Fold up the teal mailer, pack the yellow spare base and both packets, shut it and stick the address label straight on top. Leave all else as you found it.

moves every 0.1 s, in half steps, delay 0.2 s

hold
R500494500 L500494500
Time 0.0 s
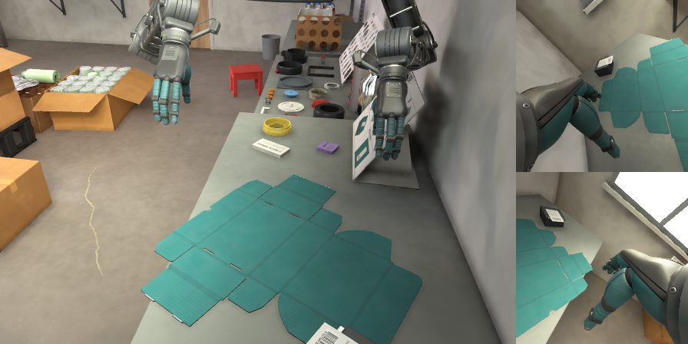C532 R456588462500600500488500401096t515488623i521606624m504606625r487607622e417578558 L570606457500600501514499599096t515512623i521394624m504394625r487393622e619579556

R500482500e500482500 L500482500e500482500
R500468500e500466500 L500468500e500466500
R500466500e501462503 L501466498e499462502
R500482500e501478503 L500480500e499478502
hold
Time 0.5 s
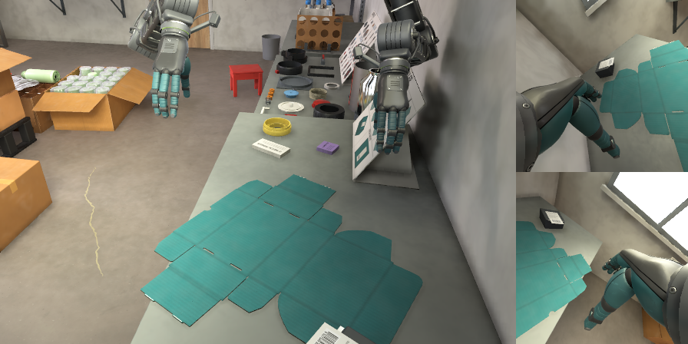C532 R456583462500600500488500401096t515488623i521606624m504606625r487607622e417574558 L570601457500600501514499599096t515512623i521394624m504394625r487393622e619576556

hold
hold
R500498500
hold
B504500501
B513500504
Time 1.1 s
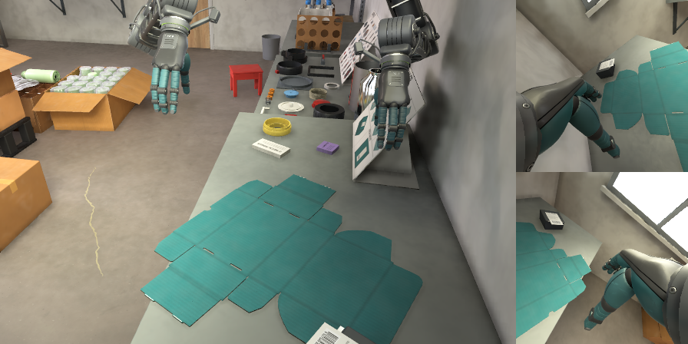C532 R456582462500600500488500401096t515488623i521606624m504606625r487607622e417571558 L570600457500600501514499599096t515512623i521394624m504394625r487393622e619573556

B527500508
B540500512
B552499515
B560499518
B566498519
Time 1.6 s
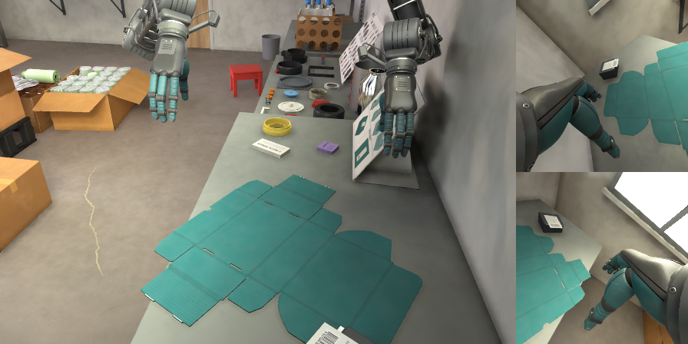C532 R458582448500600500490500400096t515488623i521606624m504606625r487607622e416571547 L572600447500600501511499599096t515512623i521394624m504394625r487393622e618573549

B567497520
B566496520
B561496519
B554495516
B544495513
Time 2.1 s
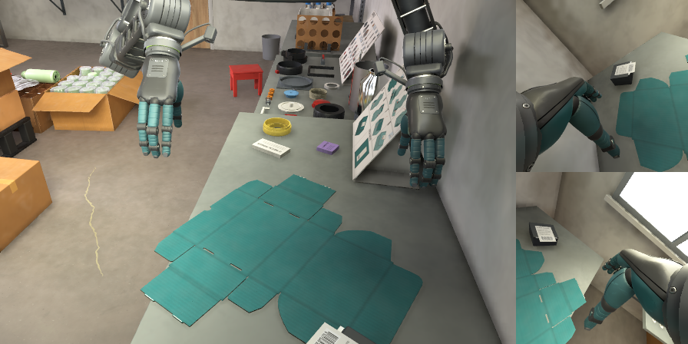C532 R462582411500600500497500400096t515488623i521606624m504606625r487607622e413571508 L575600418500600501504499600096t515512623i521394624m504394625r487393622e615573524

B528497509
B510499506
hold
hold
hold
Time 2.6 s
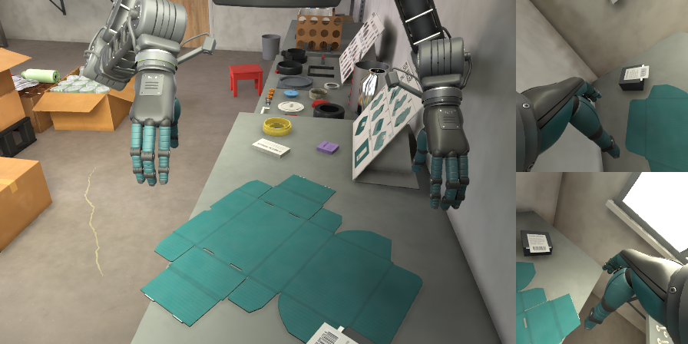C532 R464582394500600500501500400096t515488623i521606624m504606625r487607622e412571484 L578600404500600501501499600096t515512623i521394624m504394625r487393622e613573509

L501498496
hold
hold
hold
R491526520491490496500t500503501i500497501m500497500r500497500 L472520517498508499500
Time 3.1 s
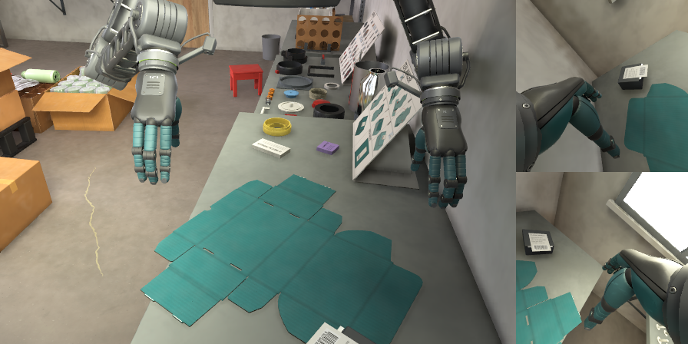C532 R464582395500600500501500400096t515488623i521606624m504606625r487607622e412571485 L577600405500600501501499600096t515512623i521394624m504394625r487393622e613573510

R482554544482478490500t500509502i500495501r500494500 L442540536498516496500
R476570561479472488500t500504501i500496501m500496500r500496500 L423556549501520496500
R478566557477472487500t500507502i500494501m500496500r500494500 L424552545498520496500
R481564553475472488500t500521503i500487502m500492501 L428550538498520496500
R479568556476472489500t500503500i500495500m500495500r500495500 L426550544498520496500
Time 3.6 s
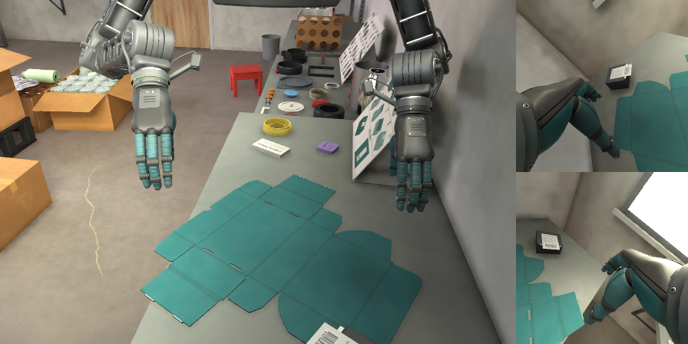C532 R461592402507599489515488402093t515494625i521601625m504603625r487602622e404570501 L566608412502600500511500599096t515512623i521394624m504394625r487393622e611574514

R478568557477472487500i500499499m500495500r500496500 L425552546498520496500
R478566553477472487500t500497497i500502498m500496499r500495500 L427552543498520496500
R478566553476472486500t500498499i500498500m500495500r500495500 L427552543498520496500
R478566553477472487500t500502499i500495500m500495500r500495500 L427550543498518496500
R477568555477472487500t500504500i500494500m500495500r500495500 L426550544498518496500
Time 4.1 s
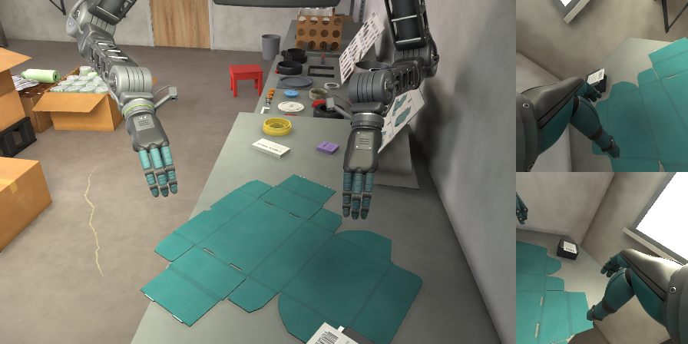C532 R456609415521594472535466413078t515501625i521594625m504594625r488594622e389558524 L548621423506600497529501596096t515512623i521394624m504394625r487393622e606576520

R477566552477474487500t500509500i500496500m500495500r500495500 L427552543498520496500
R477566552477474487500t500504500i500495500m500495500r500495500 L427552543498520496500
R477566552477472487500t500504500i500495500m500495500r500495500 L427550543499520497500
R476566554477472487500t500503500m500495500r500495500 L426550544499520497500
R477568552477472487500t500504500i500495500m500495500r500495500 L427550543498520496500
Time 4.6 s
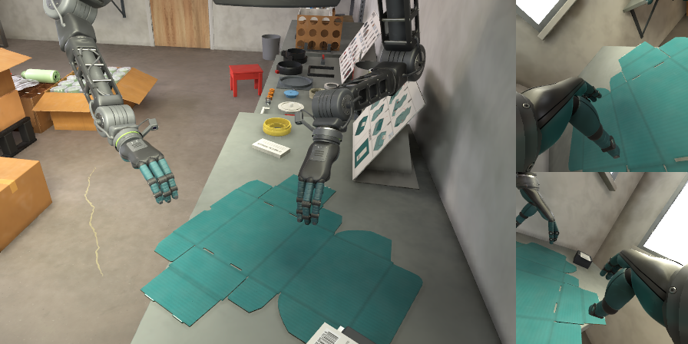C532 R451626428539583461549445432064t515507625i521586626m504586625r488586622e380545522 L529634434509599494544502590096t515512623i521394624m504394625r487393622e599578524

R478568553477472487500t500504500i500495500m500495500r500495500 L428552545498520496500
R479564549480474487500t500504500i500495500m500495500r500496500 L433548542498518496500
R487540533488482492500t500504500 L456530526498512499500
Rt500501500i500499500m500499500
Rt500510499i500494499m500497499 L500502500
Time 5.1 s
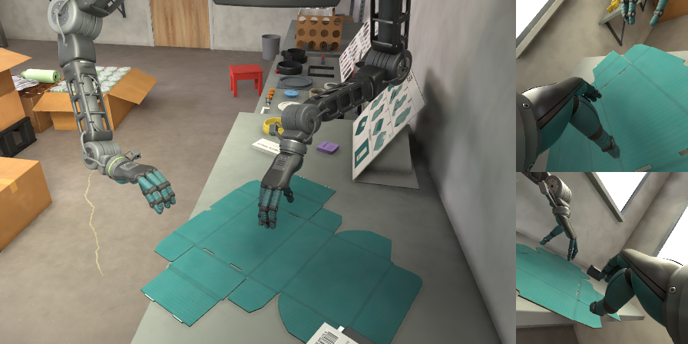C532 R446642440557570457555429457051t515513625i521579625m504579625r488579622e383552516 L511646445511599491559501581096t515512623i521394624m504394625r487393622e590581526

R501500498500500500500t500502500i500499500m500499500 L501500498
Ri500501500m500501500
Rm500501500
Rm500501500
hold
R500514500 L500516500
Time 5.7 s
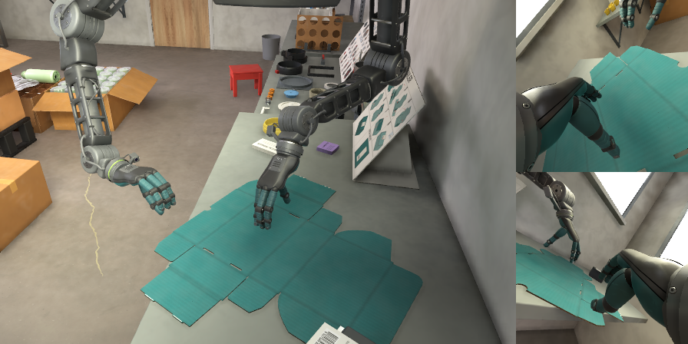C532 R446643441558569457556428459046t515516625i521577625m504578625r488578622e385554515 L510647445510599490560502580096t515512623i521394624m504394625r487393622e589581526

R501544498 L501542498
R501562498499500497500 L501556498
R501558498498500496500 L501546498
R498548499 L498534499
R500546500498500499500 L498528499
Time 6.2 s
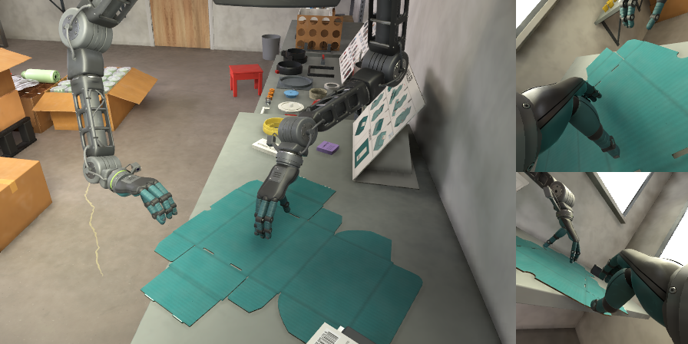C532 R446652440559568457555427459046t515516625i521578625m504578625r488578622e390559514 L511655445510599491560501580096t515512623i521394624m504394625r487393622e587581525

R502536501498500499500 L500522500
R503520499 L502512501
hold
hold
hold
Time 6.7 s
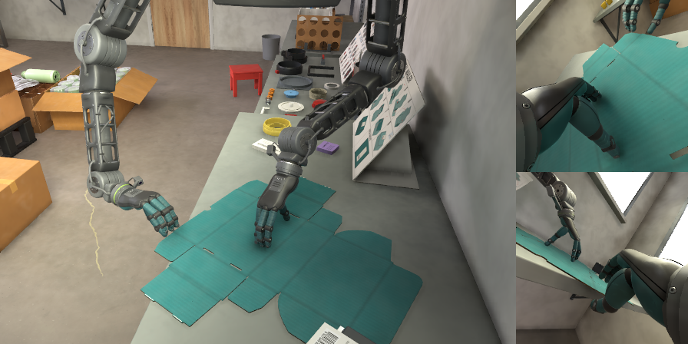C532 R446660440560567455554426460046t515516625i521578625m504578625r488578622e399568509 L511660445510599490560502580096t515512623i521394624m504394625r487393622e585582524

L500502500
L500508500
L500514500
L500516500
L501518503
Lt501497501
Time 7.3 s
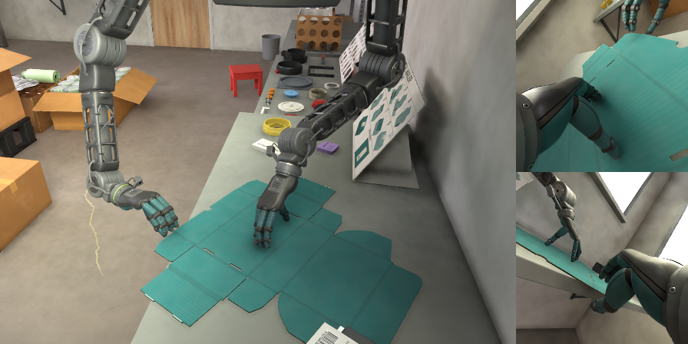C532 R446660440559567456554426460046t515516625i521578625m504578625r488578622e399567509 L510661444510599490560502580096t515514622i521394624m504395625r487393622e585582524

Lm501497501
L505516503t502495502m501496501
Lt503494502m501495501
hold
Lt503494502m502495500
R505498496 Lt503493503m502494500
R519498486
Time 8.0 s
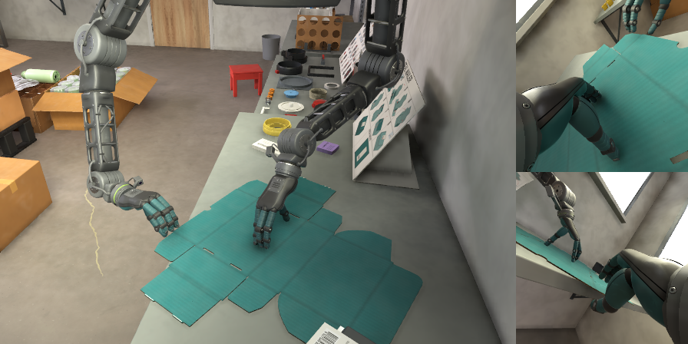C532 R446660440559567456554426460046t515516625i521578625m504578625r488578622e399568509 L510661444509599489560503580096t514515622i521394624m503396625r487393622e585582524

R532498481 Lt503492503
R536498479 Lm501494500
R528488483 Lt503492503m501493500
R516466491
R513452502
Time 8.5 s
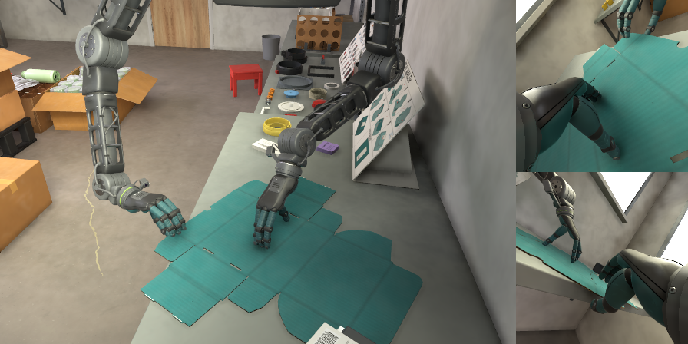C532 R452660437559567456554426460046t515516625i521578625m504578625r488578622e400569508 L510661444510599489559503580096t515514622i521394624m504395625r487393622e585582524

R523452513502500501500 Lt503493502m501494499
R536458515504500505500 Lt504492503m501494499
R544460513505500506500t502505499
R546460507505500506500t502507499
R549462502504500508500t502509499 Lm501498500
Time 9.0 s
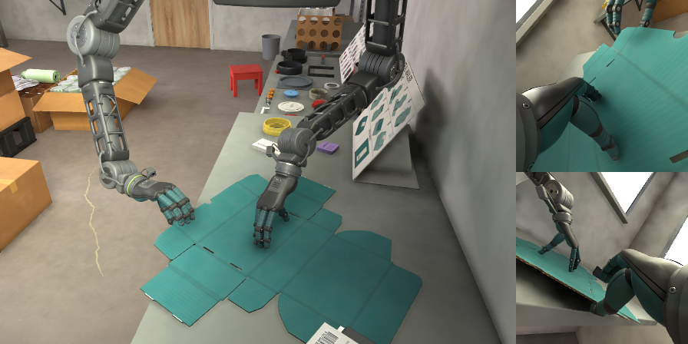C532 R458651438558569457555428459052t513511625i521578625m504578625r488578622e393563513 L510661444510599490559503580096t514514622i521394624m504391625r487393622e585582524

R547466491506500509500t503510500 Lt505490503m501499500
R550472480508500510500t504512500 Lm501500501
R550480469508502510500t504513500 Lt506489503m501501501
R552490466507502507500t505514500 Lm501502501
R548500465505500506500t504513499 Lm502503501
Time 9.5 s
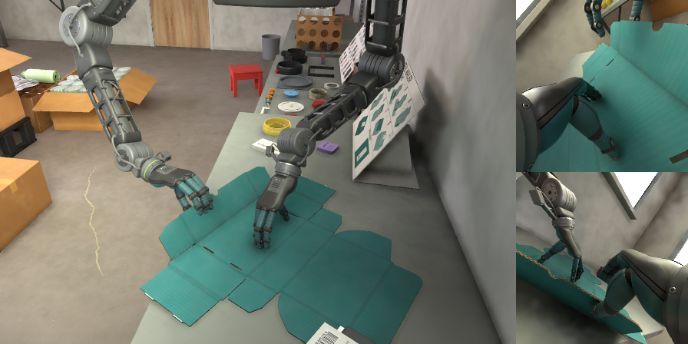C532 R469643438552576461561435455053t513510624i521578625m504578625r488578622e389559515 L510661444510599490560502580096t514514622i521394624m504390625r487393622e585582524

R543510469505500506500t504512499 Lt506489503m502505501
R537518474505500506500 Lt506488503i501501500
R535522478505500506500 Lt506488504m501506501
R527518482504500505500t503505499 Lt506487504m501507501
Rt502503500 Lm501508502
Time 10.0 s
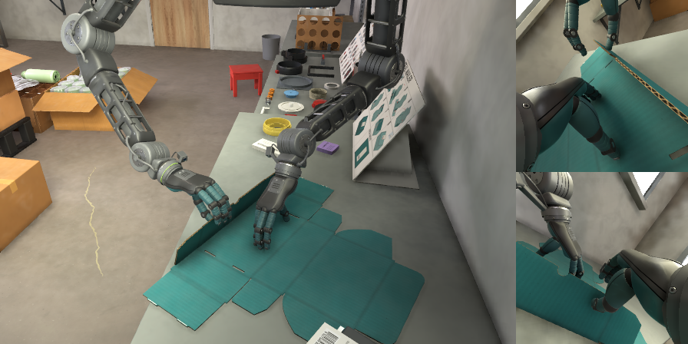C532 R479643430547581465565442451043t515520624i521578625m504578625r488578622e393562509 L510661444510599490560502580096t515514622i521394624m504389625r487393622e585582523

R505506496t502502500 Li501501501m501509502
Lt506487504
Rt501501500 Lm501510502
Rt501500500 Lm501510501
R498502503502500504500t500499500 Lt506487504m501511502
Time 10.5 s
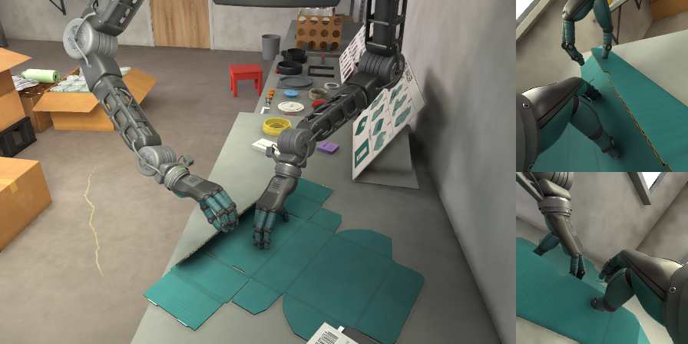C532 R483645428545583466566444450043t517520624i521578625m504578625r488578622e395564506 L510661444510599490560502580096t515513623i521394624m504390625r487393622e585582523

R488496507509498511500
R479494513515494520500i500498500m500498500r500498500 Lt506486504m501510502
R475496519516490526500
R475502526515486525500t499500500r500495500
R475510534514482522500t499507499i500497500 Lt505487503
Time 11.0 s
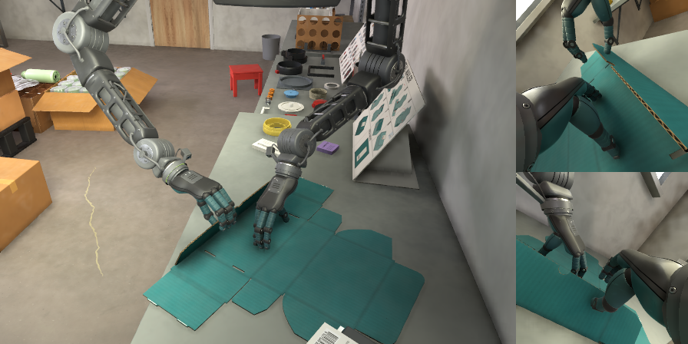C532 R480644430537589474573455449043t517519624i521577625m504577625r488577622e391560503 L510661444510599490560502580096t515513623i522394624m504393625r487393622e585582523

R476516539513478521500 Lm501510502
R477518540513476521500t500508499i500497500m500499500r500498500 Lt505488503i499500500
R480516537512478518500t500506500i500497500m500497500r500497500
R485510522t500506499i500496499
R493504510502496504500t500507499i500495499m500496500
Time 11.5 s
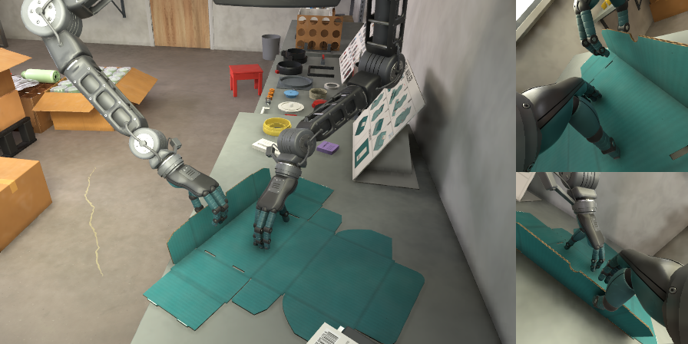C532 R474647439522597489588476459033t516526623i521573625m504575625r488572622e384547487 L510661444510599490560502580096t515513623i521394624m504393625r487393622e585582523

Rt500508498i500495499m500496499 Lt505487504
Rt500507498i500495499m500496499r500497500
Rt501508498i500495499m500496499r500496500 Lt505487504m500509502
Rt501507499i500496500m500497500r500496500 Lm500509501
Rt501507499i500496500m500497500r500497500
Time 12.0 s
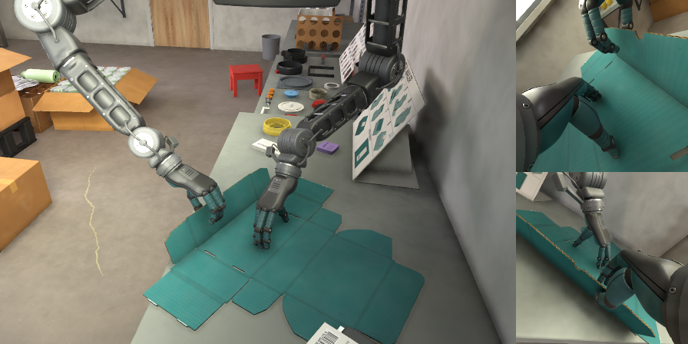C532 R472648441519598491590479462018t515534622i521566624m504569624r488569622e383543482 L510661444510599490560502580096t515512623i521394624m504394625r487393622e585582523

Rt501508498i500496500m500496500r500497500
Rt501509497i500495499m500496499r500497500
Rt501510497i500494499m500495500r500496500 Li501500500
Rt501509497i500495498m500496499 Lt505488503m501508502
Rt501509496i500494498m500496499r500497500
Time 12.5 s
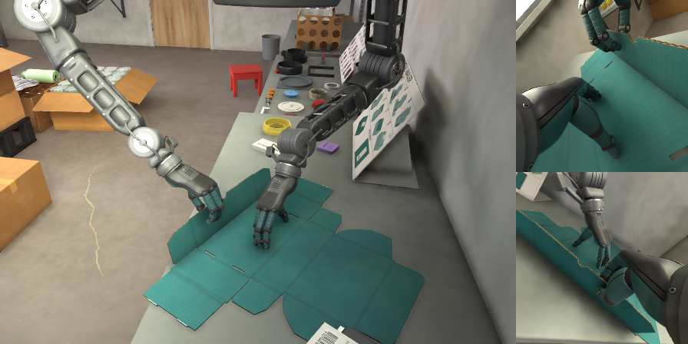C532 R472648441519598491590479462004t516542620i521559623m504564624r488564622e383543482 L510661444510599490560502580096t515512623i521394624m504395625r487393622e585582523

Rt501510496i499492498m500496499r500497500 Lt505489503m501507502
Rt501511496i499492498 Li500499500
Rt501512495i499491497m500498500
Rt501515494i500489496m500497500r500498500 Lt505488503i500499499
Rt502515493i500488495 Li500499500m501506501
Rt502516493i500487495m500497499r500498500
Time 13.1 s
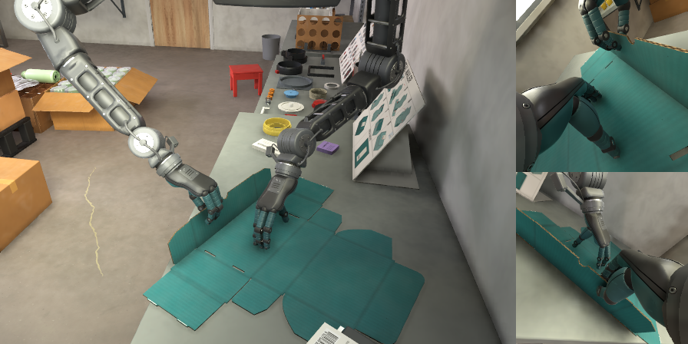C532 R473648441519598491590479462000t516544621i520558624m504558623r488559622e383543482 L510661444510599490560502580096t515512623i521395624m504395626r487393622e585582523

Rt502518492i499485495m500496499r500498500
Rt502519491i499485494
Ri499484494
Rt502520490i500483493m500495498r500498500 Lm501506501
hold
Lm501505501
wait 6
Lm502504502
hold
hold
hold
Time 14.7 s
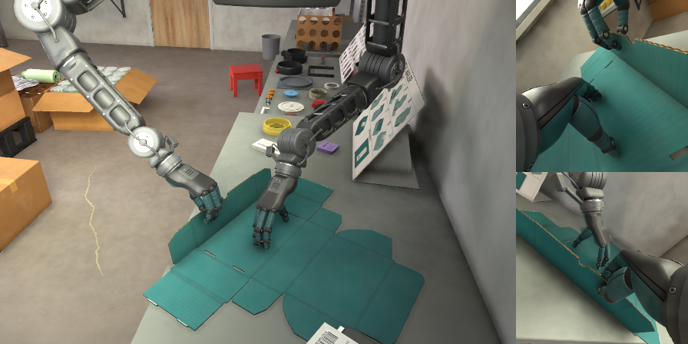C532 R473648441519598491590479462000t516545621i521558624m504556623r488554622e383543482 L510661444510599490560502580096t515512623i521394624m504394625r487393622e585582523

Lm501504501
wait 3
Lt504489503
hold
Lt504490503m501503501
hold
R499502504 L503516507503500499500t504491502
R496502519502504501500 L503498502504502498500
R492502540502508501500 L504478498504504498500
R490500561500512500500 L498472492504508498500
R488498567500516500500 L490480490501514498500t498505499m499498499
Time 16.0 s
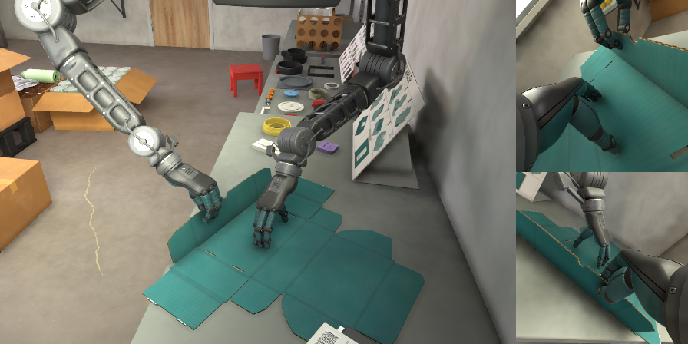C532 R472648443519598492589479460000t516545621i521558624m504556624r488554622e383544483 L511660444511599491560500580096t518506625i521394624m505396626r487393622e585582523

R484500566500518500500 L483492489500518500500t497508498m499497499
R483500561500518500500e495508600 L481498489500520500500t497507498
R482500558500518500500t501518492i499484494m501496499e499502594 L483498489500520500500t498504499
R487500537499514502500t501516493i499486495m501497499 L488498492
Rt500513494i499488495m500498499
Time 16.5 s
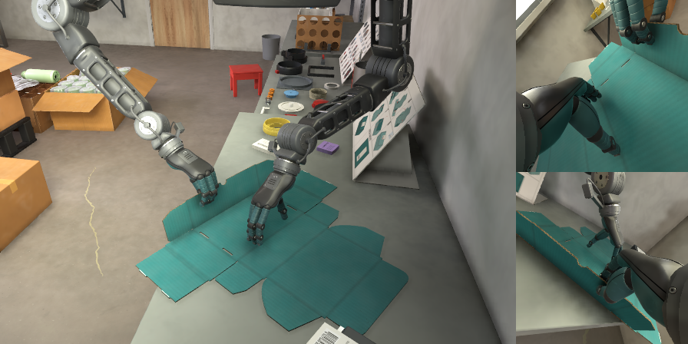C532 R468648459518598489582479447000t517545621i521558624m504556624r488554622e380547507 L508656441511599491571499571096t516511623i521394624m504394626r487393622e588582516

Rt500515494i499487495m500497499
Rt500514494i500488495
R501500503 L498502499500502500500
R496500519501508498500t501515494i500487496r500499500 L491502496500512500500
R491500538500520500500e513502577 L482500488500522500500
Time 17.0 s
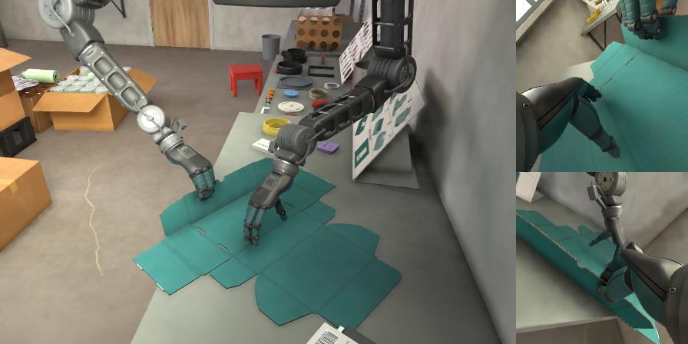C532 R467648462517598488580479443000t516544622i521558625m504556624r488554622e380547516 L507656441510599490573499568096t515512623i521394624m504394626r487393622e589582514

R487502547500528500500t501517492i499487495m500496498 L475500483500528500500
R487500537500532500500r500496498 L471500483502532501500
R486500524500534500500t501516493i499488495 L467500480500534500500
R490500508499536502500t502519491i499488495r501495498 L469498479500536500500
R495502494499538502500t503522489i500487494m500495498e550516568 L466500482500536500500
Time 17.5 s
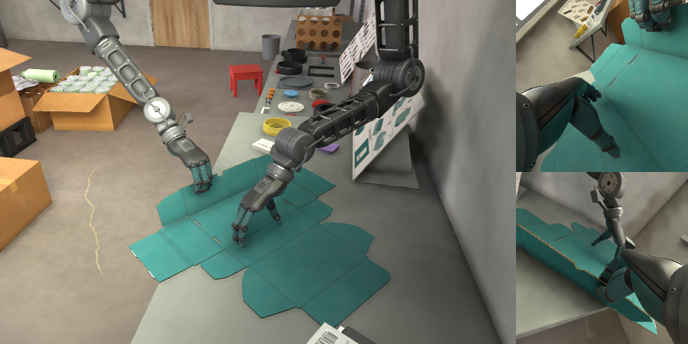C532 R464648470515598485566479428000t516543623i521556625m504556624r487555622e384547534 L501656437508599489586499551096t515512623i521394624m504394626r487393622e591582503

R498502482499538502500t504525487i500486494m501494497r501493497e548520550 L467500480502536501500
R500500471500538500500e551524539 L466500479502536501500
R501500467500538500500e555528533 L467498478500536500500
R505500465500536500500e554530524 L470500480500534500500
R504500466499532502500e550530519 L471498483502532501500
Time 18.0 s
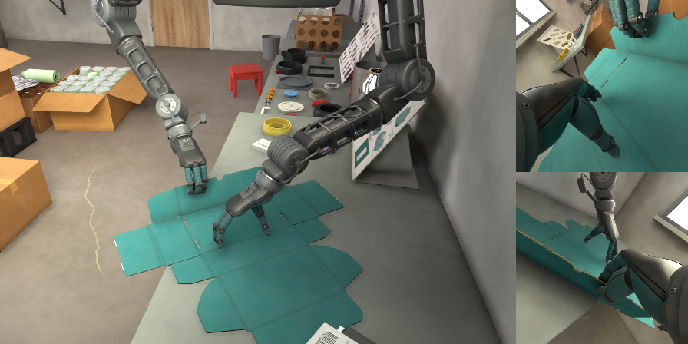C532 R462648467509598481540479411000t516543623i521555624m505556624r487556622e397551550 L493656432504599487598499521096t515512623i521394624m504394626r487393622e589578484

R501500470502526501500e546526514 L476500486502526501500
R501500477502520501500e538520511 L481500489500520500500
R502500482500518500500e533516508 L486500493500516500500
R501500484499516502500 L488500492500516500500
R502500487500514500500 L490500493500514500500
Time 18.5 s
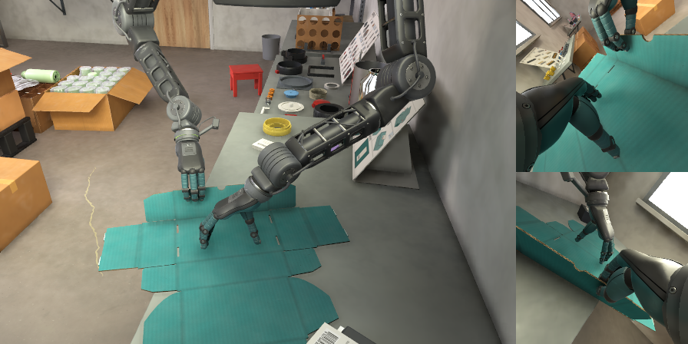C532 R463648459504598480518480404000t516543623i521556625m505556624r487556622e408558555 L486656428501599486600499497096t515512623i521394624m504394626r487393622e583573471

Ri499485493r501495498 L493500496
hold
hold
hold
R502500504499506502500 L500502500
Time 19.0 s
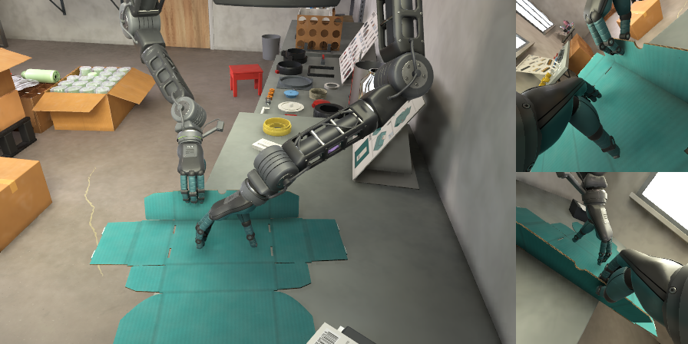C532 R463648457503598480511479403000t516544622i522556625m505556624r487555622e413560556 L485656427499599486599499490096t515512623i521394624m504394626r487393622e581572468

R506500509499514502500 L500506500500502500500
R510500514500518500500t503525486 L501508503500504500500
R508500513500518500500 L501506503500504500500
R506498509500518500500 L499506502
R507500512500518500500 L502506501500502500500
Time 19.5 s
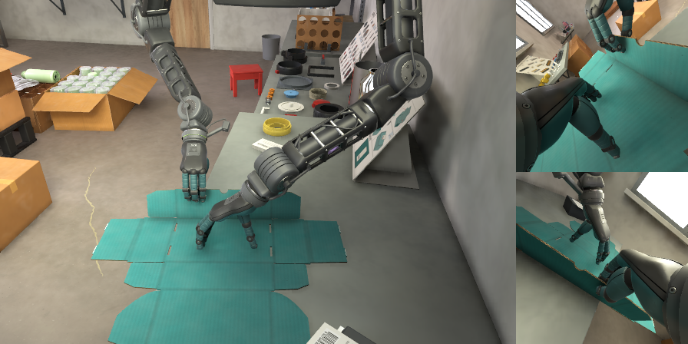C532 R464648459501598479502479402000t516544622i522556625m505556624r487555622e419560560 L485657427499599486599499488096t515512623i521394624m504394626r487393622e580572468

hold
L500502500500502500500
L498500499
hold
hold
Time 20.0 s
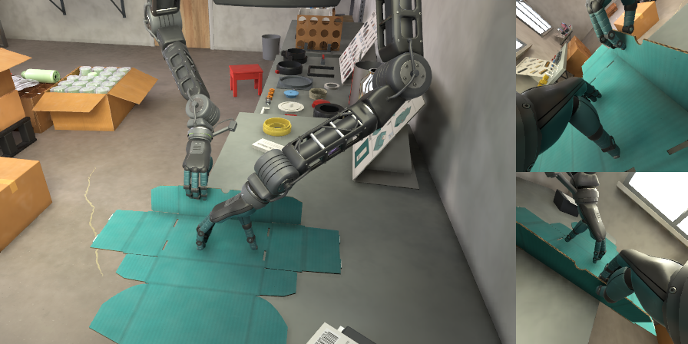C532 R465648461499598479493479402000t516544622i522556625m505556624r487555622e428560564 L485658427499599486599499487096t515512623i521394624m504394626r487393622e580572468

hold
R502500501 L500500500
Rt504525486i498484493r501496499
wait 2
Rt503519491i500488495m500495498r500497499 L500510500
R500500500t501507497i500496498m500498499r500499500 L499518502
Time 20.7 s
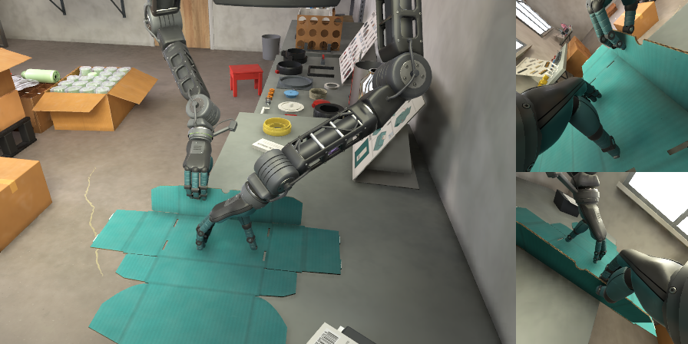C532 R465648461499598479493479402000t516544622i520556625m505556624r488555622e428560564 L485658427499599486599499487096t515512623i521394624m504394626r487393622e580572467

Rt500499500i500501500m500501500r500501500 L499524502
Rt500497500i500503500m500503500r500503500 L499522502
Rt500496500i500505500m500505500r500505500 L502518501
Rt500484501i500513501m500513501r500512499
Rt499480501i500510501m500510501r500510499 L503516502501498496500m499497501
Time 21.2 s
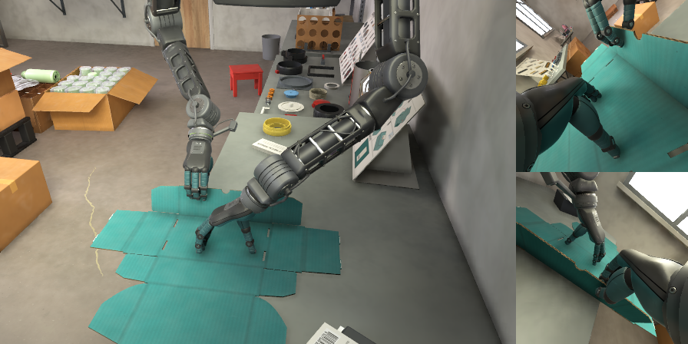C532 R465648461499598479493479402003t516541623i521559625m505558624r488557623e428560564 L484661427497599486599501486096t515512623i521394624m505395625r487393622e578572468

Rt499486501r500510499 Li500501500
Rt499495501m499502500r500505500
Lm498496501
hold
Lm498495501
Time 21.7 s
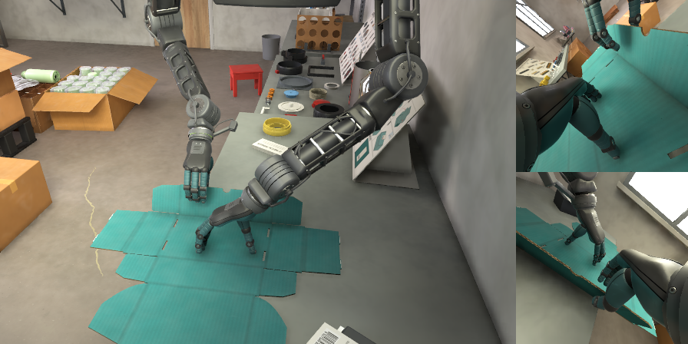C532 R465648461499598479493479402032t515523624i521569626m504569625r488570622e428560564 L484661427496599486599502487096t515513623i521394624m505396625r487393622e578573468

R496498502 Lm498495501
hold
Lt501499500m497494500
hold
Lm497493500
hold
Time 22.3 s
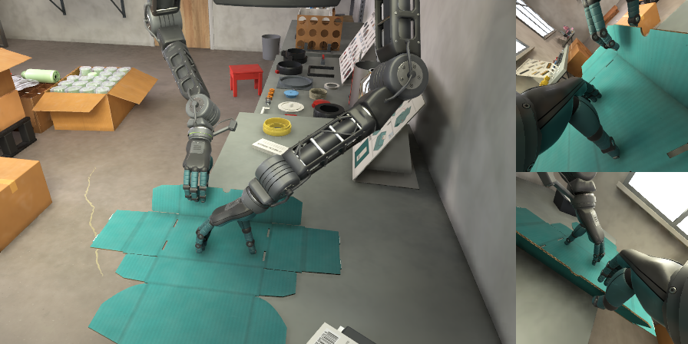C532 R465648461499598479493479402031t515523625i521569626m504570625r488570622e428560565 L484661428496599486599502487096t515513623i521395624m504395625r487393622e578573468

R497484501t500496500i500505500m500505500r500505500 Lt501498501i500501501m499497501
R492444502 Lm500497501
R477422516504500498500t500492500i500508500m500508500r500508500e445458516 Lt501498501i499500500m500498501
R455436542509498497500r500505500e423436520 Lm501499501
R435464564514496493500t500493500i500507500m500507500r500506500e414420519
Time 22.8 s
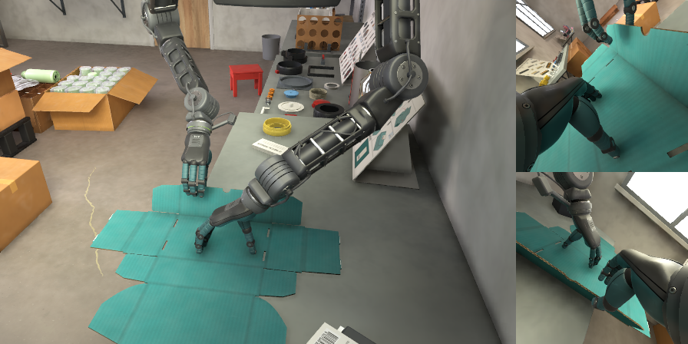C532 R464641461499598479493479402039t515520625i521574626m504574625r488575622e426558566 L484661427497599486599502487096t515512623i521395624m503391625r487393622e578573468

R425482575516496491500t500495500r500504500e414410516 Lm501500500
R429492573516496491500t500493500i500506500m500506500r500506500e406412496 Li501500500m501501500
R446496558512496493500e379426447
R459498542509496494500e361438398
R464498536508498496500e372446375 Lm501502501
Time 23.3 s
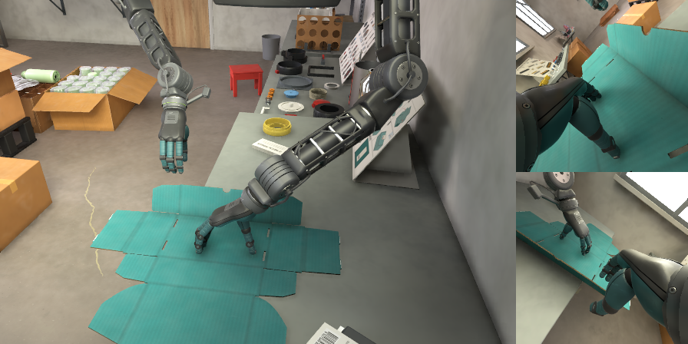C532 R448634478506599491495491400058t515510625i521583626m504583625r488584622e404538569 L484661427497599486599501487096t515513623i521394624m503391625r487393622e578573468

R464502536508498496500t500498500i500502500m500502500r500502500e399450378 Lm501502501
R470526530508498496500e444480409
R475560519507498497500e479516445 Lm501503502
R489588502506500499500e512554482 Lt500497501
R501598488e534576506
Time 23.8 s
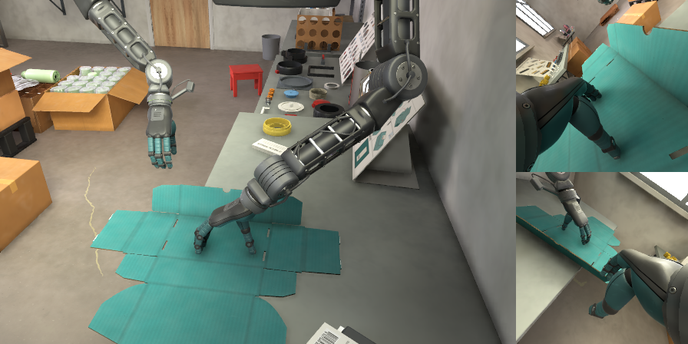C532 R440637486510599497497497400064t515507625i521586626m504586625r488587622e377526543 L484661427497599486599501487096t516513623i521395624m504392625r487393622e578573468

R509570487 Lt500496501m501504502
R506530495 Li500501500m501504501
R499504502 Li500502500
Lt500497501i500504501m501505501
Lt500496501i499504501
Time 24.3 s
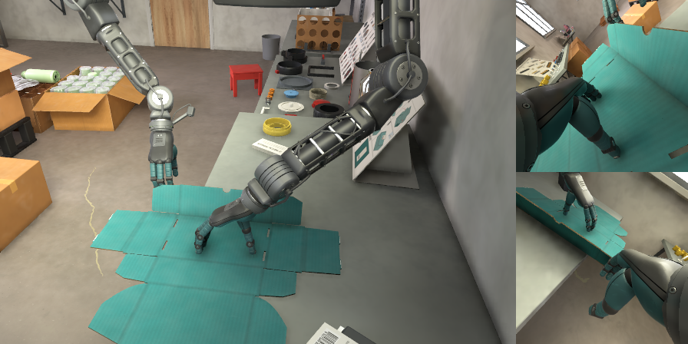C532 R440653484510599499497499400064t515507625i521586626m504586625r488587622e382539542 L484661427497599486599502487096t516513623i521395624m504392625r487393622e578573468

Lt500495501i499505501m501505501
Li499506502m501505502
Lt500494501i500507502
Lt500494502i500509503m501505502
Lt500494501i500509502
Lt501494501i500509502
Lt501495501i500509502
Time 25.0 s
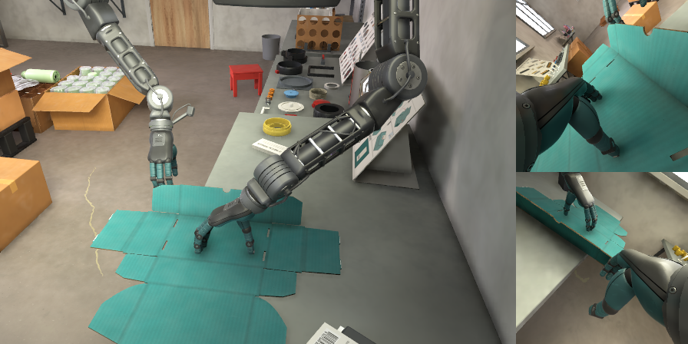C532 R440653485510599499497499400064t515507625i521586626m504586625r488587622e382538542 L484661427496599486599502487096t515511623i521398625m504393626r487393622e578573468

R503500499e510502517 Lt501497500i500510502
Re527504545 Lt501498500m501504500
Re544506566
Re553506572
Re558508568 Lm501502500
Re559508562 Lm501501500
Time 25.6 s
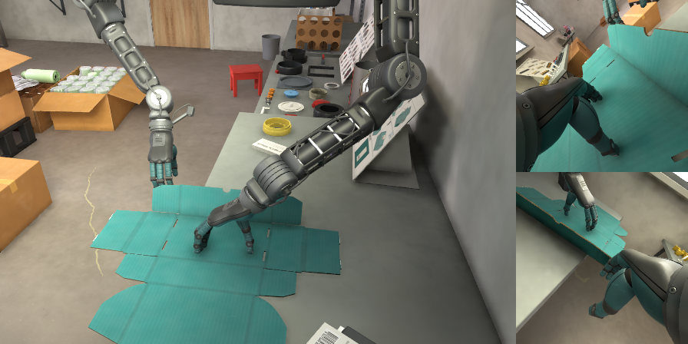C532 R440653484510599499497499400064t515507625i521586626m504586625r488587622e387539550 L483661427496599486599502487096t514510622i520400626m504396626r487393622e578573468

Re559508555 Lt502498501m501500500
Re558508547 Li501510502
Re555508540 Lm500499500
R503500499e550508534
Re546508529 Lt502498500m500498500
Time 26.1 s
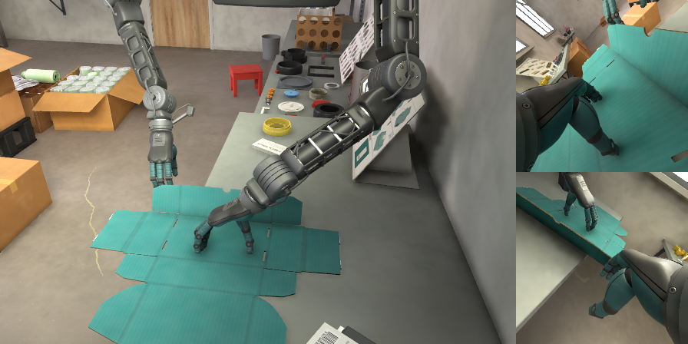C532 R440653485510599499497499400064t515507625i521586626m504586625r488587622e401541565 L483661427497599486599502487096t515510623i520400626m505396625r487393622e578572468

Lm499498500
Lt503498500m499498500
Li501510502
hold
hold
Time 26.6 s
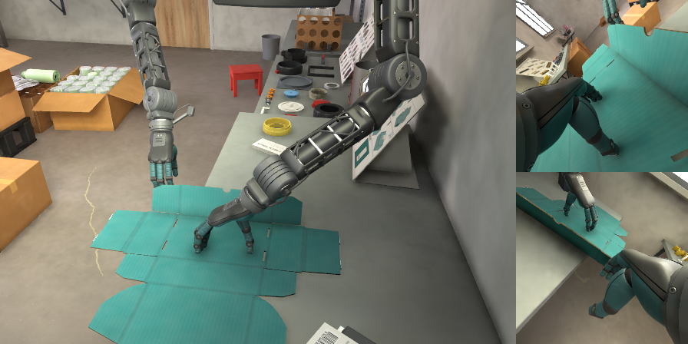C532 R440653484510599499498499400064t515507625i521586626m504586625r488587622e410542570 L483661427497599486599501487096t515510623i521400626m504394626r487393622e578573468

hold
R486492474
R474484446
R473478426
R488476429 Lt503499501
R513476434 Li501510502
R537476443m501500500r500499500
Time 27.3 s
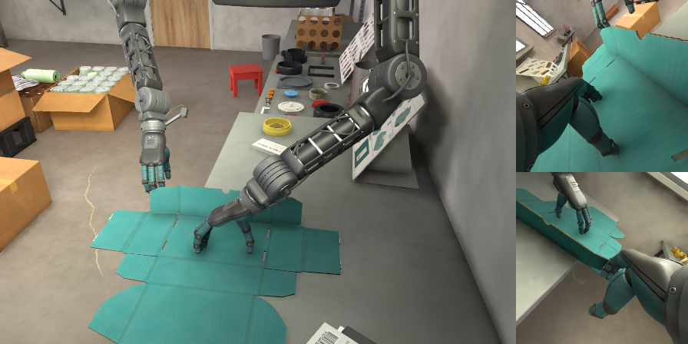C532 R436650476510599499497499400064t515507625i521586626m504586625r488587622e402543563 L483661427497599486599501487096t515510622i521400626m504394626r487393622e578573468

R555484458t500505500i500499500m500498500
R562490472t501509500i500497500m500497500r500494500
R563500485t501513500i500495500m500496500
R561506493498500499500t500508500i501496500m500496500r500493500
R544510499t500510498i501493499m500493499
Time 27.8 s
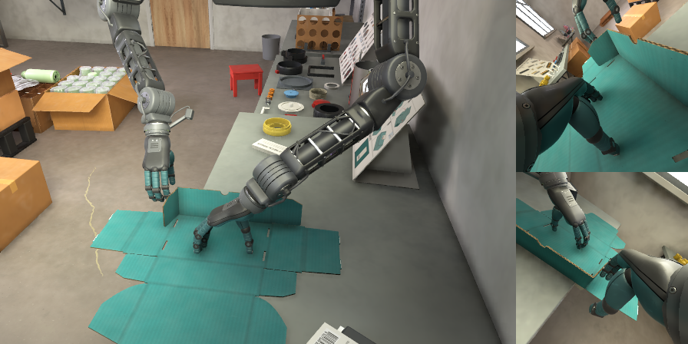C532 R445645462510599499498500400058t515511625i520583626m504585625r488585622e400551555 L483661427497599486599502487096t516510623i521400626m504394626r487393622e578573468

R529510503t500506499m500493500r500494500
R517510504t500508498i500493499m500493499 Lt502498500
R517510504t501507499i500494500r500495500
R518510502t501508499i500493500m500495500r500494500
R518510502t500507499m500496500r500494500e511510498 Lt502498501
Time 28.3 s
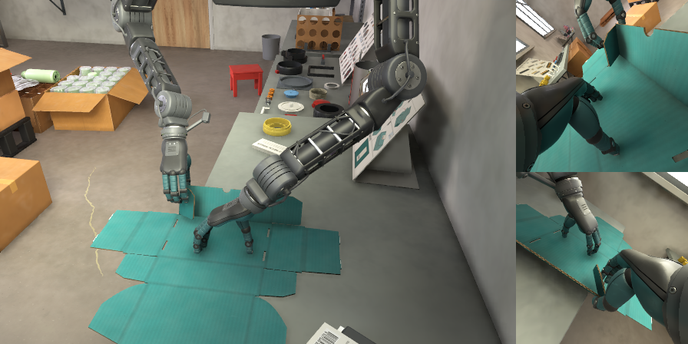C532 R455647461511599499497499400037t515523623i521575625m504576625r488576622e408557556 L483661427496599486599502487096t516510623i521400626m504394626r487393622e578573468

R518510502t500507499i500495499m500495500r500494500e511510498
R518510502t500504500m500496500r500495500e513510499
R518508502t500499500i500499500r500496500e514510500
R518508502t500498501r500497500e514508500
R518510502i500499500m500499500r500498500e516508498
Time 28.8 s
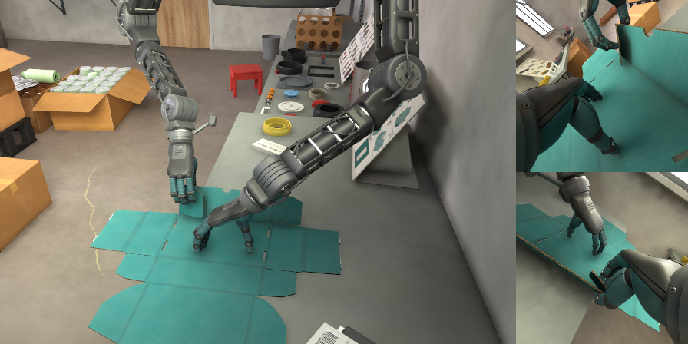C532 R459649462511599499498499400021t515531623i520567624m504569624r488567622e411559556 L483661427497599486599502487096t516510623i521400626m504394626r487393622e578573468

R518510502r500498500e514508500 Lt502499500
R512506503t500501500m500499500e510506500
Ri500498500m500499500e503502499 Lt501499500
R496496502m500499500r500499500
R490492500 Lt501498500
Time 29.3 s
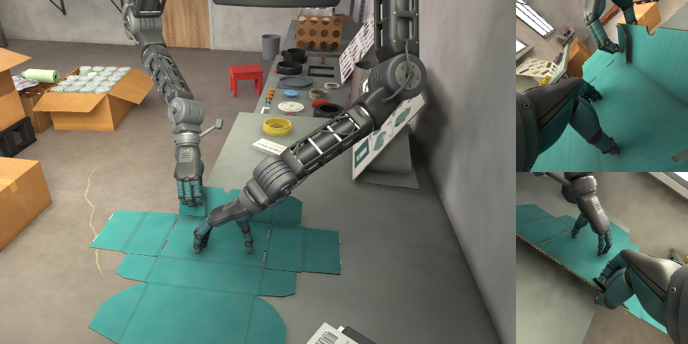C532 R463651462511599499498499400022t515529624i520567624m504567624r488563622e415561556 L483661427497599486599502487096t516509623i521400626m504394626r487393622e578573468

R486490500t500501500
R485490497 Li500510502
R487490498t500501500i501500500
R486490500t500499500i500501500m500501500r500501500
R486490500t500497500i500503500m500503500r500504500 Lt502498501i501510502
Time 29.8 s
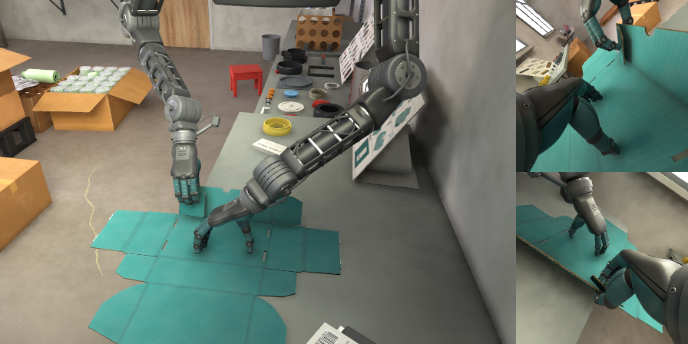C532 R460649461511599499498499400021t515530624i520566625m504566624r488562622e412560556 L483661427497599486599501487096t515509623i521400626m504394626r487393622e578572468

R484484499t500499500i499500500m500501500r500501500
R472454498t500499500i500501500m500502500r500502500
R462424499499498502500t500495500i500505500m500506500r500507500
R458418491495492504500t500487500i500514500m500511500r500512500
R467436485489482505500t500492500i500507500m500505500
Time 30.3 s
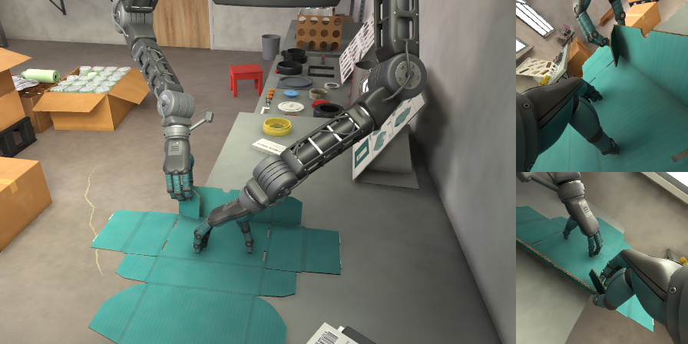C532 R456644461511599499497499400027t515526624i520569625m504568624r488565622e407556556 L483661427497599486599501487096t515509623i521400626m504394626r487393622e577572468

R474466478484474506500t500493500i500505500m500506500r500509500
R479488474481468506500t500498500i501500500m500502500r500504500
R480500472481466506500m500502501
R480502469480466508500i500499501
R481502470480466508500t500501500
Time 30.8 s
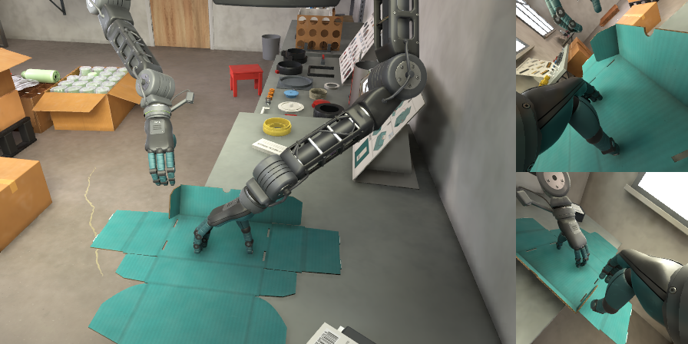C532 R447630456507599490515489402048t515516624i521579625m504578625r488579622e392545552 L483661427497599486599502487096t516509623i521400626m504394626r487393622e578572468

R483504472480466508500i500500501r500499500
R480502472480466508500t500506500i500498500m500498500
R480502472480466508500t500500501m500499500r500498500 Lt501499500
R479502471480466508500t500504500i500495499m500498500
R480504469480468508500t499500500i500498500m500499500
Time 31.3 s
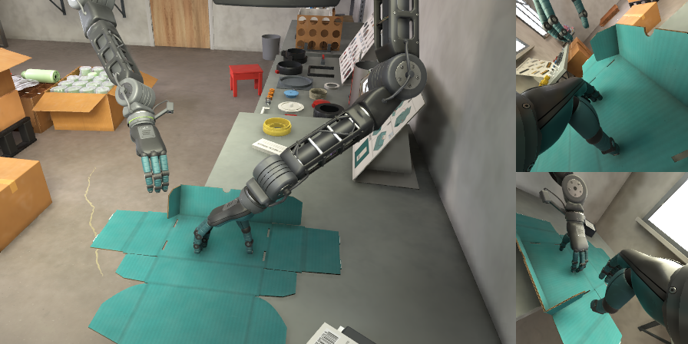C532 R441631447505596474544474414046t515517624i521578626m504578625r488578622e385541544 L483661427497599486599502487096t516509623i521400626m504394626r487393622e578572468

R479504471480468508500i500500499
R479504471481466506500t500501500i500499500r500498500
R477508470479466505500t500499500i500501500m500499500
R476514467479466503500t500501500r500498500 Lt502499500
R473530462481468496500t500505500i500498500m500498500e516544470
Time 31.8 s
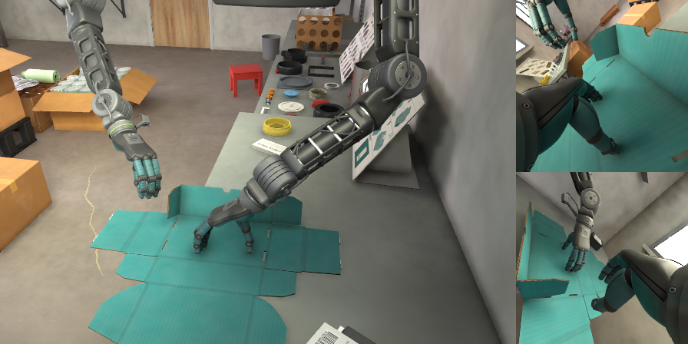C532 R436631439508591459569465437042t515519624i521575625m504576625r488577622e381541536 L483661427497599486599502487096t515509623i521400626m504394626r487393622e578572468

R467544456481468492500t500502500m500497500r500498500
R465554455481468489500t500504500m500498500
R464556454480468487500t500501500i500498500m500498500r500498500
R467558456483470486500t500504500i500498500
R471558461486474488500t500499500i500499500m500499500
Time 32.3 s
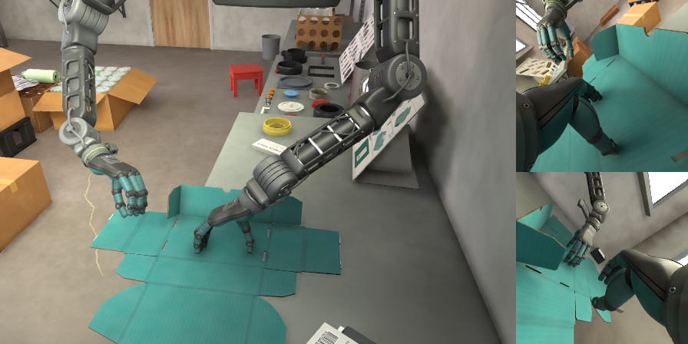C532 R429639427524581447582454467036t515522624i521573625m504573625r488574622e386553526 L483661427497599486599502487096t516510623i521400626m504394626r487393622e578573468

R479552471490482490500
R490544486496492492500
R499542497499498494500 Lt502499500
R500542500501500496500
R499540497501500496500
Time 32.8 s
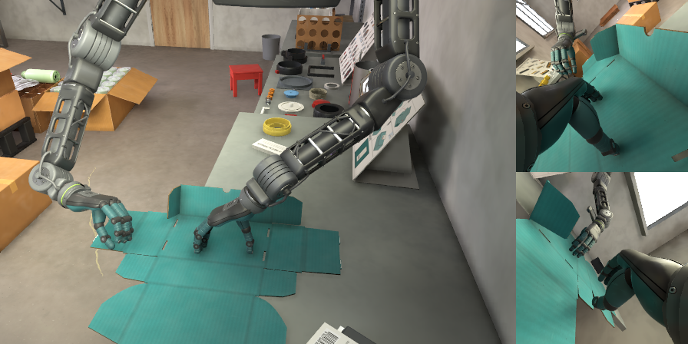C532 R424651418543571444581442489034t515522624i521571625m504572625r488573622e398567505 L483661427497599486599502487096t516510623i521400626m504394626r487393622e578573468

R498540496501500496500
R500532500501500496500
R504518501 Lt503499500
hold
hold
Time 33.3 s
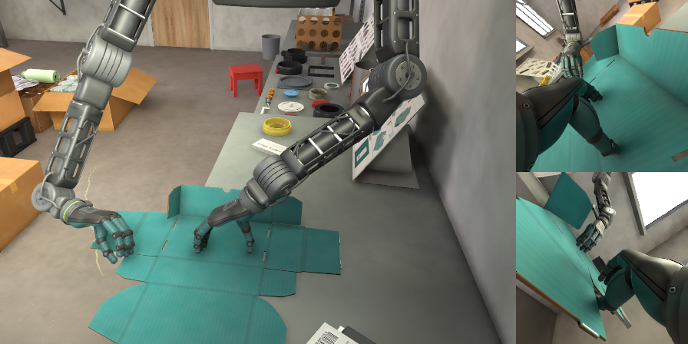C532 R424660417547568443578438490035t515522624i521571625m504572625r488573622e410571488 L483661427497599486599502487096t516510622i521400626m504394626r487393622e578573468

hold
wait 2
R502502504
hold
hold
R501502503
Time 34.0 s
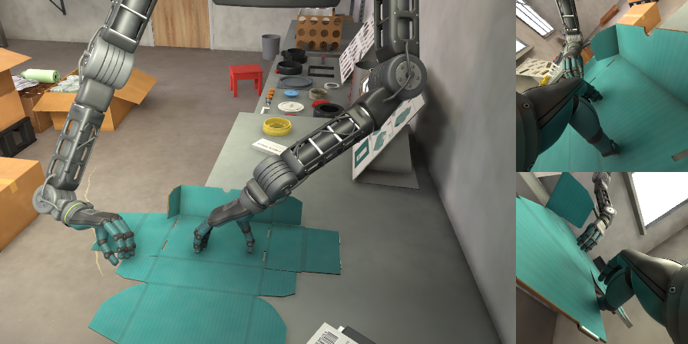C532 R424661417546568444578439490035t514522624i521571625m504572625r488573622e411571486 L483661427497599486599502487096t516510622i521400626m504394626r487393622e578573468

hold
Rt501500500
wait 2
Rt502500500
R503502502
R516502501
R531502497 Li500509502
R538502497
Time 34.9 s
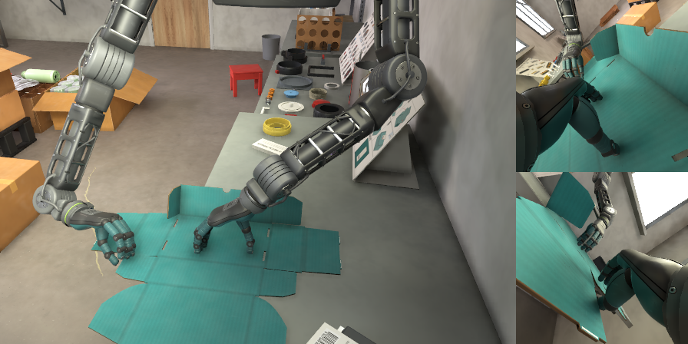C532 R424661417546568444578439490034t515522624i521571625m504572625r488573622e411571486 L483661427497599486599502487096t516510622i521400626m504394626r487393622e578573468

R536498493500500500500
R525484495504498505500
R514468497507494512500
R509456501512492515500t500501500
R519452496515492520500
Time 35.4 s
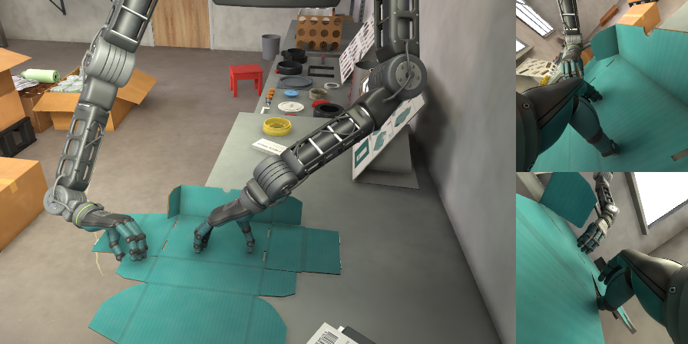C532 R432660415546570445579440490035t516522624i521571625m504572625r488573622e409572494 L483661427497599486599501487096t516509622i521400626m504394626r487393622e578573468

R533450494519492522500
R544454492520490523500
R552462492521490522500t499502500
R559472492520492521500
R563480492519494518500
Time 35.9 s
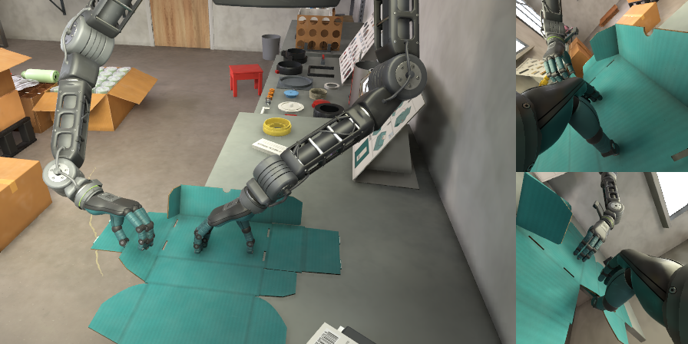C532 R437649415535584459589457488035t516521625i521571625m504572625r488573622e393562503 L483661427497599486599502487096t516510622i520400626m504394626r487393622e578573468

R566496492513496513500
R564508491508498510500
R557520495503498509500t500503499
R547524495
R534530499499500504500
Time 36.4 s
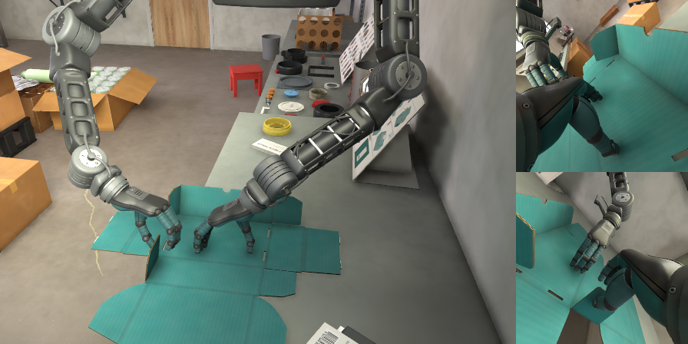C532 R452646413524593472595472488035t515522625i521571625m504572625r488573622e389557495 L483661427497599486599502487096t516510622i521400626m504394626r487393622e578573468

R527532499501500503500 Li501508502
R524534500501500506500t500501500
R520528499
R501502503501500506500
R479472505502500508500r500498500
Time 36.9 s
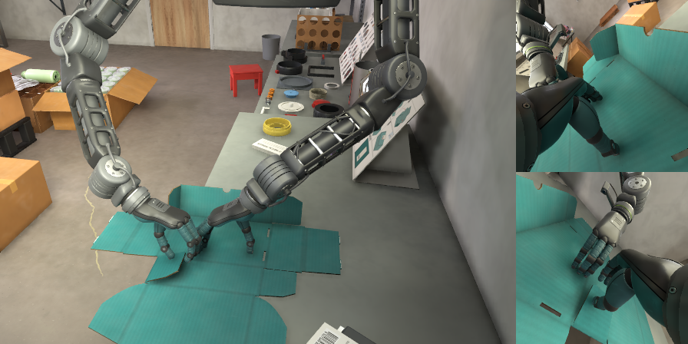C532 R461653412519594473596477488033t514523624i521571625m504572625r488573622e395561490 L483661427497599486599501487096t516510622i521400626m504394626r487393622e578573468

R458462505500500510500t501506499i500496499m500498499 Li501507502
R446466504502500511500t502513497i500492498m500495498r500494500 Li501507501
R431480506503500514500t502519495i500489498m500493499 Li501506501
R425490504502500516500t502515496i500491498m500495499r500495500 Li501504501
R446498504t501511497i500493499m500495500 Li501502500
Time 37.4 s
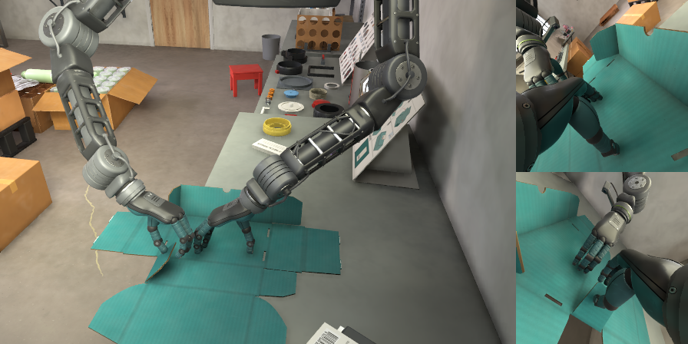C532 R455649412512596474598484488025t515529623i521568624m504570624r488570622e389555490 L483661427497599486599501487096t516509622i521401626m504394625r487393622e578573468

Rt500508498i500494499m500495499 Li501500500
R501502503t498489504i500505502m500502501r500497500 Li501499500
Rt499498501i499500500m500501500 Li501497499
Rt501508497i499494498m500499500 Li501497499
Rt502519492i500488496m500493498r500497500 Li501497499
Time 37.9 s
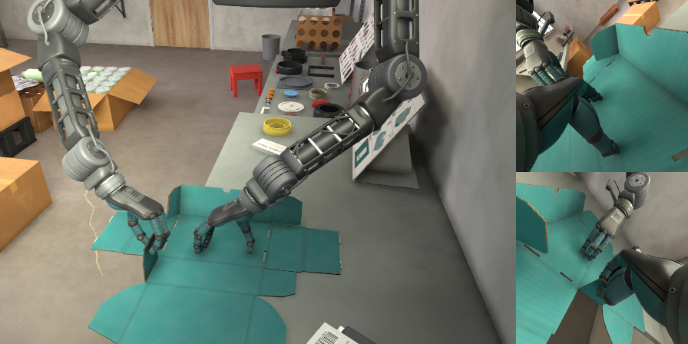C532 R444647413506597474599491488003t516543620i521559623m504562624r488564622e385550491 L483661427497599486599501487096t516509622i521401626m504394625r487393622e578573468

Li501495499
Rt501512495i500490497m500495499r500497500 Li501495498
R501500503502500501500t501512495i499489496 Li501494498
Rt501513495i499488496m500496499r500497500 Lm501502500
Rt502514494i499488496m500496499 Li500496498
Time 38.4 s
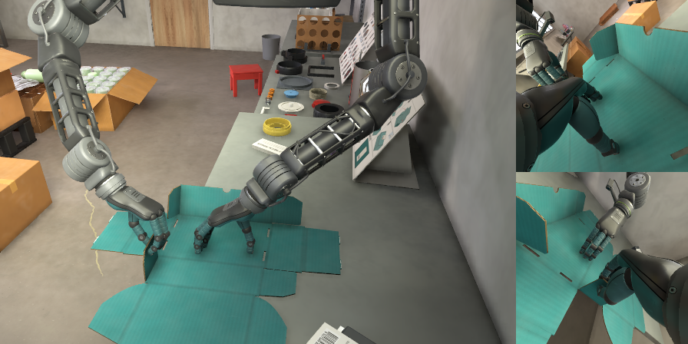C532 R444648413506597474599491488000t516545620i521558623m504560623r488560622e385550491 L484661427498599486599501487096t516508622i521398625m504392625r487393622e578573468

Rt502515494i500487496m500495499r500495498 L501500503500500500500
Rt502516493i500487495r500495498 Lm501502501
Ri500486495 Lt501500501i500500501
Rt502518492m501495498 L500502500t498502501i500502501
Lm499500500
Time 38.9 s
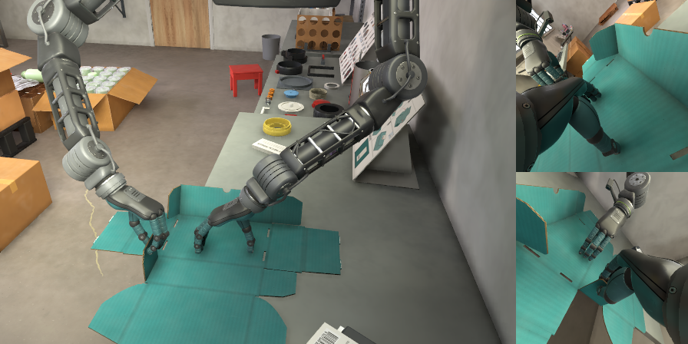C532 R444647413505597475599491488000t516545621i521557624m504558624r487558622e385550490 L484661427498599486599500487096t518509622i521392623m505394625r487393622e578573468

Lt497502500
L502504501
L503510499t498500499m499499500
Rt502518491i499485494 L504512498502500501500
L506512499t499499500
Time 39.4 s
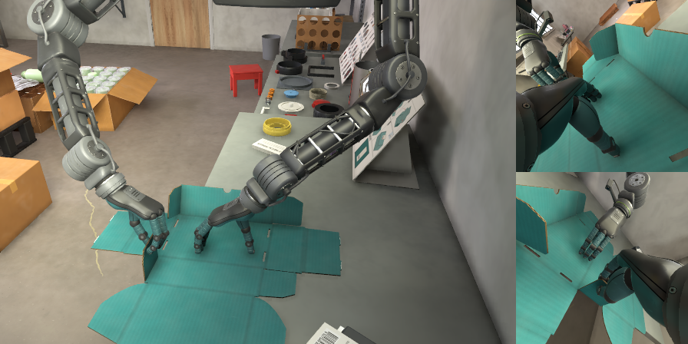C532 R444647413505597475599491488000t516545621i521557624m505558624r487558622e385550490 L484661427497599486599501487096t515511623i521394624m504394625r487393622e578573468

Lt499497501
Lt499496501
Lt499495501m500500501
Lt499494501
R500502507 L504512501t499495501
R502496526497500501500 Lt499496501
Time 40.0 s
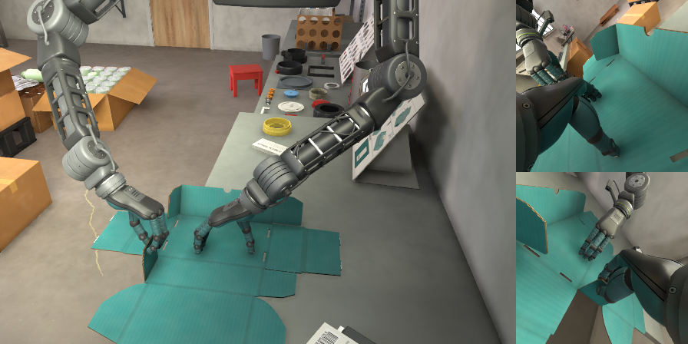C532 R444647413505597475599491488000t517545621i522557625m505558624r487558622e385550490 L484661427497599486599501487096t516512623i521394624m504393625r487393622e577573468

R505492547494500501500
R507494561494500501500 Lm499502501
R510500560493500500500t502520490i497483492m500494498r501499500 Lm498503501
R511508556493500500500 Lt499496500
R509516554493500500500m500496499r500497499 Lm498504501
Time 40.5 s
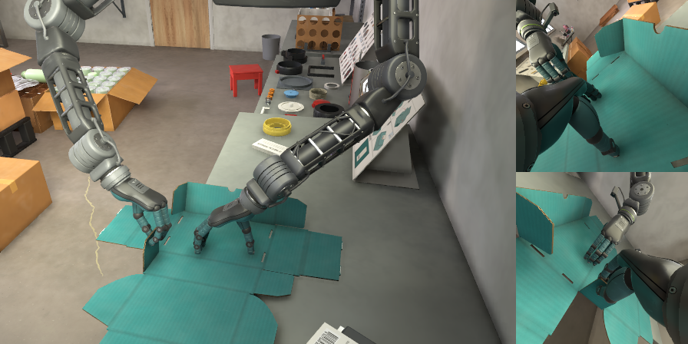C532 R444646420504596472599492487000t517544622i523557625m505557624r487556621e381547495 L483661427497599486599501487096t515511623i521394624m505391625r487393622e577573468

R509528554496500499500 Lm498505501
R507540553497500501500 Lt499495501
R507548551t505518492i502485494m500494497 Li499501501
R506540538500498500500 Li499500500m499505501
R503512517503498499500
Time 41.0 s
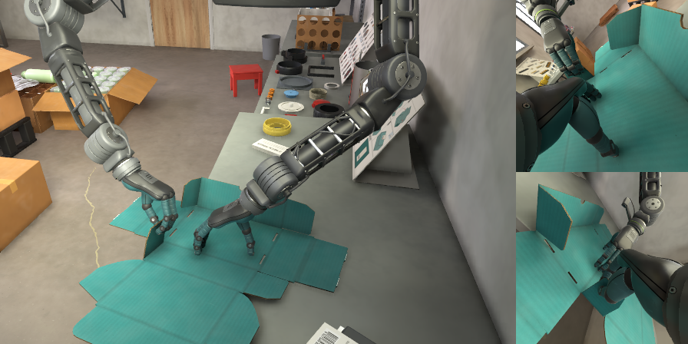C532 R446649429504594465599491487000t513546621i517558625m505557624r487555621e380546501 L484661426497599486599501487096t514511622i521394624m504392625r487393622e577572468

R502482487504500501500 Lt502496502m500505502
R493466464504500501500t505514493i501490496m500495498r500499500
R494474469t502491505i501502502m500500502r500499501 Lt504496502i501501501m502505502
R497486483503500499500t502492505i501500502m500498502r500498501 Lt504496501i501500500
Rt501493504i499498501m500497501 Lt504498500m503505501
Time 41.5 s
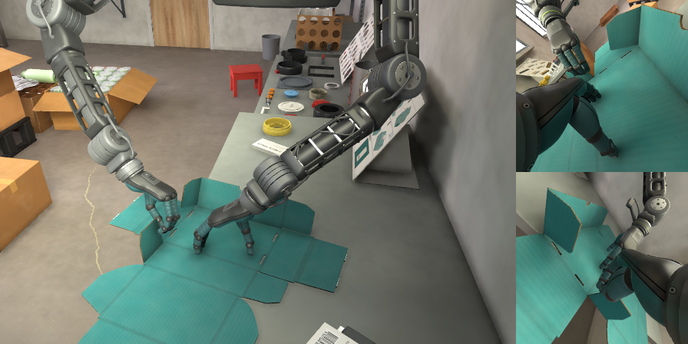C532 R446650431504594467599491487000t513551619i520553624m504555624r488553620e380546501 L483661426497599486599502487096t513511623i520394624m502393626r487393622e577573468

Ri500495500m500495500
Rt501508497i499492497m500497498 Lt504498500m503504500
R502500501t502519492i499487494m500494497 L501500503500500500500t505497501m504504500
Rt503527487i498483492m501492496
hold
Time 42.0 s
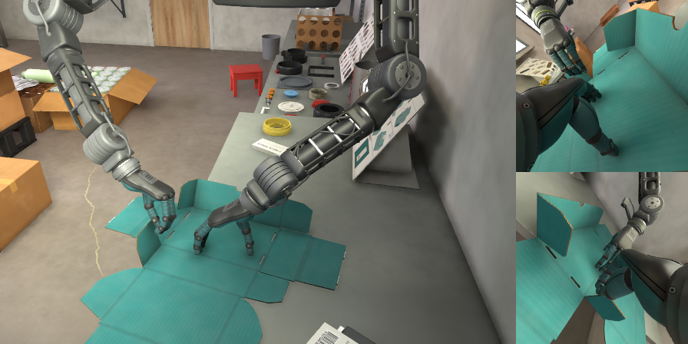C532 R446648429504595469599491487000t515544624i521554626m504552625r488551621e379545499 L483661426497599486599502487096t514510623i521394624m503394626r487393622e577573468

Rt504522488i500484493 Lt503498501m500499500
Rm500493496 Lm499499500
R499502502t503514492i501488495m499496497 Lm499498500
Rt500503497i497496498m499498499 Lt502498500m499498499
Rt500494501i498502501m500501500 Lt502499500m499498500
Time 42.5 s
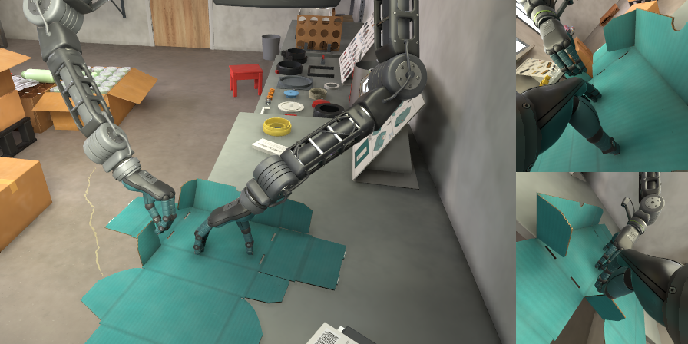C532 R446648429504595468599491487000t515550622i524552625m505552625r488551621e379545499 L484661426497599485599501487096t517509623i521394624m506396626r487393622e577573468

hold
Rt500496501 Lt502499500m499499500
hold
Rt500497501 Lt501498501
R500500500m499500501
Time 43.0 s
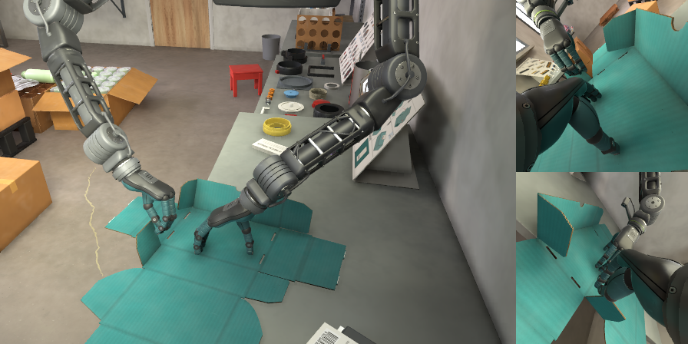C532 R446648429504595468599491487000t514548621i523553626m504552625r488551621e379545499 L484661426497599485599501487096t516509623i521394624m504394626r487393622e577573468

Ri500501500
L500502500t501498500
Lt501499500
Ri500499500
Rm501500499 Lt501498500
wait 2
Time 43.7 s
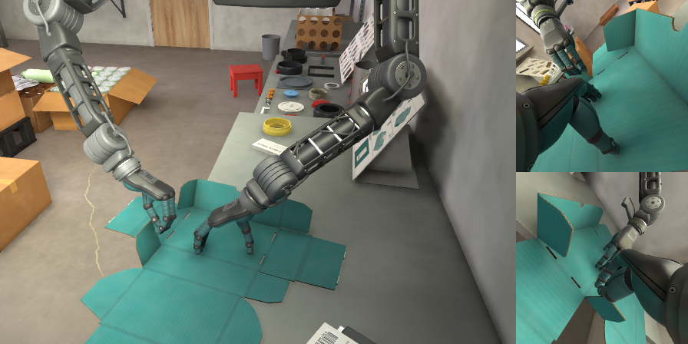C532 R446648429504595468599491487000t514546621i523554626m503552626r488551621e379545499 L483661426497599485599501487096t516509623i521394624m504394625r487393622e577572468

Ri499499500
Rm500499500 Lt500498501
hold
Rt500499500
Ri500499499
Lt500498500
hold
Rt500500501
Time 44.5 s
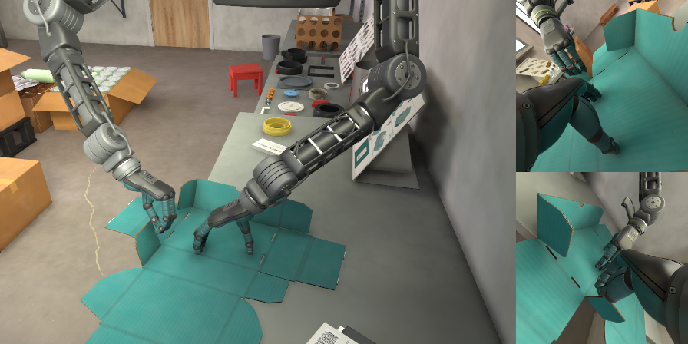C532 R446648429504595468599491487000t514545621i522553626m503552625r488551621e379545499 L483661426497599486599501487096t516509623i521394624m504394625r487393622e577572468

hold
Ri499498500
hold
hold
Rt501500500
Ri500498499 Lt499498500
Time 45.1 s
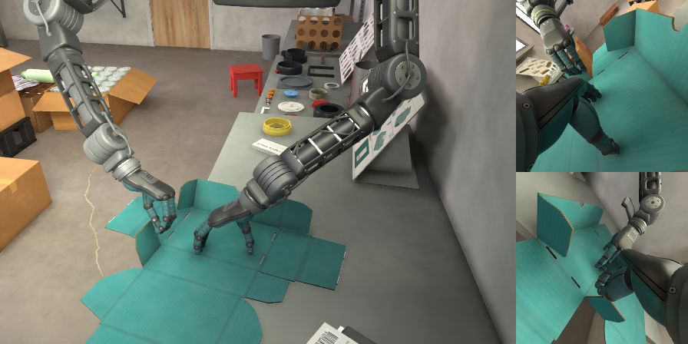C532 R446648429504595468599491487000t514546622i522553626m503552625r488551621e379545499 L484661426497599486599501487096t516509623i521394624m504394625r487393622e577573468

hold
Lt499498501
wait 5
Lt499498500
hold
hold
hold
hold
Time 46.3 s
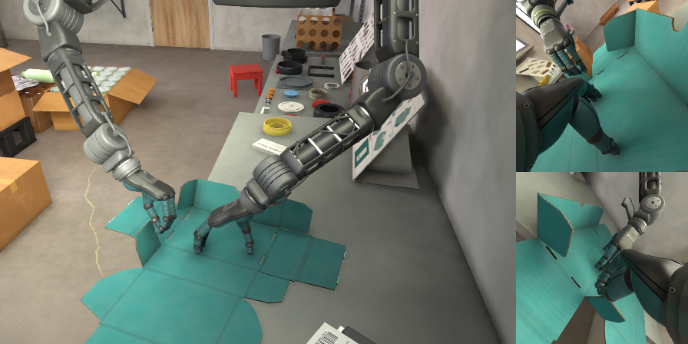C532 R446648429504595468599491487000t514546622i522554626m503552625r488551621e379545499 L484661426497599486599501487096t515509623i521394624m504394625r487393622e577573468

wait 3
R501500520505504496500
R500498536507510493500t500496501i500501500m500502500r500503501
R497498532510512490500t500487502i501509501m500508500r500510501
R495498514510514490500i501507500m500507500r500508500
R493498500512516489500t500484501i499512500m501512500r500512500
R491498499512516489500t500494500i499504499m501505500r500505500
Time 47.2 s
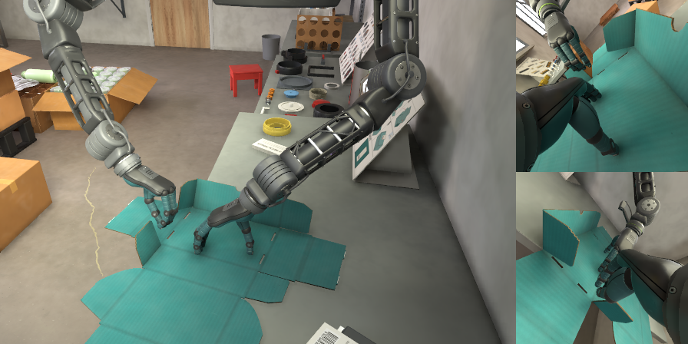C532 R446648434507596473597487481004t514539623i523558626m503557625r488557622e378544502 L483661427497599486599501487096t515509623i521394624m504394625r487393622e577573468

R487500494516512487500t501492500i499507500m500508500r500508500
R486502485521508487500t501496500m500504500
R483502469528502487500
R480502458532498488500t500501500i499498499m500499500r500499500
R480502450534494489500
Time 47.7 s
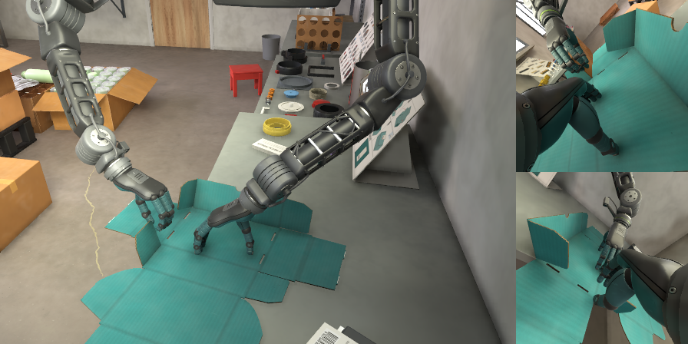C532 R443648433515598486593481468027t515526624i522568626m504567625r488568622e379545503 L483661426497599486599501487096t515509623i521394624m504394625r487393622e577573468

R482502452533494491500 Lt500498500
R489500466521496495500
hold
Lt500498501
R499500502500500500500t500504500i500496500m500495500r500495500 Lt500498501
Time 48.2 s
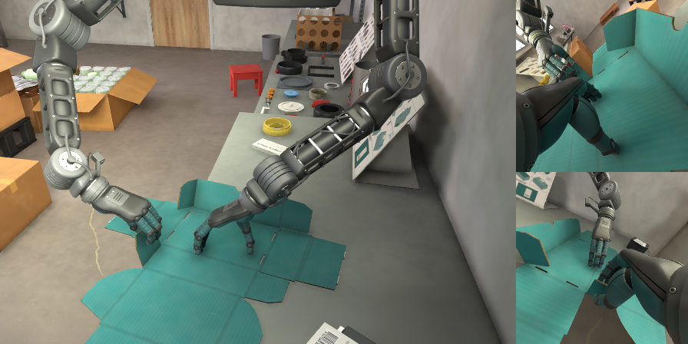C532 R440648423524597510593481467024t515527624i521566625m504566625r488566622e385551490 L484661426497599485599501487096t516509623i521394624m504394625r487393622e577573468

R500500500
Ri500496500m500495500r500495500
Rt500503500i500496500m500495500r500495500
Rt500503500i500496500m500495500r500495500
Rt500503500i500496500m500495500r500495500
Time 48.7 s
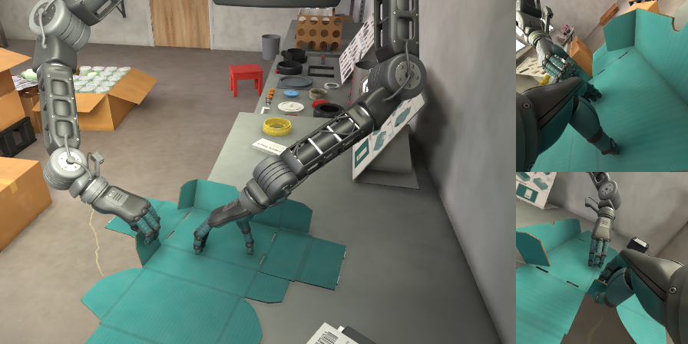C532 R440648424524597511593481467015t515531624i521561625m504561625r488561622e385551490 L483661426497599486599501487096t515509623i521394624m504394625r487393622e577573468

Rt500503500i500495500m500495500r500495500
Rt500503500i500495500m500495500r500495500
Rt500503501i500495500m500495500r500495500
Rt500504501i500495500
Rt500505499i500497499m500498499r500495500
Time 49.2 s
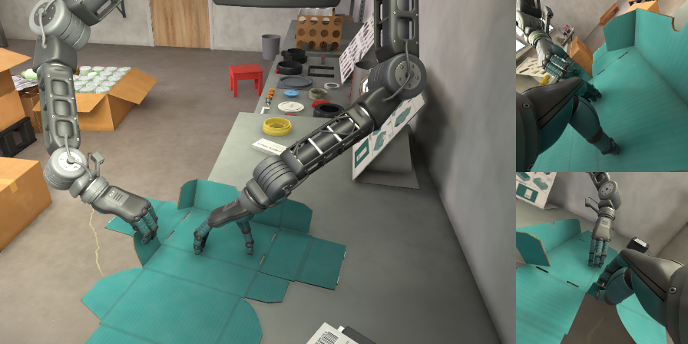C532 R440648424524597510593481467003t515535624i521555625m504553626r487553622e385551490 L483661426497599486599501487096t515509623i521394624m504394625r487393622e577573468

Rt502520491i499490495m501495496r501496498
Rt504532483i499484491m501491494r501494497
Rt505535481i499483491m501490494r501493496
Rm500489495r501494497
Ri501483491r501493497
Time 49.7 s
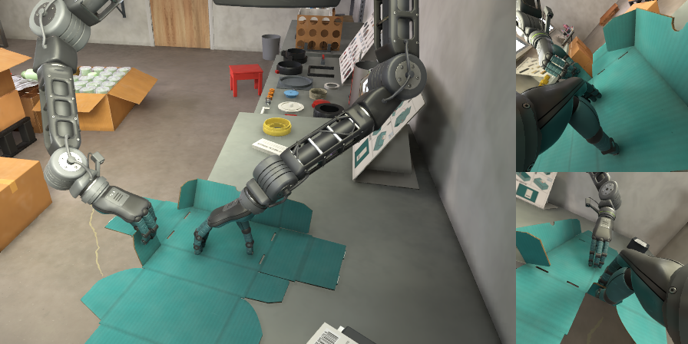C532 R440649424524597510593481468000t515538624i519550624m505551625r487551622e385551490 L484661426497599486599501487096t515509623i521394624m504394625r487393622e577573468

hold
Rt505534482
Lt501499500
hold
R498500499 L500500500
R501500488500494500500 L502490501t502499500
R501500477500488500500 L502480501
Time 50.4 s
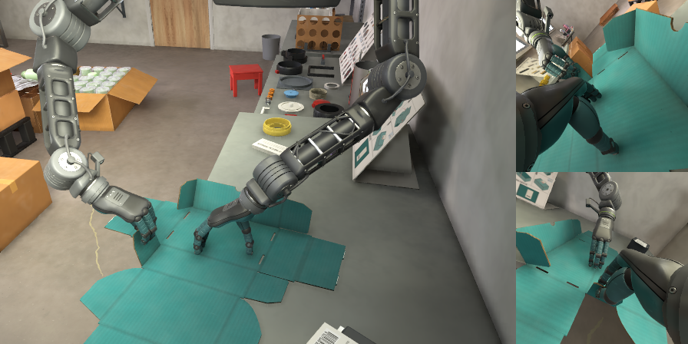C532 R440648424524597510593481468000t514538624i520550624m502551625r487551622e386551490 L483661426497599485599501487096t515508623i521394624m504394625r487393622e577572468

R506500466502484501500 L503480499t500502501
R508502464502482501500 L503490499502500501500t499503500
R507502461500480500500 L503498502t499503500
R506502466500480500500 L502500501t499503499
R506500477t503533482i499480490r501498499 L502500501
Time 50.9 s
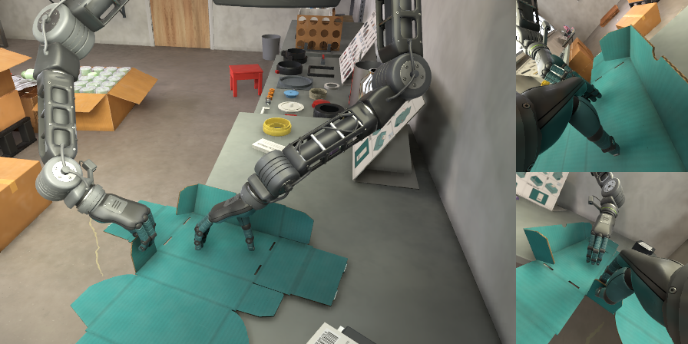C532 R441648417522597514596481480000t516539623i520552624m502549624r487547621e390554483 L484658427496599486599502487096t516510624i521394624m504394625r487393622e580572468

hold
R500502500500500500500
R499502502
Rt501532482
hold
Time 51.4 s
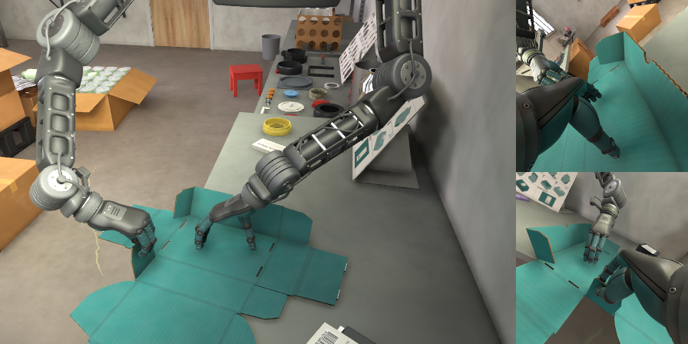C532 R441648413521597515597481487000t517540623i522552625m502549624r488547620e395555477 L484658427496599486599502487096t515513623i521394624m504394625r487393622e580572468

hold
hold
hold
R502500501t500532483i497479489m503491495r500499500 L505508542501496498500
R502498501 L511512580501492498500
R503498502 L513514591500492500500
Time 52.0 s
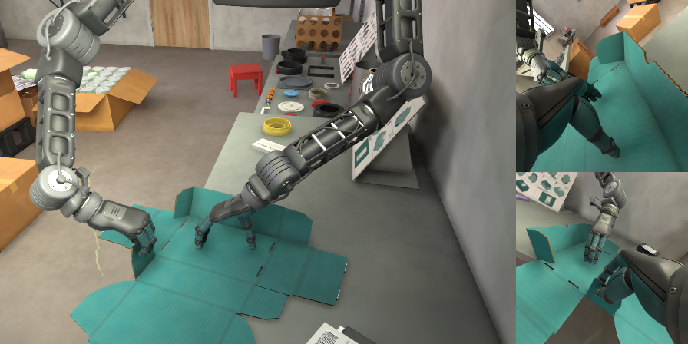C532 R441648413521597515597481487000t517540623i522553625m502549624r488547620e395555477 L484658427496599486599502487096t515513623i521394624m504394625r487393622e580572468

R504498501 L510506570
R507498497t499532483i498478489m499492495r500498499 L507502553500498500500
R508500496 L508500549
R510500500 L508502549
R506500499m502490494r501497499 L506502541t502500500
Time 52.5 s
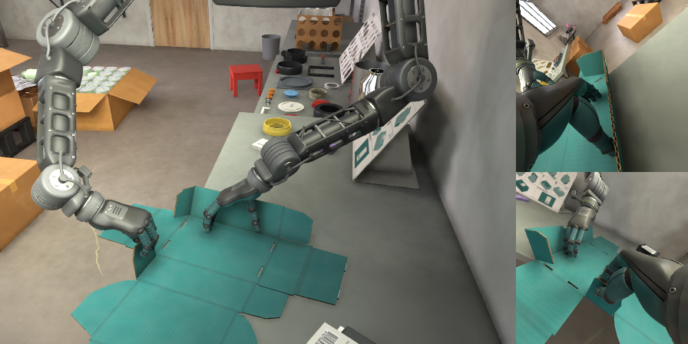C532 R442648413521597515597481487000t517540623i521552625m504550625r487547621e395555477 L487659446497599486600502492096t514512623i521394624m504394625r487393622e588576478

R503500499 L497500493500502500500
Rt500532483i498480489r502495498 L488498439500504500500t505501500
Rm500490495r501494497 L481494403500504500500
L481494403500506500500t500501500
L486500418t499500500
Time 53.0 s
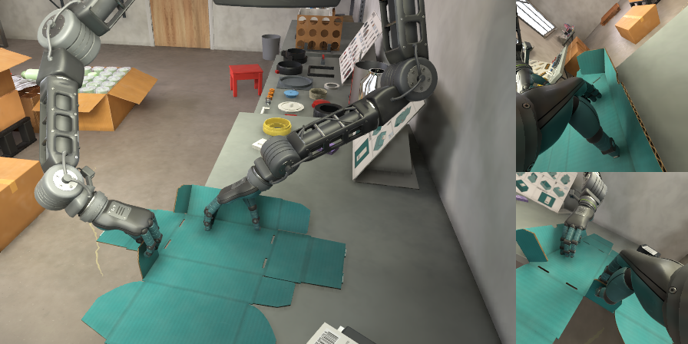C532 R444648413521597515597481487000t516539623i521551625m506550625r488548622e395555477 L486659444497599486599501490096t516512623i521394624m504394625r487393622e588576479

L490508433500504500500
L494520459
L496526485
L500520500
L505518503i500501501
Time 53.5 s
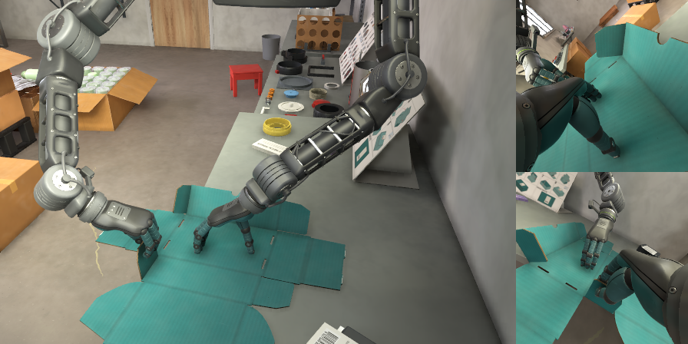C532 R444648413521597515597481487000t516539623i522551625m505550625r487548622e395555477 L483661427497599487599502487096t515513623i521394624m504394625r487393622e577572467

hold
Lt499497501i499500500
Lt499496501m500498501
Lm499497501
Lt499495501
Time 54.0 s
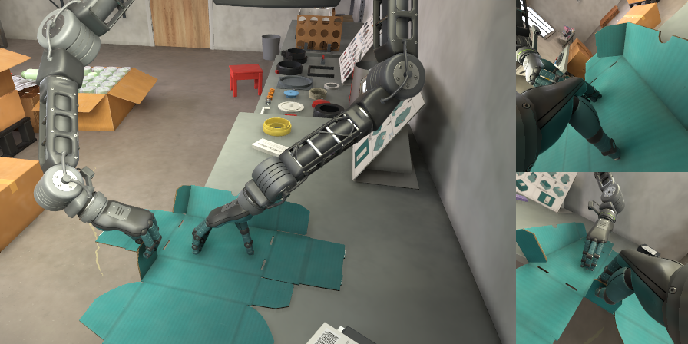C532 R444648413521597515597481487000t516539623i522551625m505550625r487548622e395555477 L482661427496599486599502487096t515515622i521395625m504395625r487393622e576572467

Lt499494502i500498499
Lm499496501
Lt499494502i501497499
Rt499532482i497481490m500491495r502494497 L506522502t499493502
R501500503499500502500 L505528503t499492502i501496499m499496501
R500498510490504508500
R499496519480508515500 Lm499495501
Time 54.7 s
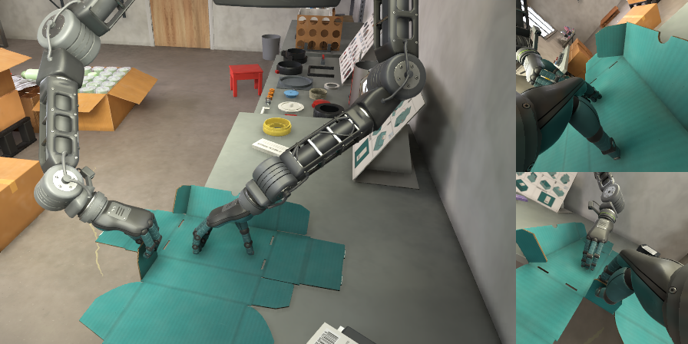C532 R444648413521597515597481487000t516539623i522551625m504550625r487548622e395555477 L483661427496599486599503487096t515514622i521396625m504395625r487393622e576572467

R498494528473510518500 Lt499492501i500501500m498495500
R500494529472508517500 Lt498493501m498494500
R503494531469506513500
R505496532467506509500 L507528504501500498500
R505496535467504506500
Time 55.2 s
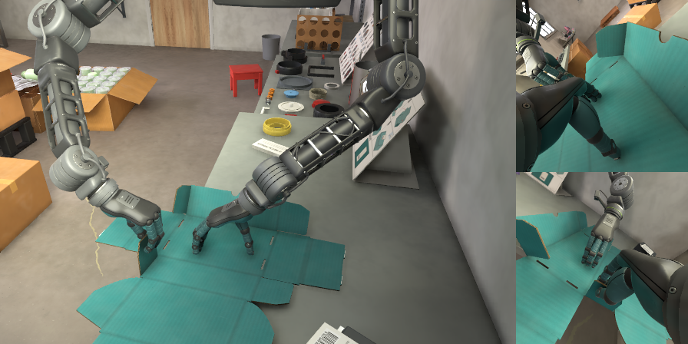C532 R444647416510599497598489484000t515539623i522551624m503550625r487549622e386550485 L483661426496599486599502487096t516514622i521394624m505394625r487393622e576572467

R507498536471502504500 L508528506i500501501
R509498537479502503500 Lm498499501
R509500540489502502500 Lt498494501
R507500529 Lm497501501
R505500518 Lm497503501
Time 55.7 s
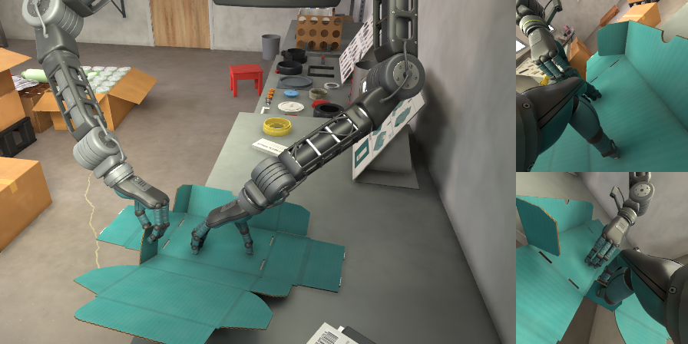C532 R445647421504596471598491483000t515539623i522551624m503550625r487549622e380546495 L482661426496599486599502487096t515514622i521394624m505390625r487393622e576572467

Li499501500m497505501
R502500511501500498500 Lm497506502
Lm497507502
hold
Lm498508502
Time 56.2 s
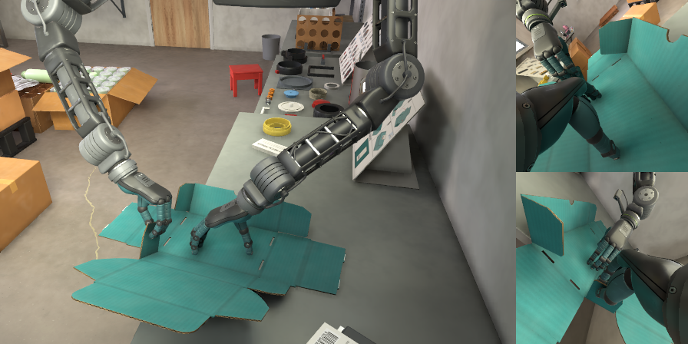C532 R445647424503595469598491483000t515539623i522551624m503550625r487548622e379545497 L482661427497599486599501486096t515514622i521394624m504389624r487393622e576572467

R505500511t501533483m502490494r502493496 Lm498509502
Lm498510502
Li499503501m498511503
Rm498493496r501494497 Li499504501m498512503
R503500509 Li499505501m498513503
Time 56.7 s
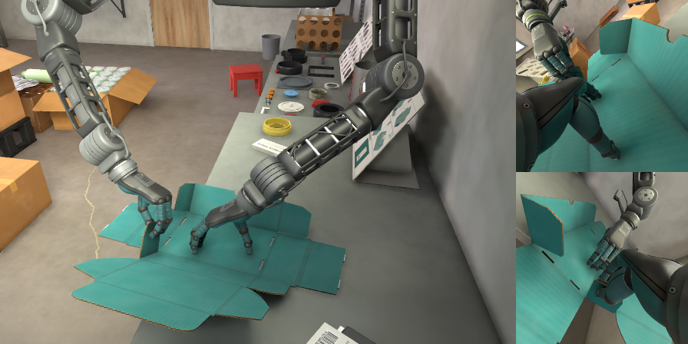C532 R445647424503595469598491483000t515538623i522550624m508550625r488548621e380545497 L482661427497599486599502486096t515515622i521394624m504389624r487393622e576572467

Li500505501
Li500506502m498514503
Rt502534482i498482491m499492495 Li500507502
Li500508502m499514502
Lt499492502i500509502m499514502
Rt504533483i500482491m502490495 Li500509502m500514502
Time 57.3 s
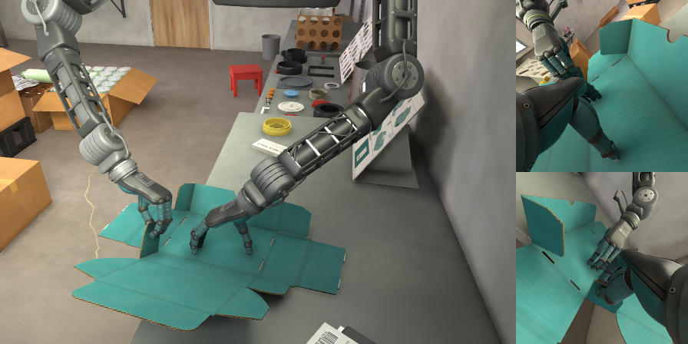C532 R445647424503595469598491483000t514538623i521551624m505550625r488548621e380545497 L482661427496599487599502486096t515515621i520397625m503391625r487393622e576572467

Lt499492502i500510503m500513502
Li500511503m501512502
Rm499491495 Li500511503
Lt499491502i499510502
hold
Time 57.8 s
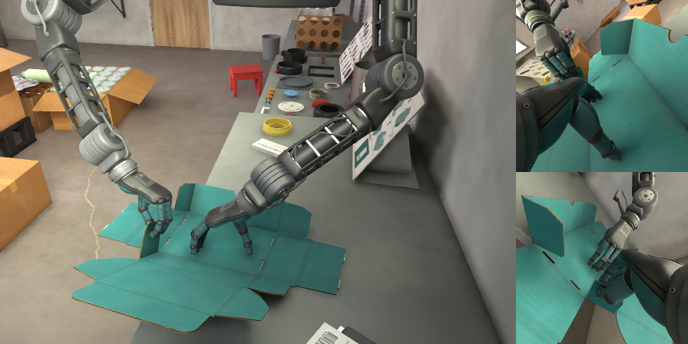C532 R445647424503595469598491483000t514538623i520551624m506550625r488548621e380545497 L481661427495599487599503487096t515516621i521398626m502395626r487393622e576572467

Lm501510501
Li499509502
Lm502509501
Rm503490494 Lt498491502
Lm502508501
Lm502507501
R503500509500500500500t504534482m499492495 Li499508501
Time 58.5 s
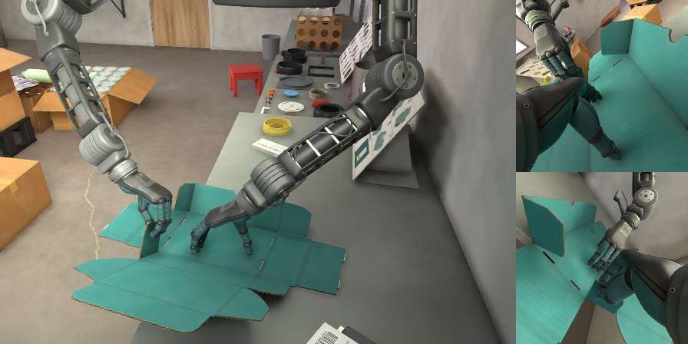C532 R445647424503595469598491483000t514538623i520551625m503550625r488548621e380545497 L481661426495599487599503487096t515516621i521399626m503396625r487393622e576572467

R502502518497502501500 Lm502506501
R501504530497504501500
R503508538497504501500 Li498510502m502505501
R508512542497504501500 Li498512503
R511518541497502501500t506534482i500483491m502491495
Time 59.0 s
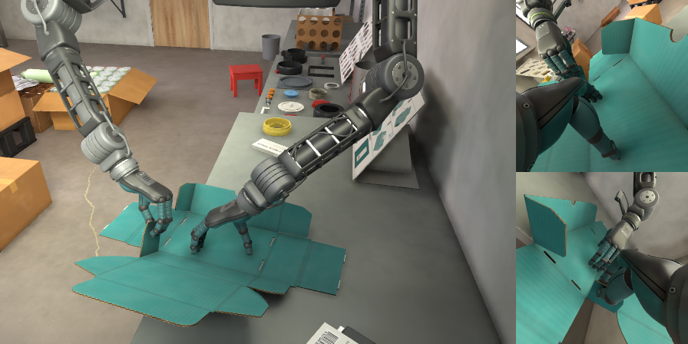C532 R445647426502594467598491482000t513538623i520551625m503550625r488548621e379544498 L481661427495599487599503487096t515516621i522399625m504396625r487393622e576572467

R511522541 Li498511502m500504501
R508520534500500500500 Li498509502
hold
R503510517 Li498509502m500503502
Rt509534482i500483492m498491496r501493496
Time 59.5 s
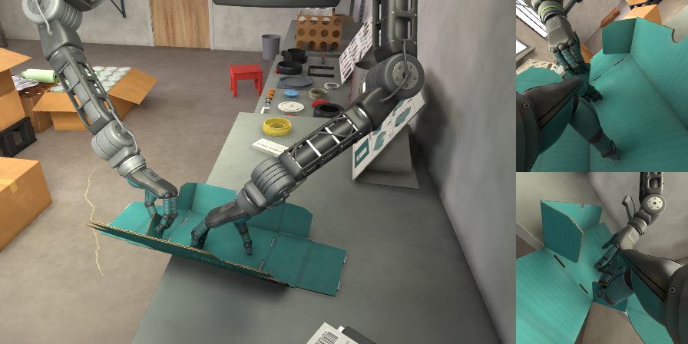C532 R446649431501593463598491480000t512538623i519551624m506550625r488549622e378544501 L482661427495599487599503487096t515515621i521399626m505396625r487393622e576572468

hold
Li498507501m499503501
Li499506501m499502501
Lm498502501
hold
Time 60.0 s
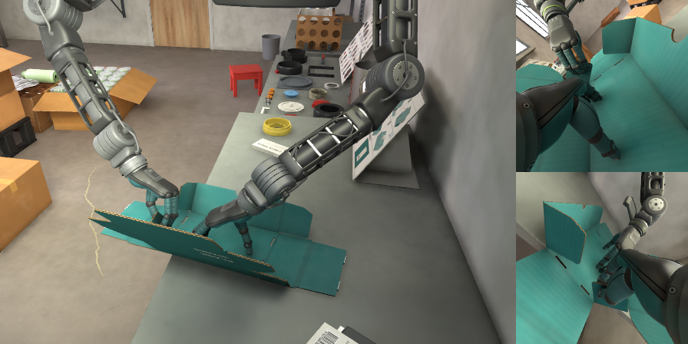C532 R447649432501593463598491480000t512538623i522551625m503550625r488549621e379544501 L482661427495599487599503487096t515515622i520401626m505395626r487393622e576572468

Rt510534482i497483491m502491495
Li500506501m498501500
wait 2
Rt511534482 Li501508502
Li501509502m499501500
Lm499500500
hold
Lm501499500
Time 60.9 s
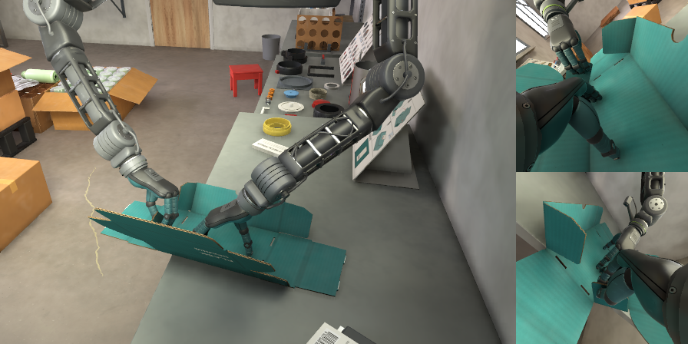C532 R447649432501593463598491480000t513538623i521550625m504550625r488549621e378544501 L482661426496599487599503487096t515514622i520400626m503395625r487393622e576572467

hold
Rt512534481r501494497 Lm501499500
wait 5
Lt497493502
hold
R502508516
R504516522503498499500 Lt497493501i500509502
R506524531500494500500 Li500509502
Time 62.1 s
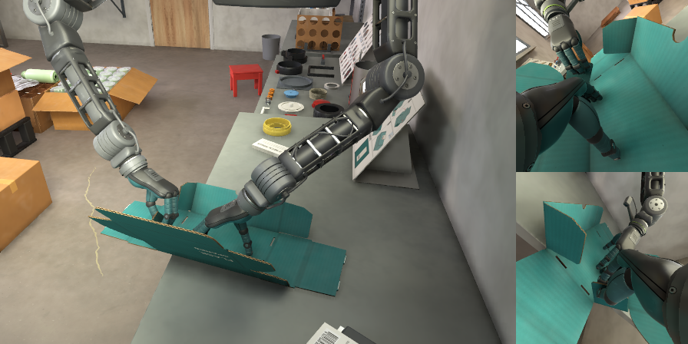C532 R447649432501593463598491481000t514539623i521551625m504550625r487549621e378544501 L482661426495599487599503487096t515515622i521400626m504394626r487393622e576572467

R508530534t513534481
R509534533500498500500 Li500509502
R507532529500500500500
R505530528500502500500 Lt497493502
R501522523501502498500t508533482i498481490
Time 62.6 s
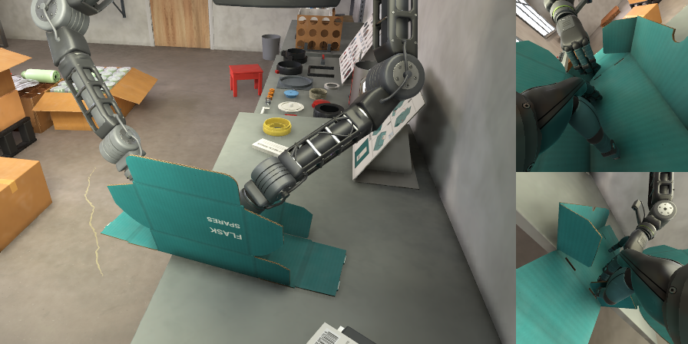C532 R448654435501592460598492484000t517539623i521551625m504550625r487549621e380548505 L482661426496599487599502487096t515514622i521399626m504394625r487393622e576572467

hold
Lt496493502
Lt496493501i500508501
hold
Li500507501
hold
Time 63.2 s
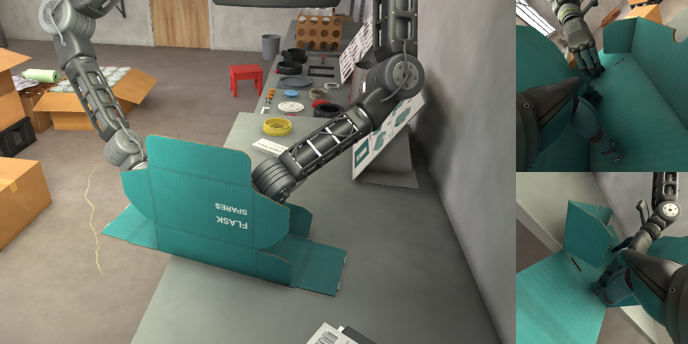C532 R449656436501591459598491484000t517539623i520551625m504550625r487549621e382551508 L482661426495599487599503487096t515515622i521400626m504394625r487393622e576572467

Li500509502
R498504513506500499500t507533482
R495492504511500498500
R490482493517500497500
R487476484521496497500
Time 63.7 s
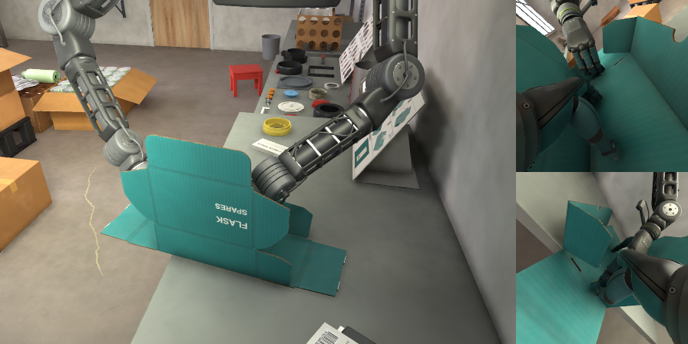C532 R449656436502592460598491484000t517539623i520551625m504550625r487549621e382551508 L482661426496599487599502487096t515514622i521399625m504393625r487393622e576572467

R484474477520492499500t506532483r502492496 Lm501500500
R484474470520492499500
R484478470516494498500 L511522505t497493501m501501500
R490488476510494500500 L511500505t498493501
R493496486503492499500t503531484m501489494r501494496 L511482505t498494501i501510502
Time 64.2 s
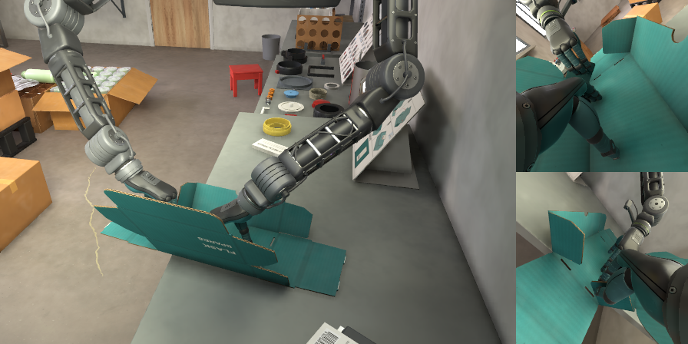C532 R447650432506597476599491488000t518540623i520552625m504551625r488549621e380546499 L482661426496599487599502488096t514514622i520399625m504393625r487393622e576572467

R496500488500488500500 L508480503t500499501
R498500489498484499500t501530484i499478489m500491495r500498498 L502486501t502504501i501495500
R499500487498482499500i499477488r500501500 L502496501500498500500t503504500i500490498
R501500488500482500500 L503498499i500488497
R500500490500482500500t499528485r500501501 L503496499
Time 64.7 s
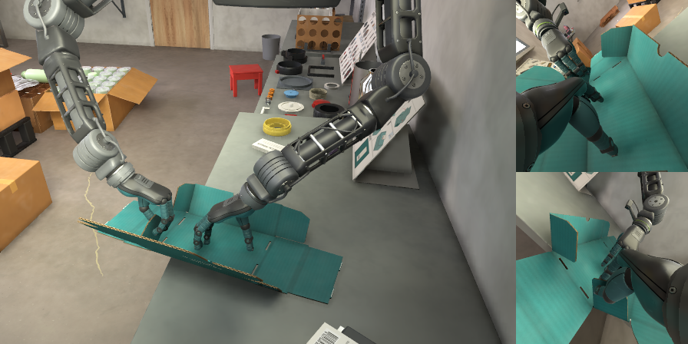C532 R445649429509598480600491499000t520542623i520554626m505549625r488545618e381547495 L484658427497599487599502487096t513511623i521404627m504394625r487393622e579572467

R500500490499482502500 L503496499
R498500489499482502500 L502496501
R500500490500482500500 L502498501i500499500
Rt498528485m501494496 Lm500499500
L501500498500498500500
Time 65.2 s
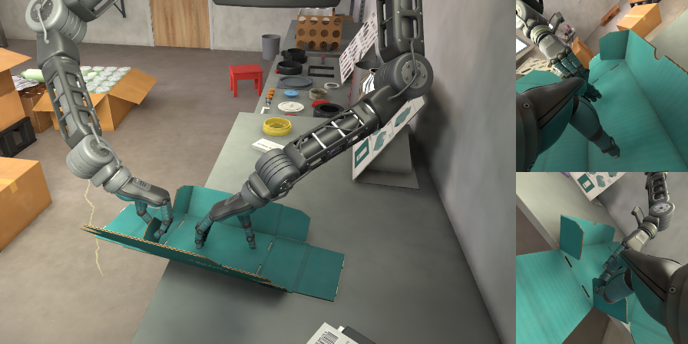C532 R446649426512598481599491515000t520542623i521554626m504548624r488546619e383549492 L484657427497599487599502488096t515512623i521395624m504394625r487393622e580572467

hold
Rt496528485
L500502500
hold
R499502497
hold
R499500497499498502500t495528485i498476487
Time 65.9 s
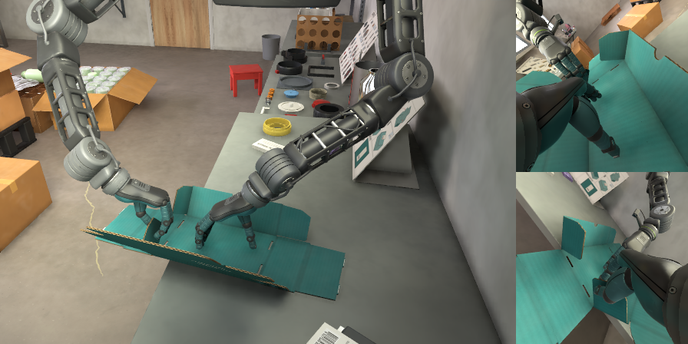C532 R446649426513597482598491518000t520542623i521554626m505548624r488546619e384549490 L484657427497599487599502489096t515512623i521394624m504393625r487393622e581572467

hold
hold
hold
Rt494529484i497477488
L501502513
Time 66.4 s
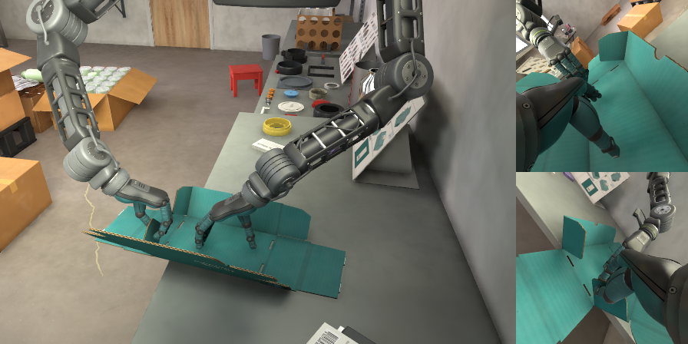C532 R445649425512598481598491518000t520541623i522554625m505549624r488546619e384550490 L484657427497599487599502489096t515512623i521394624m504393625r487393622e581572467

L505510547500496500500
Rt493528485 L510518577500492500500
L512518586500492500500
L508512573
L506506559500498500500
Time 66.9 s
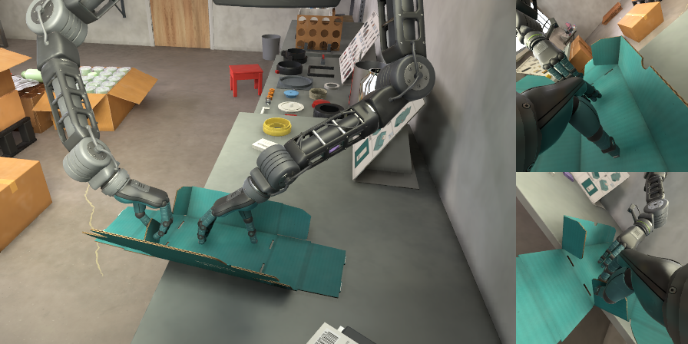C532 R445649425512597481598491518000t519541623i522554625m505549624r488546619e384550490 L485658435497599487600501491096t515512623i521394624m504393625r487393622e584574472

L506504552
Rt492528484 L507502551
L507502543
L505502528t502501500
hold
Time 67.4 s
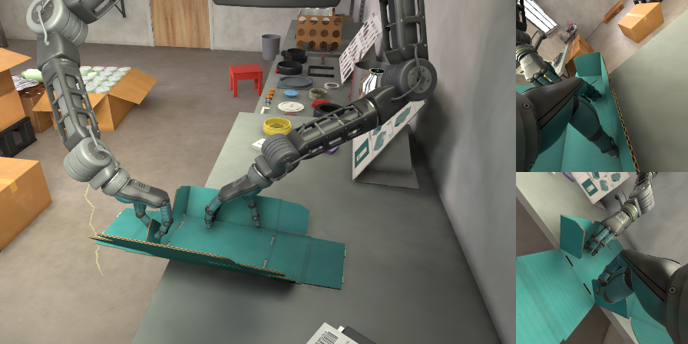C532 R446649425512598482598491518000t518541623i522553625m505550625r488547620e384550490 L487660451497599486600502494096t513511623i521394624m504393625r487393622e590578482

Rt493529485r500497499 Lt503502500
hold
R500502500500502500500t495525487i498482491m500493496
Rt497511496i499492497m500497499r501499499 L500500500t503502500
Rt500499500i500501500m500501500r500501500
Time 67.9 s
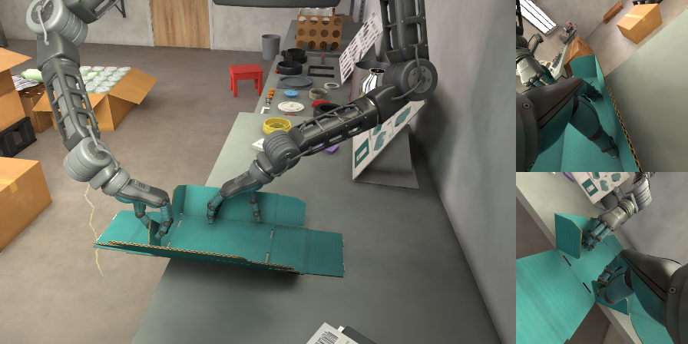C532 R446649425512598481598491519000t517540623i522552625m505550625r488548620e384550490 L488660454498599487600501494096t514512623i521394624m504393625r487393622e591578485

Rt500498500i501502500m500502500r500502500
Rr500502500
hold
Rt500499500i500503500m500503500r500503500
Rt500498500 Lt500499500
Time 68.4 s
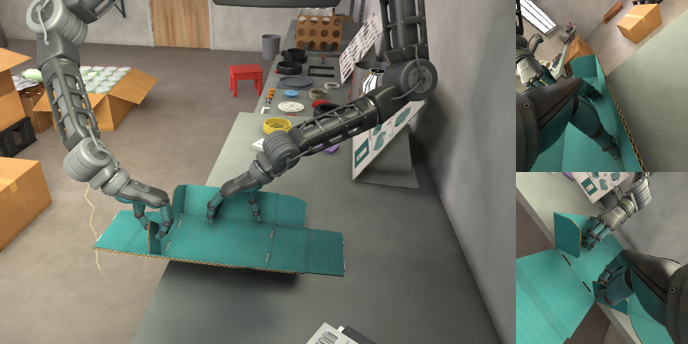C532 R445649425512598481598491518002t517537623i521554625m504552625r488550620e384550490 L488660454498599487600501493096t516513623i521394624m504393625r487393622e591578484

Rt500497500i500505500m501505500r500505500 L498498499t499499500
R501488503t499492500i500510500m500512500r500513501 L502484497
R500470507t499497500i500505500m500507500r500509501 L503464495t499499501m500501500
R500448514500504500500t499490501i500510501m499512501r500511501 L510438492500498500500
R505432521502508501500r500510500 L513418495500496500500
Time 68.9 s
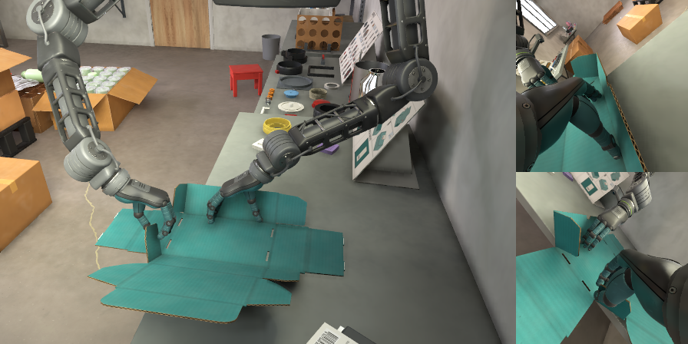C532 R446648425512598481598491518011t516533623i521560625m505559625r488556620e384549490 L488659454498599487600502494096t516513622i521394624m504393625r487393622e591578484

R506446519503508499500m500506500r500508500 L512434496
R503474509 L506470499
R501496503
hold
Rt500498500i500503500m500502500r500502500 Lt500499501i500502501m500501500r500502500
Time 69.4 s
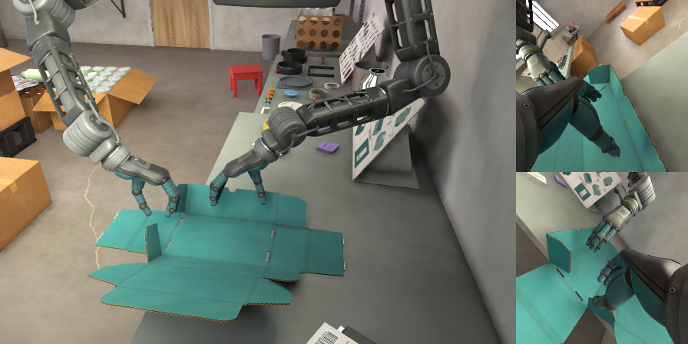C532 R446636429511598482599491513032t515523624i521570626m504570625r488571621e378540494 L490645453498599487600502495096t515512623i521394624m504394625r487393622e598576484

R509500504503512499500t500497500m500503500r500503500 L507498504502494501500
R520496506504528501500 L513492509502488501500t500498501i500502501m500502500r500502500
R528496512507538500500t500496500i499503500m500504500r500504500 L518490512502484501500r500501500
R528494512506538499500r500502500 L518490512502484501500t500498501i500502501m500503500r500502500
R527494511506538499500t500495500i500505500m500504500r500504500 L518490510503484502500t500494501m500501500
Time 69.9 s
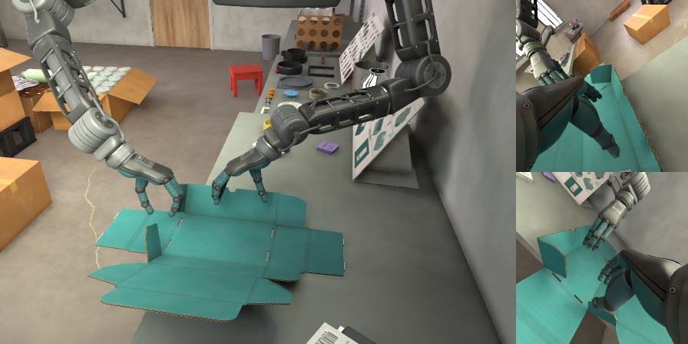C532 R449636430509598483600491501037t515521624i521573626m504573625r488574621e377540494 L492643454498599487600502501096t515511623i521396625m504396625r488395622e599576486

R529496510507540500500t500498500i500503500r500502500 L518488510503484502500t500498500i500501500m500502500r500502500
R529496510507540500500t500495500i500505500m500505500r500505500 L519490511502484501500t500495501i500501500
R529494510507540500500t500498500i500502500m500502500r500503500 L518490512502484501500t500501500i500502500m500503500r500502500
R528494512507540500500t500495500i500505500m500505500r500505500e506524533 L518490512502484501500r500502500
R532494510506540499500t500497500i500503500m500502500r500503500e517546553 L519490511502486501500t500500499i500502500m500503500r500503500
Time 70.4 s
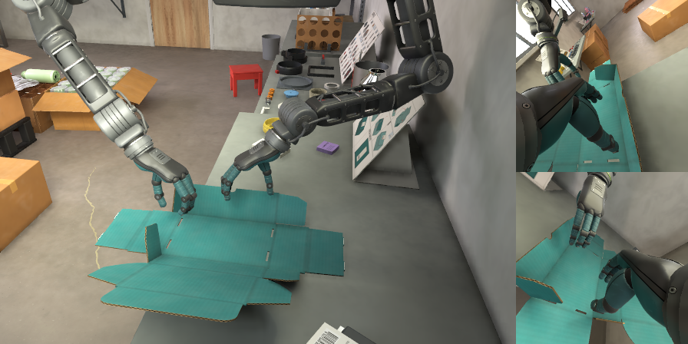C532 R456634433505599487594491467049t515515624i521579626m504579625r488579621e376538496 L496641457498599489599503515092t515505625i521399626m504398625r488398622e603577494

R530496509506536499500t500494500i500505500m500505500r500505500e528560570 L519490511502486501500t500495501i500502501m500501500
R529496507506534499500e544574588 L515490510503486502500t500499500i500501500m500501500
R524496507506534499500t500495500i500505500m500506500r500505500e568586607 L515490510503486502500t500495501i500503500m500502500r500501500
R527496511506538502500e593592619 L518490510502486501500t500500499i500501499r500501500
R527496511506538502500t500495500i500505500m500505500r500505500e614588616 L520490513502484501500t500492501i500502501m500503500r500502500
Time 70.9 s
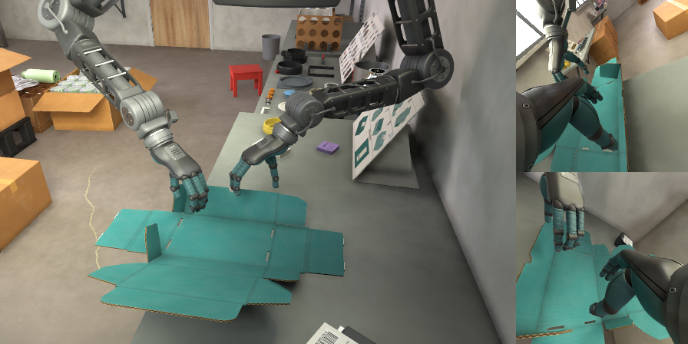C532 R463633436503600492578492438061t515509624i521585626m504585625r488585621e381549510 L500638460498600492596505528087t515504625i521402626m504401625r488401622e607576502

R527496511507540500500e632578609 L520490513501482503500t499501499i500500499r500502500
R523502509507534500500t500496500i500504500m500503500r500504500e624558584 L525492517503478502500t500494500i500505500m500503500r500503500
R517510507504522501500e590534552 L534496521505470503500t500502499i500500499
R509518501t500498500m500502500r500502500e555518525 L539498524505464503500t500497500i500501500m500502500r500503500
R502524501499502502500e534510514 L541500525505462503500t500502500i500501500
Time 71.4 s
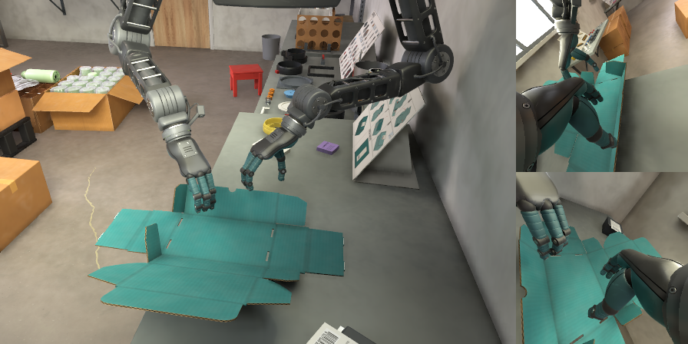C532 R469633439502600498555497416073t515503625i521591626m504591625r488591621e409569537 L506636463497600494590505544077t515498625i521406626m505405625r488404621e610575512

R503526499t500498500i500501500m500502500r500501500e526508508 L542500526505462503500t500498500r500503500
R503526499r500501500e523508506 L542502526505462503500t500490500i500506500m500503500
R501524498500500500500t500498500i500502500m500502500r500502500e524508504 L542502526504460505500t500497500i500502500m500501500r500503500
R500524500e523508506 L542500526505460506500t500484500i500510501m500507500
R502524501i500502499r500502500e522506503 L544500528507462504500t500501500i500501500m499501500r500503500
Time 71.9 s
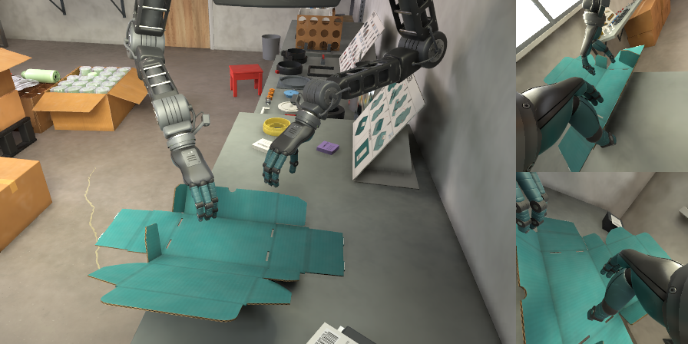C532 R469639439502600498553497415077t515500624i521592626m504593625r488593621e419572541 L517636470495600497570505571069t515493625i521410626m505408625r488408621e612570532

R502526501m500501500e522506503 L542502526505462503500t500495500i500503500m500502500e490468571
R500526500t501499500i500502500m500502500e522506503 L542500526505462503500t500507499i500498499m500502500r500503500e483464571
R500526500i500501500r500501500e522506503 L542502526505462503500e478464572
R500526500t500499500i500501500e525506502 L538508523505464503500t500504500i500500499
R500530500t500499500r500501500e532508503 L526524515503472502500t500501500
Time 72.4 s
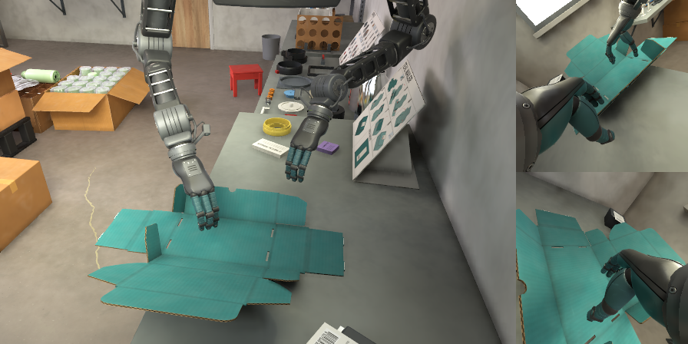C532 R469646439502600498553497415081t515499624i521596625m504595625r487595621e424574541 L527635477491600500541503591063t515490625i521413625m504412625r488412621e611562551

R500532500e530508501 L514540505503482502500
R501532498e519506496 L503552492i500500501
R500530500 L495558487
R497530501 L490560486
R499530502 L491560489
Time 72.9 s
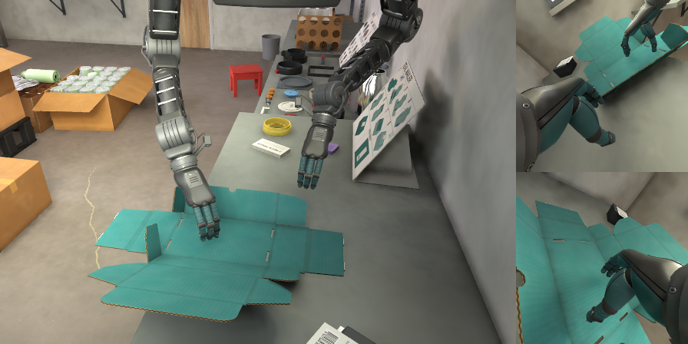C532 R470653439502600498553497415083t515498624i521596625m504596625r487596621e431576541 L532644479489599501524501597065t515493624i521413625m504413625r488412621e604559560

R500530500 L492560487
R501526498 L493548488
L496526492
hold
Rm498505501
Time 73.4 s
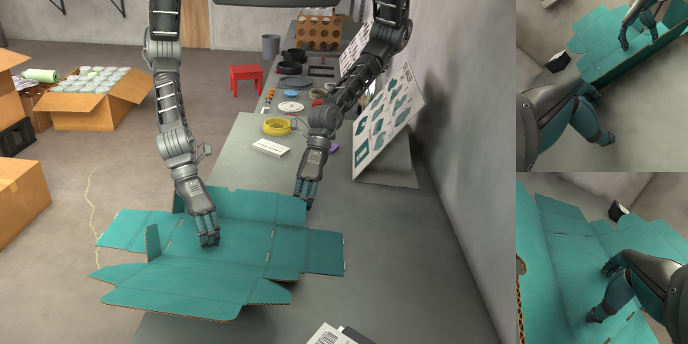C532 R470659438502600497553497415083t515496624i521596625m505593625r487596621e432577539 L530657476489599501525502597064t515493624i521414626m504413625r488412621e597566555

R497516508t499503500
Rt499504500m498506501
Rt499504501m498507502 L501498498
R498518506 L504488476
R497522505t500504501m498507502 L506476448
R498526503m498507501 L508468428
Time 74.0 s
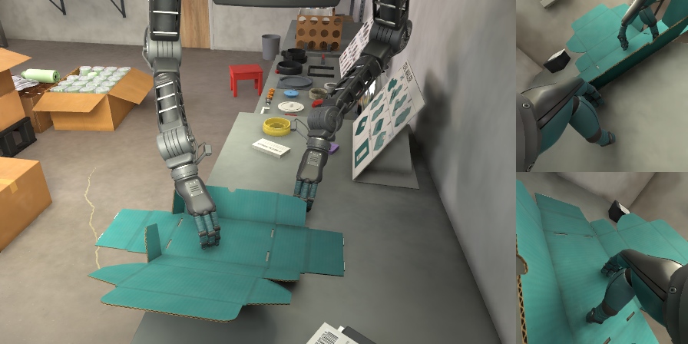C532 R470659438502600497553497415083t515496624i521596625m504594625r487596621e432577540 L530658475489599501525501597064t515493624i521414626m504413625r488412621e596566555

R497528505m498509501 L508470428
Rt500506501 L491468436m499500500e512526447
Rm498511502 L471468444i500499500r500501500e493528454
Rt500508501m498512502 L448472455i500500499
Rm498513502 L436476469t500498500i500502499m500502500r500503500
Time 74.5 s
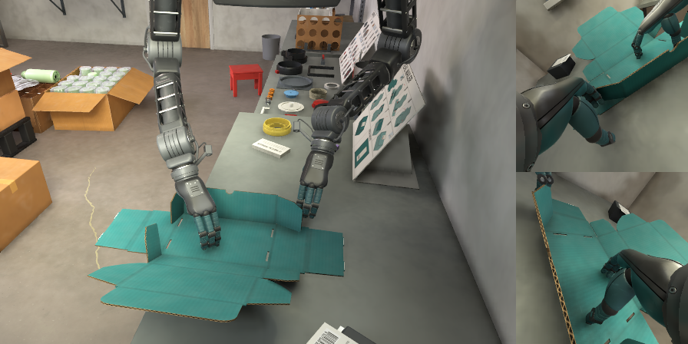C532 R470659438502600497553496415084t515495624i521596625m504592624r487596621e432577539 L529651459489599501525501597064t515493624i521414626m504414625r488412621e601571544

Rt500508501 L437488486t500495500i500501500
R497528508t499509501m497514501 L442496499t500490500i500503501m501503500r500506500
Rm497514501 L451504508t500487499i500506500m501505499
Rm497515501 L458508508t500491499r500505500
Rt500509501m497515501 L468510507t500490499i500507499m500506500r500505500
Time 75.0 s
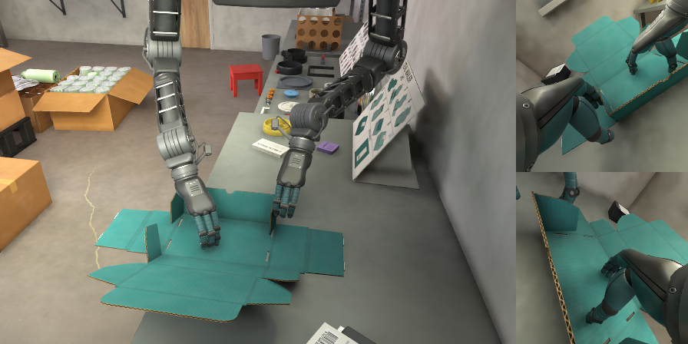C532 R470659438502600497553496415083t515496624i521596625m504593625r487596621e432577540 L515647454489599501525501597054t515486624i520417626m504416625r488417621e590577539

Rm497516501 L479510505t500494499m500505500r500507500
Rt500509502 L487508505t500492499i501506500m500506500e496504492
Rm497516501 L488508504r500504500e502504487
L489508502t501493499i500506500m500505500r500504500e503506485
Rm497516500 L488510504m500504500r500505500e500506486
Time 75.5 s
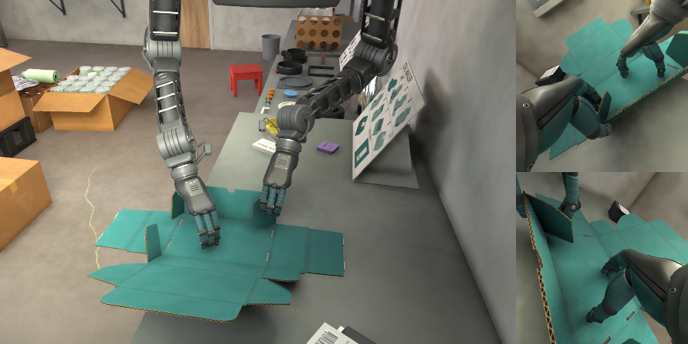C532 R470658438502600497553496415083t515497624i521596625m504595625r487596621e432577540 L508650456489599501525502597034t515474623i521427625m504425625r488426621e584578539

L488510504t501495499i500504499m500504500r500505500e501506484
L488508504t500495500i500504500m500504500r500505500e501504484
Rt500505500i500498500m500504500 L486508503e501504484
Rt500508501i500495501m501496500 L486508503t500500501i500501500r500503500e498504484
Rt500513501i500493501m501494500 L488508504i500501500m500502500r500503500e495504489
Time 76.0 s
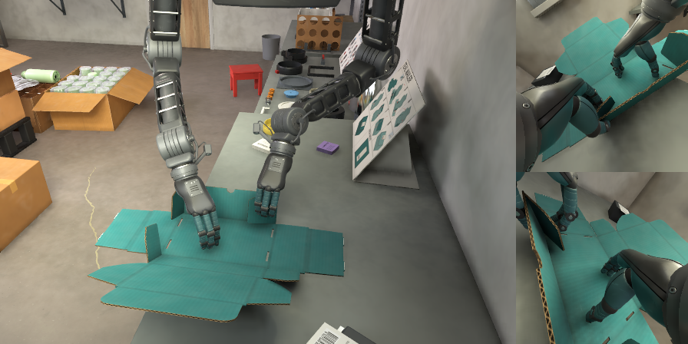C532 R470658438502600497553496415085t516497625i521596625m503599625r487596621e432577540 L504652457489599501525502597022t515469623i520432625m504431625r488433621e584579535

L488508507t500499500i500501500m500502500r500503500
R498528511t499513502i500497501 L491506506
Rt499511502i500498501m500497501 Li500502500m500502500r500502500
Rt499509501i500499500
Rt499511502 Lt500499500i500502500
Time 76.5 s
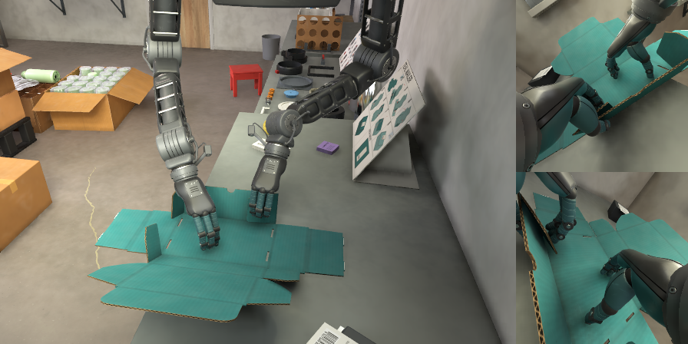C532 R470659437502600497552496415085t516494624i521593626m504597625r487596621e432577539 L501654457489599501525502597020t515468623i520433625m504434625r488437621e583580533

Rt499516502i500496500m500496501 Lt500498500r500501500
Rt499515502i499497501 Lm500501500
Rt499513502i500498501m500497501 Li501502499r500501500
Lt500498499i500503499m500502500r500501500
Rt499515502i500497500m500496501
Rt499517502i499496500 L503502502t500498500i500502500
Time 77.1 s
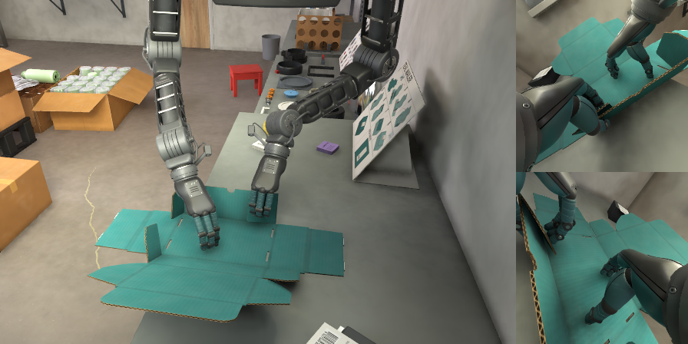C532 R470659437502600497552496415085t516494624i521592626m504596625r487596621e432577539 L501654457489599501525502597016t515467623i521435625m505436625r488439621e583580533

hold
Lr500501500
Lt500498500i500502500
Lm500501500r500502500
L504498501t500499500i500501500r500501500
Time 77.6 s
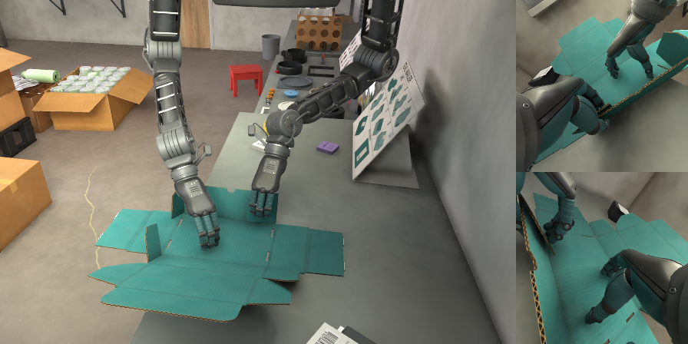C532 R470659437502600497552496415085t516494624i521592626m504596625r487596621e432577539 L501654457489599501525502597014t515466623i521436625m505437625r488440621e583580533

L508494498t500501500i500499500m500499500r500499500
L514490497t500502500i500498500m500498500r500497500
L515490496t500503500i500497500m500497500r500496500
L515490496t500500499i500499500m500499500r500498500
L515488496t500502500i500498500m500498500r500497500
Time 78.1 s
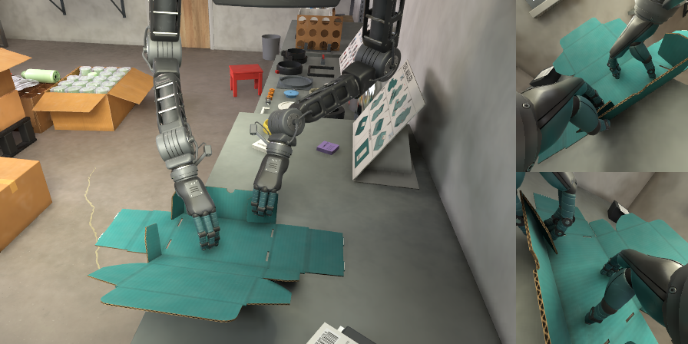C532 R470659437502600497552496415085t516494624i521592626m504596625r487596621e432577539 L503653457489599501525502597017t516467624i521435625m505436625r488439621e584580533

L515488496t500509500i500493500m500492500r500489500
L515488496t499511500i500491499
L519474494t499514500i500489499m500491500r500489500
L526446494i500489499m500493500r500493500
L533418491498502499500t500507500i500492500m500493500r500493500
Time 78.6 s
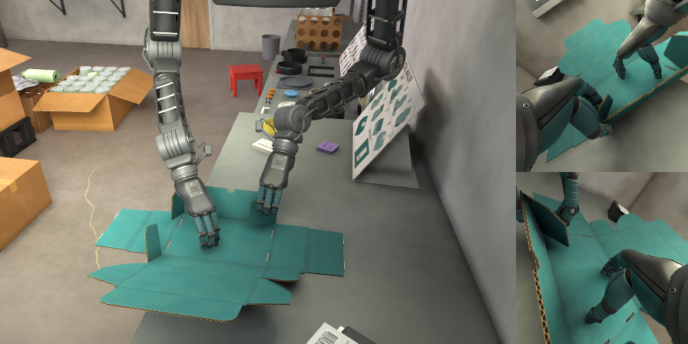C532 R470659437502600497552496415085t516494624i521592626m504596625r487596621e432577539 L506650455489599501525502597036t515478624i521426625m504428625r488428622e587579533

L532404485497504498500t500504501i500497501m500495501
L524420472489506498500i500501501m500496501r500496500
L507460451479512498500t500501500i500503500
L494496438471518497500i500502500e516508455
L490512430467522495500e511510452
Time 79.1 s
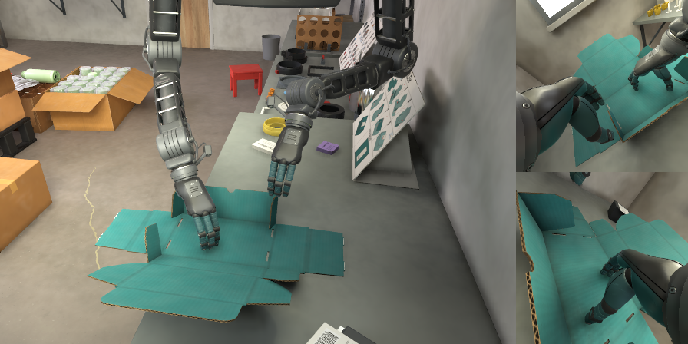C532 R470659437502600497552496415085t516494624i521592626m504596625r487596621e432577539 L513630450490599496528507596055t515488625i521417625m504419626r488419622e595577533

L491514431466522496500t500501500i500499500m500499500r500499500e506508456
L488514432468522497500i500499500e498508460
L489516434466520496500r500499500e495508461
L489514434466520496500e490508464
L490516440468522497500i500499500m500499500r500499500
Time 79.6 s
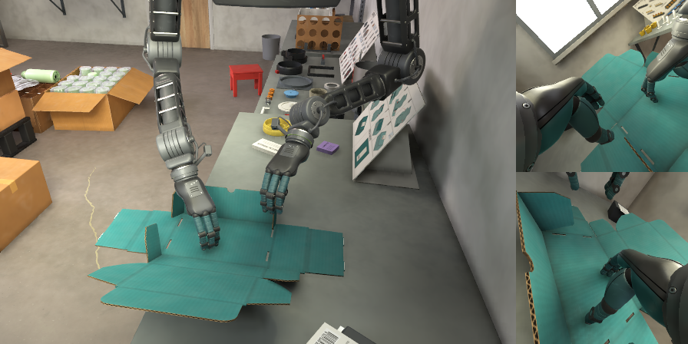C532 R470659437502600497552496415085t516494624i521592626m504596625r487596621e432577539 L510633431490595470546531583055t515489624i521418625m504418626r488418622e597579522

L496514446471526497500
L499516458473528494500
L504516466476530493500
L504516473477530494500
L507516476478530493500
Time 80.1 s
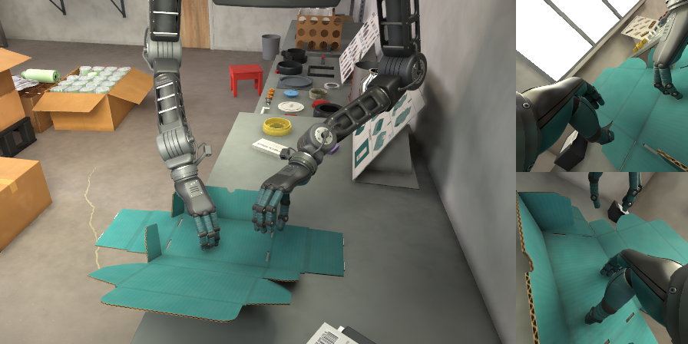C532 R470659437502600497552496415085t516494624i521592626m504596625r487596621e432577539 L508636416484584449563549560057t515489624i521417625m504417626r488417621e596581514

L505516479478532493500
L507516476477532491500
L507516476478532493500
L510516478481532492500
L518516481484534492500
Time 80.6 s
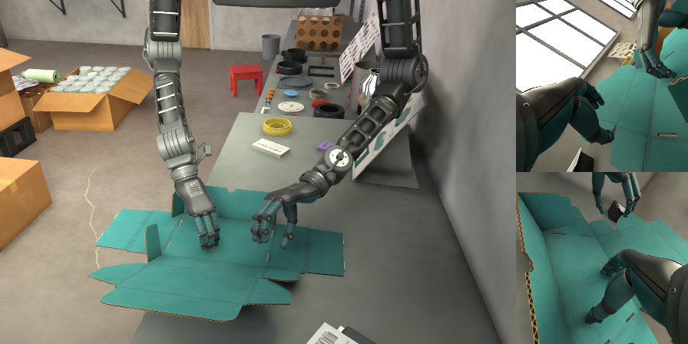C532 R470659437502600497552496415085t516494624i521592626m504596625r487596621e432577539 L509640409473574438579553530057t515489624i521417625m504417626r488417621e595581508

L526516486487536491500
L533516491490536490500
L539518493492536490500
L539518493493538488500
L539516493493538488500
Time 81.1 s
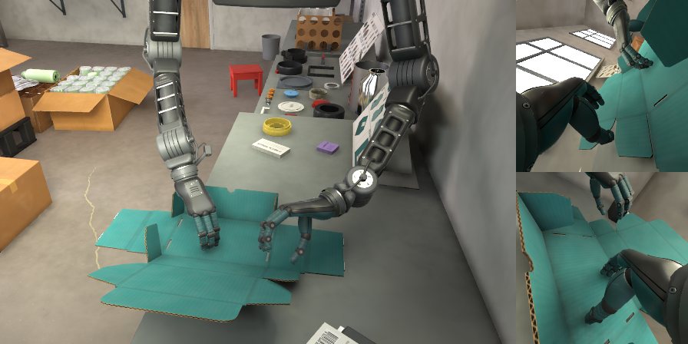C532 R470659437502600497552496415085t516494624i521592626m504596625r487596621e432577539 L514644405459568439587549497057t515489624i521417625m504417626r488417621e598579498

L538516494493538488500
L537520496495536489500
L528528487496530492500
L508548474497520493500
L494556469499510497500
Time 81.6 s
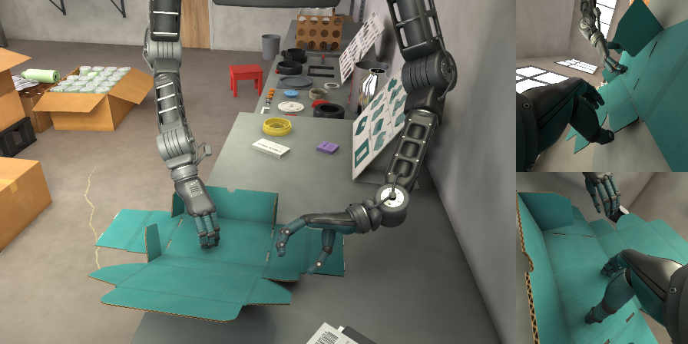C532 R470659437502600497552496415085t516494624i521592626m504596625r487596621e432577539 L523648404448569450585540466057t515489624i521417625m504417626r488417621e602574484

L491538482
hold
hold
hold
L477500506
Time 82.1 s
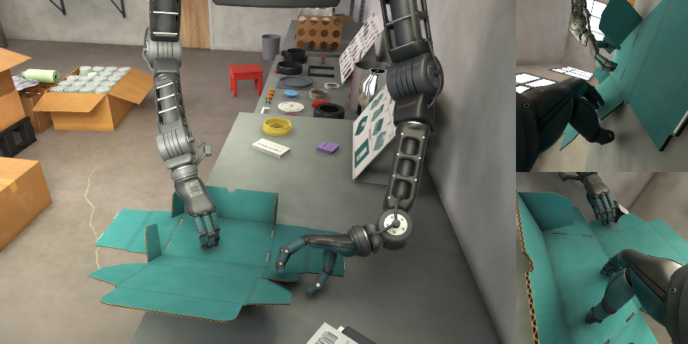C532 R470659437502600497552496415085t516495624i521592626m504596625r487596621e432577539 L522657399445570453583538460057t515489624i521417625m504417626r488417621e590573473

L455496513t500499500i500501500r500502500
L457478524500492500500t500494500i500503500m500502500
L481460535499486497500t500495500i500505500m500505500r500505500
L486452546498480496500t500497500i500502500m500501500r500505500
L470456547496478495500t501494499i500502500m500501499e552506566
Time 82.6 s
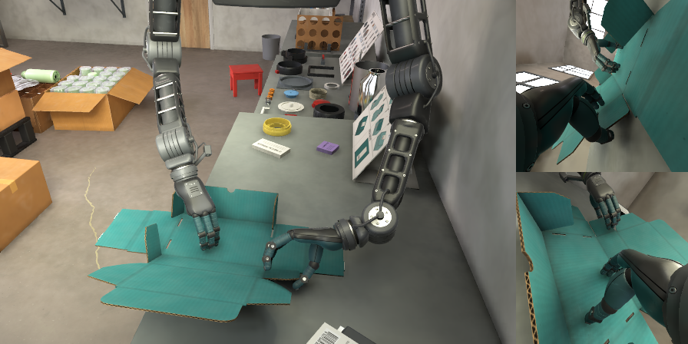C532 R470659437502600497552496415085t516494624i521592626m504596625r487596621e432577539 L515654402448570451585538463053t515487624i521419625m504418626r488418622e590575476

L453468548497480493500t501490499i500504500m500501499e530504549
L445480542497482493500t501493500i500502500m500501500
L437494532498484496500t501493500i500503500m500501500
L435508524499488497500t501498500i500499500m500499500
L441518513500492500500t501496499i500501500m500501500
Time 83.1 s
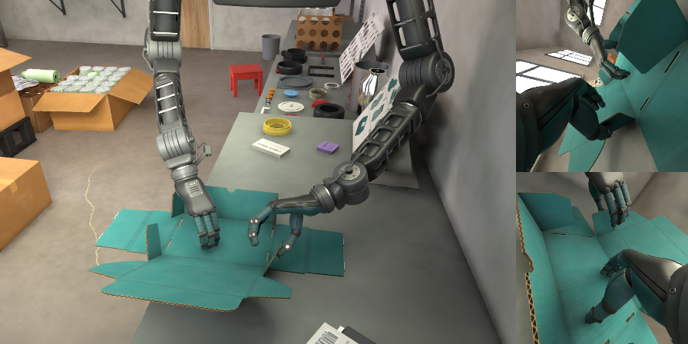C532 R470659437502600497552496415084t516494624i521592626m504596625r487596621e432577539 L508646411460572443592532476043t515480624i521423625m504421625r488423622e602576489

Rt499515501 L449524504500494500500t501500500i500499500m500499500
L462532499500494500500t500496500i500504500m500505500r500504500
L472532491r500506500
Rt499514502i500497501 L479534488500496500500t501495500i500505500m500505500
Rt499512502i500498500m500497501 L479532488500496500500t501493499i500505500m500505500r500505500
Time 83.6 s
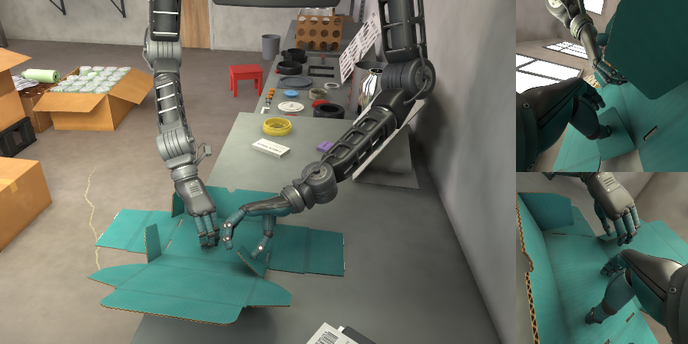C532 R470659437502600497552496415085t516494624i521592626m504596625r487596621e432577539 L493651413466572439594531484039t514478624i521425625m504423625r488425622e592579489

Rt499509502i500499500m500498501 L486522495t501492498i500506499m500505499r500504500
Rt499510502 Lt502492498i500506499m500505499
Rt499511501 Lt502492499i500505499m500504500
Lt501494499i500504499m500503500
Rt499513501i500498500m500497500 Lt501495499i500504499m500503500
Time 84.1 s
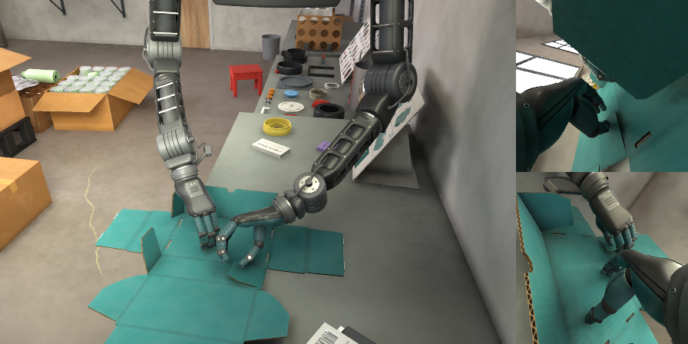C532 R470659437502600497552496415084t516494624i521592626m504596625r487596621e432577539 L490656412467572438594531486022t515469622i521433624m505430624r488432622e582581490

Rt499512502m500497501 L511488498501500496500t501493498i500505499m500505499
Rt499510501i500499500m500498500 L525472495498500492500t499510503i500496502m499499501r500501500
Rt499508501i499500500m500498501 L539466493501500488500t499508503i500495502
Rt499507501i500501500 L544476496507502486500t499513503m500499501
Rt499506501i500502500m500499501 L548488497511504483500t500501501i500501500r500502500
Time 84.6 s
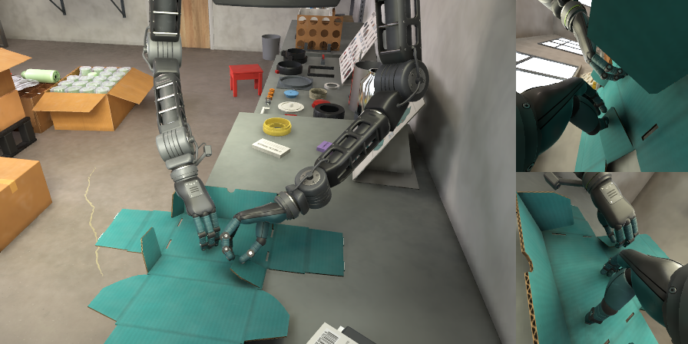C532 R470659437502600497552496415085t516494624i521592626m504596624r487596621e432577539 L493652411470572438595527486015t516466623i521436625m504434625r488432621e587580487

L554504496516504484500t501494498i500504499m500502499
Rt499505501 L556514497518504484500t501486497i500507498m500503499
L543514500515504488500t500501500i500500501m500501500
L523506499i500498501
Ri500503500 L505506506504500498500
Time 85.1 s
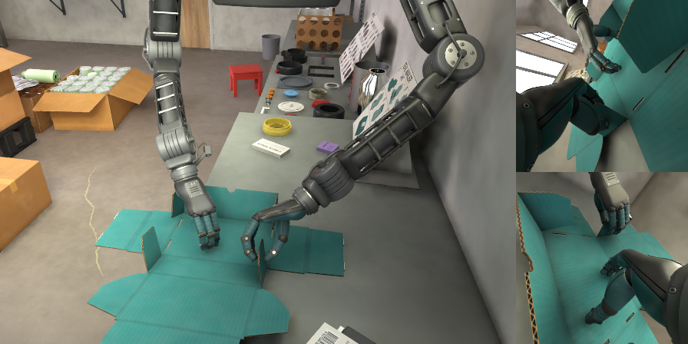C532 R470659437502600497552496415085t516494624i521592626m504596624r487596621e432577539 L506652409479582447598515485011t516463622i521439624m504435624r488435621e603561461

Rt499505501 Lt500501501i500503500m500501501r500502500
Lt500496500i500505500m500504500r500505500
Lt500496500i500505500m500505500
Lt500496500i500505500m500505500r500505500
Lt500497500i500505500m500505500r500505500
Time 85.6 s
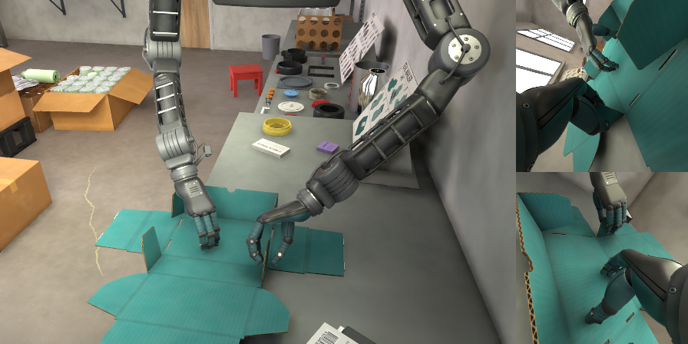C532 R470659437502600497552496415085t516494624i521592626m504596625r487596621e432577539 L507653409480584449598514485014t515468624i521440626m504437625r488438622e603558458

Lt500497500i500506500m500505500r500505500
Lt500496500i500506500m500505500r500505500
Lt500496500i500505500m500505500r500505500
Lt500496500m500505500r500505500
Lt501490496i499507497m500502498r500506500
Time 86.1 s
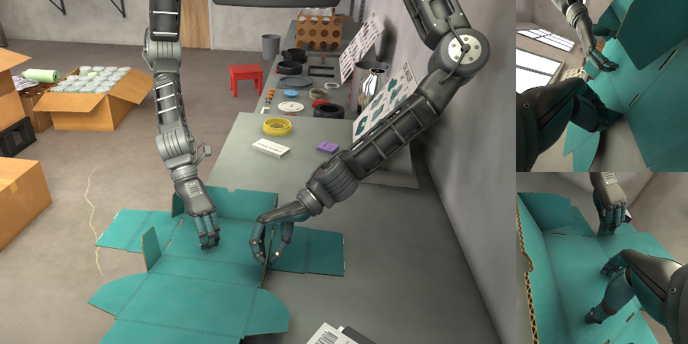C532 R470659437502600497552496415085t516494624i521592626m504596625r487596621e432577539 L507653409480584449598514485002t515463624i521447626m504445625r488445622e603558458

Lt503475488i499515493m500505496r500504498
Lt505462478i498522488m501509494r501506497
Lt505461477r501507497
Lt505462478i495522488r501506497
hold
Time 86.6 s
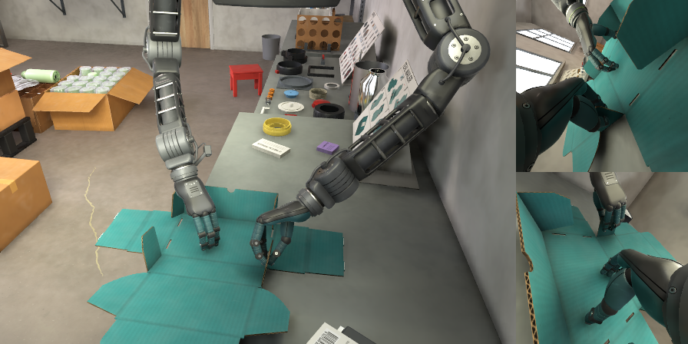C532 R470659437502600497552496415085t516494624i521592626m504596625r487596621e432577539 L507653409480584449598514485000t516461624i522450625m505448624r488448622e603558458

L500500507499500502500r501507497
L501500520494500501500r501506497
L501500534492498502500e508488491
L500504543491498503500e508494498
L496512548492498504500e508514520
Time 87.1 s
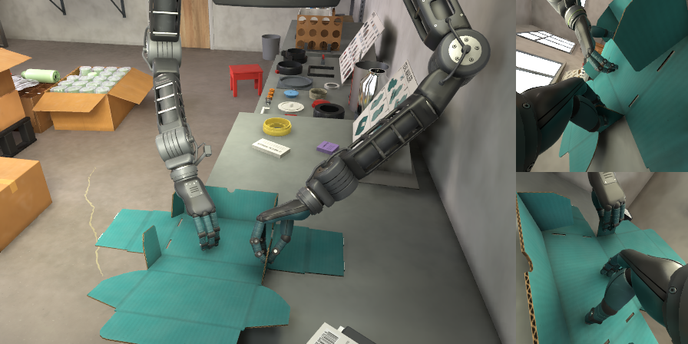C532 R470659437502600497552496415085t516494624i521592626m504596625r487596621e432577539 L507652411480582446598514484000t515461624i522450625m505448624r488448622e604558459

L497520551493498507500e508532544
L497522547494498508500e506536548
L501520537t511463478r501508496e504524534
L501516523
Lt514463479r501509496
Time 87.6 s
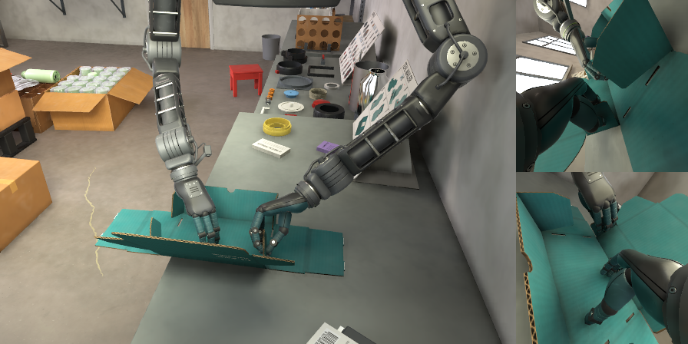C532 R470659437502600497552496415085t516494624i521592626m504595625r487596621e432577539 L506653418477575438597518485000t509460623i521450625m505448624r487446622e606561464

hold
hold
L500520522503500502500t515463479i497523488r502509496
L499528530501500506500
L497530532501500506500t511464480m500510495r501507497
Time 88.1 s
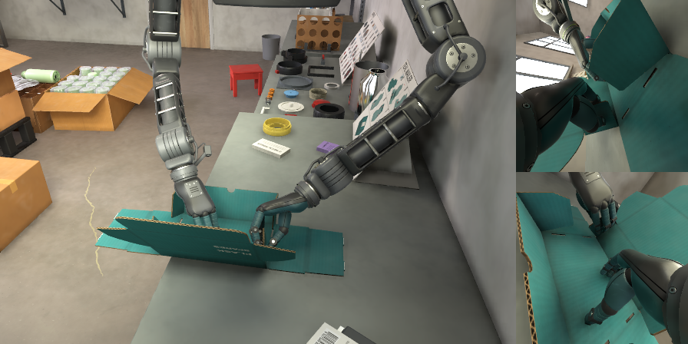C532 R470659437502600497552496415085t516494624i521592626m504595625r487596621e432577539 L506654418477575438597518485000t510460623i521450625m505447624r487446622e606562466

hold
hold
L495516514
Ri500501500m500499501r500497500
R497498515t499510502i500499500m500498501e496498507 L495516514
R498456518t499515502i500496500m500496501r500494500e494490523
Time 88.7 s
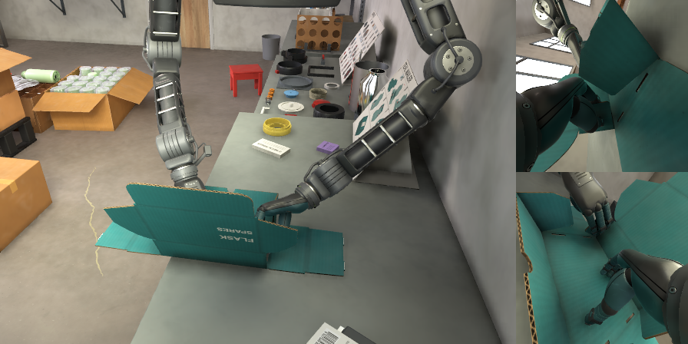C532 R470659437502600496552496415085t516493624i521591626m504595625r487596621e432577539 L506655421475572435597521486000t506459622i521450625m506448624r487446622e605564468

R503416521500500500500t500516501i500494500e497482539
R506396523497500498500t500510500m500497500r500496500e500474550
R517416550492500494500t500493499i500502500e508462571
R528440577487500491500t500499499i500498500m500493500r500495500e522446595
R534470596482500488500t500502499m500490500r500495500
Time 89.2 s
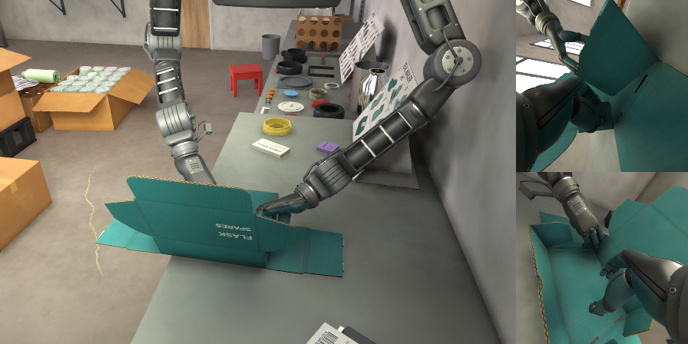C532 R471642442503600496553495415063t515511625i521586626m504591626r488589621e431574546 L506656421475572436597521486000t506459622i521449625m506447624r487445622e605564468

R541492596477500484500t500508499i500492499m500495499r500495500
R541520571477500484500t500503500i500497500m500495500r500495500e485452548
R536542539478500485500t500503500i500496500e482486509
R521540502487500491500t500504500i500499500m500497500e485512483
R502524475t499500500m500499500
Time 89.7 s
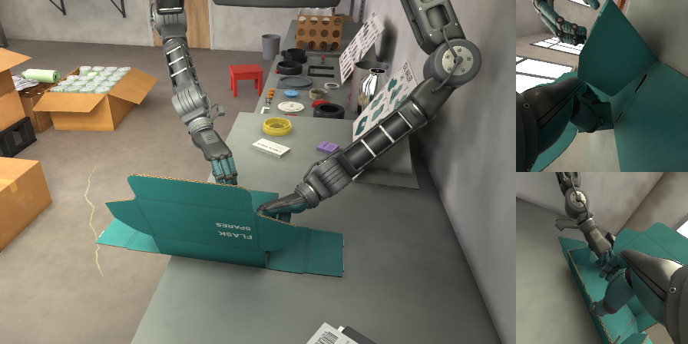C532 R481639461514597478550474418055t515512624i521582626m504582625r488582621e432560566 L506656421475572436597521486000t506459622i521449625m506447624r487445622e605564467

R494508459t499500500
R492504458500500500500t500499500
R493502471
R495502487
R497502498t499502500
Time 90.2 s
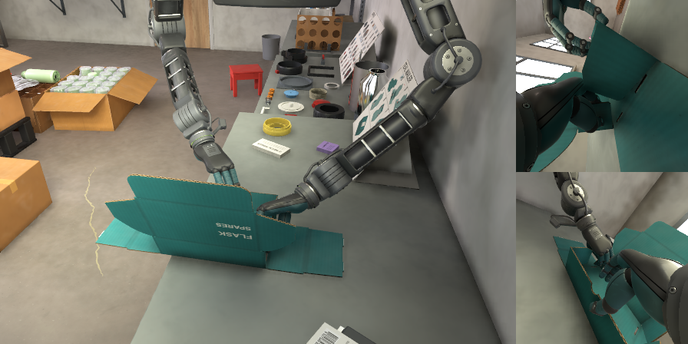C532 R482643453517595474550469419054t516512625i521581625m504580625r488581621e431564561 L506656421475572436597521486000t506459622i521449625m506447624r487445622e605564467

hold
Rt498503500
hold
L498516511
L497522512501502498500
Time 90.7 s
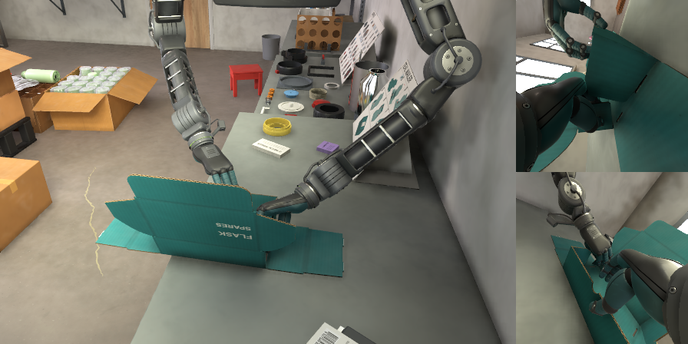C532 R482644452517595474550469419053t516512625i521581625m504580625r488581621e432565560 L506656421475572436597521486000t506459622i521449625m506447624r487445622e605564467

R498500499500502500500t498502499 L497528512498502499500
L495532514497504501500
R498500499500502500500 L495532511
Rt499503500 L497526505501504498500
L500526507
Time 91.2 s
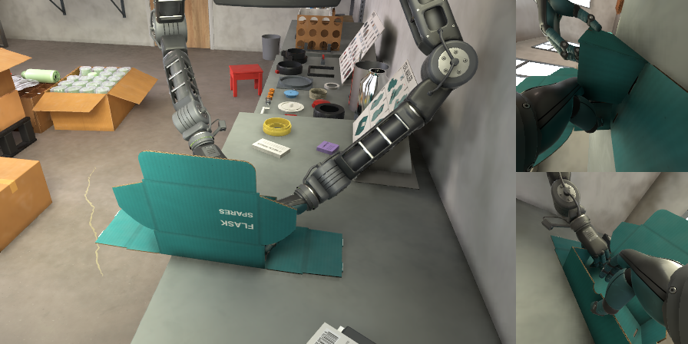C532 R482644452516595474549469418053t514513624i521581625m504580625r488581621e433565560 L506658422473570433596522484000t506459622i521449626m506447624r487445622e604565468

L498526506501502498500
Rt500503500
hold
R493498510500502500500t500504500 L500524507502502497500
R477494545497504501500 L501528506509502497500
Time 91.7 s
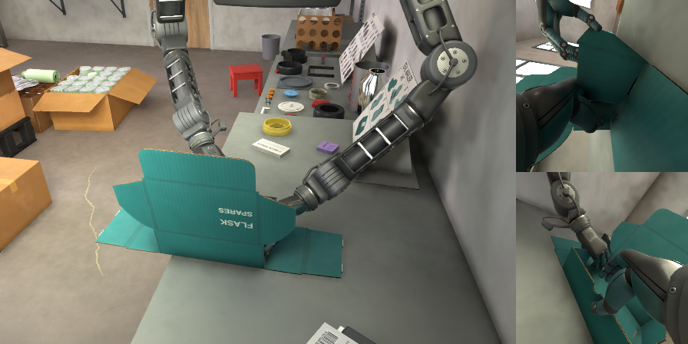C532 R482644452516595474548469418053t514513624i521581625m504580625r488581621e433565560 L505658422473570434596522485000t506459622i521449626m506447624r487445622e603565467

R454494575494508498500t500503500 L503530507515502496500
R422498575489518495500t500499500 L501528506
R400502551483526493500t501497500 L499524504505502496500
R389506538478530493500i500497500
R387508534477530491500i500497500e399456467 L499522504501502498500
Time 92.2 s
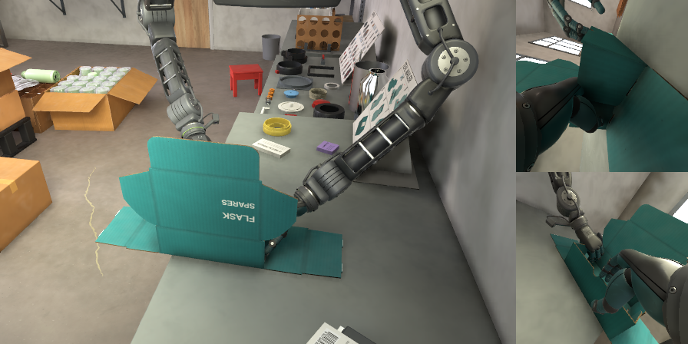C532 R471642464516593467540463416051t514516624i521583625m504580625r488581621e423556566 L506659423474575439597522486000t506459622i521449626m506447624r487445622e603564466

R392508528477530491500i500497500e423468464
R399510521477530494500t500502500i500499500m500499500r500498500e444484462
R403516507475530498500t500507500i500497500m500498500
R412520498475530498500t500510499i500496499m500497499r500498500
R419524491475530498500t500512498i500494499m500495499
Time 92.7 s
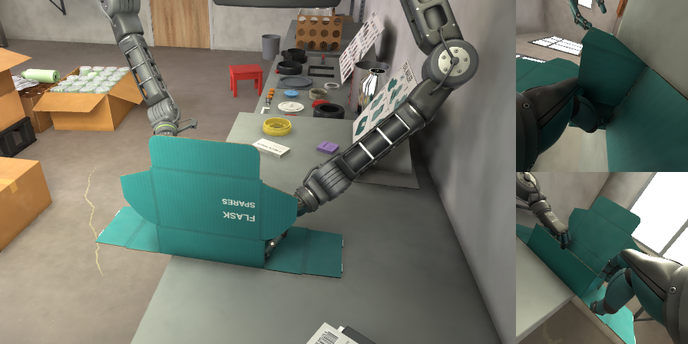C532 R444644470510583446515445418050t515514624i521580625m504580625r488580621e398546558 L506659423474575440597522486000t506459622i521449626m506447624r487446622e603564466

R426536491474530499500t500497500i500501500m500499500r500499500
R447568496477524501500i500502501
R472586503483514500500e567584461
R490560500490506500500
R496524502
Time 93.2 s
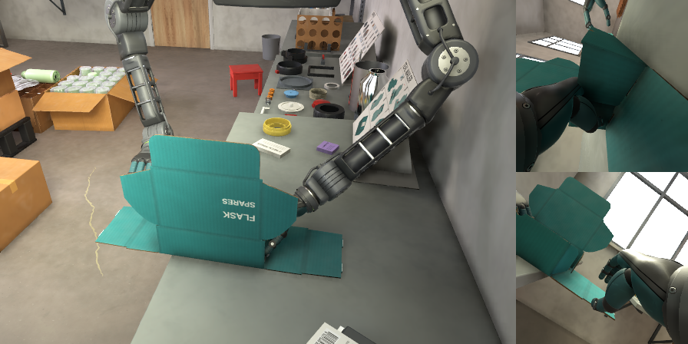C532 R426655468496569428496428431044t515518624i521578625m504577625r488578621e404556553 L506659423474576440597522486000t506459622i521449626m506447624r487446622e603564466

hold
hold
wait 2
R496498502
R495498504
hold
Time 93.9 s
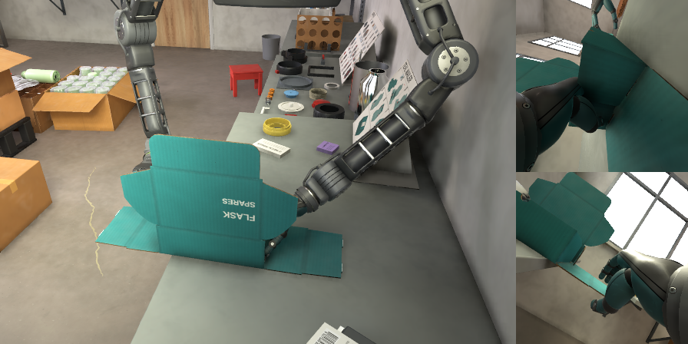C532 R426660468495567426495426433046t515516624i521578626m504577625r488578621e410564549 L506659423474576440597522486000t506459622i521449626m506447624r487446622e603564466

hold
R497500498
R494500484
R490500469
R488500461
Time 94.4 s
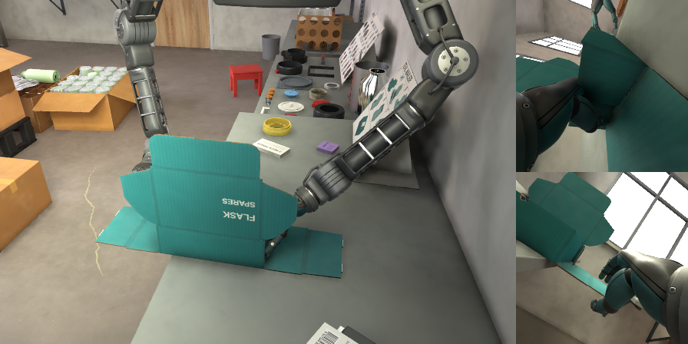C532 R425660467495567426495426433046t515516624i521578626m504577625r488578621e410563549 L506659423474576440597522486000t506459622i521449626m506447624r487446622e603564466

R489494463
R492470476502490501500
R498444489503478499500
R504434498504470501500e418438493
R511438498504466501500e418438478
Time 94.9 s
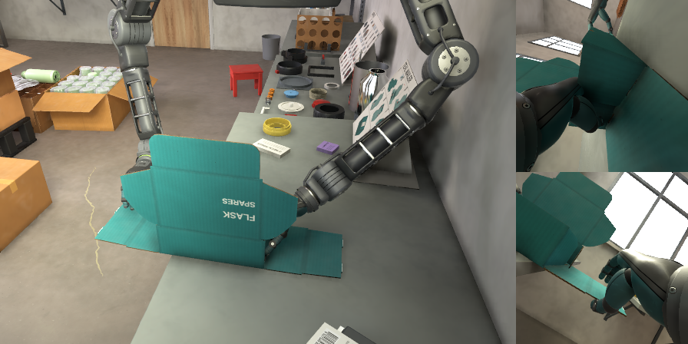C532 R424656459498568426498426432047t515516624i521578626m504577625r488578621e407563546 L506659423474576440597522486000t507459622i521449626m506447624r487446622e603564466

R517444497504466501500e427442469
R519448496504464501500e432444458 L499522504
R529450496504464501500e436446449
R536452493504464501500t501504501
R542454492504466501500t502505501
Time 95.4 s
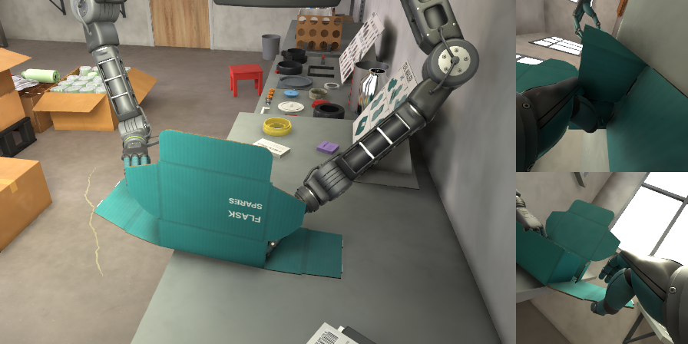C532 R429642458519571432519429432049t514513624i521578626m504577625r488578621e388548541 L506659423474575439597522486000t507459622i521448626m506447624r487447621e603564466

R546458493504466501500
R547464491504472501500t504507500
R547474491504476501500
R549480492503480499500t503505499e488492468
R543482493502482501500
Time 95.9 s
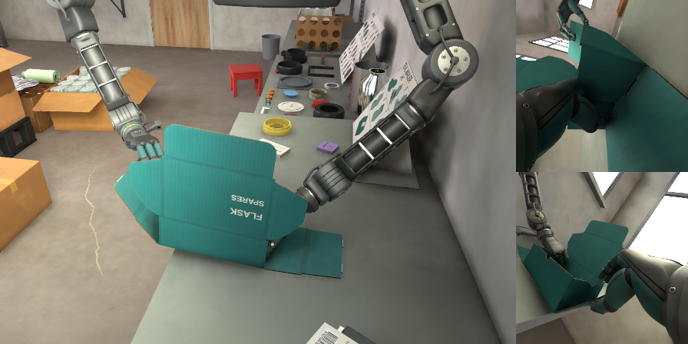C532 R442631457536574442539432437047t515515625i521578626m504577625r488578621e377537530 L506659423474576440597522486000t508459622i521448626m506447624r487448621e603564465

R527488496
R510496500500496500500
hold
R499500502
R496500509
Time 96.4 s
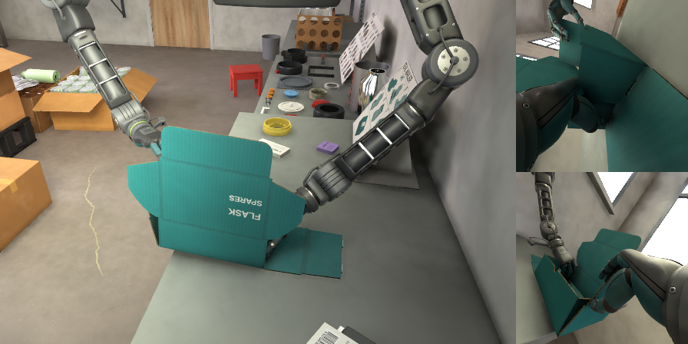C532 R449628455541574447545433441046t515516624i521578626m504577625r488578621e375536525 L506659423474576440597522486000t508459622i521448626m506447624r487447621e603564465

R486506546501498498500
R471514585502496501500r500499500
R459520600498496506500t501502500
R449520586497500512500t499501500i500499500r500498500
R437518554494506523500t499504500i500496500m500498500
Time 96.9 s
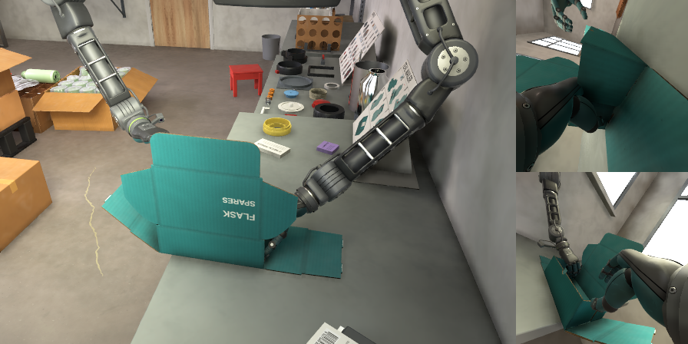C532 R446630466541575448547433442043t517519624i521578626m504577625r488578622e374534526 L506660423474576440597521486000t507459622i521449626m506447624r487446622e603564465

R427518523491510530500t498500500m500497500r500497500
R423518506488512535500t499503500m500498500
R423518503490514537500t499500500i500498500m500497500r500497500e500490514
R423518506490514537500t500503500i500497500m500499500
R423520506490514537500t500501500m500496500r500497500
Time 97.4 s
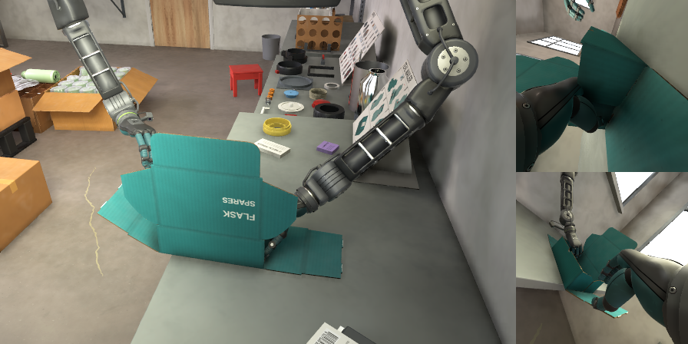C532 R428635475520578440557441443038t515521624i521574626m504575625r488575622e373528528 L506660423474576440597521486000t507459622i521449626m506447624r487446622e603564465

R421522502487514537500t500503500i500497500m500499500
R422528493486512534500t500501500m500497500r500498500
R428540468486508524500t500503500i500497500m500499500
R438552438485500512500t499500500i500500499m500498500r500499500
R454560418487494498500
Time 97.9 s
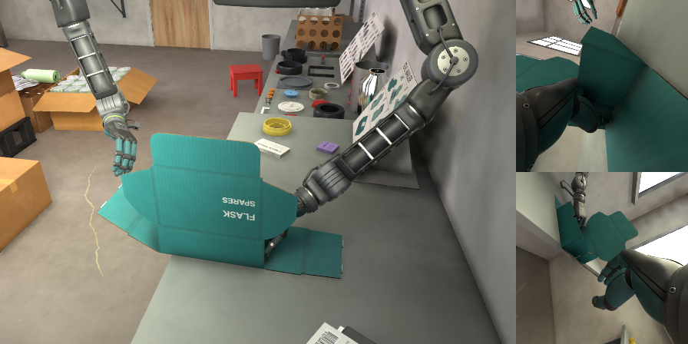C532 R407641475489572432566454441032t515524624i521570626m504571625r488571621e374529532 L506660423474576440597521486000t507459622i521449626m506447624r487446622e603564465

R465562409488490489500t500499500i500501500
R469560407488490485500
R473556412491490484500
R483538443495492489500
hold
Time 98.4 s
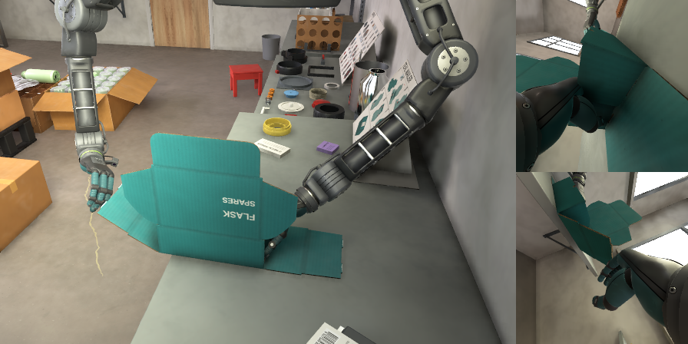C532 R398655452497563422567444452031t515524624i521570625m504570625r488571621e384550527 L506660423474576440597521486000t507459622i521449626m506447624r487446622e603564466

hold
R495500504
R497500501
R502500501
R526502498501496503500e495496494
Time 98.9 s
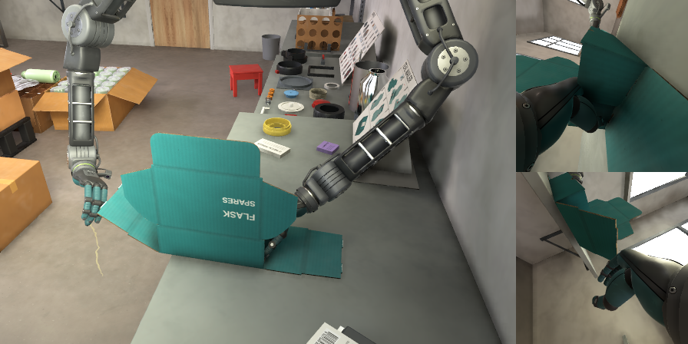C532 R397659447502562422566441455031t515524624i521570625m504570625r488571621e389558520 L506660423474576440597521486000t507459622i521449626m506447624r487446622e603564465

R552504492502490504500e490492483
R568504488502488504500e491492477
R570502490502486504500e491492477
R563484492502484501500e482480480
R552462494500484500500e470466487
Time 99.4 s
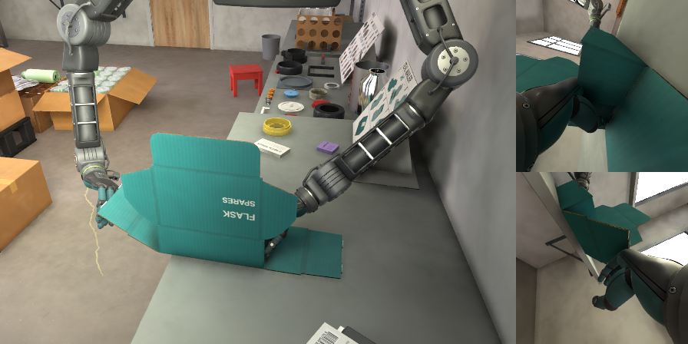C532 R408659445505563422571443458031t515524624i521570625m504570625r488571621e387557518 L506660423474576440597521486000t507459622i521449626m506447624r487446622e603564466

R541444496499484497500
R540438498499484497500
R538436497501484496500
R537436499501484496500
R539446495499486497500
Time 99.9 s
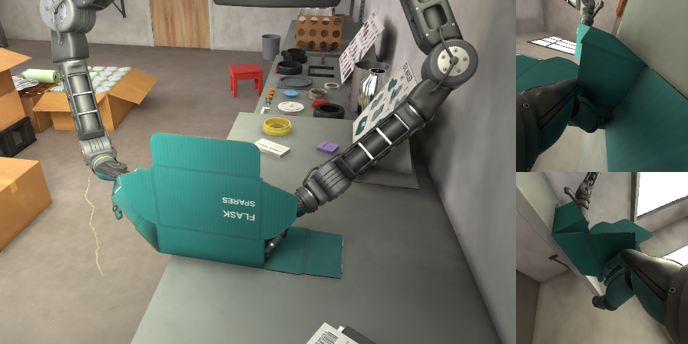C532 R421648444516563424575443468031t515524624i521570625m504570625r488571621e381548514 L506660423474576440597521486000t507459622i521449626m506447624r487446622e603564465

R544456492498488499500
R550462490499490502500m500501500
R550462490499490502500
R547462491499490502500
R547464491500490500500t500497500i500503500m499504501r500503500
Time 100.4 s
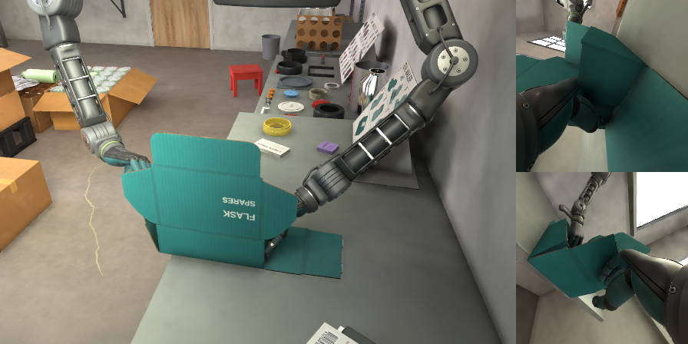C532 R432637442524563426578442476031t515524624i521570625m504569625r488571621e375539512 L506660423474576440597521486000t507459622i521449626m506447624r487446622e603564465

R547480491500492500500i500505500m500503500
R546500493t500495500i500507500m500504500r500504500
R543512493499498497500t500496500i500508500m500503500r500504500
R542514495499496497500t500496500i500509500m500504500r500504500
R534528496502494501500t500491500i501518500m500509500r500509500
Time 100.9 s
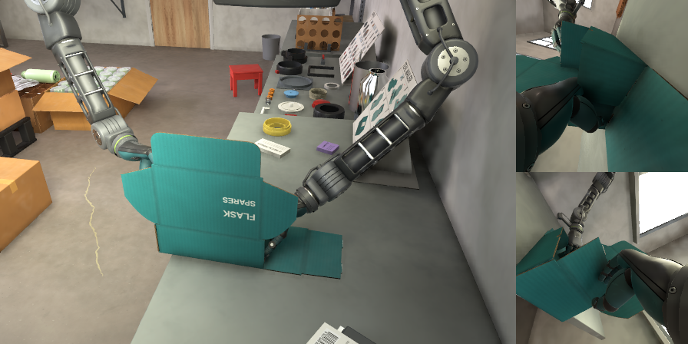C532 R445631439528563427580442481038t515520624i521571625m504574625r488574622e374538511 L506660423474576440597521486000t507459622i521449626m506447624r487446622e603564465

R524544497503492507500t500496500i501513500m500504500r500504500
R517558497503494517500t500492500i501516499m500507500r500507500
R513564499505498525500t500498500i501507500m500501500r500501500
R506552502506500531500i501503500
R501532503506500533500t500504500i501496501m500496500r500496500
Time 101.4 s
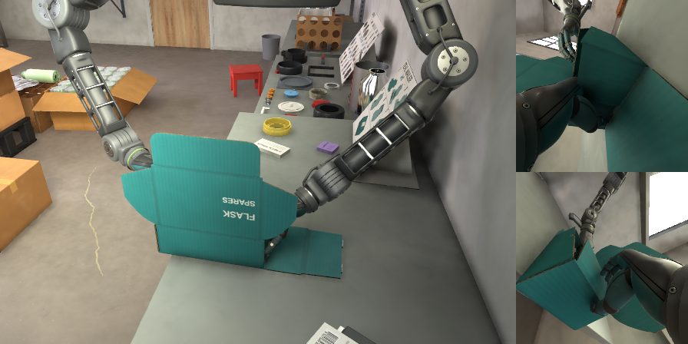C532 R452640438528565430584448485060t515511624i521590624m504582625r488583622e379546509 L506660423474576440597521486000t507459622i521449626m506447624r487446622e603564466

R499516502507500536500t500503500i500497501m500499500r500497500
R501514503508500534500t501507500i500494501m500499500
R498514503506498531500t501507500i500494501
R496516502505498528500i500494500m500498499r500499500
R496516502505500525500t500505499i500494500m500497499r500498500
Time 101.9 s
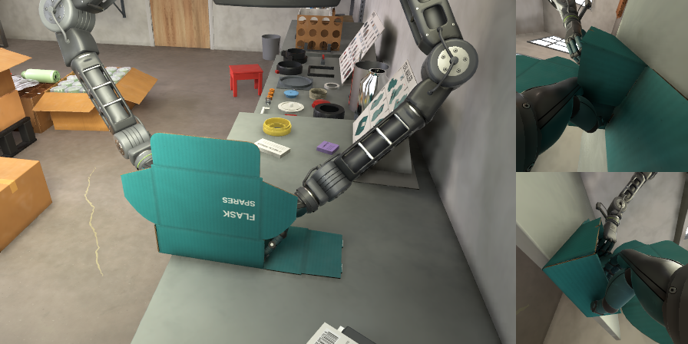C532 R453648438507574434595475482054t515516624i520589625m504581625r488580622e381549512 L506660423474576440597521486000t507459622i521449626m506447624r487446622e603564465

R495514504504500522500t500504499i500494500m500497500r500497500
R495510504503500517500t500504499i501495500m500497500r500497500
Rt500503500i501495500m500497500r500497500
R496502502t500503500i501495500m500497500r500497500
Rm500497500r500497500
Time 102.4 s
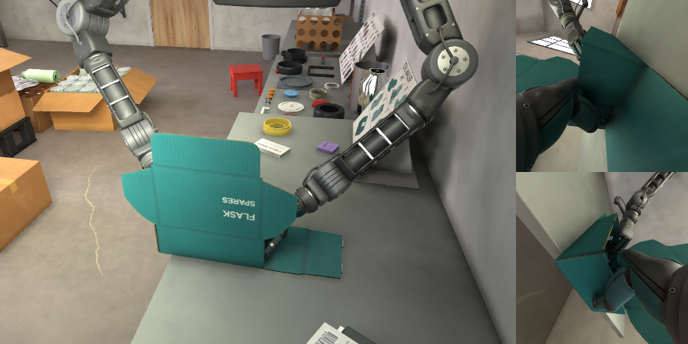C532 R451651438494577436598493482042t516523623i520583625m504577625r488577622e386554522 L506660423474576440597521486000t507459622i521449626m506447624r487446622e603564465

Rt500503500i500495500r500497500
Ri500495500m500497500
Rt500504500i500494500r500498500
Rt500505499i500494499m500497499
Rt500507498i500493499m500496499r500498500
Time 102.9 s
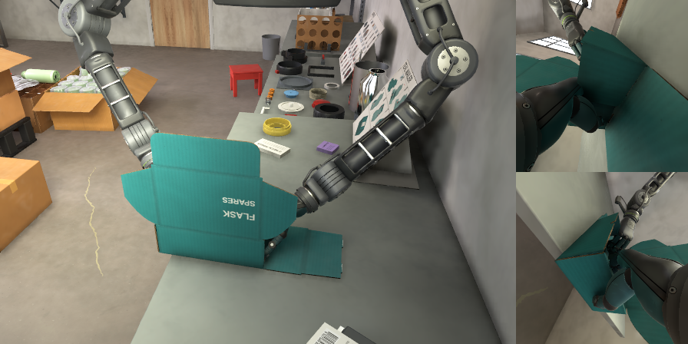C532 R451651438493577436598493482037t516525624i521581626m504574625r488573622e386554523 L506660423474576440597521486000t507459622i521449626m506447624r487446622e603564465

R496504502505500503500t500508498i500493499m500496499r500498500
R496506502511500505500t501509498i500493500m500496500
R498506503514500507500t501509498i500493499
R498506503514500507500t502510498i500494500m500496500r500498500
R498508503514500507500t502511498i500494499m500495499
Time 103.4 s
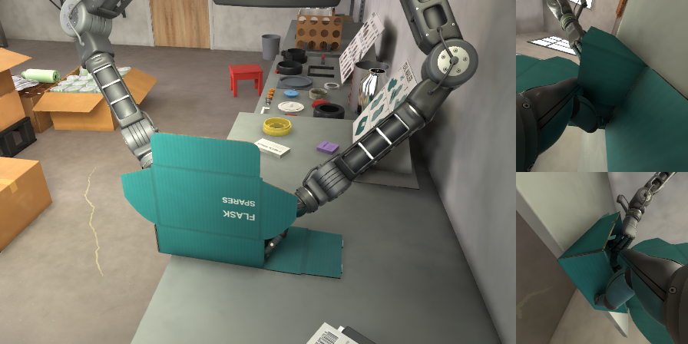C532 R451652439492579439598496482029t515529623i521576625m504571624r488570622e387555524 L506660423474576440597521486000t507459622i521449626m506447624r487446622e603564465

R497508505514502507500t503512497i500494499m500495499r500497500
R498508506514502507500t503512497i500493499m501495499r500497500
R498510506514500507500t503513496i500493499m501494499
R496512507514500507500t503514496i500492499r500498500
R494514508513500506500t503516495m500493498
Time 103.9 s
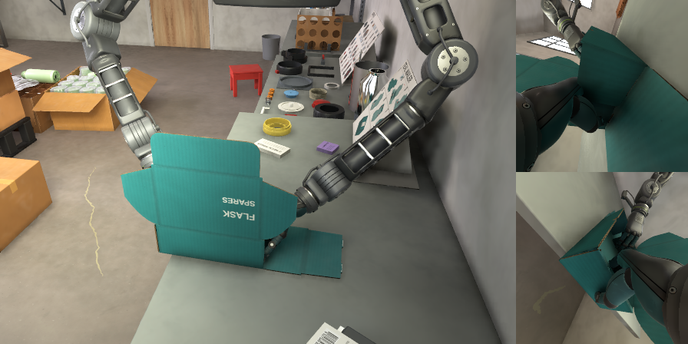C532 R450653439486585449598505481021t515533623i520571625m504568624r488567622e391558528 L506660423474576440597521486000t507459622i521449626m506447624r487446622e603564466

R495514511507500493500t504517494i500491498m500492498e476486467
R496514509503498478500t504518494e446458427
R510510507498496474500t505520493i501491498e442452400
R515508506498498482500e457454396
R502510508500500490500t505524491i500491498m501493498r500499500e467452400
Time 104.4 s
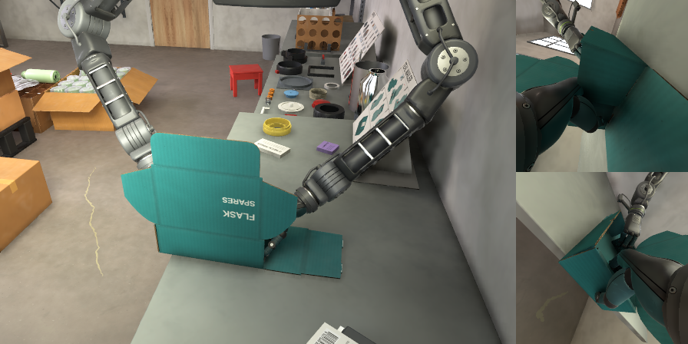C532 R450653439493588453598498482020t514533623i520569625m503567625r488565622e387555521 L506660423474576440597521486000t507459622i521449626m506447624r487446622e603564466

R483510510502504494500t506527489i500492498e476456418
R482510509502504494500t506527489m501493498
R487510508500502493500t506524490i500489497m500490497r500495498
R489508509500500493500i500486497m500488496
R489506509502500494500t507523490i500485496m500487495
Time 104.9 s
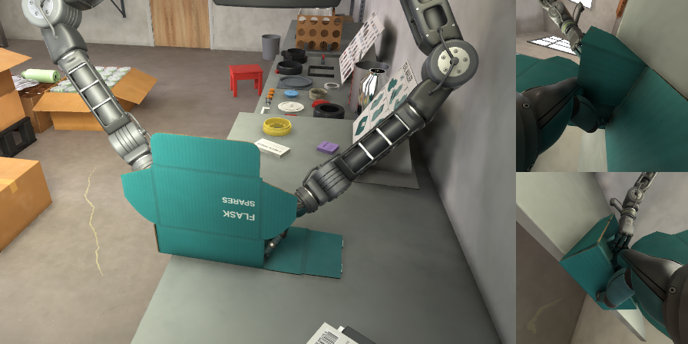C532 R450653439501587451598489482018t514536622i521570625m504568625r488567622e378544500 L506660423474576440597521486000t507459622i521449626m506447624r487446622e603564466

R490504508t507525489
R490500508
Rt508526488i499484495m501486495r501493498
R491498506502502501500
hold
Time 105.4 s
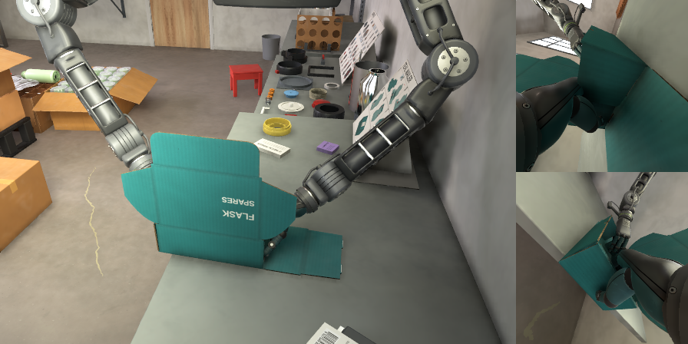C532 R449653440504587452597486483017t514537622i521569625m503568625r487566622e378542496 L506660423474576440597522486000t507459622i521449626m506447624r487445622e603564465

hold
R496500502t506525489m501488496r500494498
hold
hold
R502498501i500491498m500489496r500495499
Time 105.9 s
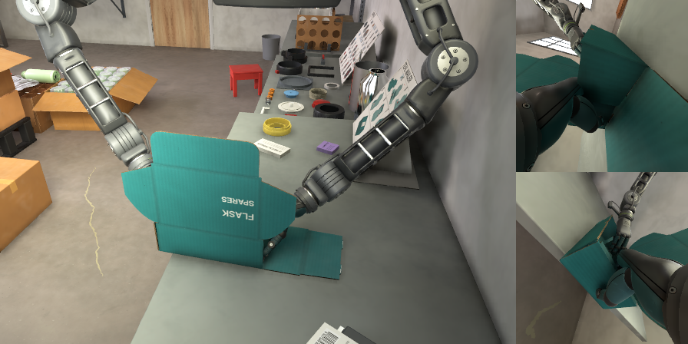C532 R448653440503588452597487482005t516542621i521561623m504561623r488562621e378541496 L505660423474576440597522485000t507459622i521449626m506447624r487445622e603564465

R502496501
R500494500
R500494500t505524488i500491497m500489496r500494498
hold
hold
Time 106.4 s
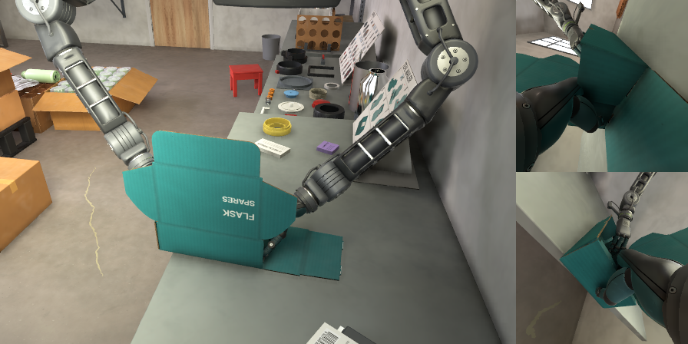C532 R448653440504588452597486482004t517541622i521560623m504561624r488562621e377541496 L505660423474576440597522486000t507459622i521449626m506447624r487445622e603564465

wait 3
R501500498
hold
hold
R501508498
R500518500
R501524498t504524488m501488495r501494498
R500530500
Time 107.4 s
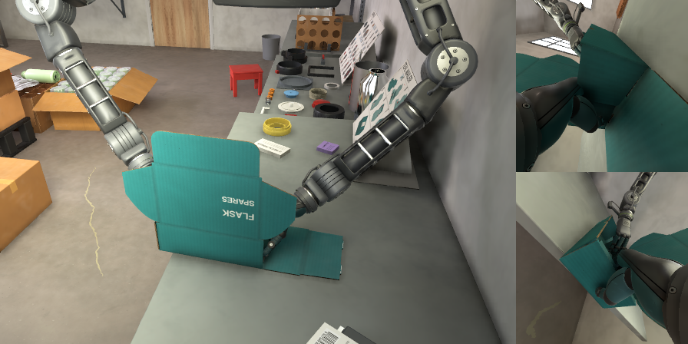C532 R448653440503588452597487482004t517541622i521560623m504560624r487561621e377541496 L505660423474576440597522486000t507459622i521449626m506447624r487445622e603564465

R502538501t503526487i499488495m500491496r501497499
R502540501
R503530502
R503526502
hold
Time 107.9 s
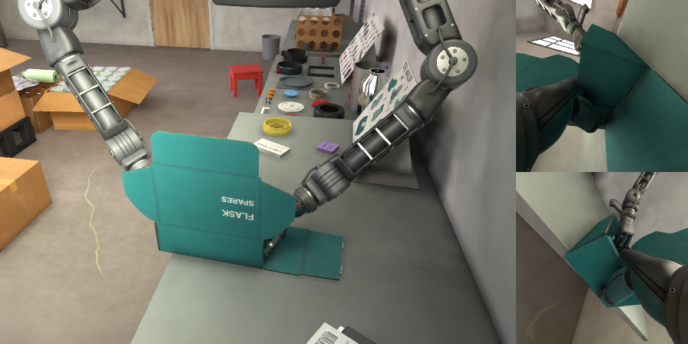C532 R448657440504587451597485482003t514542621i521560623m503560624r488562621e379544495 L505660423474576440597522486000t507459622i521449626m506447624r487446622e603564465

hold
Le491508503
Le494514515
Le495518525
Le495520525
L507518504e494516520
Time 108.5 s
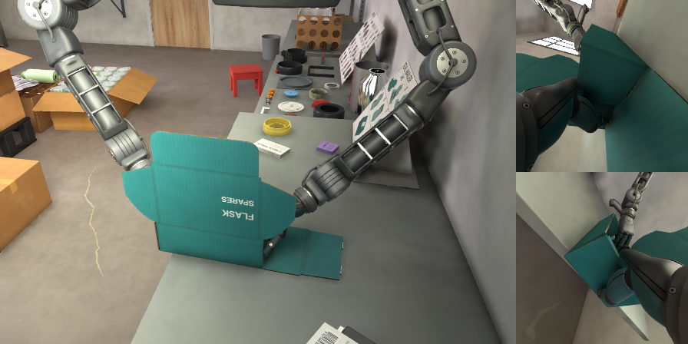C532 R448657440504588452597485482003t513542621i521560623m503560624r488562621e379544494 L505660423474576440597522486000t507459622i521449626m506447624r487446622e603565467

Le493510510
hold
hold
R502522504 L507512504498502499500t512466483i497523488r501506498
R503512507501502503500 L503476507497508501500t506483493i499512495m499505497r501503499
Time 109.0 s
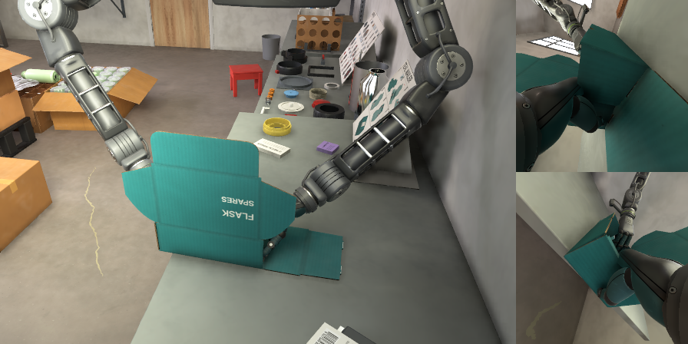C532 R448657440504588452597485482003t513542621i521560623m503560624r488562621e379544494 L505660423474576440597522486000t507459622i521449626m506447624r487446622e604568473

R503500509501506503500 L498440511495510504500t500501500i500499500m500499500r500500499
R506496509 L497428512496504507500t500502500i500497500m500498500r500498499
R504494505499502504500 L502444518498494506500t500503500i500495500m501496500r500497499
R499496502 L506458516500488507500t503510500i500484500m501488500r499488500
R499496502501500506500 L513464516500484507500t507516501i499480500m499486501r500488500e493540631
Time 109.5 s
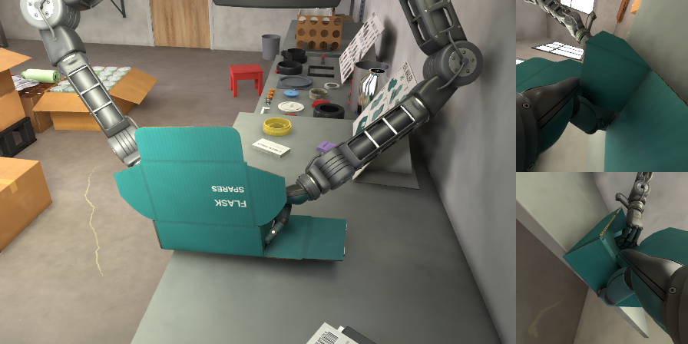C532 R449656441502588452597487479004t515541622i521560623m503560624r488561621e379544497 L505649425471575440596523482001t507463623i522447626m506445625r487442622e610567475

R500496500501500506500m501491497r500499500 L520460516500480507500t507514502i499486500r501488499e483534636
R503494495501500506500 L528456526499474509500t505506501m498494500r501495499e474526652
R507496493501496506500 L535460534498468511500i500501500r501499500e469512653
R511496483501490503500t502519491i500488497m501491497e504506493 L543480544498462511500i500501500m499499500e468500643
R514500476499488502500t501515493i500491497m501493497e505500465 L544498549496460509500
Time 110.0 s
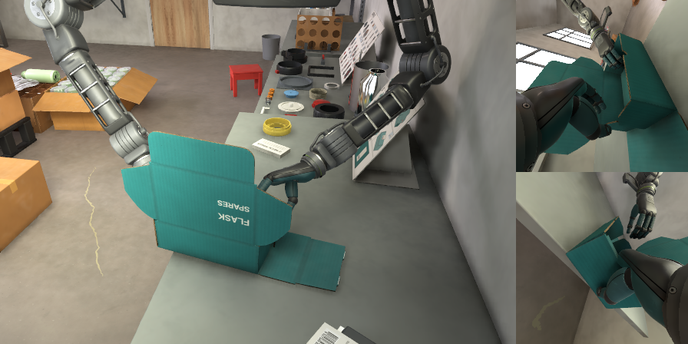C532 R449655440497588453597492479003t515543622i521561624m504561625r488561621e379545502 L510638430476573436595530499033t514478624i521429626m505431625r487428621e608576509

R514500469499488502500 L544506552494462508500
R517500471500488500500 L546508553494462508500
R515502471500486500500 L546510553494462508500
R513502470500486500500 L544508552494462508500
R515502471500486500500 L544508552496462509500
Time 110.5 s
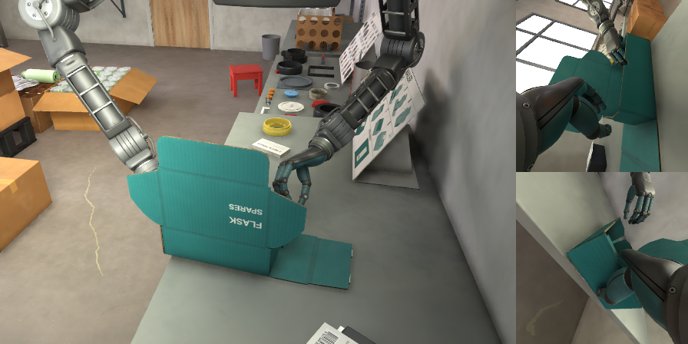C532 R453654434501588453599493490004t515542622i521562624m504560625r488561621e380544493 L522637442493570429588538529032t515477624i521430626m504430625r488429622e602573540

R515500471500486500500 L544508552496462509500e478472557
R515500471500486500500 L544510552497462508500e476474554
R513500470500488500500 L542510553496462507500e477476547
R516502472500488500500t499516493i499490497 L546510553494462508500e481480538
R514506476500488500500 L544516552494468508500
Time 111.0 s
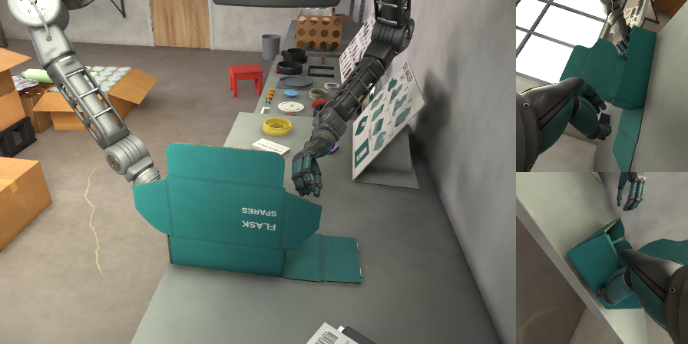C532 R457654427507588454600493503004t515542622i521562624m504560625r488561621e384539474 L534639456512567427570546554032t515477624i521430626m504430625r488429622e598565555

R508512484 L539528546494480508500
R503520492500496500500t500517493i500489497m500492497 L535540538493492507500
R501522498 L531546536491498506500
R500522500t500519491i500489496r500498500 L527540531494500505500
R499524502t504522490i499488496m500491497 L518524517
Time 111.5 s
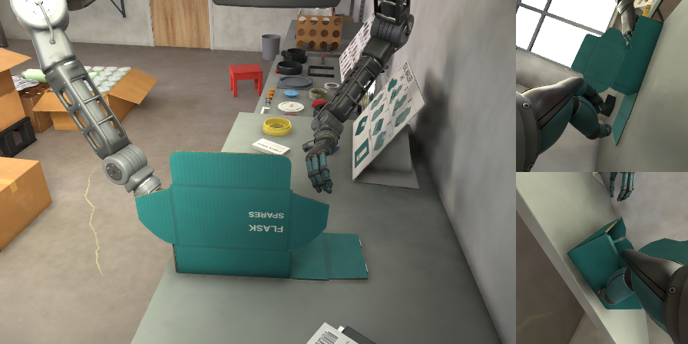C532 R459656423511588454599493510004t514541622i521561624m504560625r488560621e390538464 L544645467521565427555554564032t515477624i521430626m504430625r488429622e598563559

Rt505525487i499486494m500490496r500497499 L508508506
Rt505527487r500497499
hold
L503500499
Re511516505 Le490496500
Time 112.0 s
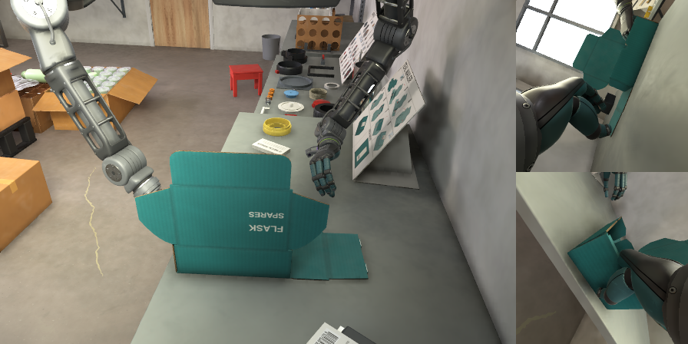C532 R459656423511588455599492509003t514542622i520561624m503559625r488559621e391538463 L547649471520564425554556562032t515477624i521430626m504430625r488429622e600564556

Re518514505 Le487492494
Re526510501 L503500502e485486487
Re531506497 Le486486481
Re531506497 Le486484481
Re530506499 Le488486482
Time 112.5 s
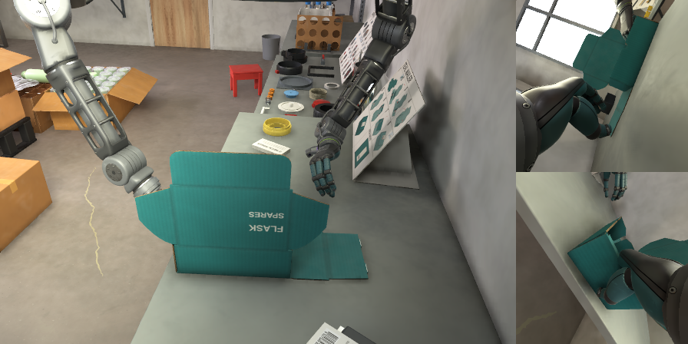C532 R459656423511589455599492509003t514542622i520561624m503559625r488559621e393537464 L547650470520564425554556563032t515477624i521430626m504430625r488429622e598562555

L503498499
Re519510501 Le495494494
hold
hold
hold
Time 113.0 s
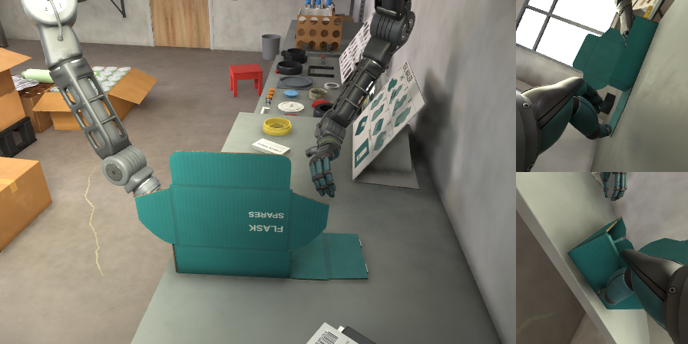C532 R459656423511589455599492509003t514542622i520561624m503559625r488559621e396535463 L547649470520564425554556563032t515477624i521430626m504430625r488429622e596559551

hold
R499522502498500499500 L506500499
R496522502497500486500 L512504486
R492522502496500473500 L520510470
R492520502496500466500 L524512461
R492520502498500464500 L524512461501502498500
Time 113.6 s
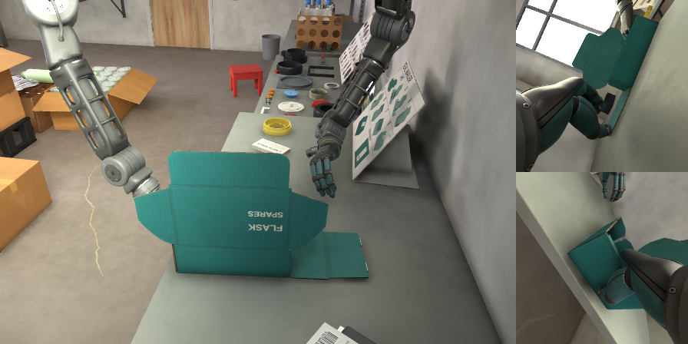C532 R459657423515588455599488509003t514542622i520561624m503559625r488559621e397535462 L547650469520564426554556563032t515477624i521430626m504430625r488429622e596559551

R493520503498500464500 L524510458
R496518502497500469500 L524508451
R501516503496502481500 L516504434
R505514503498502492500 L508498421e496518463
L505494411e491518463
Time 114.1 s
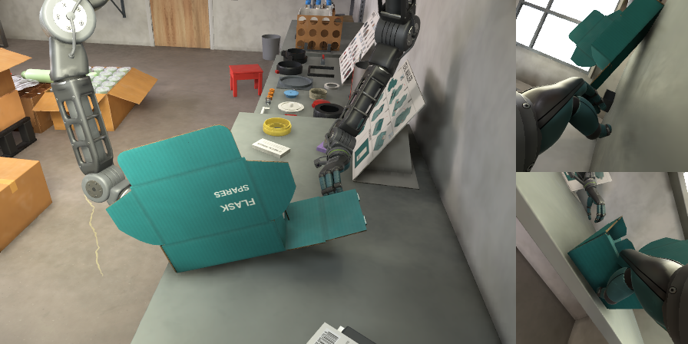C532 R457657423540579454591459510003t514543622i520562624m503560625r488560621e404543464 L552653458520564425555556562032t515477624i521430626m504430625r488429622e598562544

L505494411e491518460
L506496410e492520456
L507494411e492518451
R508512503499500504500 L508492414e492516451
R509512501499500509500 L508490421e493512454
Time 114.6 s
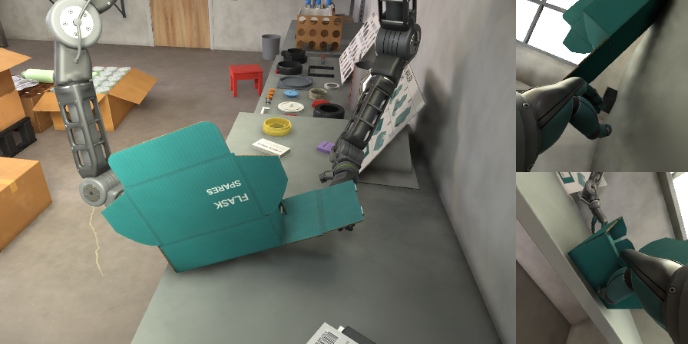C532 R457657423543577454589456510003t514543622i520561624m503560625r488560621e405545465 L553652436520564426555556562032t515477624i521430626m504430625r488429622e596567534

R512512501499502519500 L512486450e501506477
R513512502499502530500 L518480481500502500500e512496501
R516512501500500539500 L521478502e518492512
R515514503502500540500 L513478502e517492511
R513516502502500540500 L492484502499508502500e513496502
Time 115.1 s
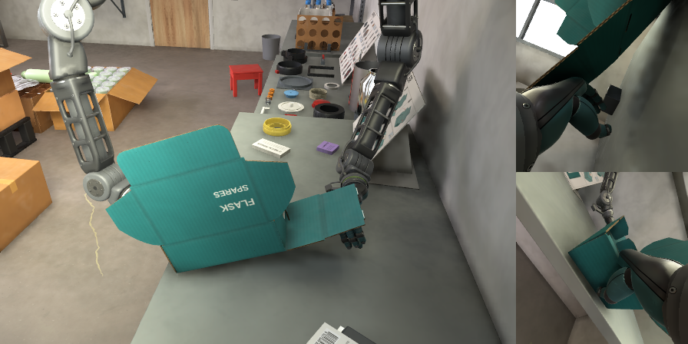C532 R458657423534582453594466510003t514543622i520562624m503560625r488560621e402541463 L555649420519564426555556562032t515477624i521430626m504430625r488429622e596569526

R512516503501502542500 L469492503499514504500e510500492
R512518503500502543500 L453496502499516504500e507502483
R509520504501500542500 L449496504499518504500e505502482
R504520505500500529500 L448486506499518502500e506500487
R501520506499500516500 L449478507501518498500e506498495
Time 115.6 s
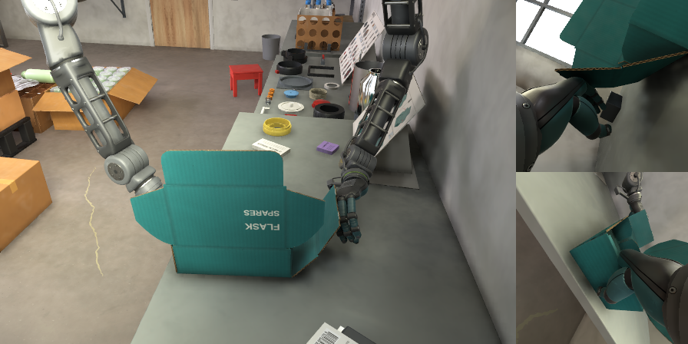C532 R460656422506589454600498509003t515543622i520562624m503560625r488559621e396535464 L551646420512564424559557557032t515477624i521430626m504430625r488429622e599568525

R499520504499500509500 L449472504501516498500e504498498
R499520504502500508500 L450470502501516498500
R499518504502500508500 L450470502498516499500
R498518506 L454474503498516499500
R498518506 L470484501i500500499
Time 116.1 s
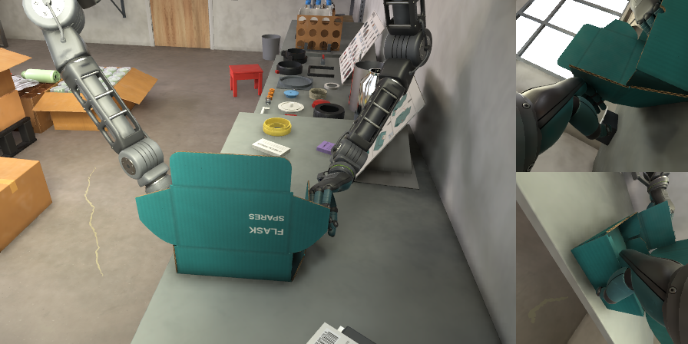C532 R460657422493589454599512509003t515542622i520562624m503559624r488557620e394540472 L537640421500564423567557548032t515477624i521430626m504430625r488429622e600568524

R498518506502500504500
hold
Li500499500
L499500502500504500500t500502501i500496501m500498500r500498500
L483496496500514500500
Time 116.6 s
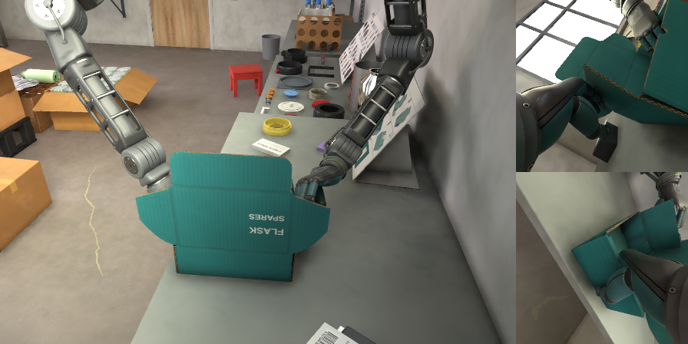C532 R460657422491589454598514510003t516542622i520561624m503558624r488557620e394541474 L530637421495563423570557543031t515477624i521431625m504430625r488429622e601568522

L468494490500524500500t500504500i500493500m500495500r500496500
L459492486499530502500
L459494489501530503500t500505500i501492500m500495500r500495500
L470504494500528500500t500505500i501489501m500496500r500495500
L480516501499526497500t501505500i501487501m500495500r500495500
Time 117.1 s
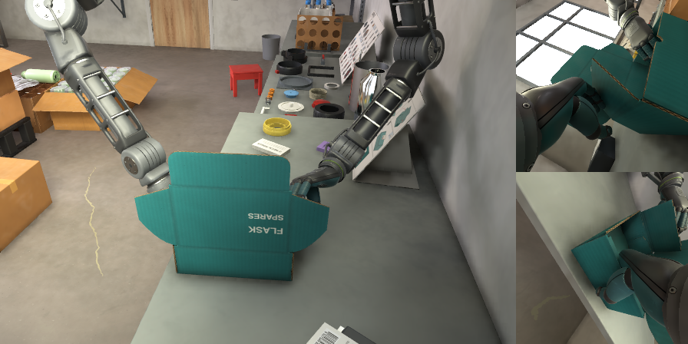C532 R460657422491589454598515510003t516542622i520561623m503558624r488557620e394541474 L524636420484563424575558532039t515480624i520427625m504426625r488426622e605567513

L491524503501526496500t501506500i501487500m500494500r500494500
L493524500501524496500i501490499e515482428
L497516501501516496500t500503500e510486449
Li502498500
Li501501501
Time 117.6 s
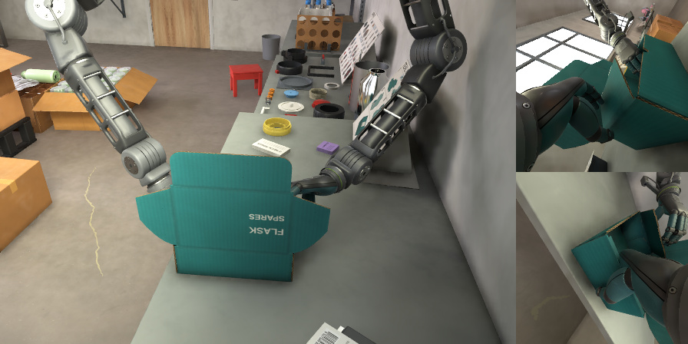C532 R460657422491589454598515510003t516542623i520561623m503558624r488557620e394542474 L519639419468563429581557514058t515488624i521413625m504418625r488418622e610564496

Li501503501
Li501504501
L502504501501502498500t500501500m500499500r500499500
L499516502500508493500i501504500
L497528501501514488500t500502500m500498500r500498500e496490456
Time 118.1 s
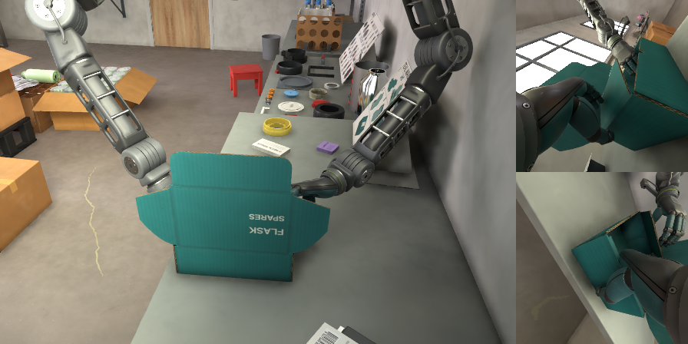C532 R460657422491589454598515510003t516542623i520561623m503558624r488557620e394542474 L518640419467563430582556512060t515489624i521411625m504417625r488417622e611563493

L496534499500518486500t500502500i501504500e493486442
L498534499500518483500t500499500i500506500m500502500r500502500e491484443
L499530502501516477500t500495500i500503500m500502500
L501522503501514470500t500491500i500504500m500503500r500505500
L502516504500512464500t500492500i500503500m500502500r500504500
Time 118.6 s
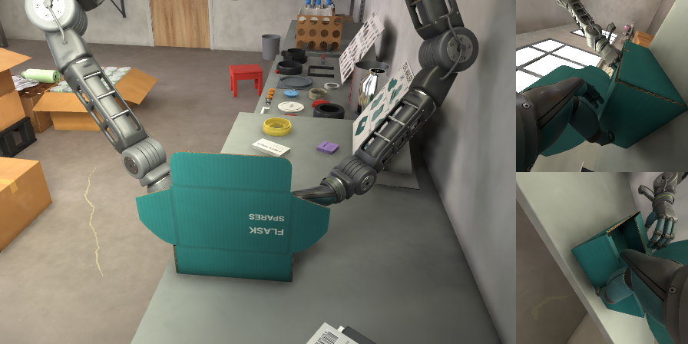C532 R460657422491589454598515510003t516542623i520561623m503558624r488557620e394542474 L517646419465566434588548502061t515491624i521414625m504416625r487415622e609561483

L503514502500510464500t500494499i500504500m500503499r500504500
L504516501500506468500t500495499i500506500m500504499r500504500
L504516501499504473500m500504500r500504500
L506518502498502474500t500497500i501505500m500503500r500504500
L507516500499500477500t500497500i501505500m500503500r500503500
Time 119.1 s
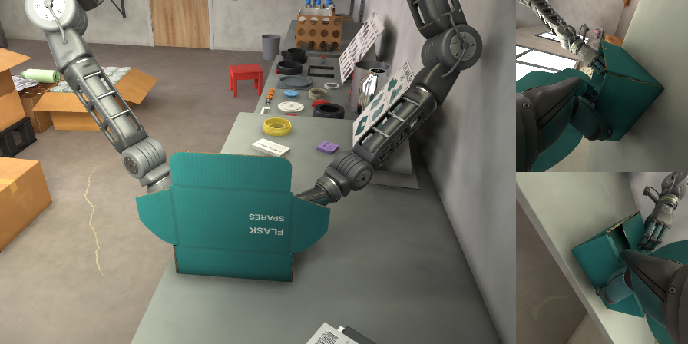C532 R460657422491589454598515510003t516542623i520561623m503558624r488557620e394541474 L518651419478574436597522493046t515480624i520417625m504420625r488422622e609560482

L506512502498498484500t500497500i500505500r500503500
L504504501500498493500t500497500i500505500m500503500
Lt500497500i500505500r500502500
Lt500497500i501505500m500503500r500502500
Li500506499r500503500
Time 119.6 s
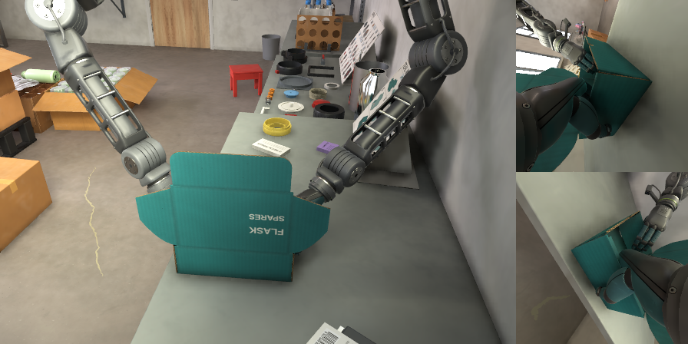C532 R460657422491589454598515510003t516542623i520561623m503558624r488557620e394541474 L518653419490576436599507492037t515476624i520422625m504425625r488427622e606564489

Lt500496499i500506499m500503500r500503500
Lt500495499i500507499m500503500
Lt500494499m500503500r500502500
L504500501501500498500t501493499i500508500m500503500
L504502501506500495500t501492498i500508499m500503499r500502500
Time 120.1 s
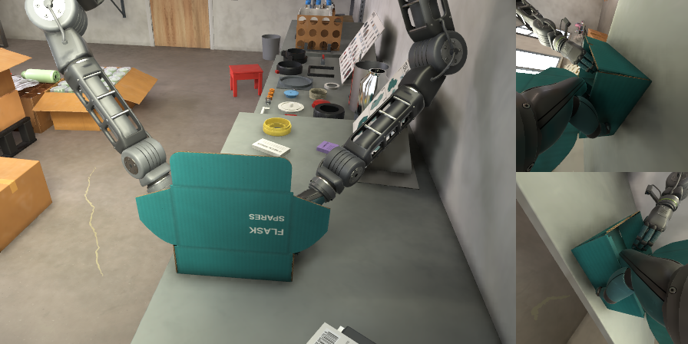C532 R460657422491589454598515510003t516542623i520561623m503558624r488557620e394541474 L519654419490576436599507492031t515473623i521424625m504429625r488431622e606564489

L505506503508500491500t501491498i500508499m500504499r500502500
L505506503511500491500t501490497i500509498m500505499r500503500
L505508503512500489500t501490497
L505508503512500489500t502490497i500507498m500504499e491506503
L507510504511500488500t502489497i500508498m500504499r500501500e489508505
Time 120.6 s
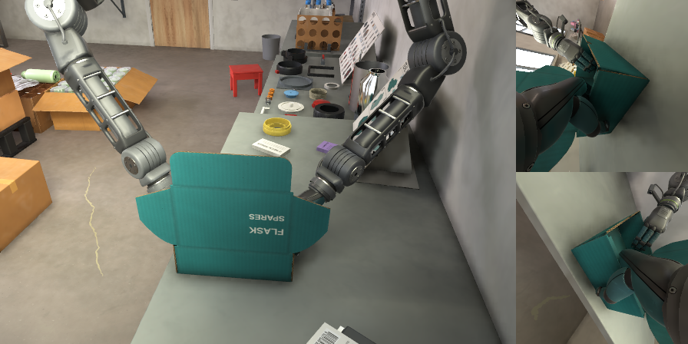C532 R460657422491589454598515510003t516542623i520561623m503558624r488557620e394541474 L520654419494580440600502493021t515468623i521430625m504433624r488434622e606564489

L508512506511500488500t502488497i500509498
L511514505513500487500t503487496m500505499
L513518506513500487500t503486495i500510498
L514520507512500486500t503485495
Lt503484495i500511498m501506499
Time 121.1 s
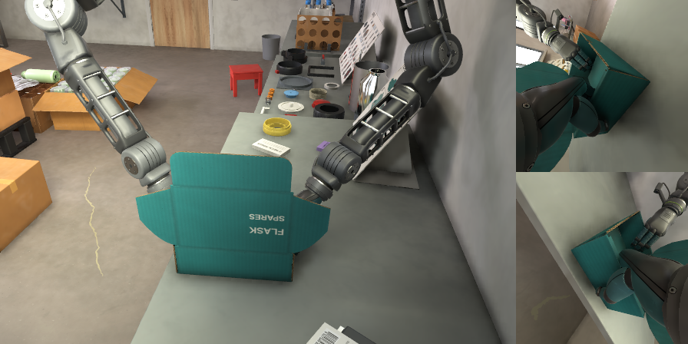C532 R460657422491589454598515510003t516542622i520561623m503558624r488557620e394542474 L520655419501585447600495492020t515467623i521431624m504433624r488435622e604565489

Lt503483494i500512497m501507498
Lt502481493i500513497m501506498
hold
L515520510503500499500t503479492i501514497m501507498
L515520510505500513500
L512518511506502523500t504478491i501516496m501508498
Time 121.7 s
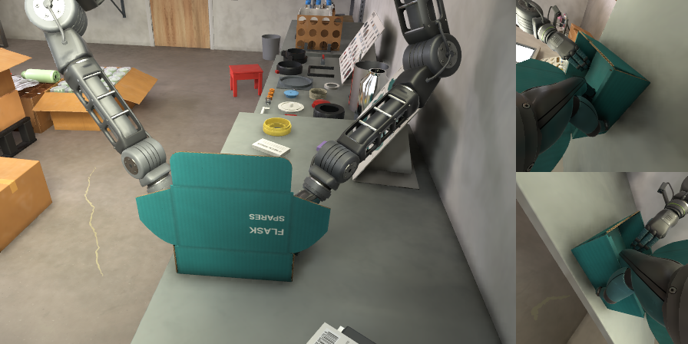C532 R460657422491589454598515510003t516542622i520561623m503558624r488557620e394542474 L520655419504587451599491492020t515467622i520430624m504432624r488435622e602565488

L507516512504502522500t504477491e526458430
L510516510504500515500t504476490i500517495m500509497r500505498
L503516509503498509500e503448410
L505516511503498509500t506475489m500509497r500506498e489442403
L512512511503500509500e485446415
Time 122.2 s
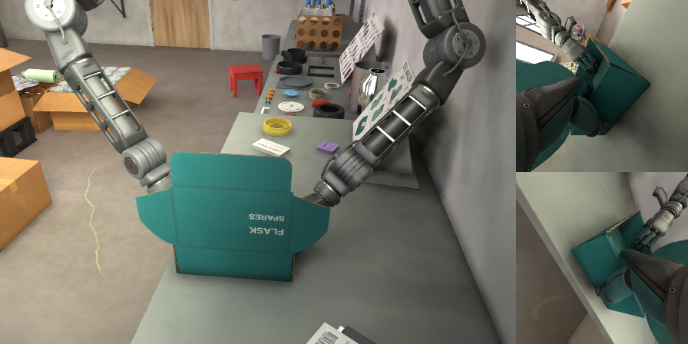C532 R461657422491589454598515510003t516542623i520561623m503558624r488557620e394542474 L520655419488587453599509492018t513465622i520432625m504433625r487435622e608558476

L513508509
L510506510
L510504510t505476490i500517495m501510496r501506498
L509504508
hold
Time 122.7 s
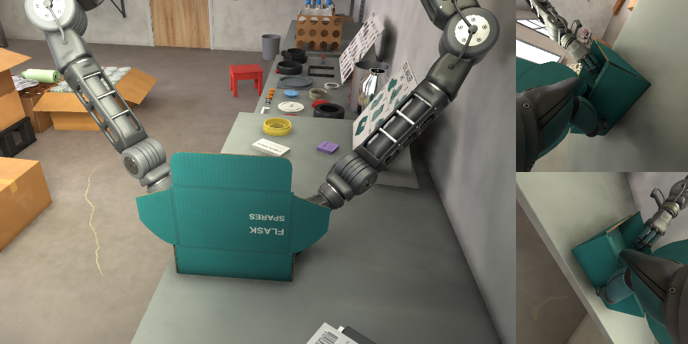C532 R461657422491589454598514510003t516542623i520561623m503558624r488557620e394542474 L521655419484587453599514492017t513464621i520432625m504432625r487434622e607548461

hold
L507504507
Le493486478
Le484476463
L505504506e479472459
Le475474461
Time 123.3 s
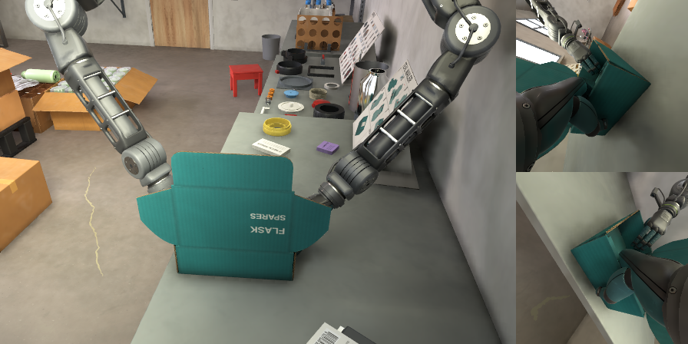C532 R461657422491589454598514510003t516542623i520561623m503558624r488557620e394542473 L521655419484587453599514492017t513464621i520432625m504432625r488434622e607547460

L503504507t505476490i500519494m500512496e471474461
Le467474460
Le463474462
R496516507 Le465478469
hold
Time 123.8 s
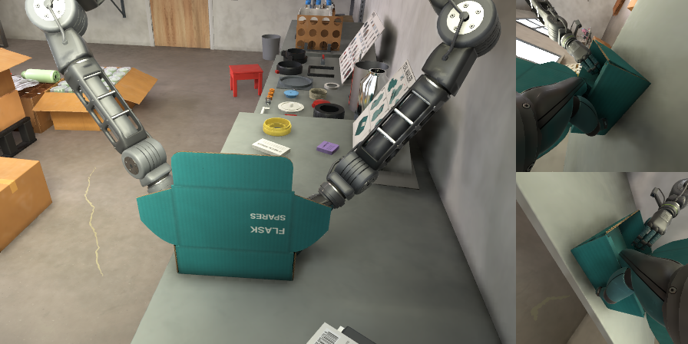C532 R461657422491589454598514510003t516542623i520561623m503558624r488557620e394542474 L522655419484587453599514493013t513463622i520435624m504435624r488436621e601540450

hold
L502504508t504476489i500513495m500508497r500504499
Lt504475489i500515495m500510497
hold
hold
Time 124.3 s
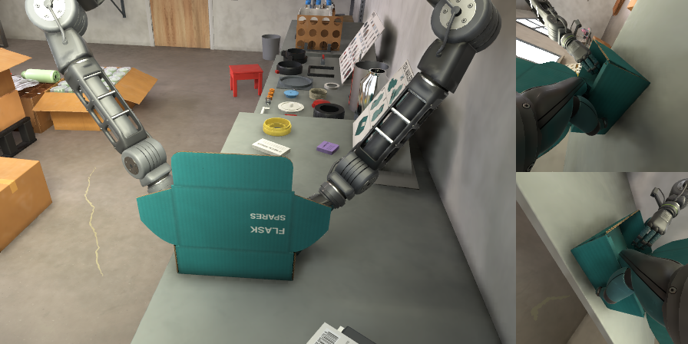C532 R461657422491589454598514510003t516542623i520561623m503558624r488557620e394542474 L522655419485587453599513493010t514462621i520437624m504437624r488437621e597537446

hold
L500500507e507504504
L497498508t504475489i500513496m501509497r501504499e512504508
L496496507502502501500i500512496r501505499e512506508
Lm501509497
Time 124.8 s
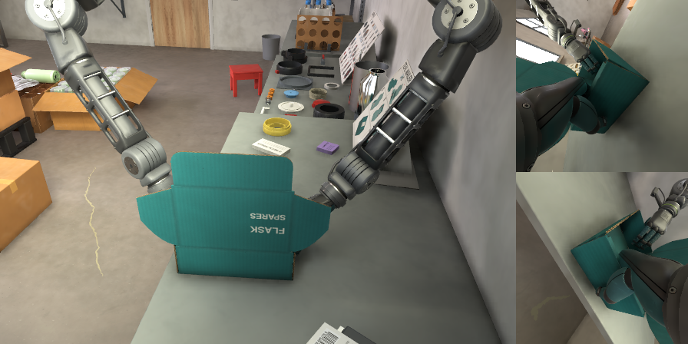C532 R461657422491589454598515510003t516542623i520561623m503558624r488557620e394542474 L523655419485587453599513493004t514459621i520441623m504440624r488438621e597537446

Lt504476488
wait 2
L498508503
L498516503e497518512
L498522503e496524517
L498530503e490526515
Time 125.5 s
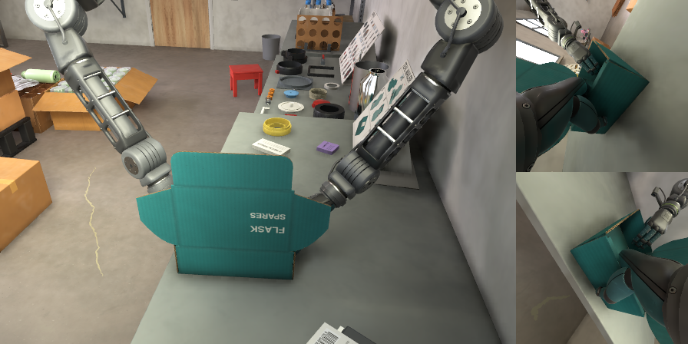C532 R461657422491589454598515510003t516542623i520561623m503558624r488557620e394542474 L523655420484587454599513492003t514459622i521441624m505440625r488439621e599538447

L496536502t506475488i499514494r500503499e482528512
L497534505e481526514
L497526505
hold
hold
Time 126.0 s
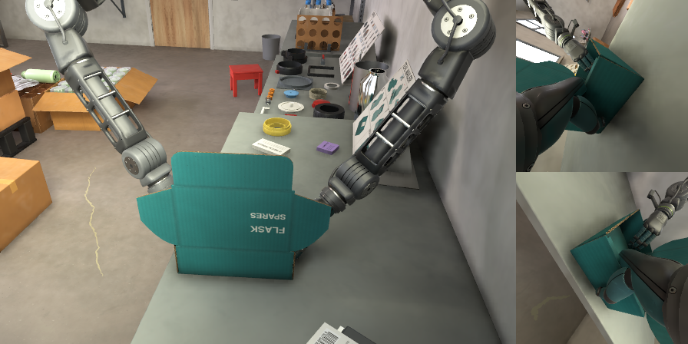C532 R461657422491589454598515510003t516541623i520561623m503558624r488557620e394541474 L522658419484587453599514492003t510459621i520441624m505440624r488439621e599542450

R496512507t503526487i500487496r500499500 L498520503
R497510505t502519491i500490497m501494498 L499516504t506481492i500510497m500506498e498516511
R496508502t501507497i500497499m500498499r500499500 L501512503t502493498i500503499m500502499r500501500e505516513
R496504502t500499500i500501500m500501500r500501500 L501510503t500501500i500499500m500499500r500499500e505512513
R497502501t500498500i500503500m500503500r500504500 L502506501t500503500i500497500m500497500r500497500e503506507
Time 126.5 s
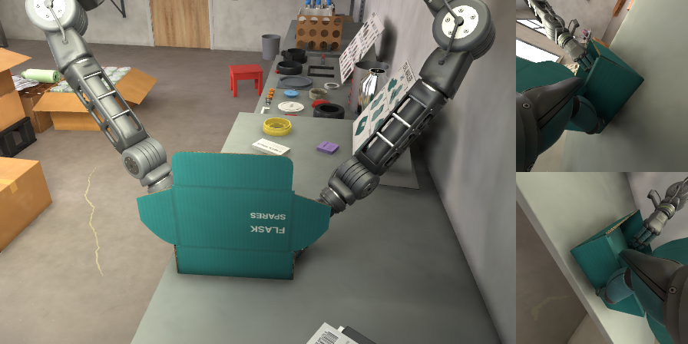C532 R461657422491589455598515510003t516541623i520561624m503558624r488556620e394541474 L523658420484587454599514492003t510459621i520441624m505440625r488438621e599542451

R497498501500502500500t500499500i500501500m500501500r500502500 L502500501498498499500t500500499i500500499m500500499r500499500e504502505
R498486503499506494500t500498500i500502500m500502500r500504500 L502490501496498492500t500502500i500499500m500498500r500498500e514498507
R498474506499510487500t500490501i500507501m500506501r500507501 L499480504492498487500t501508501i500495500m500495500r500496500e522494507
R497470508498512482500t499489501i501510501m501507501r500508501 L493470507491498484500t503510502i501491501m500494500e517484497
R499466509496514478500t499490501m501506500 L490466510491498482500t504509502i501492501m500496500e494462467
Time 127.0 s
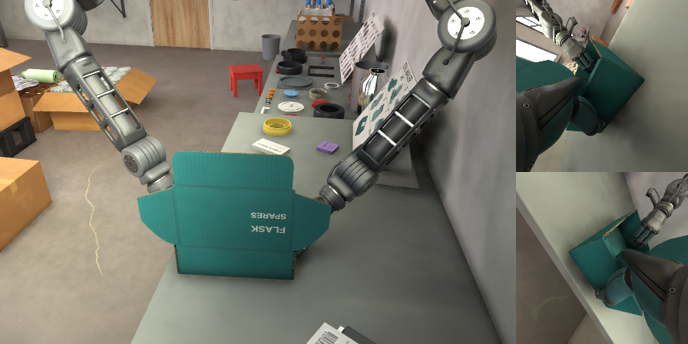C532 R461655422492589455599513507010t516538623i520565624m503562624r488560620e393541475 L523657420487587453599511493009t510462621i520438624m505437625r488436621e602543453

R501462513497516476500i501501501m501503500r500503500 L492464509490496479500t503506502i501498501e473448448
R499448516500514478500i500496500m500501500 L492452512489490473500t502504502m499500501r500499500e465440445
R501430520502508482500t500496500i500497500m500502500r500503500 L493436514489484470500t501505501i500500501m499498501r500497500e471442454
R513424531510500490500t500493500i500503500m500505500r500507501 L489426517489480473500t501504500i500498500m500496500r500496500e484458470
R535432545517496497500t500497500i500501500m500502500r500503501 L485430519492478480500t501501500i500499500m500499500r500499500e500484490
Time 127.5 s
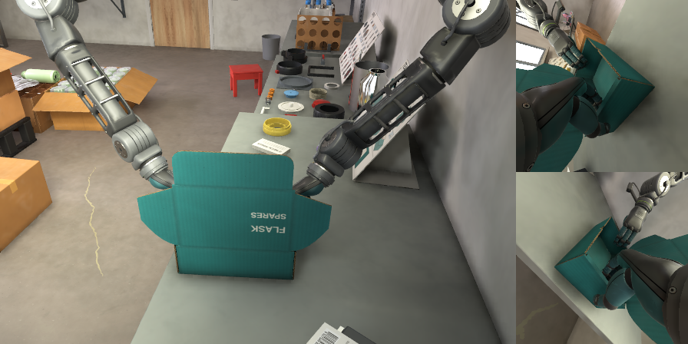C532 R461644425503589454600494495028t515527624i521570625m504569625r488568621e386537482 L522646422506584445600492498027t514474624i521431625m504432625r488432621e600533445

R558450557525492502500t500487500i500512500m500512500r500513500 L485440519495480489500t501507500i500493500m500493500r500493500e513504506
R575470568532488507500t500493500i500507500m500508500r500508500 L484456516498486499500t500503500i500497500m500497500r500497500e518516517
R582488565533486508500t500488500i500512500m500512500r500512500 L488472511498490503500t500508500i500493500m500493500r500493500e516516516
R582500568536488508500i500506500 L492484504t500505500e506510509
R578510570536488508500t500489500i500510500m500510500r500510500 L496494502
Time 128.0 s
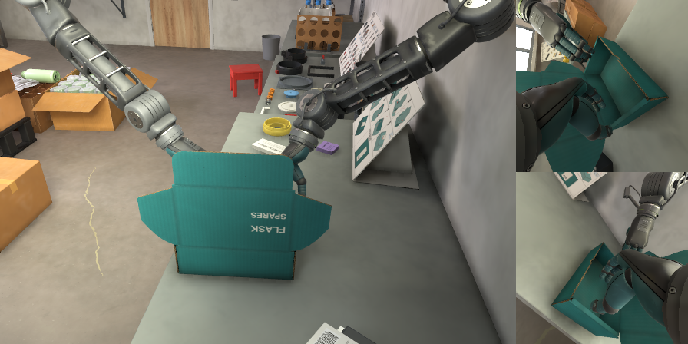C532 R471631438505595469600494499049t515515624i521579625m504579625r488580622e381532485 L519632426523579444597481513039t515480624i521426625m504426625r488425621e600530443

R575514571536486508500t500488500i500511500m500511500r500511500
R556514553527490506500
R528508526514494505500
hold
hold
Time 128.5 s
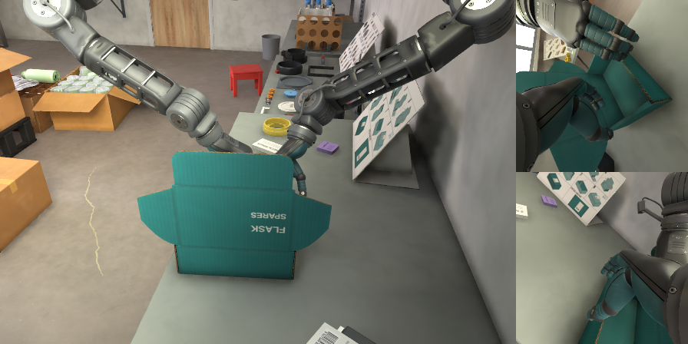C532 R490633456500600500600500510080t515499624i521594625m504594625r488595622e391541477 L518629427523579443597482515048t515485624i521422625m504422625r488422621e601531444

hold
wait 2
L498500499
R501502498
hold
hold
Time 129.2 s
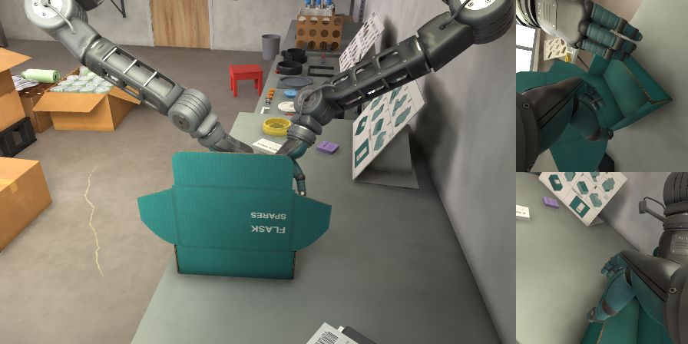C532 R490634456500600500599500510081t514498624i521595625m504595625r488595622e392542477 L518629427523579443597482515048t515485624i521422625m504422625r488422621e601531444

hold
R458496494
R417492487
R387490481
R391490482501500498500e450442524
R394490481
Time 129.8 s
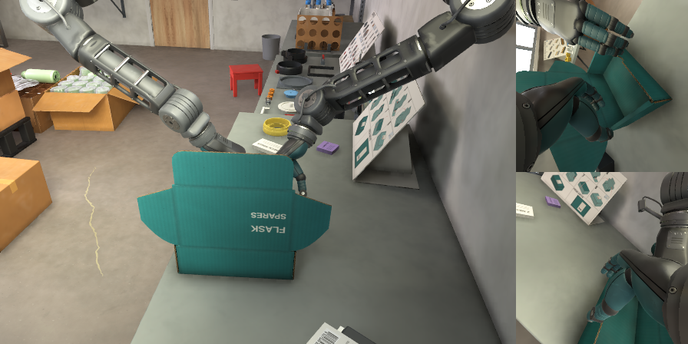C532 R482633455500600500599500510081t515498624i521595625m504595625r488595622e388538478 L518629427523579443597482515048t515485624i521422625m504422625r488422621e601531444

R400490483
R434494491 L497500501
hold
hold
hold
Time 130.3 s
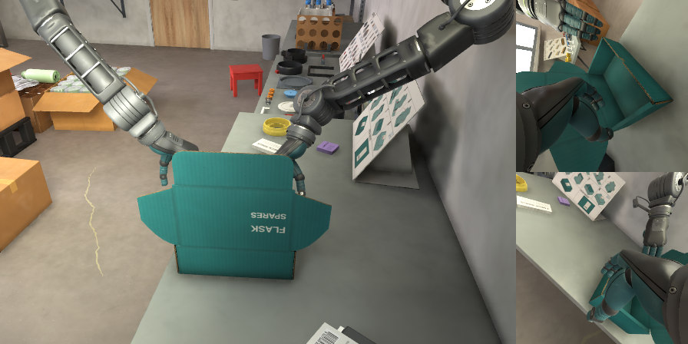C532 R457631451500600500600500510081t515498624i521595625m504595625r488595622e378526485 L517629427523579443597482515048t515485624i521422625m504422625r488422621e601531443

hold
L499502502502498501500
R500500500 L496502507
L490504515502500504500
L481506524503500507500
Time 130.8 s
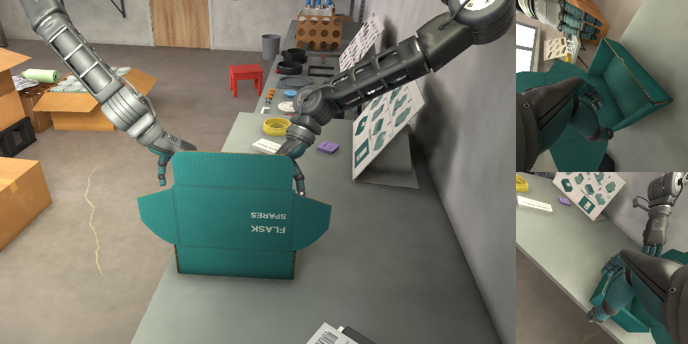C532 R457631451500600500600500510081t515498624i521595625m504595625r488595622e378526485 L517630427523579444597482515048t515485624i521422625m504422625r488422621e601531444

L478508533506498509500e502528518
L471508539508496510500e502534526
L469508546508496513500e503538528
L463508550509496516500e499542530
L459508557510494517500e500548536
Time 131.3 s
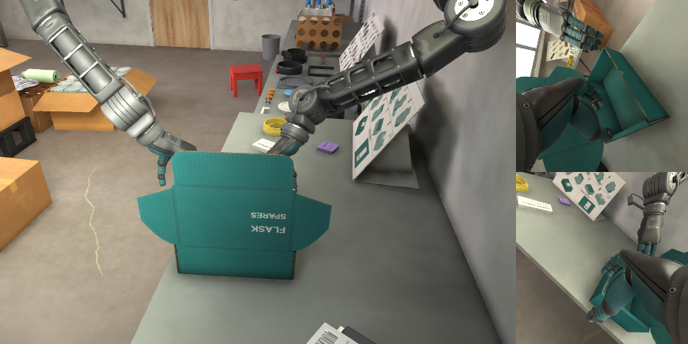C532 R457631451500600500600500510081t515498624i521595625m504595625r488595622e378525485 L512631433519583448598488516048t515485624i521422625m504422625r488422621e601536447

L457506560510494517500e498550545
L456504565512492518500e500552550
L457502567514490519500e498552557
L458500568514488519500e499554562
L458498568514486519500e499552569
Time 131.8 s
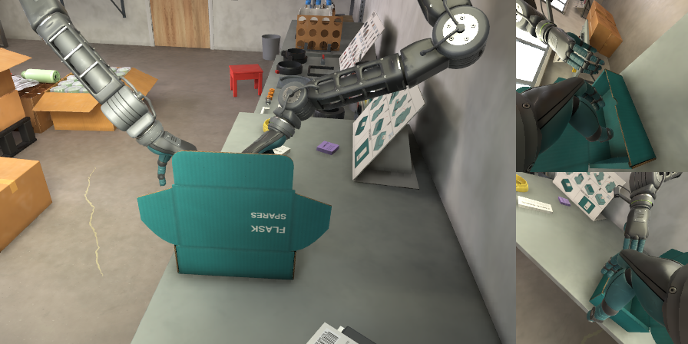C532 R457631451500600500600500510081t515498624i521595625m504595625r488595622e378525485 L501633448510589456598500521048t515485624i521422625m504422625r488422621e600548457

L462498566514484519500e499552577
L468496565515482520500e500548582
L473496564514480519500e501542588
L477496562515478517500e499538594
L482496558514476515500e499532598
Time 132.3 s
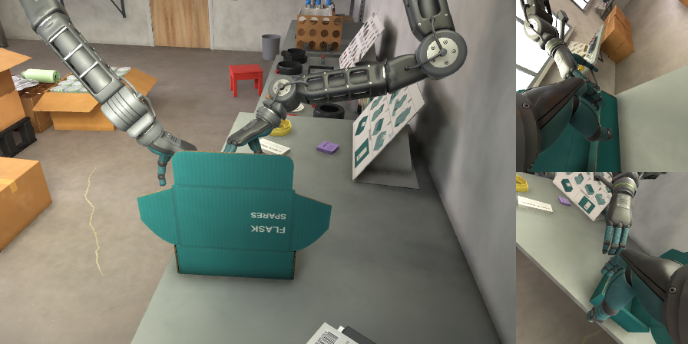C532 R457631451500600500600500510081t515498624i521595625m504595625r488595622e378526485 L491633466499595469593512535048t515485624i521422625m504422625r488422621e600561475

L489498555515476513500e500526599
L497500554515476510500e502520600
L504504554516476508500e501512602
L510506553515474506500e501506602
L517506550514474505500e499498601
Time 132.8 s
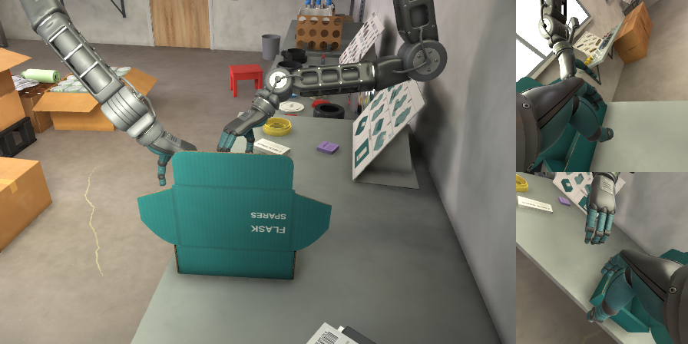C532 R457631451500600500600500510081t515498624i521595625m504595625r488595622e378525485 L487632482492598481582517555048t515485624i521422625m504422625r488422621e600569499

L521508548513474502500e501492598
L527510550513476499500e501486595
L530512549511478498500e500482589
L533512551512480496500e500478585
L536512551511480495500e499474579
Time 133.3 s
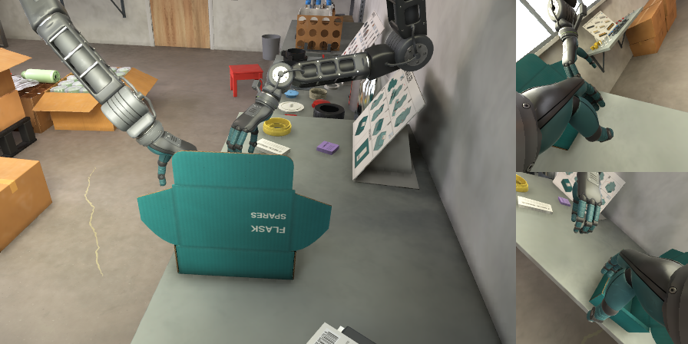C532 R457631451500600500600500510081t515498624i521595625m504595625r488595622e378525485 L491634495493599493567510574048t515485624i521422625m504422625r488422621e600568524

L537512549510482492500e499470572
L536512546510484492500e499470565
L536512544509486494500e500470560
L535510541507486493500e500470553
L533508540506488492500e500472546
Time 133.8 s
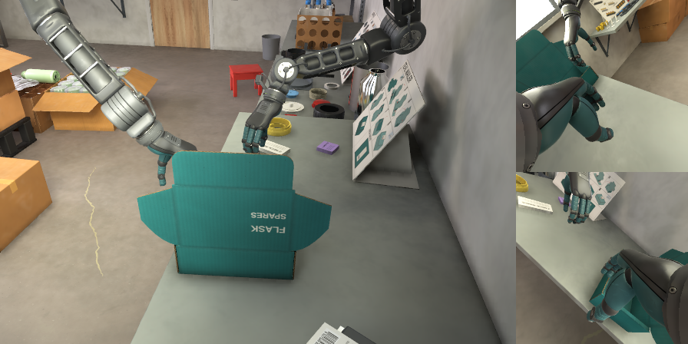C532 R457631451500600500600500510081t515498624i521595625m504595625r488595622e378525485 L500636508498600502554500584048t515485624i521422625m504422625r488422621e601561544

L528506534506490492500e500474539
L525504531506492495500e500478532
L520502523505494496500e500480524
L516504518502496497500e500486517
L509502511e499492512
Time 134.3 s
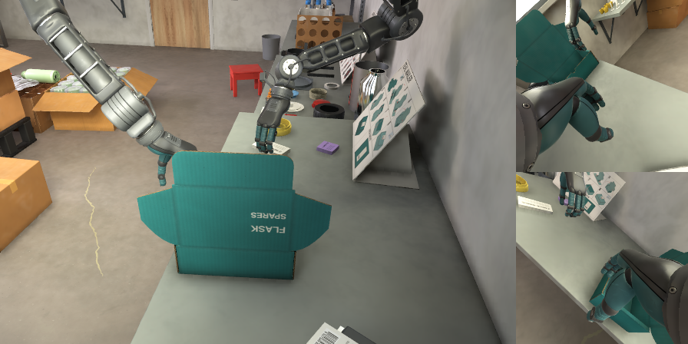C532 R457631451500600500599500510081t515498624i521595625m504595625r488595622e378525485 L508638518503600508545492589048t515485624i521422625m504422625r488422621e601554555

L504500508501500498500
hold
hold
hold
hold
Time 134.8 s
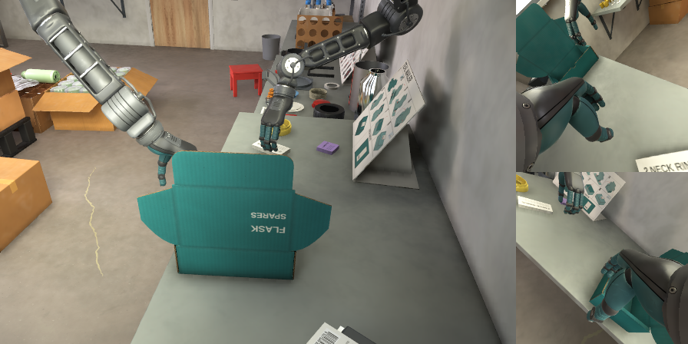C532 R457631451500600500600500510081t515498624i521595625m504595625r488595622e378525485 L510639521504599509543490590048t515485624i521422625m504422625r488422621e601552558

B497501505
B491502514
L502500501 B483502525
B475503536
B467505547
B460508556
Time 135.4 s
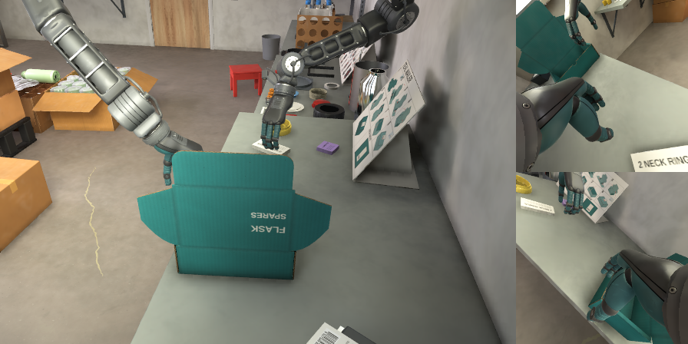C532 R461631452500600500599500515081t515498624i521595625m504595625r488595622e379525484 L511639525504599510539490592048t515485624i521422625m504422625r488422621e600552564

B455511564
B450514571
B446517577
B444522581
B444526584
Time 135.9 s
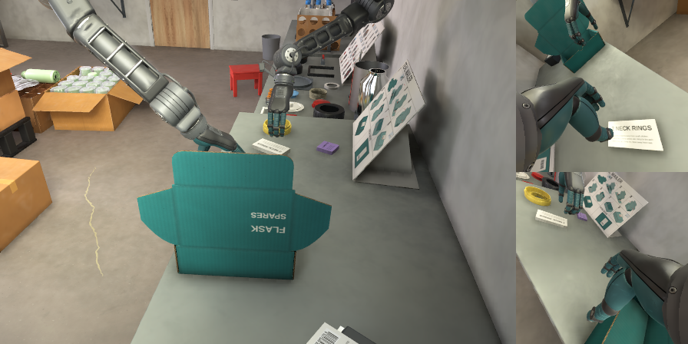C532 R481631466500600500593500536081t515498624i521595625m504595625r488595622e393525479 L514639547502599510518490598048t515485624i521422625m504422625r488422621e593552602

B444529585
B446532585
B450535582
B455536579
B460536573
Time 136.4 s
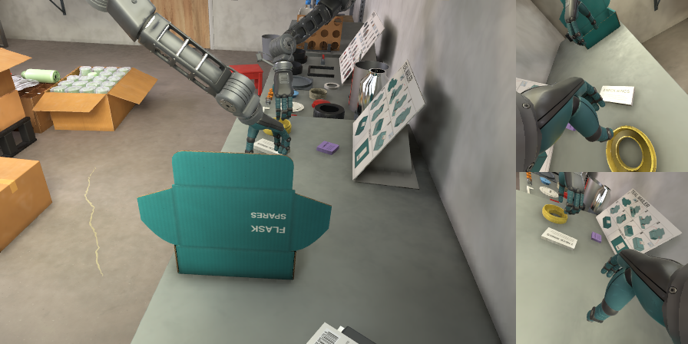C532 R510631492500600500579500562081t515498624i521595625m504595625r488595622e421525478 L517639579498599510488489599048t515485624i521422625m504422625r488422621e576552654

B466534567
B472531559
B478526550
B483522540
B489516529
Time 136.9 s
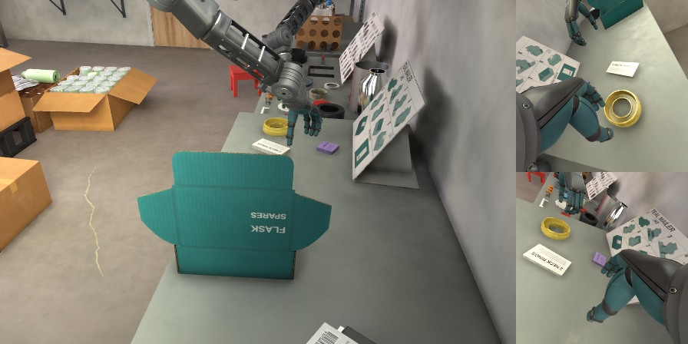C532 R533631516500600500563500578081t515498624i521595625m504595625r488595622e452525483 L521639603496599510467489594048t515485624i521422625m504422625r488422621e558552693

B493510518
B497504508
hold
hold
hold
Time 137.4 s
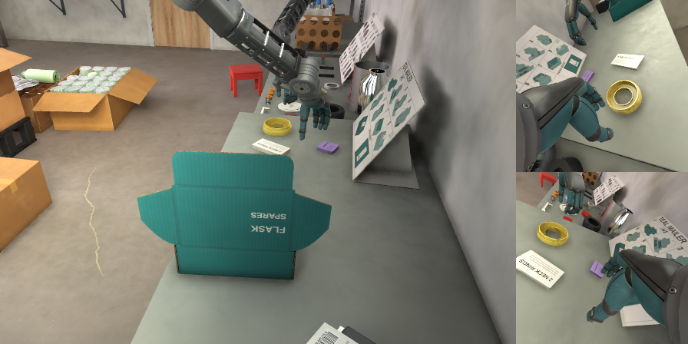C532 R542631526500600500555500583081t515498624i521595625m504595625r488595622e465525486 L522639612495599509458490590048t515485624i521422625m504422625r488422621e551552705

hold
hold
R504502505 L499502497
R521510533 L488506485
R540520566 L479512471
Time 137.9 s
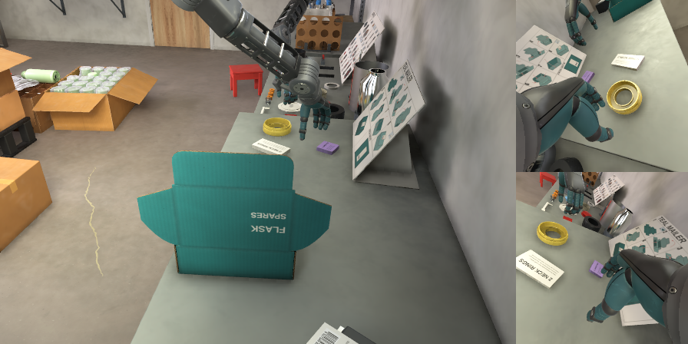C532 R542631526500600500555500583081t515498624i521595625m504595625r488595622e465525486 L522639611495599509458490590048t515485624i521422625m504422625r488422621e551552705

R552526586 L471516464
R554528588 L471516464
R552528586498498499500 L471516464500498500500
R550532583 L474520463
R538554565e555554533 L479532471
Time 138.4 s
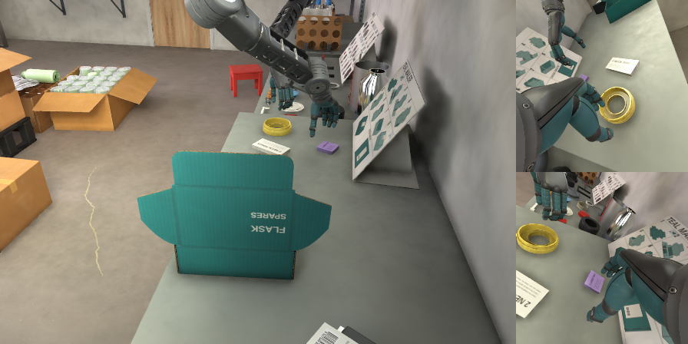C532 R553636544500600500555500583081t515498624i521595625m504595625r488595622e475535489 L516642604496599509458490590048t515485624i521422625m504422625r488422621e545556699

R524570543e548548533 L486540481
R511552520 L496530492
hold
R498502499
L500500500
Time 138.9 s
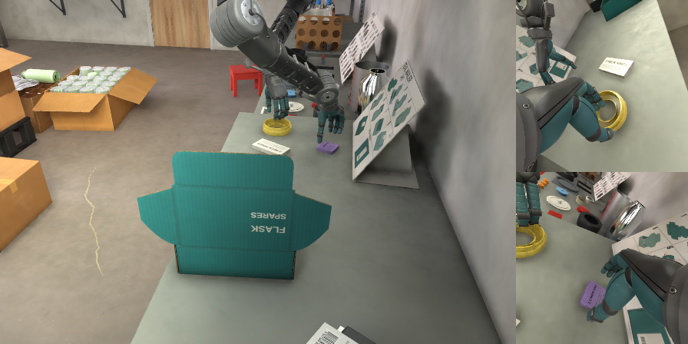C532 R560649556500600500555500584081t515498624i521595625m504595625r488596622e487548496 L512649599496599510457490590048t515485624i521422625m504422625r488422621e541559690

R500500500
hold
R500510500 L497510498
R498528499500498500500 L492526497
R497544501 L491540496
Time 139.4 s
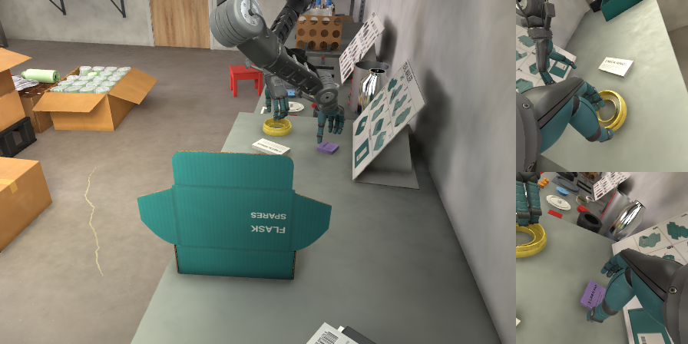C532 R560649556500600500555500584081t515498624i521595625m504595625r488596622e487548496 L512649599496599509457490590048t515485624i521422625m504422625r488422621e541559690

R499548502 L495546497
R499538502 L501536498
R500520500 L500518500
hold
hold
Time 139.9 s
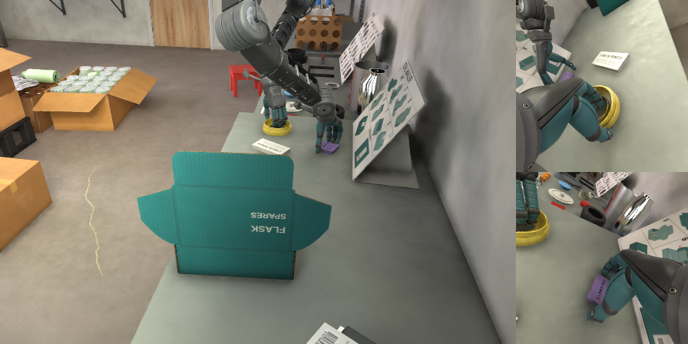C532 R560658556500600500554500584081t515498624i521595625m504595625r488596622e490552500 L511658598496599509457490590048t515485624i521422625m504422625r488422621e540562685

Rt501504500i500498500m500499500r500496500 L500500500t500496500i500501500m500501500r500503500
Rt501510501i500494501m500497500 Lt501491499i500504500m500502500
Rt500504500i500497500m500498500 Lt500496500i500501500m500501500
Rt500509500i500494500m500496500 Lt500492499i500505500m500503500
Rt500501500i500497500m500495501r500496500 Lt499499500i500505500m500505500r500504500
Rt500501500i500499500m500499500 Lm500505500
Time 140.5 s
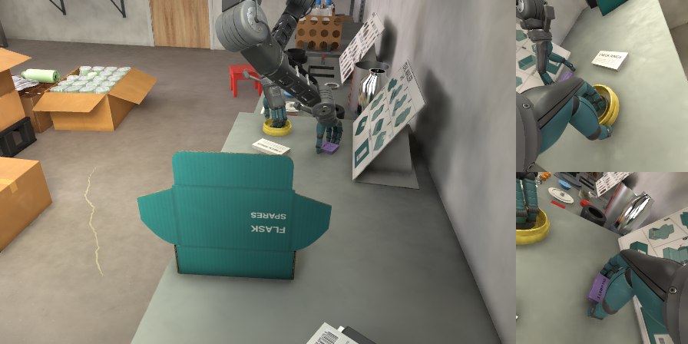C532 R560659556500600500554500584071t515505625i521590626m504593625r488592622e490552500 L511659598496599509457490590040t516479624i521424625m504423625r488424621e541562685

Rt500507500i500496500m500497500 Lt500500501i500501500m500501500
Rt500499500i500499500 Lt501492499i500504499m500501499
Rt500502500i500496500m500495500r500496500 Lt500497500i500504500m500505500r500504500
Rt500499500i501500500m500499500 Lt500498500m500505500
Rt500506500i500497500 Lt500503501i500498501r500501500
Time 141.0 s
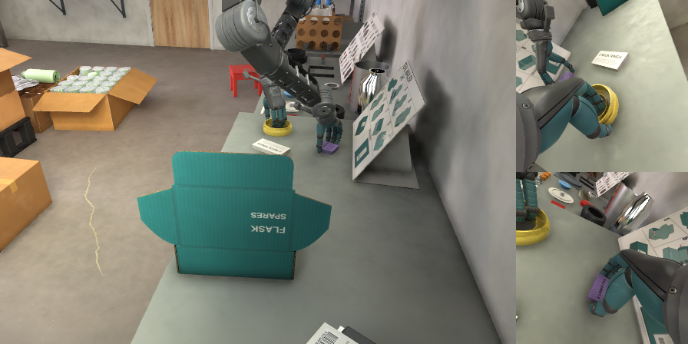C532 R560659556500600500554500584061t515511625i521586625m504588625r488588622e490552500 L511659598496599509457490590032t515475624i521429625m504427625r488428621e541562685

Rt500501500m500497500 Lt500495499i500501500m500499500
Rt500505500i500496500m500497500 Lt501489497i500505498m500500499r500501500
Rt500510499i500493500m500495500r500495500 Lt501482495i500511497m500503499
Rt501515498i500491499m500495499 Lr500503499
Rt501515498i500491499 Lr500504499
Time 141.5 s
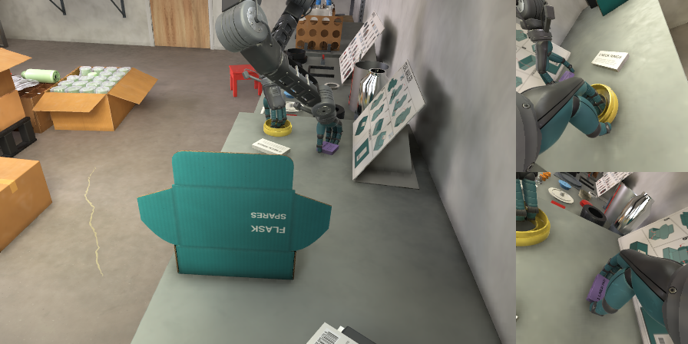C532 R560659556500600500554500584057t515512625i521583626m504584625r488584622e490552500 L511659598496599509457490590026t516472624i521432625m504431625r488430621e541562685

Rt501517498i500488499m500494499r500498499
Rt500517497m500494499r500498499
hold
hold
R493464500 L500454500
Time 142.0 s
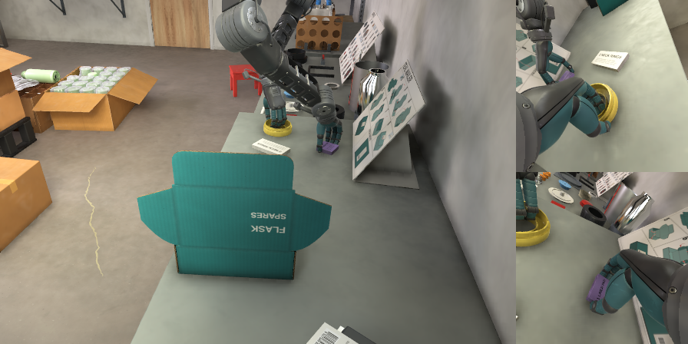C532 R560659556500600500554500584053t516514625i521581625m504582625r488582622e490552500 L511659598496599509457490590021t516470623i521433625m504435624r488429621e541562685

R481432499 L500416500e500478539
R445440496500502500500 L497422501
R406472496500504500500e425462478 L500458500
R381492497500506500500e416462484 L499480502
R380494496502506501500 L498486499
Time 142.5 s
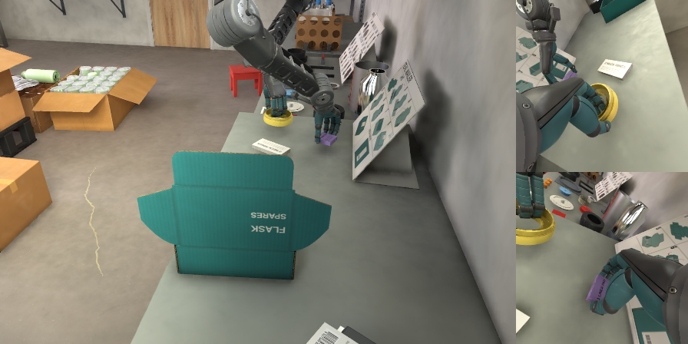C532 R556649555501600500554500584053t515514624i521581625m504582625r488582621e483547496 L511647598495599509457490590021t516470623i521433625m504435624r488429622e540559690

R384496496502506501500 L501488498
R384496496 L500488500
R381498497499504502500 L499488502
R390498495500504500500 L502490501
R429498498500504500500 L500492500t499487497i500510498m500501500r500504499
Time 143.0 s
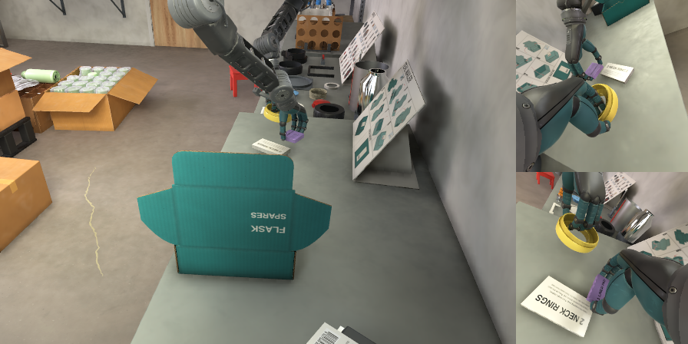C532 R526648554500600500558500581053t515514624i521581625m504582625r488582621e462537494 L511642598495599509457490590021t516470623i521433625m504435624r488430621e540558692

R474498499
hold
hold
R498520499
R500536500e526520498
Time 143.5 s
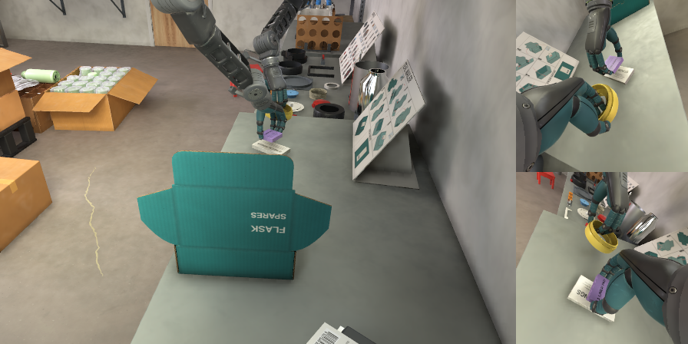C532 R511647554500600500560500580053t515514624i521581625m504582625r488582621e454531495 L511641598496599509457490590021t515470624i521433625m504435624r488430621e540557693

R502538501
R501528498
R497516498
L500500500
hold
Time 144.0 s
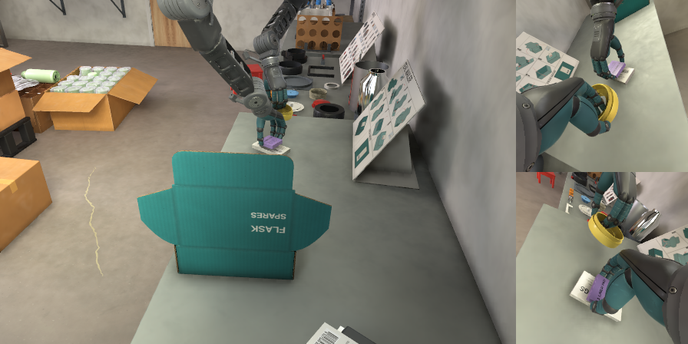C532 R511654554500600500560500580053t515514624i521581625m504582625r488582621e458535494 L511641598496599509457490590021t515470624i521433625m504435624r488430621e540557693

R500500500
Rt500513499i499492499m500496500
Rt500504500i500497500m500499500r500499500
Rt500499500i500501500m500501500r500501500
Rt500497500i500504500m500504500r500504500
Rt500496500i500505500m500505500r500506500
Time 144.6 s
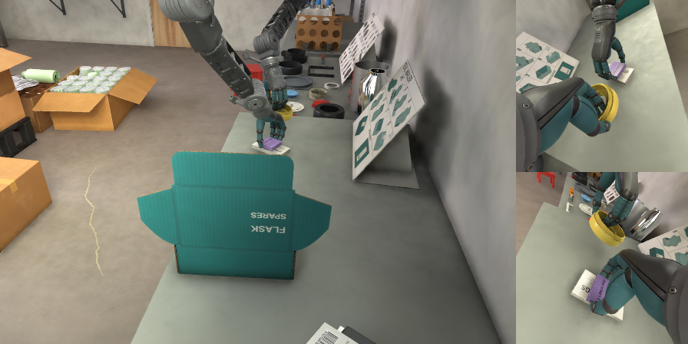C532 R511655554500600500560500580054t515512624i521581626m504582625r488582621e459535494 L511641598496599509457490590021t515470624i521433625m504435624r488430621e540557693

Rt500493500i500506500m500506500r500505500
Rt500495500i500503500m500502500
Rt500498500
Rt500494500i500505500m500505500r500506500
hold
hold
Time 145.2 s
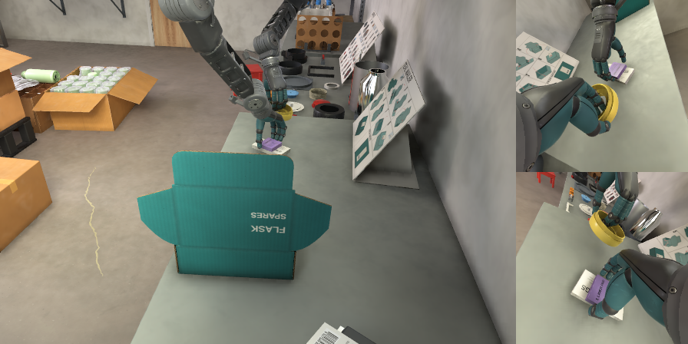C532 R511655554500600500560500580067t515506624i521588626m504588625r488588621e459535494 L511641598496599509457490590021t515470624i521433625m504435624r488430621e540557693

hold
R500502500i500501500
R500514500
R500526500 Li499509498m500502499
R502520501
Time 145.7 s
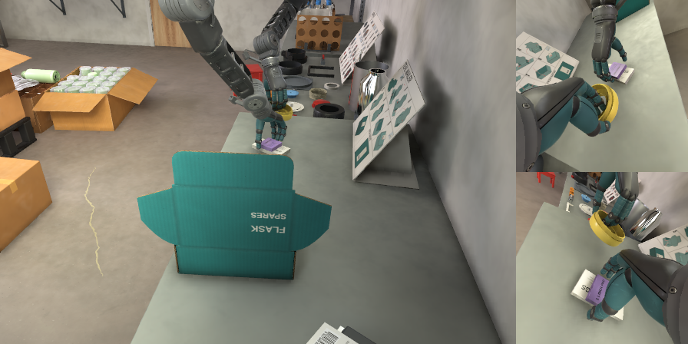C532 R511655554500600500560500580078t515500624i521593626m504593625r488594621e459535494 L511641598496599509457490590021t515470624i521433625m504435624r488430621e540557693

R500508500
hold
Rt500505500i500496500m500496500r500496500
hold
Rt500501500i500501500m500499500
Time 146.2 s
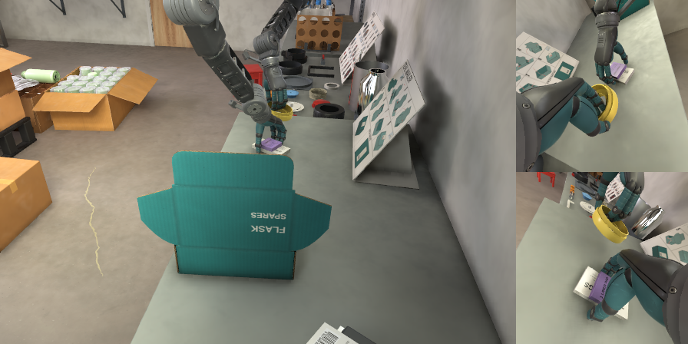C532 R511659554500600500560500580078t515500624i521593626m504593625r488594621e462538495 L511641598496599509457490590020t515469624i520433626m504436624r488430621e540557693

Rt500505500i500498500m500498500
Ri500496500m500495500r500495500
Ri500496500
Ri500496500
Rt500503500i500499500m500499500
Rt500509500i500496500m500498500
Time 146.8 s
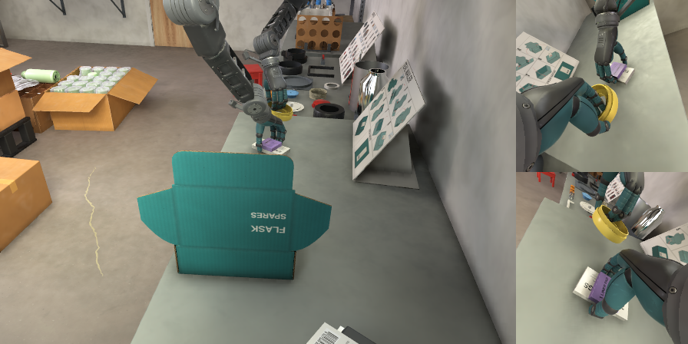C532 R511659554500600500560500580064t515508624i521587626m504586625r488586621e462538495 L511641598496599509457490590020t515469624i520433626m504436624r488430621e540557693

Rt500502500i500499500m500499500
Rt500506500i500496500m500497500r500494500
Rt500511499i500493500m500495500
Rt501515498i500492499m500494499
Rt501516498i500492499m500494499r500498500
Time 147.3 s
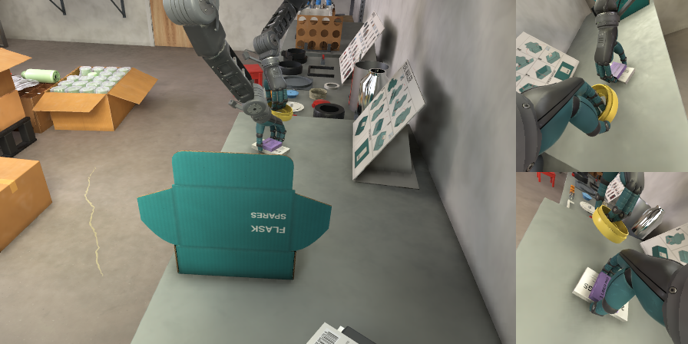C532 R511659554500600500560500580058t515512625i521585626m504585625r488584621e462538495 L511641598496599509457490590020t515469624i520433626m504436624r488430621e540557693

Rt500516498i500491499m500493499
hold
hold
R507460497 L504498498
R514424493500502500500 L513496495
R536422476500506500500 L533490486500496500500
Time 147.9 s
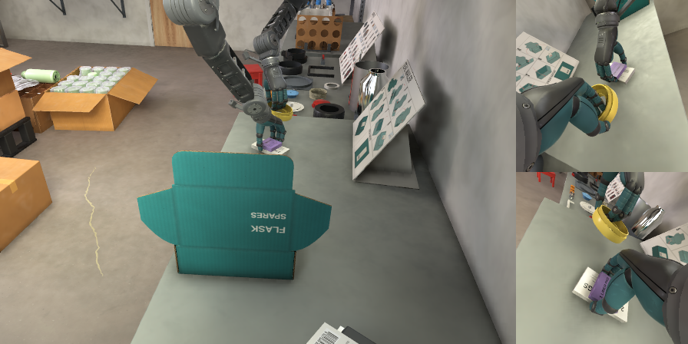C532 R511659554500600500560500580054t516513624i521582625m504582625r488582622e461538495 L511641598496599509457490590020t515469624i520433626m504436624r488430621e540557693

R558446464500510500500e500472483 L553484478500494500500
R579462455500512500500e518484481 L571480473500492500500
R580468453500514500500e521490483 L573478470500492500500
R578470454500514500500 L572478472500492500500t501487496i501510497
R579470455500514500500 L572478472500492500500
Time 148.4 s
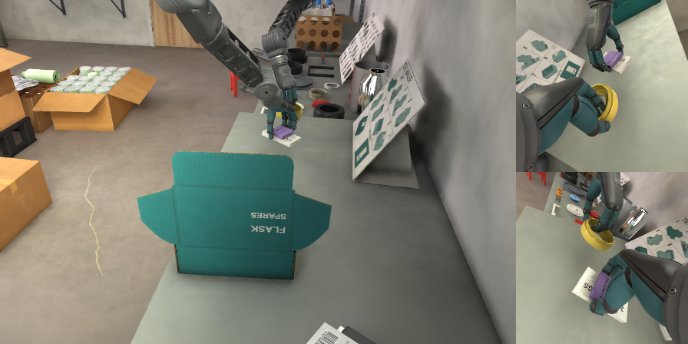C532 R521643547500600500565500576054t516513624i521582625m504582625r488582622e457530492 L521638594495599509454489588020t515469624i520433626m504436624r488430621e542558693

R578470454500512500500 L574478473501492498500
R579472452498512499500 L572476472501492498500
R579472452498512499500t498516498e530500489 L571476471498492499500e526516486
R578470454500514500500e532500488 L572478472498492499500
R579470452500514500500e532500488 L574478473500492500500
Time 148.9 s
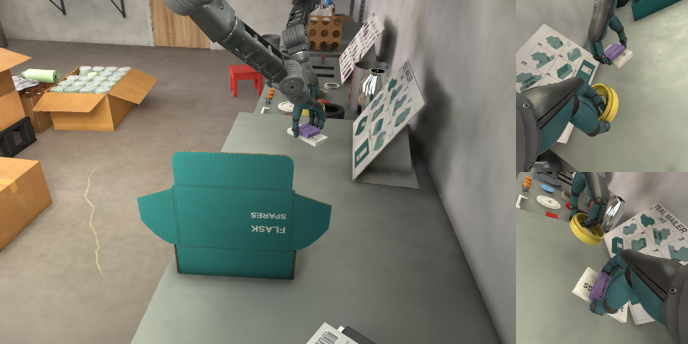C532 R541635535500600500573500568054t516513624i521582625m504582625r488582622e462529489 L539633587495599509448489585020t515470624i521433625m504436624r488430621e547561691

R572472455500512500500 L567480473500492500500
R546482471500508500500 L544486482
hold
hold
R499502502
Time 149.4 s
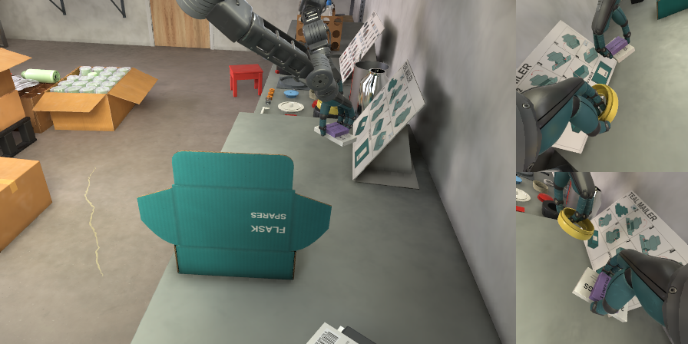C532 R559628524500600500580500560054t514513624i521582625m504582625r488583622e470530487 L556628580494599508443490581020t515470624i521433625m504436624r488430621e552565687

B501499499
Rt501516498m501494499 B502497495
B505492486
B509486474
B514479463
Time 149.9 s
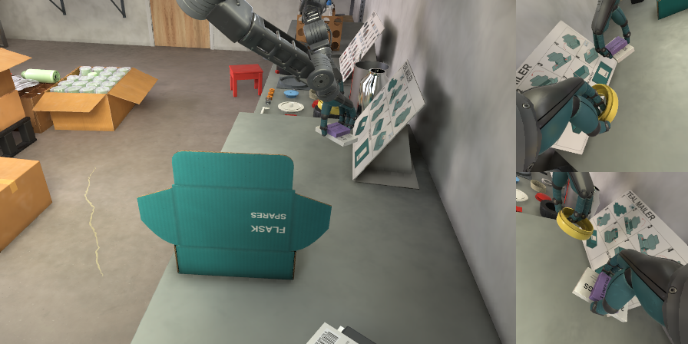C532 R559628524500600500580500560054t514513624i521582625m504582625r488583622e469530486 L556628580494599509443490582020t515470624i521433625m504436624r488430621e553565686

B518473453
B522468444
B527465435
B532462429
Lt502487497i500509498m500501500r499504499 B537460423
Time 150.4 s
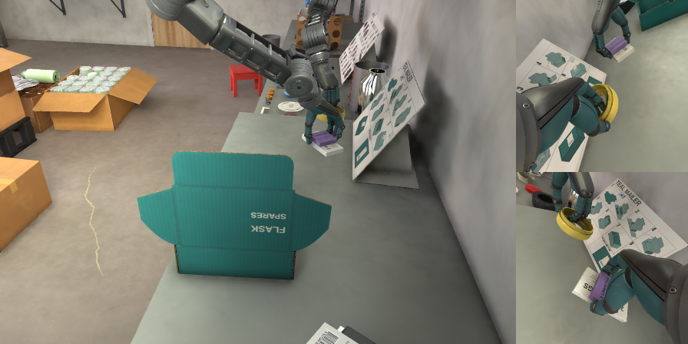C532 R545628507500600500588500548054t515513624i521582625m504582625r488583622e451530482 L549628562496599509455490589020t515470624i521433625m504436624r488430621e561565668

B541460419
B545461416
Lt501488496i499511497m500503499 B548463415
Lt500494498m500503500r500500501 B551465415
Lt500495498i500503499m500503500 B551469417
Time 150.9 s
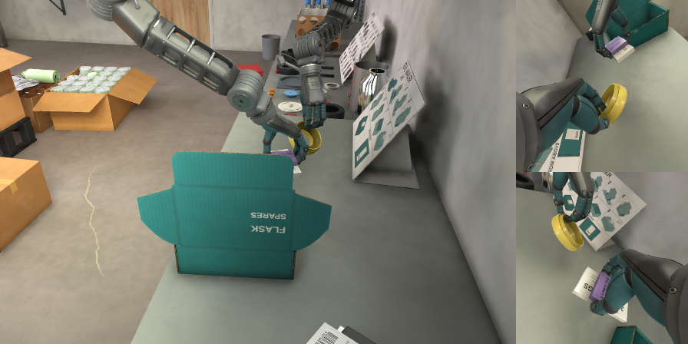C532 R516628476500600500597500522054t515513624i521582625m504582625r488583622e419530477 L535628528498599510481490598007t516460622i521440624m504436624r487434620e575565627

Lt498510504i500497503m500502502r500503501 B486507521
Lt499509503i500495502m500498501r500506500
Lt500501501i500501500m500501500
Lt501488496i500507497m500504498
Lt501486495i500508497
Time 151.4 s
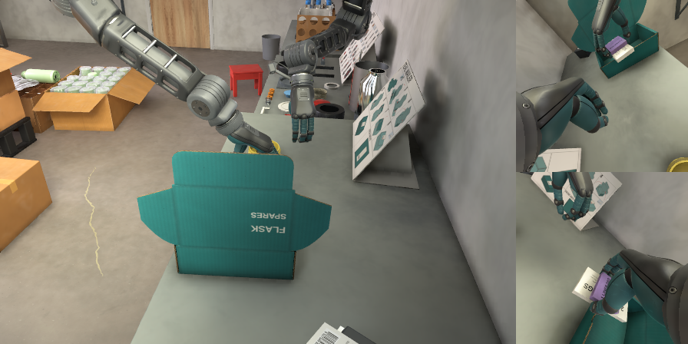C532 R507627463501600499599499514054t515513624i521582625m504582625r488583622e410529476 L530627514499600510489490599007t515462623i521441625m504439625r487436622e578565611

hold
Lt501494498i499504499
hold
Lt501495498
Li500506498m500501500
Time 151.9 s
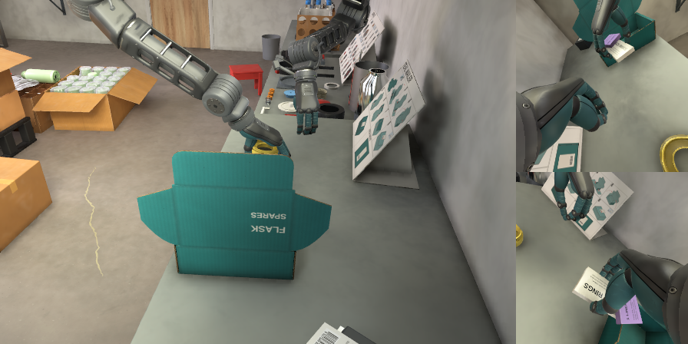C532 R507629469500600501599500514054t515513624i521582625m504582625r488582622e410530478 L531628520499599511489489599000t515454620i521444623m504443623r487440621e579565613

hold
Lt501496498i500505498
Lm500501500
Li500504499
Lt501496498
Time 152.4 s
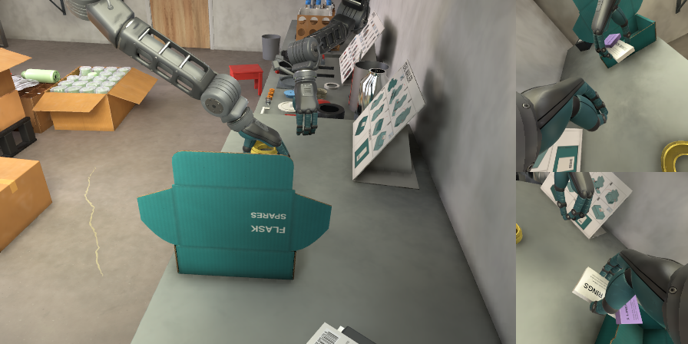C532 R506628468500600500599500514054t515513624i521582625m504582625r488582622e410530477 L530628518499599510489490599000t515454621i521445624m504444623r487440621e579565613

R498502499 L500502500t499513504i501495502m500496502
R500512500e500512500 L500512500e500512500
R500524500e500524500 L500524500e500526500
R500530500e500530500 L500530500t500504501e500532500
R500520500e500522500 L500520500e500522500
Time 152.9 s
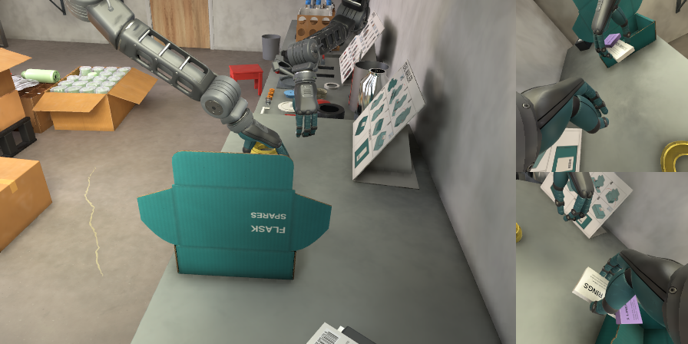C532 R506630468500600500599500514054t515513624i521582625m504582625r488582622e410530477 L530629518499599510489490599009t514465624i522441625m504441625r487440621e579566613

Lt501499500i499501500
R500500500
hold
hold
hold
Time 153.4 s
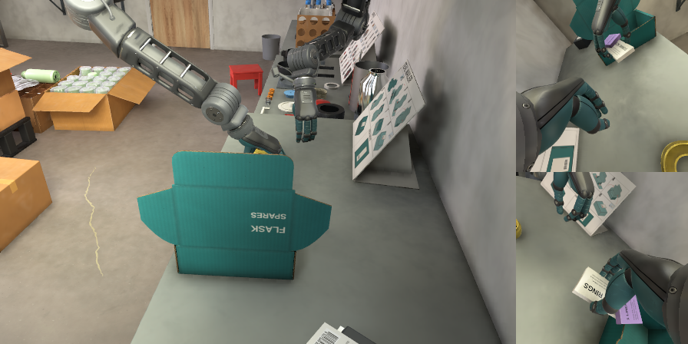C532 R506633468500600500599500514054t515513624i521582625m504582625r488582622e410535477 L530633518499599510489490599010t515466624i521441626m504440625r487440621e579570613

R496500495496502499500 L491502513500502500500t500509500i500491500m500492500r500492500
R491500489488504499500 L482504526500504500500t500506500i500494500m500494500r500495500
R486500488487506498500 L475506536500504500500t500515500i500485500m500485500r500485500
R486500488487506498500 L475508536500504500500t500504500i500496500m500496500r500496500
R480500477491508499500 L473510540500504500500t500511500i500489500m500489500r500489500
R472500466493512500500 L470512545500506500500
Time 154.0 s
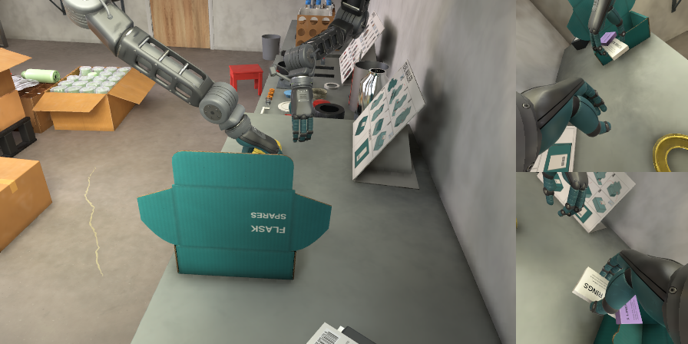C532 R505634466500600495599500512054t515513624i521582625m504582625r488582622e408534479 L527633522499599510491490599026t515473624i521433626m504432625r487432621e579569615

R463500458496516499500 L463514550500506500500m500494500
R460500456500516500500t501516498i499492500m499494499r501497499 L465516551500506500500
R459498453500516500500 L464516553500506500500
R461498451500518500500 L467516552502506501500
R459500453500518500500 L464514553502506501500e500490514
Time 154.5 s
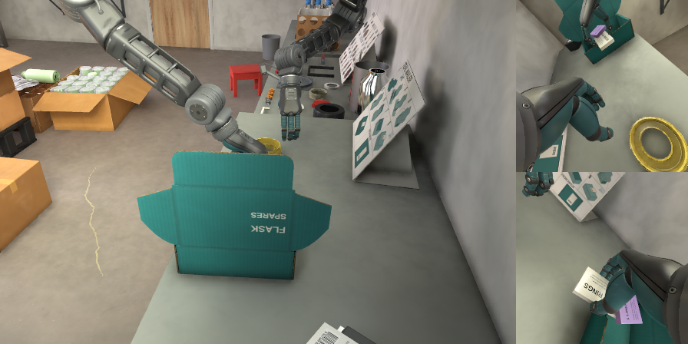C532 R497634457500599490600500501054t515513624i521582625m504582625r488582622e404531481 L519636534500600510496490599047t515484624i521422626m504422625r487421621e577565621

R459500453499518502500 L464516553500506500500
R461498451499518502500e492480497 L465516551500506500500
R461498454500516500500 L464516553500506500500
R461498451498516499500 L465518551500508500500
R464502454500516500500 L469520546500506500500
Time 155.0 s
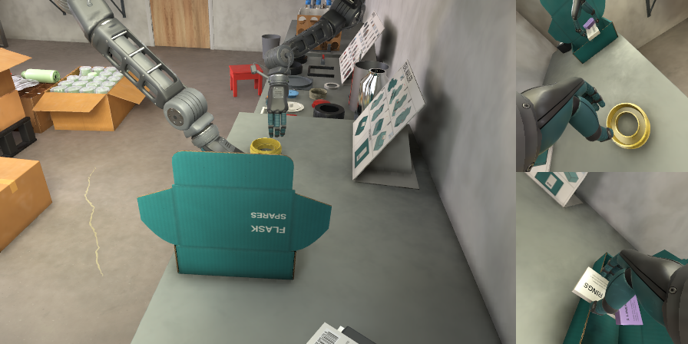C532 R487633445498599490599500485054t516513625i520582626m503582625r488581621e402527482 L511640547500599510501490599047t515484624i521422626m504422625r487421621e576562625

R475504459503510499500 L479526531
R488506465506504499500 L489530517500502500500
R494506469506502499500 L498526503
R499506473506502499500 L500516500
R498506474
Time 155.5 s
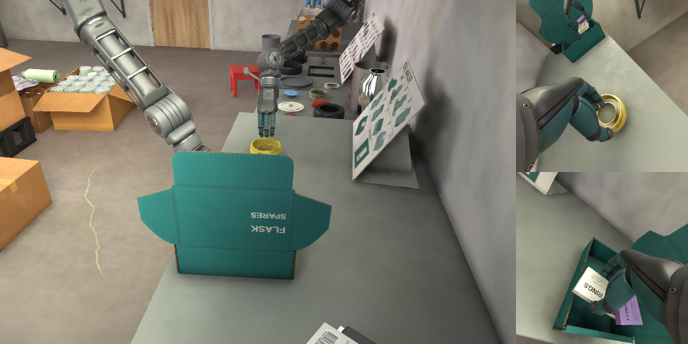C532 R479634434498600492597500475054t516513625i520582626m503582625r488581621e402526481 L504646557501599510505490599047t515484624i521422626m504422625r487421621e574561626

R498506474503500499500 L500504500
R498506474503500499500 L501504498
R500504476504500498500t499516498m501494499r500499500 L501504498
R500502486
hold
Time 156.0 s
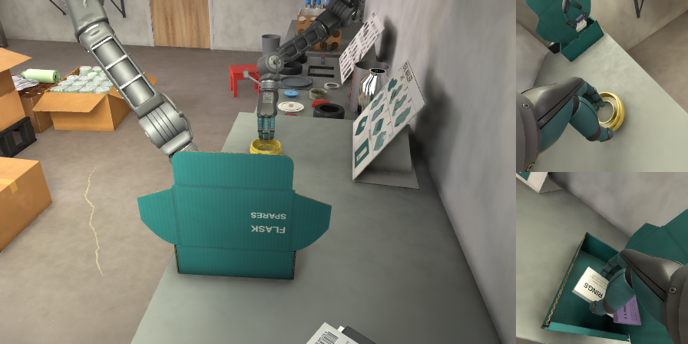C532 R479635428498600495597500474054t516513625i520582626m503582625r488581621e405529479 L504648557501599510505490599047t515484624i521422626m504422625r487421621e574562626

hold
hold
hold
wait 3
R505520506503500499500 L504514501
R511540512507500497500 L507528500
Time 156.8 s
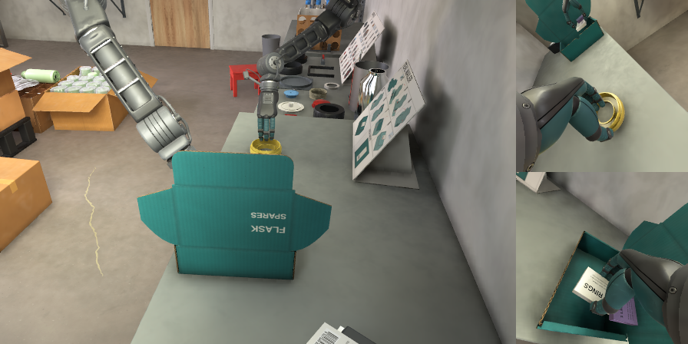C532 R479636426499600497597500474054t515513624i520582626m504582625r488582621e406530479 L504649557501599510505490599047t515484624i521422626m504422625r487421621e574562625

R511560512 L507532500
R504566505 L503526502
R498566503 L500522500
R499560502 L501522498
R500550500 L501520498
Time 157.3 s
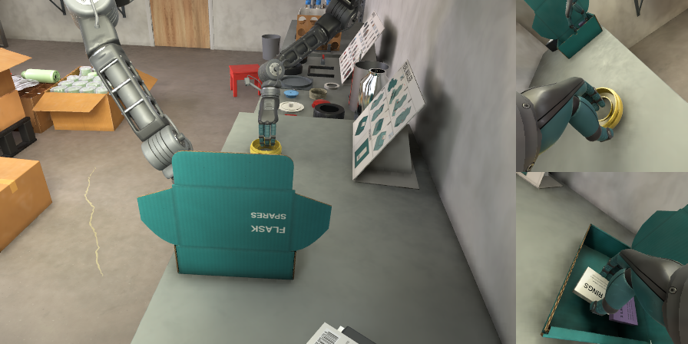C532 R481648427500600500597500474054t515513624i520582626m504582625r488582621e410538479 L505655557501599510505490599047t515484624i521422626m504422625r487421621e573563624

R500538500 L500518500
R500520500
R500506500 L500504500
hold
hold
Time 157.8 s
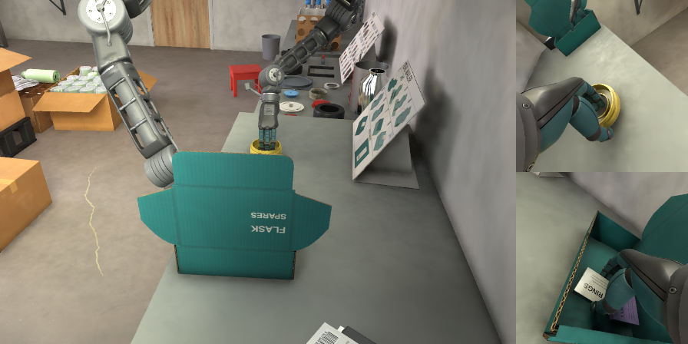C532 R481657427500600500596500474054t515513624i520582626m504582625r488582621e416546481 L505659557501599510505490599047t515484624i521422626m504422625r487421621e573564622

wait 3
L501498503
hold
Rt499516498i501492499r499499501
hold
R500500500
hold
hold
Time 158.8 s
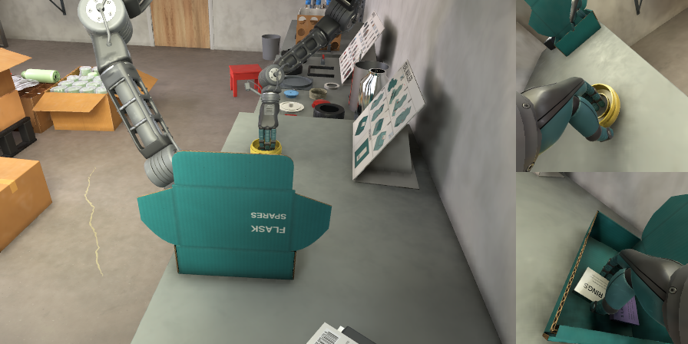C532 R481657427500600499596500474054t515513624i521582625m504582625r488582622e416546481 L505659557501599510505490599047t515484624i521422626m504422625r487421621e573564622

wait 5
Lt500498500i500502500m500501500r500501500
Rt500523496i500489499m500492499r500497499 Lt500495500i500503500r500504500
Rt500525495i500488499 Lt501488498i500507499m500503499
Rt500526495i500486499m500490498 Lt500494499i500504499
Rt500524496i500487499r500497500 Lt501488498i500508499m500505500r500504500
Rt500511499i500494500m500495500r500498500 Lt500501501i500502500r500504500
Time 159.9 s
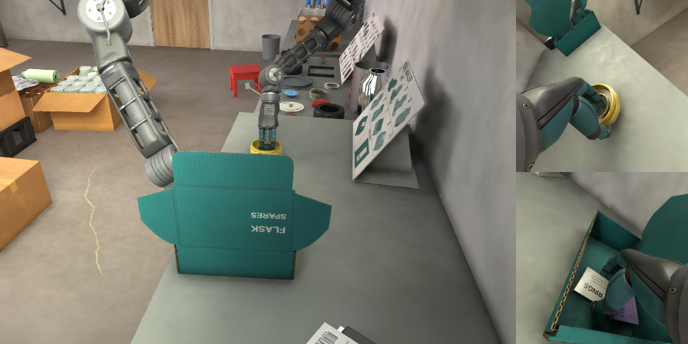C532 R481657428500600499596500474054t515514624i521582625m504582625r487582621e416546481 L505659557501599510505490599036t515477624i521427625m504424625r487424621e573564622

Rt500499500i500501500m500501500r500501500 Lm500504501
Lt500499500i500501500m500499500r500505500
Lt501487497i500508499m500503499
Rt500499500i500502500m500502500r500502500 Lt502478494i500513497m500505498r500504500
Rt500498500i500502500m500503500r500503500 Lt499504501i500498501m500504501
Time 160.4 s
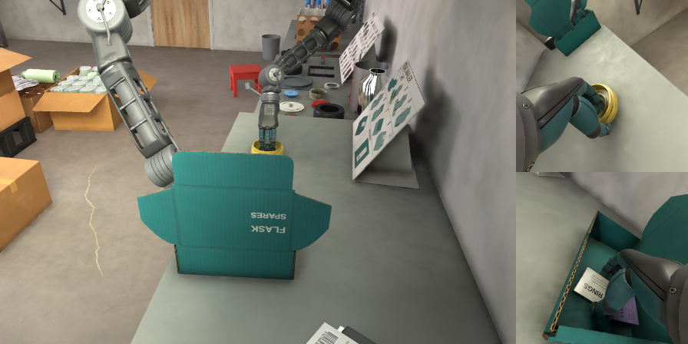C532 R481657427500600499596500474058t515511624i522584625m504584625r487583621e416546481 L505659557501599510505490599030t516474624i521431625m504428625r487430621e573564622

Ri500503500 Lm500503501r500501500
Ri500501500m501500500r500501500 Lt500495499i500504499m500499500
Rt500499500i500499500m500499500 Lt501482495i500511497m500502498r500503499
Rt500498500i499500500m500501500r500501500 Lt502475492i500515496m500504498r500504499
Rt500497500i500502500m500502500r500502500
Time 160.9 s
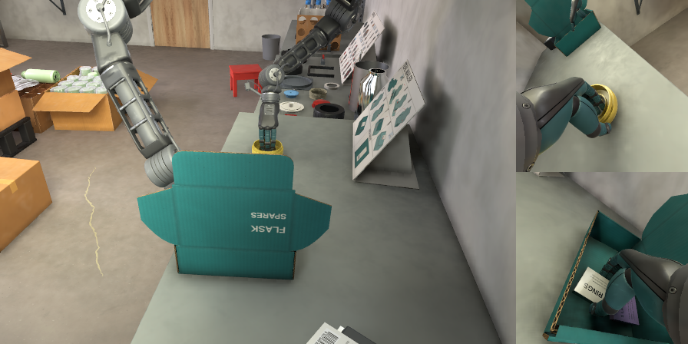C532 R481657428500600500596500474062t515509624i522586626m504586625r487586621e416546481 L505659557501599510505490599025t515472624i521432625m504432625r487432622e573564622

Ri500502500 Lt501479493
Li500515496
Rt500498500i500501500m500501500r500502500 Lm500501500r500505499
Rt500496500i500503500m500503500r500504500
Rm500503500
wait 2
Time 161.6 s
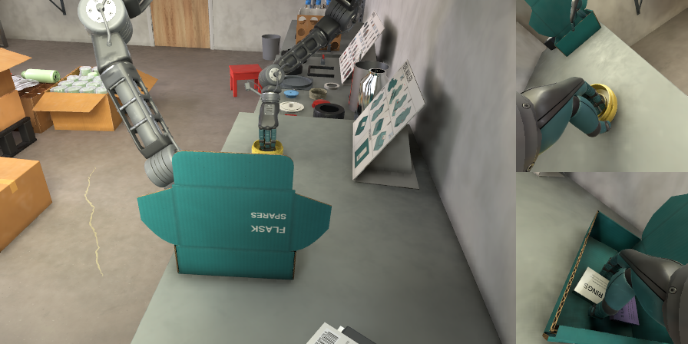C532 R481657428500600500596500474070t515504625i521589626m504589625r487590621e416546481 L505659557501600510505490599021t516470624i521432625m504436623r487432622e573564622

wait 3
L498502499
hold
hold
L501500498
hold
hold
R500478500 L500488500
R500444500 L501470503
R498416499 L499454502
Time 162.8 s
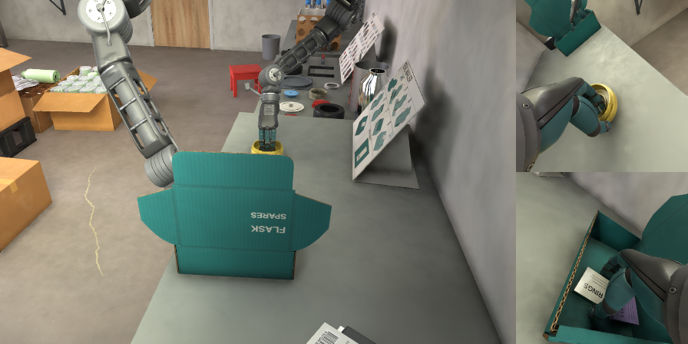C532 R481657428500600500596500474072t515503625i521590626m504590625r487591621e416546481 L505659557501600510505490599021t516470624i521432625m504436623r487432622e573564622

R497408501t500501500i500499500m500499500r500498500 L498450499
R501416506498494499500t500504500r500497500 L507448486
R505430511495488497500t500512500i499494500m500496500r500494500 L520446463500498500500
R508448517493482493500t500505500i500495500m500495500r500494500 L532446439500496500500
R507460522491478492500t500504500i500495500m500495500r500495500 L539450425500494500500
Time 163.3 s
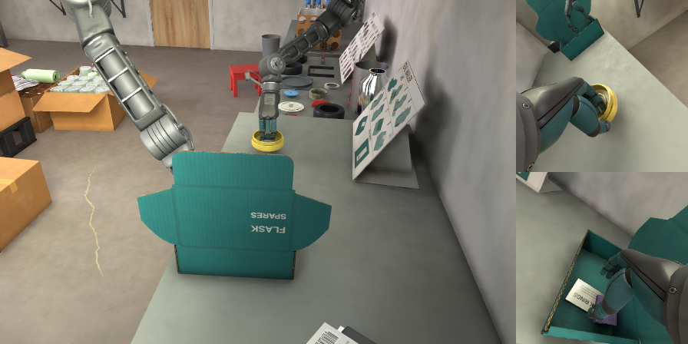C532 R480639428500600498597499475071t515504625i521590626m504590625r487590621e407532479 L505648556501599510505490599021t516470624i521432625m504436623r487432622e574561626

R506470523490476490500t500503500i500495500m500495500r500495500 L541452422500494500500e510518478
R507470522488474489500i500495500m500495500r500495500 L542452420500494500500
R509472523488474489500t500503500i500495500m500495500r500495500 L543454418500496500500
R508474524488472489500t500503500i500495500m500495500r500495500 L542458417500494500500
R508480524486470488500t500504500i500495500m500495500r500496500 L541468419
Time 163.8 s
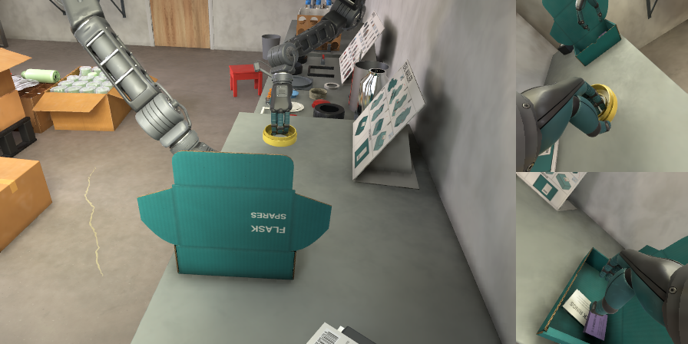C532 R482628433508599490599491494054t515513625i521581626m504582625r487581621e401527482 L515636538500599510501490599021t516470624i521432625m504436623r487432622e577564623

R507484522485468487500m500496500r500497500 L539482425498494499500
R507488522482468488500m500499500 L538494429
R507490522482468488500t500510498i500494499m500497499 L537498428500494500500e504524452
R507490522485466487500t500503500i500497500m500499500 L537498428
R508490520485466487500t500509498i500495499m500496499 L536498430500496500500e511524445
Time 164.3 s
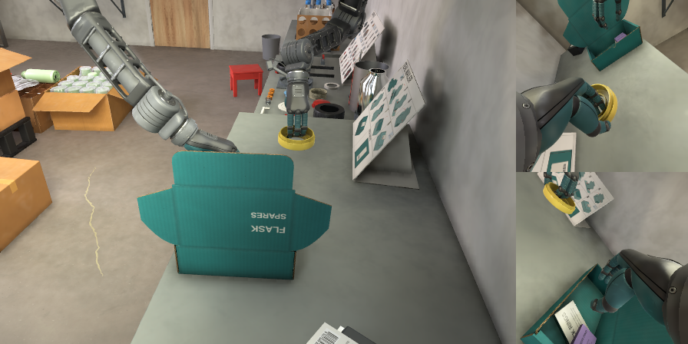C532 R485623438521596481596483522043t515517625i521575626m504576625r487576621e398526486 L525629519500599510497490599021t516470624i521432625m504436623r487432622e576570613

R508492520483466489500t499496501i500503501m500500501 L537498431500496500500e527526436
R508492520483468489500t500497500i500503500r500499500 L537498431500494500500e528522434
R509492518485468487500 L538498429t500480493m500502499e531518434
R505492521485468487500t500498500 L534498429499494502500e533514430
R505492521485466487500 L536498430e527512436
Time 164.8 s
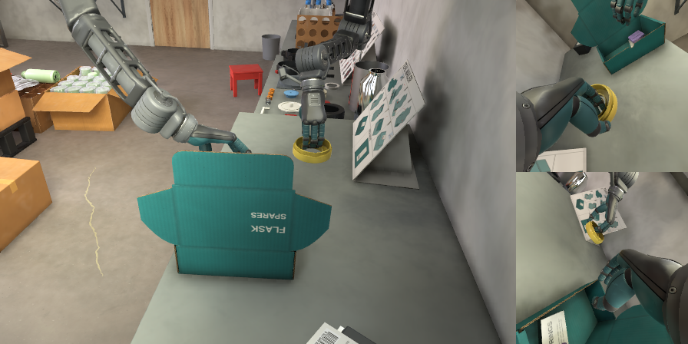C532 R487620444538589475583479552037t515521624i521573626m504574625r487575621e397527488 L535629501500599511493489599021t516470624i521432625m504436623r487432622e580576598

R506490519483466489500 L537498431498496499500e520508439
R505494513487476491500 L526498448498496499500e517504454
R503498507493488496500
R501500503 L502500497
hold
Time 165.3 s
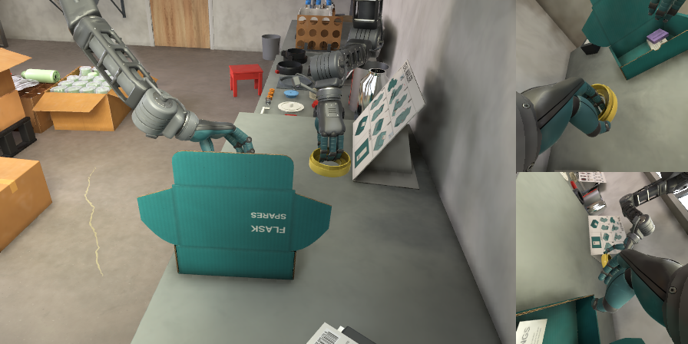C532 R489618448553581475564481575040t515519624i521574625m504574626r487575621e398529488 L543629483499599510489490599021t516470624i521432625m504437623r487432622e586579582

hold
B503499495
B511494483
B521488466
B532483450
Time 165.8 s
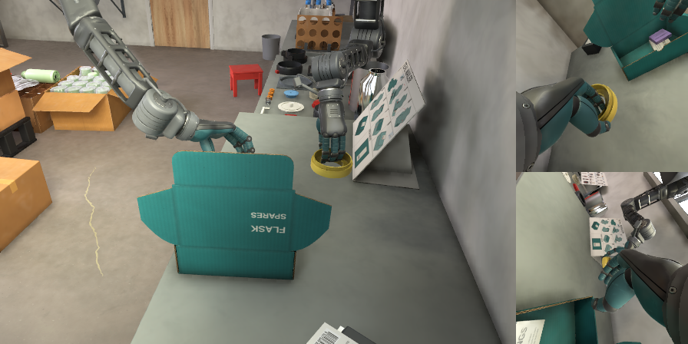C532 R489618449554581476563481575040t515519624i521574625m504574626r487575621e398529488 L543629483499599510489490599021t516470624i521432625m504437623r487432622e587579581

B540480438
L501500498502500501500 B546479431
L498500499 B549480428
B549483429
B545487435
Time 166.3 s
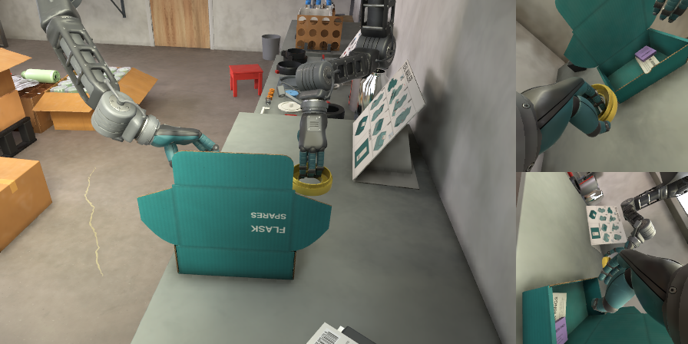C532 R467618437548581466575481563040t515519624i521574625m504574626r487575621e384529492 L527629461501599510506490599021t516470624i521432625m504437623r487432622e587579550

B537492446
B527495461
B513498478
hold
hold
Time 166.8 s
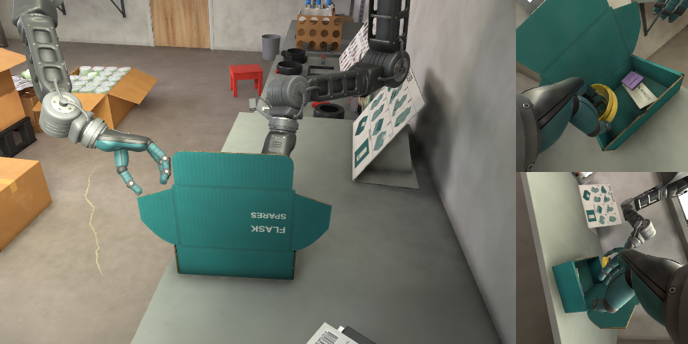C532 R443617426540581457587481546040t515519624i521574625m504574626r487575621e374529499 L507629437503599510527489596021t516470624i521432625m504437623r487432622e584579512

hold
L498498496
hold
hold
hold
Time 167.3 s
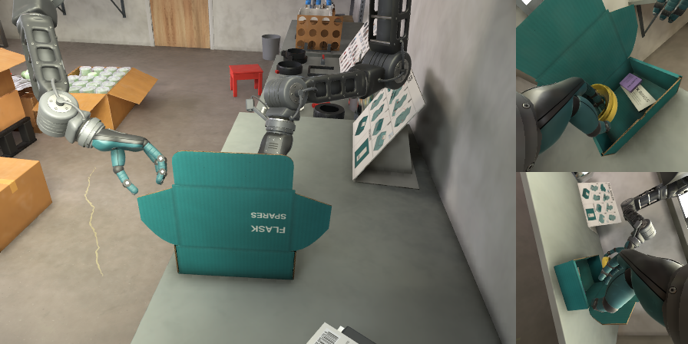C532 R442618427540581456587481545040t515519624i521574625m504574626r487575621e373529500 L505629437503599510528489595021t516470624i521432625m504437623r487432622e584579511

hold
R493496488491490496500 L492508483i499515496r501506498e501500474
R487494477478480493500 L486520467500502500500e500500450
R481492468472476491500 L488536468e499500458
R483492469474476492500 L496550485e497500483
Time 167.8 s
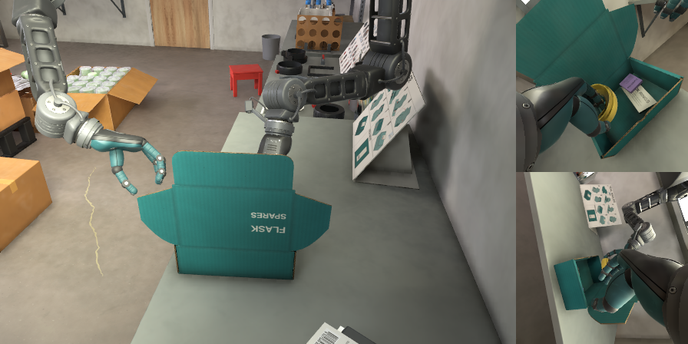C532 R441617426543578455585482549040t515519624i521574625m504574626r487575621e374529499 L504630436503599510528489595021t516470624i521432625m504437623r488432622e584579509

R483494472475476490500 L499562502r500504499e494500498
R483494472474476492500 L500562500e493500500
R483494469474476492500 L499562497e491500499
R484494470474476492500 L498560499e489502498
R486494474478480493500 L500554500e489502498
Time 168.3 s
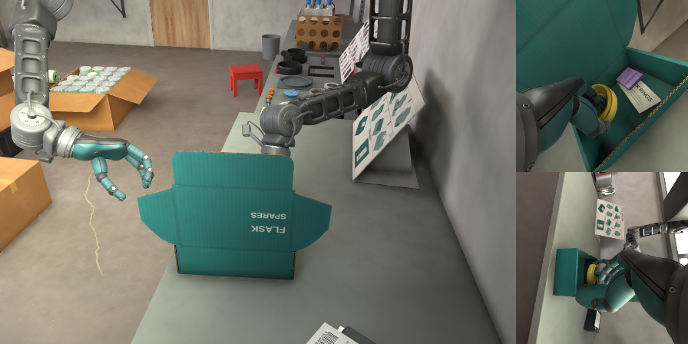C532 R437614418559563449571491570040t515519624i521574625m504574626r487575621e377535496 L503643432503599511529489595020t515470623i520432625m504436623r488433621e583579504

R489496480485484494500 L500544500e491502499
R490496483488488497500 L500540500e491500499
R493498486489490498500 L500536500e491500496
R497498491492494497500 L502524501
R499500497
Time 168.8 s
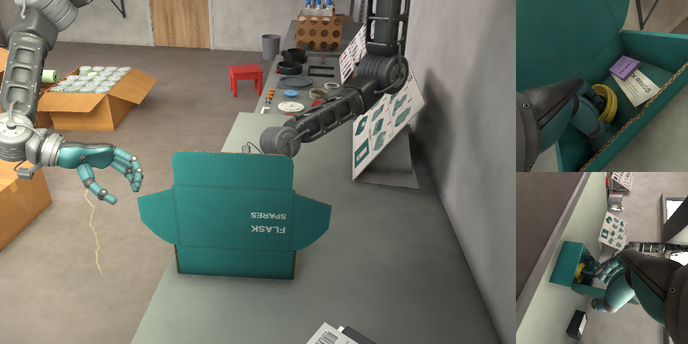C532 R435613412570551449559499581040t515519624i521574625m504574626r487575621e381539491 L503656432503599510529489595020t515470623i520432625m504436623r488433621e580579503

L501504503500500500500
Lt501480494r499502500
hold
hold
hold
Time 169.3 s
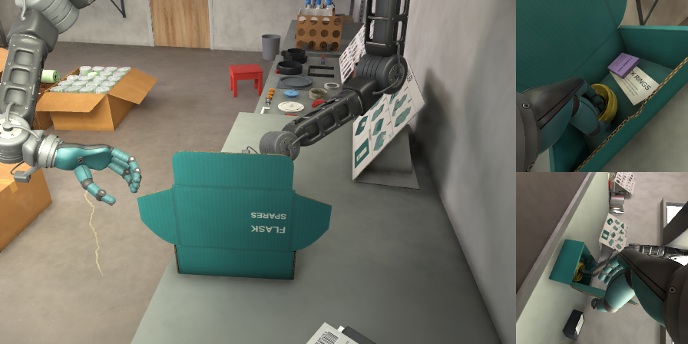C532 R435612411571549450557501582040t515519624i521574625m504574626r487575621e382540489 L503658432503600509529490595021t515470624i520432625m504437623r488434621e579579502

Lt501485495i500511497r500501500
L500502500t500495499i500504499m500501500
Lt500501500i500499500m500499500r500499500
Lt500503500i500497500m500496500r500497500
Li500497500r500496500
Lm500499500
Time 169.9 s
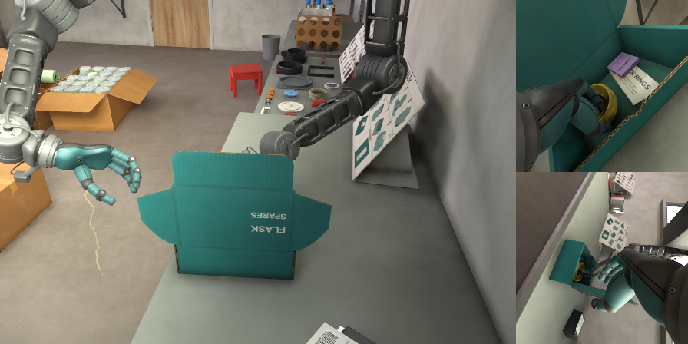C532 R435612411571549450558501582040t515519624i521574625m504574626r487575621e381540490 L503658432503599509529490595023t515472624i520432625m504437623r488434621e579579502

Lt500507500i500495500m500496501r500494500
L501500498t500508500m500493501r500495501
Li501496500m500492502r500495501
hold
Lm500497501
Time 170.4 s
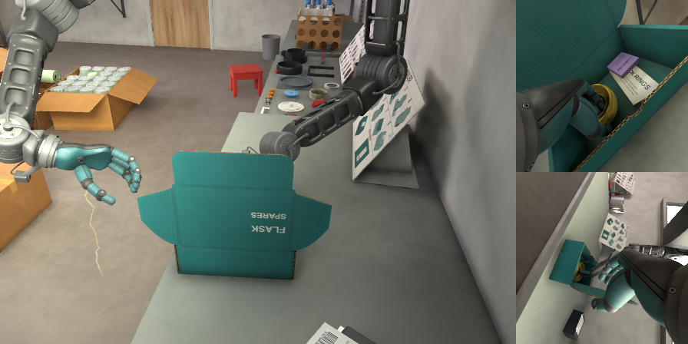C532 R435612411571549450558501582040t515519624i521574625m504574626r487575621e381540490 L503658432503599510529490595035t515478624i520426625m504430624r488426621e579579502

Lt500501500
L500494500
L498462499
L499428497
L502408497
L508408496499498502500t500499500i500501500
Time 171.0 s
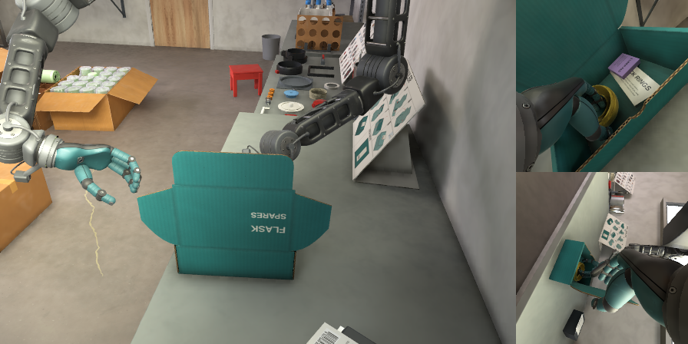C532 R435612411571549450558501582040t515519624i521574625m504574626r487575621e381540490 L503656432503599510529490595042t515482624i521424625m504425625r488424622e580579503

L524424492498492511500m500501500
L544444489496488519500m501500500r500501500e553492519
L559462487496484524500t501495500i500503500m500502500e564488527
L559472487494484523500t500499500i500501500m500500501e560486529
L537486491496490517500m500501500
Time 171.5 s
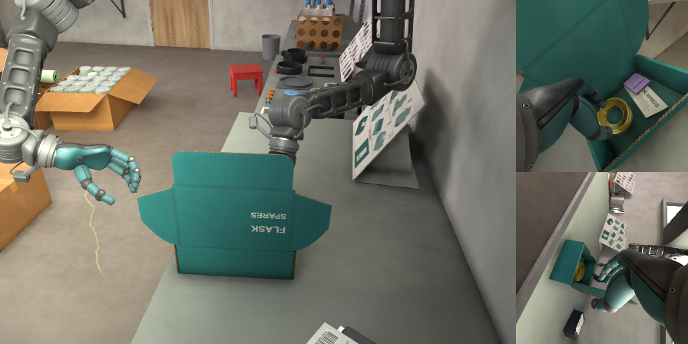C532 R434612411571549450558501582040t515519624i521574625m504574626r487575621e381540490 L507635430495600508525493597041t515481624i521425625m504425625r488424622e588578506

L514496497498496506500t500502500
hold
hold
hold
hold
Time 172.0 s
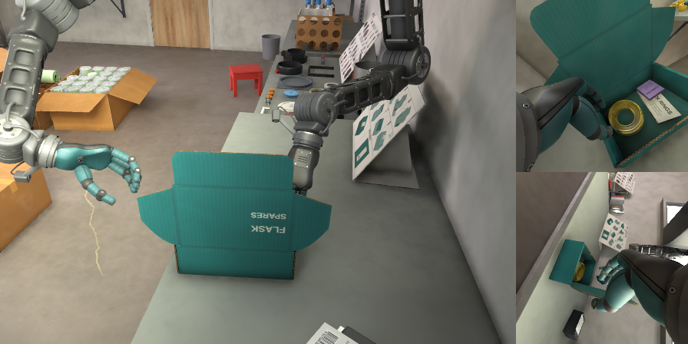C532 R434612411571549450558501582040t515519624i521574625m504574626r487575621e381540490 L515631428484599505518498598039t515480624i521426625m504426625r488425622e596576510

L531482490498492511500
L561464481494484523500
R503502499500498500500 L575450476494482527500
L561444474494482527500
L546436471493480529500
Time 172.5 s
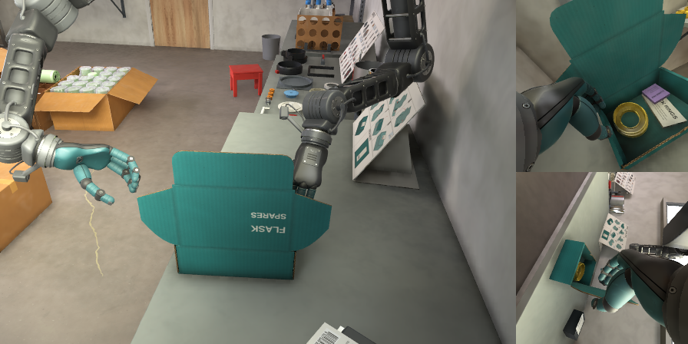C532 R434612411571549450558501582040t515519624i521574625m504574626r487575621e381540490 L520628426477597502513501599039t515480624i521426625m504426625r488425622e601574513

L542434470493480529500
R500500500 L540432462494482527500
L538434451493482524500
L536436440493482524500e517492485
L532444442494484523500
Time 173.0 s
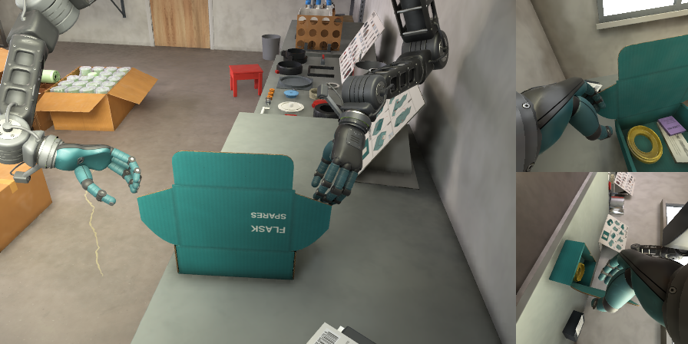C532 R435613411571549450557501582040t515519624i521574625m504574626r487575621e382540489 L533612418454588491495507600039t515480624i521426625m504426625r488425622e611569518

L523462460
hold
R500500500 L498500499499500502500
hold
hold
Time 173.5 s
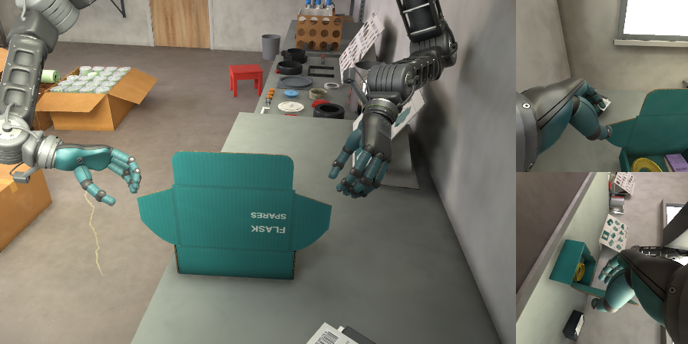C532 R434613411571549450557501582040t515519624i521574625m504574626r487575621e382540489 L539600407444581483484509598039t515480624i521426625m504426625r488425622e614568514

R517502497m500499499r500498500 L489518498t500499500i500501500r500502500
R533506494t500505500i500498500m500498499r500497500 L477534494t500495500i500503500m500501500r500503500
R543508490497500501500t500503500i500497500m500497500 L471544493t500497500m500503500
R544506489t500505500m500498500r500497500 L471542493t500495499i500503499m500502499r500503500
R543506490t500501500i500497500m500497500 L473544494498500499500t500499500i500502500m500503500
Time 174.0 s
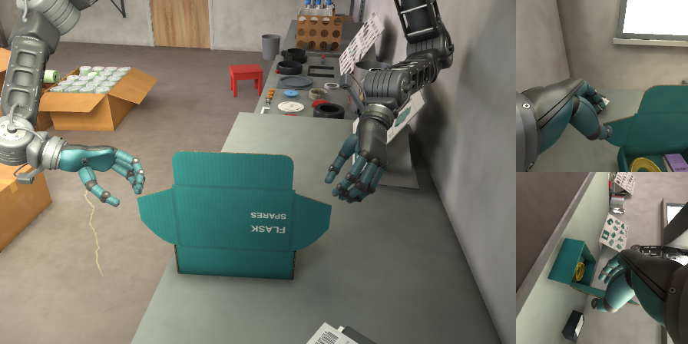C532 R438613410571549450557501582039t515520624i521574625m504573625r487573621e383541488 L536604406443580482483510598038t515479624i521427625m504426625r488427622e611570514

R540506491t500505500i500497500m500499500r500499500 L473540494t500494499i500504499m500501500
R525504495t500499500i500501500m500501500 L483528496t501488498i500507499m500503500
Rt500507499i500497500m500498500 Lt500498500i500501500m500501500
Rt500498500i500500501m500499500 L500500500t499505501i500497501
R500500500t500503500i500496500m500495500r500495500 Lt499502502i500502501m500504501r500505500
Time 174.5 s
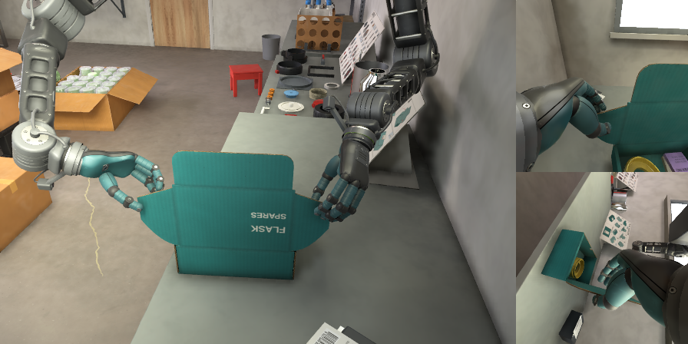C532 R448614408571549450557502582030t515525624i521570625m504571625r487570621e385544486 L530614405443580482484511598025t516471623i521433624m504430625r488430622e603573514

Rt500502501i500495500m500496500 Li500503501
Ri500493499m500495500 Lt500496500i500505500m500505500r500505500
Rt500504500i500495500m500495500r500495500 Lt500495500i500506500m500506500r500505500
Rt500505500i500495500m500495500 Lt500495500i500506500m500506500r500505500
Rt500505500i500496500m500495500r500495500 Li500506500m500505500r500505500
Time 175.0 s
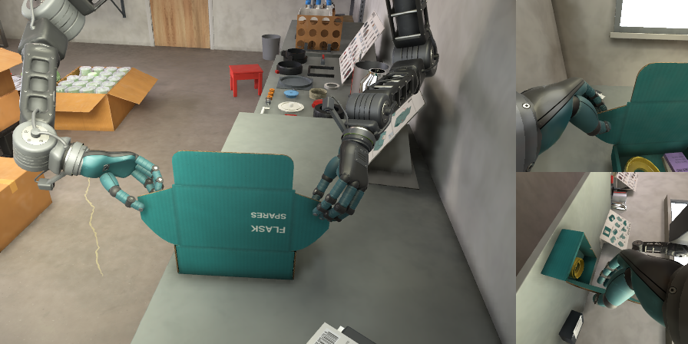C532 R448614408571549450557502582022t515528625i521564625m504566625r487566621e385544486 L530614405443580482484511598020t515471625i521435626m504435626r488434622e603573514

Rt500505500i500495500m500495500r500495500 Lt500495500i500506500m500506500r500505500
Rt500505500i500495500m500495500r500495500 Lt500495500i500506500m500506500r500505500
Rt500500499i500495500m500495500r500495500 Lt500495500i500506500m500506500r500505500
Ri500495500m500495500r500501500 Lt500494499i500505499m500506499r500505500
Ri500495500m500495500r500501500 Lt500495498m500501499r500501500
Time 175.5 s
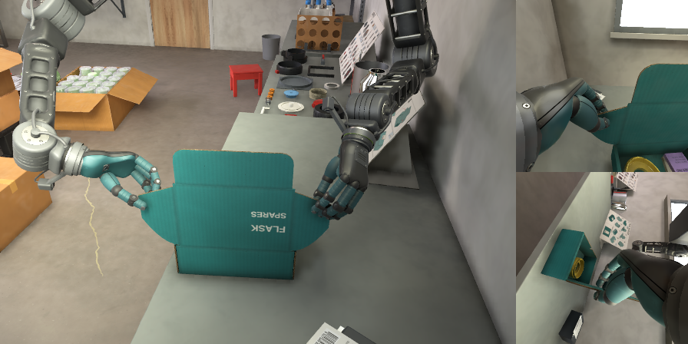C532 R448614408571549450557502582009t515534625i521557626m504558625r487559622e385544486 L530614405443580482484511598005t515464625i521445626m504444626r488442622e603573514

Rt500501500i500498500m499500500r500499500 Lt501488495i500506497m500502498r500502499
Rt501510498i500497498m500499499r500499500 Lt502481492i499510495m500504497r500503499
Rt502518495i499494497m500497498r500497499 Lt502480492i499511495m500505497
Rt502520493i499492496m501494497r501497499 Lr500503499
Ri499491496m501492496r501496499 Lt502482493m500505498r500504498
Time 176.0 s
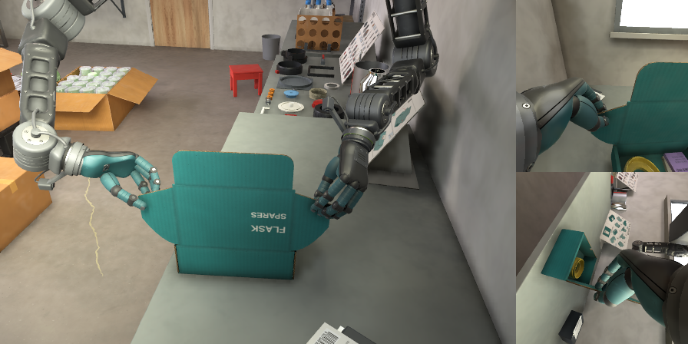C532 R448614408571549450557502582005t515533624i521551625m504555626r487558622e385544486 L530614405443580482484511598000t515461624i521448625m504446625r488445622e603573514

Ri499490495m501491495
Rr500497499
Ri500490496m500492496
Rm500493497
hold
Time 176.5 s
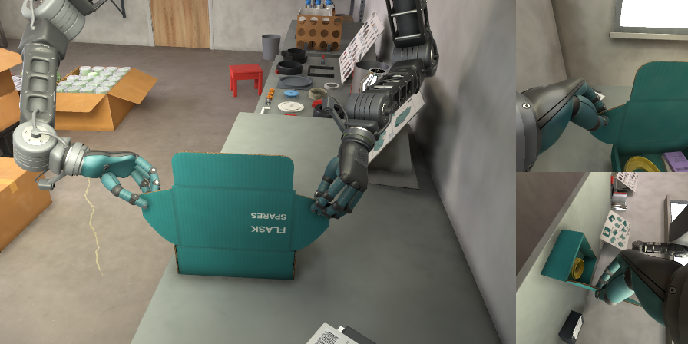C532 R448614408571549450557502582000t515537623i520550624m505554625r488556621e385544486 L530614405443580482484511598000t515461624i521448625m504447625r487446621e603573514

L503500499
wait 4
Le527490482
L500498500e548478465
Le558472454
Le554470452
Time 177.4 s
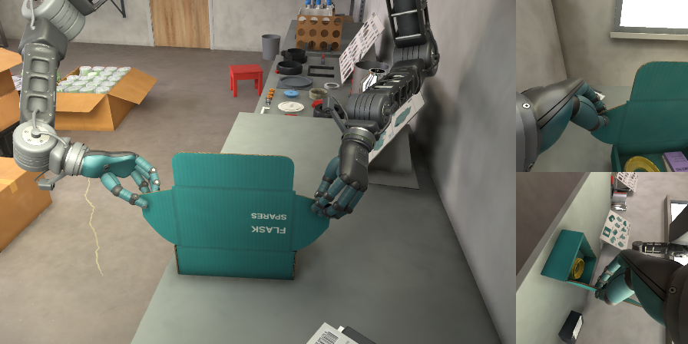C532 R448614408571549450557502582000t515537624i521550624m505554625r488556621e385544486 L530614405443580482484511598000t515461624i521448625m504447625r487446621e605573512

Le551468450
L500498500e545466451
R500502507498504499500 L499500504499490502500e520484482
R501500498500500500500 L501498498500500500500
hold
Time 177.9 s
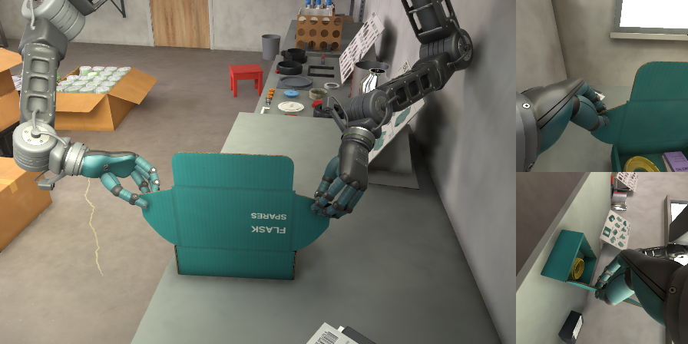C532 R447614408571549450557502582000t515537624i521550624m505554625r488556621e385544486 L529614405443580482483511598000t515461624i521448625m504447625r487446621e617566501

R502498494 L501500498
hold
Rt503517494i499492496
L502500501500498500500
R502502508498506499500 L500500507499488502500
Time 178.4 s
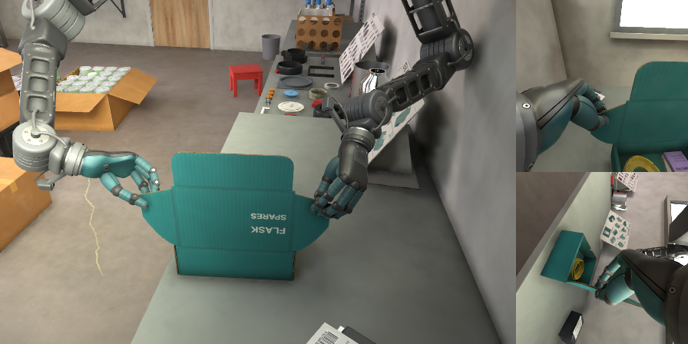C532 R448614408571549450556502583000t515537624i521550624m505554625r488556621e385544486 L530614405443580482484511598000t515461624i521448625m504447625r487446621e617566501

R504502519497510501500 L499500516499472504500t501482493r501503499
R504502527497514501500 L496502524498464506500
R506502526496514499500 L496504524498460506500e426534573
R510504524497514498500 L496504519498460506500
R512504525498514499500 L494504520498460506500
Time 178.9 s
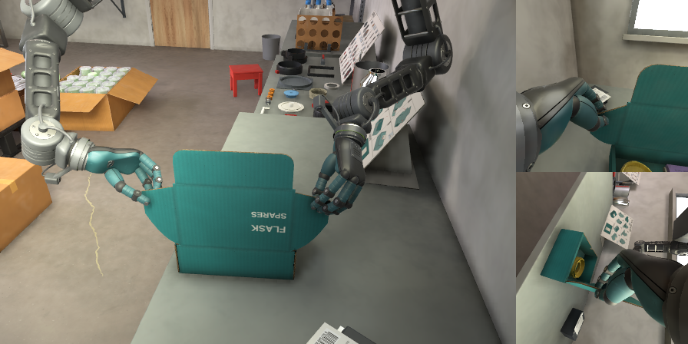C532 R448615411568548444562503578000t515537624i522550624m505554625r488555621e383543490 L529614407445579471466511593000t515461624i521449625m504447625r487445622e609571511

R514504526498516499500 L491506523498460506500
R516504526497518498500 L489506524498460506500i499509497r501506497
R514504519497512498500 L490506518499470504500
R508504510498506499500
hold
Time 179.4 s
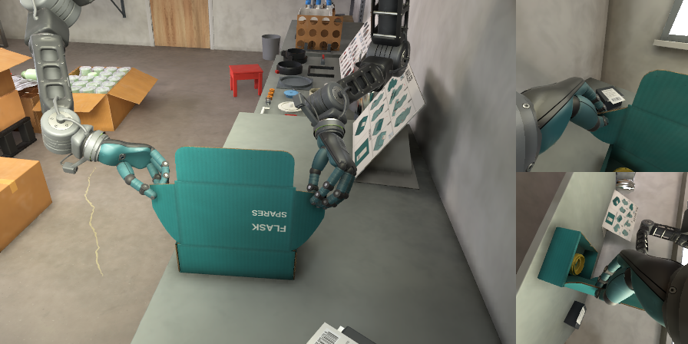C532 R451615417560546434572505569000t515537624i522550624m505552624r488554621e379540499 L528614412455576452436510576000t514461624i521449625m504446625r487444622e589576527

hold
R514504512500510500500 L491506513501484503500e484502502
R525506524497520498500 L483508522499470504500e468502505
R536508532495530497500 L474510531498466506500e461504505
R541508528495532497500 L472510527497470505500e467504499
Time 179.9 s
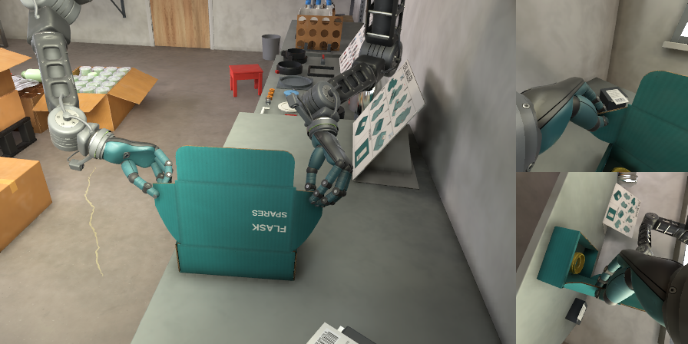C532 R452615418556545430576505564000t515537624i522550624m505552624r488554621e378539501 L528614413459575448429510570000t514461624i521449625m504446625r488444621e584576529

R530506516497522498500 L477508516498482503500i499511495r500503499e479504495
R514504505498510499500t503516494i498491496m500498499
R504502498 L493504500
hold
hold
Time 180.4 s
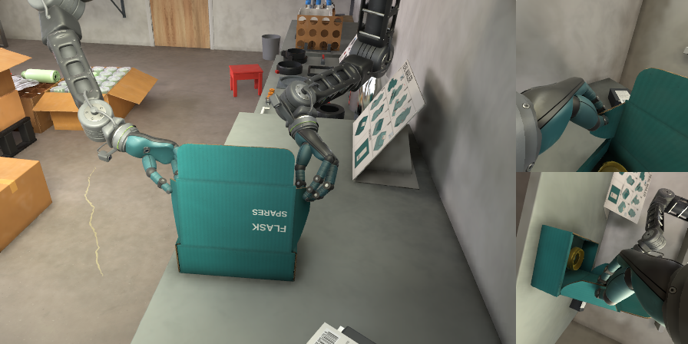C532 R457617423543543420587505549000t516538623i521551624m505551624r488554621e378539509 L525615417467573440418509556000t515460624i520447626m504447625r488447620e578577530

R515502503498508499500 L485504504499498502500e497502493
R536504508495524497500 L470506511498494503500e497504483
R550510515491532496500 L463512519496494502500e501506477
R553516519486532495500i500488495 L461518525493498500500t501484494i499515494e510506475
R538528526478522497500t501514495i500486494 L473528532487502501500e519502486
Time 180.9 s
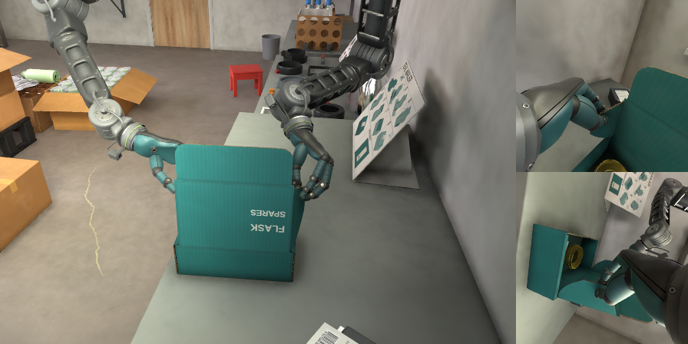C532 R461617424535541415592505540000t517538623i520552625m505551624r488554621e379541512 L521615418468572438416509554000t515459624i520446626m504447625r488448620e578577528

R522542539470510499500 L485538543482502502500i500514495m500502499e522496503
R507556546464500500500 L498550549480502501500
R500562543460496502500i499488495m499500500 L502556547480502501500
R494562534463492504500t500516494i499486494 L506556538482504502500
R489560527467490506500 L507556529484502502500t497484493i498516493m501500500
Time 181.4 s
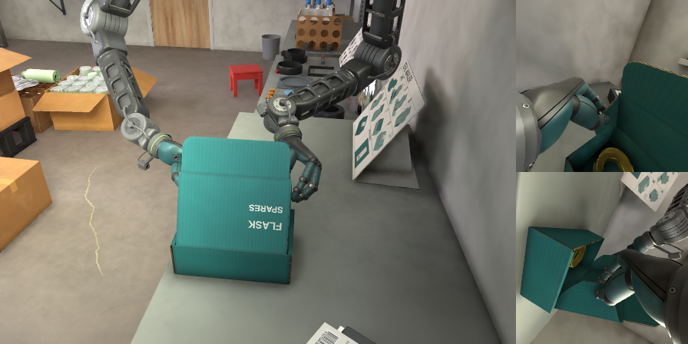C532 R465626431523519405596511526000t517538623i521553625m505550623r488554621e395556533 L519623427469562428415516551000t517460624i521444627m504449624r488448620e582577527

R490544518475490505500 L505542521490502500500
R497524508 L503522509i499516493m500502499
Rt500514495
hold
R500500500500500500500
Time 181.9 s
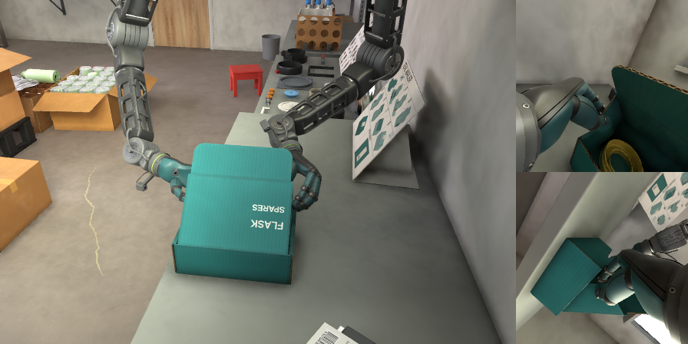C532 R463635436528499404594520527000t516538623i523553625m504551624r488554621e408564537 L520632432468554422415520549000t517460624i521445626m504449624r488448620e583577527

hold
Ri497486493
hold
hold
R500500500
Lt495483493
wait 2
Rt501509497i499490496 Lt496489496i498510496
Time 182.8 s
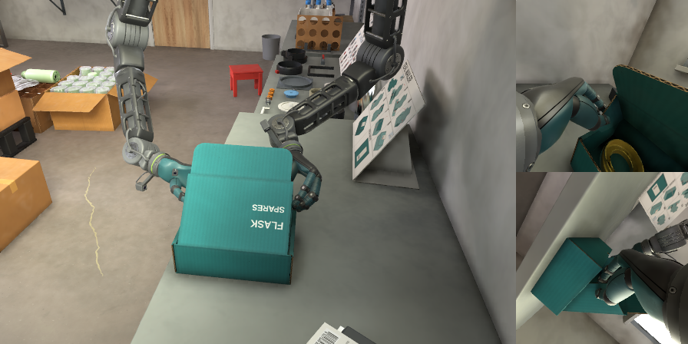C532 R463635436528499404594520527000t516538623i522553625m504551624r488554621e408564537 L520632432468554423415520549000t518461624i522445626m504450623r488448620e583577527

Rt500502499i500498499m500499500 Lt499497499i499502499
Rt500498500i500502500m500502500r500502500 Lt500502500i500499500m500498500r500498500
Rt500497500i500504500m500504500r500504500 Lt500504500i501497500m500496500r500496500
Rt500494500i500509500m500510500r500508500 Lt499507500i501493500m500492501r500493500
Rt500490501i500512500m500512501r500510501 Lt498511500i500488499m500487501r500489501
Rt500489501i499509500 Lt498508500i499490498m500489501r500490501
Rt500496501m500505501 Li498495499m500493501r500493501
Rt500501500r500502500 Lt499501500i498501500m500497501
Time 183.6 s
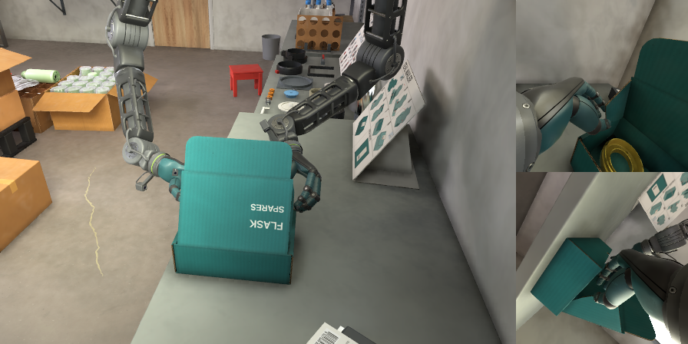C532 R463635436528499404594520527019t515529624i522563625m504562625r488563621e408564537 L520632432467555423416520550018t517470624i523434626m504439624r488439621e583577527

Lt499500500i499503500
R498498513 L501498513i500503500
R491492552504498501500 L503494556
R474488581509498501500 L503488592
R438484574512498501500 L500478597503500499500
R415482532514500500500t500501500r500498500 L496470570504500498500t500501500i500499500m500499500r500498500
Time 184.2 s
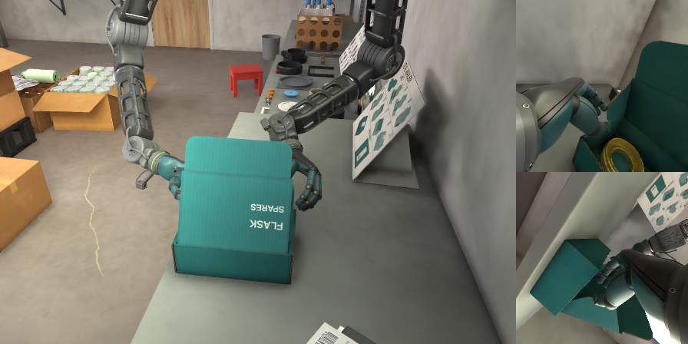C532 R462634439529500404594520528023t515528624i521566625m504565625r488566621e407563540 L521631436467554423416520550023t515472624i521434625m504435625r488434621e585576529

R420484482522502496500t500506499i500497500m501498500 L490466537502502494500
R445490453532504493500t500501500i500499500m501500500r500497500 L486468517500506490500t500502500i500498500m500498500r500498500
R473496436536504490500t500506499i500497500m500498500 L486474503498508484500
R489500427537504491500t500502501i500496500m500496500r500497500 L485478494498508484500t500502500i500498500m500498500r500498500
R497502423540504491500t500503500i500498500m500498500 L482478490496508485500m500498500
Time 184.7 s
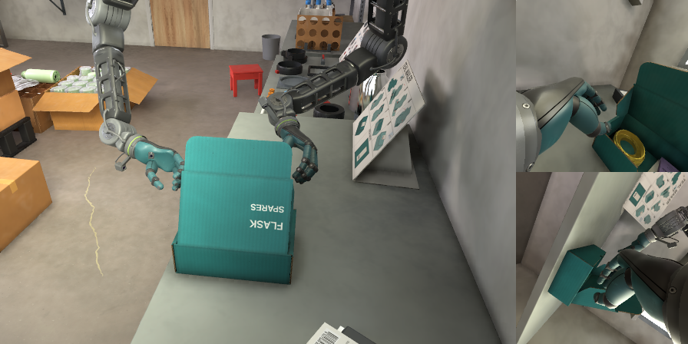C532 R446632445528516405594513530018t515531624i521564625m504564625r488564621e394552541 L519624452468557425418522552025t515473624i521433625m504433625r488432621e589572539

R497500423540506491500t500498501m500499500 L484478492496508485500t500502500i500498500m500498500r500498500
R497500423540506491500t500501500i500499500m500499500r500497500 L484478492497508483500m500498500
R496502425540504491500t500507498i500496499m500497499r500496500 L483480493497508483500t500503500i500498500m500498500r500498500
R494502423540504491500t500504500i500496500m500495500 L481480492497508483500t500502500
R495502422538506490500t499503500i500497500m500495500r500495500 L484478492496508485500t500503500i500498500m500498500r500498500
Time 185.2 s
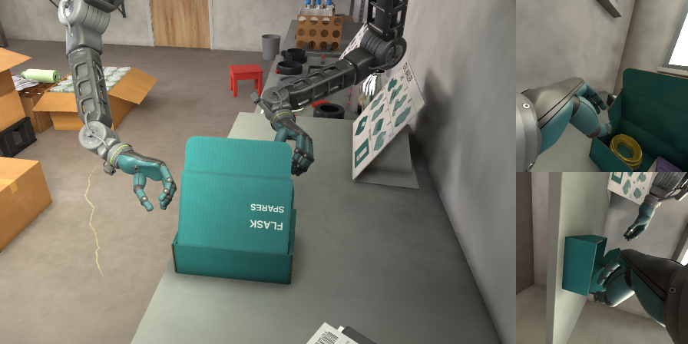C532 R445633426527545415596494528014t515533624i521562625m504562625r488561621e386550522 L515619451471560425426535557030t515476624i521430625m504430625r488430621e587572538

R497502423540506491500i500498501r500496500 L484478492497508486500
R503500427540506491500t500503500i500496500m500495500r500495500 L484478492497510483500r500499500
R521496437540504491500i500496500m500495500r500496500 L480474491496510481500m500499500r500499500
R543496452540504491500t500503500i500495500m500495500 L478472490496510478500
R559496460540506491500t500503500i500496500 L478470490496512478500
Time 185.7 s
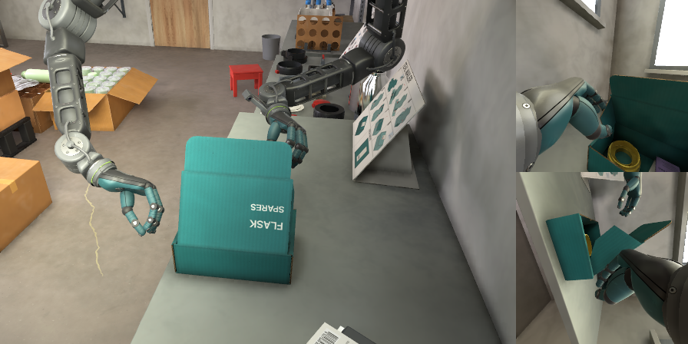C532 R444634409529566431596479520004t515537624i521557625m504556625r488555621e386549500 L511614449474562426434545560035t515479624i521428625m504428625r488428621e586573537

R562494465538506490500t500503501 L476470489496512478500
R564494463538506490500t500501499i500498499 L478470490496512478500
R564494463540506491500t501509497i500493498m500497499 L475470490496512478500
R565494462540506491500t502515494i499490497m500496498 L476468489496512478500
R563498468537504491500t501505499i500495499m500499500 L475466488495514475500
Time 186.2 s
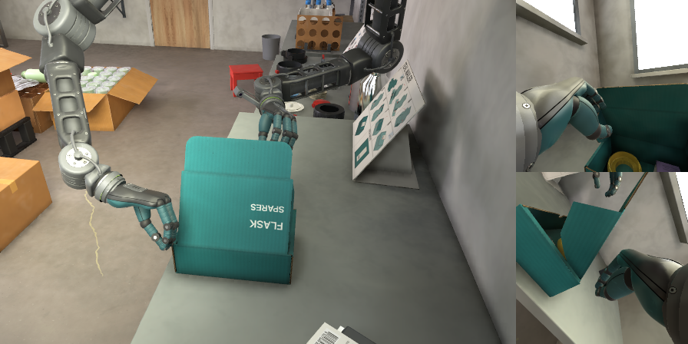C532 R458633398534584458593464505000t515541625i521552626m504551625r488551621e392550482 L505606446479564426453560565036t515479624i521428625m504427625r488427621e585574535

R558512479529504493500t500502500i499497499 L470462487493516471500
R553526493519502494500 L467458485493518468500
R544538506509502497500 L462456484494518467500
R539542510i500497499 L462454484495518465500
R537546513t501503499 L462454484493518464500
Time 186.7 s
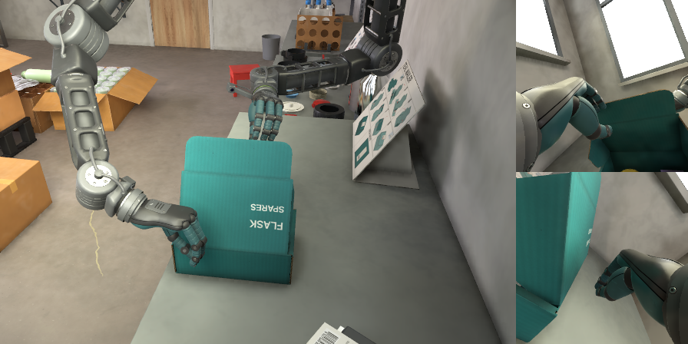C532 R474635392540590482590458491000t514541624i521551626m504550625r488551621e405552469 L498597443485564425477572566036t515479624i521428625m504427625r488427621e583575532

R533540513 L469460486494516469500
R520524509 L482476490495510482500
hold
hold
hold
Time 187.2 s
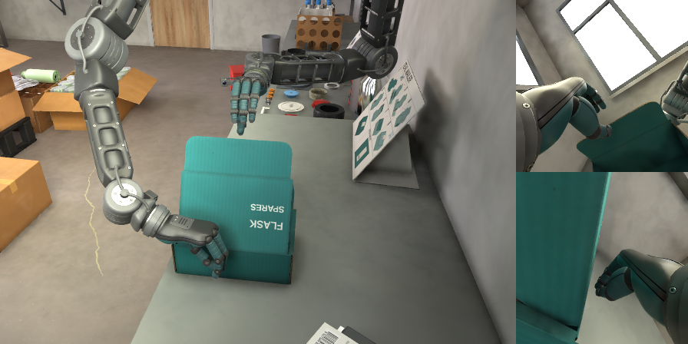C532 R483644395540590483590458490000t515541624i521551626m504550625r488551621e414558468 L490587439492563423506577563036t515479624i521428625m504427625r488427621e580576529

L500500500
hold
hold
L497500501
hold
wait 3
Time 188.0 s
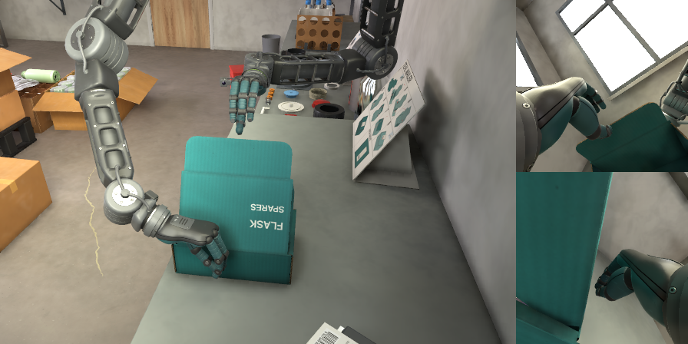C532 R482645395540590483590458490000t515541624i521551626m504550625r488551621e414558468 L490587439492563423507578563036t515479624i521428625m504427625r488427621e580576529

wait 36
R502508508 L499522487497500501500t500497500i500502500m500503500r500503500
R502514518 L500542476494500501500t501493499i500504499m500502499r500506500
R503518524 L501554467493500500500t500496500i500504500m500505500r500504500
R503516521 L499548470494502501500t500494499i500504500m500502500r500503500
R503510514 L499530480t501483495i499510498m500506499
R501504506 L498512492t500496499i500503499m500502499
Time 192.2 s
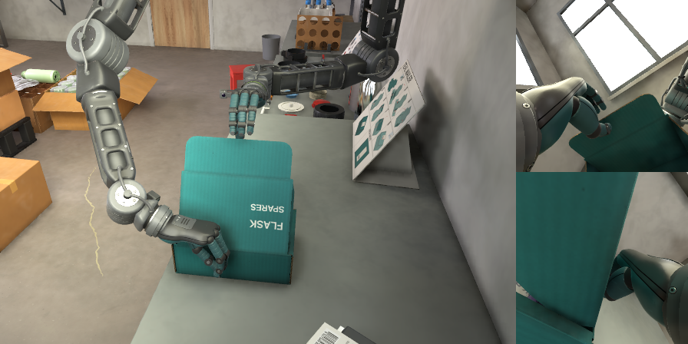C532 R483647397540590483590458490000t515541624i521551626m504550625r488551621e413559469 L490594435491561421506580560028t515474624i521431625m504430625r488432621e580578525

Rt501507498i499495498m500499499 L500502500500500500500t501487497i500508498m500505499
Rt502514495i499491496m500497498 Lt499506502i500498501m500500501r500506500
Rt502513495 Lt501494499i500504500m500503500
Rt502513494 Lt499505503i500499502m500503501
Rt502514494i499490496m501497498 Li500501501m500504500r500505500
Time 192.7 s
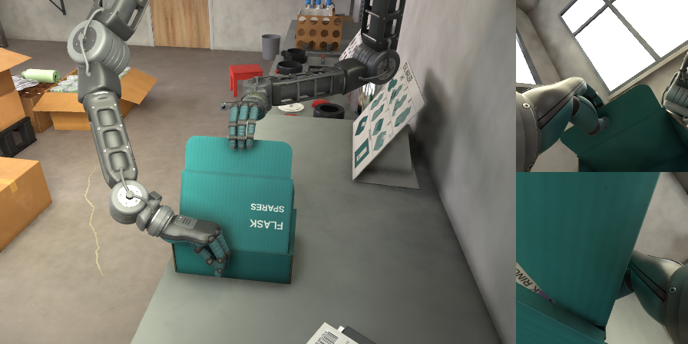C532 R483648399540590483590458490000t514543624i521551626m504549625r488551621e413559470 L490597432491559420506581559009t516462621i521440624m504436624r488434621e579578522

Rt503517493i499488495m501495498 Lt499503502i500502501m500504501r500504500
Rt503521491i498486494m501494497 Lt500498501i500505500m500505500r500504500
Rt504523489i498484493 Lt500496500i500505500m500505500r500505500
Rt504526487i498482492m500493496 Lt500495500i500505500m500505500
Rt505528485i501479490m500492495 Lt500495500i500505500m500505500r500505500
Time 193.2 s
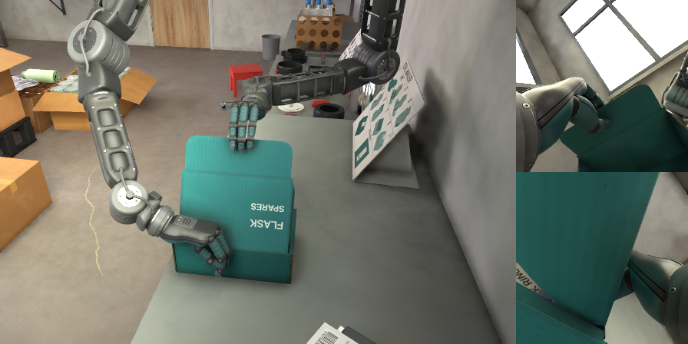C532 R483648399540590483590458490000t514545623i521551626m505549625r488551621e413559470 L490597432491559420506581559010t515466624i521441626m504441625r488442621e579578522

Rt505524488i499482492m500493496 Lt500501500i500505500m500505500r500499500
Rt503513493i499489495m500496498 Lt501492497i500505498m500502499r500502499
Rt502506496i500493497m500499499 L500502500t502478491i499511495m501504497r500504498
Rt501499499i499498499m500501500 Lt504466483i498516491m501507495r501505498
Rt500498500i499499500m500501501 Lt504466482i498517491m501508495
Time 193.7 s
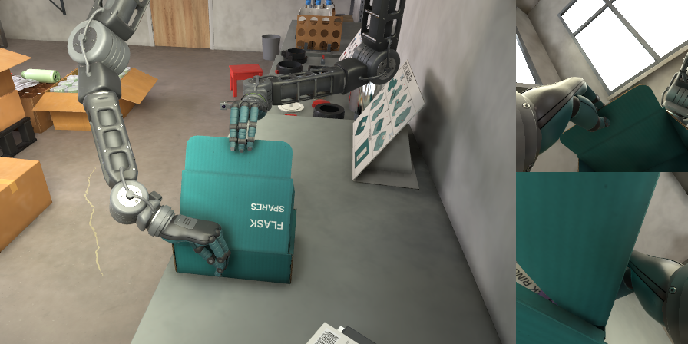C532 R483648399540590483590458490000t514547623i523551626m503549624r488551621e413559470 L490597432491559420506581559001t515464625i521447626m504447626r487445622e579578522

Ri499499500 Lt505468483i499518491r501505498
Lt505469484m500509495
Rm501500500
Lm500509496
Rm501499499
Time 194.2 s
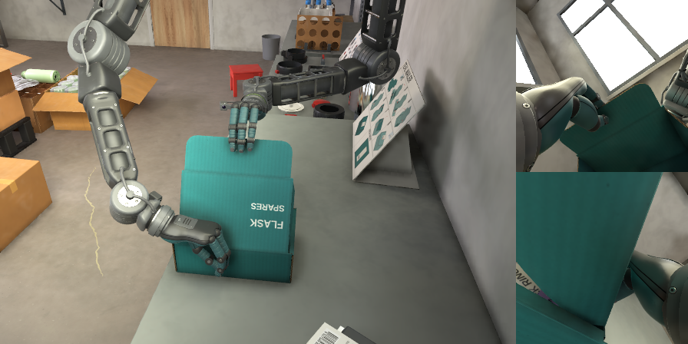C532 R483648399540590483590458490000t514542623i522551626m503550625r488551621e413559470 L490598432491560420507580559000t515460623i522447625m504447624r488445621e579578522

L501502503497500501500
L500516517487498501500
Rt500502500 L502530533474498502500
Ri499498499 L504540541466500504500
L504544537465502505500
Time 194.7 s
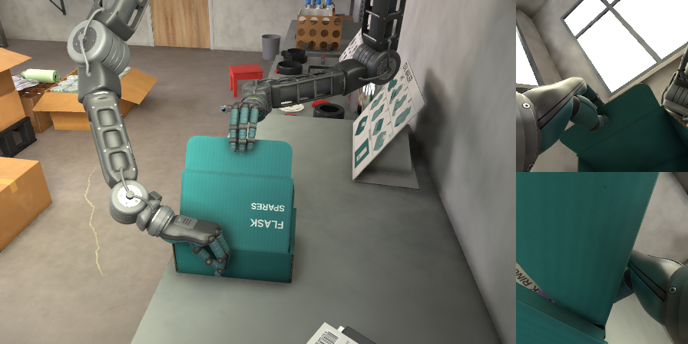C532 R483648399540590483590458490000t514542623i522551626m504550625r488551621e413559470 L490599434491555417506584555000t515460623i521447625m504447625r487445621e580578521

Rt502512496i499492497m500497498 L504544527465500505500
Rt502515494i499491496m500496498 L502544516466500504500
Rt503517493i499489495m500495497 L502548508468500505500
Rt504520492i498487494m501494497 L502552501469500503500t504471485i498520490r501507497
Rt505522490i497486494m501493497 L500556493472500503500t504472485i498520491r501506498
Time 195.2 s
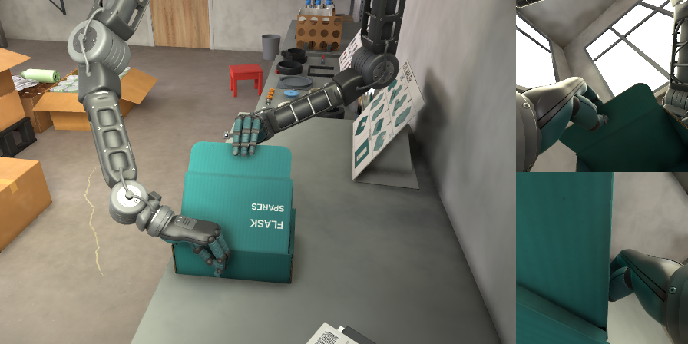C532 R483648399540590483590458489000t513545623i522550625m504550625r488551621e413559470 L491607442489527404503596527000t515458623i522446625m503446625r487445622e577579515

R502502508t505524488i496484493m501492496 L500562483474500502500
Rt505527485i495482491m501490495 L500556478482498502500t502485494i500513495m501507497r501504499
Rt505524487i496484492m501491495 L500534483t501498499i501502499m500502499r500501500e445492463
Rt505519490i497486493m501492496 L500518490t500500499i501498500m500499500r500497500e481496478
L500514493507500500500t500502499i500497500m500497500r500495500e498498489
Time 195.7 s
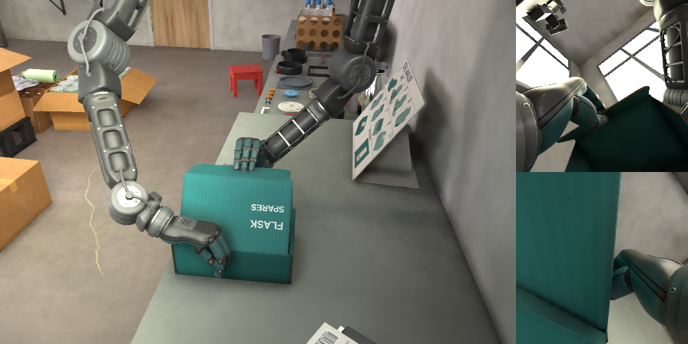C532 R483648398540590483590458489000t513549622i522549625m504550625r488551621e414559470 L491618442489503401500600503000t515458623i521444626m503443626r488444622e560579506

Rt505519490 L499512494t500499499i500500499m500500499r500498500e500498493
Rt505524486i495488493m502490494 L498510496507500500500t500501499i500499499m500500499r500497500e502498494
Ri495489494 L499510494506500499500t500508501i500495499m500495499r500494500e502500494
L499510497507500497500t500512501i500495499m501495498r500495499e501500498
Ri497486492 L499512497508500498500t500515502i500491499m501492498r500492499e502500501
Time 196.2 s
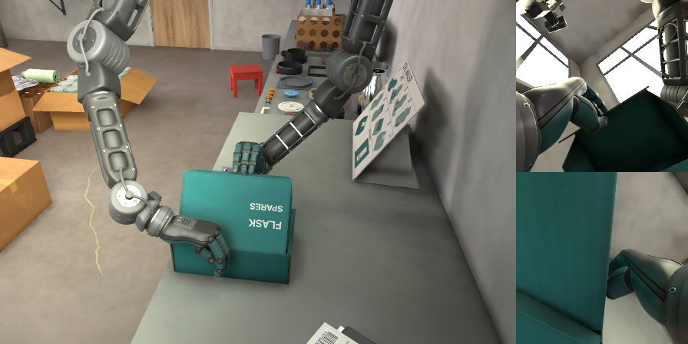C532 R483648399540590483590458489000t515552620i523545623m504551625r488551621e413559470 L490620442489506401500600506007t515460622i521438626m503437626r487439622e558578502

L498516499513500499500t500510501i500493499m501494499
Rt504520488i498487493m500490495 L498520499516500498500t500508501i500492500m501493500r500493500
Rt503512493i499492497m499492497 L501520498517500497500i500495500m501496500r500495500
Rt501504497i501497500m499495499 L499518497517500497500t500505501i500495500m501496500r500494500
Rt500495500i501501501m499498500 L499518497516500498500t500504500r501495500
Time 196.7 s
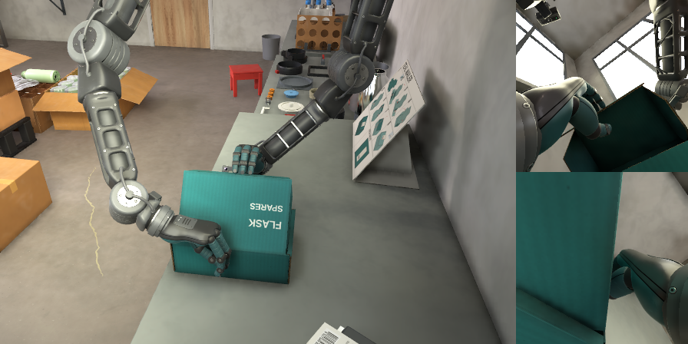C532 R483648399540590483590458490000t514552620i521545623m504552625r488551621e413559470 L490624442489514402501599514038t515477624i521425625m504424625r487427622e559578503

Rt499491501i500504501m500500501 L500518500518500498500t500506500i500495500m501497500r501493500
Rt499493501i500503501 L500522500523500499500r500497500
Rt499494501i501503501 L502526501529500496500t501508500i500494500m500497500r500495500
Rt498495501m500501500 L501532503535500495500e533504513
Ri502504501 L505516511537500496500t500510500i500491500m500496500r500492500
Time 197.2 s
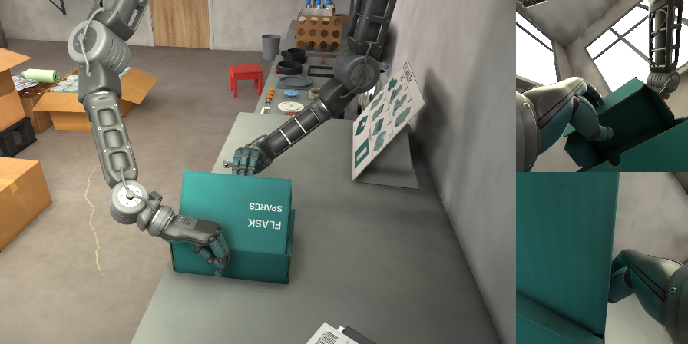C532 R483648399540590483590458490000t513548619i523546624m503549625r488551621e413559470 L490628443489529405503596529054t514484625i521416625m505414625r488419622e563579506

L512476518534500496500t500507500
Rt497495501i502505502 L517440521531500497500t500506500i500496500m500498500r500494500
L516424518532500495500t500504500i500501500m499499500
Rt497495501i503506502 L512422511534500496500r500498500
L506424499534500496500m499501500
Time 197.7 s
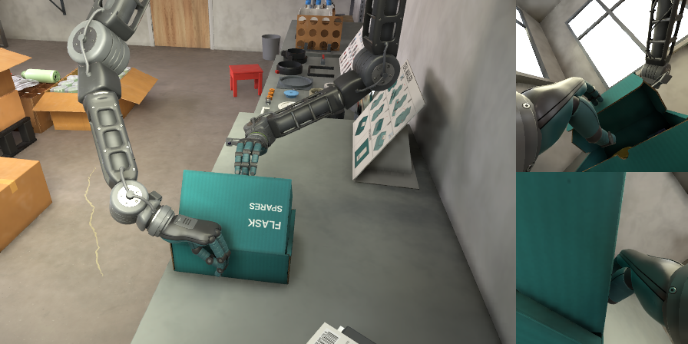C532 R483648399540590483590458490000t513548619i523546624m503549625r488551621e413559470 L492624447491555417506584555073t515495625i521407625m505408625r488410622e578579512

Rt496494501 L501428491534500496500
L497432486534500496500m500502501
L498436484534500496500
L499452473535500495500
Ri502504501 L496472456537500496500e468506490
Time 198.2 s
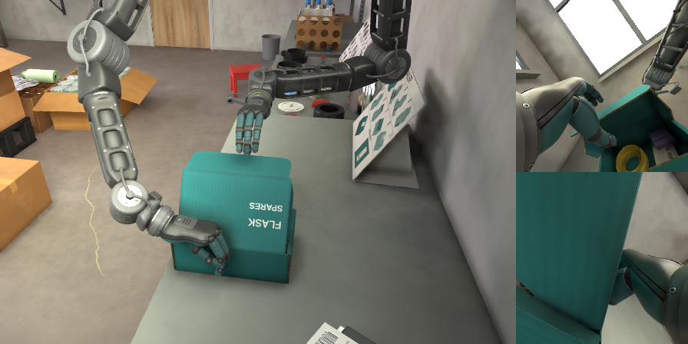C532 R483648399540590483590458490000t514547618i525548625m503549624r488551621e413559471 L493607447493578438508563578073t515497625i521409625m504409625r488409622e587577522

Rt496495501 L494490441536500498500e460510470
L493500435534500496500
Ri501503501 L494504455521500497500
L495502482508500498500
hold
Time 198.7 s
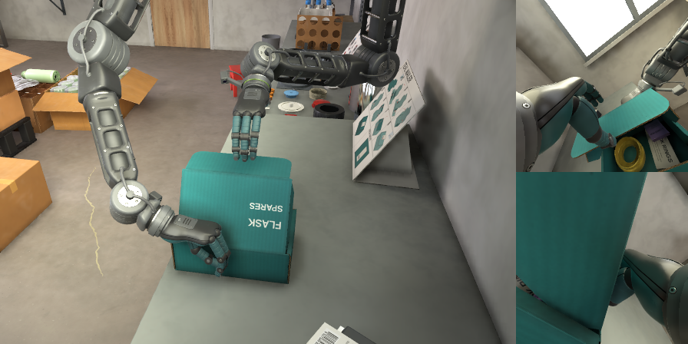C532 R483648399540590483590458490000t514546618i526549625m503548624r488551621e413559471 L492602435496593464510536593074t515498625i521409625m504409626r488409622e578579519

Ri500501500 L502502501500500500500
Ri499500500 Lt501498500
Rt496497501i498499500
L500498500
Rt499509496i497493497m501497498 L499486497t501498500
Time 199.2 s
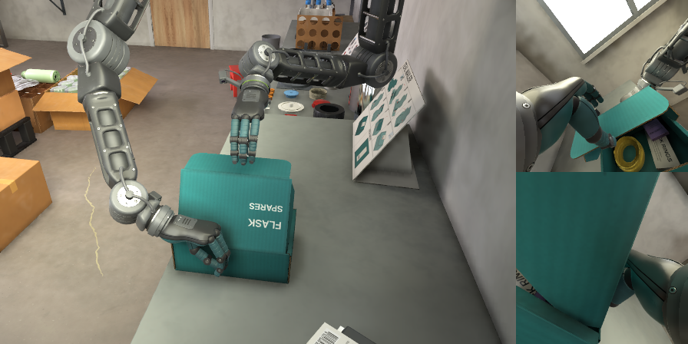C532 R483648399540590483590458490000t512543619i525551626m503550625r488551621e413559470 L492603434496594466511534593074t515498624i521409625m504409626r488409622e576579517

Rt500521490i497487494m501493496 L498472492
Rt501525487i498486493m501491495 L496490488500502500500
Rt501515492i499496498m501493496 L496520488
Rt500506497i501504501m502493497 L499548502500502500500t500501500
Rt502502499i502504502m503493497 L503556514
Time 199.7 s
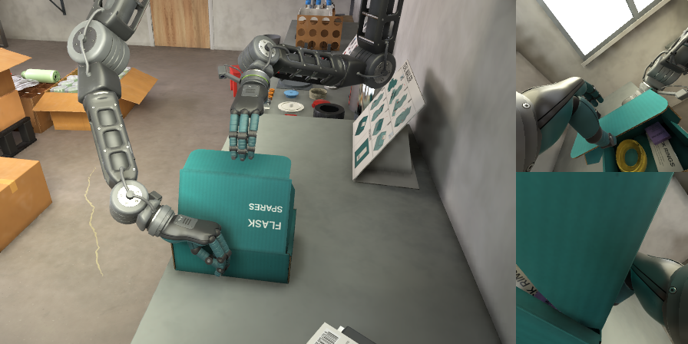C532 R483648399540590483590458490000t509549618i520539621m501553626r488551621e413559471 L491600433496594466511534593072t515496624i521409625m504409626r488409622e575579516

Rt503511496i500499499m502490495 L503560521
Rt505519492i498494497m502488494 L502562516
Rt506522490i498491495m502487493 L500570507e511500495
Rt506522489 L501582496
Ri499492495 L499582480m501490504
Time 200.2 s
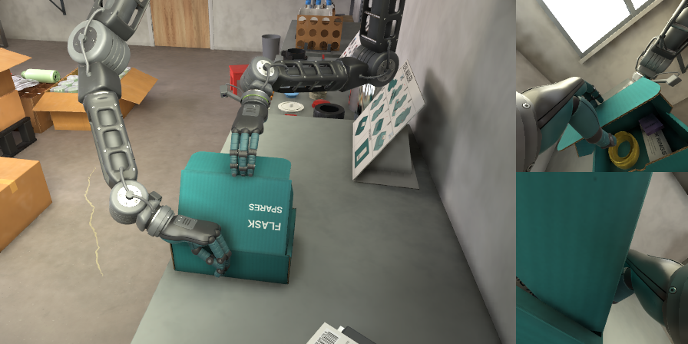C532 R483648398540590483590458489000t511551618i521540621m501554627r488551621e413559470 L492612435495593464511537592070t515497624i521409625m503416622r488409622e578579518

Rt507520489i500491495 L497582469t500495501m501485507
Rt505515493i501494497m504488494 L497568469t499491501m501481509
Rt504507497i502498500m504490496 Lt499487501m502478511
Rt503500500i504503502m504492496 Lt500485501m501476511
Rt503492503i505507503m503493497 Lt502488501m501477509
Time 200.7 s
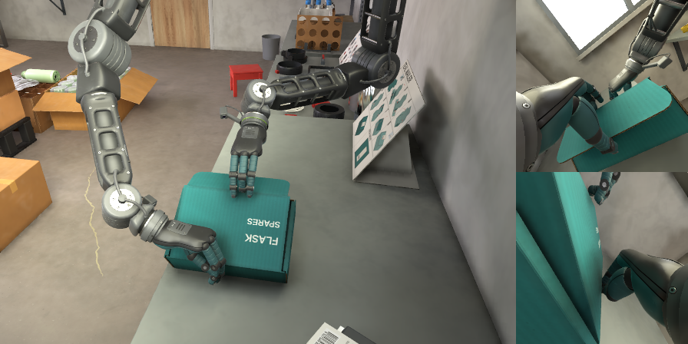C532 R481647394539590482590458488000t509552619i518541622m500556628r488551621e415559468 L491624433495592462511538592074t514505623i521409625m504423618r488409622e578579516

Lt501499500
Lt501503500i500504501m500490505
Rt501497501i503508503 Lt501506500i500507501m499494504r500506500
Lt501507500i499508501m499496503r500507500
Lt501493501m499493499r500504501
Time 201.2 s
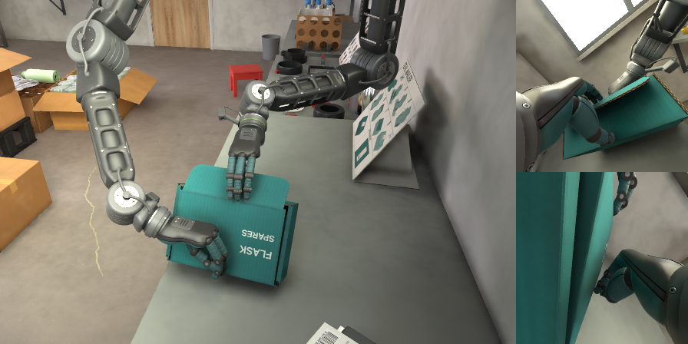C532 R482647397540590482590458490000t510548620i521540622m503554627r488551621e413559470 L490623431495592462511539592078t515494624i521403624m506399626r488403621e577579515

Rt500497501i503508503 Lt502484501i500505501m499498498
Lt502482501m499500498r500502501
Ri504508503 Lt502481501i500506501m500504499
Lt502481501
Rm500496498 Lt502480500i500508501m500502500r500503501
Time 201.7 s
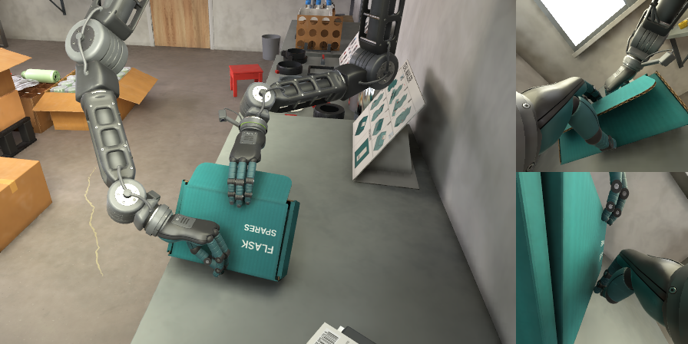C532 R482647397540590482590458490000t510547620i521541622m503554627r488551621e413559470 L491626432495594466512534593085t513501624i521407625m504395626r488403621e577579515

Lt502479500
Lt502479500i500509501
Lt502478500i499511501m500502501
Rt499497501i504508503 Lt502477499i499512500r500503501
Lt503476499i499513500m500502500
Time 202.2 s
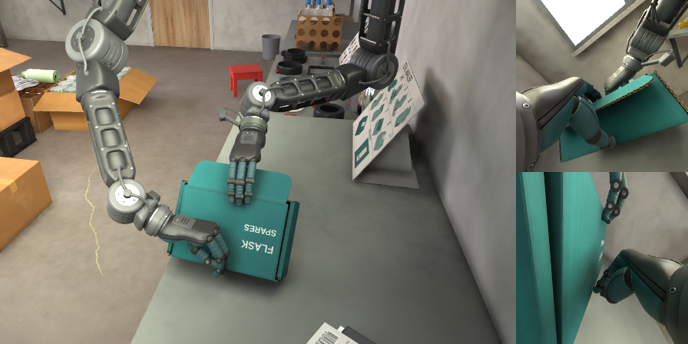C532 R482647397540590482590458490000t510547620i522541622m503553627r488551621e413559470 L490626432495594467512533594080t513498624i521406625m504398626r488402621e576579515

Lt503475499m500502500
Lt503473499i500515501m500503500
Rm501497498 Lt503471498i500516501m500503500
R503514517 Lt502475499i500514501
R500508510 L506514502494500501500t501490500i500506500m500501500r500501500
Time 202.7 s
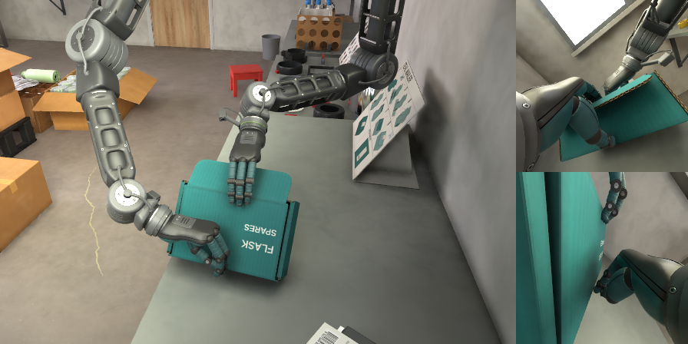C532 R482646397540590482590458490000t510547620i522541622m503553627r488551621e413559470 L490626432495594467512533594078t513497624i521407625m504402626r488402622e576579515

R499502502502500501500 L504514508492500502500t500501500i500499500m500499500r500499500
R499498494 L506516519483500503500t500502500i500497500m500497500r500497500
R500496490 L509520526477500506500t500502500m500497500r500498500
R501494491498500499500 L511524537470500509500m500499500r500501500
Rm500497499 L513528545464500510500m500503500r500504500
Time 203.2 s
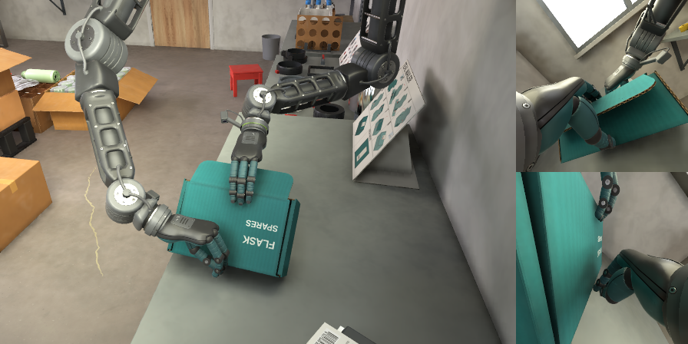C532 R482646397540590483590458489000t510547620i524545624m503553627r488551621e413558469 L491627435494592461511539591082t513500624i521404625m504400626r488400622e578579516

Ri500503501 L514536551461500512500t502498500i500502500m500503499r500505500
Ri499502501 L513540548461500512500m500503499r500499500
L511544544463500511500t501494501i500504501m500498500r500501500
R498500499t499497500i499501500 L510544538466500511500t500491501i500506501m500500501
L506530526477500509500t499493501i500505501
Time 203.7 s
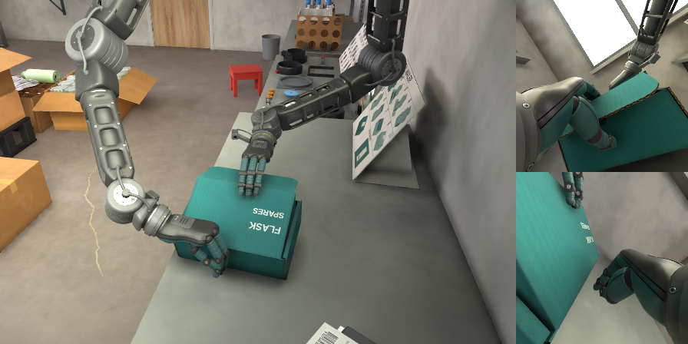C532 R482645396540590482590458490000t510546620i524548625m503553627r488551621e413558469 L494635445486574435506567574081t515498624i521404625m504401625r488401621e583578519

Lt499497500m500501499
Lt499500500m500500499
Lt499501500m500499500
Rt499499501 L501504503t500501500i500503500
Ri499500500 L504516512494500501500t500501500
Ri499499500 L508530524488500504500m500501500
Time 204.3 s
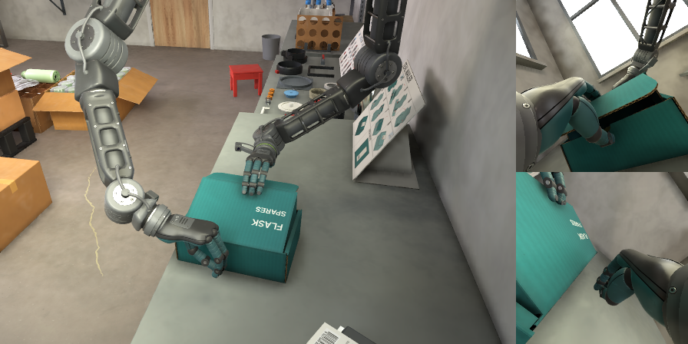C532 R482645396540590482590458490000t510545619i523548625m503552627r488551621e413558469 L495639449483564425503576565076t514493624i521404625m504400625r488401621e580579517

L509534530488500504500t501501500
L506530526i500503501
L506526523m500499500
L506526523
L508526524
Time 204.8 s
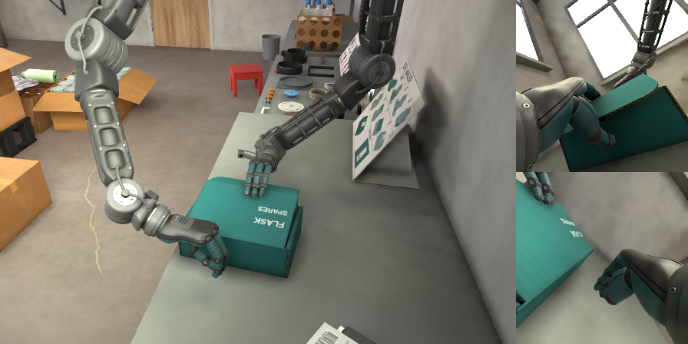C532 R482645396540590482590458490000t510545620i522548625m503552627r488551621e413558469 L497644454482558421501581559079t514495624i521403625m504400626r488400621e575579516

L508526524t499499500
L506518516t499497500i499507501m500502500r500503501
Lt499496500i499508501m500503500
Li500507501
Lt500498501i500506501m500501500r500501500
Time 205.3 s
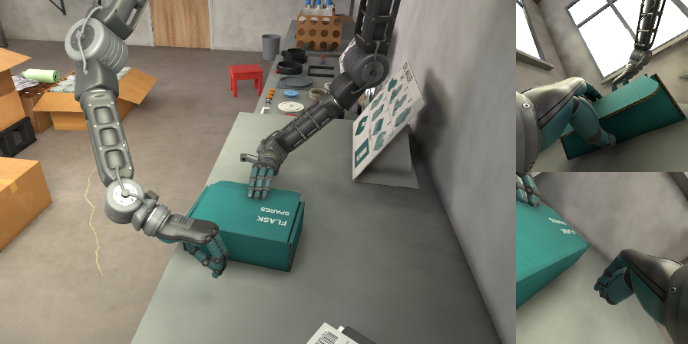C532 R482645396540590482590458490000t510545620i522548625m503552627r488551621e413558469 L499650459482558421501581559080t514495624i522402625m504398626r488400621e572579517

L501500503500502500500i500506501r500502500
R501502513500504500500 L504490519493506496500t500497500i499508501m500502500
R501506527500508500500 L507478539483512489500t500495500i499509501m500503500r500503501
R501508542500510500500 L507462543478514490500t502495500i500505500
R502510547500510500500 L505448528477510494500t502495500i500503500m500503500r500501500
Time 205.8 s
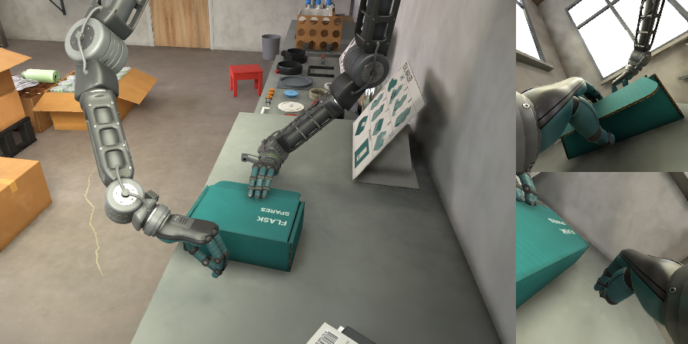C532 R482645396540590482590458489000t510545620i522548625m503552627r488551621e412558470 L499649460481556420503582557075t514493625i521406626m504400625r488402621e573579518

R501508544500512500500 L500438507478506500500t501494500i500504500m500504500
R498508545503512499500 L499436497479502503500t500501500i500501500m500502500
R500506536501510498500 L497436491481500504500t500498500i500510500m500512500r500511500
R501504523500506500500t500498500 L496436485481500506500i500510500m500512500
R502502511500504500500 L495436479481500506500t500503500i500510500m500512500r500511500
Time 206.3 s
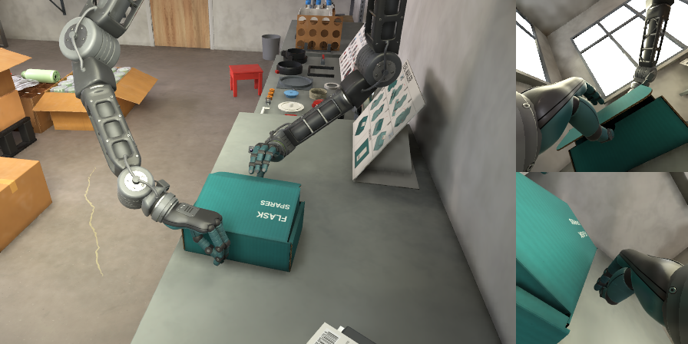C532 R482648407538590479589458480000t510545620i522548625m503552627r488551621e405559480 L500636466477542412511591540061t515486625i521414626m504405625r488404622e581578518

L494438477482500505500i500506500m500512500r500512500
R501502506 L494438477482500505500i500506500m500512500r500512500
R502502508 L495440475483500503500t500493499i500505499m500500499
R504500515 L493440471485500504500t501481498i500509498m500499499r500505500
R505498518t499499501 L491442470486500503500t502469494i500514496m500501499
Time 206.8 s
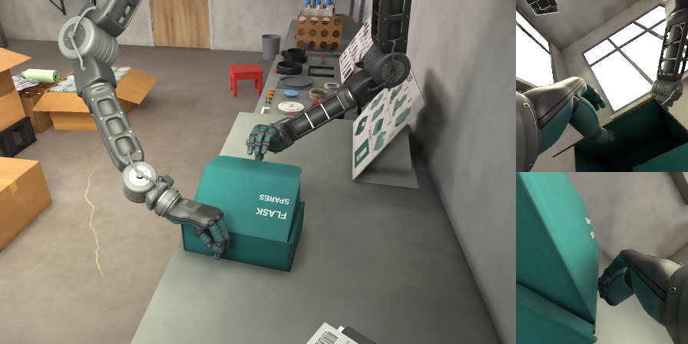C532 R482648411537590477588458476000t510544620i522547625m503552627r488551621e403560483 L498619461475527407506596526049t515489625i521426626m504424626r488422622e586578515

R503500514 L495460479491500503500t503468491i499516495m500507498
Lt502478492
Lt501483493i500512497m500511498r500509500
L500500500t500495499i500508499m500508500r500510500
Lt500500501i500506500m500505501
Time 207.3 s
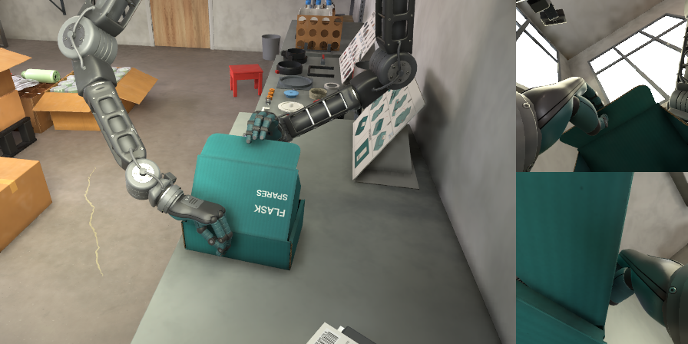C532 R483648414537590477588458477000t510545620i522547625m503552627r488551621e402560485 L497608455475517405504598517006t517457618i520443621m504428623r488427622e588578512

R502500501 Lt501493498i499509497m500502500
R503500499500498500500 Lt501490496
R504500501500496500500 Lt501486494i500510496m500503499
Lt502483492i500513495m500505499r500502500
R503500499500498500500 Lt502482492i500516494m500507499r500506500
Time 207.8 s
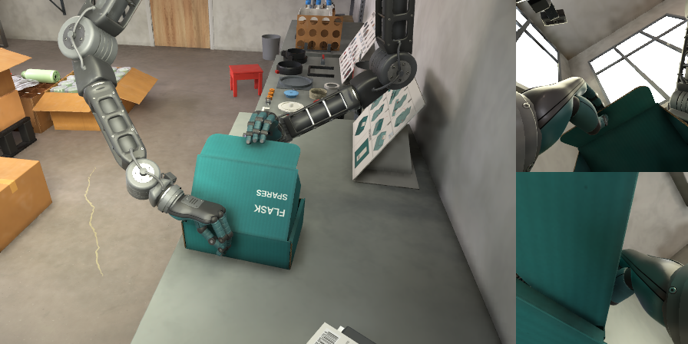C532 R483648414537590478588458477000t510545620i522547625m503552627r488551621e402560484 L497608455475517405504599517002t517458620i520445623m504436623r488437622e588578512

R503500499500496500500 L499502502t502482492i499518493m500506499
L497520501496496499500t502482491i499519492m500505499r500505500
L496544499490494500500t502480490i499521491r500504500
L495558494483494503500r500506498
L496556492481498506500t504478489i503521491
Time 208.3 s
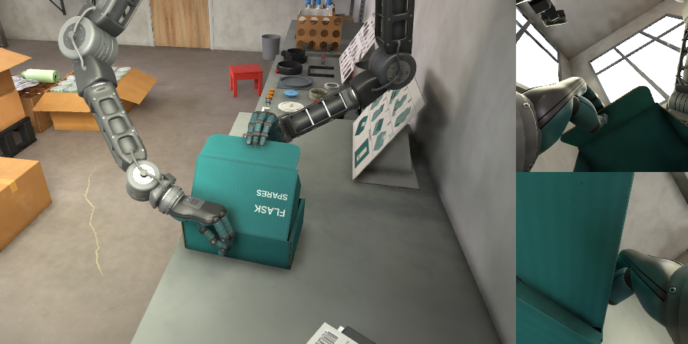C532 R484648414538590479588458480000t510545620i522547625m503552627r488551621e403560483 L497609456475516404504599516000t516457620i517445624m504443622r488442622e587578512

L497538493485498504500
L499518494t503475487m500501500r500503499
hold
hold
L501506496504500498500t502476488m500501501r500502500
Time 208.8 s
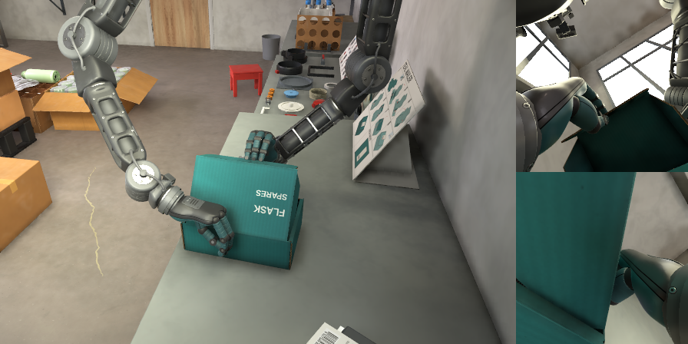C532 R484648413538590479588458480000t510545620i522547625m503552627r488551621e403560483 L496618455478502403500600502000t517460622i520446624m504444622r487445621e571580508

L499510497507500497500t501482492i500514494m500500501r500501500
Rt500499500 L499512497t500494498i500505498m500501500
Rm500499499 L498512496507500497500t500501500i500499500m500500499r500499500
L498512496507500497500t500502499i499498500m500498499r500497500
L498510496508500498500t500498499i499500500m500500499r500499500
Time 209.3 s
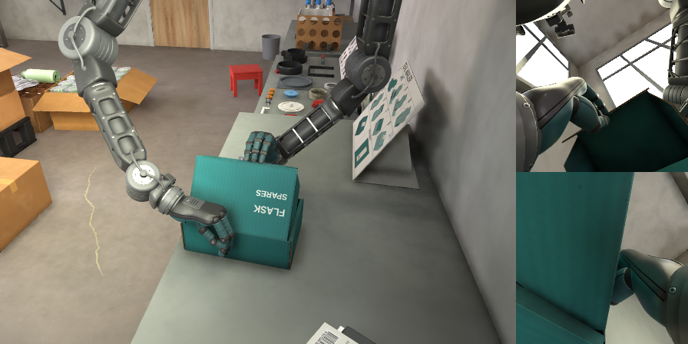C532 R484648413538590479588458479000t510545620i522547625m503552627r488551621e403560483 L496619455478503403500600503002t517461622i521445625m504443623r487445622e571580508

L498510499t500500499i500499500m500498500r500498500
L498510499506500499500t500506500i500492500m500492501r500490500
L498514499509500497500t499512501i501487500m500486502r500489499
L500516500515500496500t498511502i501488500m500489502r500489499
L502518501515500496500t499510502i501487500r501492500
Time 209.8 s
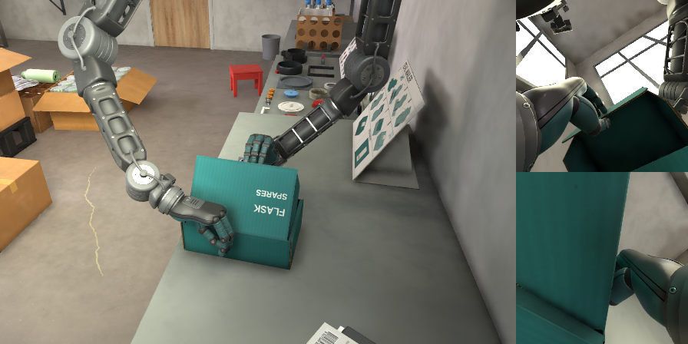C532 R484648414538590479588458480000t510544620i522547625m503552626r488551621e403560483 L496622455478508403501600508014t517467622i520438625m504437623r487438622e571580509

L500516500515500496500t499508501i500488500m500495501r501492500
L498514499514500497500
Rm501498499 L500514500516500498500t500506500i500497500m501495500r500494500
L502518501519500496500t500505500i500501500m501495500r500495500
L502522501523502494500t500507500i500499501m501494500r500493500
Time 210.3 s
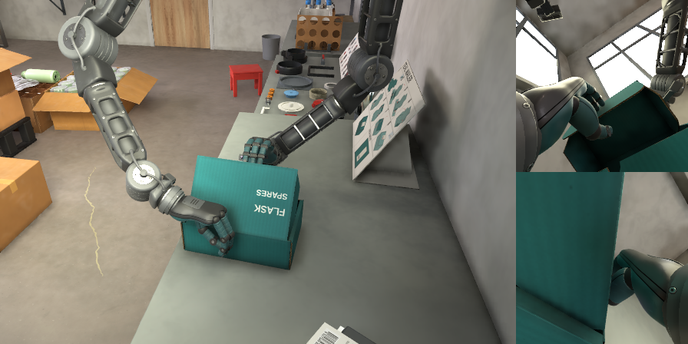C532 R484648414538590479588458480000t510544620i522547625m503552626r488551621e403560483 L496626456478521405504598521045t515481624i521419625m504422625r488425621e573580511

L502526504529500493500t500506500i500497501m500495500r500494500
L503522507534500492500t500507500i500495500m500495500r500494500
L512486515534500492500t500508500i500493500m500493500r500493500
L520444523533500491500t500505500i500496500r500496500
L521416522532500493500t500506500i500493500m500492500r500494500
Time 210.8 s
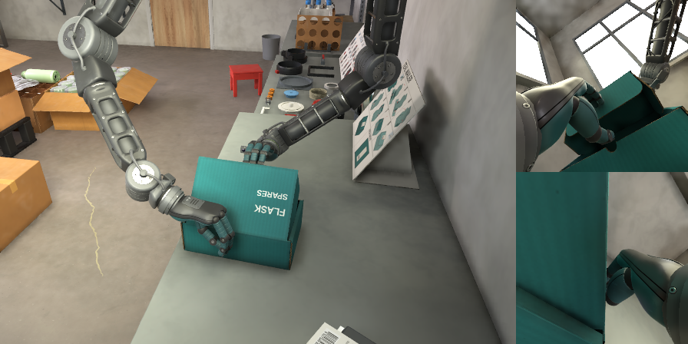C532 R484648414538590479588458480000t510544620i522547625m504552626r488551621e403560483 L496632458480544413509590543062t515490624i521414625m504412625r488416621e580579515

L514412515533500494500m500495500e568472553
L506414502533500494500i500498500m500501500e547476549
L500420493534500492500i500502500m500504500
L498422489534500492500
L496424485533500494500
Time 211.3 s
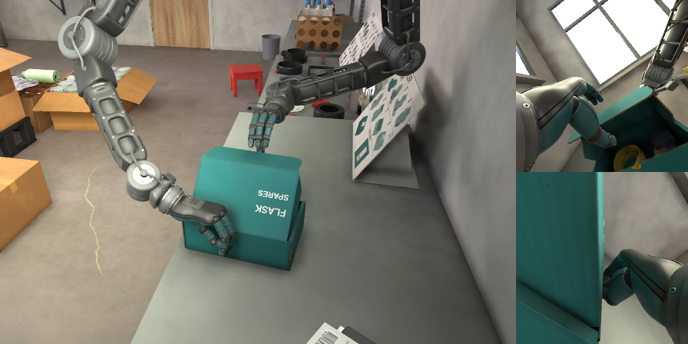C532 R484648414538590479588458480000t510544620i522547625m504552626r488551621e403560483 L500613462484569430515572568075t515497624i521407626m504406625r488409622e598573527

L493442471533500494500
L490462450533500491500
L485482429533500491500e443524473
L482496420534500492500e435528453
R500500500 L484500441525500495500
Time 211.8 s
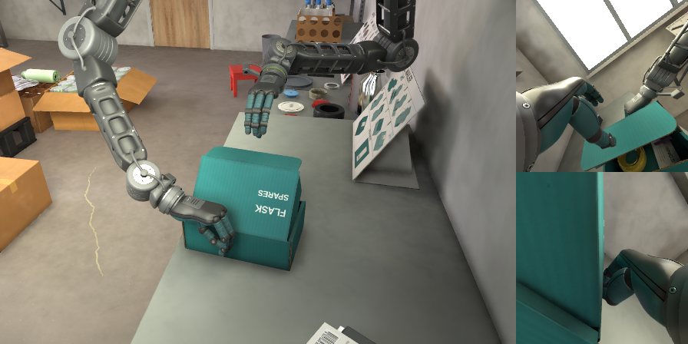C532 R484648414538590479588458480000t510544620i522547625m504552626r488551621e403560483 L498599454489588454520547586073t515497624i521409626m504409625r488409622e595572534

L494500474
hold
hold
L506528516500504500500
L510554531500508500500
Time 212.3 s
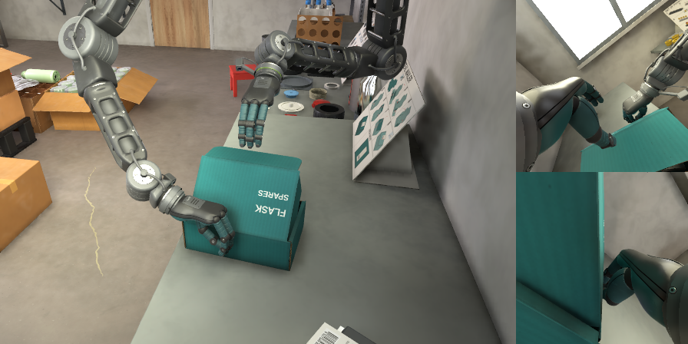C532 R484648414538590479588458480000t510544620i522547625m504552626r488551621e403560483 L496599445492594467521534592073t515497624i521409626m504409625r488409622e585576527

L513566531
L506560516
L500556500500502500500
L498554492e503504485
L497552483
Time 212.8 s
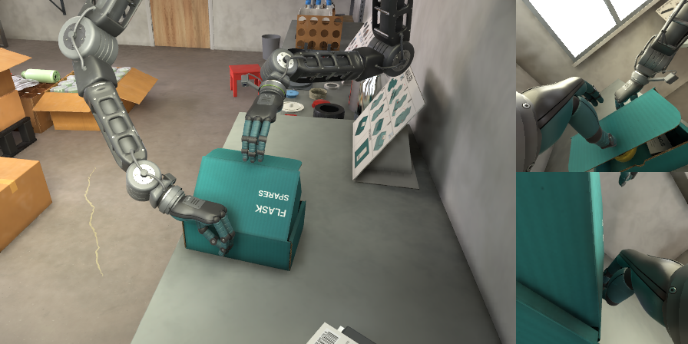C532 R484648414538590479588458480000t510544620i522547625m504552626r488551621e403560483 L498612450491594467524534591074t515498624i521409626m504409625r488409622e590575529

L495552479t500498500
L492550476
Rm500499499 L494546474t501496500
L496528481
Lt501493501
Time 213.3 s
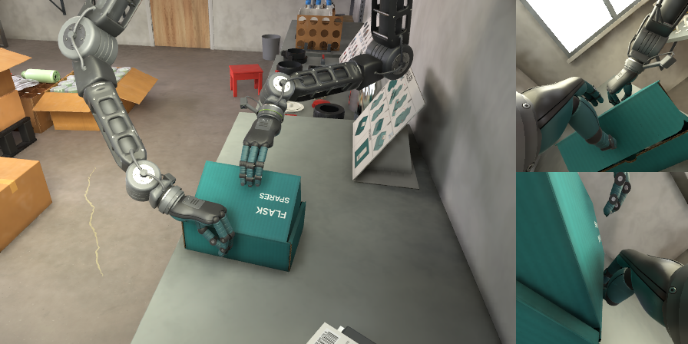C532 R484648414538590479588458480000t510544620i522547625m504552626r488551621e403560483 L497625446491594468525534591077t514501624i521409626m504409625r488409622e589576526

Lt501493501
L499500497t501493501
Lt501492501
Rm500498499 L498502492
L496506488503500499500t501492501
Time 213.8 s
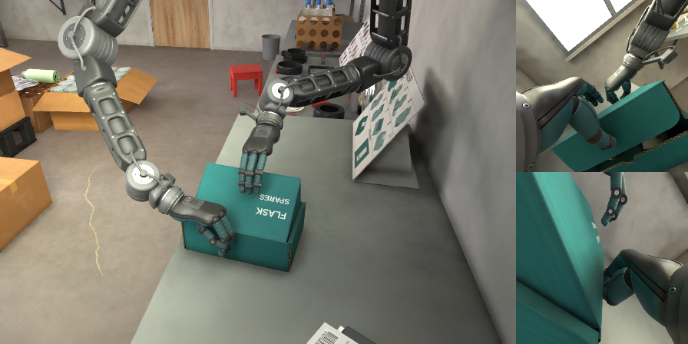C532 R484648414538590479588458479000t510544620i522547625m503552626r488551621e403560483 L497628445491594468525533591076t515500624i521409626m504409625r488409622e588576524

L496518488512500496500
L498530492523498494500t501492501
L501534503526500494500
L503532509526500494500t501494500i500499500m500499500r500499500
L505530518524500492500
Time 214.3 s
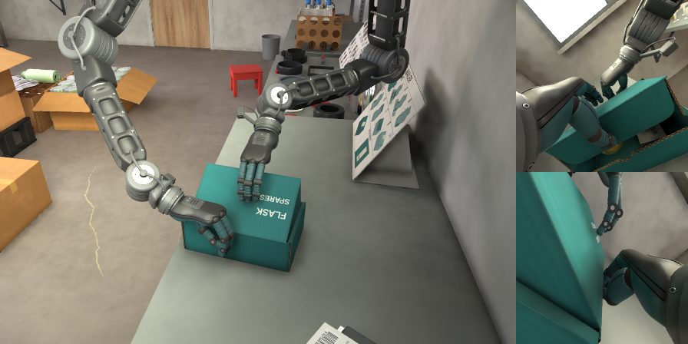C532 R484648413538590479588458479000t510544620i522547625m503552626r488551621e403560483 L496632444494598479525522594073t515497625i521409626m504409625r488409622e585577522

L506532523524500492500t501499500i500497500m500498500r500496500e493502488
L506534523521500495500t501499501i500497500
L507532522517500497500t501498501i500498500m500501501
L504520515512500496500t500498501m500504501
Lt499500500i500501500m500506501
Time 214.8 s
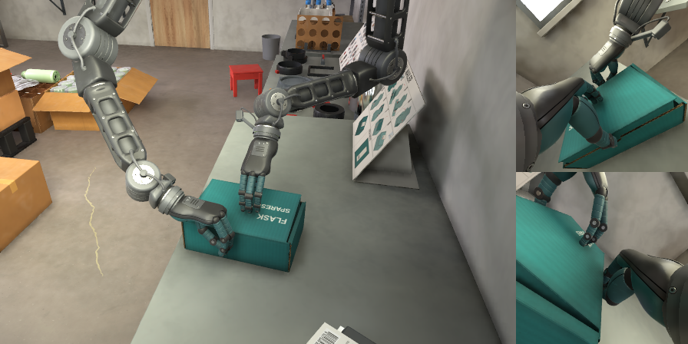C532 R484648414538590479588458480000t510544620i522547625m503552626r488551621e403560483 L497639448499600496526504596081t516499625i521404625m504401624r488405622e583578519

L501506506t499503499
Lt499504499m500506501
R496496499t499500501 L501498506t499500499i500503500m500507501r500503500
R473478489498502499500 L505464503503504499500t500492501i500506501m500504501
R450462478498506496500 L504428501502508501500t501481500i500511501m500506500r500506500
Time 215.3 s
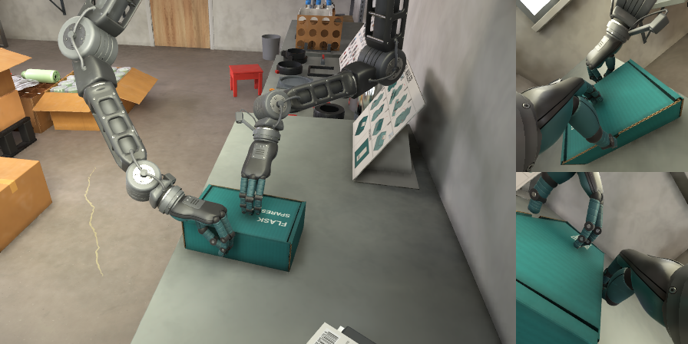C532 R484648414538590479588458480000t510544620i522547625m503552626r488551621e403560483 L498640449500600499526501597081t515500624i521405625m504403625r488405622e583578519

R441464470497514493500t499497501i500502501m500500499r500502500 L493428493501520503500t501470498i499517500m500508499r500506500
R453480470495520489500t499492501i501506501m500505500r500506500 L484454492502532501500t501471496i499517499m500510499r500506500
R463490472493522488500t499485502i500513501m499512501r500509500 L481474492500538500500t499502500i500502499m500508500r500509500
R466492472492524487500t500490501i500510500m500506500 L478476493499538502500t499501501i501508500m500512500r500512500
R463492472492524487500t501489501i500511499m501509499r500510500 L477478491501538503500t499497501i501512500m500512500r500512500
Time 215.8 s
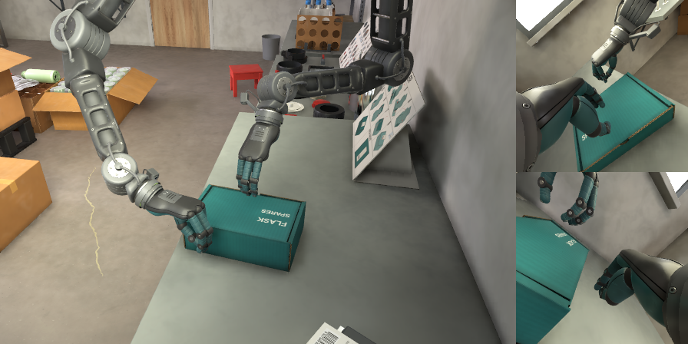C532 R473641408540587472583452472000t509540621i522549625m503555626r488555621e397557487 L497628448499600500542500591033t516469623i520425625m504416625r488413622e587578516

R463494472492524487500t502495501i500508500m501504499r500506500 L478478490501538503500t500499500i500505500m500505500r500505500
R464492471492524487500t503494501i499508500m501506499r500506500 L478478490501538503500t500498500i500506500m500505500r500505500
R464492471492524487500t503497501 L478478490501536503500t500498500i500506500m500504500r500505500
R464492471492524487500 L477476491502536501500t500498500i500506500
R464492471493524488500 L477478491502538501500t500497500i500507499m500505500r500505500e509488434
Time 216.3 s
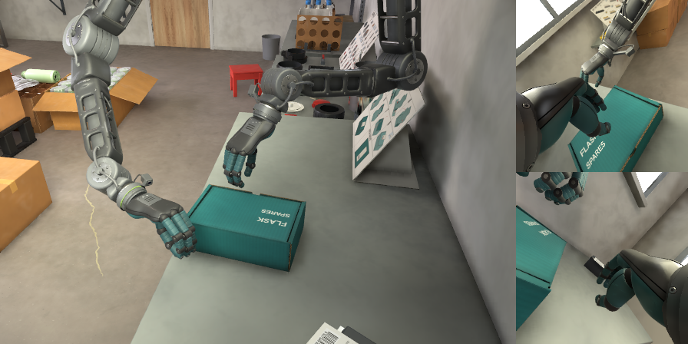C532 R463639400543580458570441459023t511527623i521565625m504566625r488566621e399561495 L491622446497600500569502572027t515473624i521433626m504428625r488426622e591577504

R466492472492524490500t501500500 L478478490501538503500t500497500i500506500m500504500r500505500
R464492471491524489500m500499500 L479478488501538503500m500504500r500505500
R466492472492524487500t501501501 L478478493501538503500t500497500i500505500m500505500r500505500
R466492472492524487500 L477478491501538503500t500496500i500506500r500505500
R465490469492524487500t501500501 L478478490501538503500i500506500m500505500r500505500
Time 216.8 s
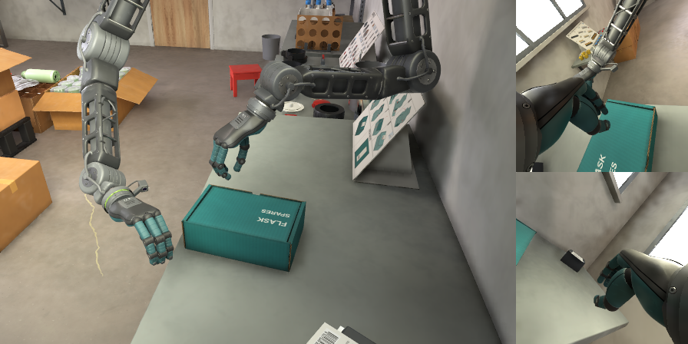C532 R454637392541572444554432451026t513526623i521566625m504567625r488567621e404566500 L485617444496600502589503545014t515468624i521443626m504435625r488434622e593574488

R464492471493524488500t501500500 L478476490501538503500t500496500m500505500r500505500
R464492471493524488500t501500500 L477478491502538501500t500496500m500505500r500505500
R466494472493524488500 L477478491502536501500t500496500m500505500r500505500
R466492472492524487500 L477478491501536503500t500496500m500505500r500505500
R469490471492522487500 L481478492501536503500t500496500m500505500r500505500
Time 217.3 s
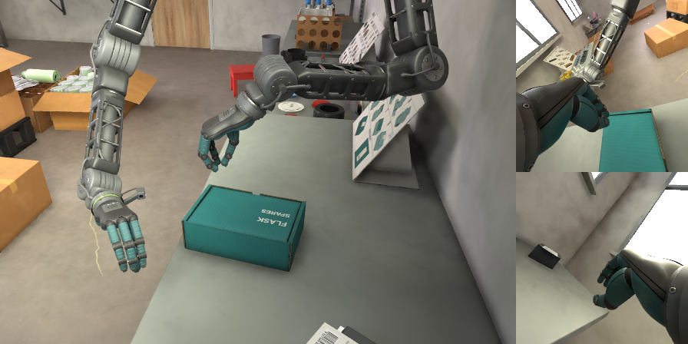C532 R445634384535564432534423446025t514527624i521566625m504567625r488567621e411570501 L479611442495600504599504513002t515462624i521449626m504442625r488442622e590569473

R478494483495514494500 L487486494501524503500t500496500m500505500r500505500
R491498492 Lt501492497i499506498m500502499
Lt502480491i499513494m500505497
Lt503477490i498515494m500505497
Lt502487495i499509496m500502499
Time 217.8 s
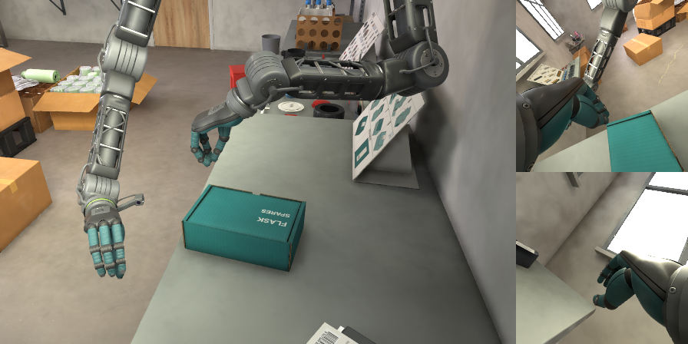C532 R439633380531559425523419446025t515527624i521566625m504567625r488567621e416572500 L476608440494600505600506493000t515458624i521449626m504449625r488449622e586566465

Lt501497499i499504498m500499500
Lt501500500i502504499m500499501 B500500504
Li500503499 B500500514
Lt501499499 B500500529
B500500545
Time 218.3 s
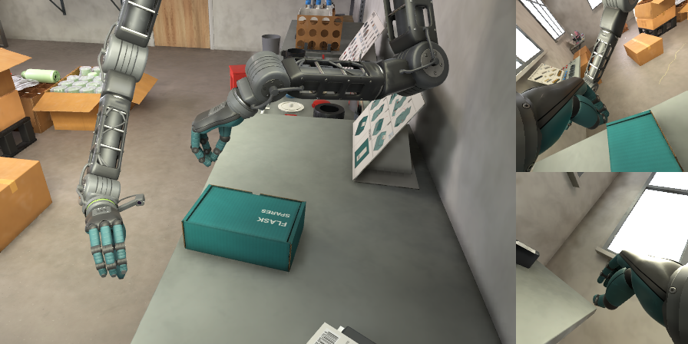C532 R440633379531559426523419446025t515527624i521566625m504567625r488567621e417572500 L476608440494600505600506494000t514457624i521448626m504448625r488449622e586566465

B500500558
B499500568
Lt501496499 B499500574
Li501499500 B499500576
B500500574
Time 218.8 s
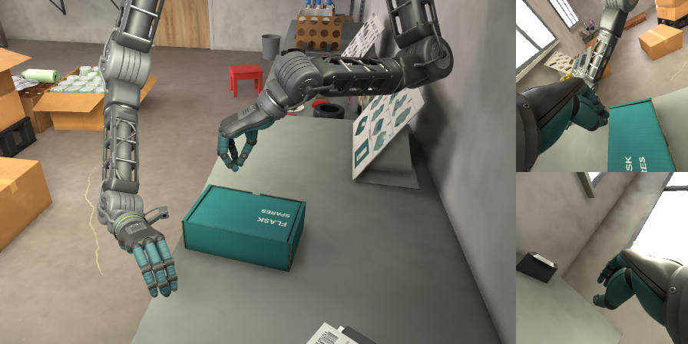C532 R467633369544559432533419451025t515527624i521566625m504567625r488567621e421572485 L492607435493600504599506513000t513460624i521451625m504448625r488449622e594566479

B500500569
Lt501497499 B500500560
B500500548
B500500533
B500500517
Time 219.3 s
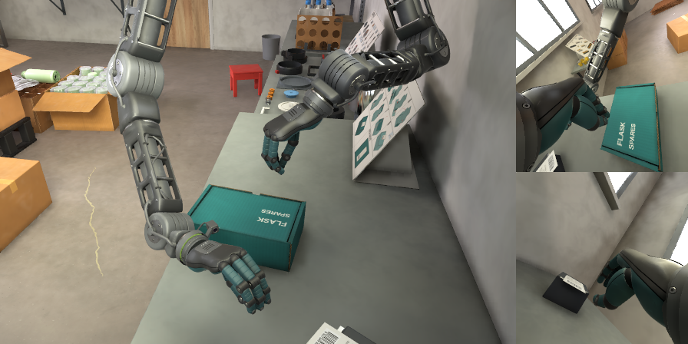C532 R505633363559559445544419460025t515527624i521566625m504567625r488567621e433572464 L513608434493600502593506536000t513460624i522451625m504448625r488449622e602566501

hold
hold
hold
hold
hold
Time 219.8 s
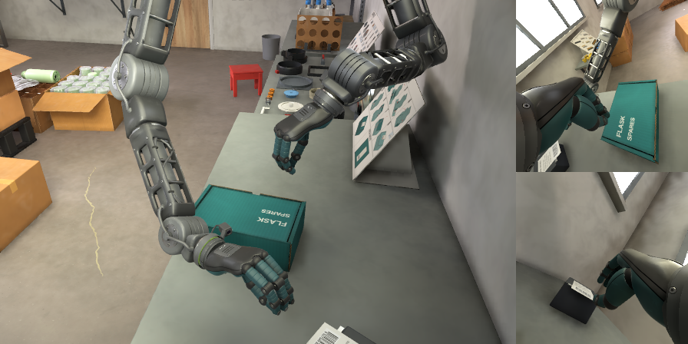C532 R512633363562559448545419462025t515527624i521566625m504567625r488567621e436572459 L517608434492600502591506540000t513460624i522451625m504448625r488449622e603566507

R500506500e500506500 L500506500e500506500
R500522500e500522500 L500522500e500522500
R500536500e500536500 L500536500e500536500
R500538500e499540502 L499538502e500540500
R500528500e497530501 L500528500e500530500
hold
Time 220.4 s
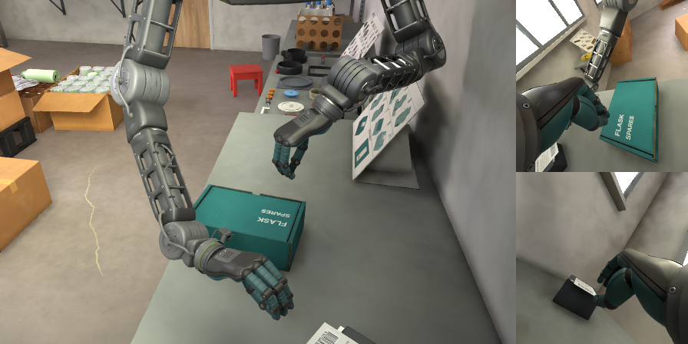C532 R512637363562559448545419462025t515527624i521566625m504567625r488567621e436576459 L517612434493600502591506540000t513460624i522451625m504448625r488449622e603570507

hold
hold
hold
hold
R526510484
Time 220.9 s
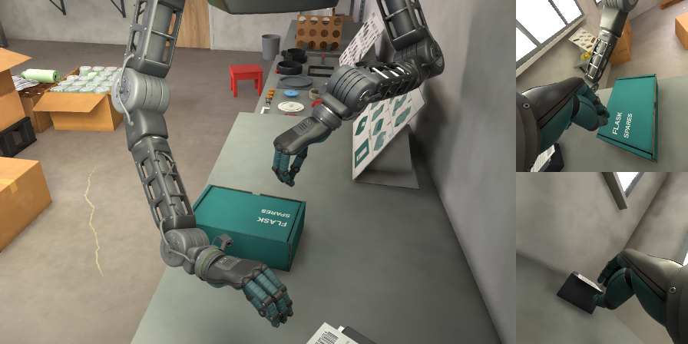C532 R512641363562559448545419462025t515527624i521566625m504567625r488567621e436580459 L517615434493600502591506540000t513460624i522451625m504448625r488449622e603573507

R550516466
R560512458
R547506462
R537504467500502500500
R536504469 Li500498500
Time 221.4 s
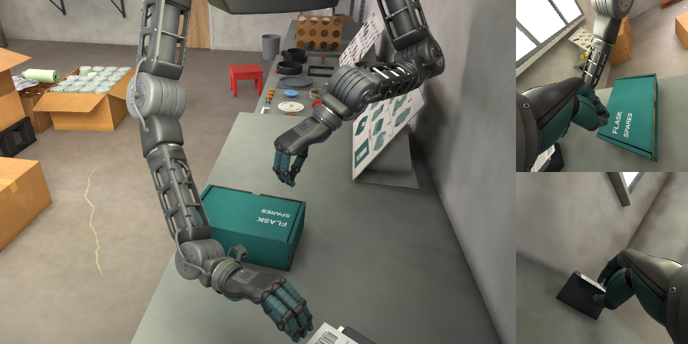C532 R521643357562559448545419463025t515527624i521566625m504567625r488567621e446580453 L517615434493600502591506540000t513460624i522451625m504448625r488449622e603573507

R525502478
hold
hold
Rt500505500i500496500m500495500r500495500
hold
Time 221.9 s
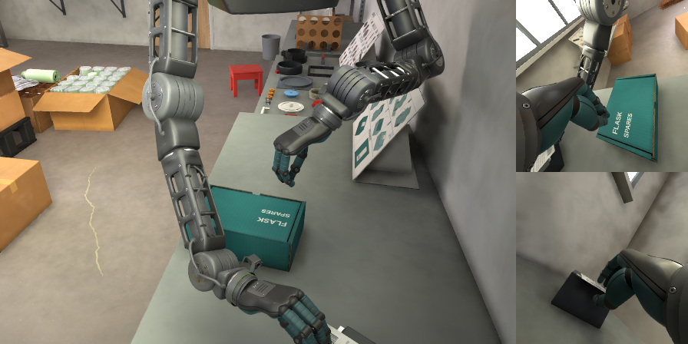C532 R527643351562558447545419462025t515527624i521566625m504567625r488567621e457577445 L517615434493600502591506540000t513460624i522451625m504448625r488449622e603573507

Ri500496500m500495500
Rt500504500i500496500m500495500r500495500
Rt500504500i500496500m500495500
Rt500504500i500496500m500495500r500495500
Rt500504500i500495500m500499500r500495500
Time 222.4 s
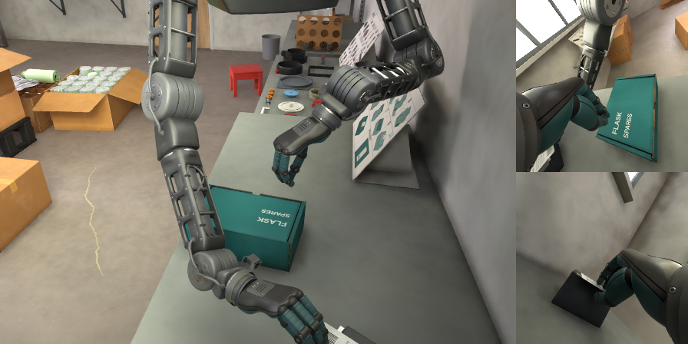C532 R527643352562559447545419462013t515533624i521561625m504560625r488561622e456577445 L517615434493600502591506540000t513460624i522451625m504448625r488449622e603573507

Rt500504500i500495500m500501500r500495500
Rt500504500i500495500r500495500
Rt500504500i500500499r500496500 Lt501498498
Rt500505500i500500499r500500499 Li501498500
Rt501508497i499493498m500497499r500498499
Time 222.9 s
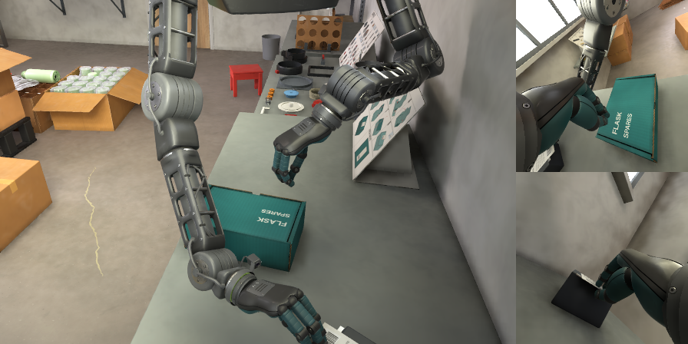C532 R527643352562558447545419462006t515537625i521557626m504559626r488554622e456577445 L517615434493600502591506540000t513460624i522451625m504448625r488449622e603573507

Rr500497499
R503500499i500491498m500496499r500498499
Rt501506498r500498499 Lt501497500
Rt501507498i500493498
Rt500508498 Li500498500
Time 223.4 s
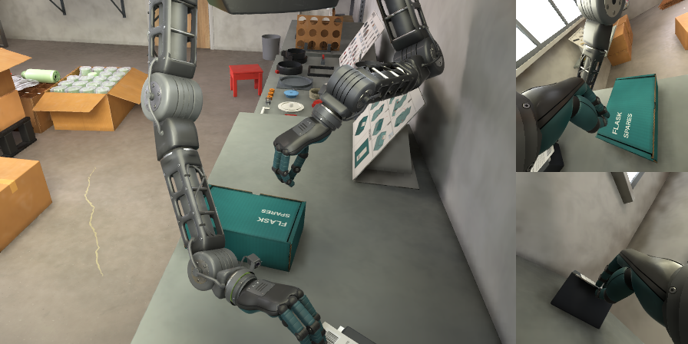C532 R527643351562558447544419463002t515539624i522555626m504557625r487554621e456577445 L517615434493600502591506540000t513460623i522452625m504448625r488449622e603573507

Rt500509497i499492497
Rt500510497i499491497m500497499e496496492 Lt501497499
Rt501511496
Rt501512496i499490496r501498499e488490482
hold
Rt501513496i499488496m501496498e487488479
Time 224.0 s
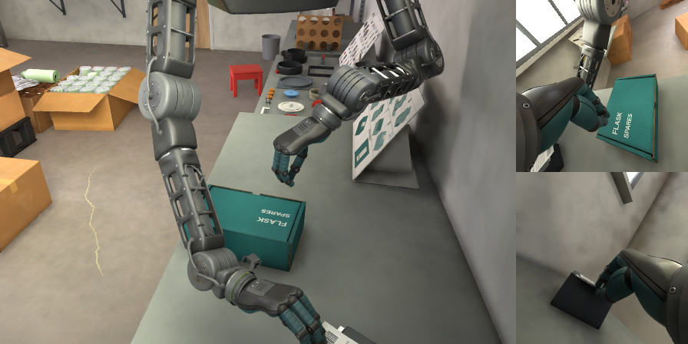C532 R527643352562558447544418463000t515540624i521555626m504557625r487553621e455577445 L517615434492600502591506540000t513460623i522452625m504448625r488449622e603573507

Re490486479
R500506500t501514495i499487495m501495498
Rt501515494i499486494e496486481
Rt501516493i498485493e496484478
R500506500e496484478
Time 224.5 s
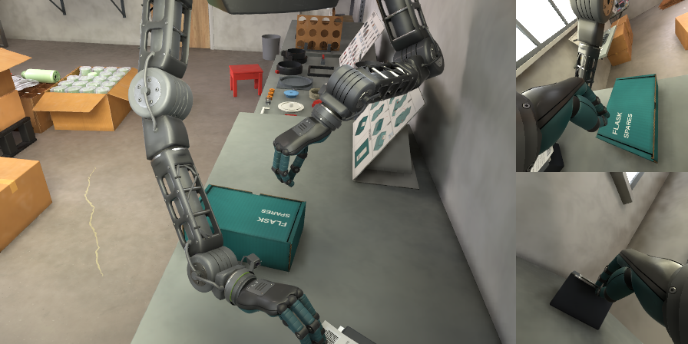C532 R527642352562558447544418463000t515542624i522555626m504556625r488553621e452574440 L517615434493600502591506540000t513460623i522452625m504448625r488449622e603573507

Rt501516493m500495497r500497499e501486481
R500500500
R499482497
R502462497
R501444496
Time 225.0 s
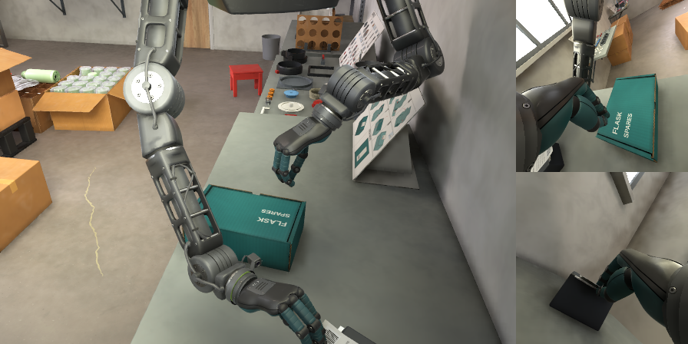C532 R527642352562558447544418463000t514542623i520554625m504555624r487553621e451571436 L517615434493600502591506540000t513460623i522452625m504448625r488449622e603573507

R499436497e436478495
R501428498t503512495m500498500e437476496
R501426503501502498500t503507497i501490496m500500501r500501501e439482507
R488432518499508497500e434494530
R472444541499516497500m500499499
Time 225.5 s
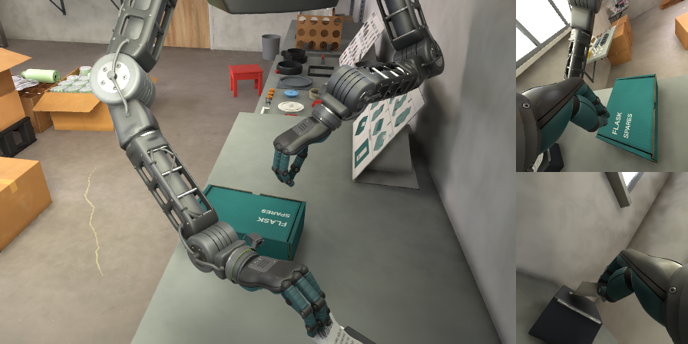C532 R528627351562559448545419462000t514545622i520553625m504554624r488551620e436567435 L517615434492600502591506540000t513460623i522452625m504448625r488449622e603573507

R452464567501524496500t502507498i499491497r500499500
R442480582500530493500
R435488589500532493500t502510497i498490496m500498500
R434490586500532493500t502513495i498489495r500499499e459516617
R433490585500532493500t503514494i498488494m500498499r500498499e465504609
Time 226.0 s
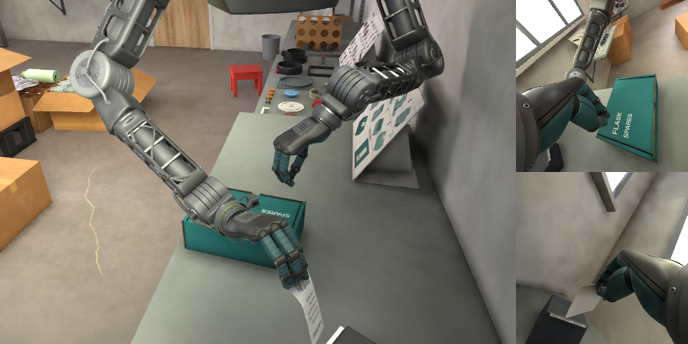C532 R517616365553557438534418454000t515544623i522552625m504554623r488551621e419570453 L517615434492600502591506540000t513460623i522452625m504448625r488449622e603573507

R434490586499534494500r500499500e471498606
R436490587499534494500t504514494i499486494m500497499
R436490587500534493500i499486494
R437490585500534493500r500499500
R442490586500534493500
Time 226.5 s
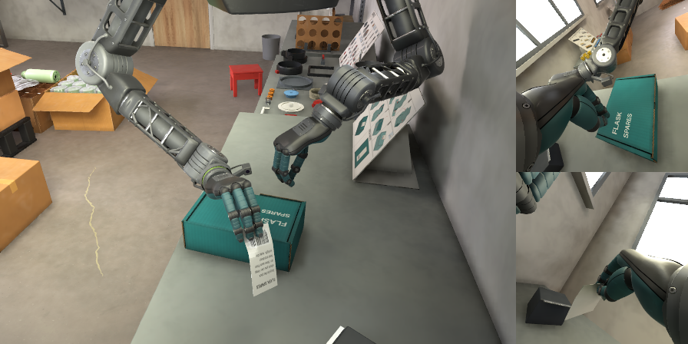C532 R499613386536556425516417446000t514545622i523551625m504553624r488550621e410571482 L517615434492600502591506540000t513460623i522452625m504448625r488449622e603573507

R453492587500534493500e505484585
R466492586500536493500e520492581
R487496580500538493500e539502577
R502498576500538493500
R511498573499538494500
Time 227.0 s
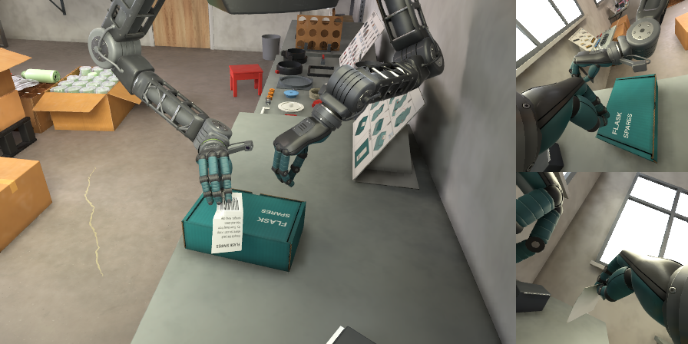C532 R485611408515555418493417444000t514545622i522551625m504553624r488549621e410567505 L517615434492600502591506540000t513460623i522452625m504448625r488449622e603573507

R514500572499538494500e566512559
R515500571500538493500e554514534
R515498571500538493500e543516512
R513498569500538493500t505513495i497486494m500497498r500499500e539520500
R512500561500532493500e534518496
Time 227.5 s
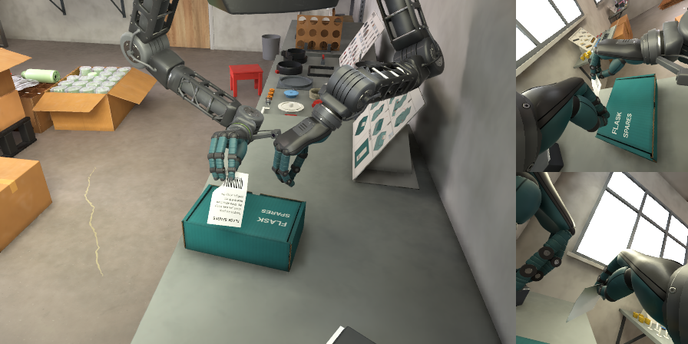C532 R487611427490555417470419450000t514545622i522551625m504553624r488549621e424569521 L517615434493600502591506540000t513460623i522451625m504448625r488449622e603573507

R509502537501520496500e521512497
hold
Rt508514494m501498499r500499500
hold
hold
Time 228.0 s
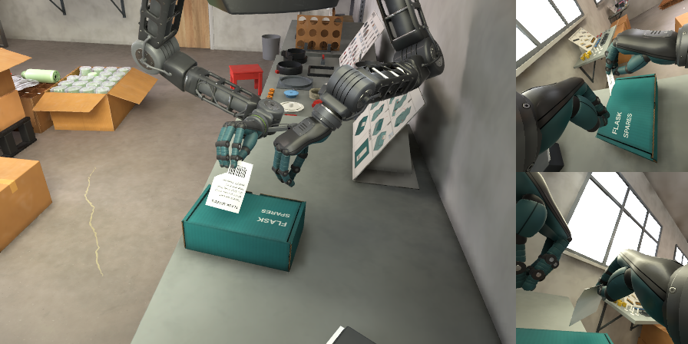C532 R489611437477556420458420456000t513545623i520551625m504552624r488548621e431573521 L517615434493600502591506540000t513460623i522451625m504448625r488449622e603573507

hold
R499500497
hold
hold
hold
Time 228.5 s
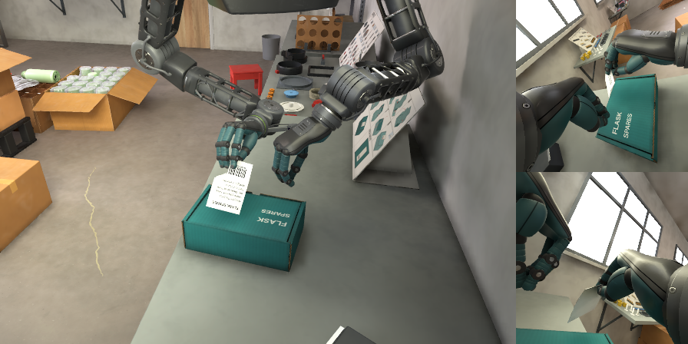C532 R489611437477556420458420456000t513545622i520552625m504553624r488547621e431573521 L517615434493600502591506540000t513460623i522451625m504448625r488449622e603573507

R504508505494510491500 L495510489
R508516510487522484500 L489522478
R511520512485528480500 L486528474
R510520514486528478500 L486528474500498500500
R510520514486528478500 L485528475
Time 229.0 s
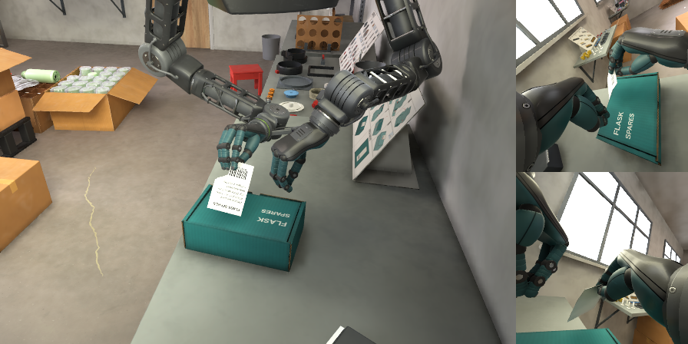C532 R489613438473553420449421465000t513545622i520552625m504553624r488547621e435574521 L515618431493600502591506540000t513460623i522451625m504448625r488449622e601573505

R510520514486528478500e553518483 L485528473
R511518512486528478500t509513494m500498499r500499500e543522469 L486528474t501497499
R509516511486526481500e535520466 L486526474501498498500
R507512507492518487500e526512479 L490516486
hold
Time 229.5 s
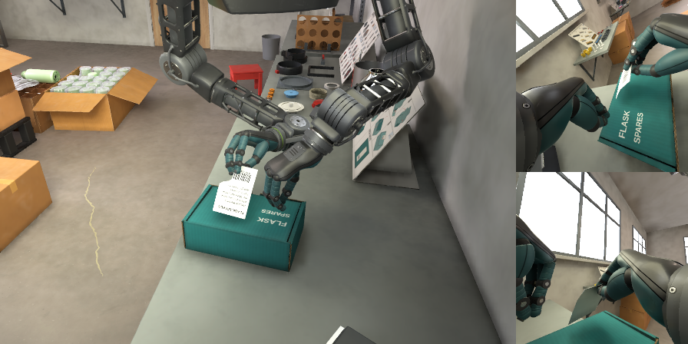C532 R492618441464549421429430490000t513545622i520552625m504553624r488546621e449579518 L512625424493600502591506541000t513460623i522451625m504448625r488449622e595574501

Rt509514495r500501500 L500500500
R499500502 Li500499500
hold
hold
R493508496498494496500
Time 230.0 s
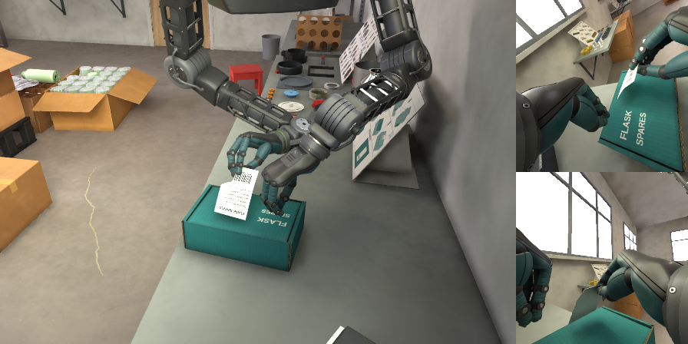C532 R492619442461548422426433496000t513545623i520552625m504553624r488547621e453580516 L511627423493600503591505542000t513460623i522451625m504448625r488449622e593573499

R490516493497488493500
R489520495
R496520499498496499500 L497502501
R502524504492500502500 L485506504
R504526508486500503500 L467510509
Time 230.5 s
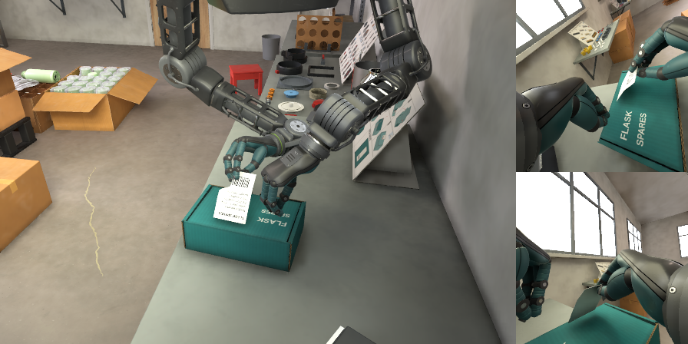C532 R491621441467548419424435492000t513545623i520552625m504553624r488547621e450580515 L511627423493600502591505542000t513460623i522452625m504448625r488449622e593573499

R502530511482500505500 L458512512
R502528511482500505500 L461512512i500498500
R503518507t510513495i500485493m500499500r500499500 L476508508
hold
R500502500500500500500
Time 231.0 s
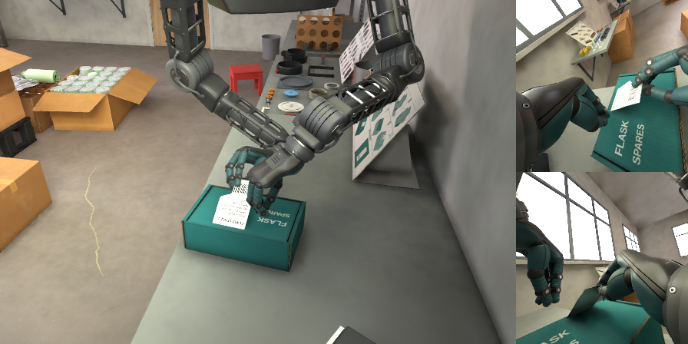C532 R491628443465536414426432501000t513545623i520552625m504553624r488547621e455582512 L503629425493600503591505542000t513460623i522452625m504448625r488449622e588575499

hold
Rt511514494r500501500
L494502501
R502500504 L464506510
R503502509 L432510519
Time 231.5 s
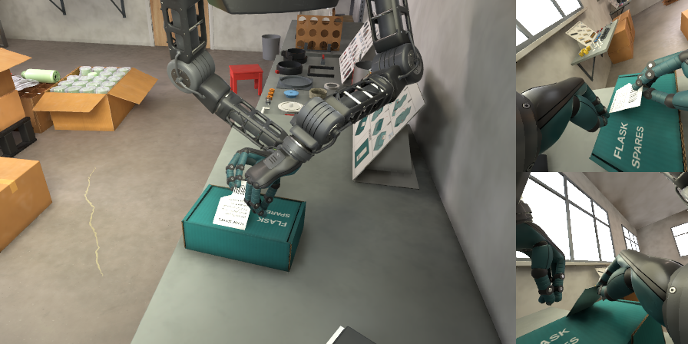C532 R491629443465536413427432501000t513545623i519552625m504553624r488546621e456582512 L503629425493600502591505542000t513460623i521452625m504448625r488449622e587575499

R502502511 L421518524e454504493
R503502509 L435524521e471496483
L466530511e494488477
Re504498508 L488532504i501498500e506486477
R500500500 L499536502e510486482
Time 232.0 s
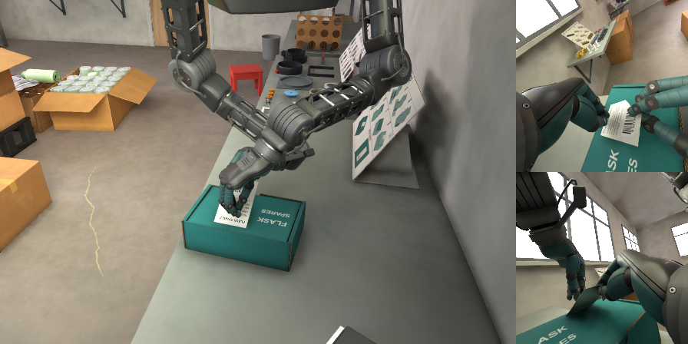C532 R492629445465536414427432501000t513545623i519552625m504553624r488547621e456582513 L488634430494600502591505542000t513460623i521452625m504448625r488449622e580575497

L501534503e508488484
L502522501e505492489
Lt501493497i500501499m500501499
L502510504500500500500t503480492i499508496m501505497
Lt504470484i498514492m501508495
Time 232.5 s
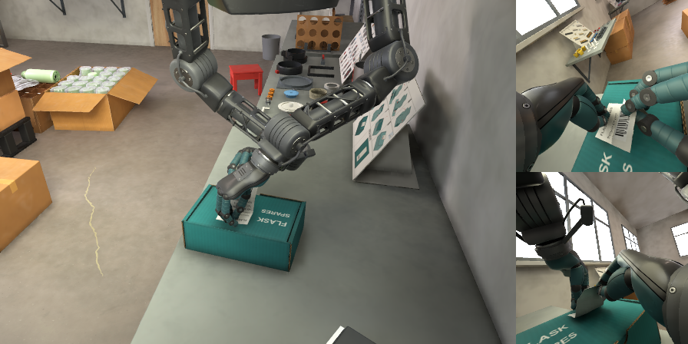C532 R492629445465536414427432501000t513544623i519551625m504553624r488547621e457582514 L487640430493600502591505542000t513459623i522452625m504448625r488449622e581572492

R499498502500498500500 Lt505471484
R496498502500494500500 Li499513492
R493498503500492500500t508511496i500488495r500499500e476500496 Lt508474486i502515492m500510495
R495500504500494500500t503504499i500496499m500499500
Rt500499500i500501500m500501500r500501500 Li502515493
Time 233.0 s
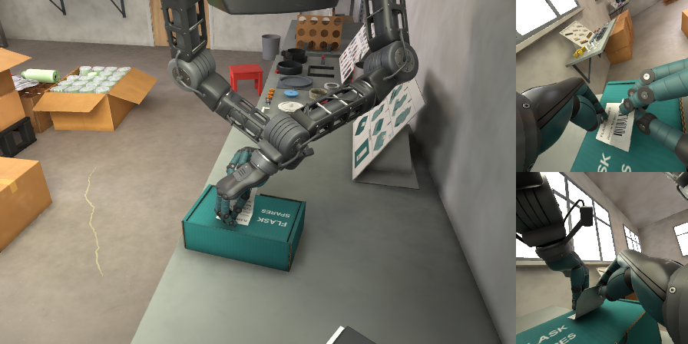C532 R492629445467536413426432499000t513545623i519551625m504553624r488547621e456582514 L487640430493600502591506542000t509453620i517453623m504446625r488449622e581572492

Rt500497500i500503500m500503500r500504500 L506506502t509475487
Rt500495500i499505500m500506500r500507500 Lt509475487i501515492
Rt501486500i500513499m500513500r500514500 Lt507478489i500513494m502510496
Rt502484501i501512500m500510501r500511500 Lt506486493i501508496m501507497
Rt503485501i502507500m500505501r500511501 Lt504495497i501503499m501504498
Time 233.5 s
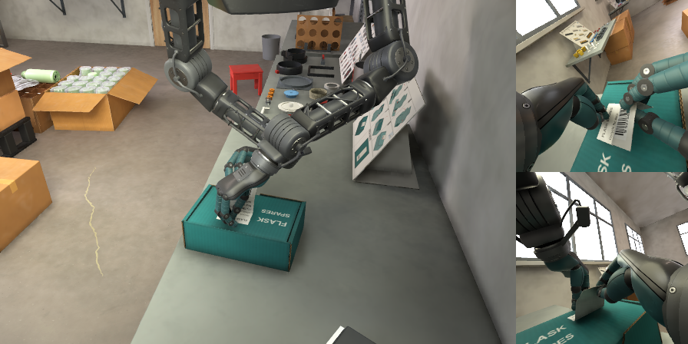C532 R491629446469536412427432498001t513540623i519556625m504557624r488551621e453582513 L487640430493600502591506542000t511451620i520454623m503446625r488449622e581572492

Rt503489501 Lt503503501i501499501m500502500r500502500
Rr500504501 Lt501505501i500496502m500500501r500499500
R503498502 Li500498501m500500501r500501500
R509498523t503497501 Li500498501r500499500
R516498545500498500500t503498501 Lt502502501
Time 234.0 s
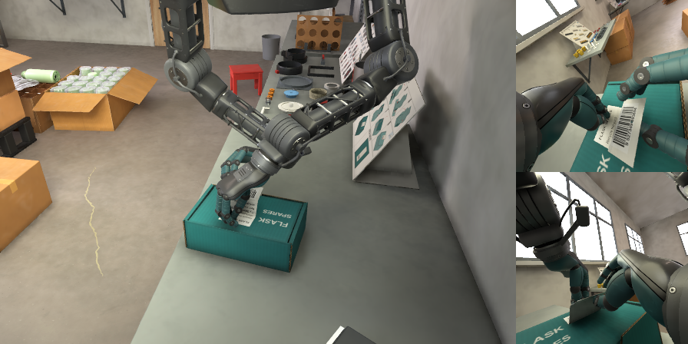C532 R491629446469536412427432498025t514525624i521565625m504565625r488565622e453582513 L487640430493600502591506542000t512455621i523452625m503447625r488450622e581572492

R515496556501496503500t502500501
R504494554504492505500t501503500 Li501498501
R490490539509484511500t500504500
R478488521515476517500t499504500
R471486514515472520500t499504500 Lt501502500
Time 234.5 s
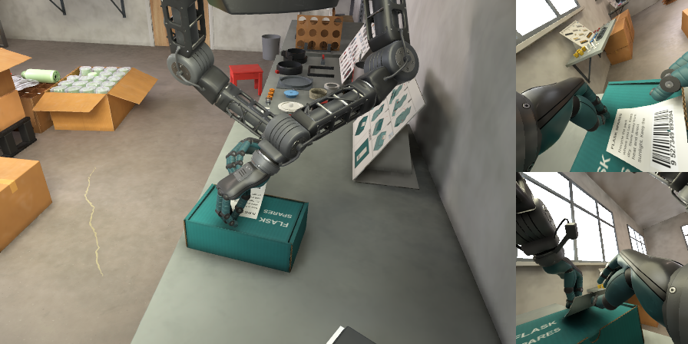C532 R493628457472537412428430494026t517524625i521565625m504565625r488565622e454579519 L487640430493600502591506542000t512455621i523452625m503447625r488449622e581572492

R472486513517470521500t498503500
R474486514517470521500t499503500 Li500499500
R474486514515470520500t499502500
R474486514515470520500t499501499e418468493
R474486514514470522500 Lt501500501
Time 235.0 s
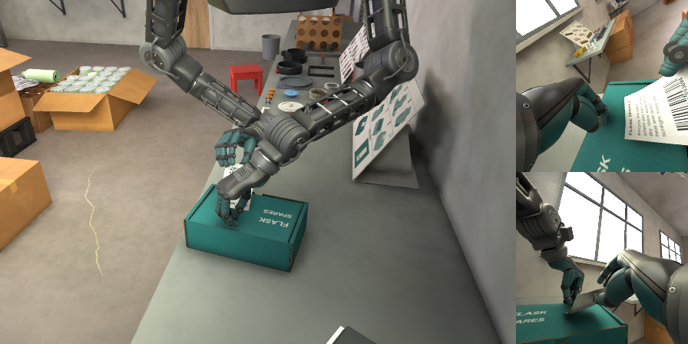C532 R487625460486546413447422467021t516529625i521565625m504565625r488565622e435573523 L487640430493600502591506542000t512457621i523450625m503448625r488449622e581572492

R472486513514472522500 Li500501500
R472486513515472520500 Lm501500500
R473486511515472520500t500499500e423460467 Lt500499500i499501500
R476486510515472520500e428462461
R486490507511482512500 Li499501499
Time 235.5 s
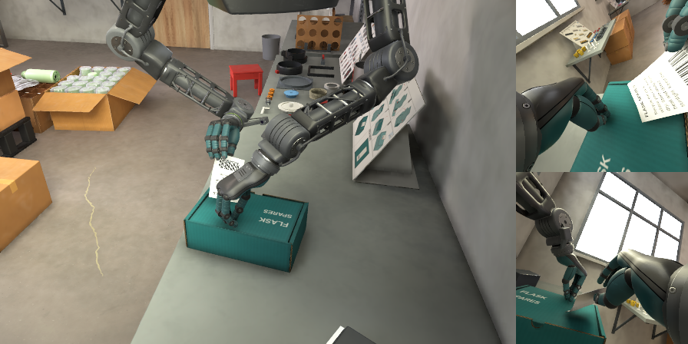C532 R481622464499557418473421445020t515530624i521565625m504565625r488565622e415564521 L487640430493600501591506542000t513456622i523450626m504448625r488449622e581572492

hold
R501500503t500500501
Li500502500
Lm500501500
hold
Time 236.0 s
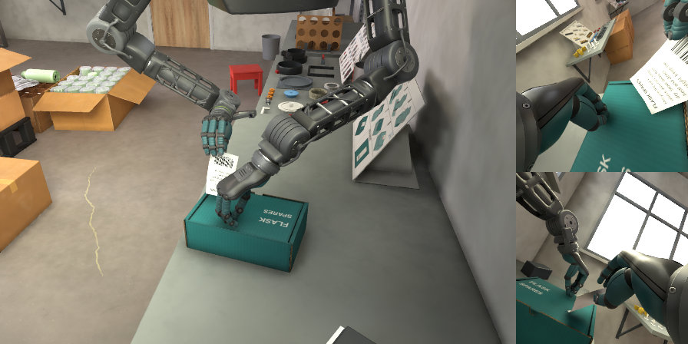C532 R478621465503562422485423438021t515529624i521565625m504565625r488565622e406558516 L487640430493600501591506542000t513456622i523449625m504447625r488449622e581572492

Li499502499
hold
Lt501499500
hold
Rt501499499
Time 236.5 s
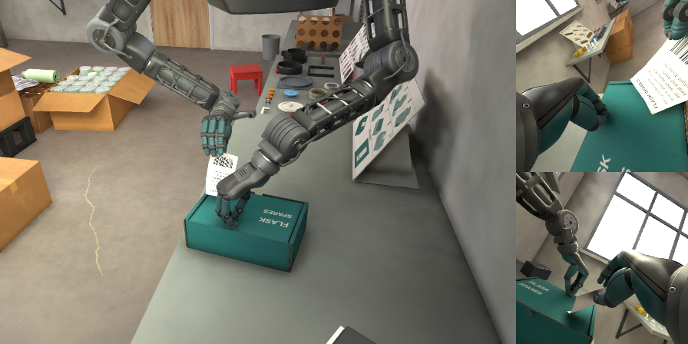C532 R478621465503562421485423438021t515529625i521565625m504565625r488565622e406558516 L487640430493600502591506542000t513456622i522450625m504448625r488449622e581572492

hold
R502488501 L509490501
R502468501 L524464497
R504462493499506494500 L534450489
R512474479497518486500 L535458488500502500500
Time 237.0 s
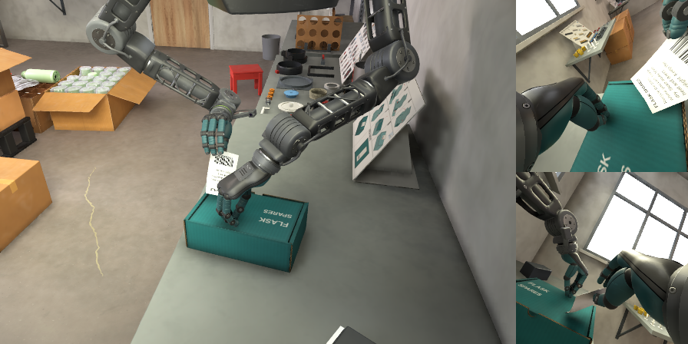C532 R478619465503562421485423438022t515528624i521565625m504565625r488565622e405558516 L488639430493600502591505542000t513456622i522450625m504447625r488449622e581572492

R517490468496528481500t500501500 L534474489
R522500464497532479500 L534484492
R520506463499532477500 L531488490
R520508463499532477500t499500501 L530490489500502500500
R520506463497532476500t499500501 L528492490
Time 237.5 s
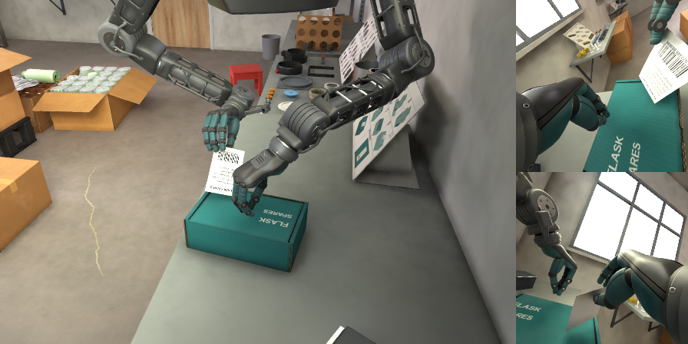C532 R482614459496561420463425445021t516529624i521565625m504565625r488565622e411561520 L497631428493600502591505541000t513456622i522450625m504447625r488449622e590570492

R520506463497534476500 L530492491
R519506462499532477500e562534501 L530492491
R520506463500532476500e563532497 L530490489500502500500
R520506460500532476500 L530490489
R520506463499534477500 L530490491500502500500
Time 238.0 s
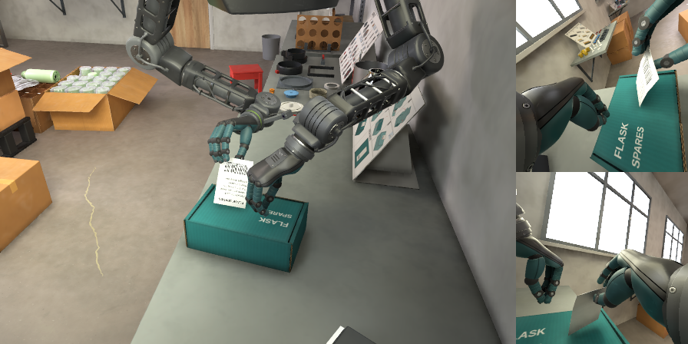C532 R486616449486561422434435461021t515529625i521565625m504565625r488565622e427570523 L504628425493600502591505540000t513456622i522450625m504447625r488449622e595568492

R517506471498526482500 L523494494
L512496496
R499500497t500500499 Lt501498500
hold
R500500500500500500500
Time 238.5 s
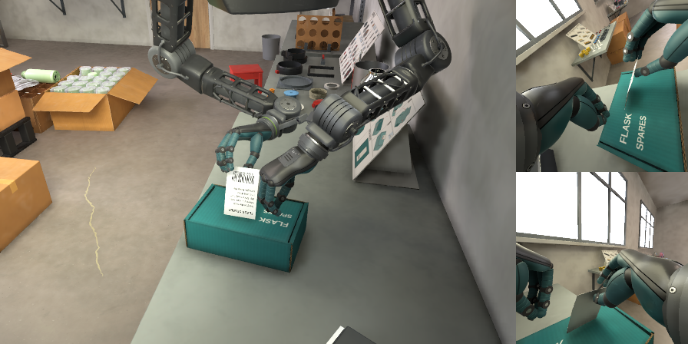C532 R490617442480563425419446477021t515529625i521565625m504565625r488565622e441575522 L510627423493600502592505539000t513456622i522450625m504447625r488449622e599566492

hold
hold
hold
hold
Rt501500500
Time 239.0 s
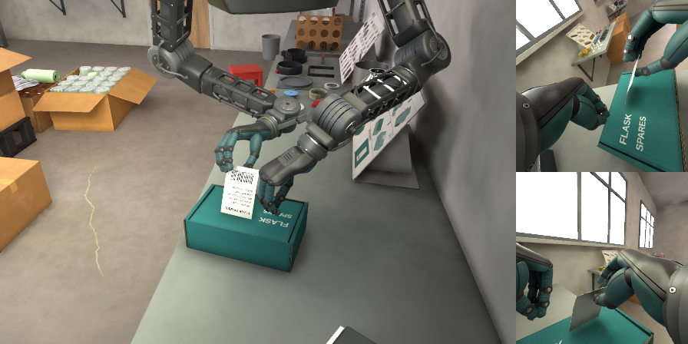C532 R490617443480563425419446477021t515529624i521565625m504565625r488565622e441575522 L510627423493600502592505539000t513456622i522449626m504447625r488449622e599566492

hold
Rt501500501
R499502494492500502500t500500501
R495502489484500506500
R493504486478500507500
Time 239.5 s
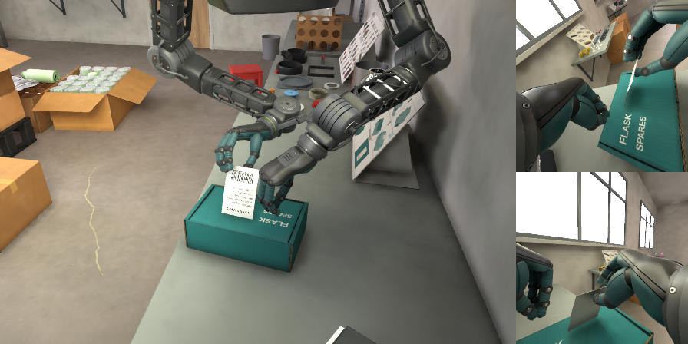C532 R490617443480562424419446477021t516529624i521565625m504565625r488565622e441575522 L510627423493600502592505539000t513456622i522449626m504447625r488449622e599566492

R493506488479500505500
R497516493488500504500
R500524500
R505534518t499500499
R509540530 L497502501
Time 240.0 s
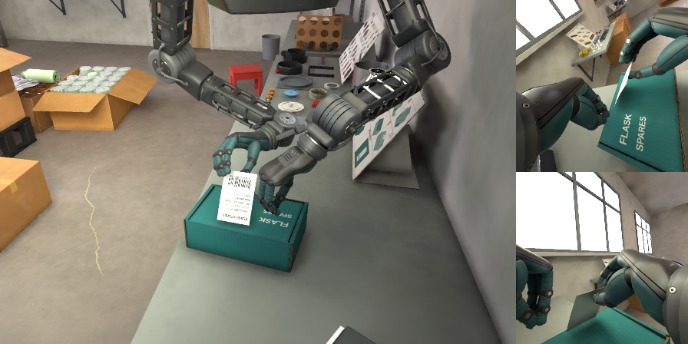C532 R488619440477550416422440485021t515529625i521565625m504565625r488565622e442578518 L510627423493600502592505539000t513456622i522449626m504447625r488449622e599566492

R509540533 L489506505
R508536524 L478508507
R505532518 L473510508
R504530515 L473510508
R504518512 L482506505
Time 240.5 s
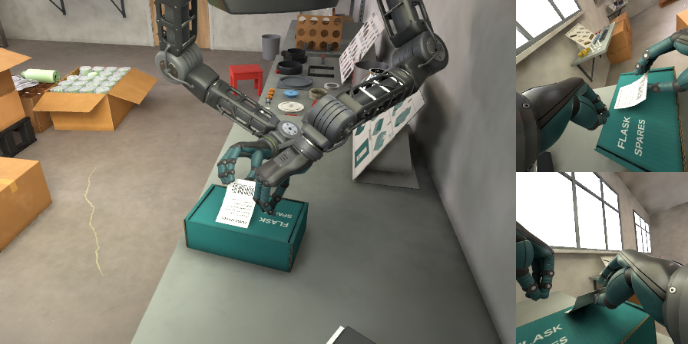C532 R490629446477550416422440486021t515529624i521565625m504565625r488565622e447578519 L507628424493600502592505539000t513456622i522449626m504447625r488449622e597567492

R501508506 Lt501499500
hold
Rt500500501
L500502500
L476508508
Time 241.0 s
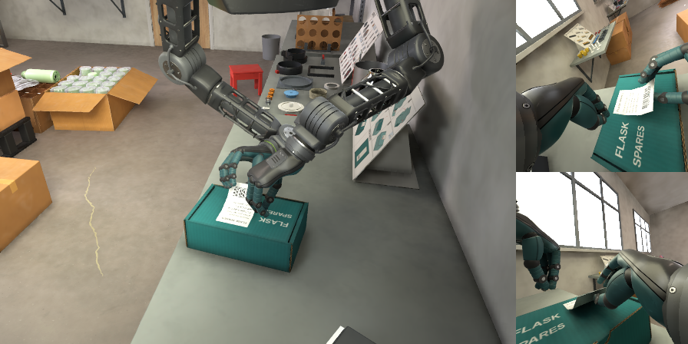C532 R491632448477550416422440485021t515529624i521565625m504565625r488565622e449579519 L504629425493600502592505539000t513456623i522449626m504447625r488449622e595568492

L436520519
Rt501501500 L414530526
L424538523
L454540515
Rt500500499 L479540505
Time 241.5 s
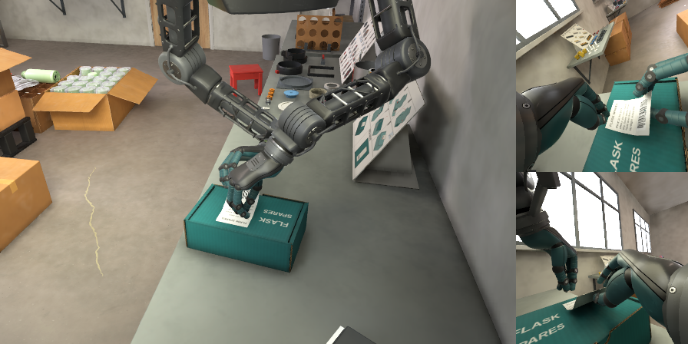C532 R490632448477550417422440485021t515529625i521565625m504565625r488565622e449579519 L492633429493600502592505539000t513456623i522449626m504447625r488449622e587570491

L496530499
L500516500
hold
Lt502486494i498510496m500504498
Lt504474487i498517492m500508496
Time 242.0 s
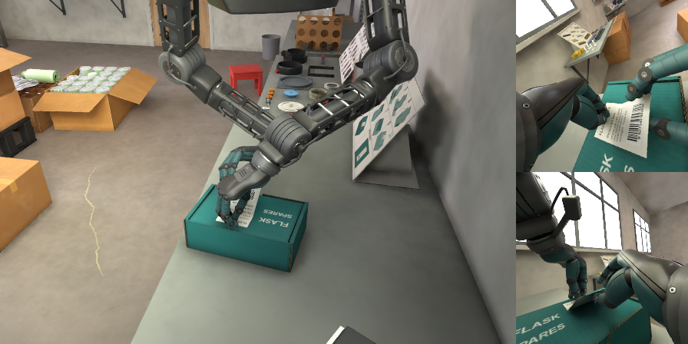C532 R491632448477550417422440485021t515529624i521565625m504565625r488565622e449579519 L487640430493600502592506539000t513456623i522449625m504448625r488449622e580572492

Lt505470483i497519490m500509495
L503508499t506472485
hold
L504510498m502509496
L505510503t508474486
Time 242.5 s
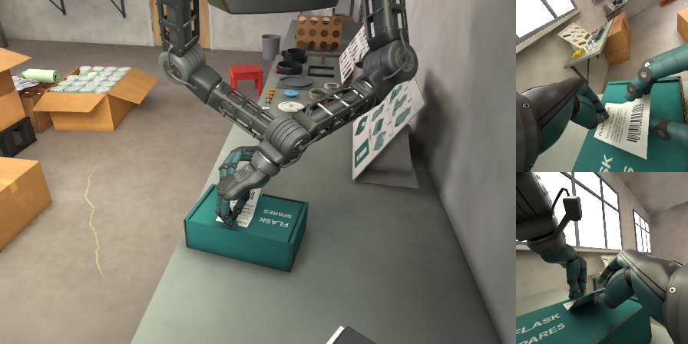C532 R491632448477550417422440485021t515529624i521565625m504565625r488565622e449579519 L487640430493600502592506539000t511452621i520453624m502448624r488449622e580572492

Rt500500501 L508510513
L510510521t506479488i499514493m501507497
L511512527t505487493i500509496m501506498
L511512530t504495497i501504499m501503499
L511514530t502504501i501499501m501500501
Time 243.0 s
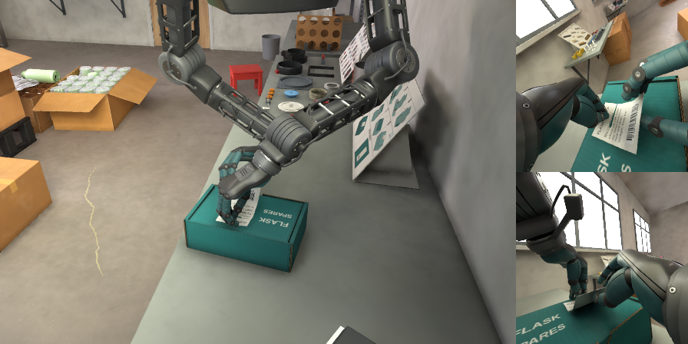C532 R491632447477550416422440485021t515529625i521565625m504565625r488565622e449579519 L488640431493600501592506539000t511450621i521452624m502447625r488449622e581572493

L510512524t501505501i500498501
Rt500500499
hold
hold
hold
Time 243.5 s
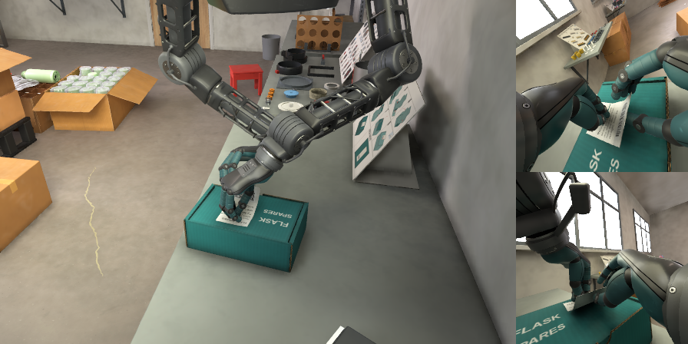C532 R491632447477550416422440485021t515529625i521565625m504565625r488565622e449579519 L489640435493600501592506539000t512455622i523451625m503447625r488449622e584574496

hold
Rt500501500 L506514509
hold
L506516509t501501500
hold
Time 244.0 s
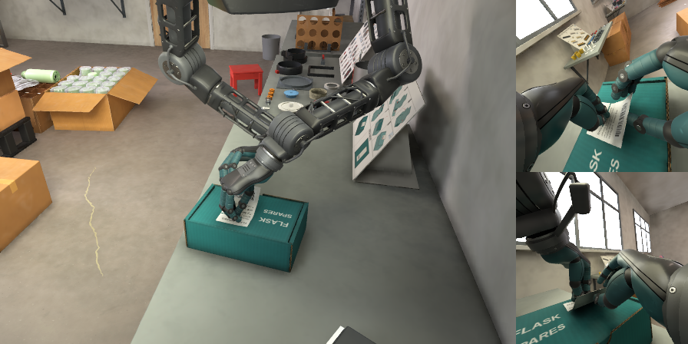C532 R491632447477550416422440485021t515528624i521565625m504565625r488565622e449579519 L489640435493600501592507539000t512455622i523451625m503447625r488449622e584574496

L506518509
hold
hold
hold
R501500506
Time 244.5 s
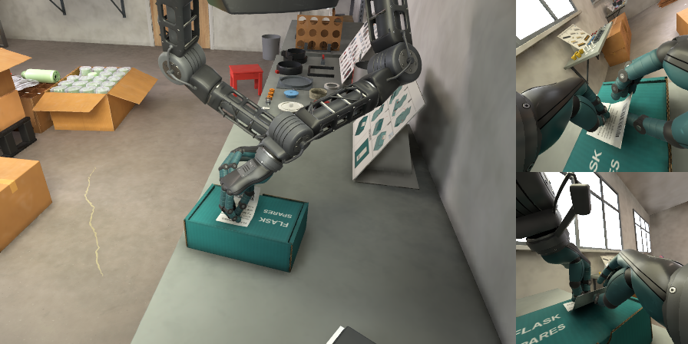C532 R491632447477550416422440485021t515529624i521565625m504565625r488565622e449579519 L489640435492600501592507539000t512456621i522452625m503448624r488449622e584574496

R503500509e498502496
R505500513 Li501498501
R504500515t501502500 Li501501500r500504500
R506502516 Lm499498502
R506502516t501502500 Lt500501500i501498501r500499500
R504502512t500499500 Li500497501
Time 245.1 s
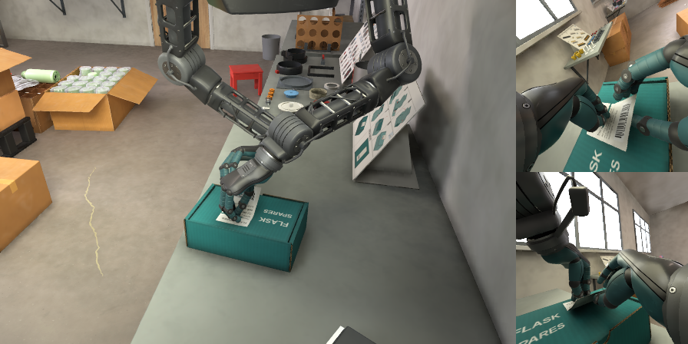C532 R491632448477550416422440486022t514528625i521565625m504565625r488565622e449579518 L489640435492600501592507539000t512456621i523452625m504449624r488450622e584574496

R504502512t500499500
R504502512
R504502512
R503500509
R501500506
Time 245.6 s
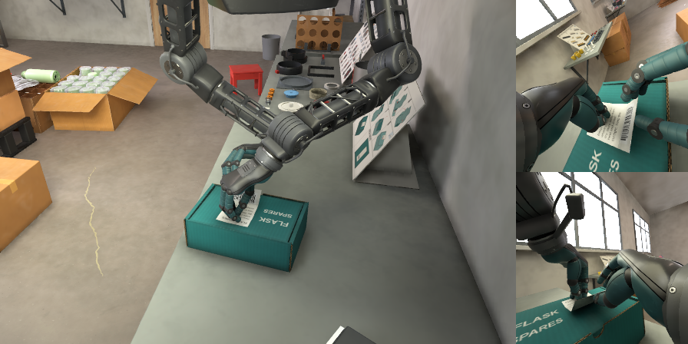C532 R492632452477550416422440485021t515529624i521565625m504565625r488565622e450578519 L489640435492600501592507539000t512457621i523452625m503449624r488449622e584574496

R501500503
Lm500498502
hold
R499492516
R497480537 Li500498501
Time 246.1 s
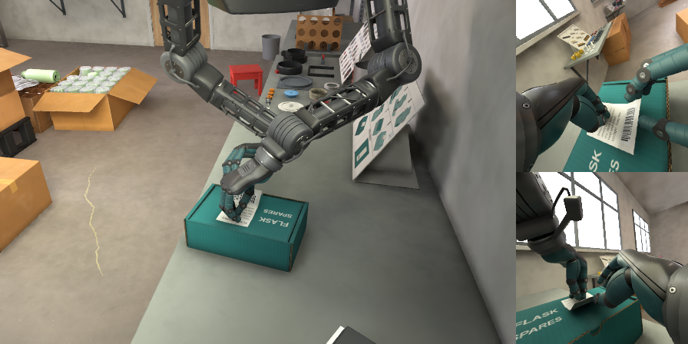C532 R492633453477550416422440485021t515529624i521565625m504565625r488565622e450578520 L489640435492600501592507539000t512457621i523452625m503449624r488449622e584574496

R480468551
R460458555e452462549 Lt501500500
R442450553e443450558 Li500499500
R438448552e439446550
R454460539
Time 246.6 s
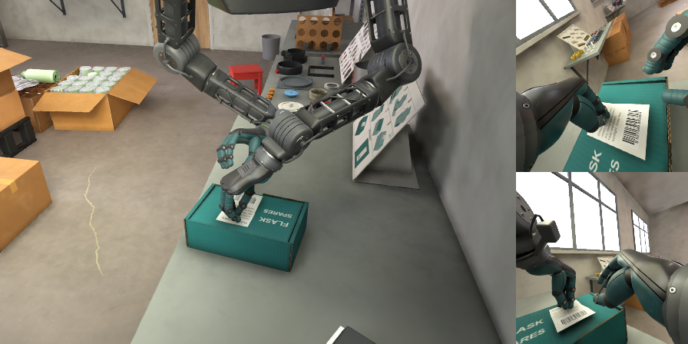C532 R487625462477550417422440485021t515529624i521565625m504565625r488565622e444574527 L489640435492600501592507539000t512457621i522452625m503449624r488449622e584574496

R479480520 Lt500499500
Li501497501
Lt502486495i500505498m500501500
Lt505475488i498512494m501505498
Lt505473487i498513493m501506498
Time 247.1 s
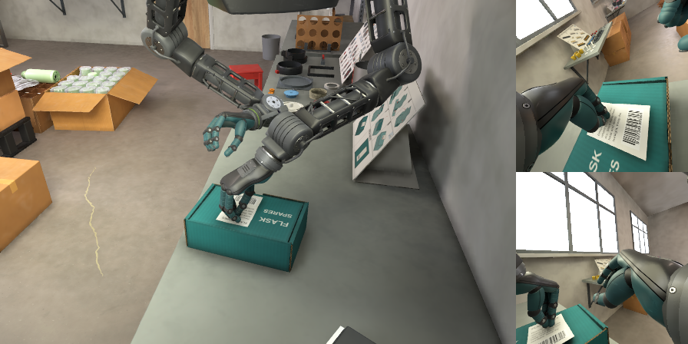C532 R479619469477550417422440485021t515529624i521565625m504565625r488565622e435565534 L489641435492600501592507539000t512457621i522453625m503449624r488449622e584574496

R501502503 Lt506475487i499513493m501507498
Lt509474487i502512493m501508497
Lt509473486i502513493
Lm502509497
hold
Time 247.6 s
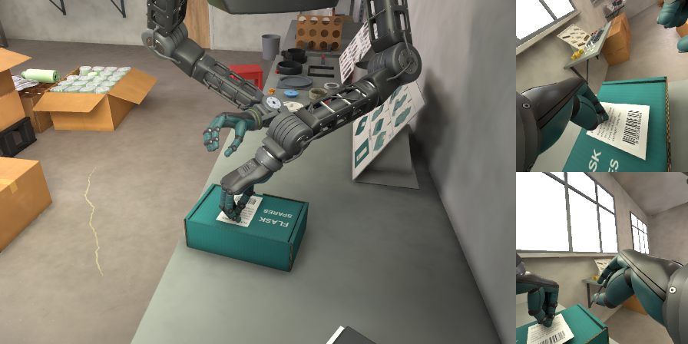C532 R479619469477550416422440486021t515529624i521565625m504565625r488565622e435566534 L489641435493600501592507539000t510452620i519455623m502448623r488449622e584574496

Lt507479489i501511494m502507498
L507516507t506487493i502506497m501505499
L509514518t505495498i503502500m500502501
L513512528t503504501i504496502m500499502
L514512536t501506501i500495502
L515512539i500497501
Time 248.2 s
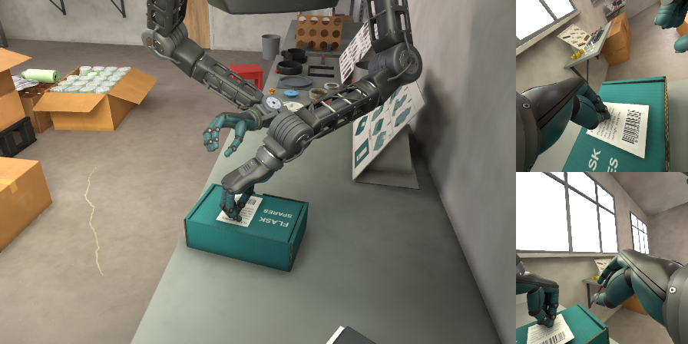C532 R479619468477550416422440486021t515529624i521565625m504565625r488565622e435566534 L489640436492600501592507539000t513451620i523454624m503447624r488449622e585574497

L514512536i501496501
L514512536
L514512536
L512510535t501502501
L514510533i502495502
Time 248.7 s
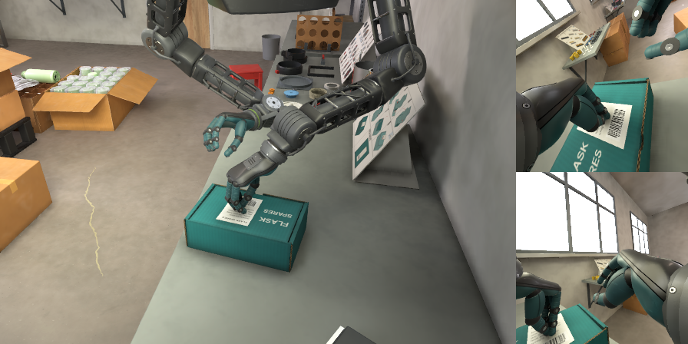C532 R479619469477550416422440486021t515529624i521565625m504565625r488565622e435566534 L492640444493600501592506539000t512455621i522454624m503447625r488449622e589576501

L512510535t501502500
L514512536
L512512532
L509510523
Lt500494498i499504498m500501500
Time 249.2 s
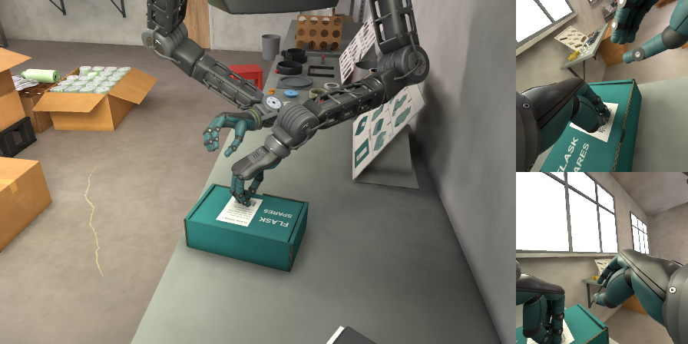C532 R479619469477550416422440486021t515529624i521565625m504565625r488565622e435566534 L494641451492600501592507539000t513456620i524450626m503447625r488449622e593577507

L504510508t501482492i498512495m500505498
Lt503473485i497517491m501508496
R501500503m500501500r500501500 L505502506t503479489i496512494m501507498
L509474508t501491495i499503498m501504499r500499500
R496496507t500497500i500503500m500503500r500503500 L512446511t501510502i504489504m501497501r500492500
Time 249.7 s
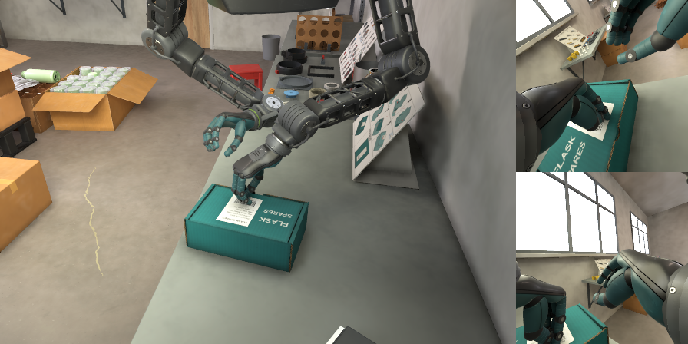C532 R479619469477550416422440486021t515529624i521565625m504565625r488565622e435566534 L494641452493600501592506539000t512449618i521457623m502447624r488449622e594577508

R488490511 L522432517t502522504i505481505m500493500r500488500
R480486515t500495500i500504500m500504500r500504500 L532436527i503482505m500494501r500491500
R478484519t500497500i500503500 L540442534t500523503i502480502m501486500r500490500
R479486517 L538448533t501512502i500488500m501490500r500491500
R486490510 L523468520t502507501
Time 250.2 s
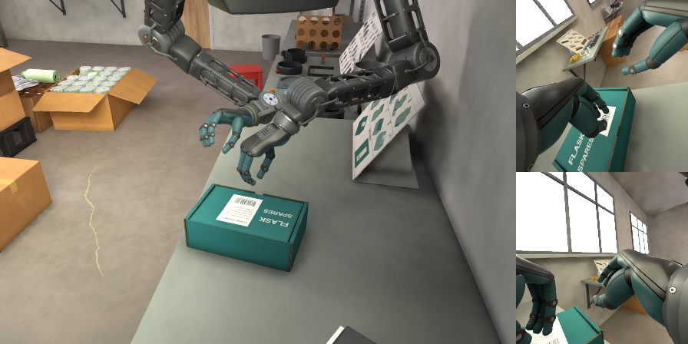C532 R476617471477550417422440485029t515525624i521568625m504569625r488569622e433564535 L500628457493600502592506539015t511468622i524439627m502438626r488438622e601576510

Lt502502501i498498499m500498500
L500500500
Lt501499501i499500499
hold
L500500500t501499500
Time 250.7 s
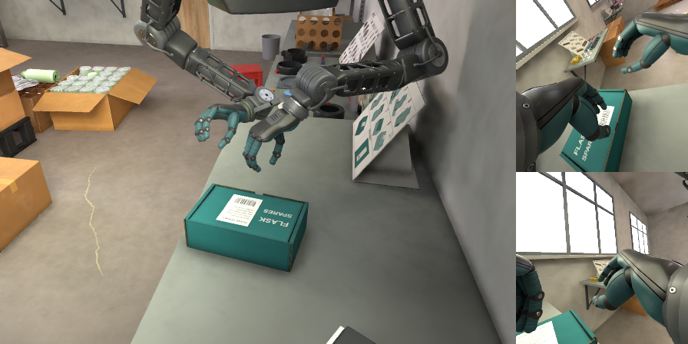C532 R474615473477550416422440485031t515524624i521570625m504570625r488570622e430561536 L504622461493600502592506539033t513478623i522430627m503429626r488430622e607574513

Lt501500500m501500499
R498500499 Lt502499500i499501499m501501499
Lt501500501
hold
hold
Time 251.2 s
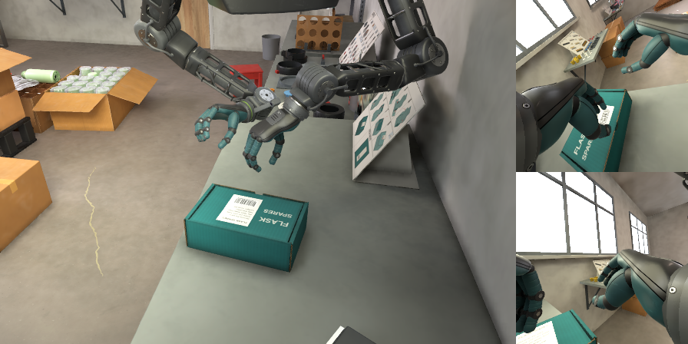C532 R474615473477550416422440486031t515524624i521570625m504570625r488570622e430561536 L504622461493600502592505539031t515477624i522430625m504430625r488430622e607574513

hold
hold
hold
hold
hold
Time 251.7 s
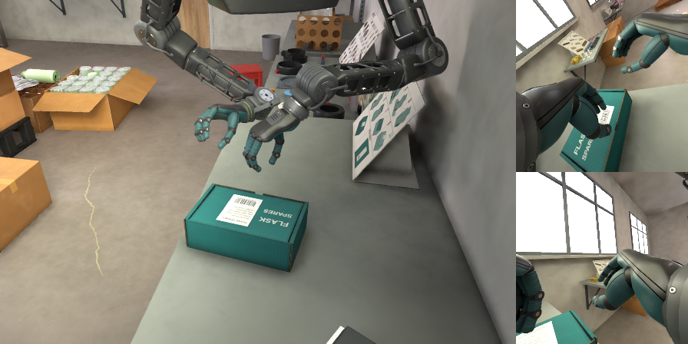C532 R474615473477550416422440486031t515524624i521570625m504570625r488570622e430561536 L504622461493600502592505539031t515477624i521431625m504430625r488430622e607574513

done
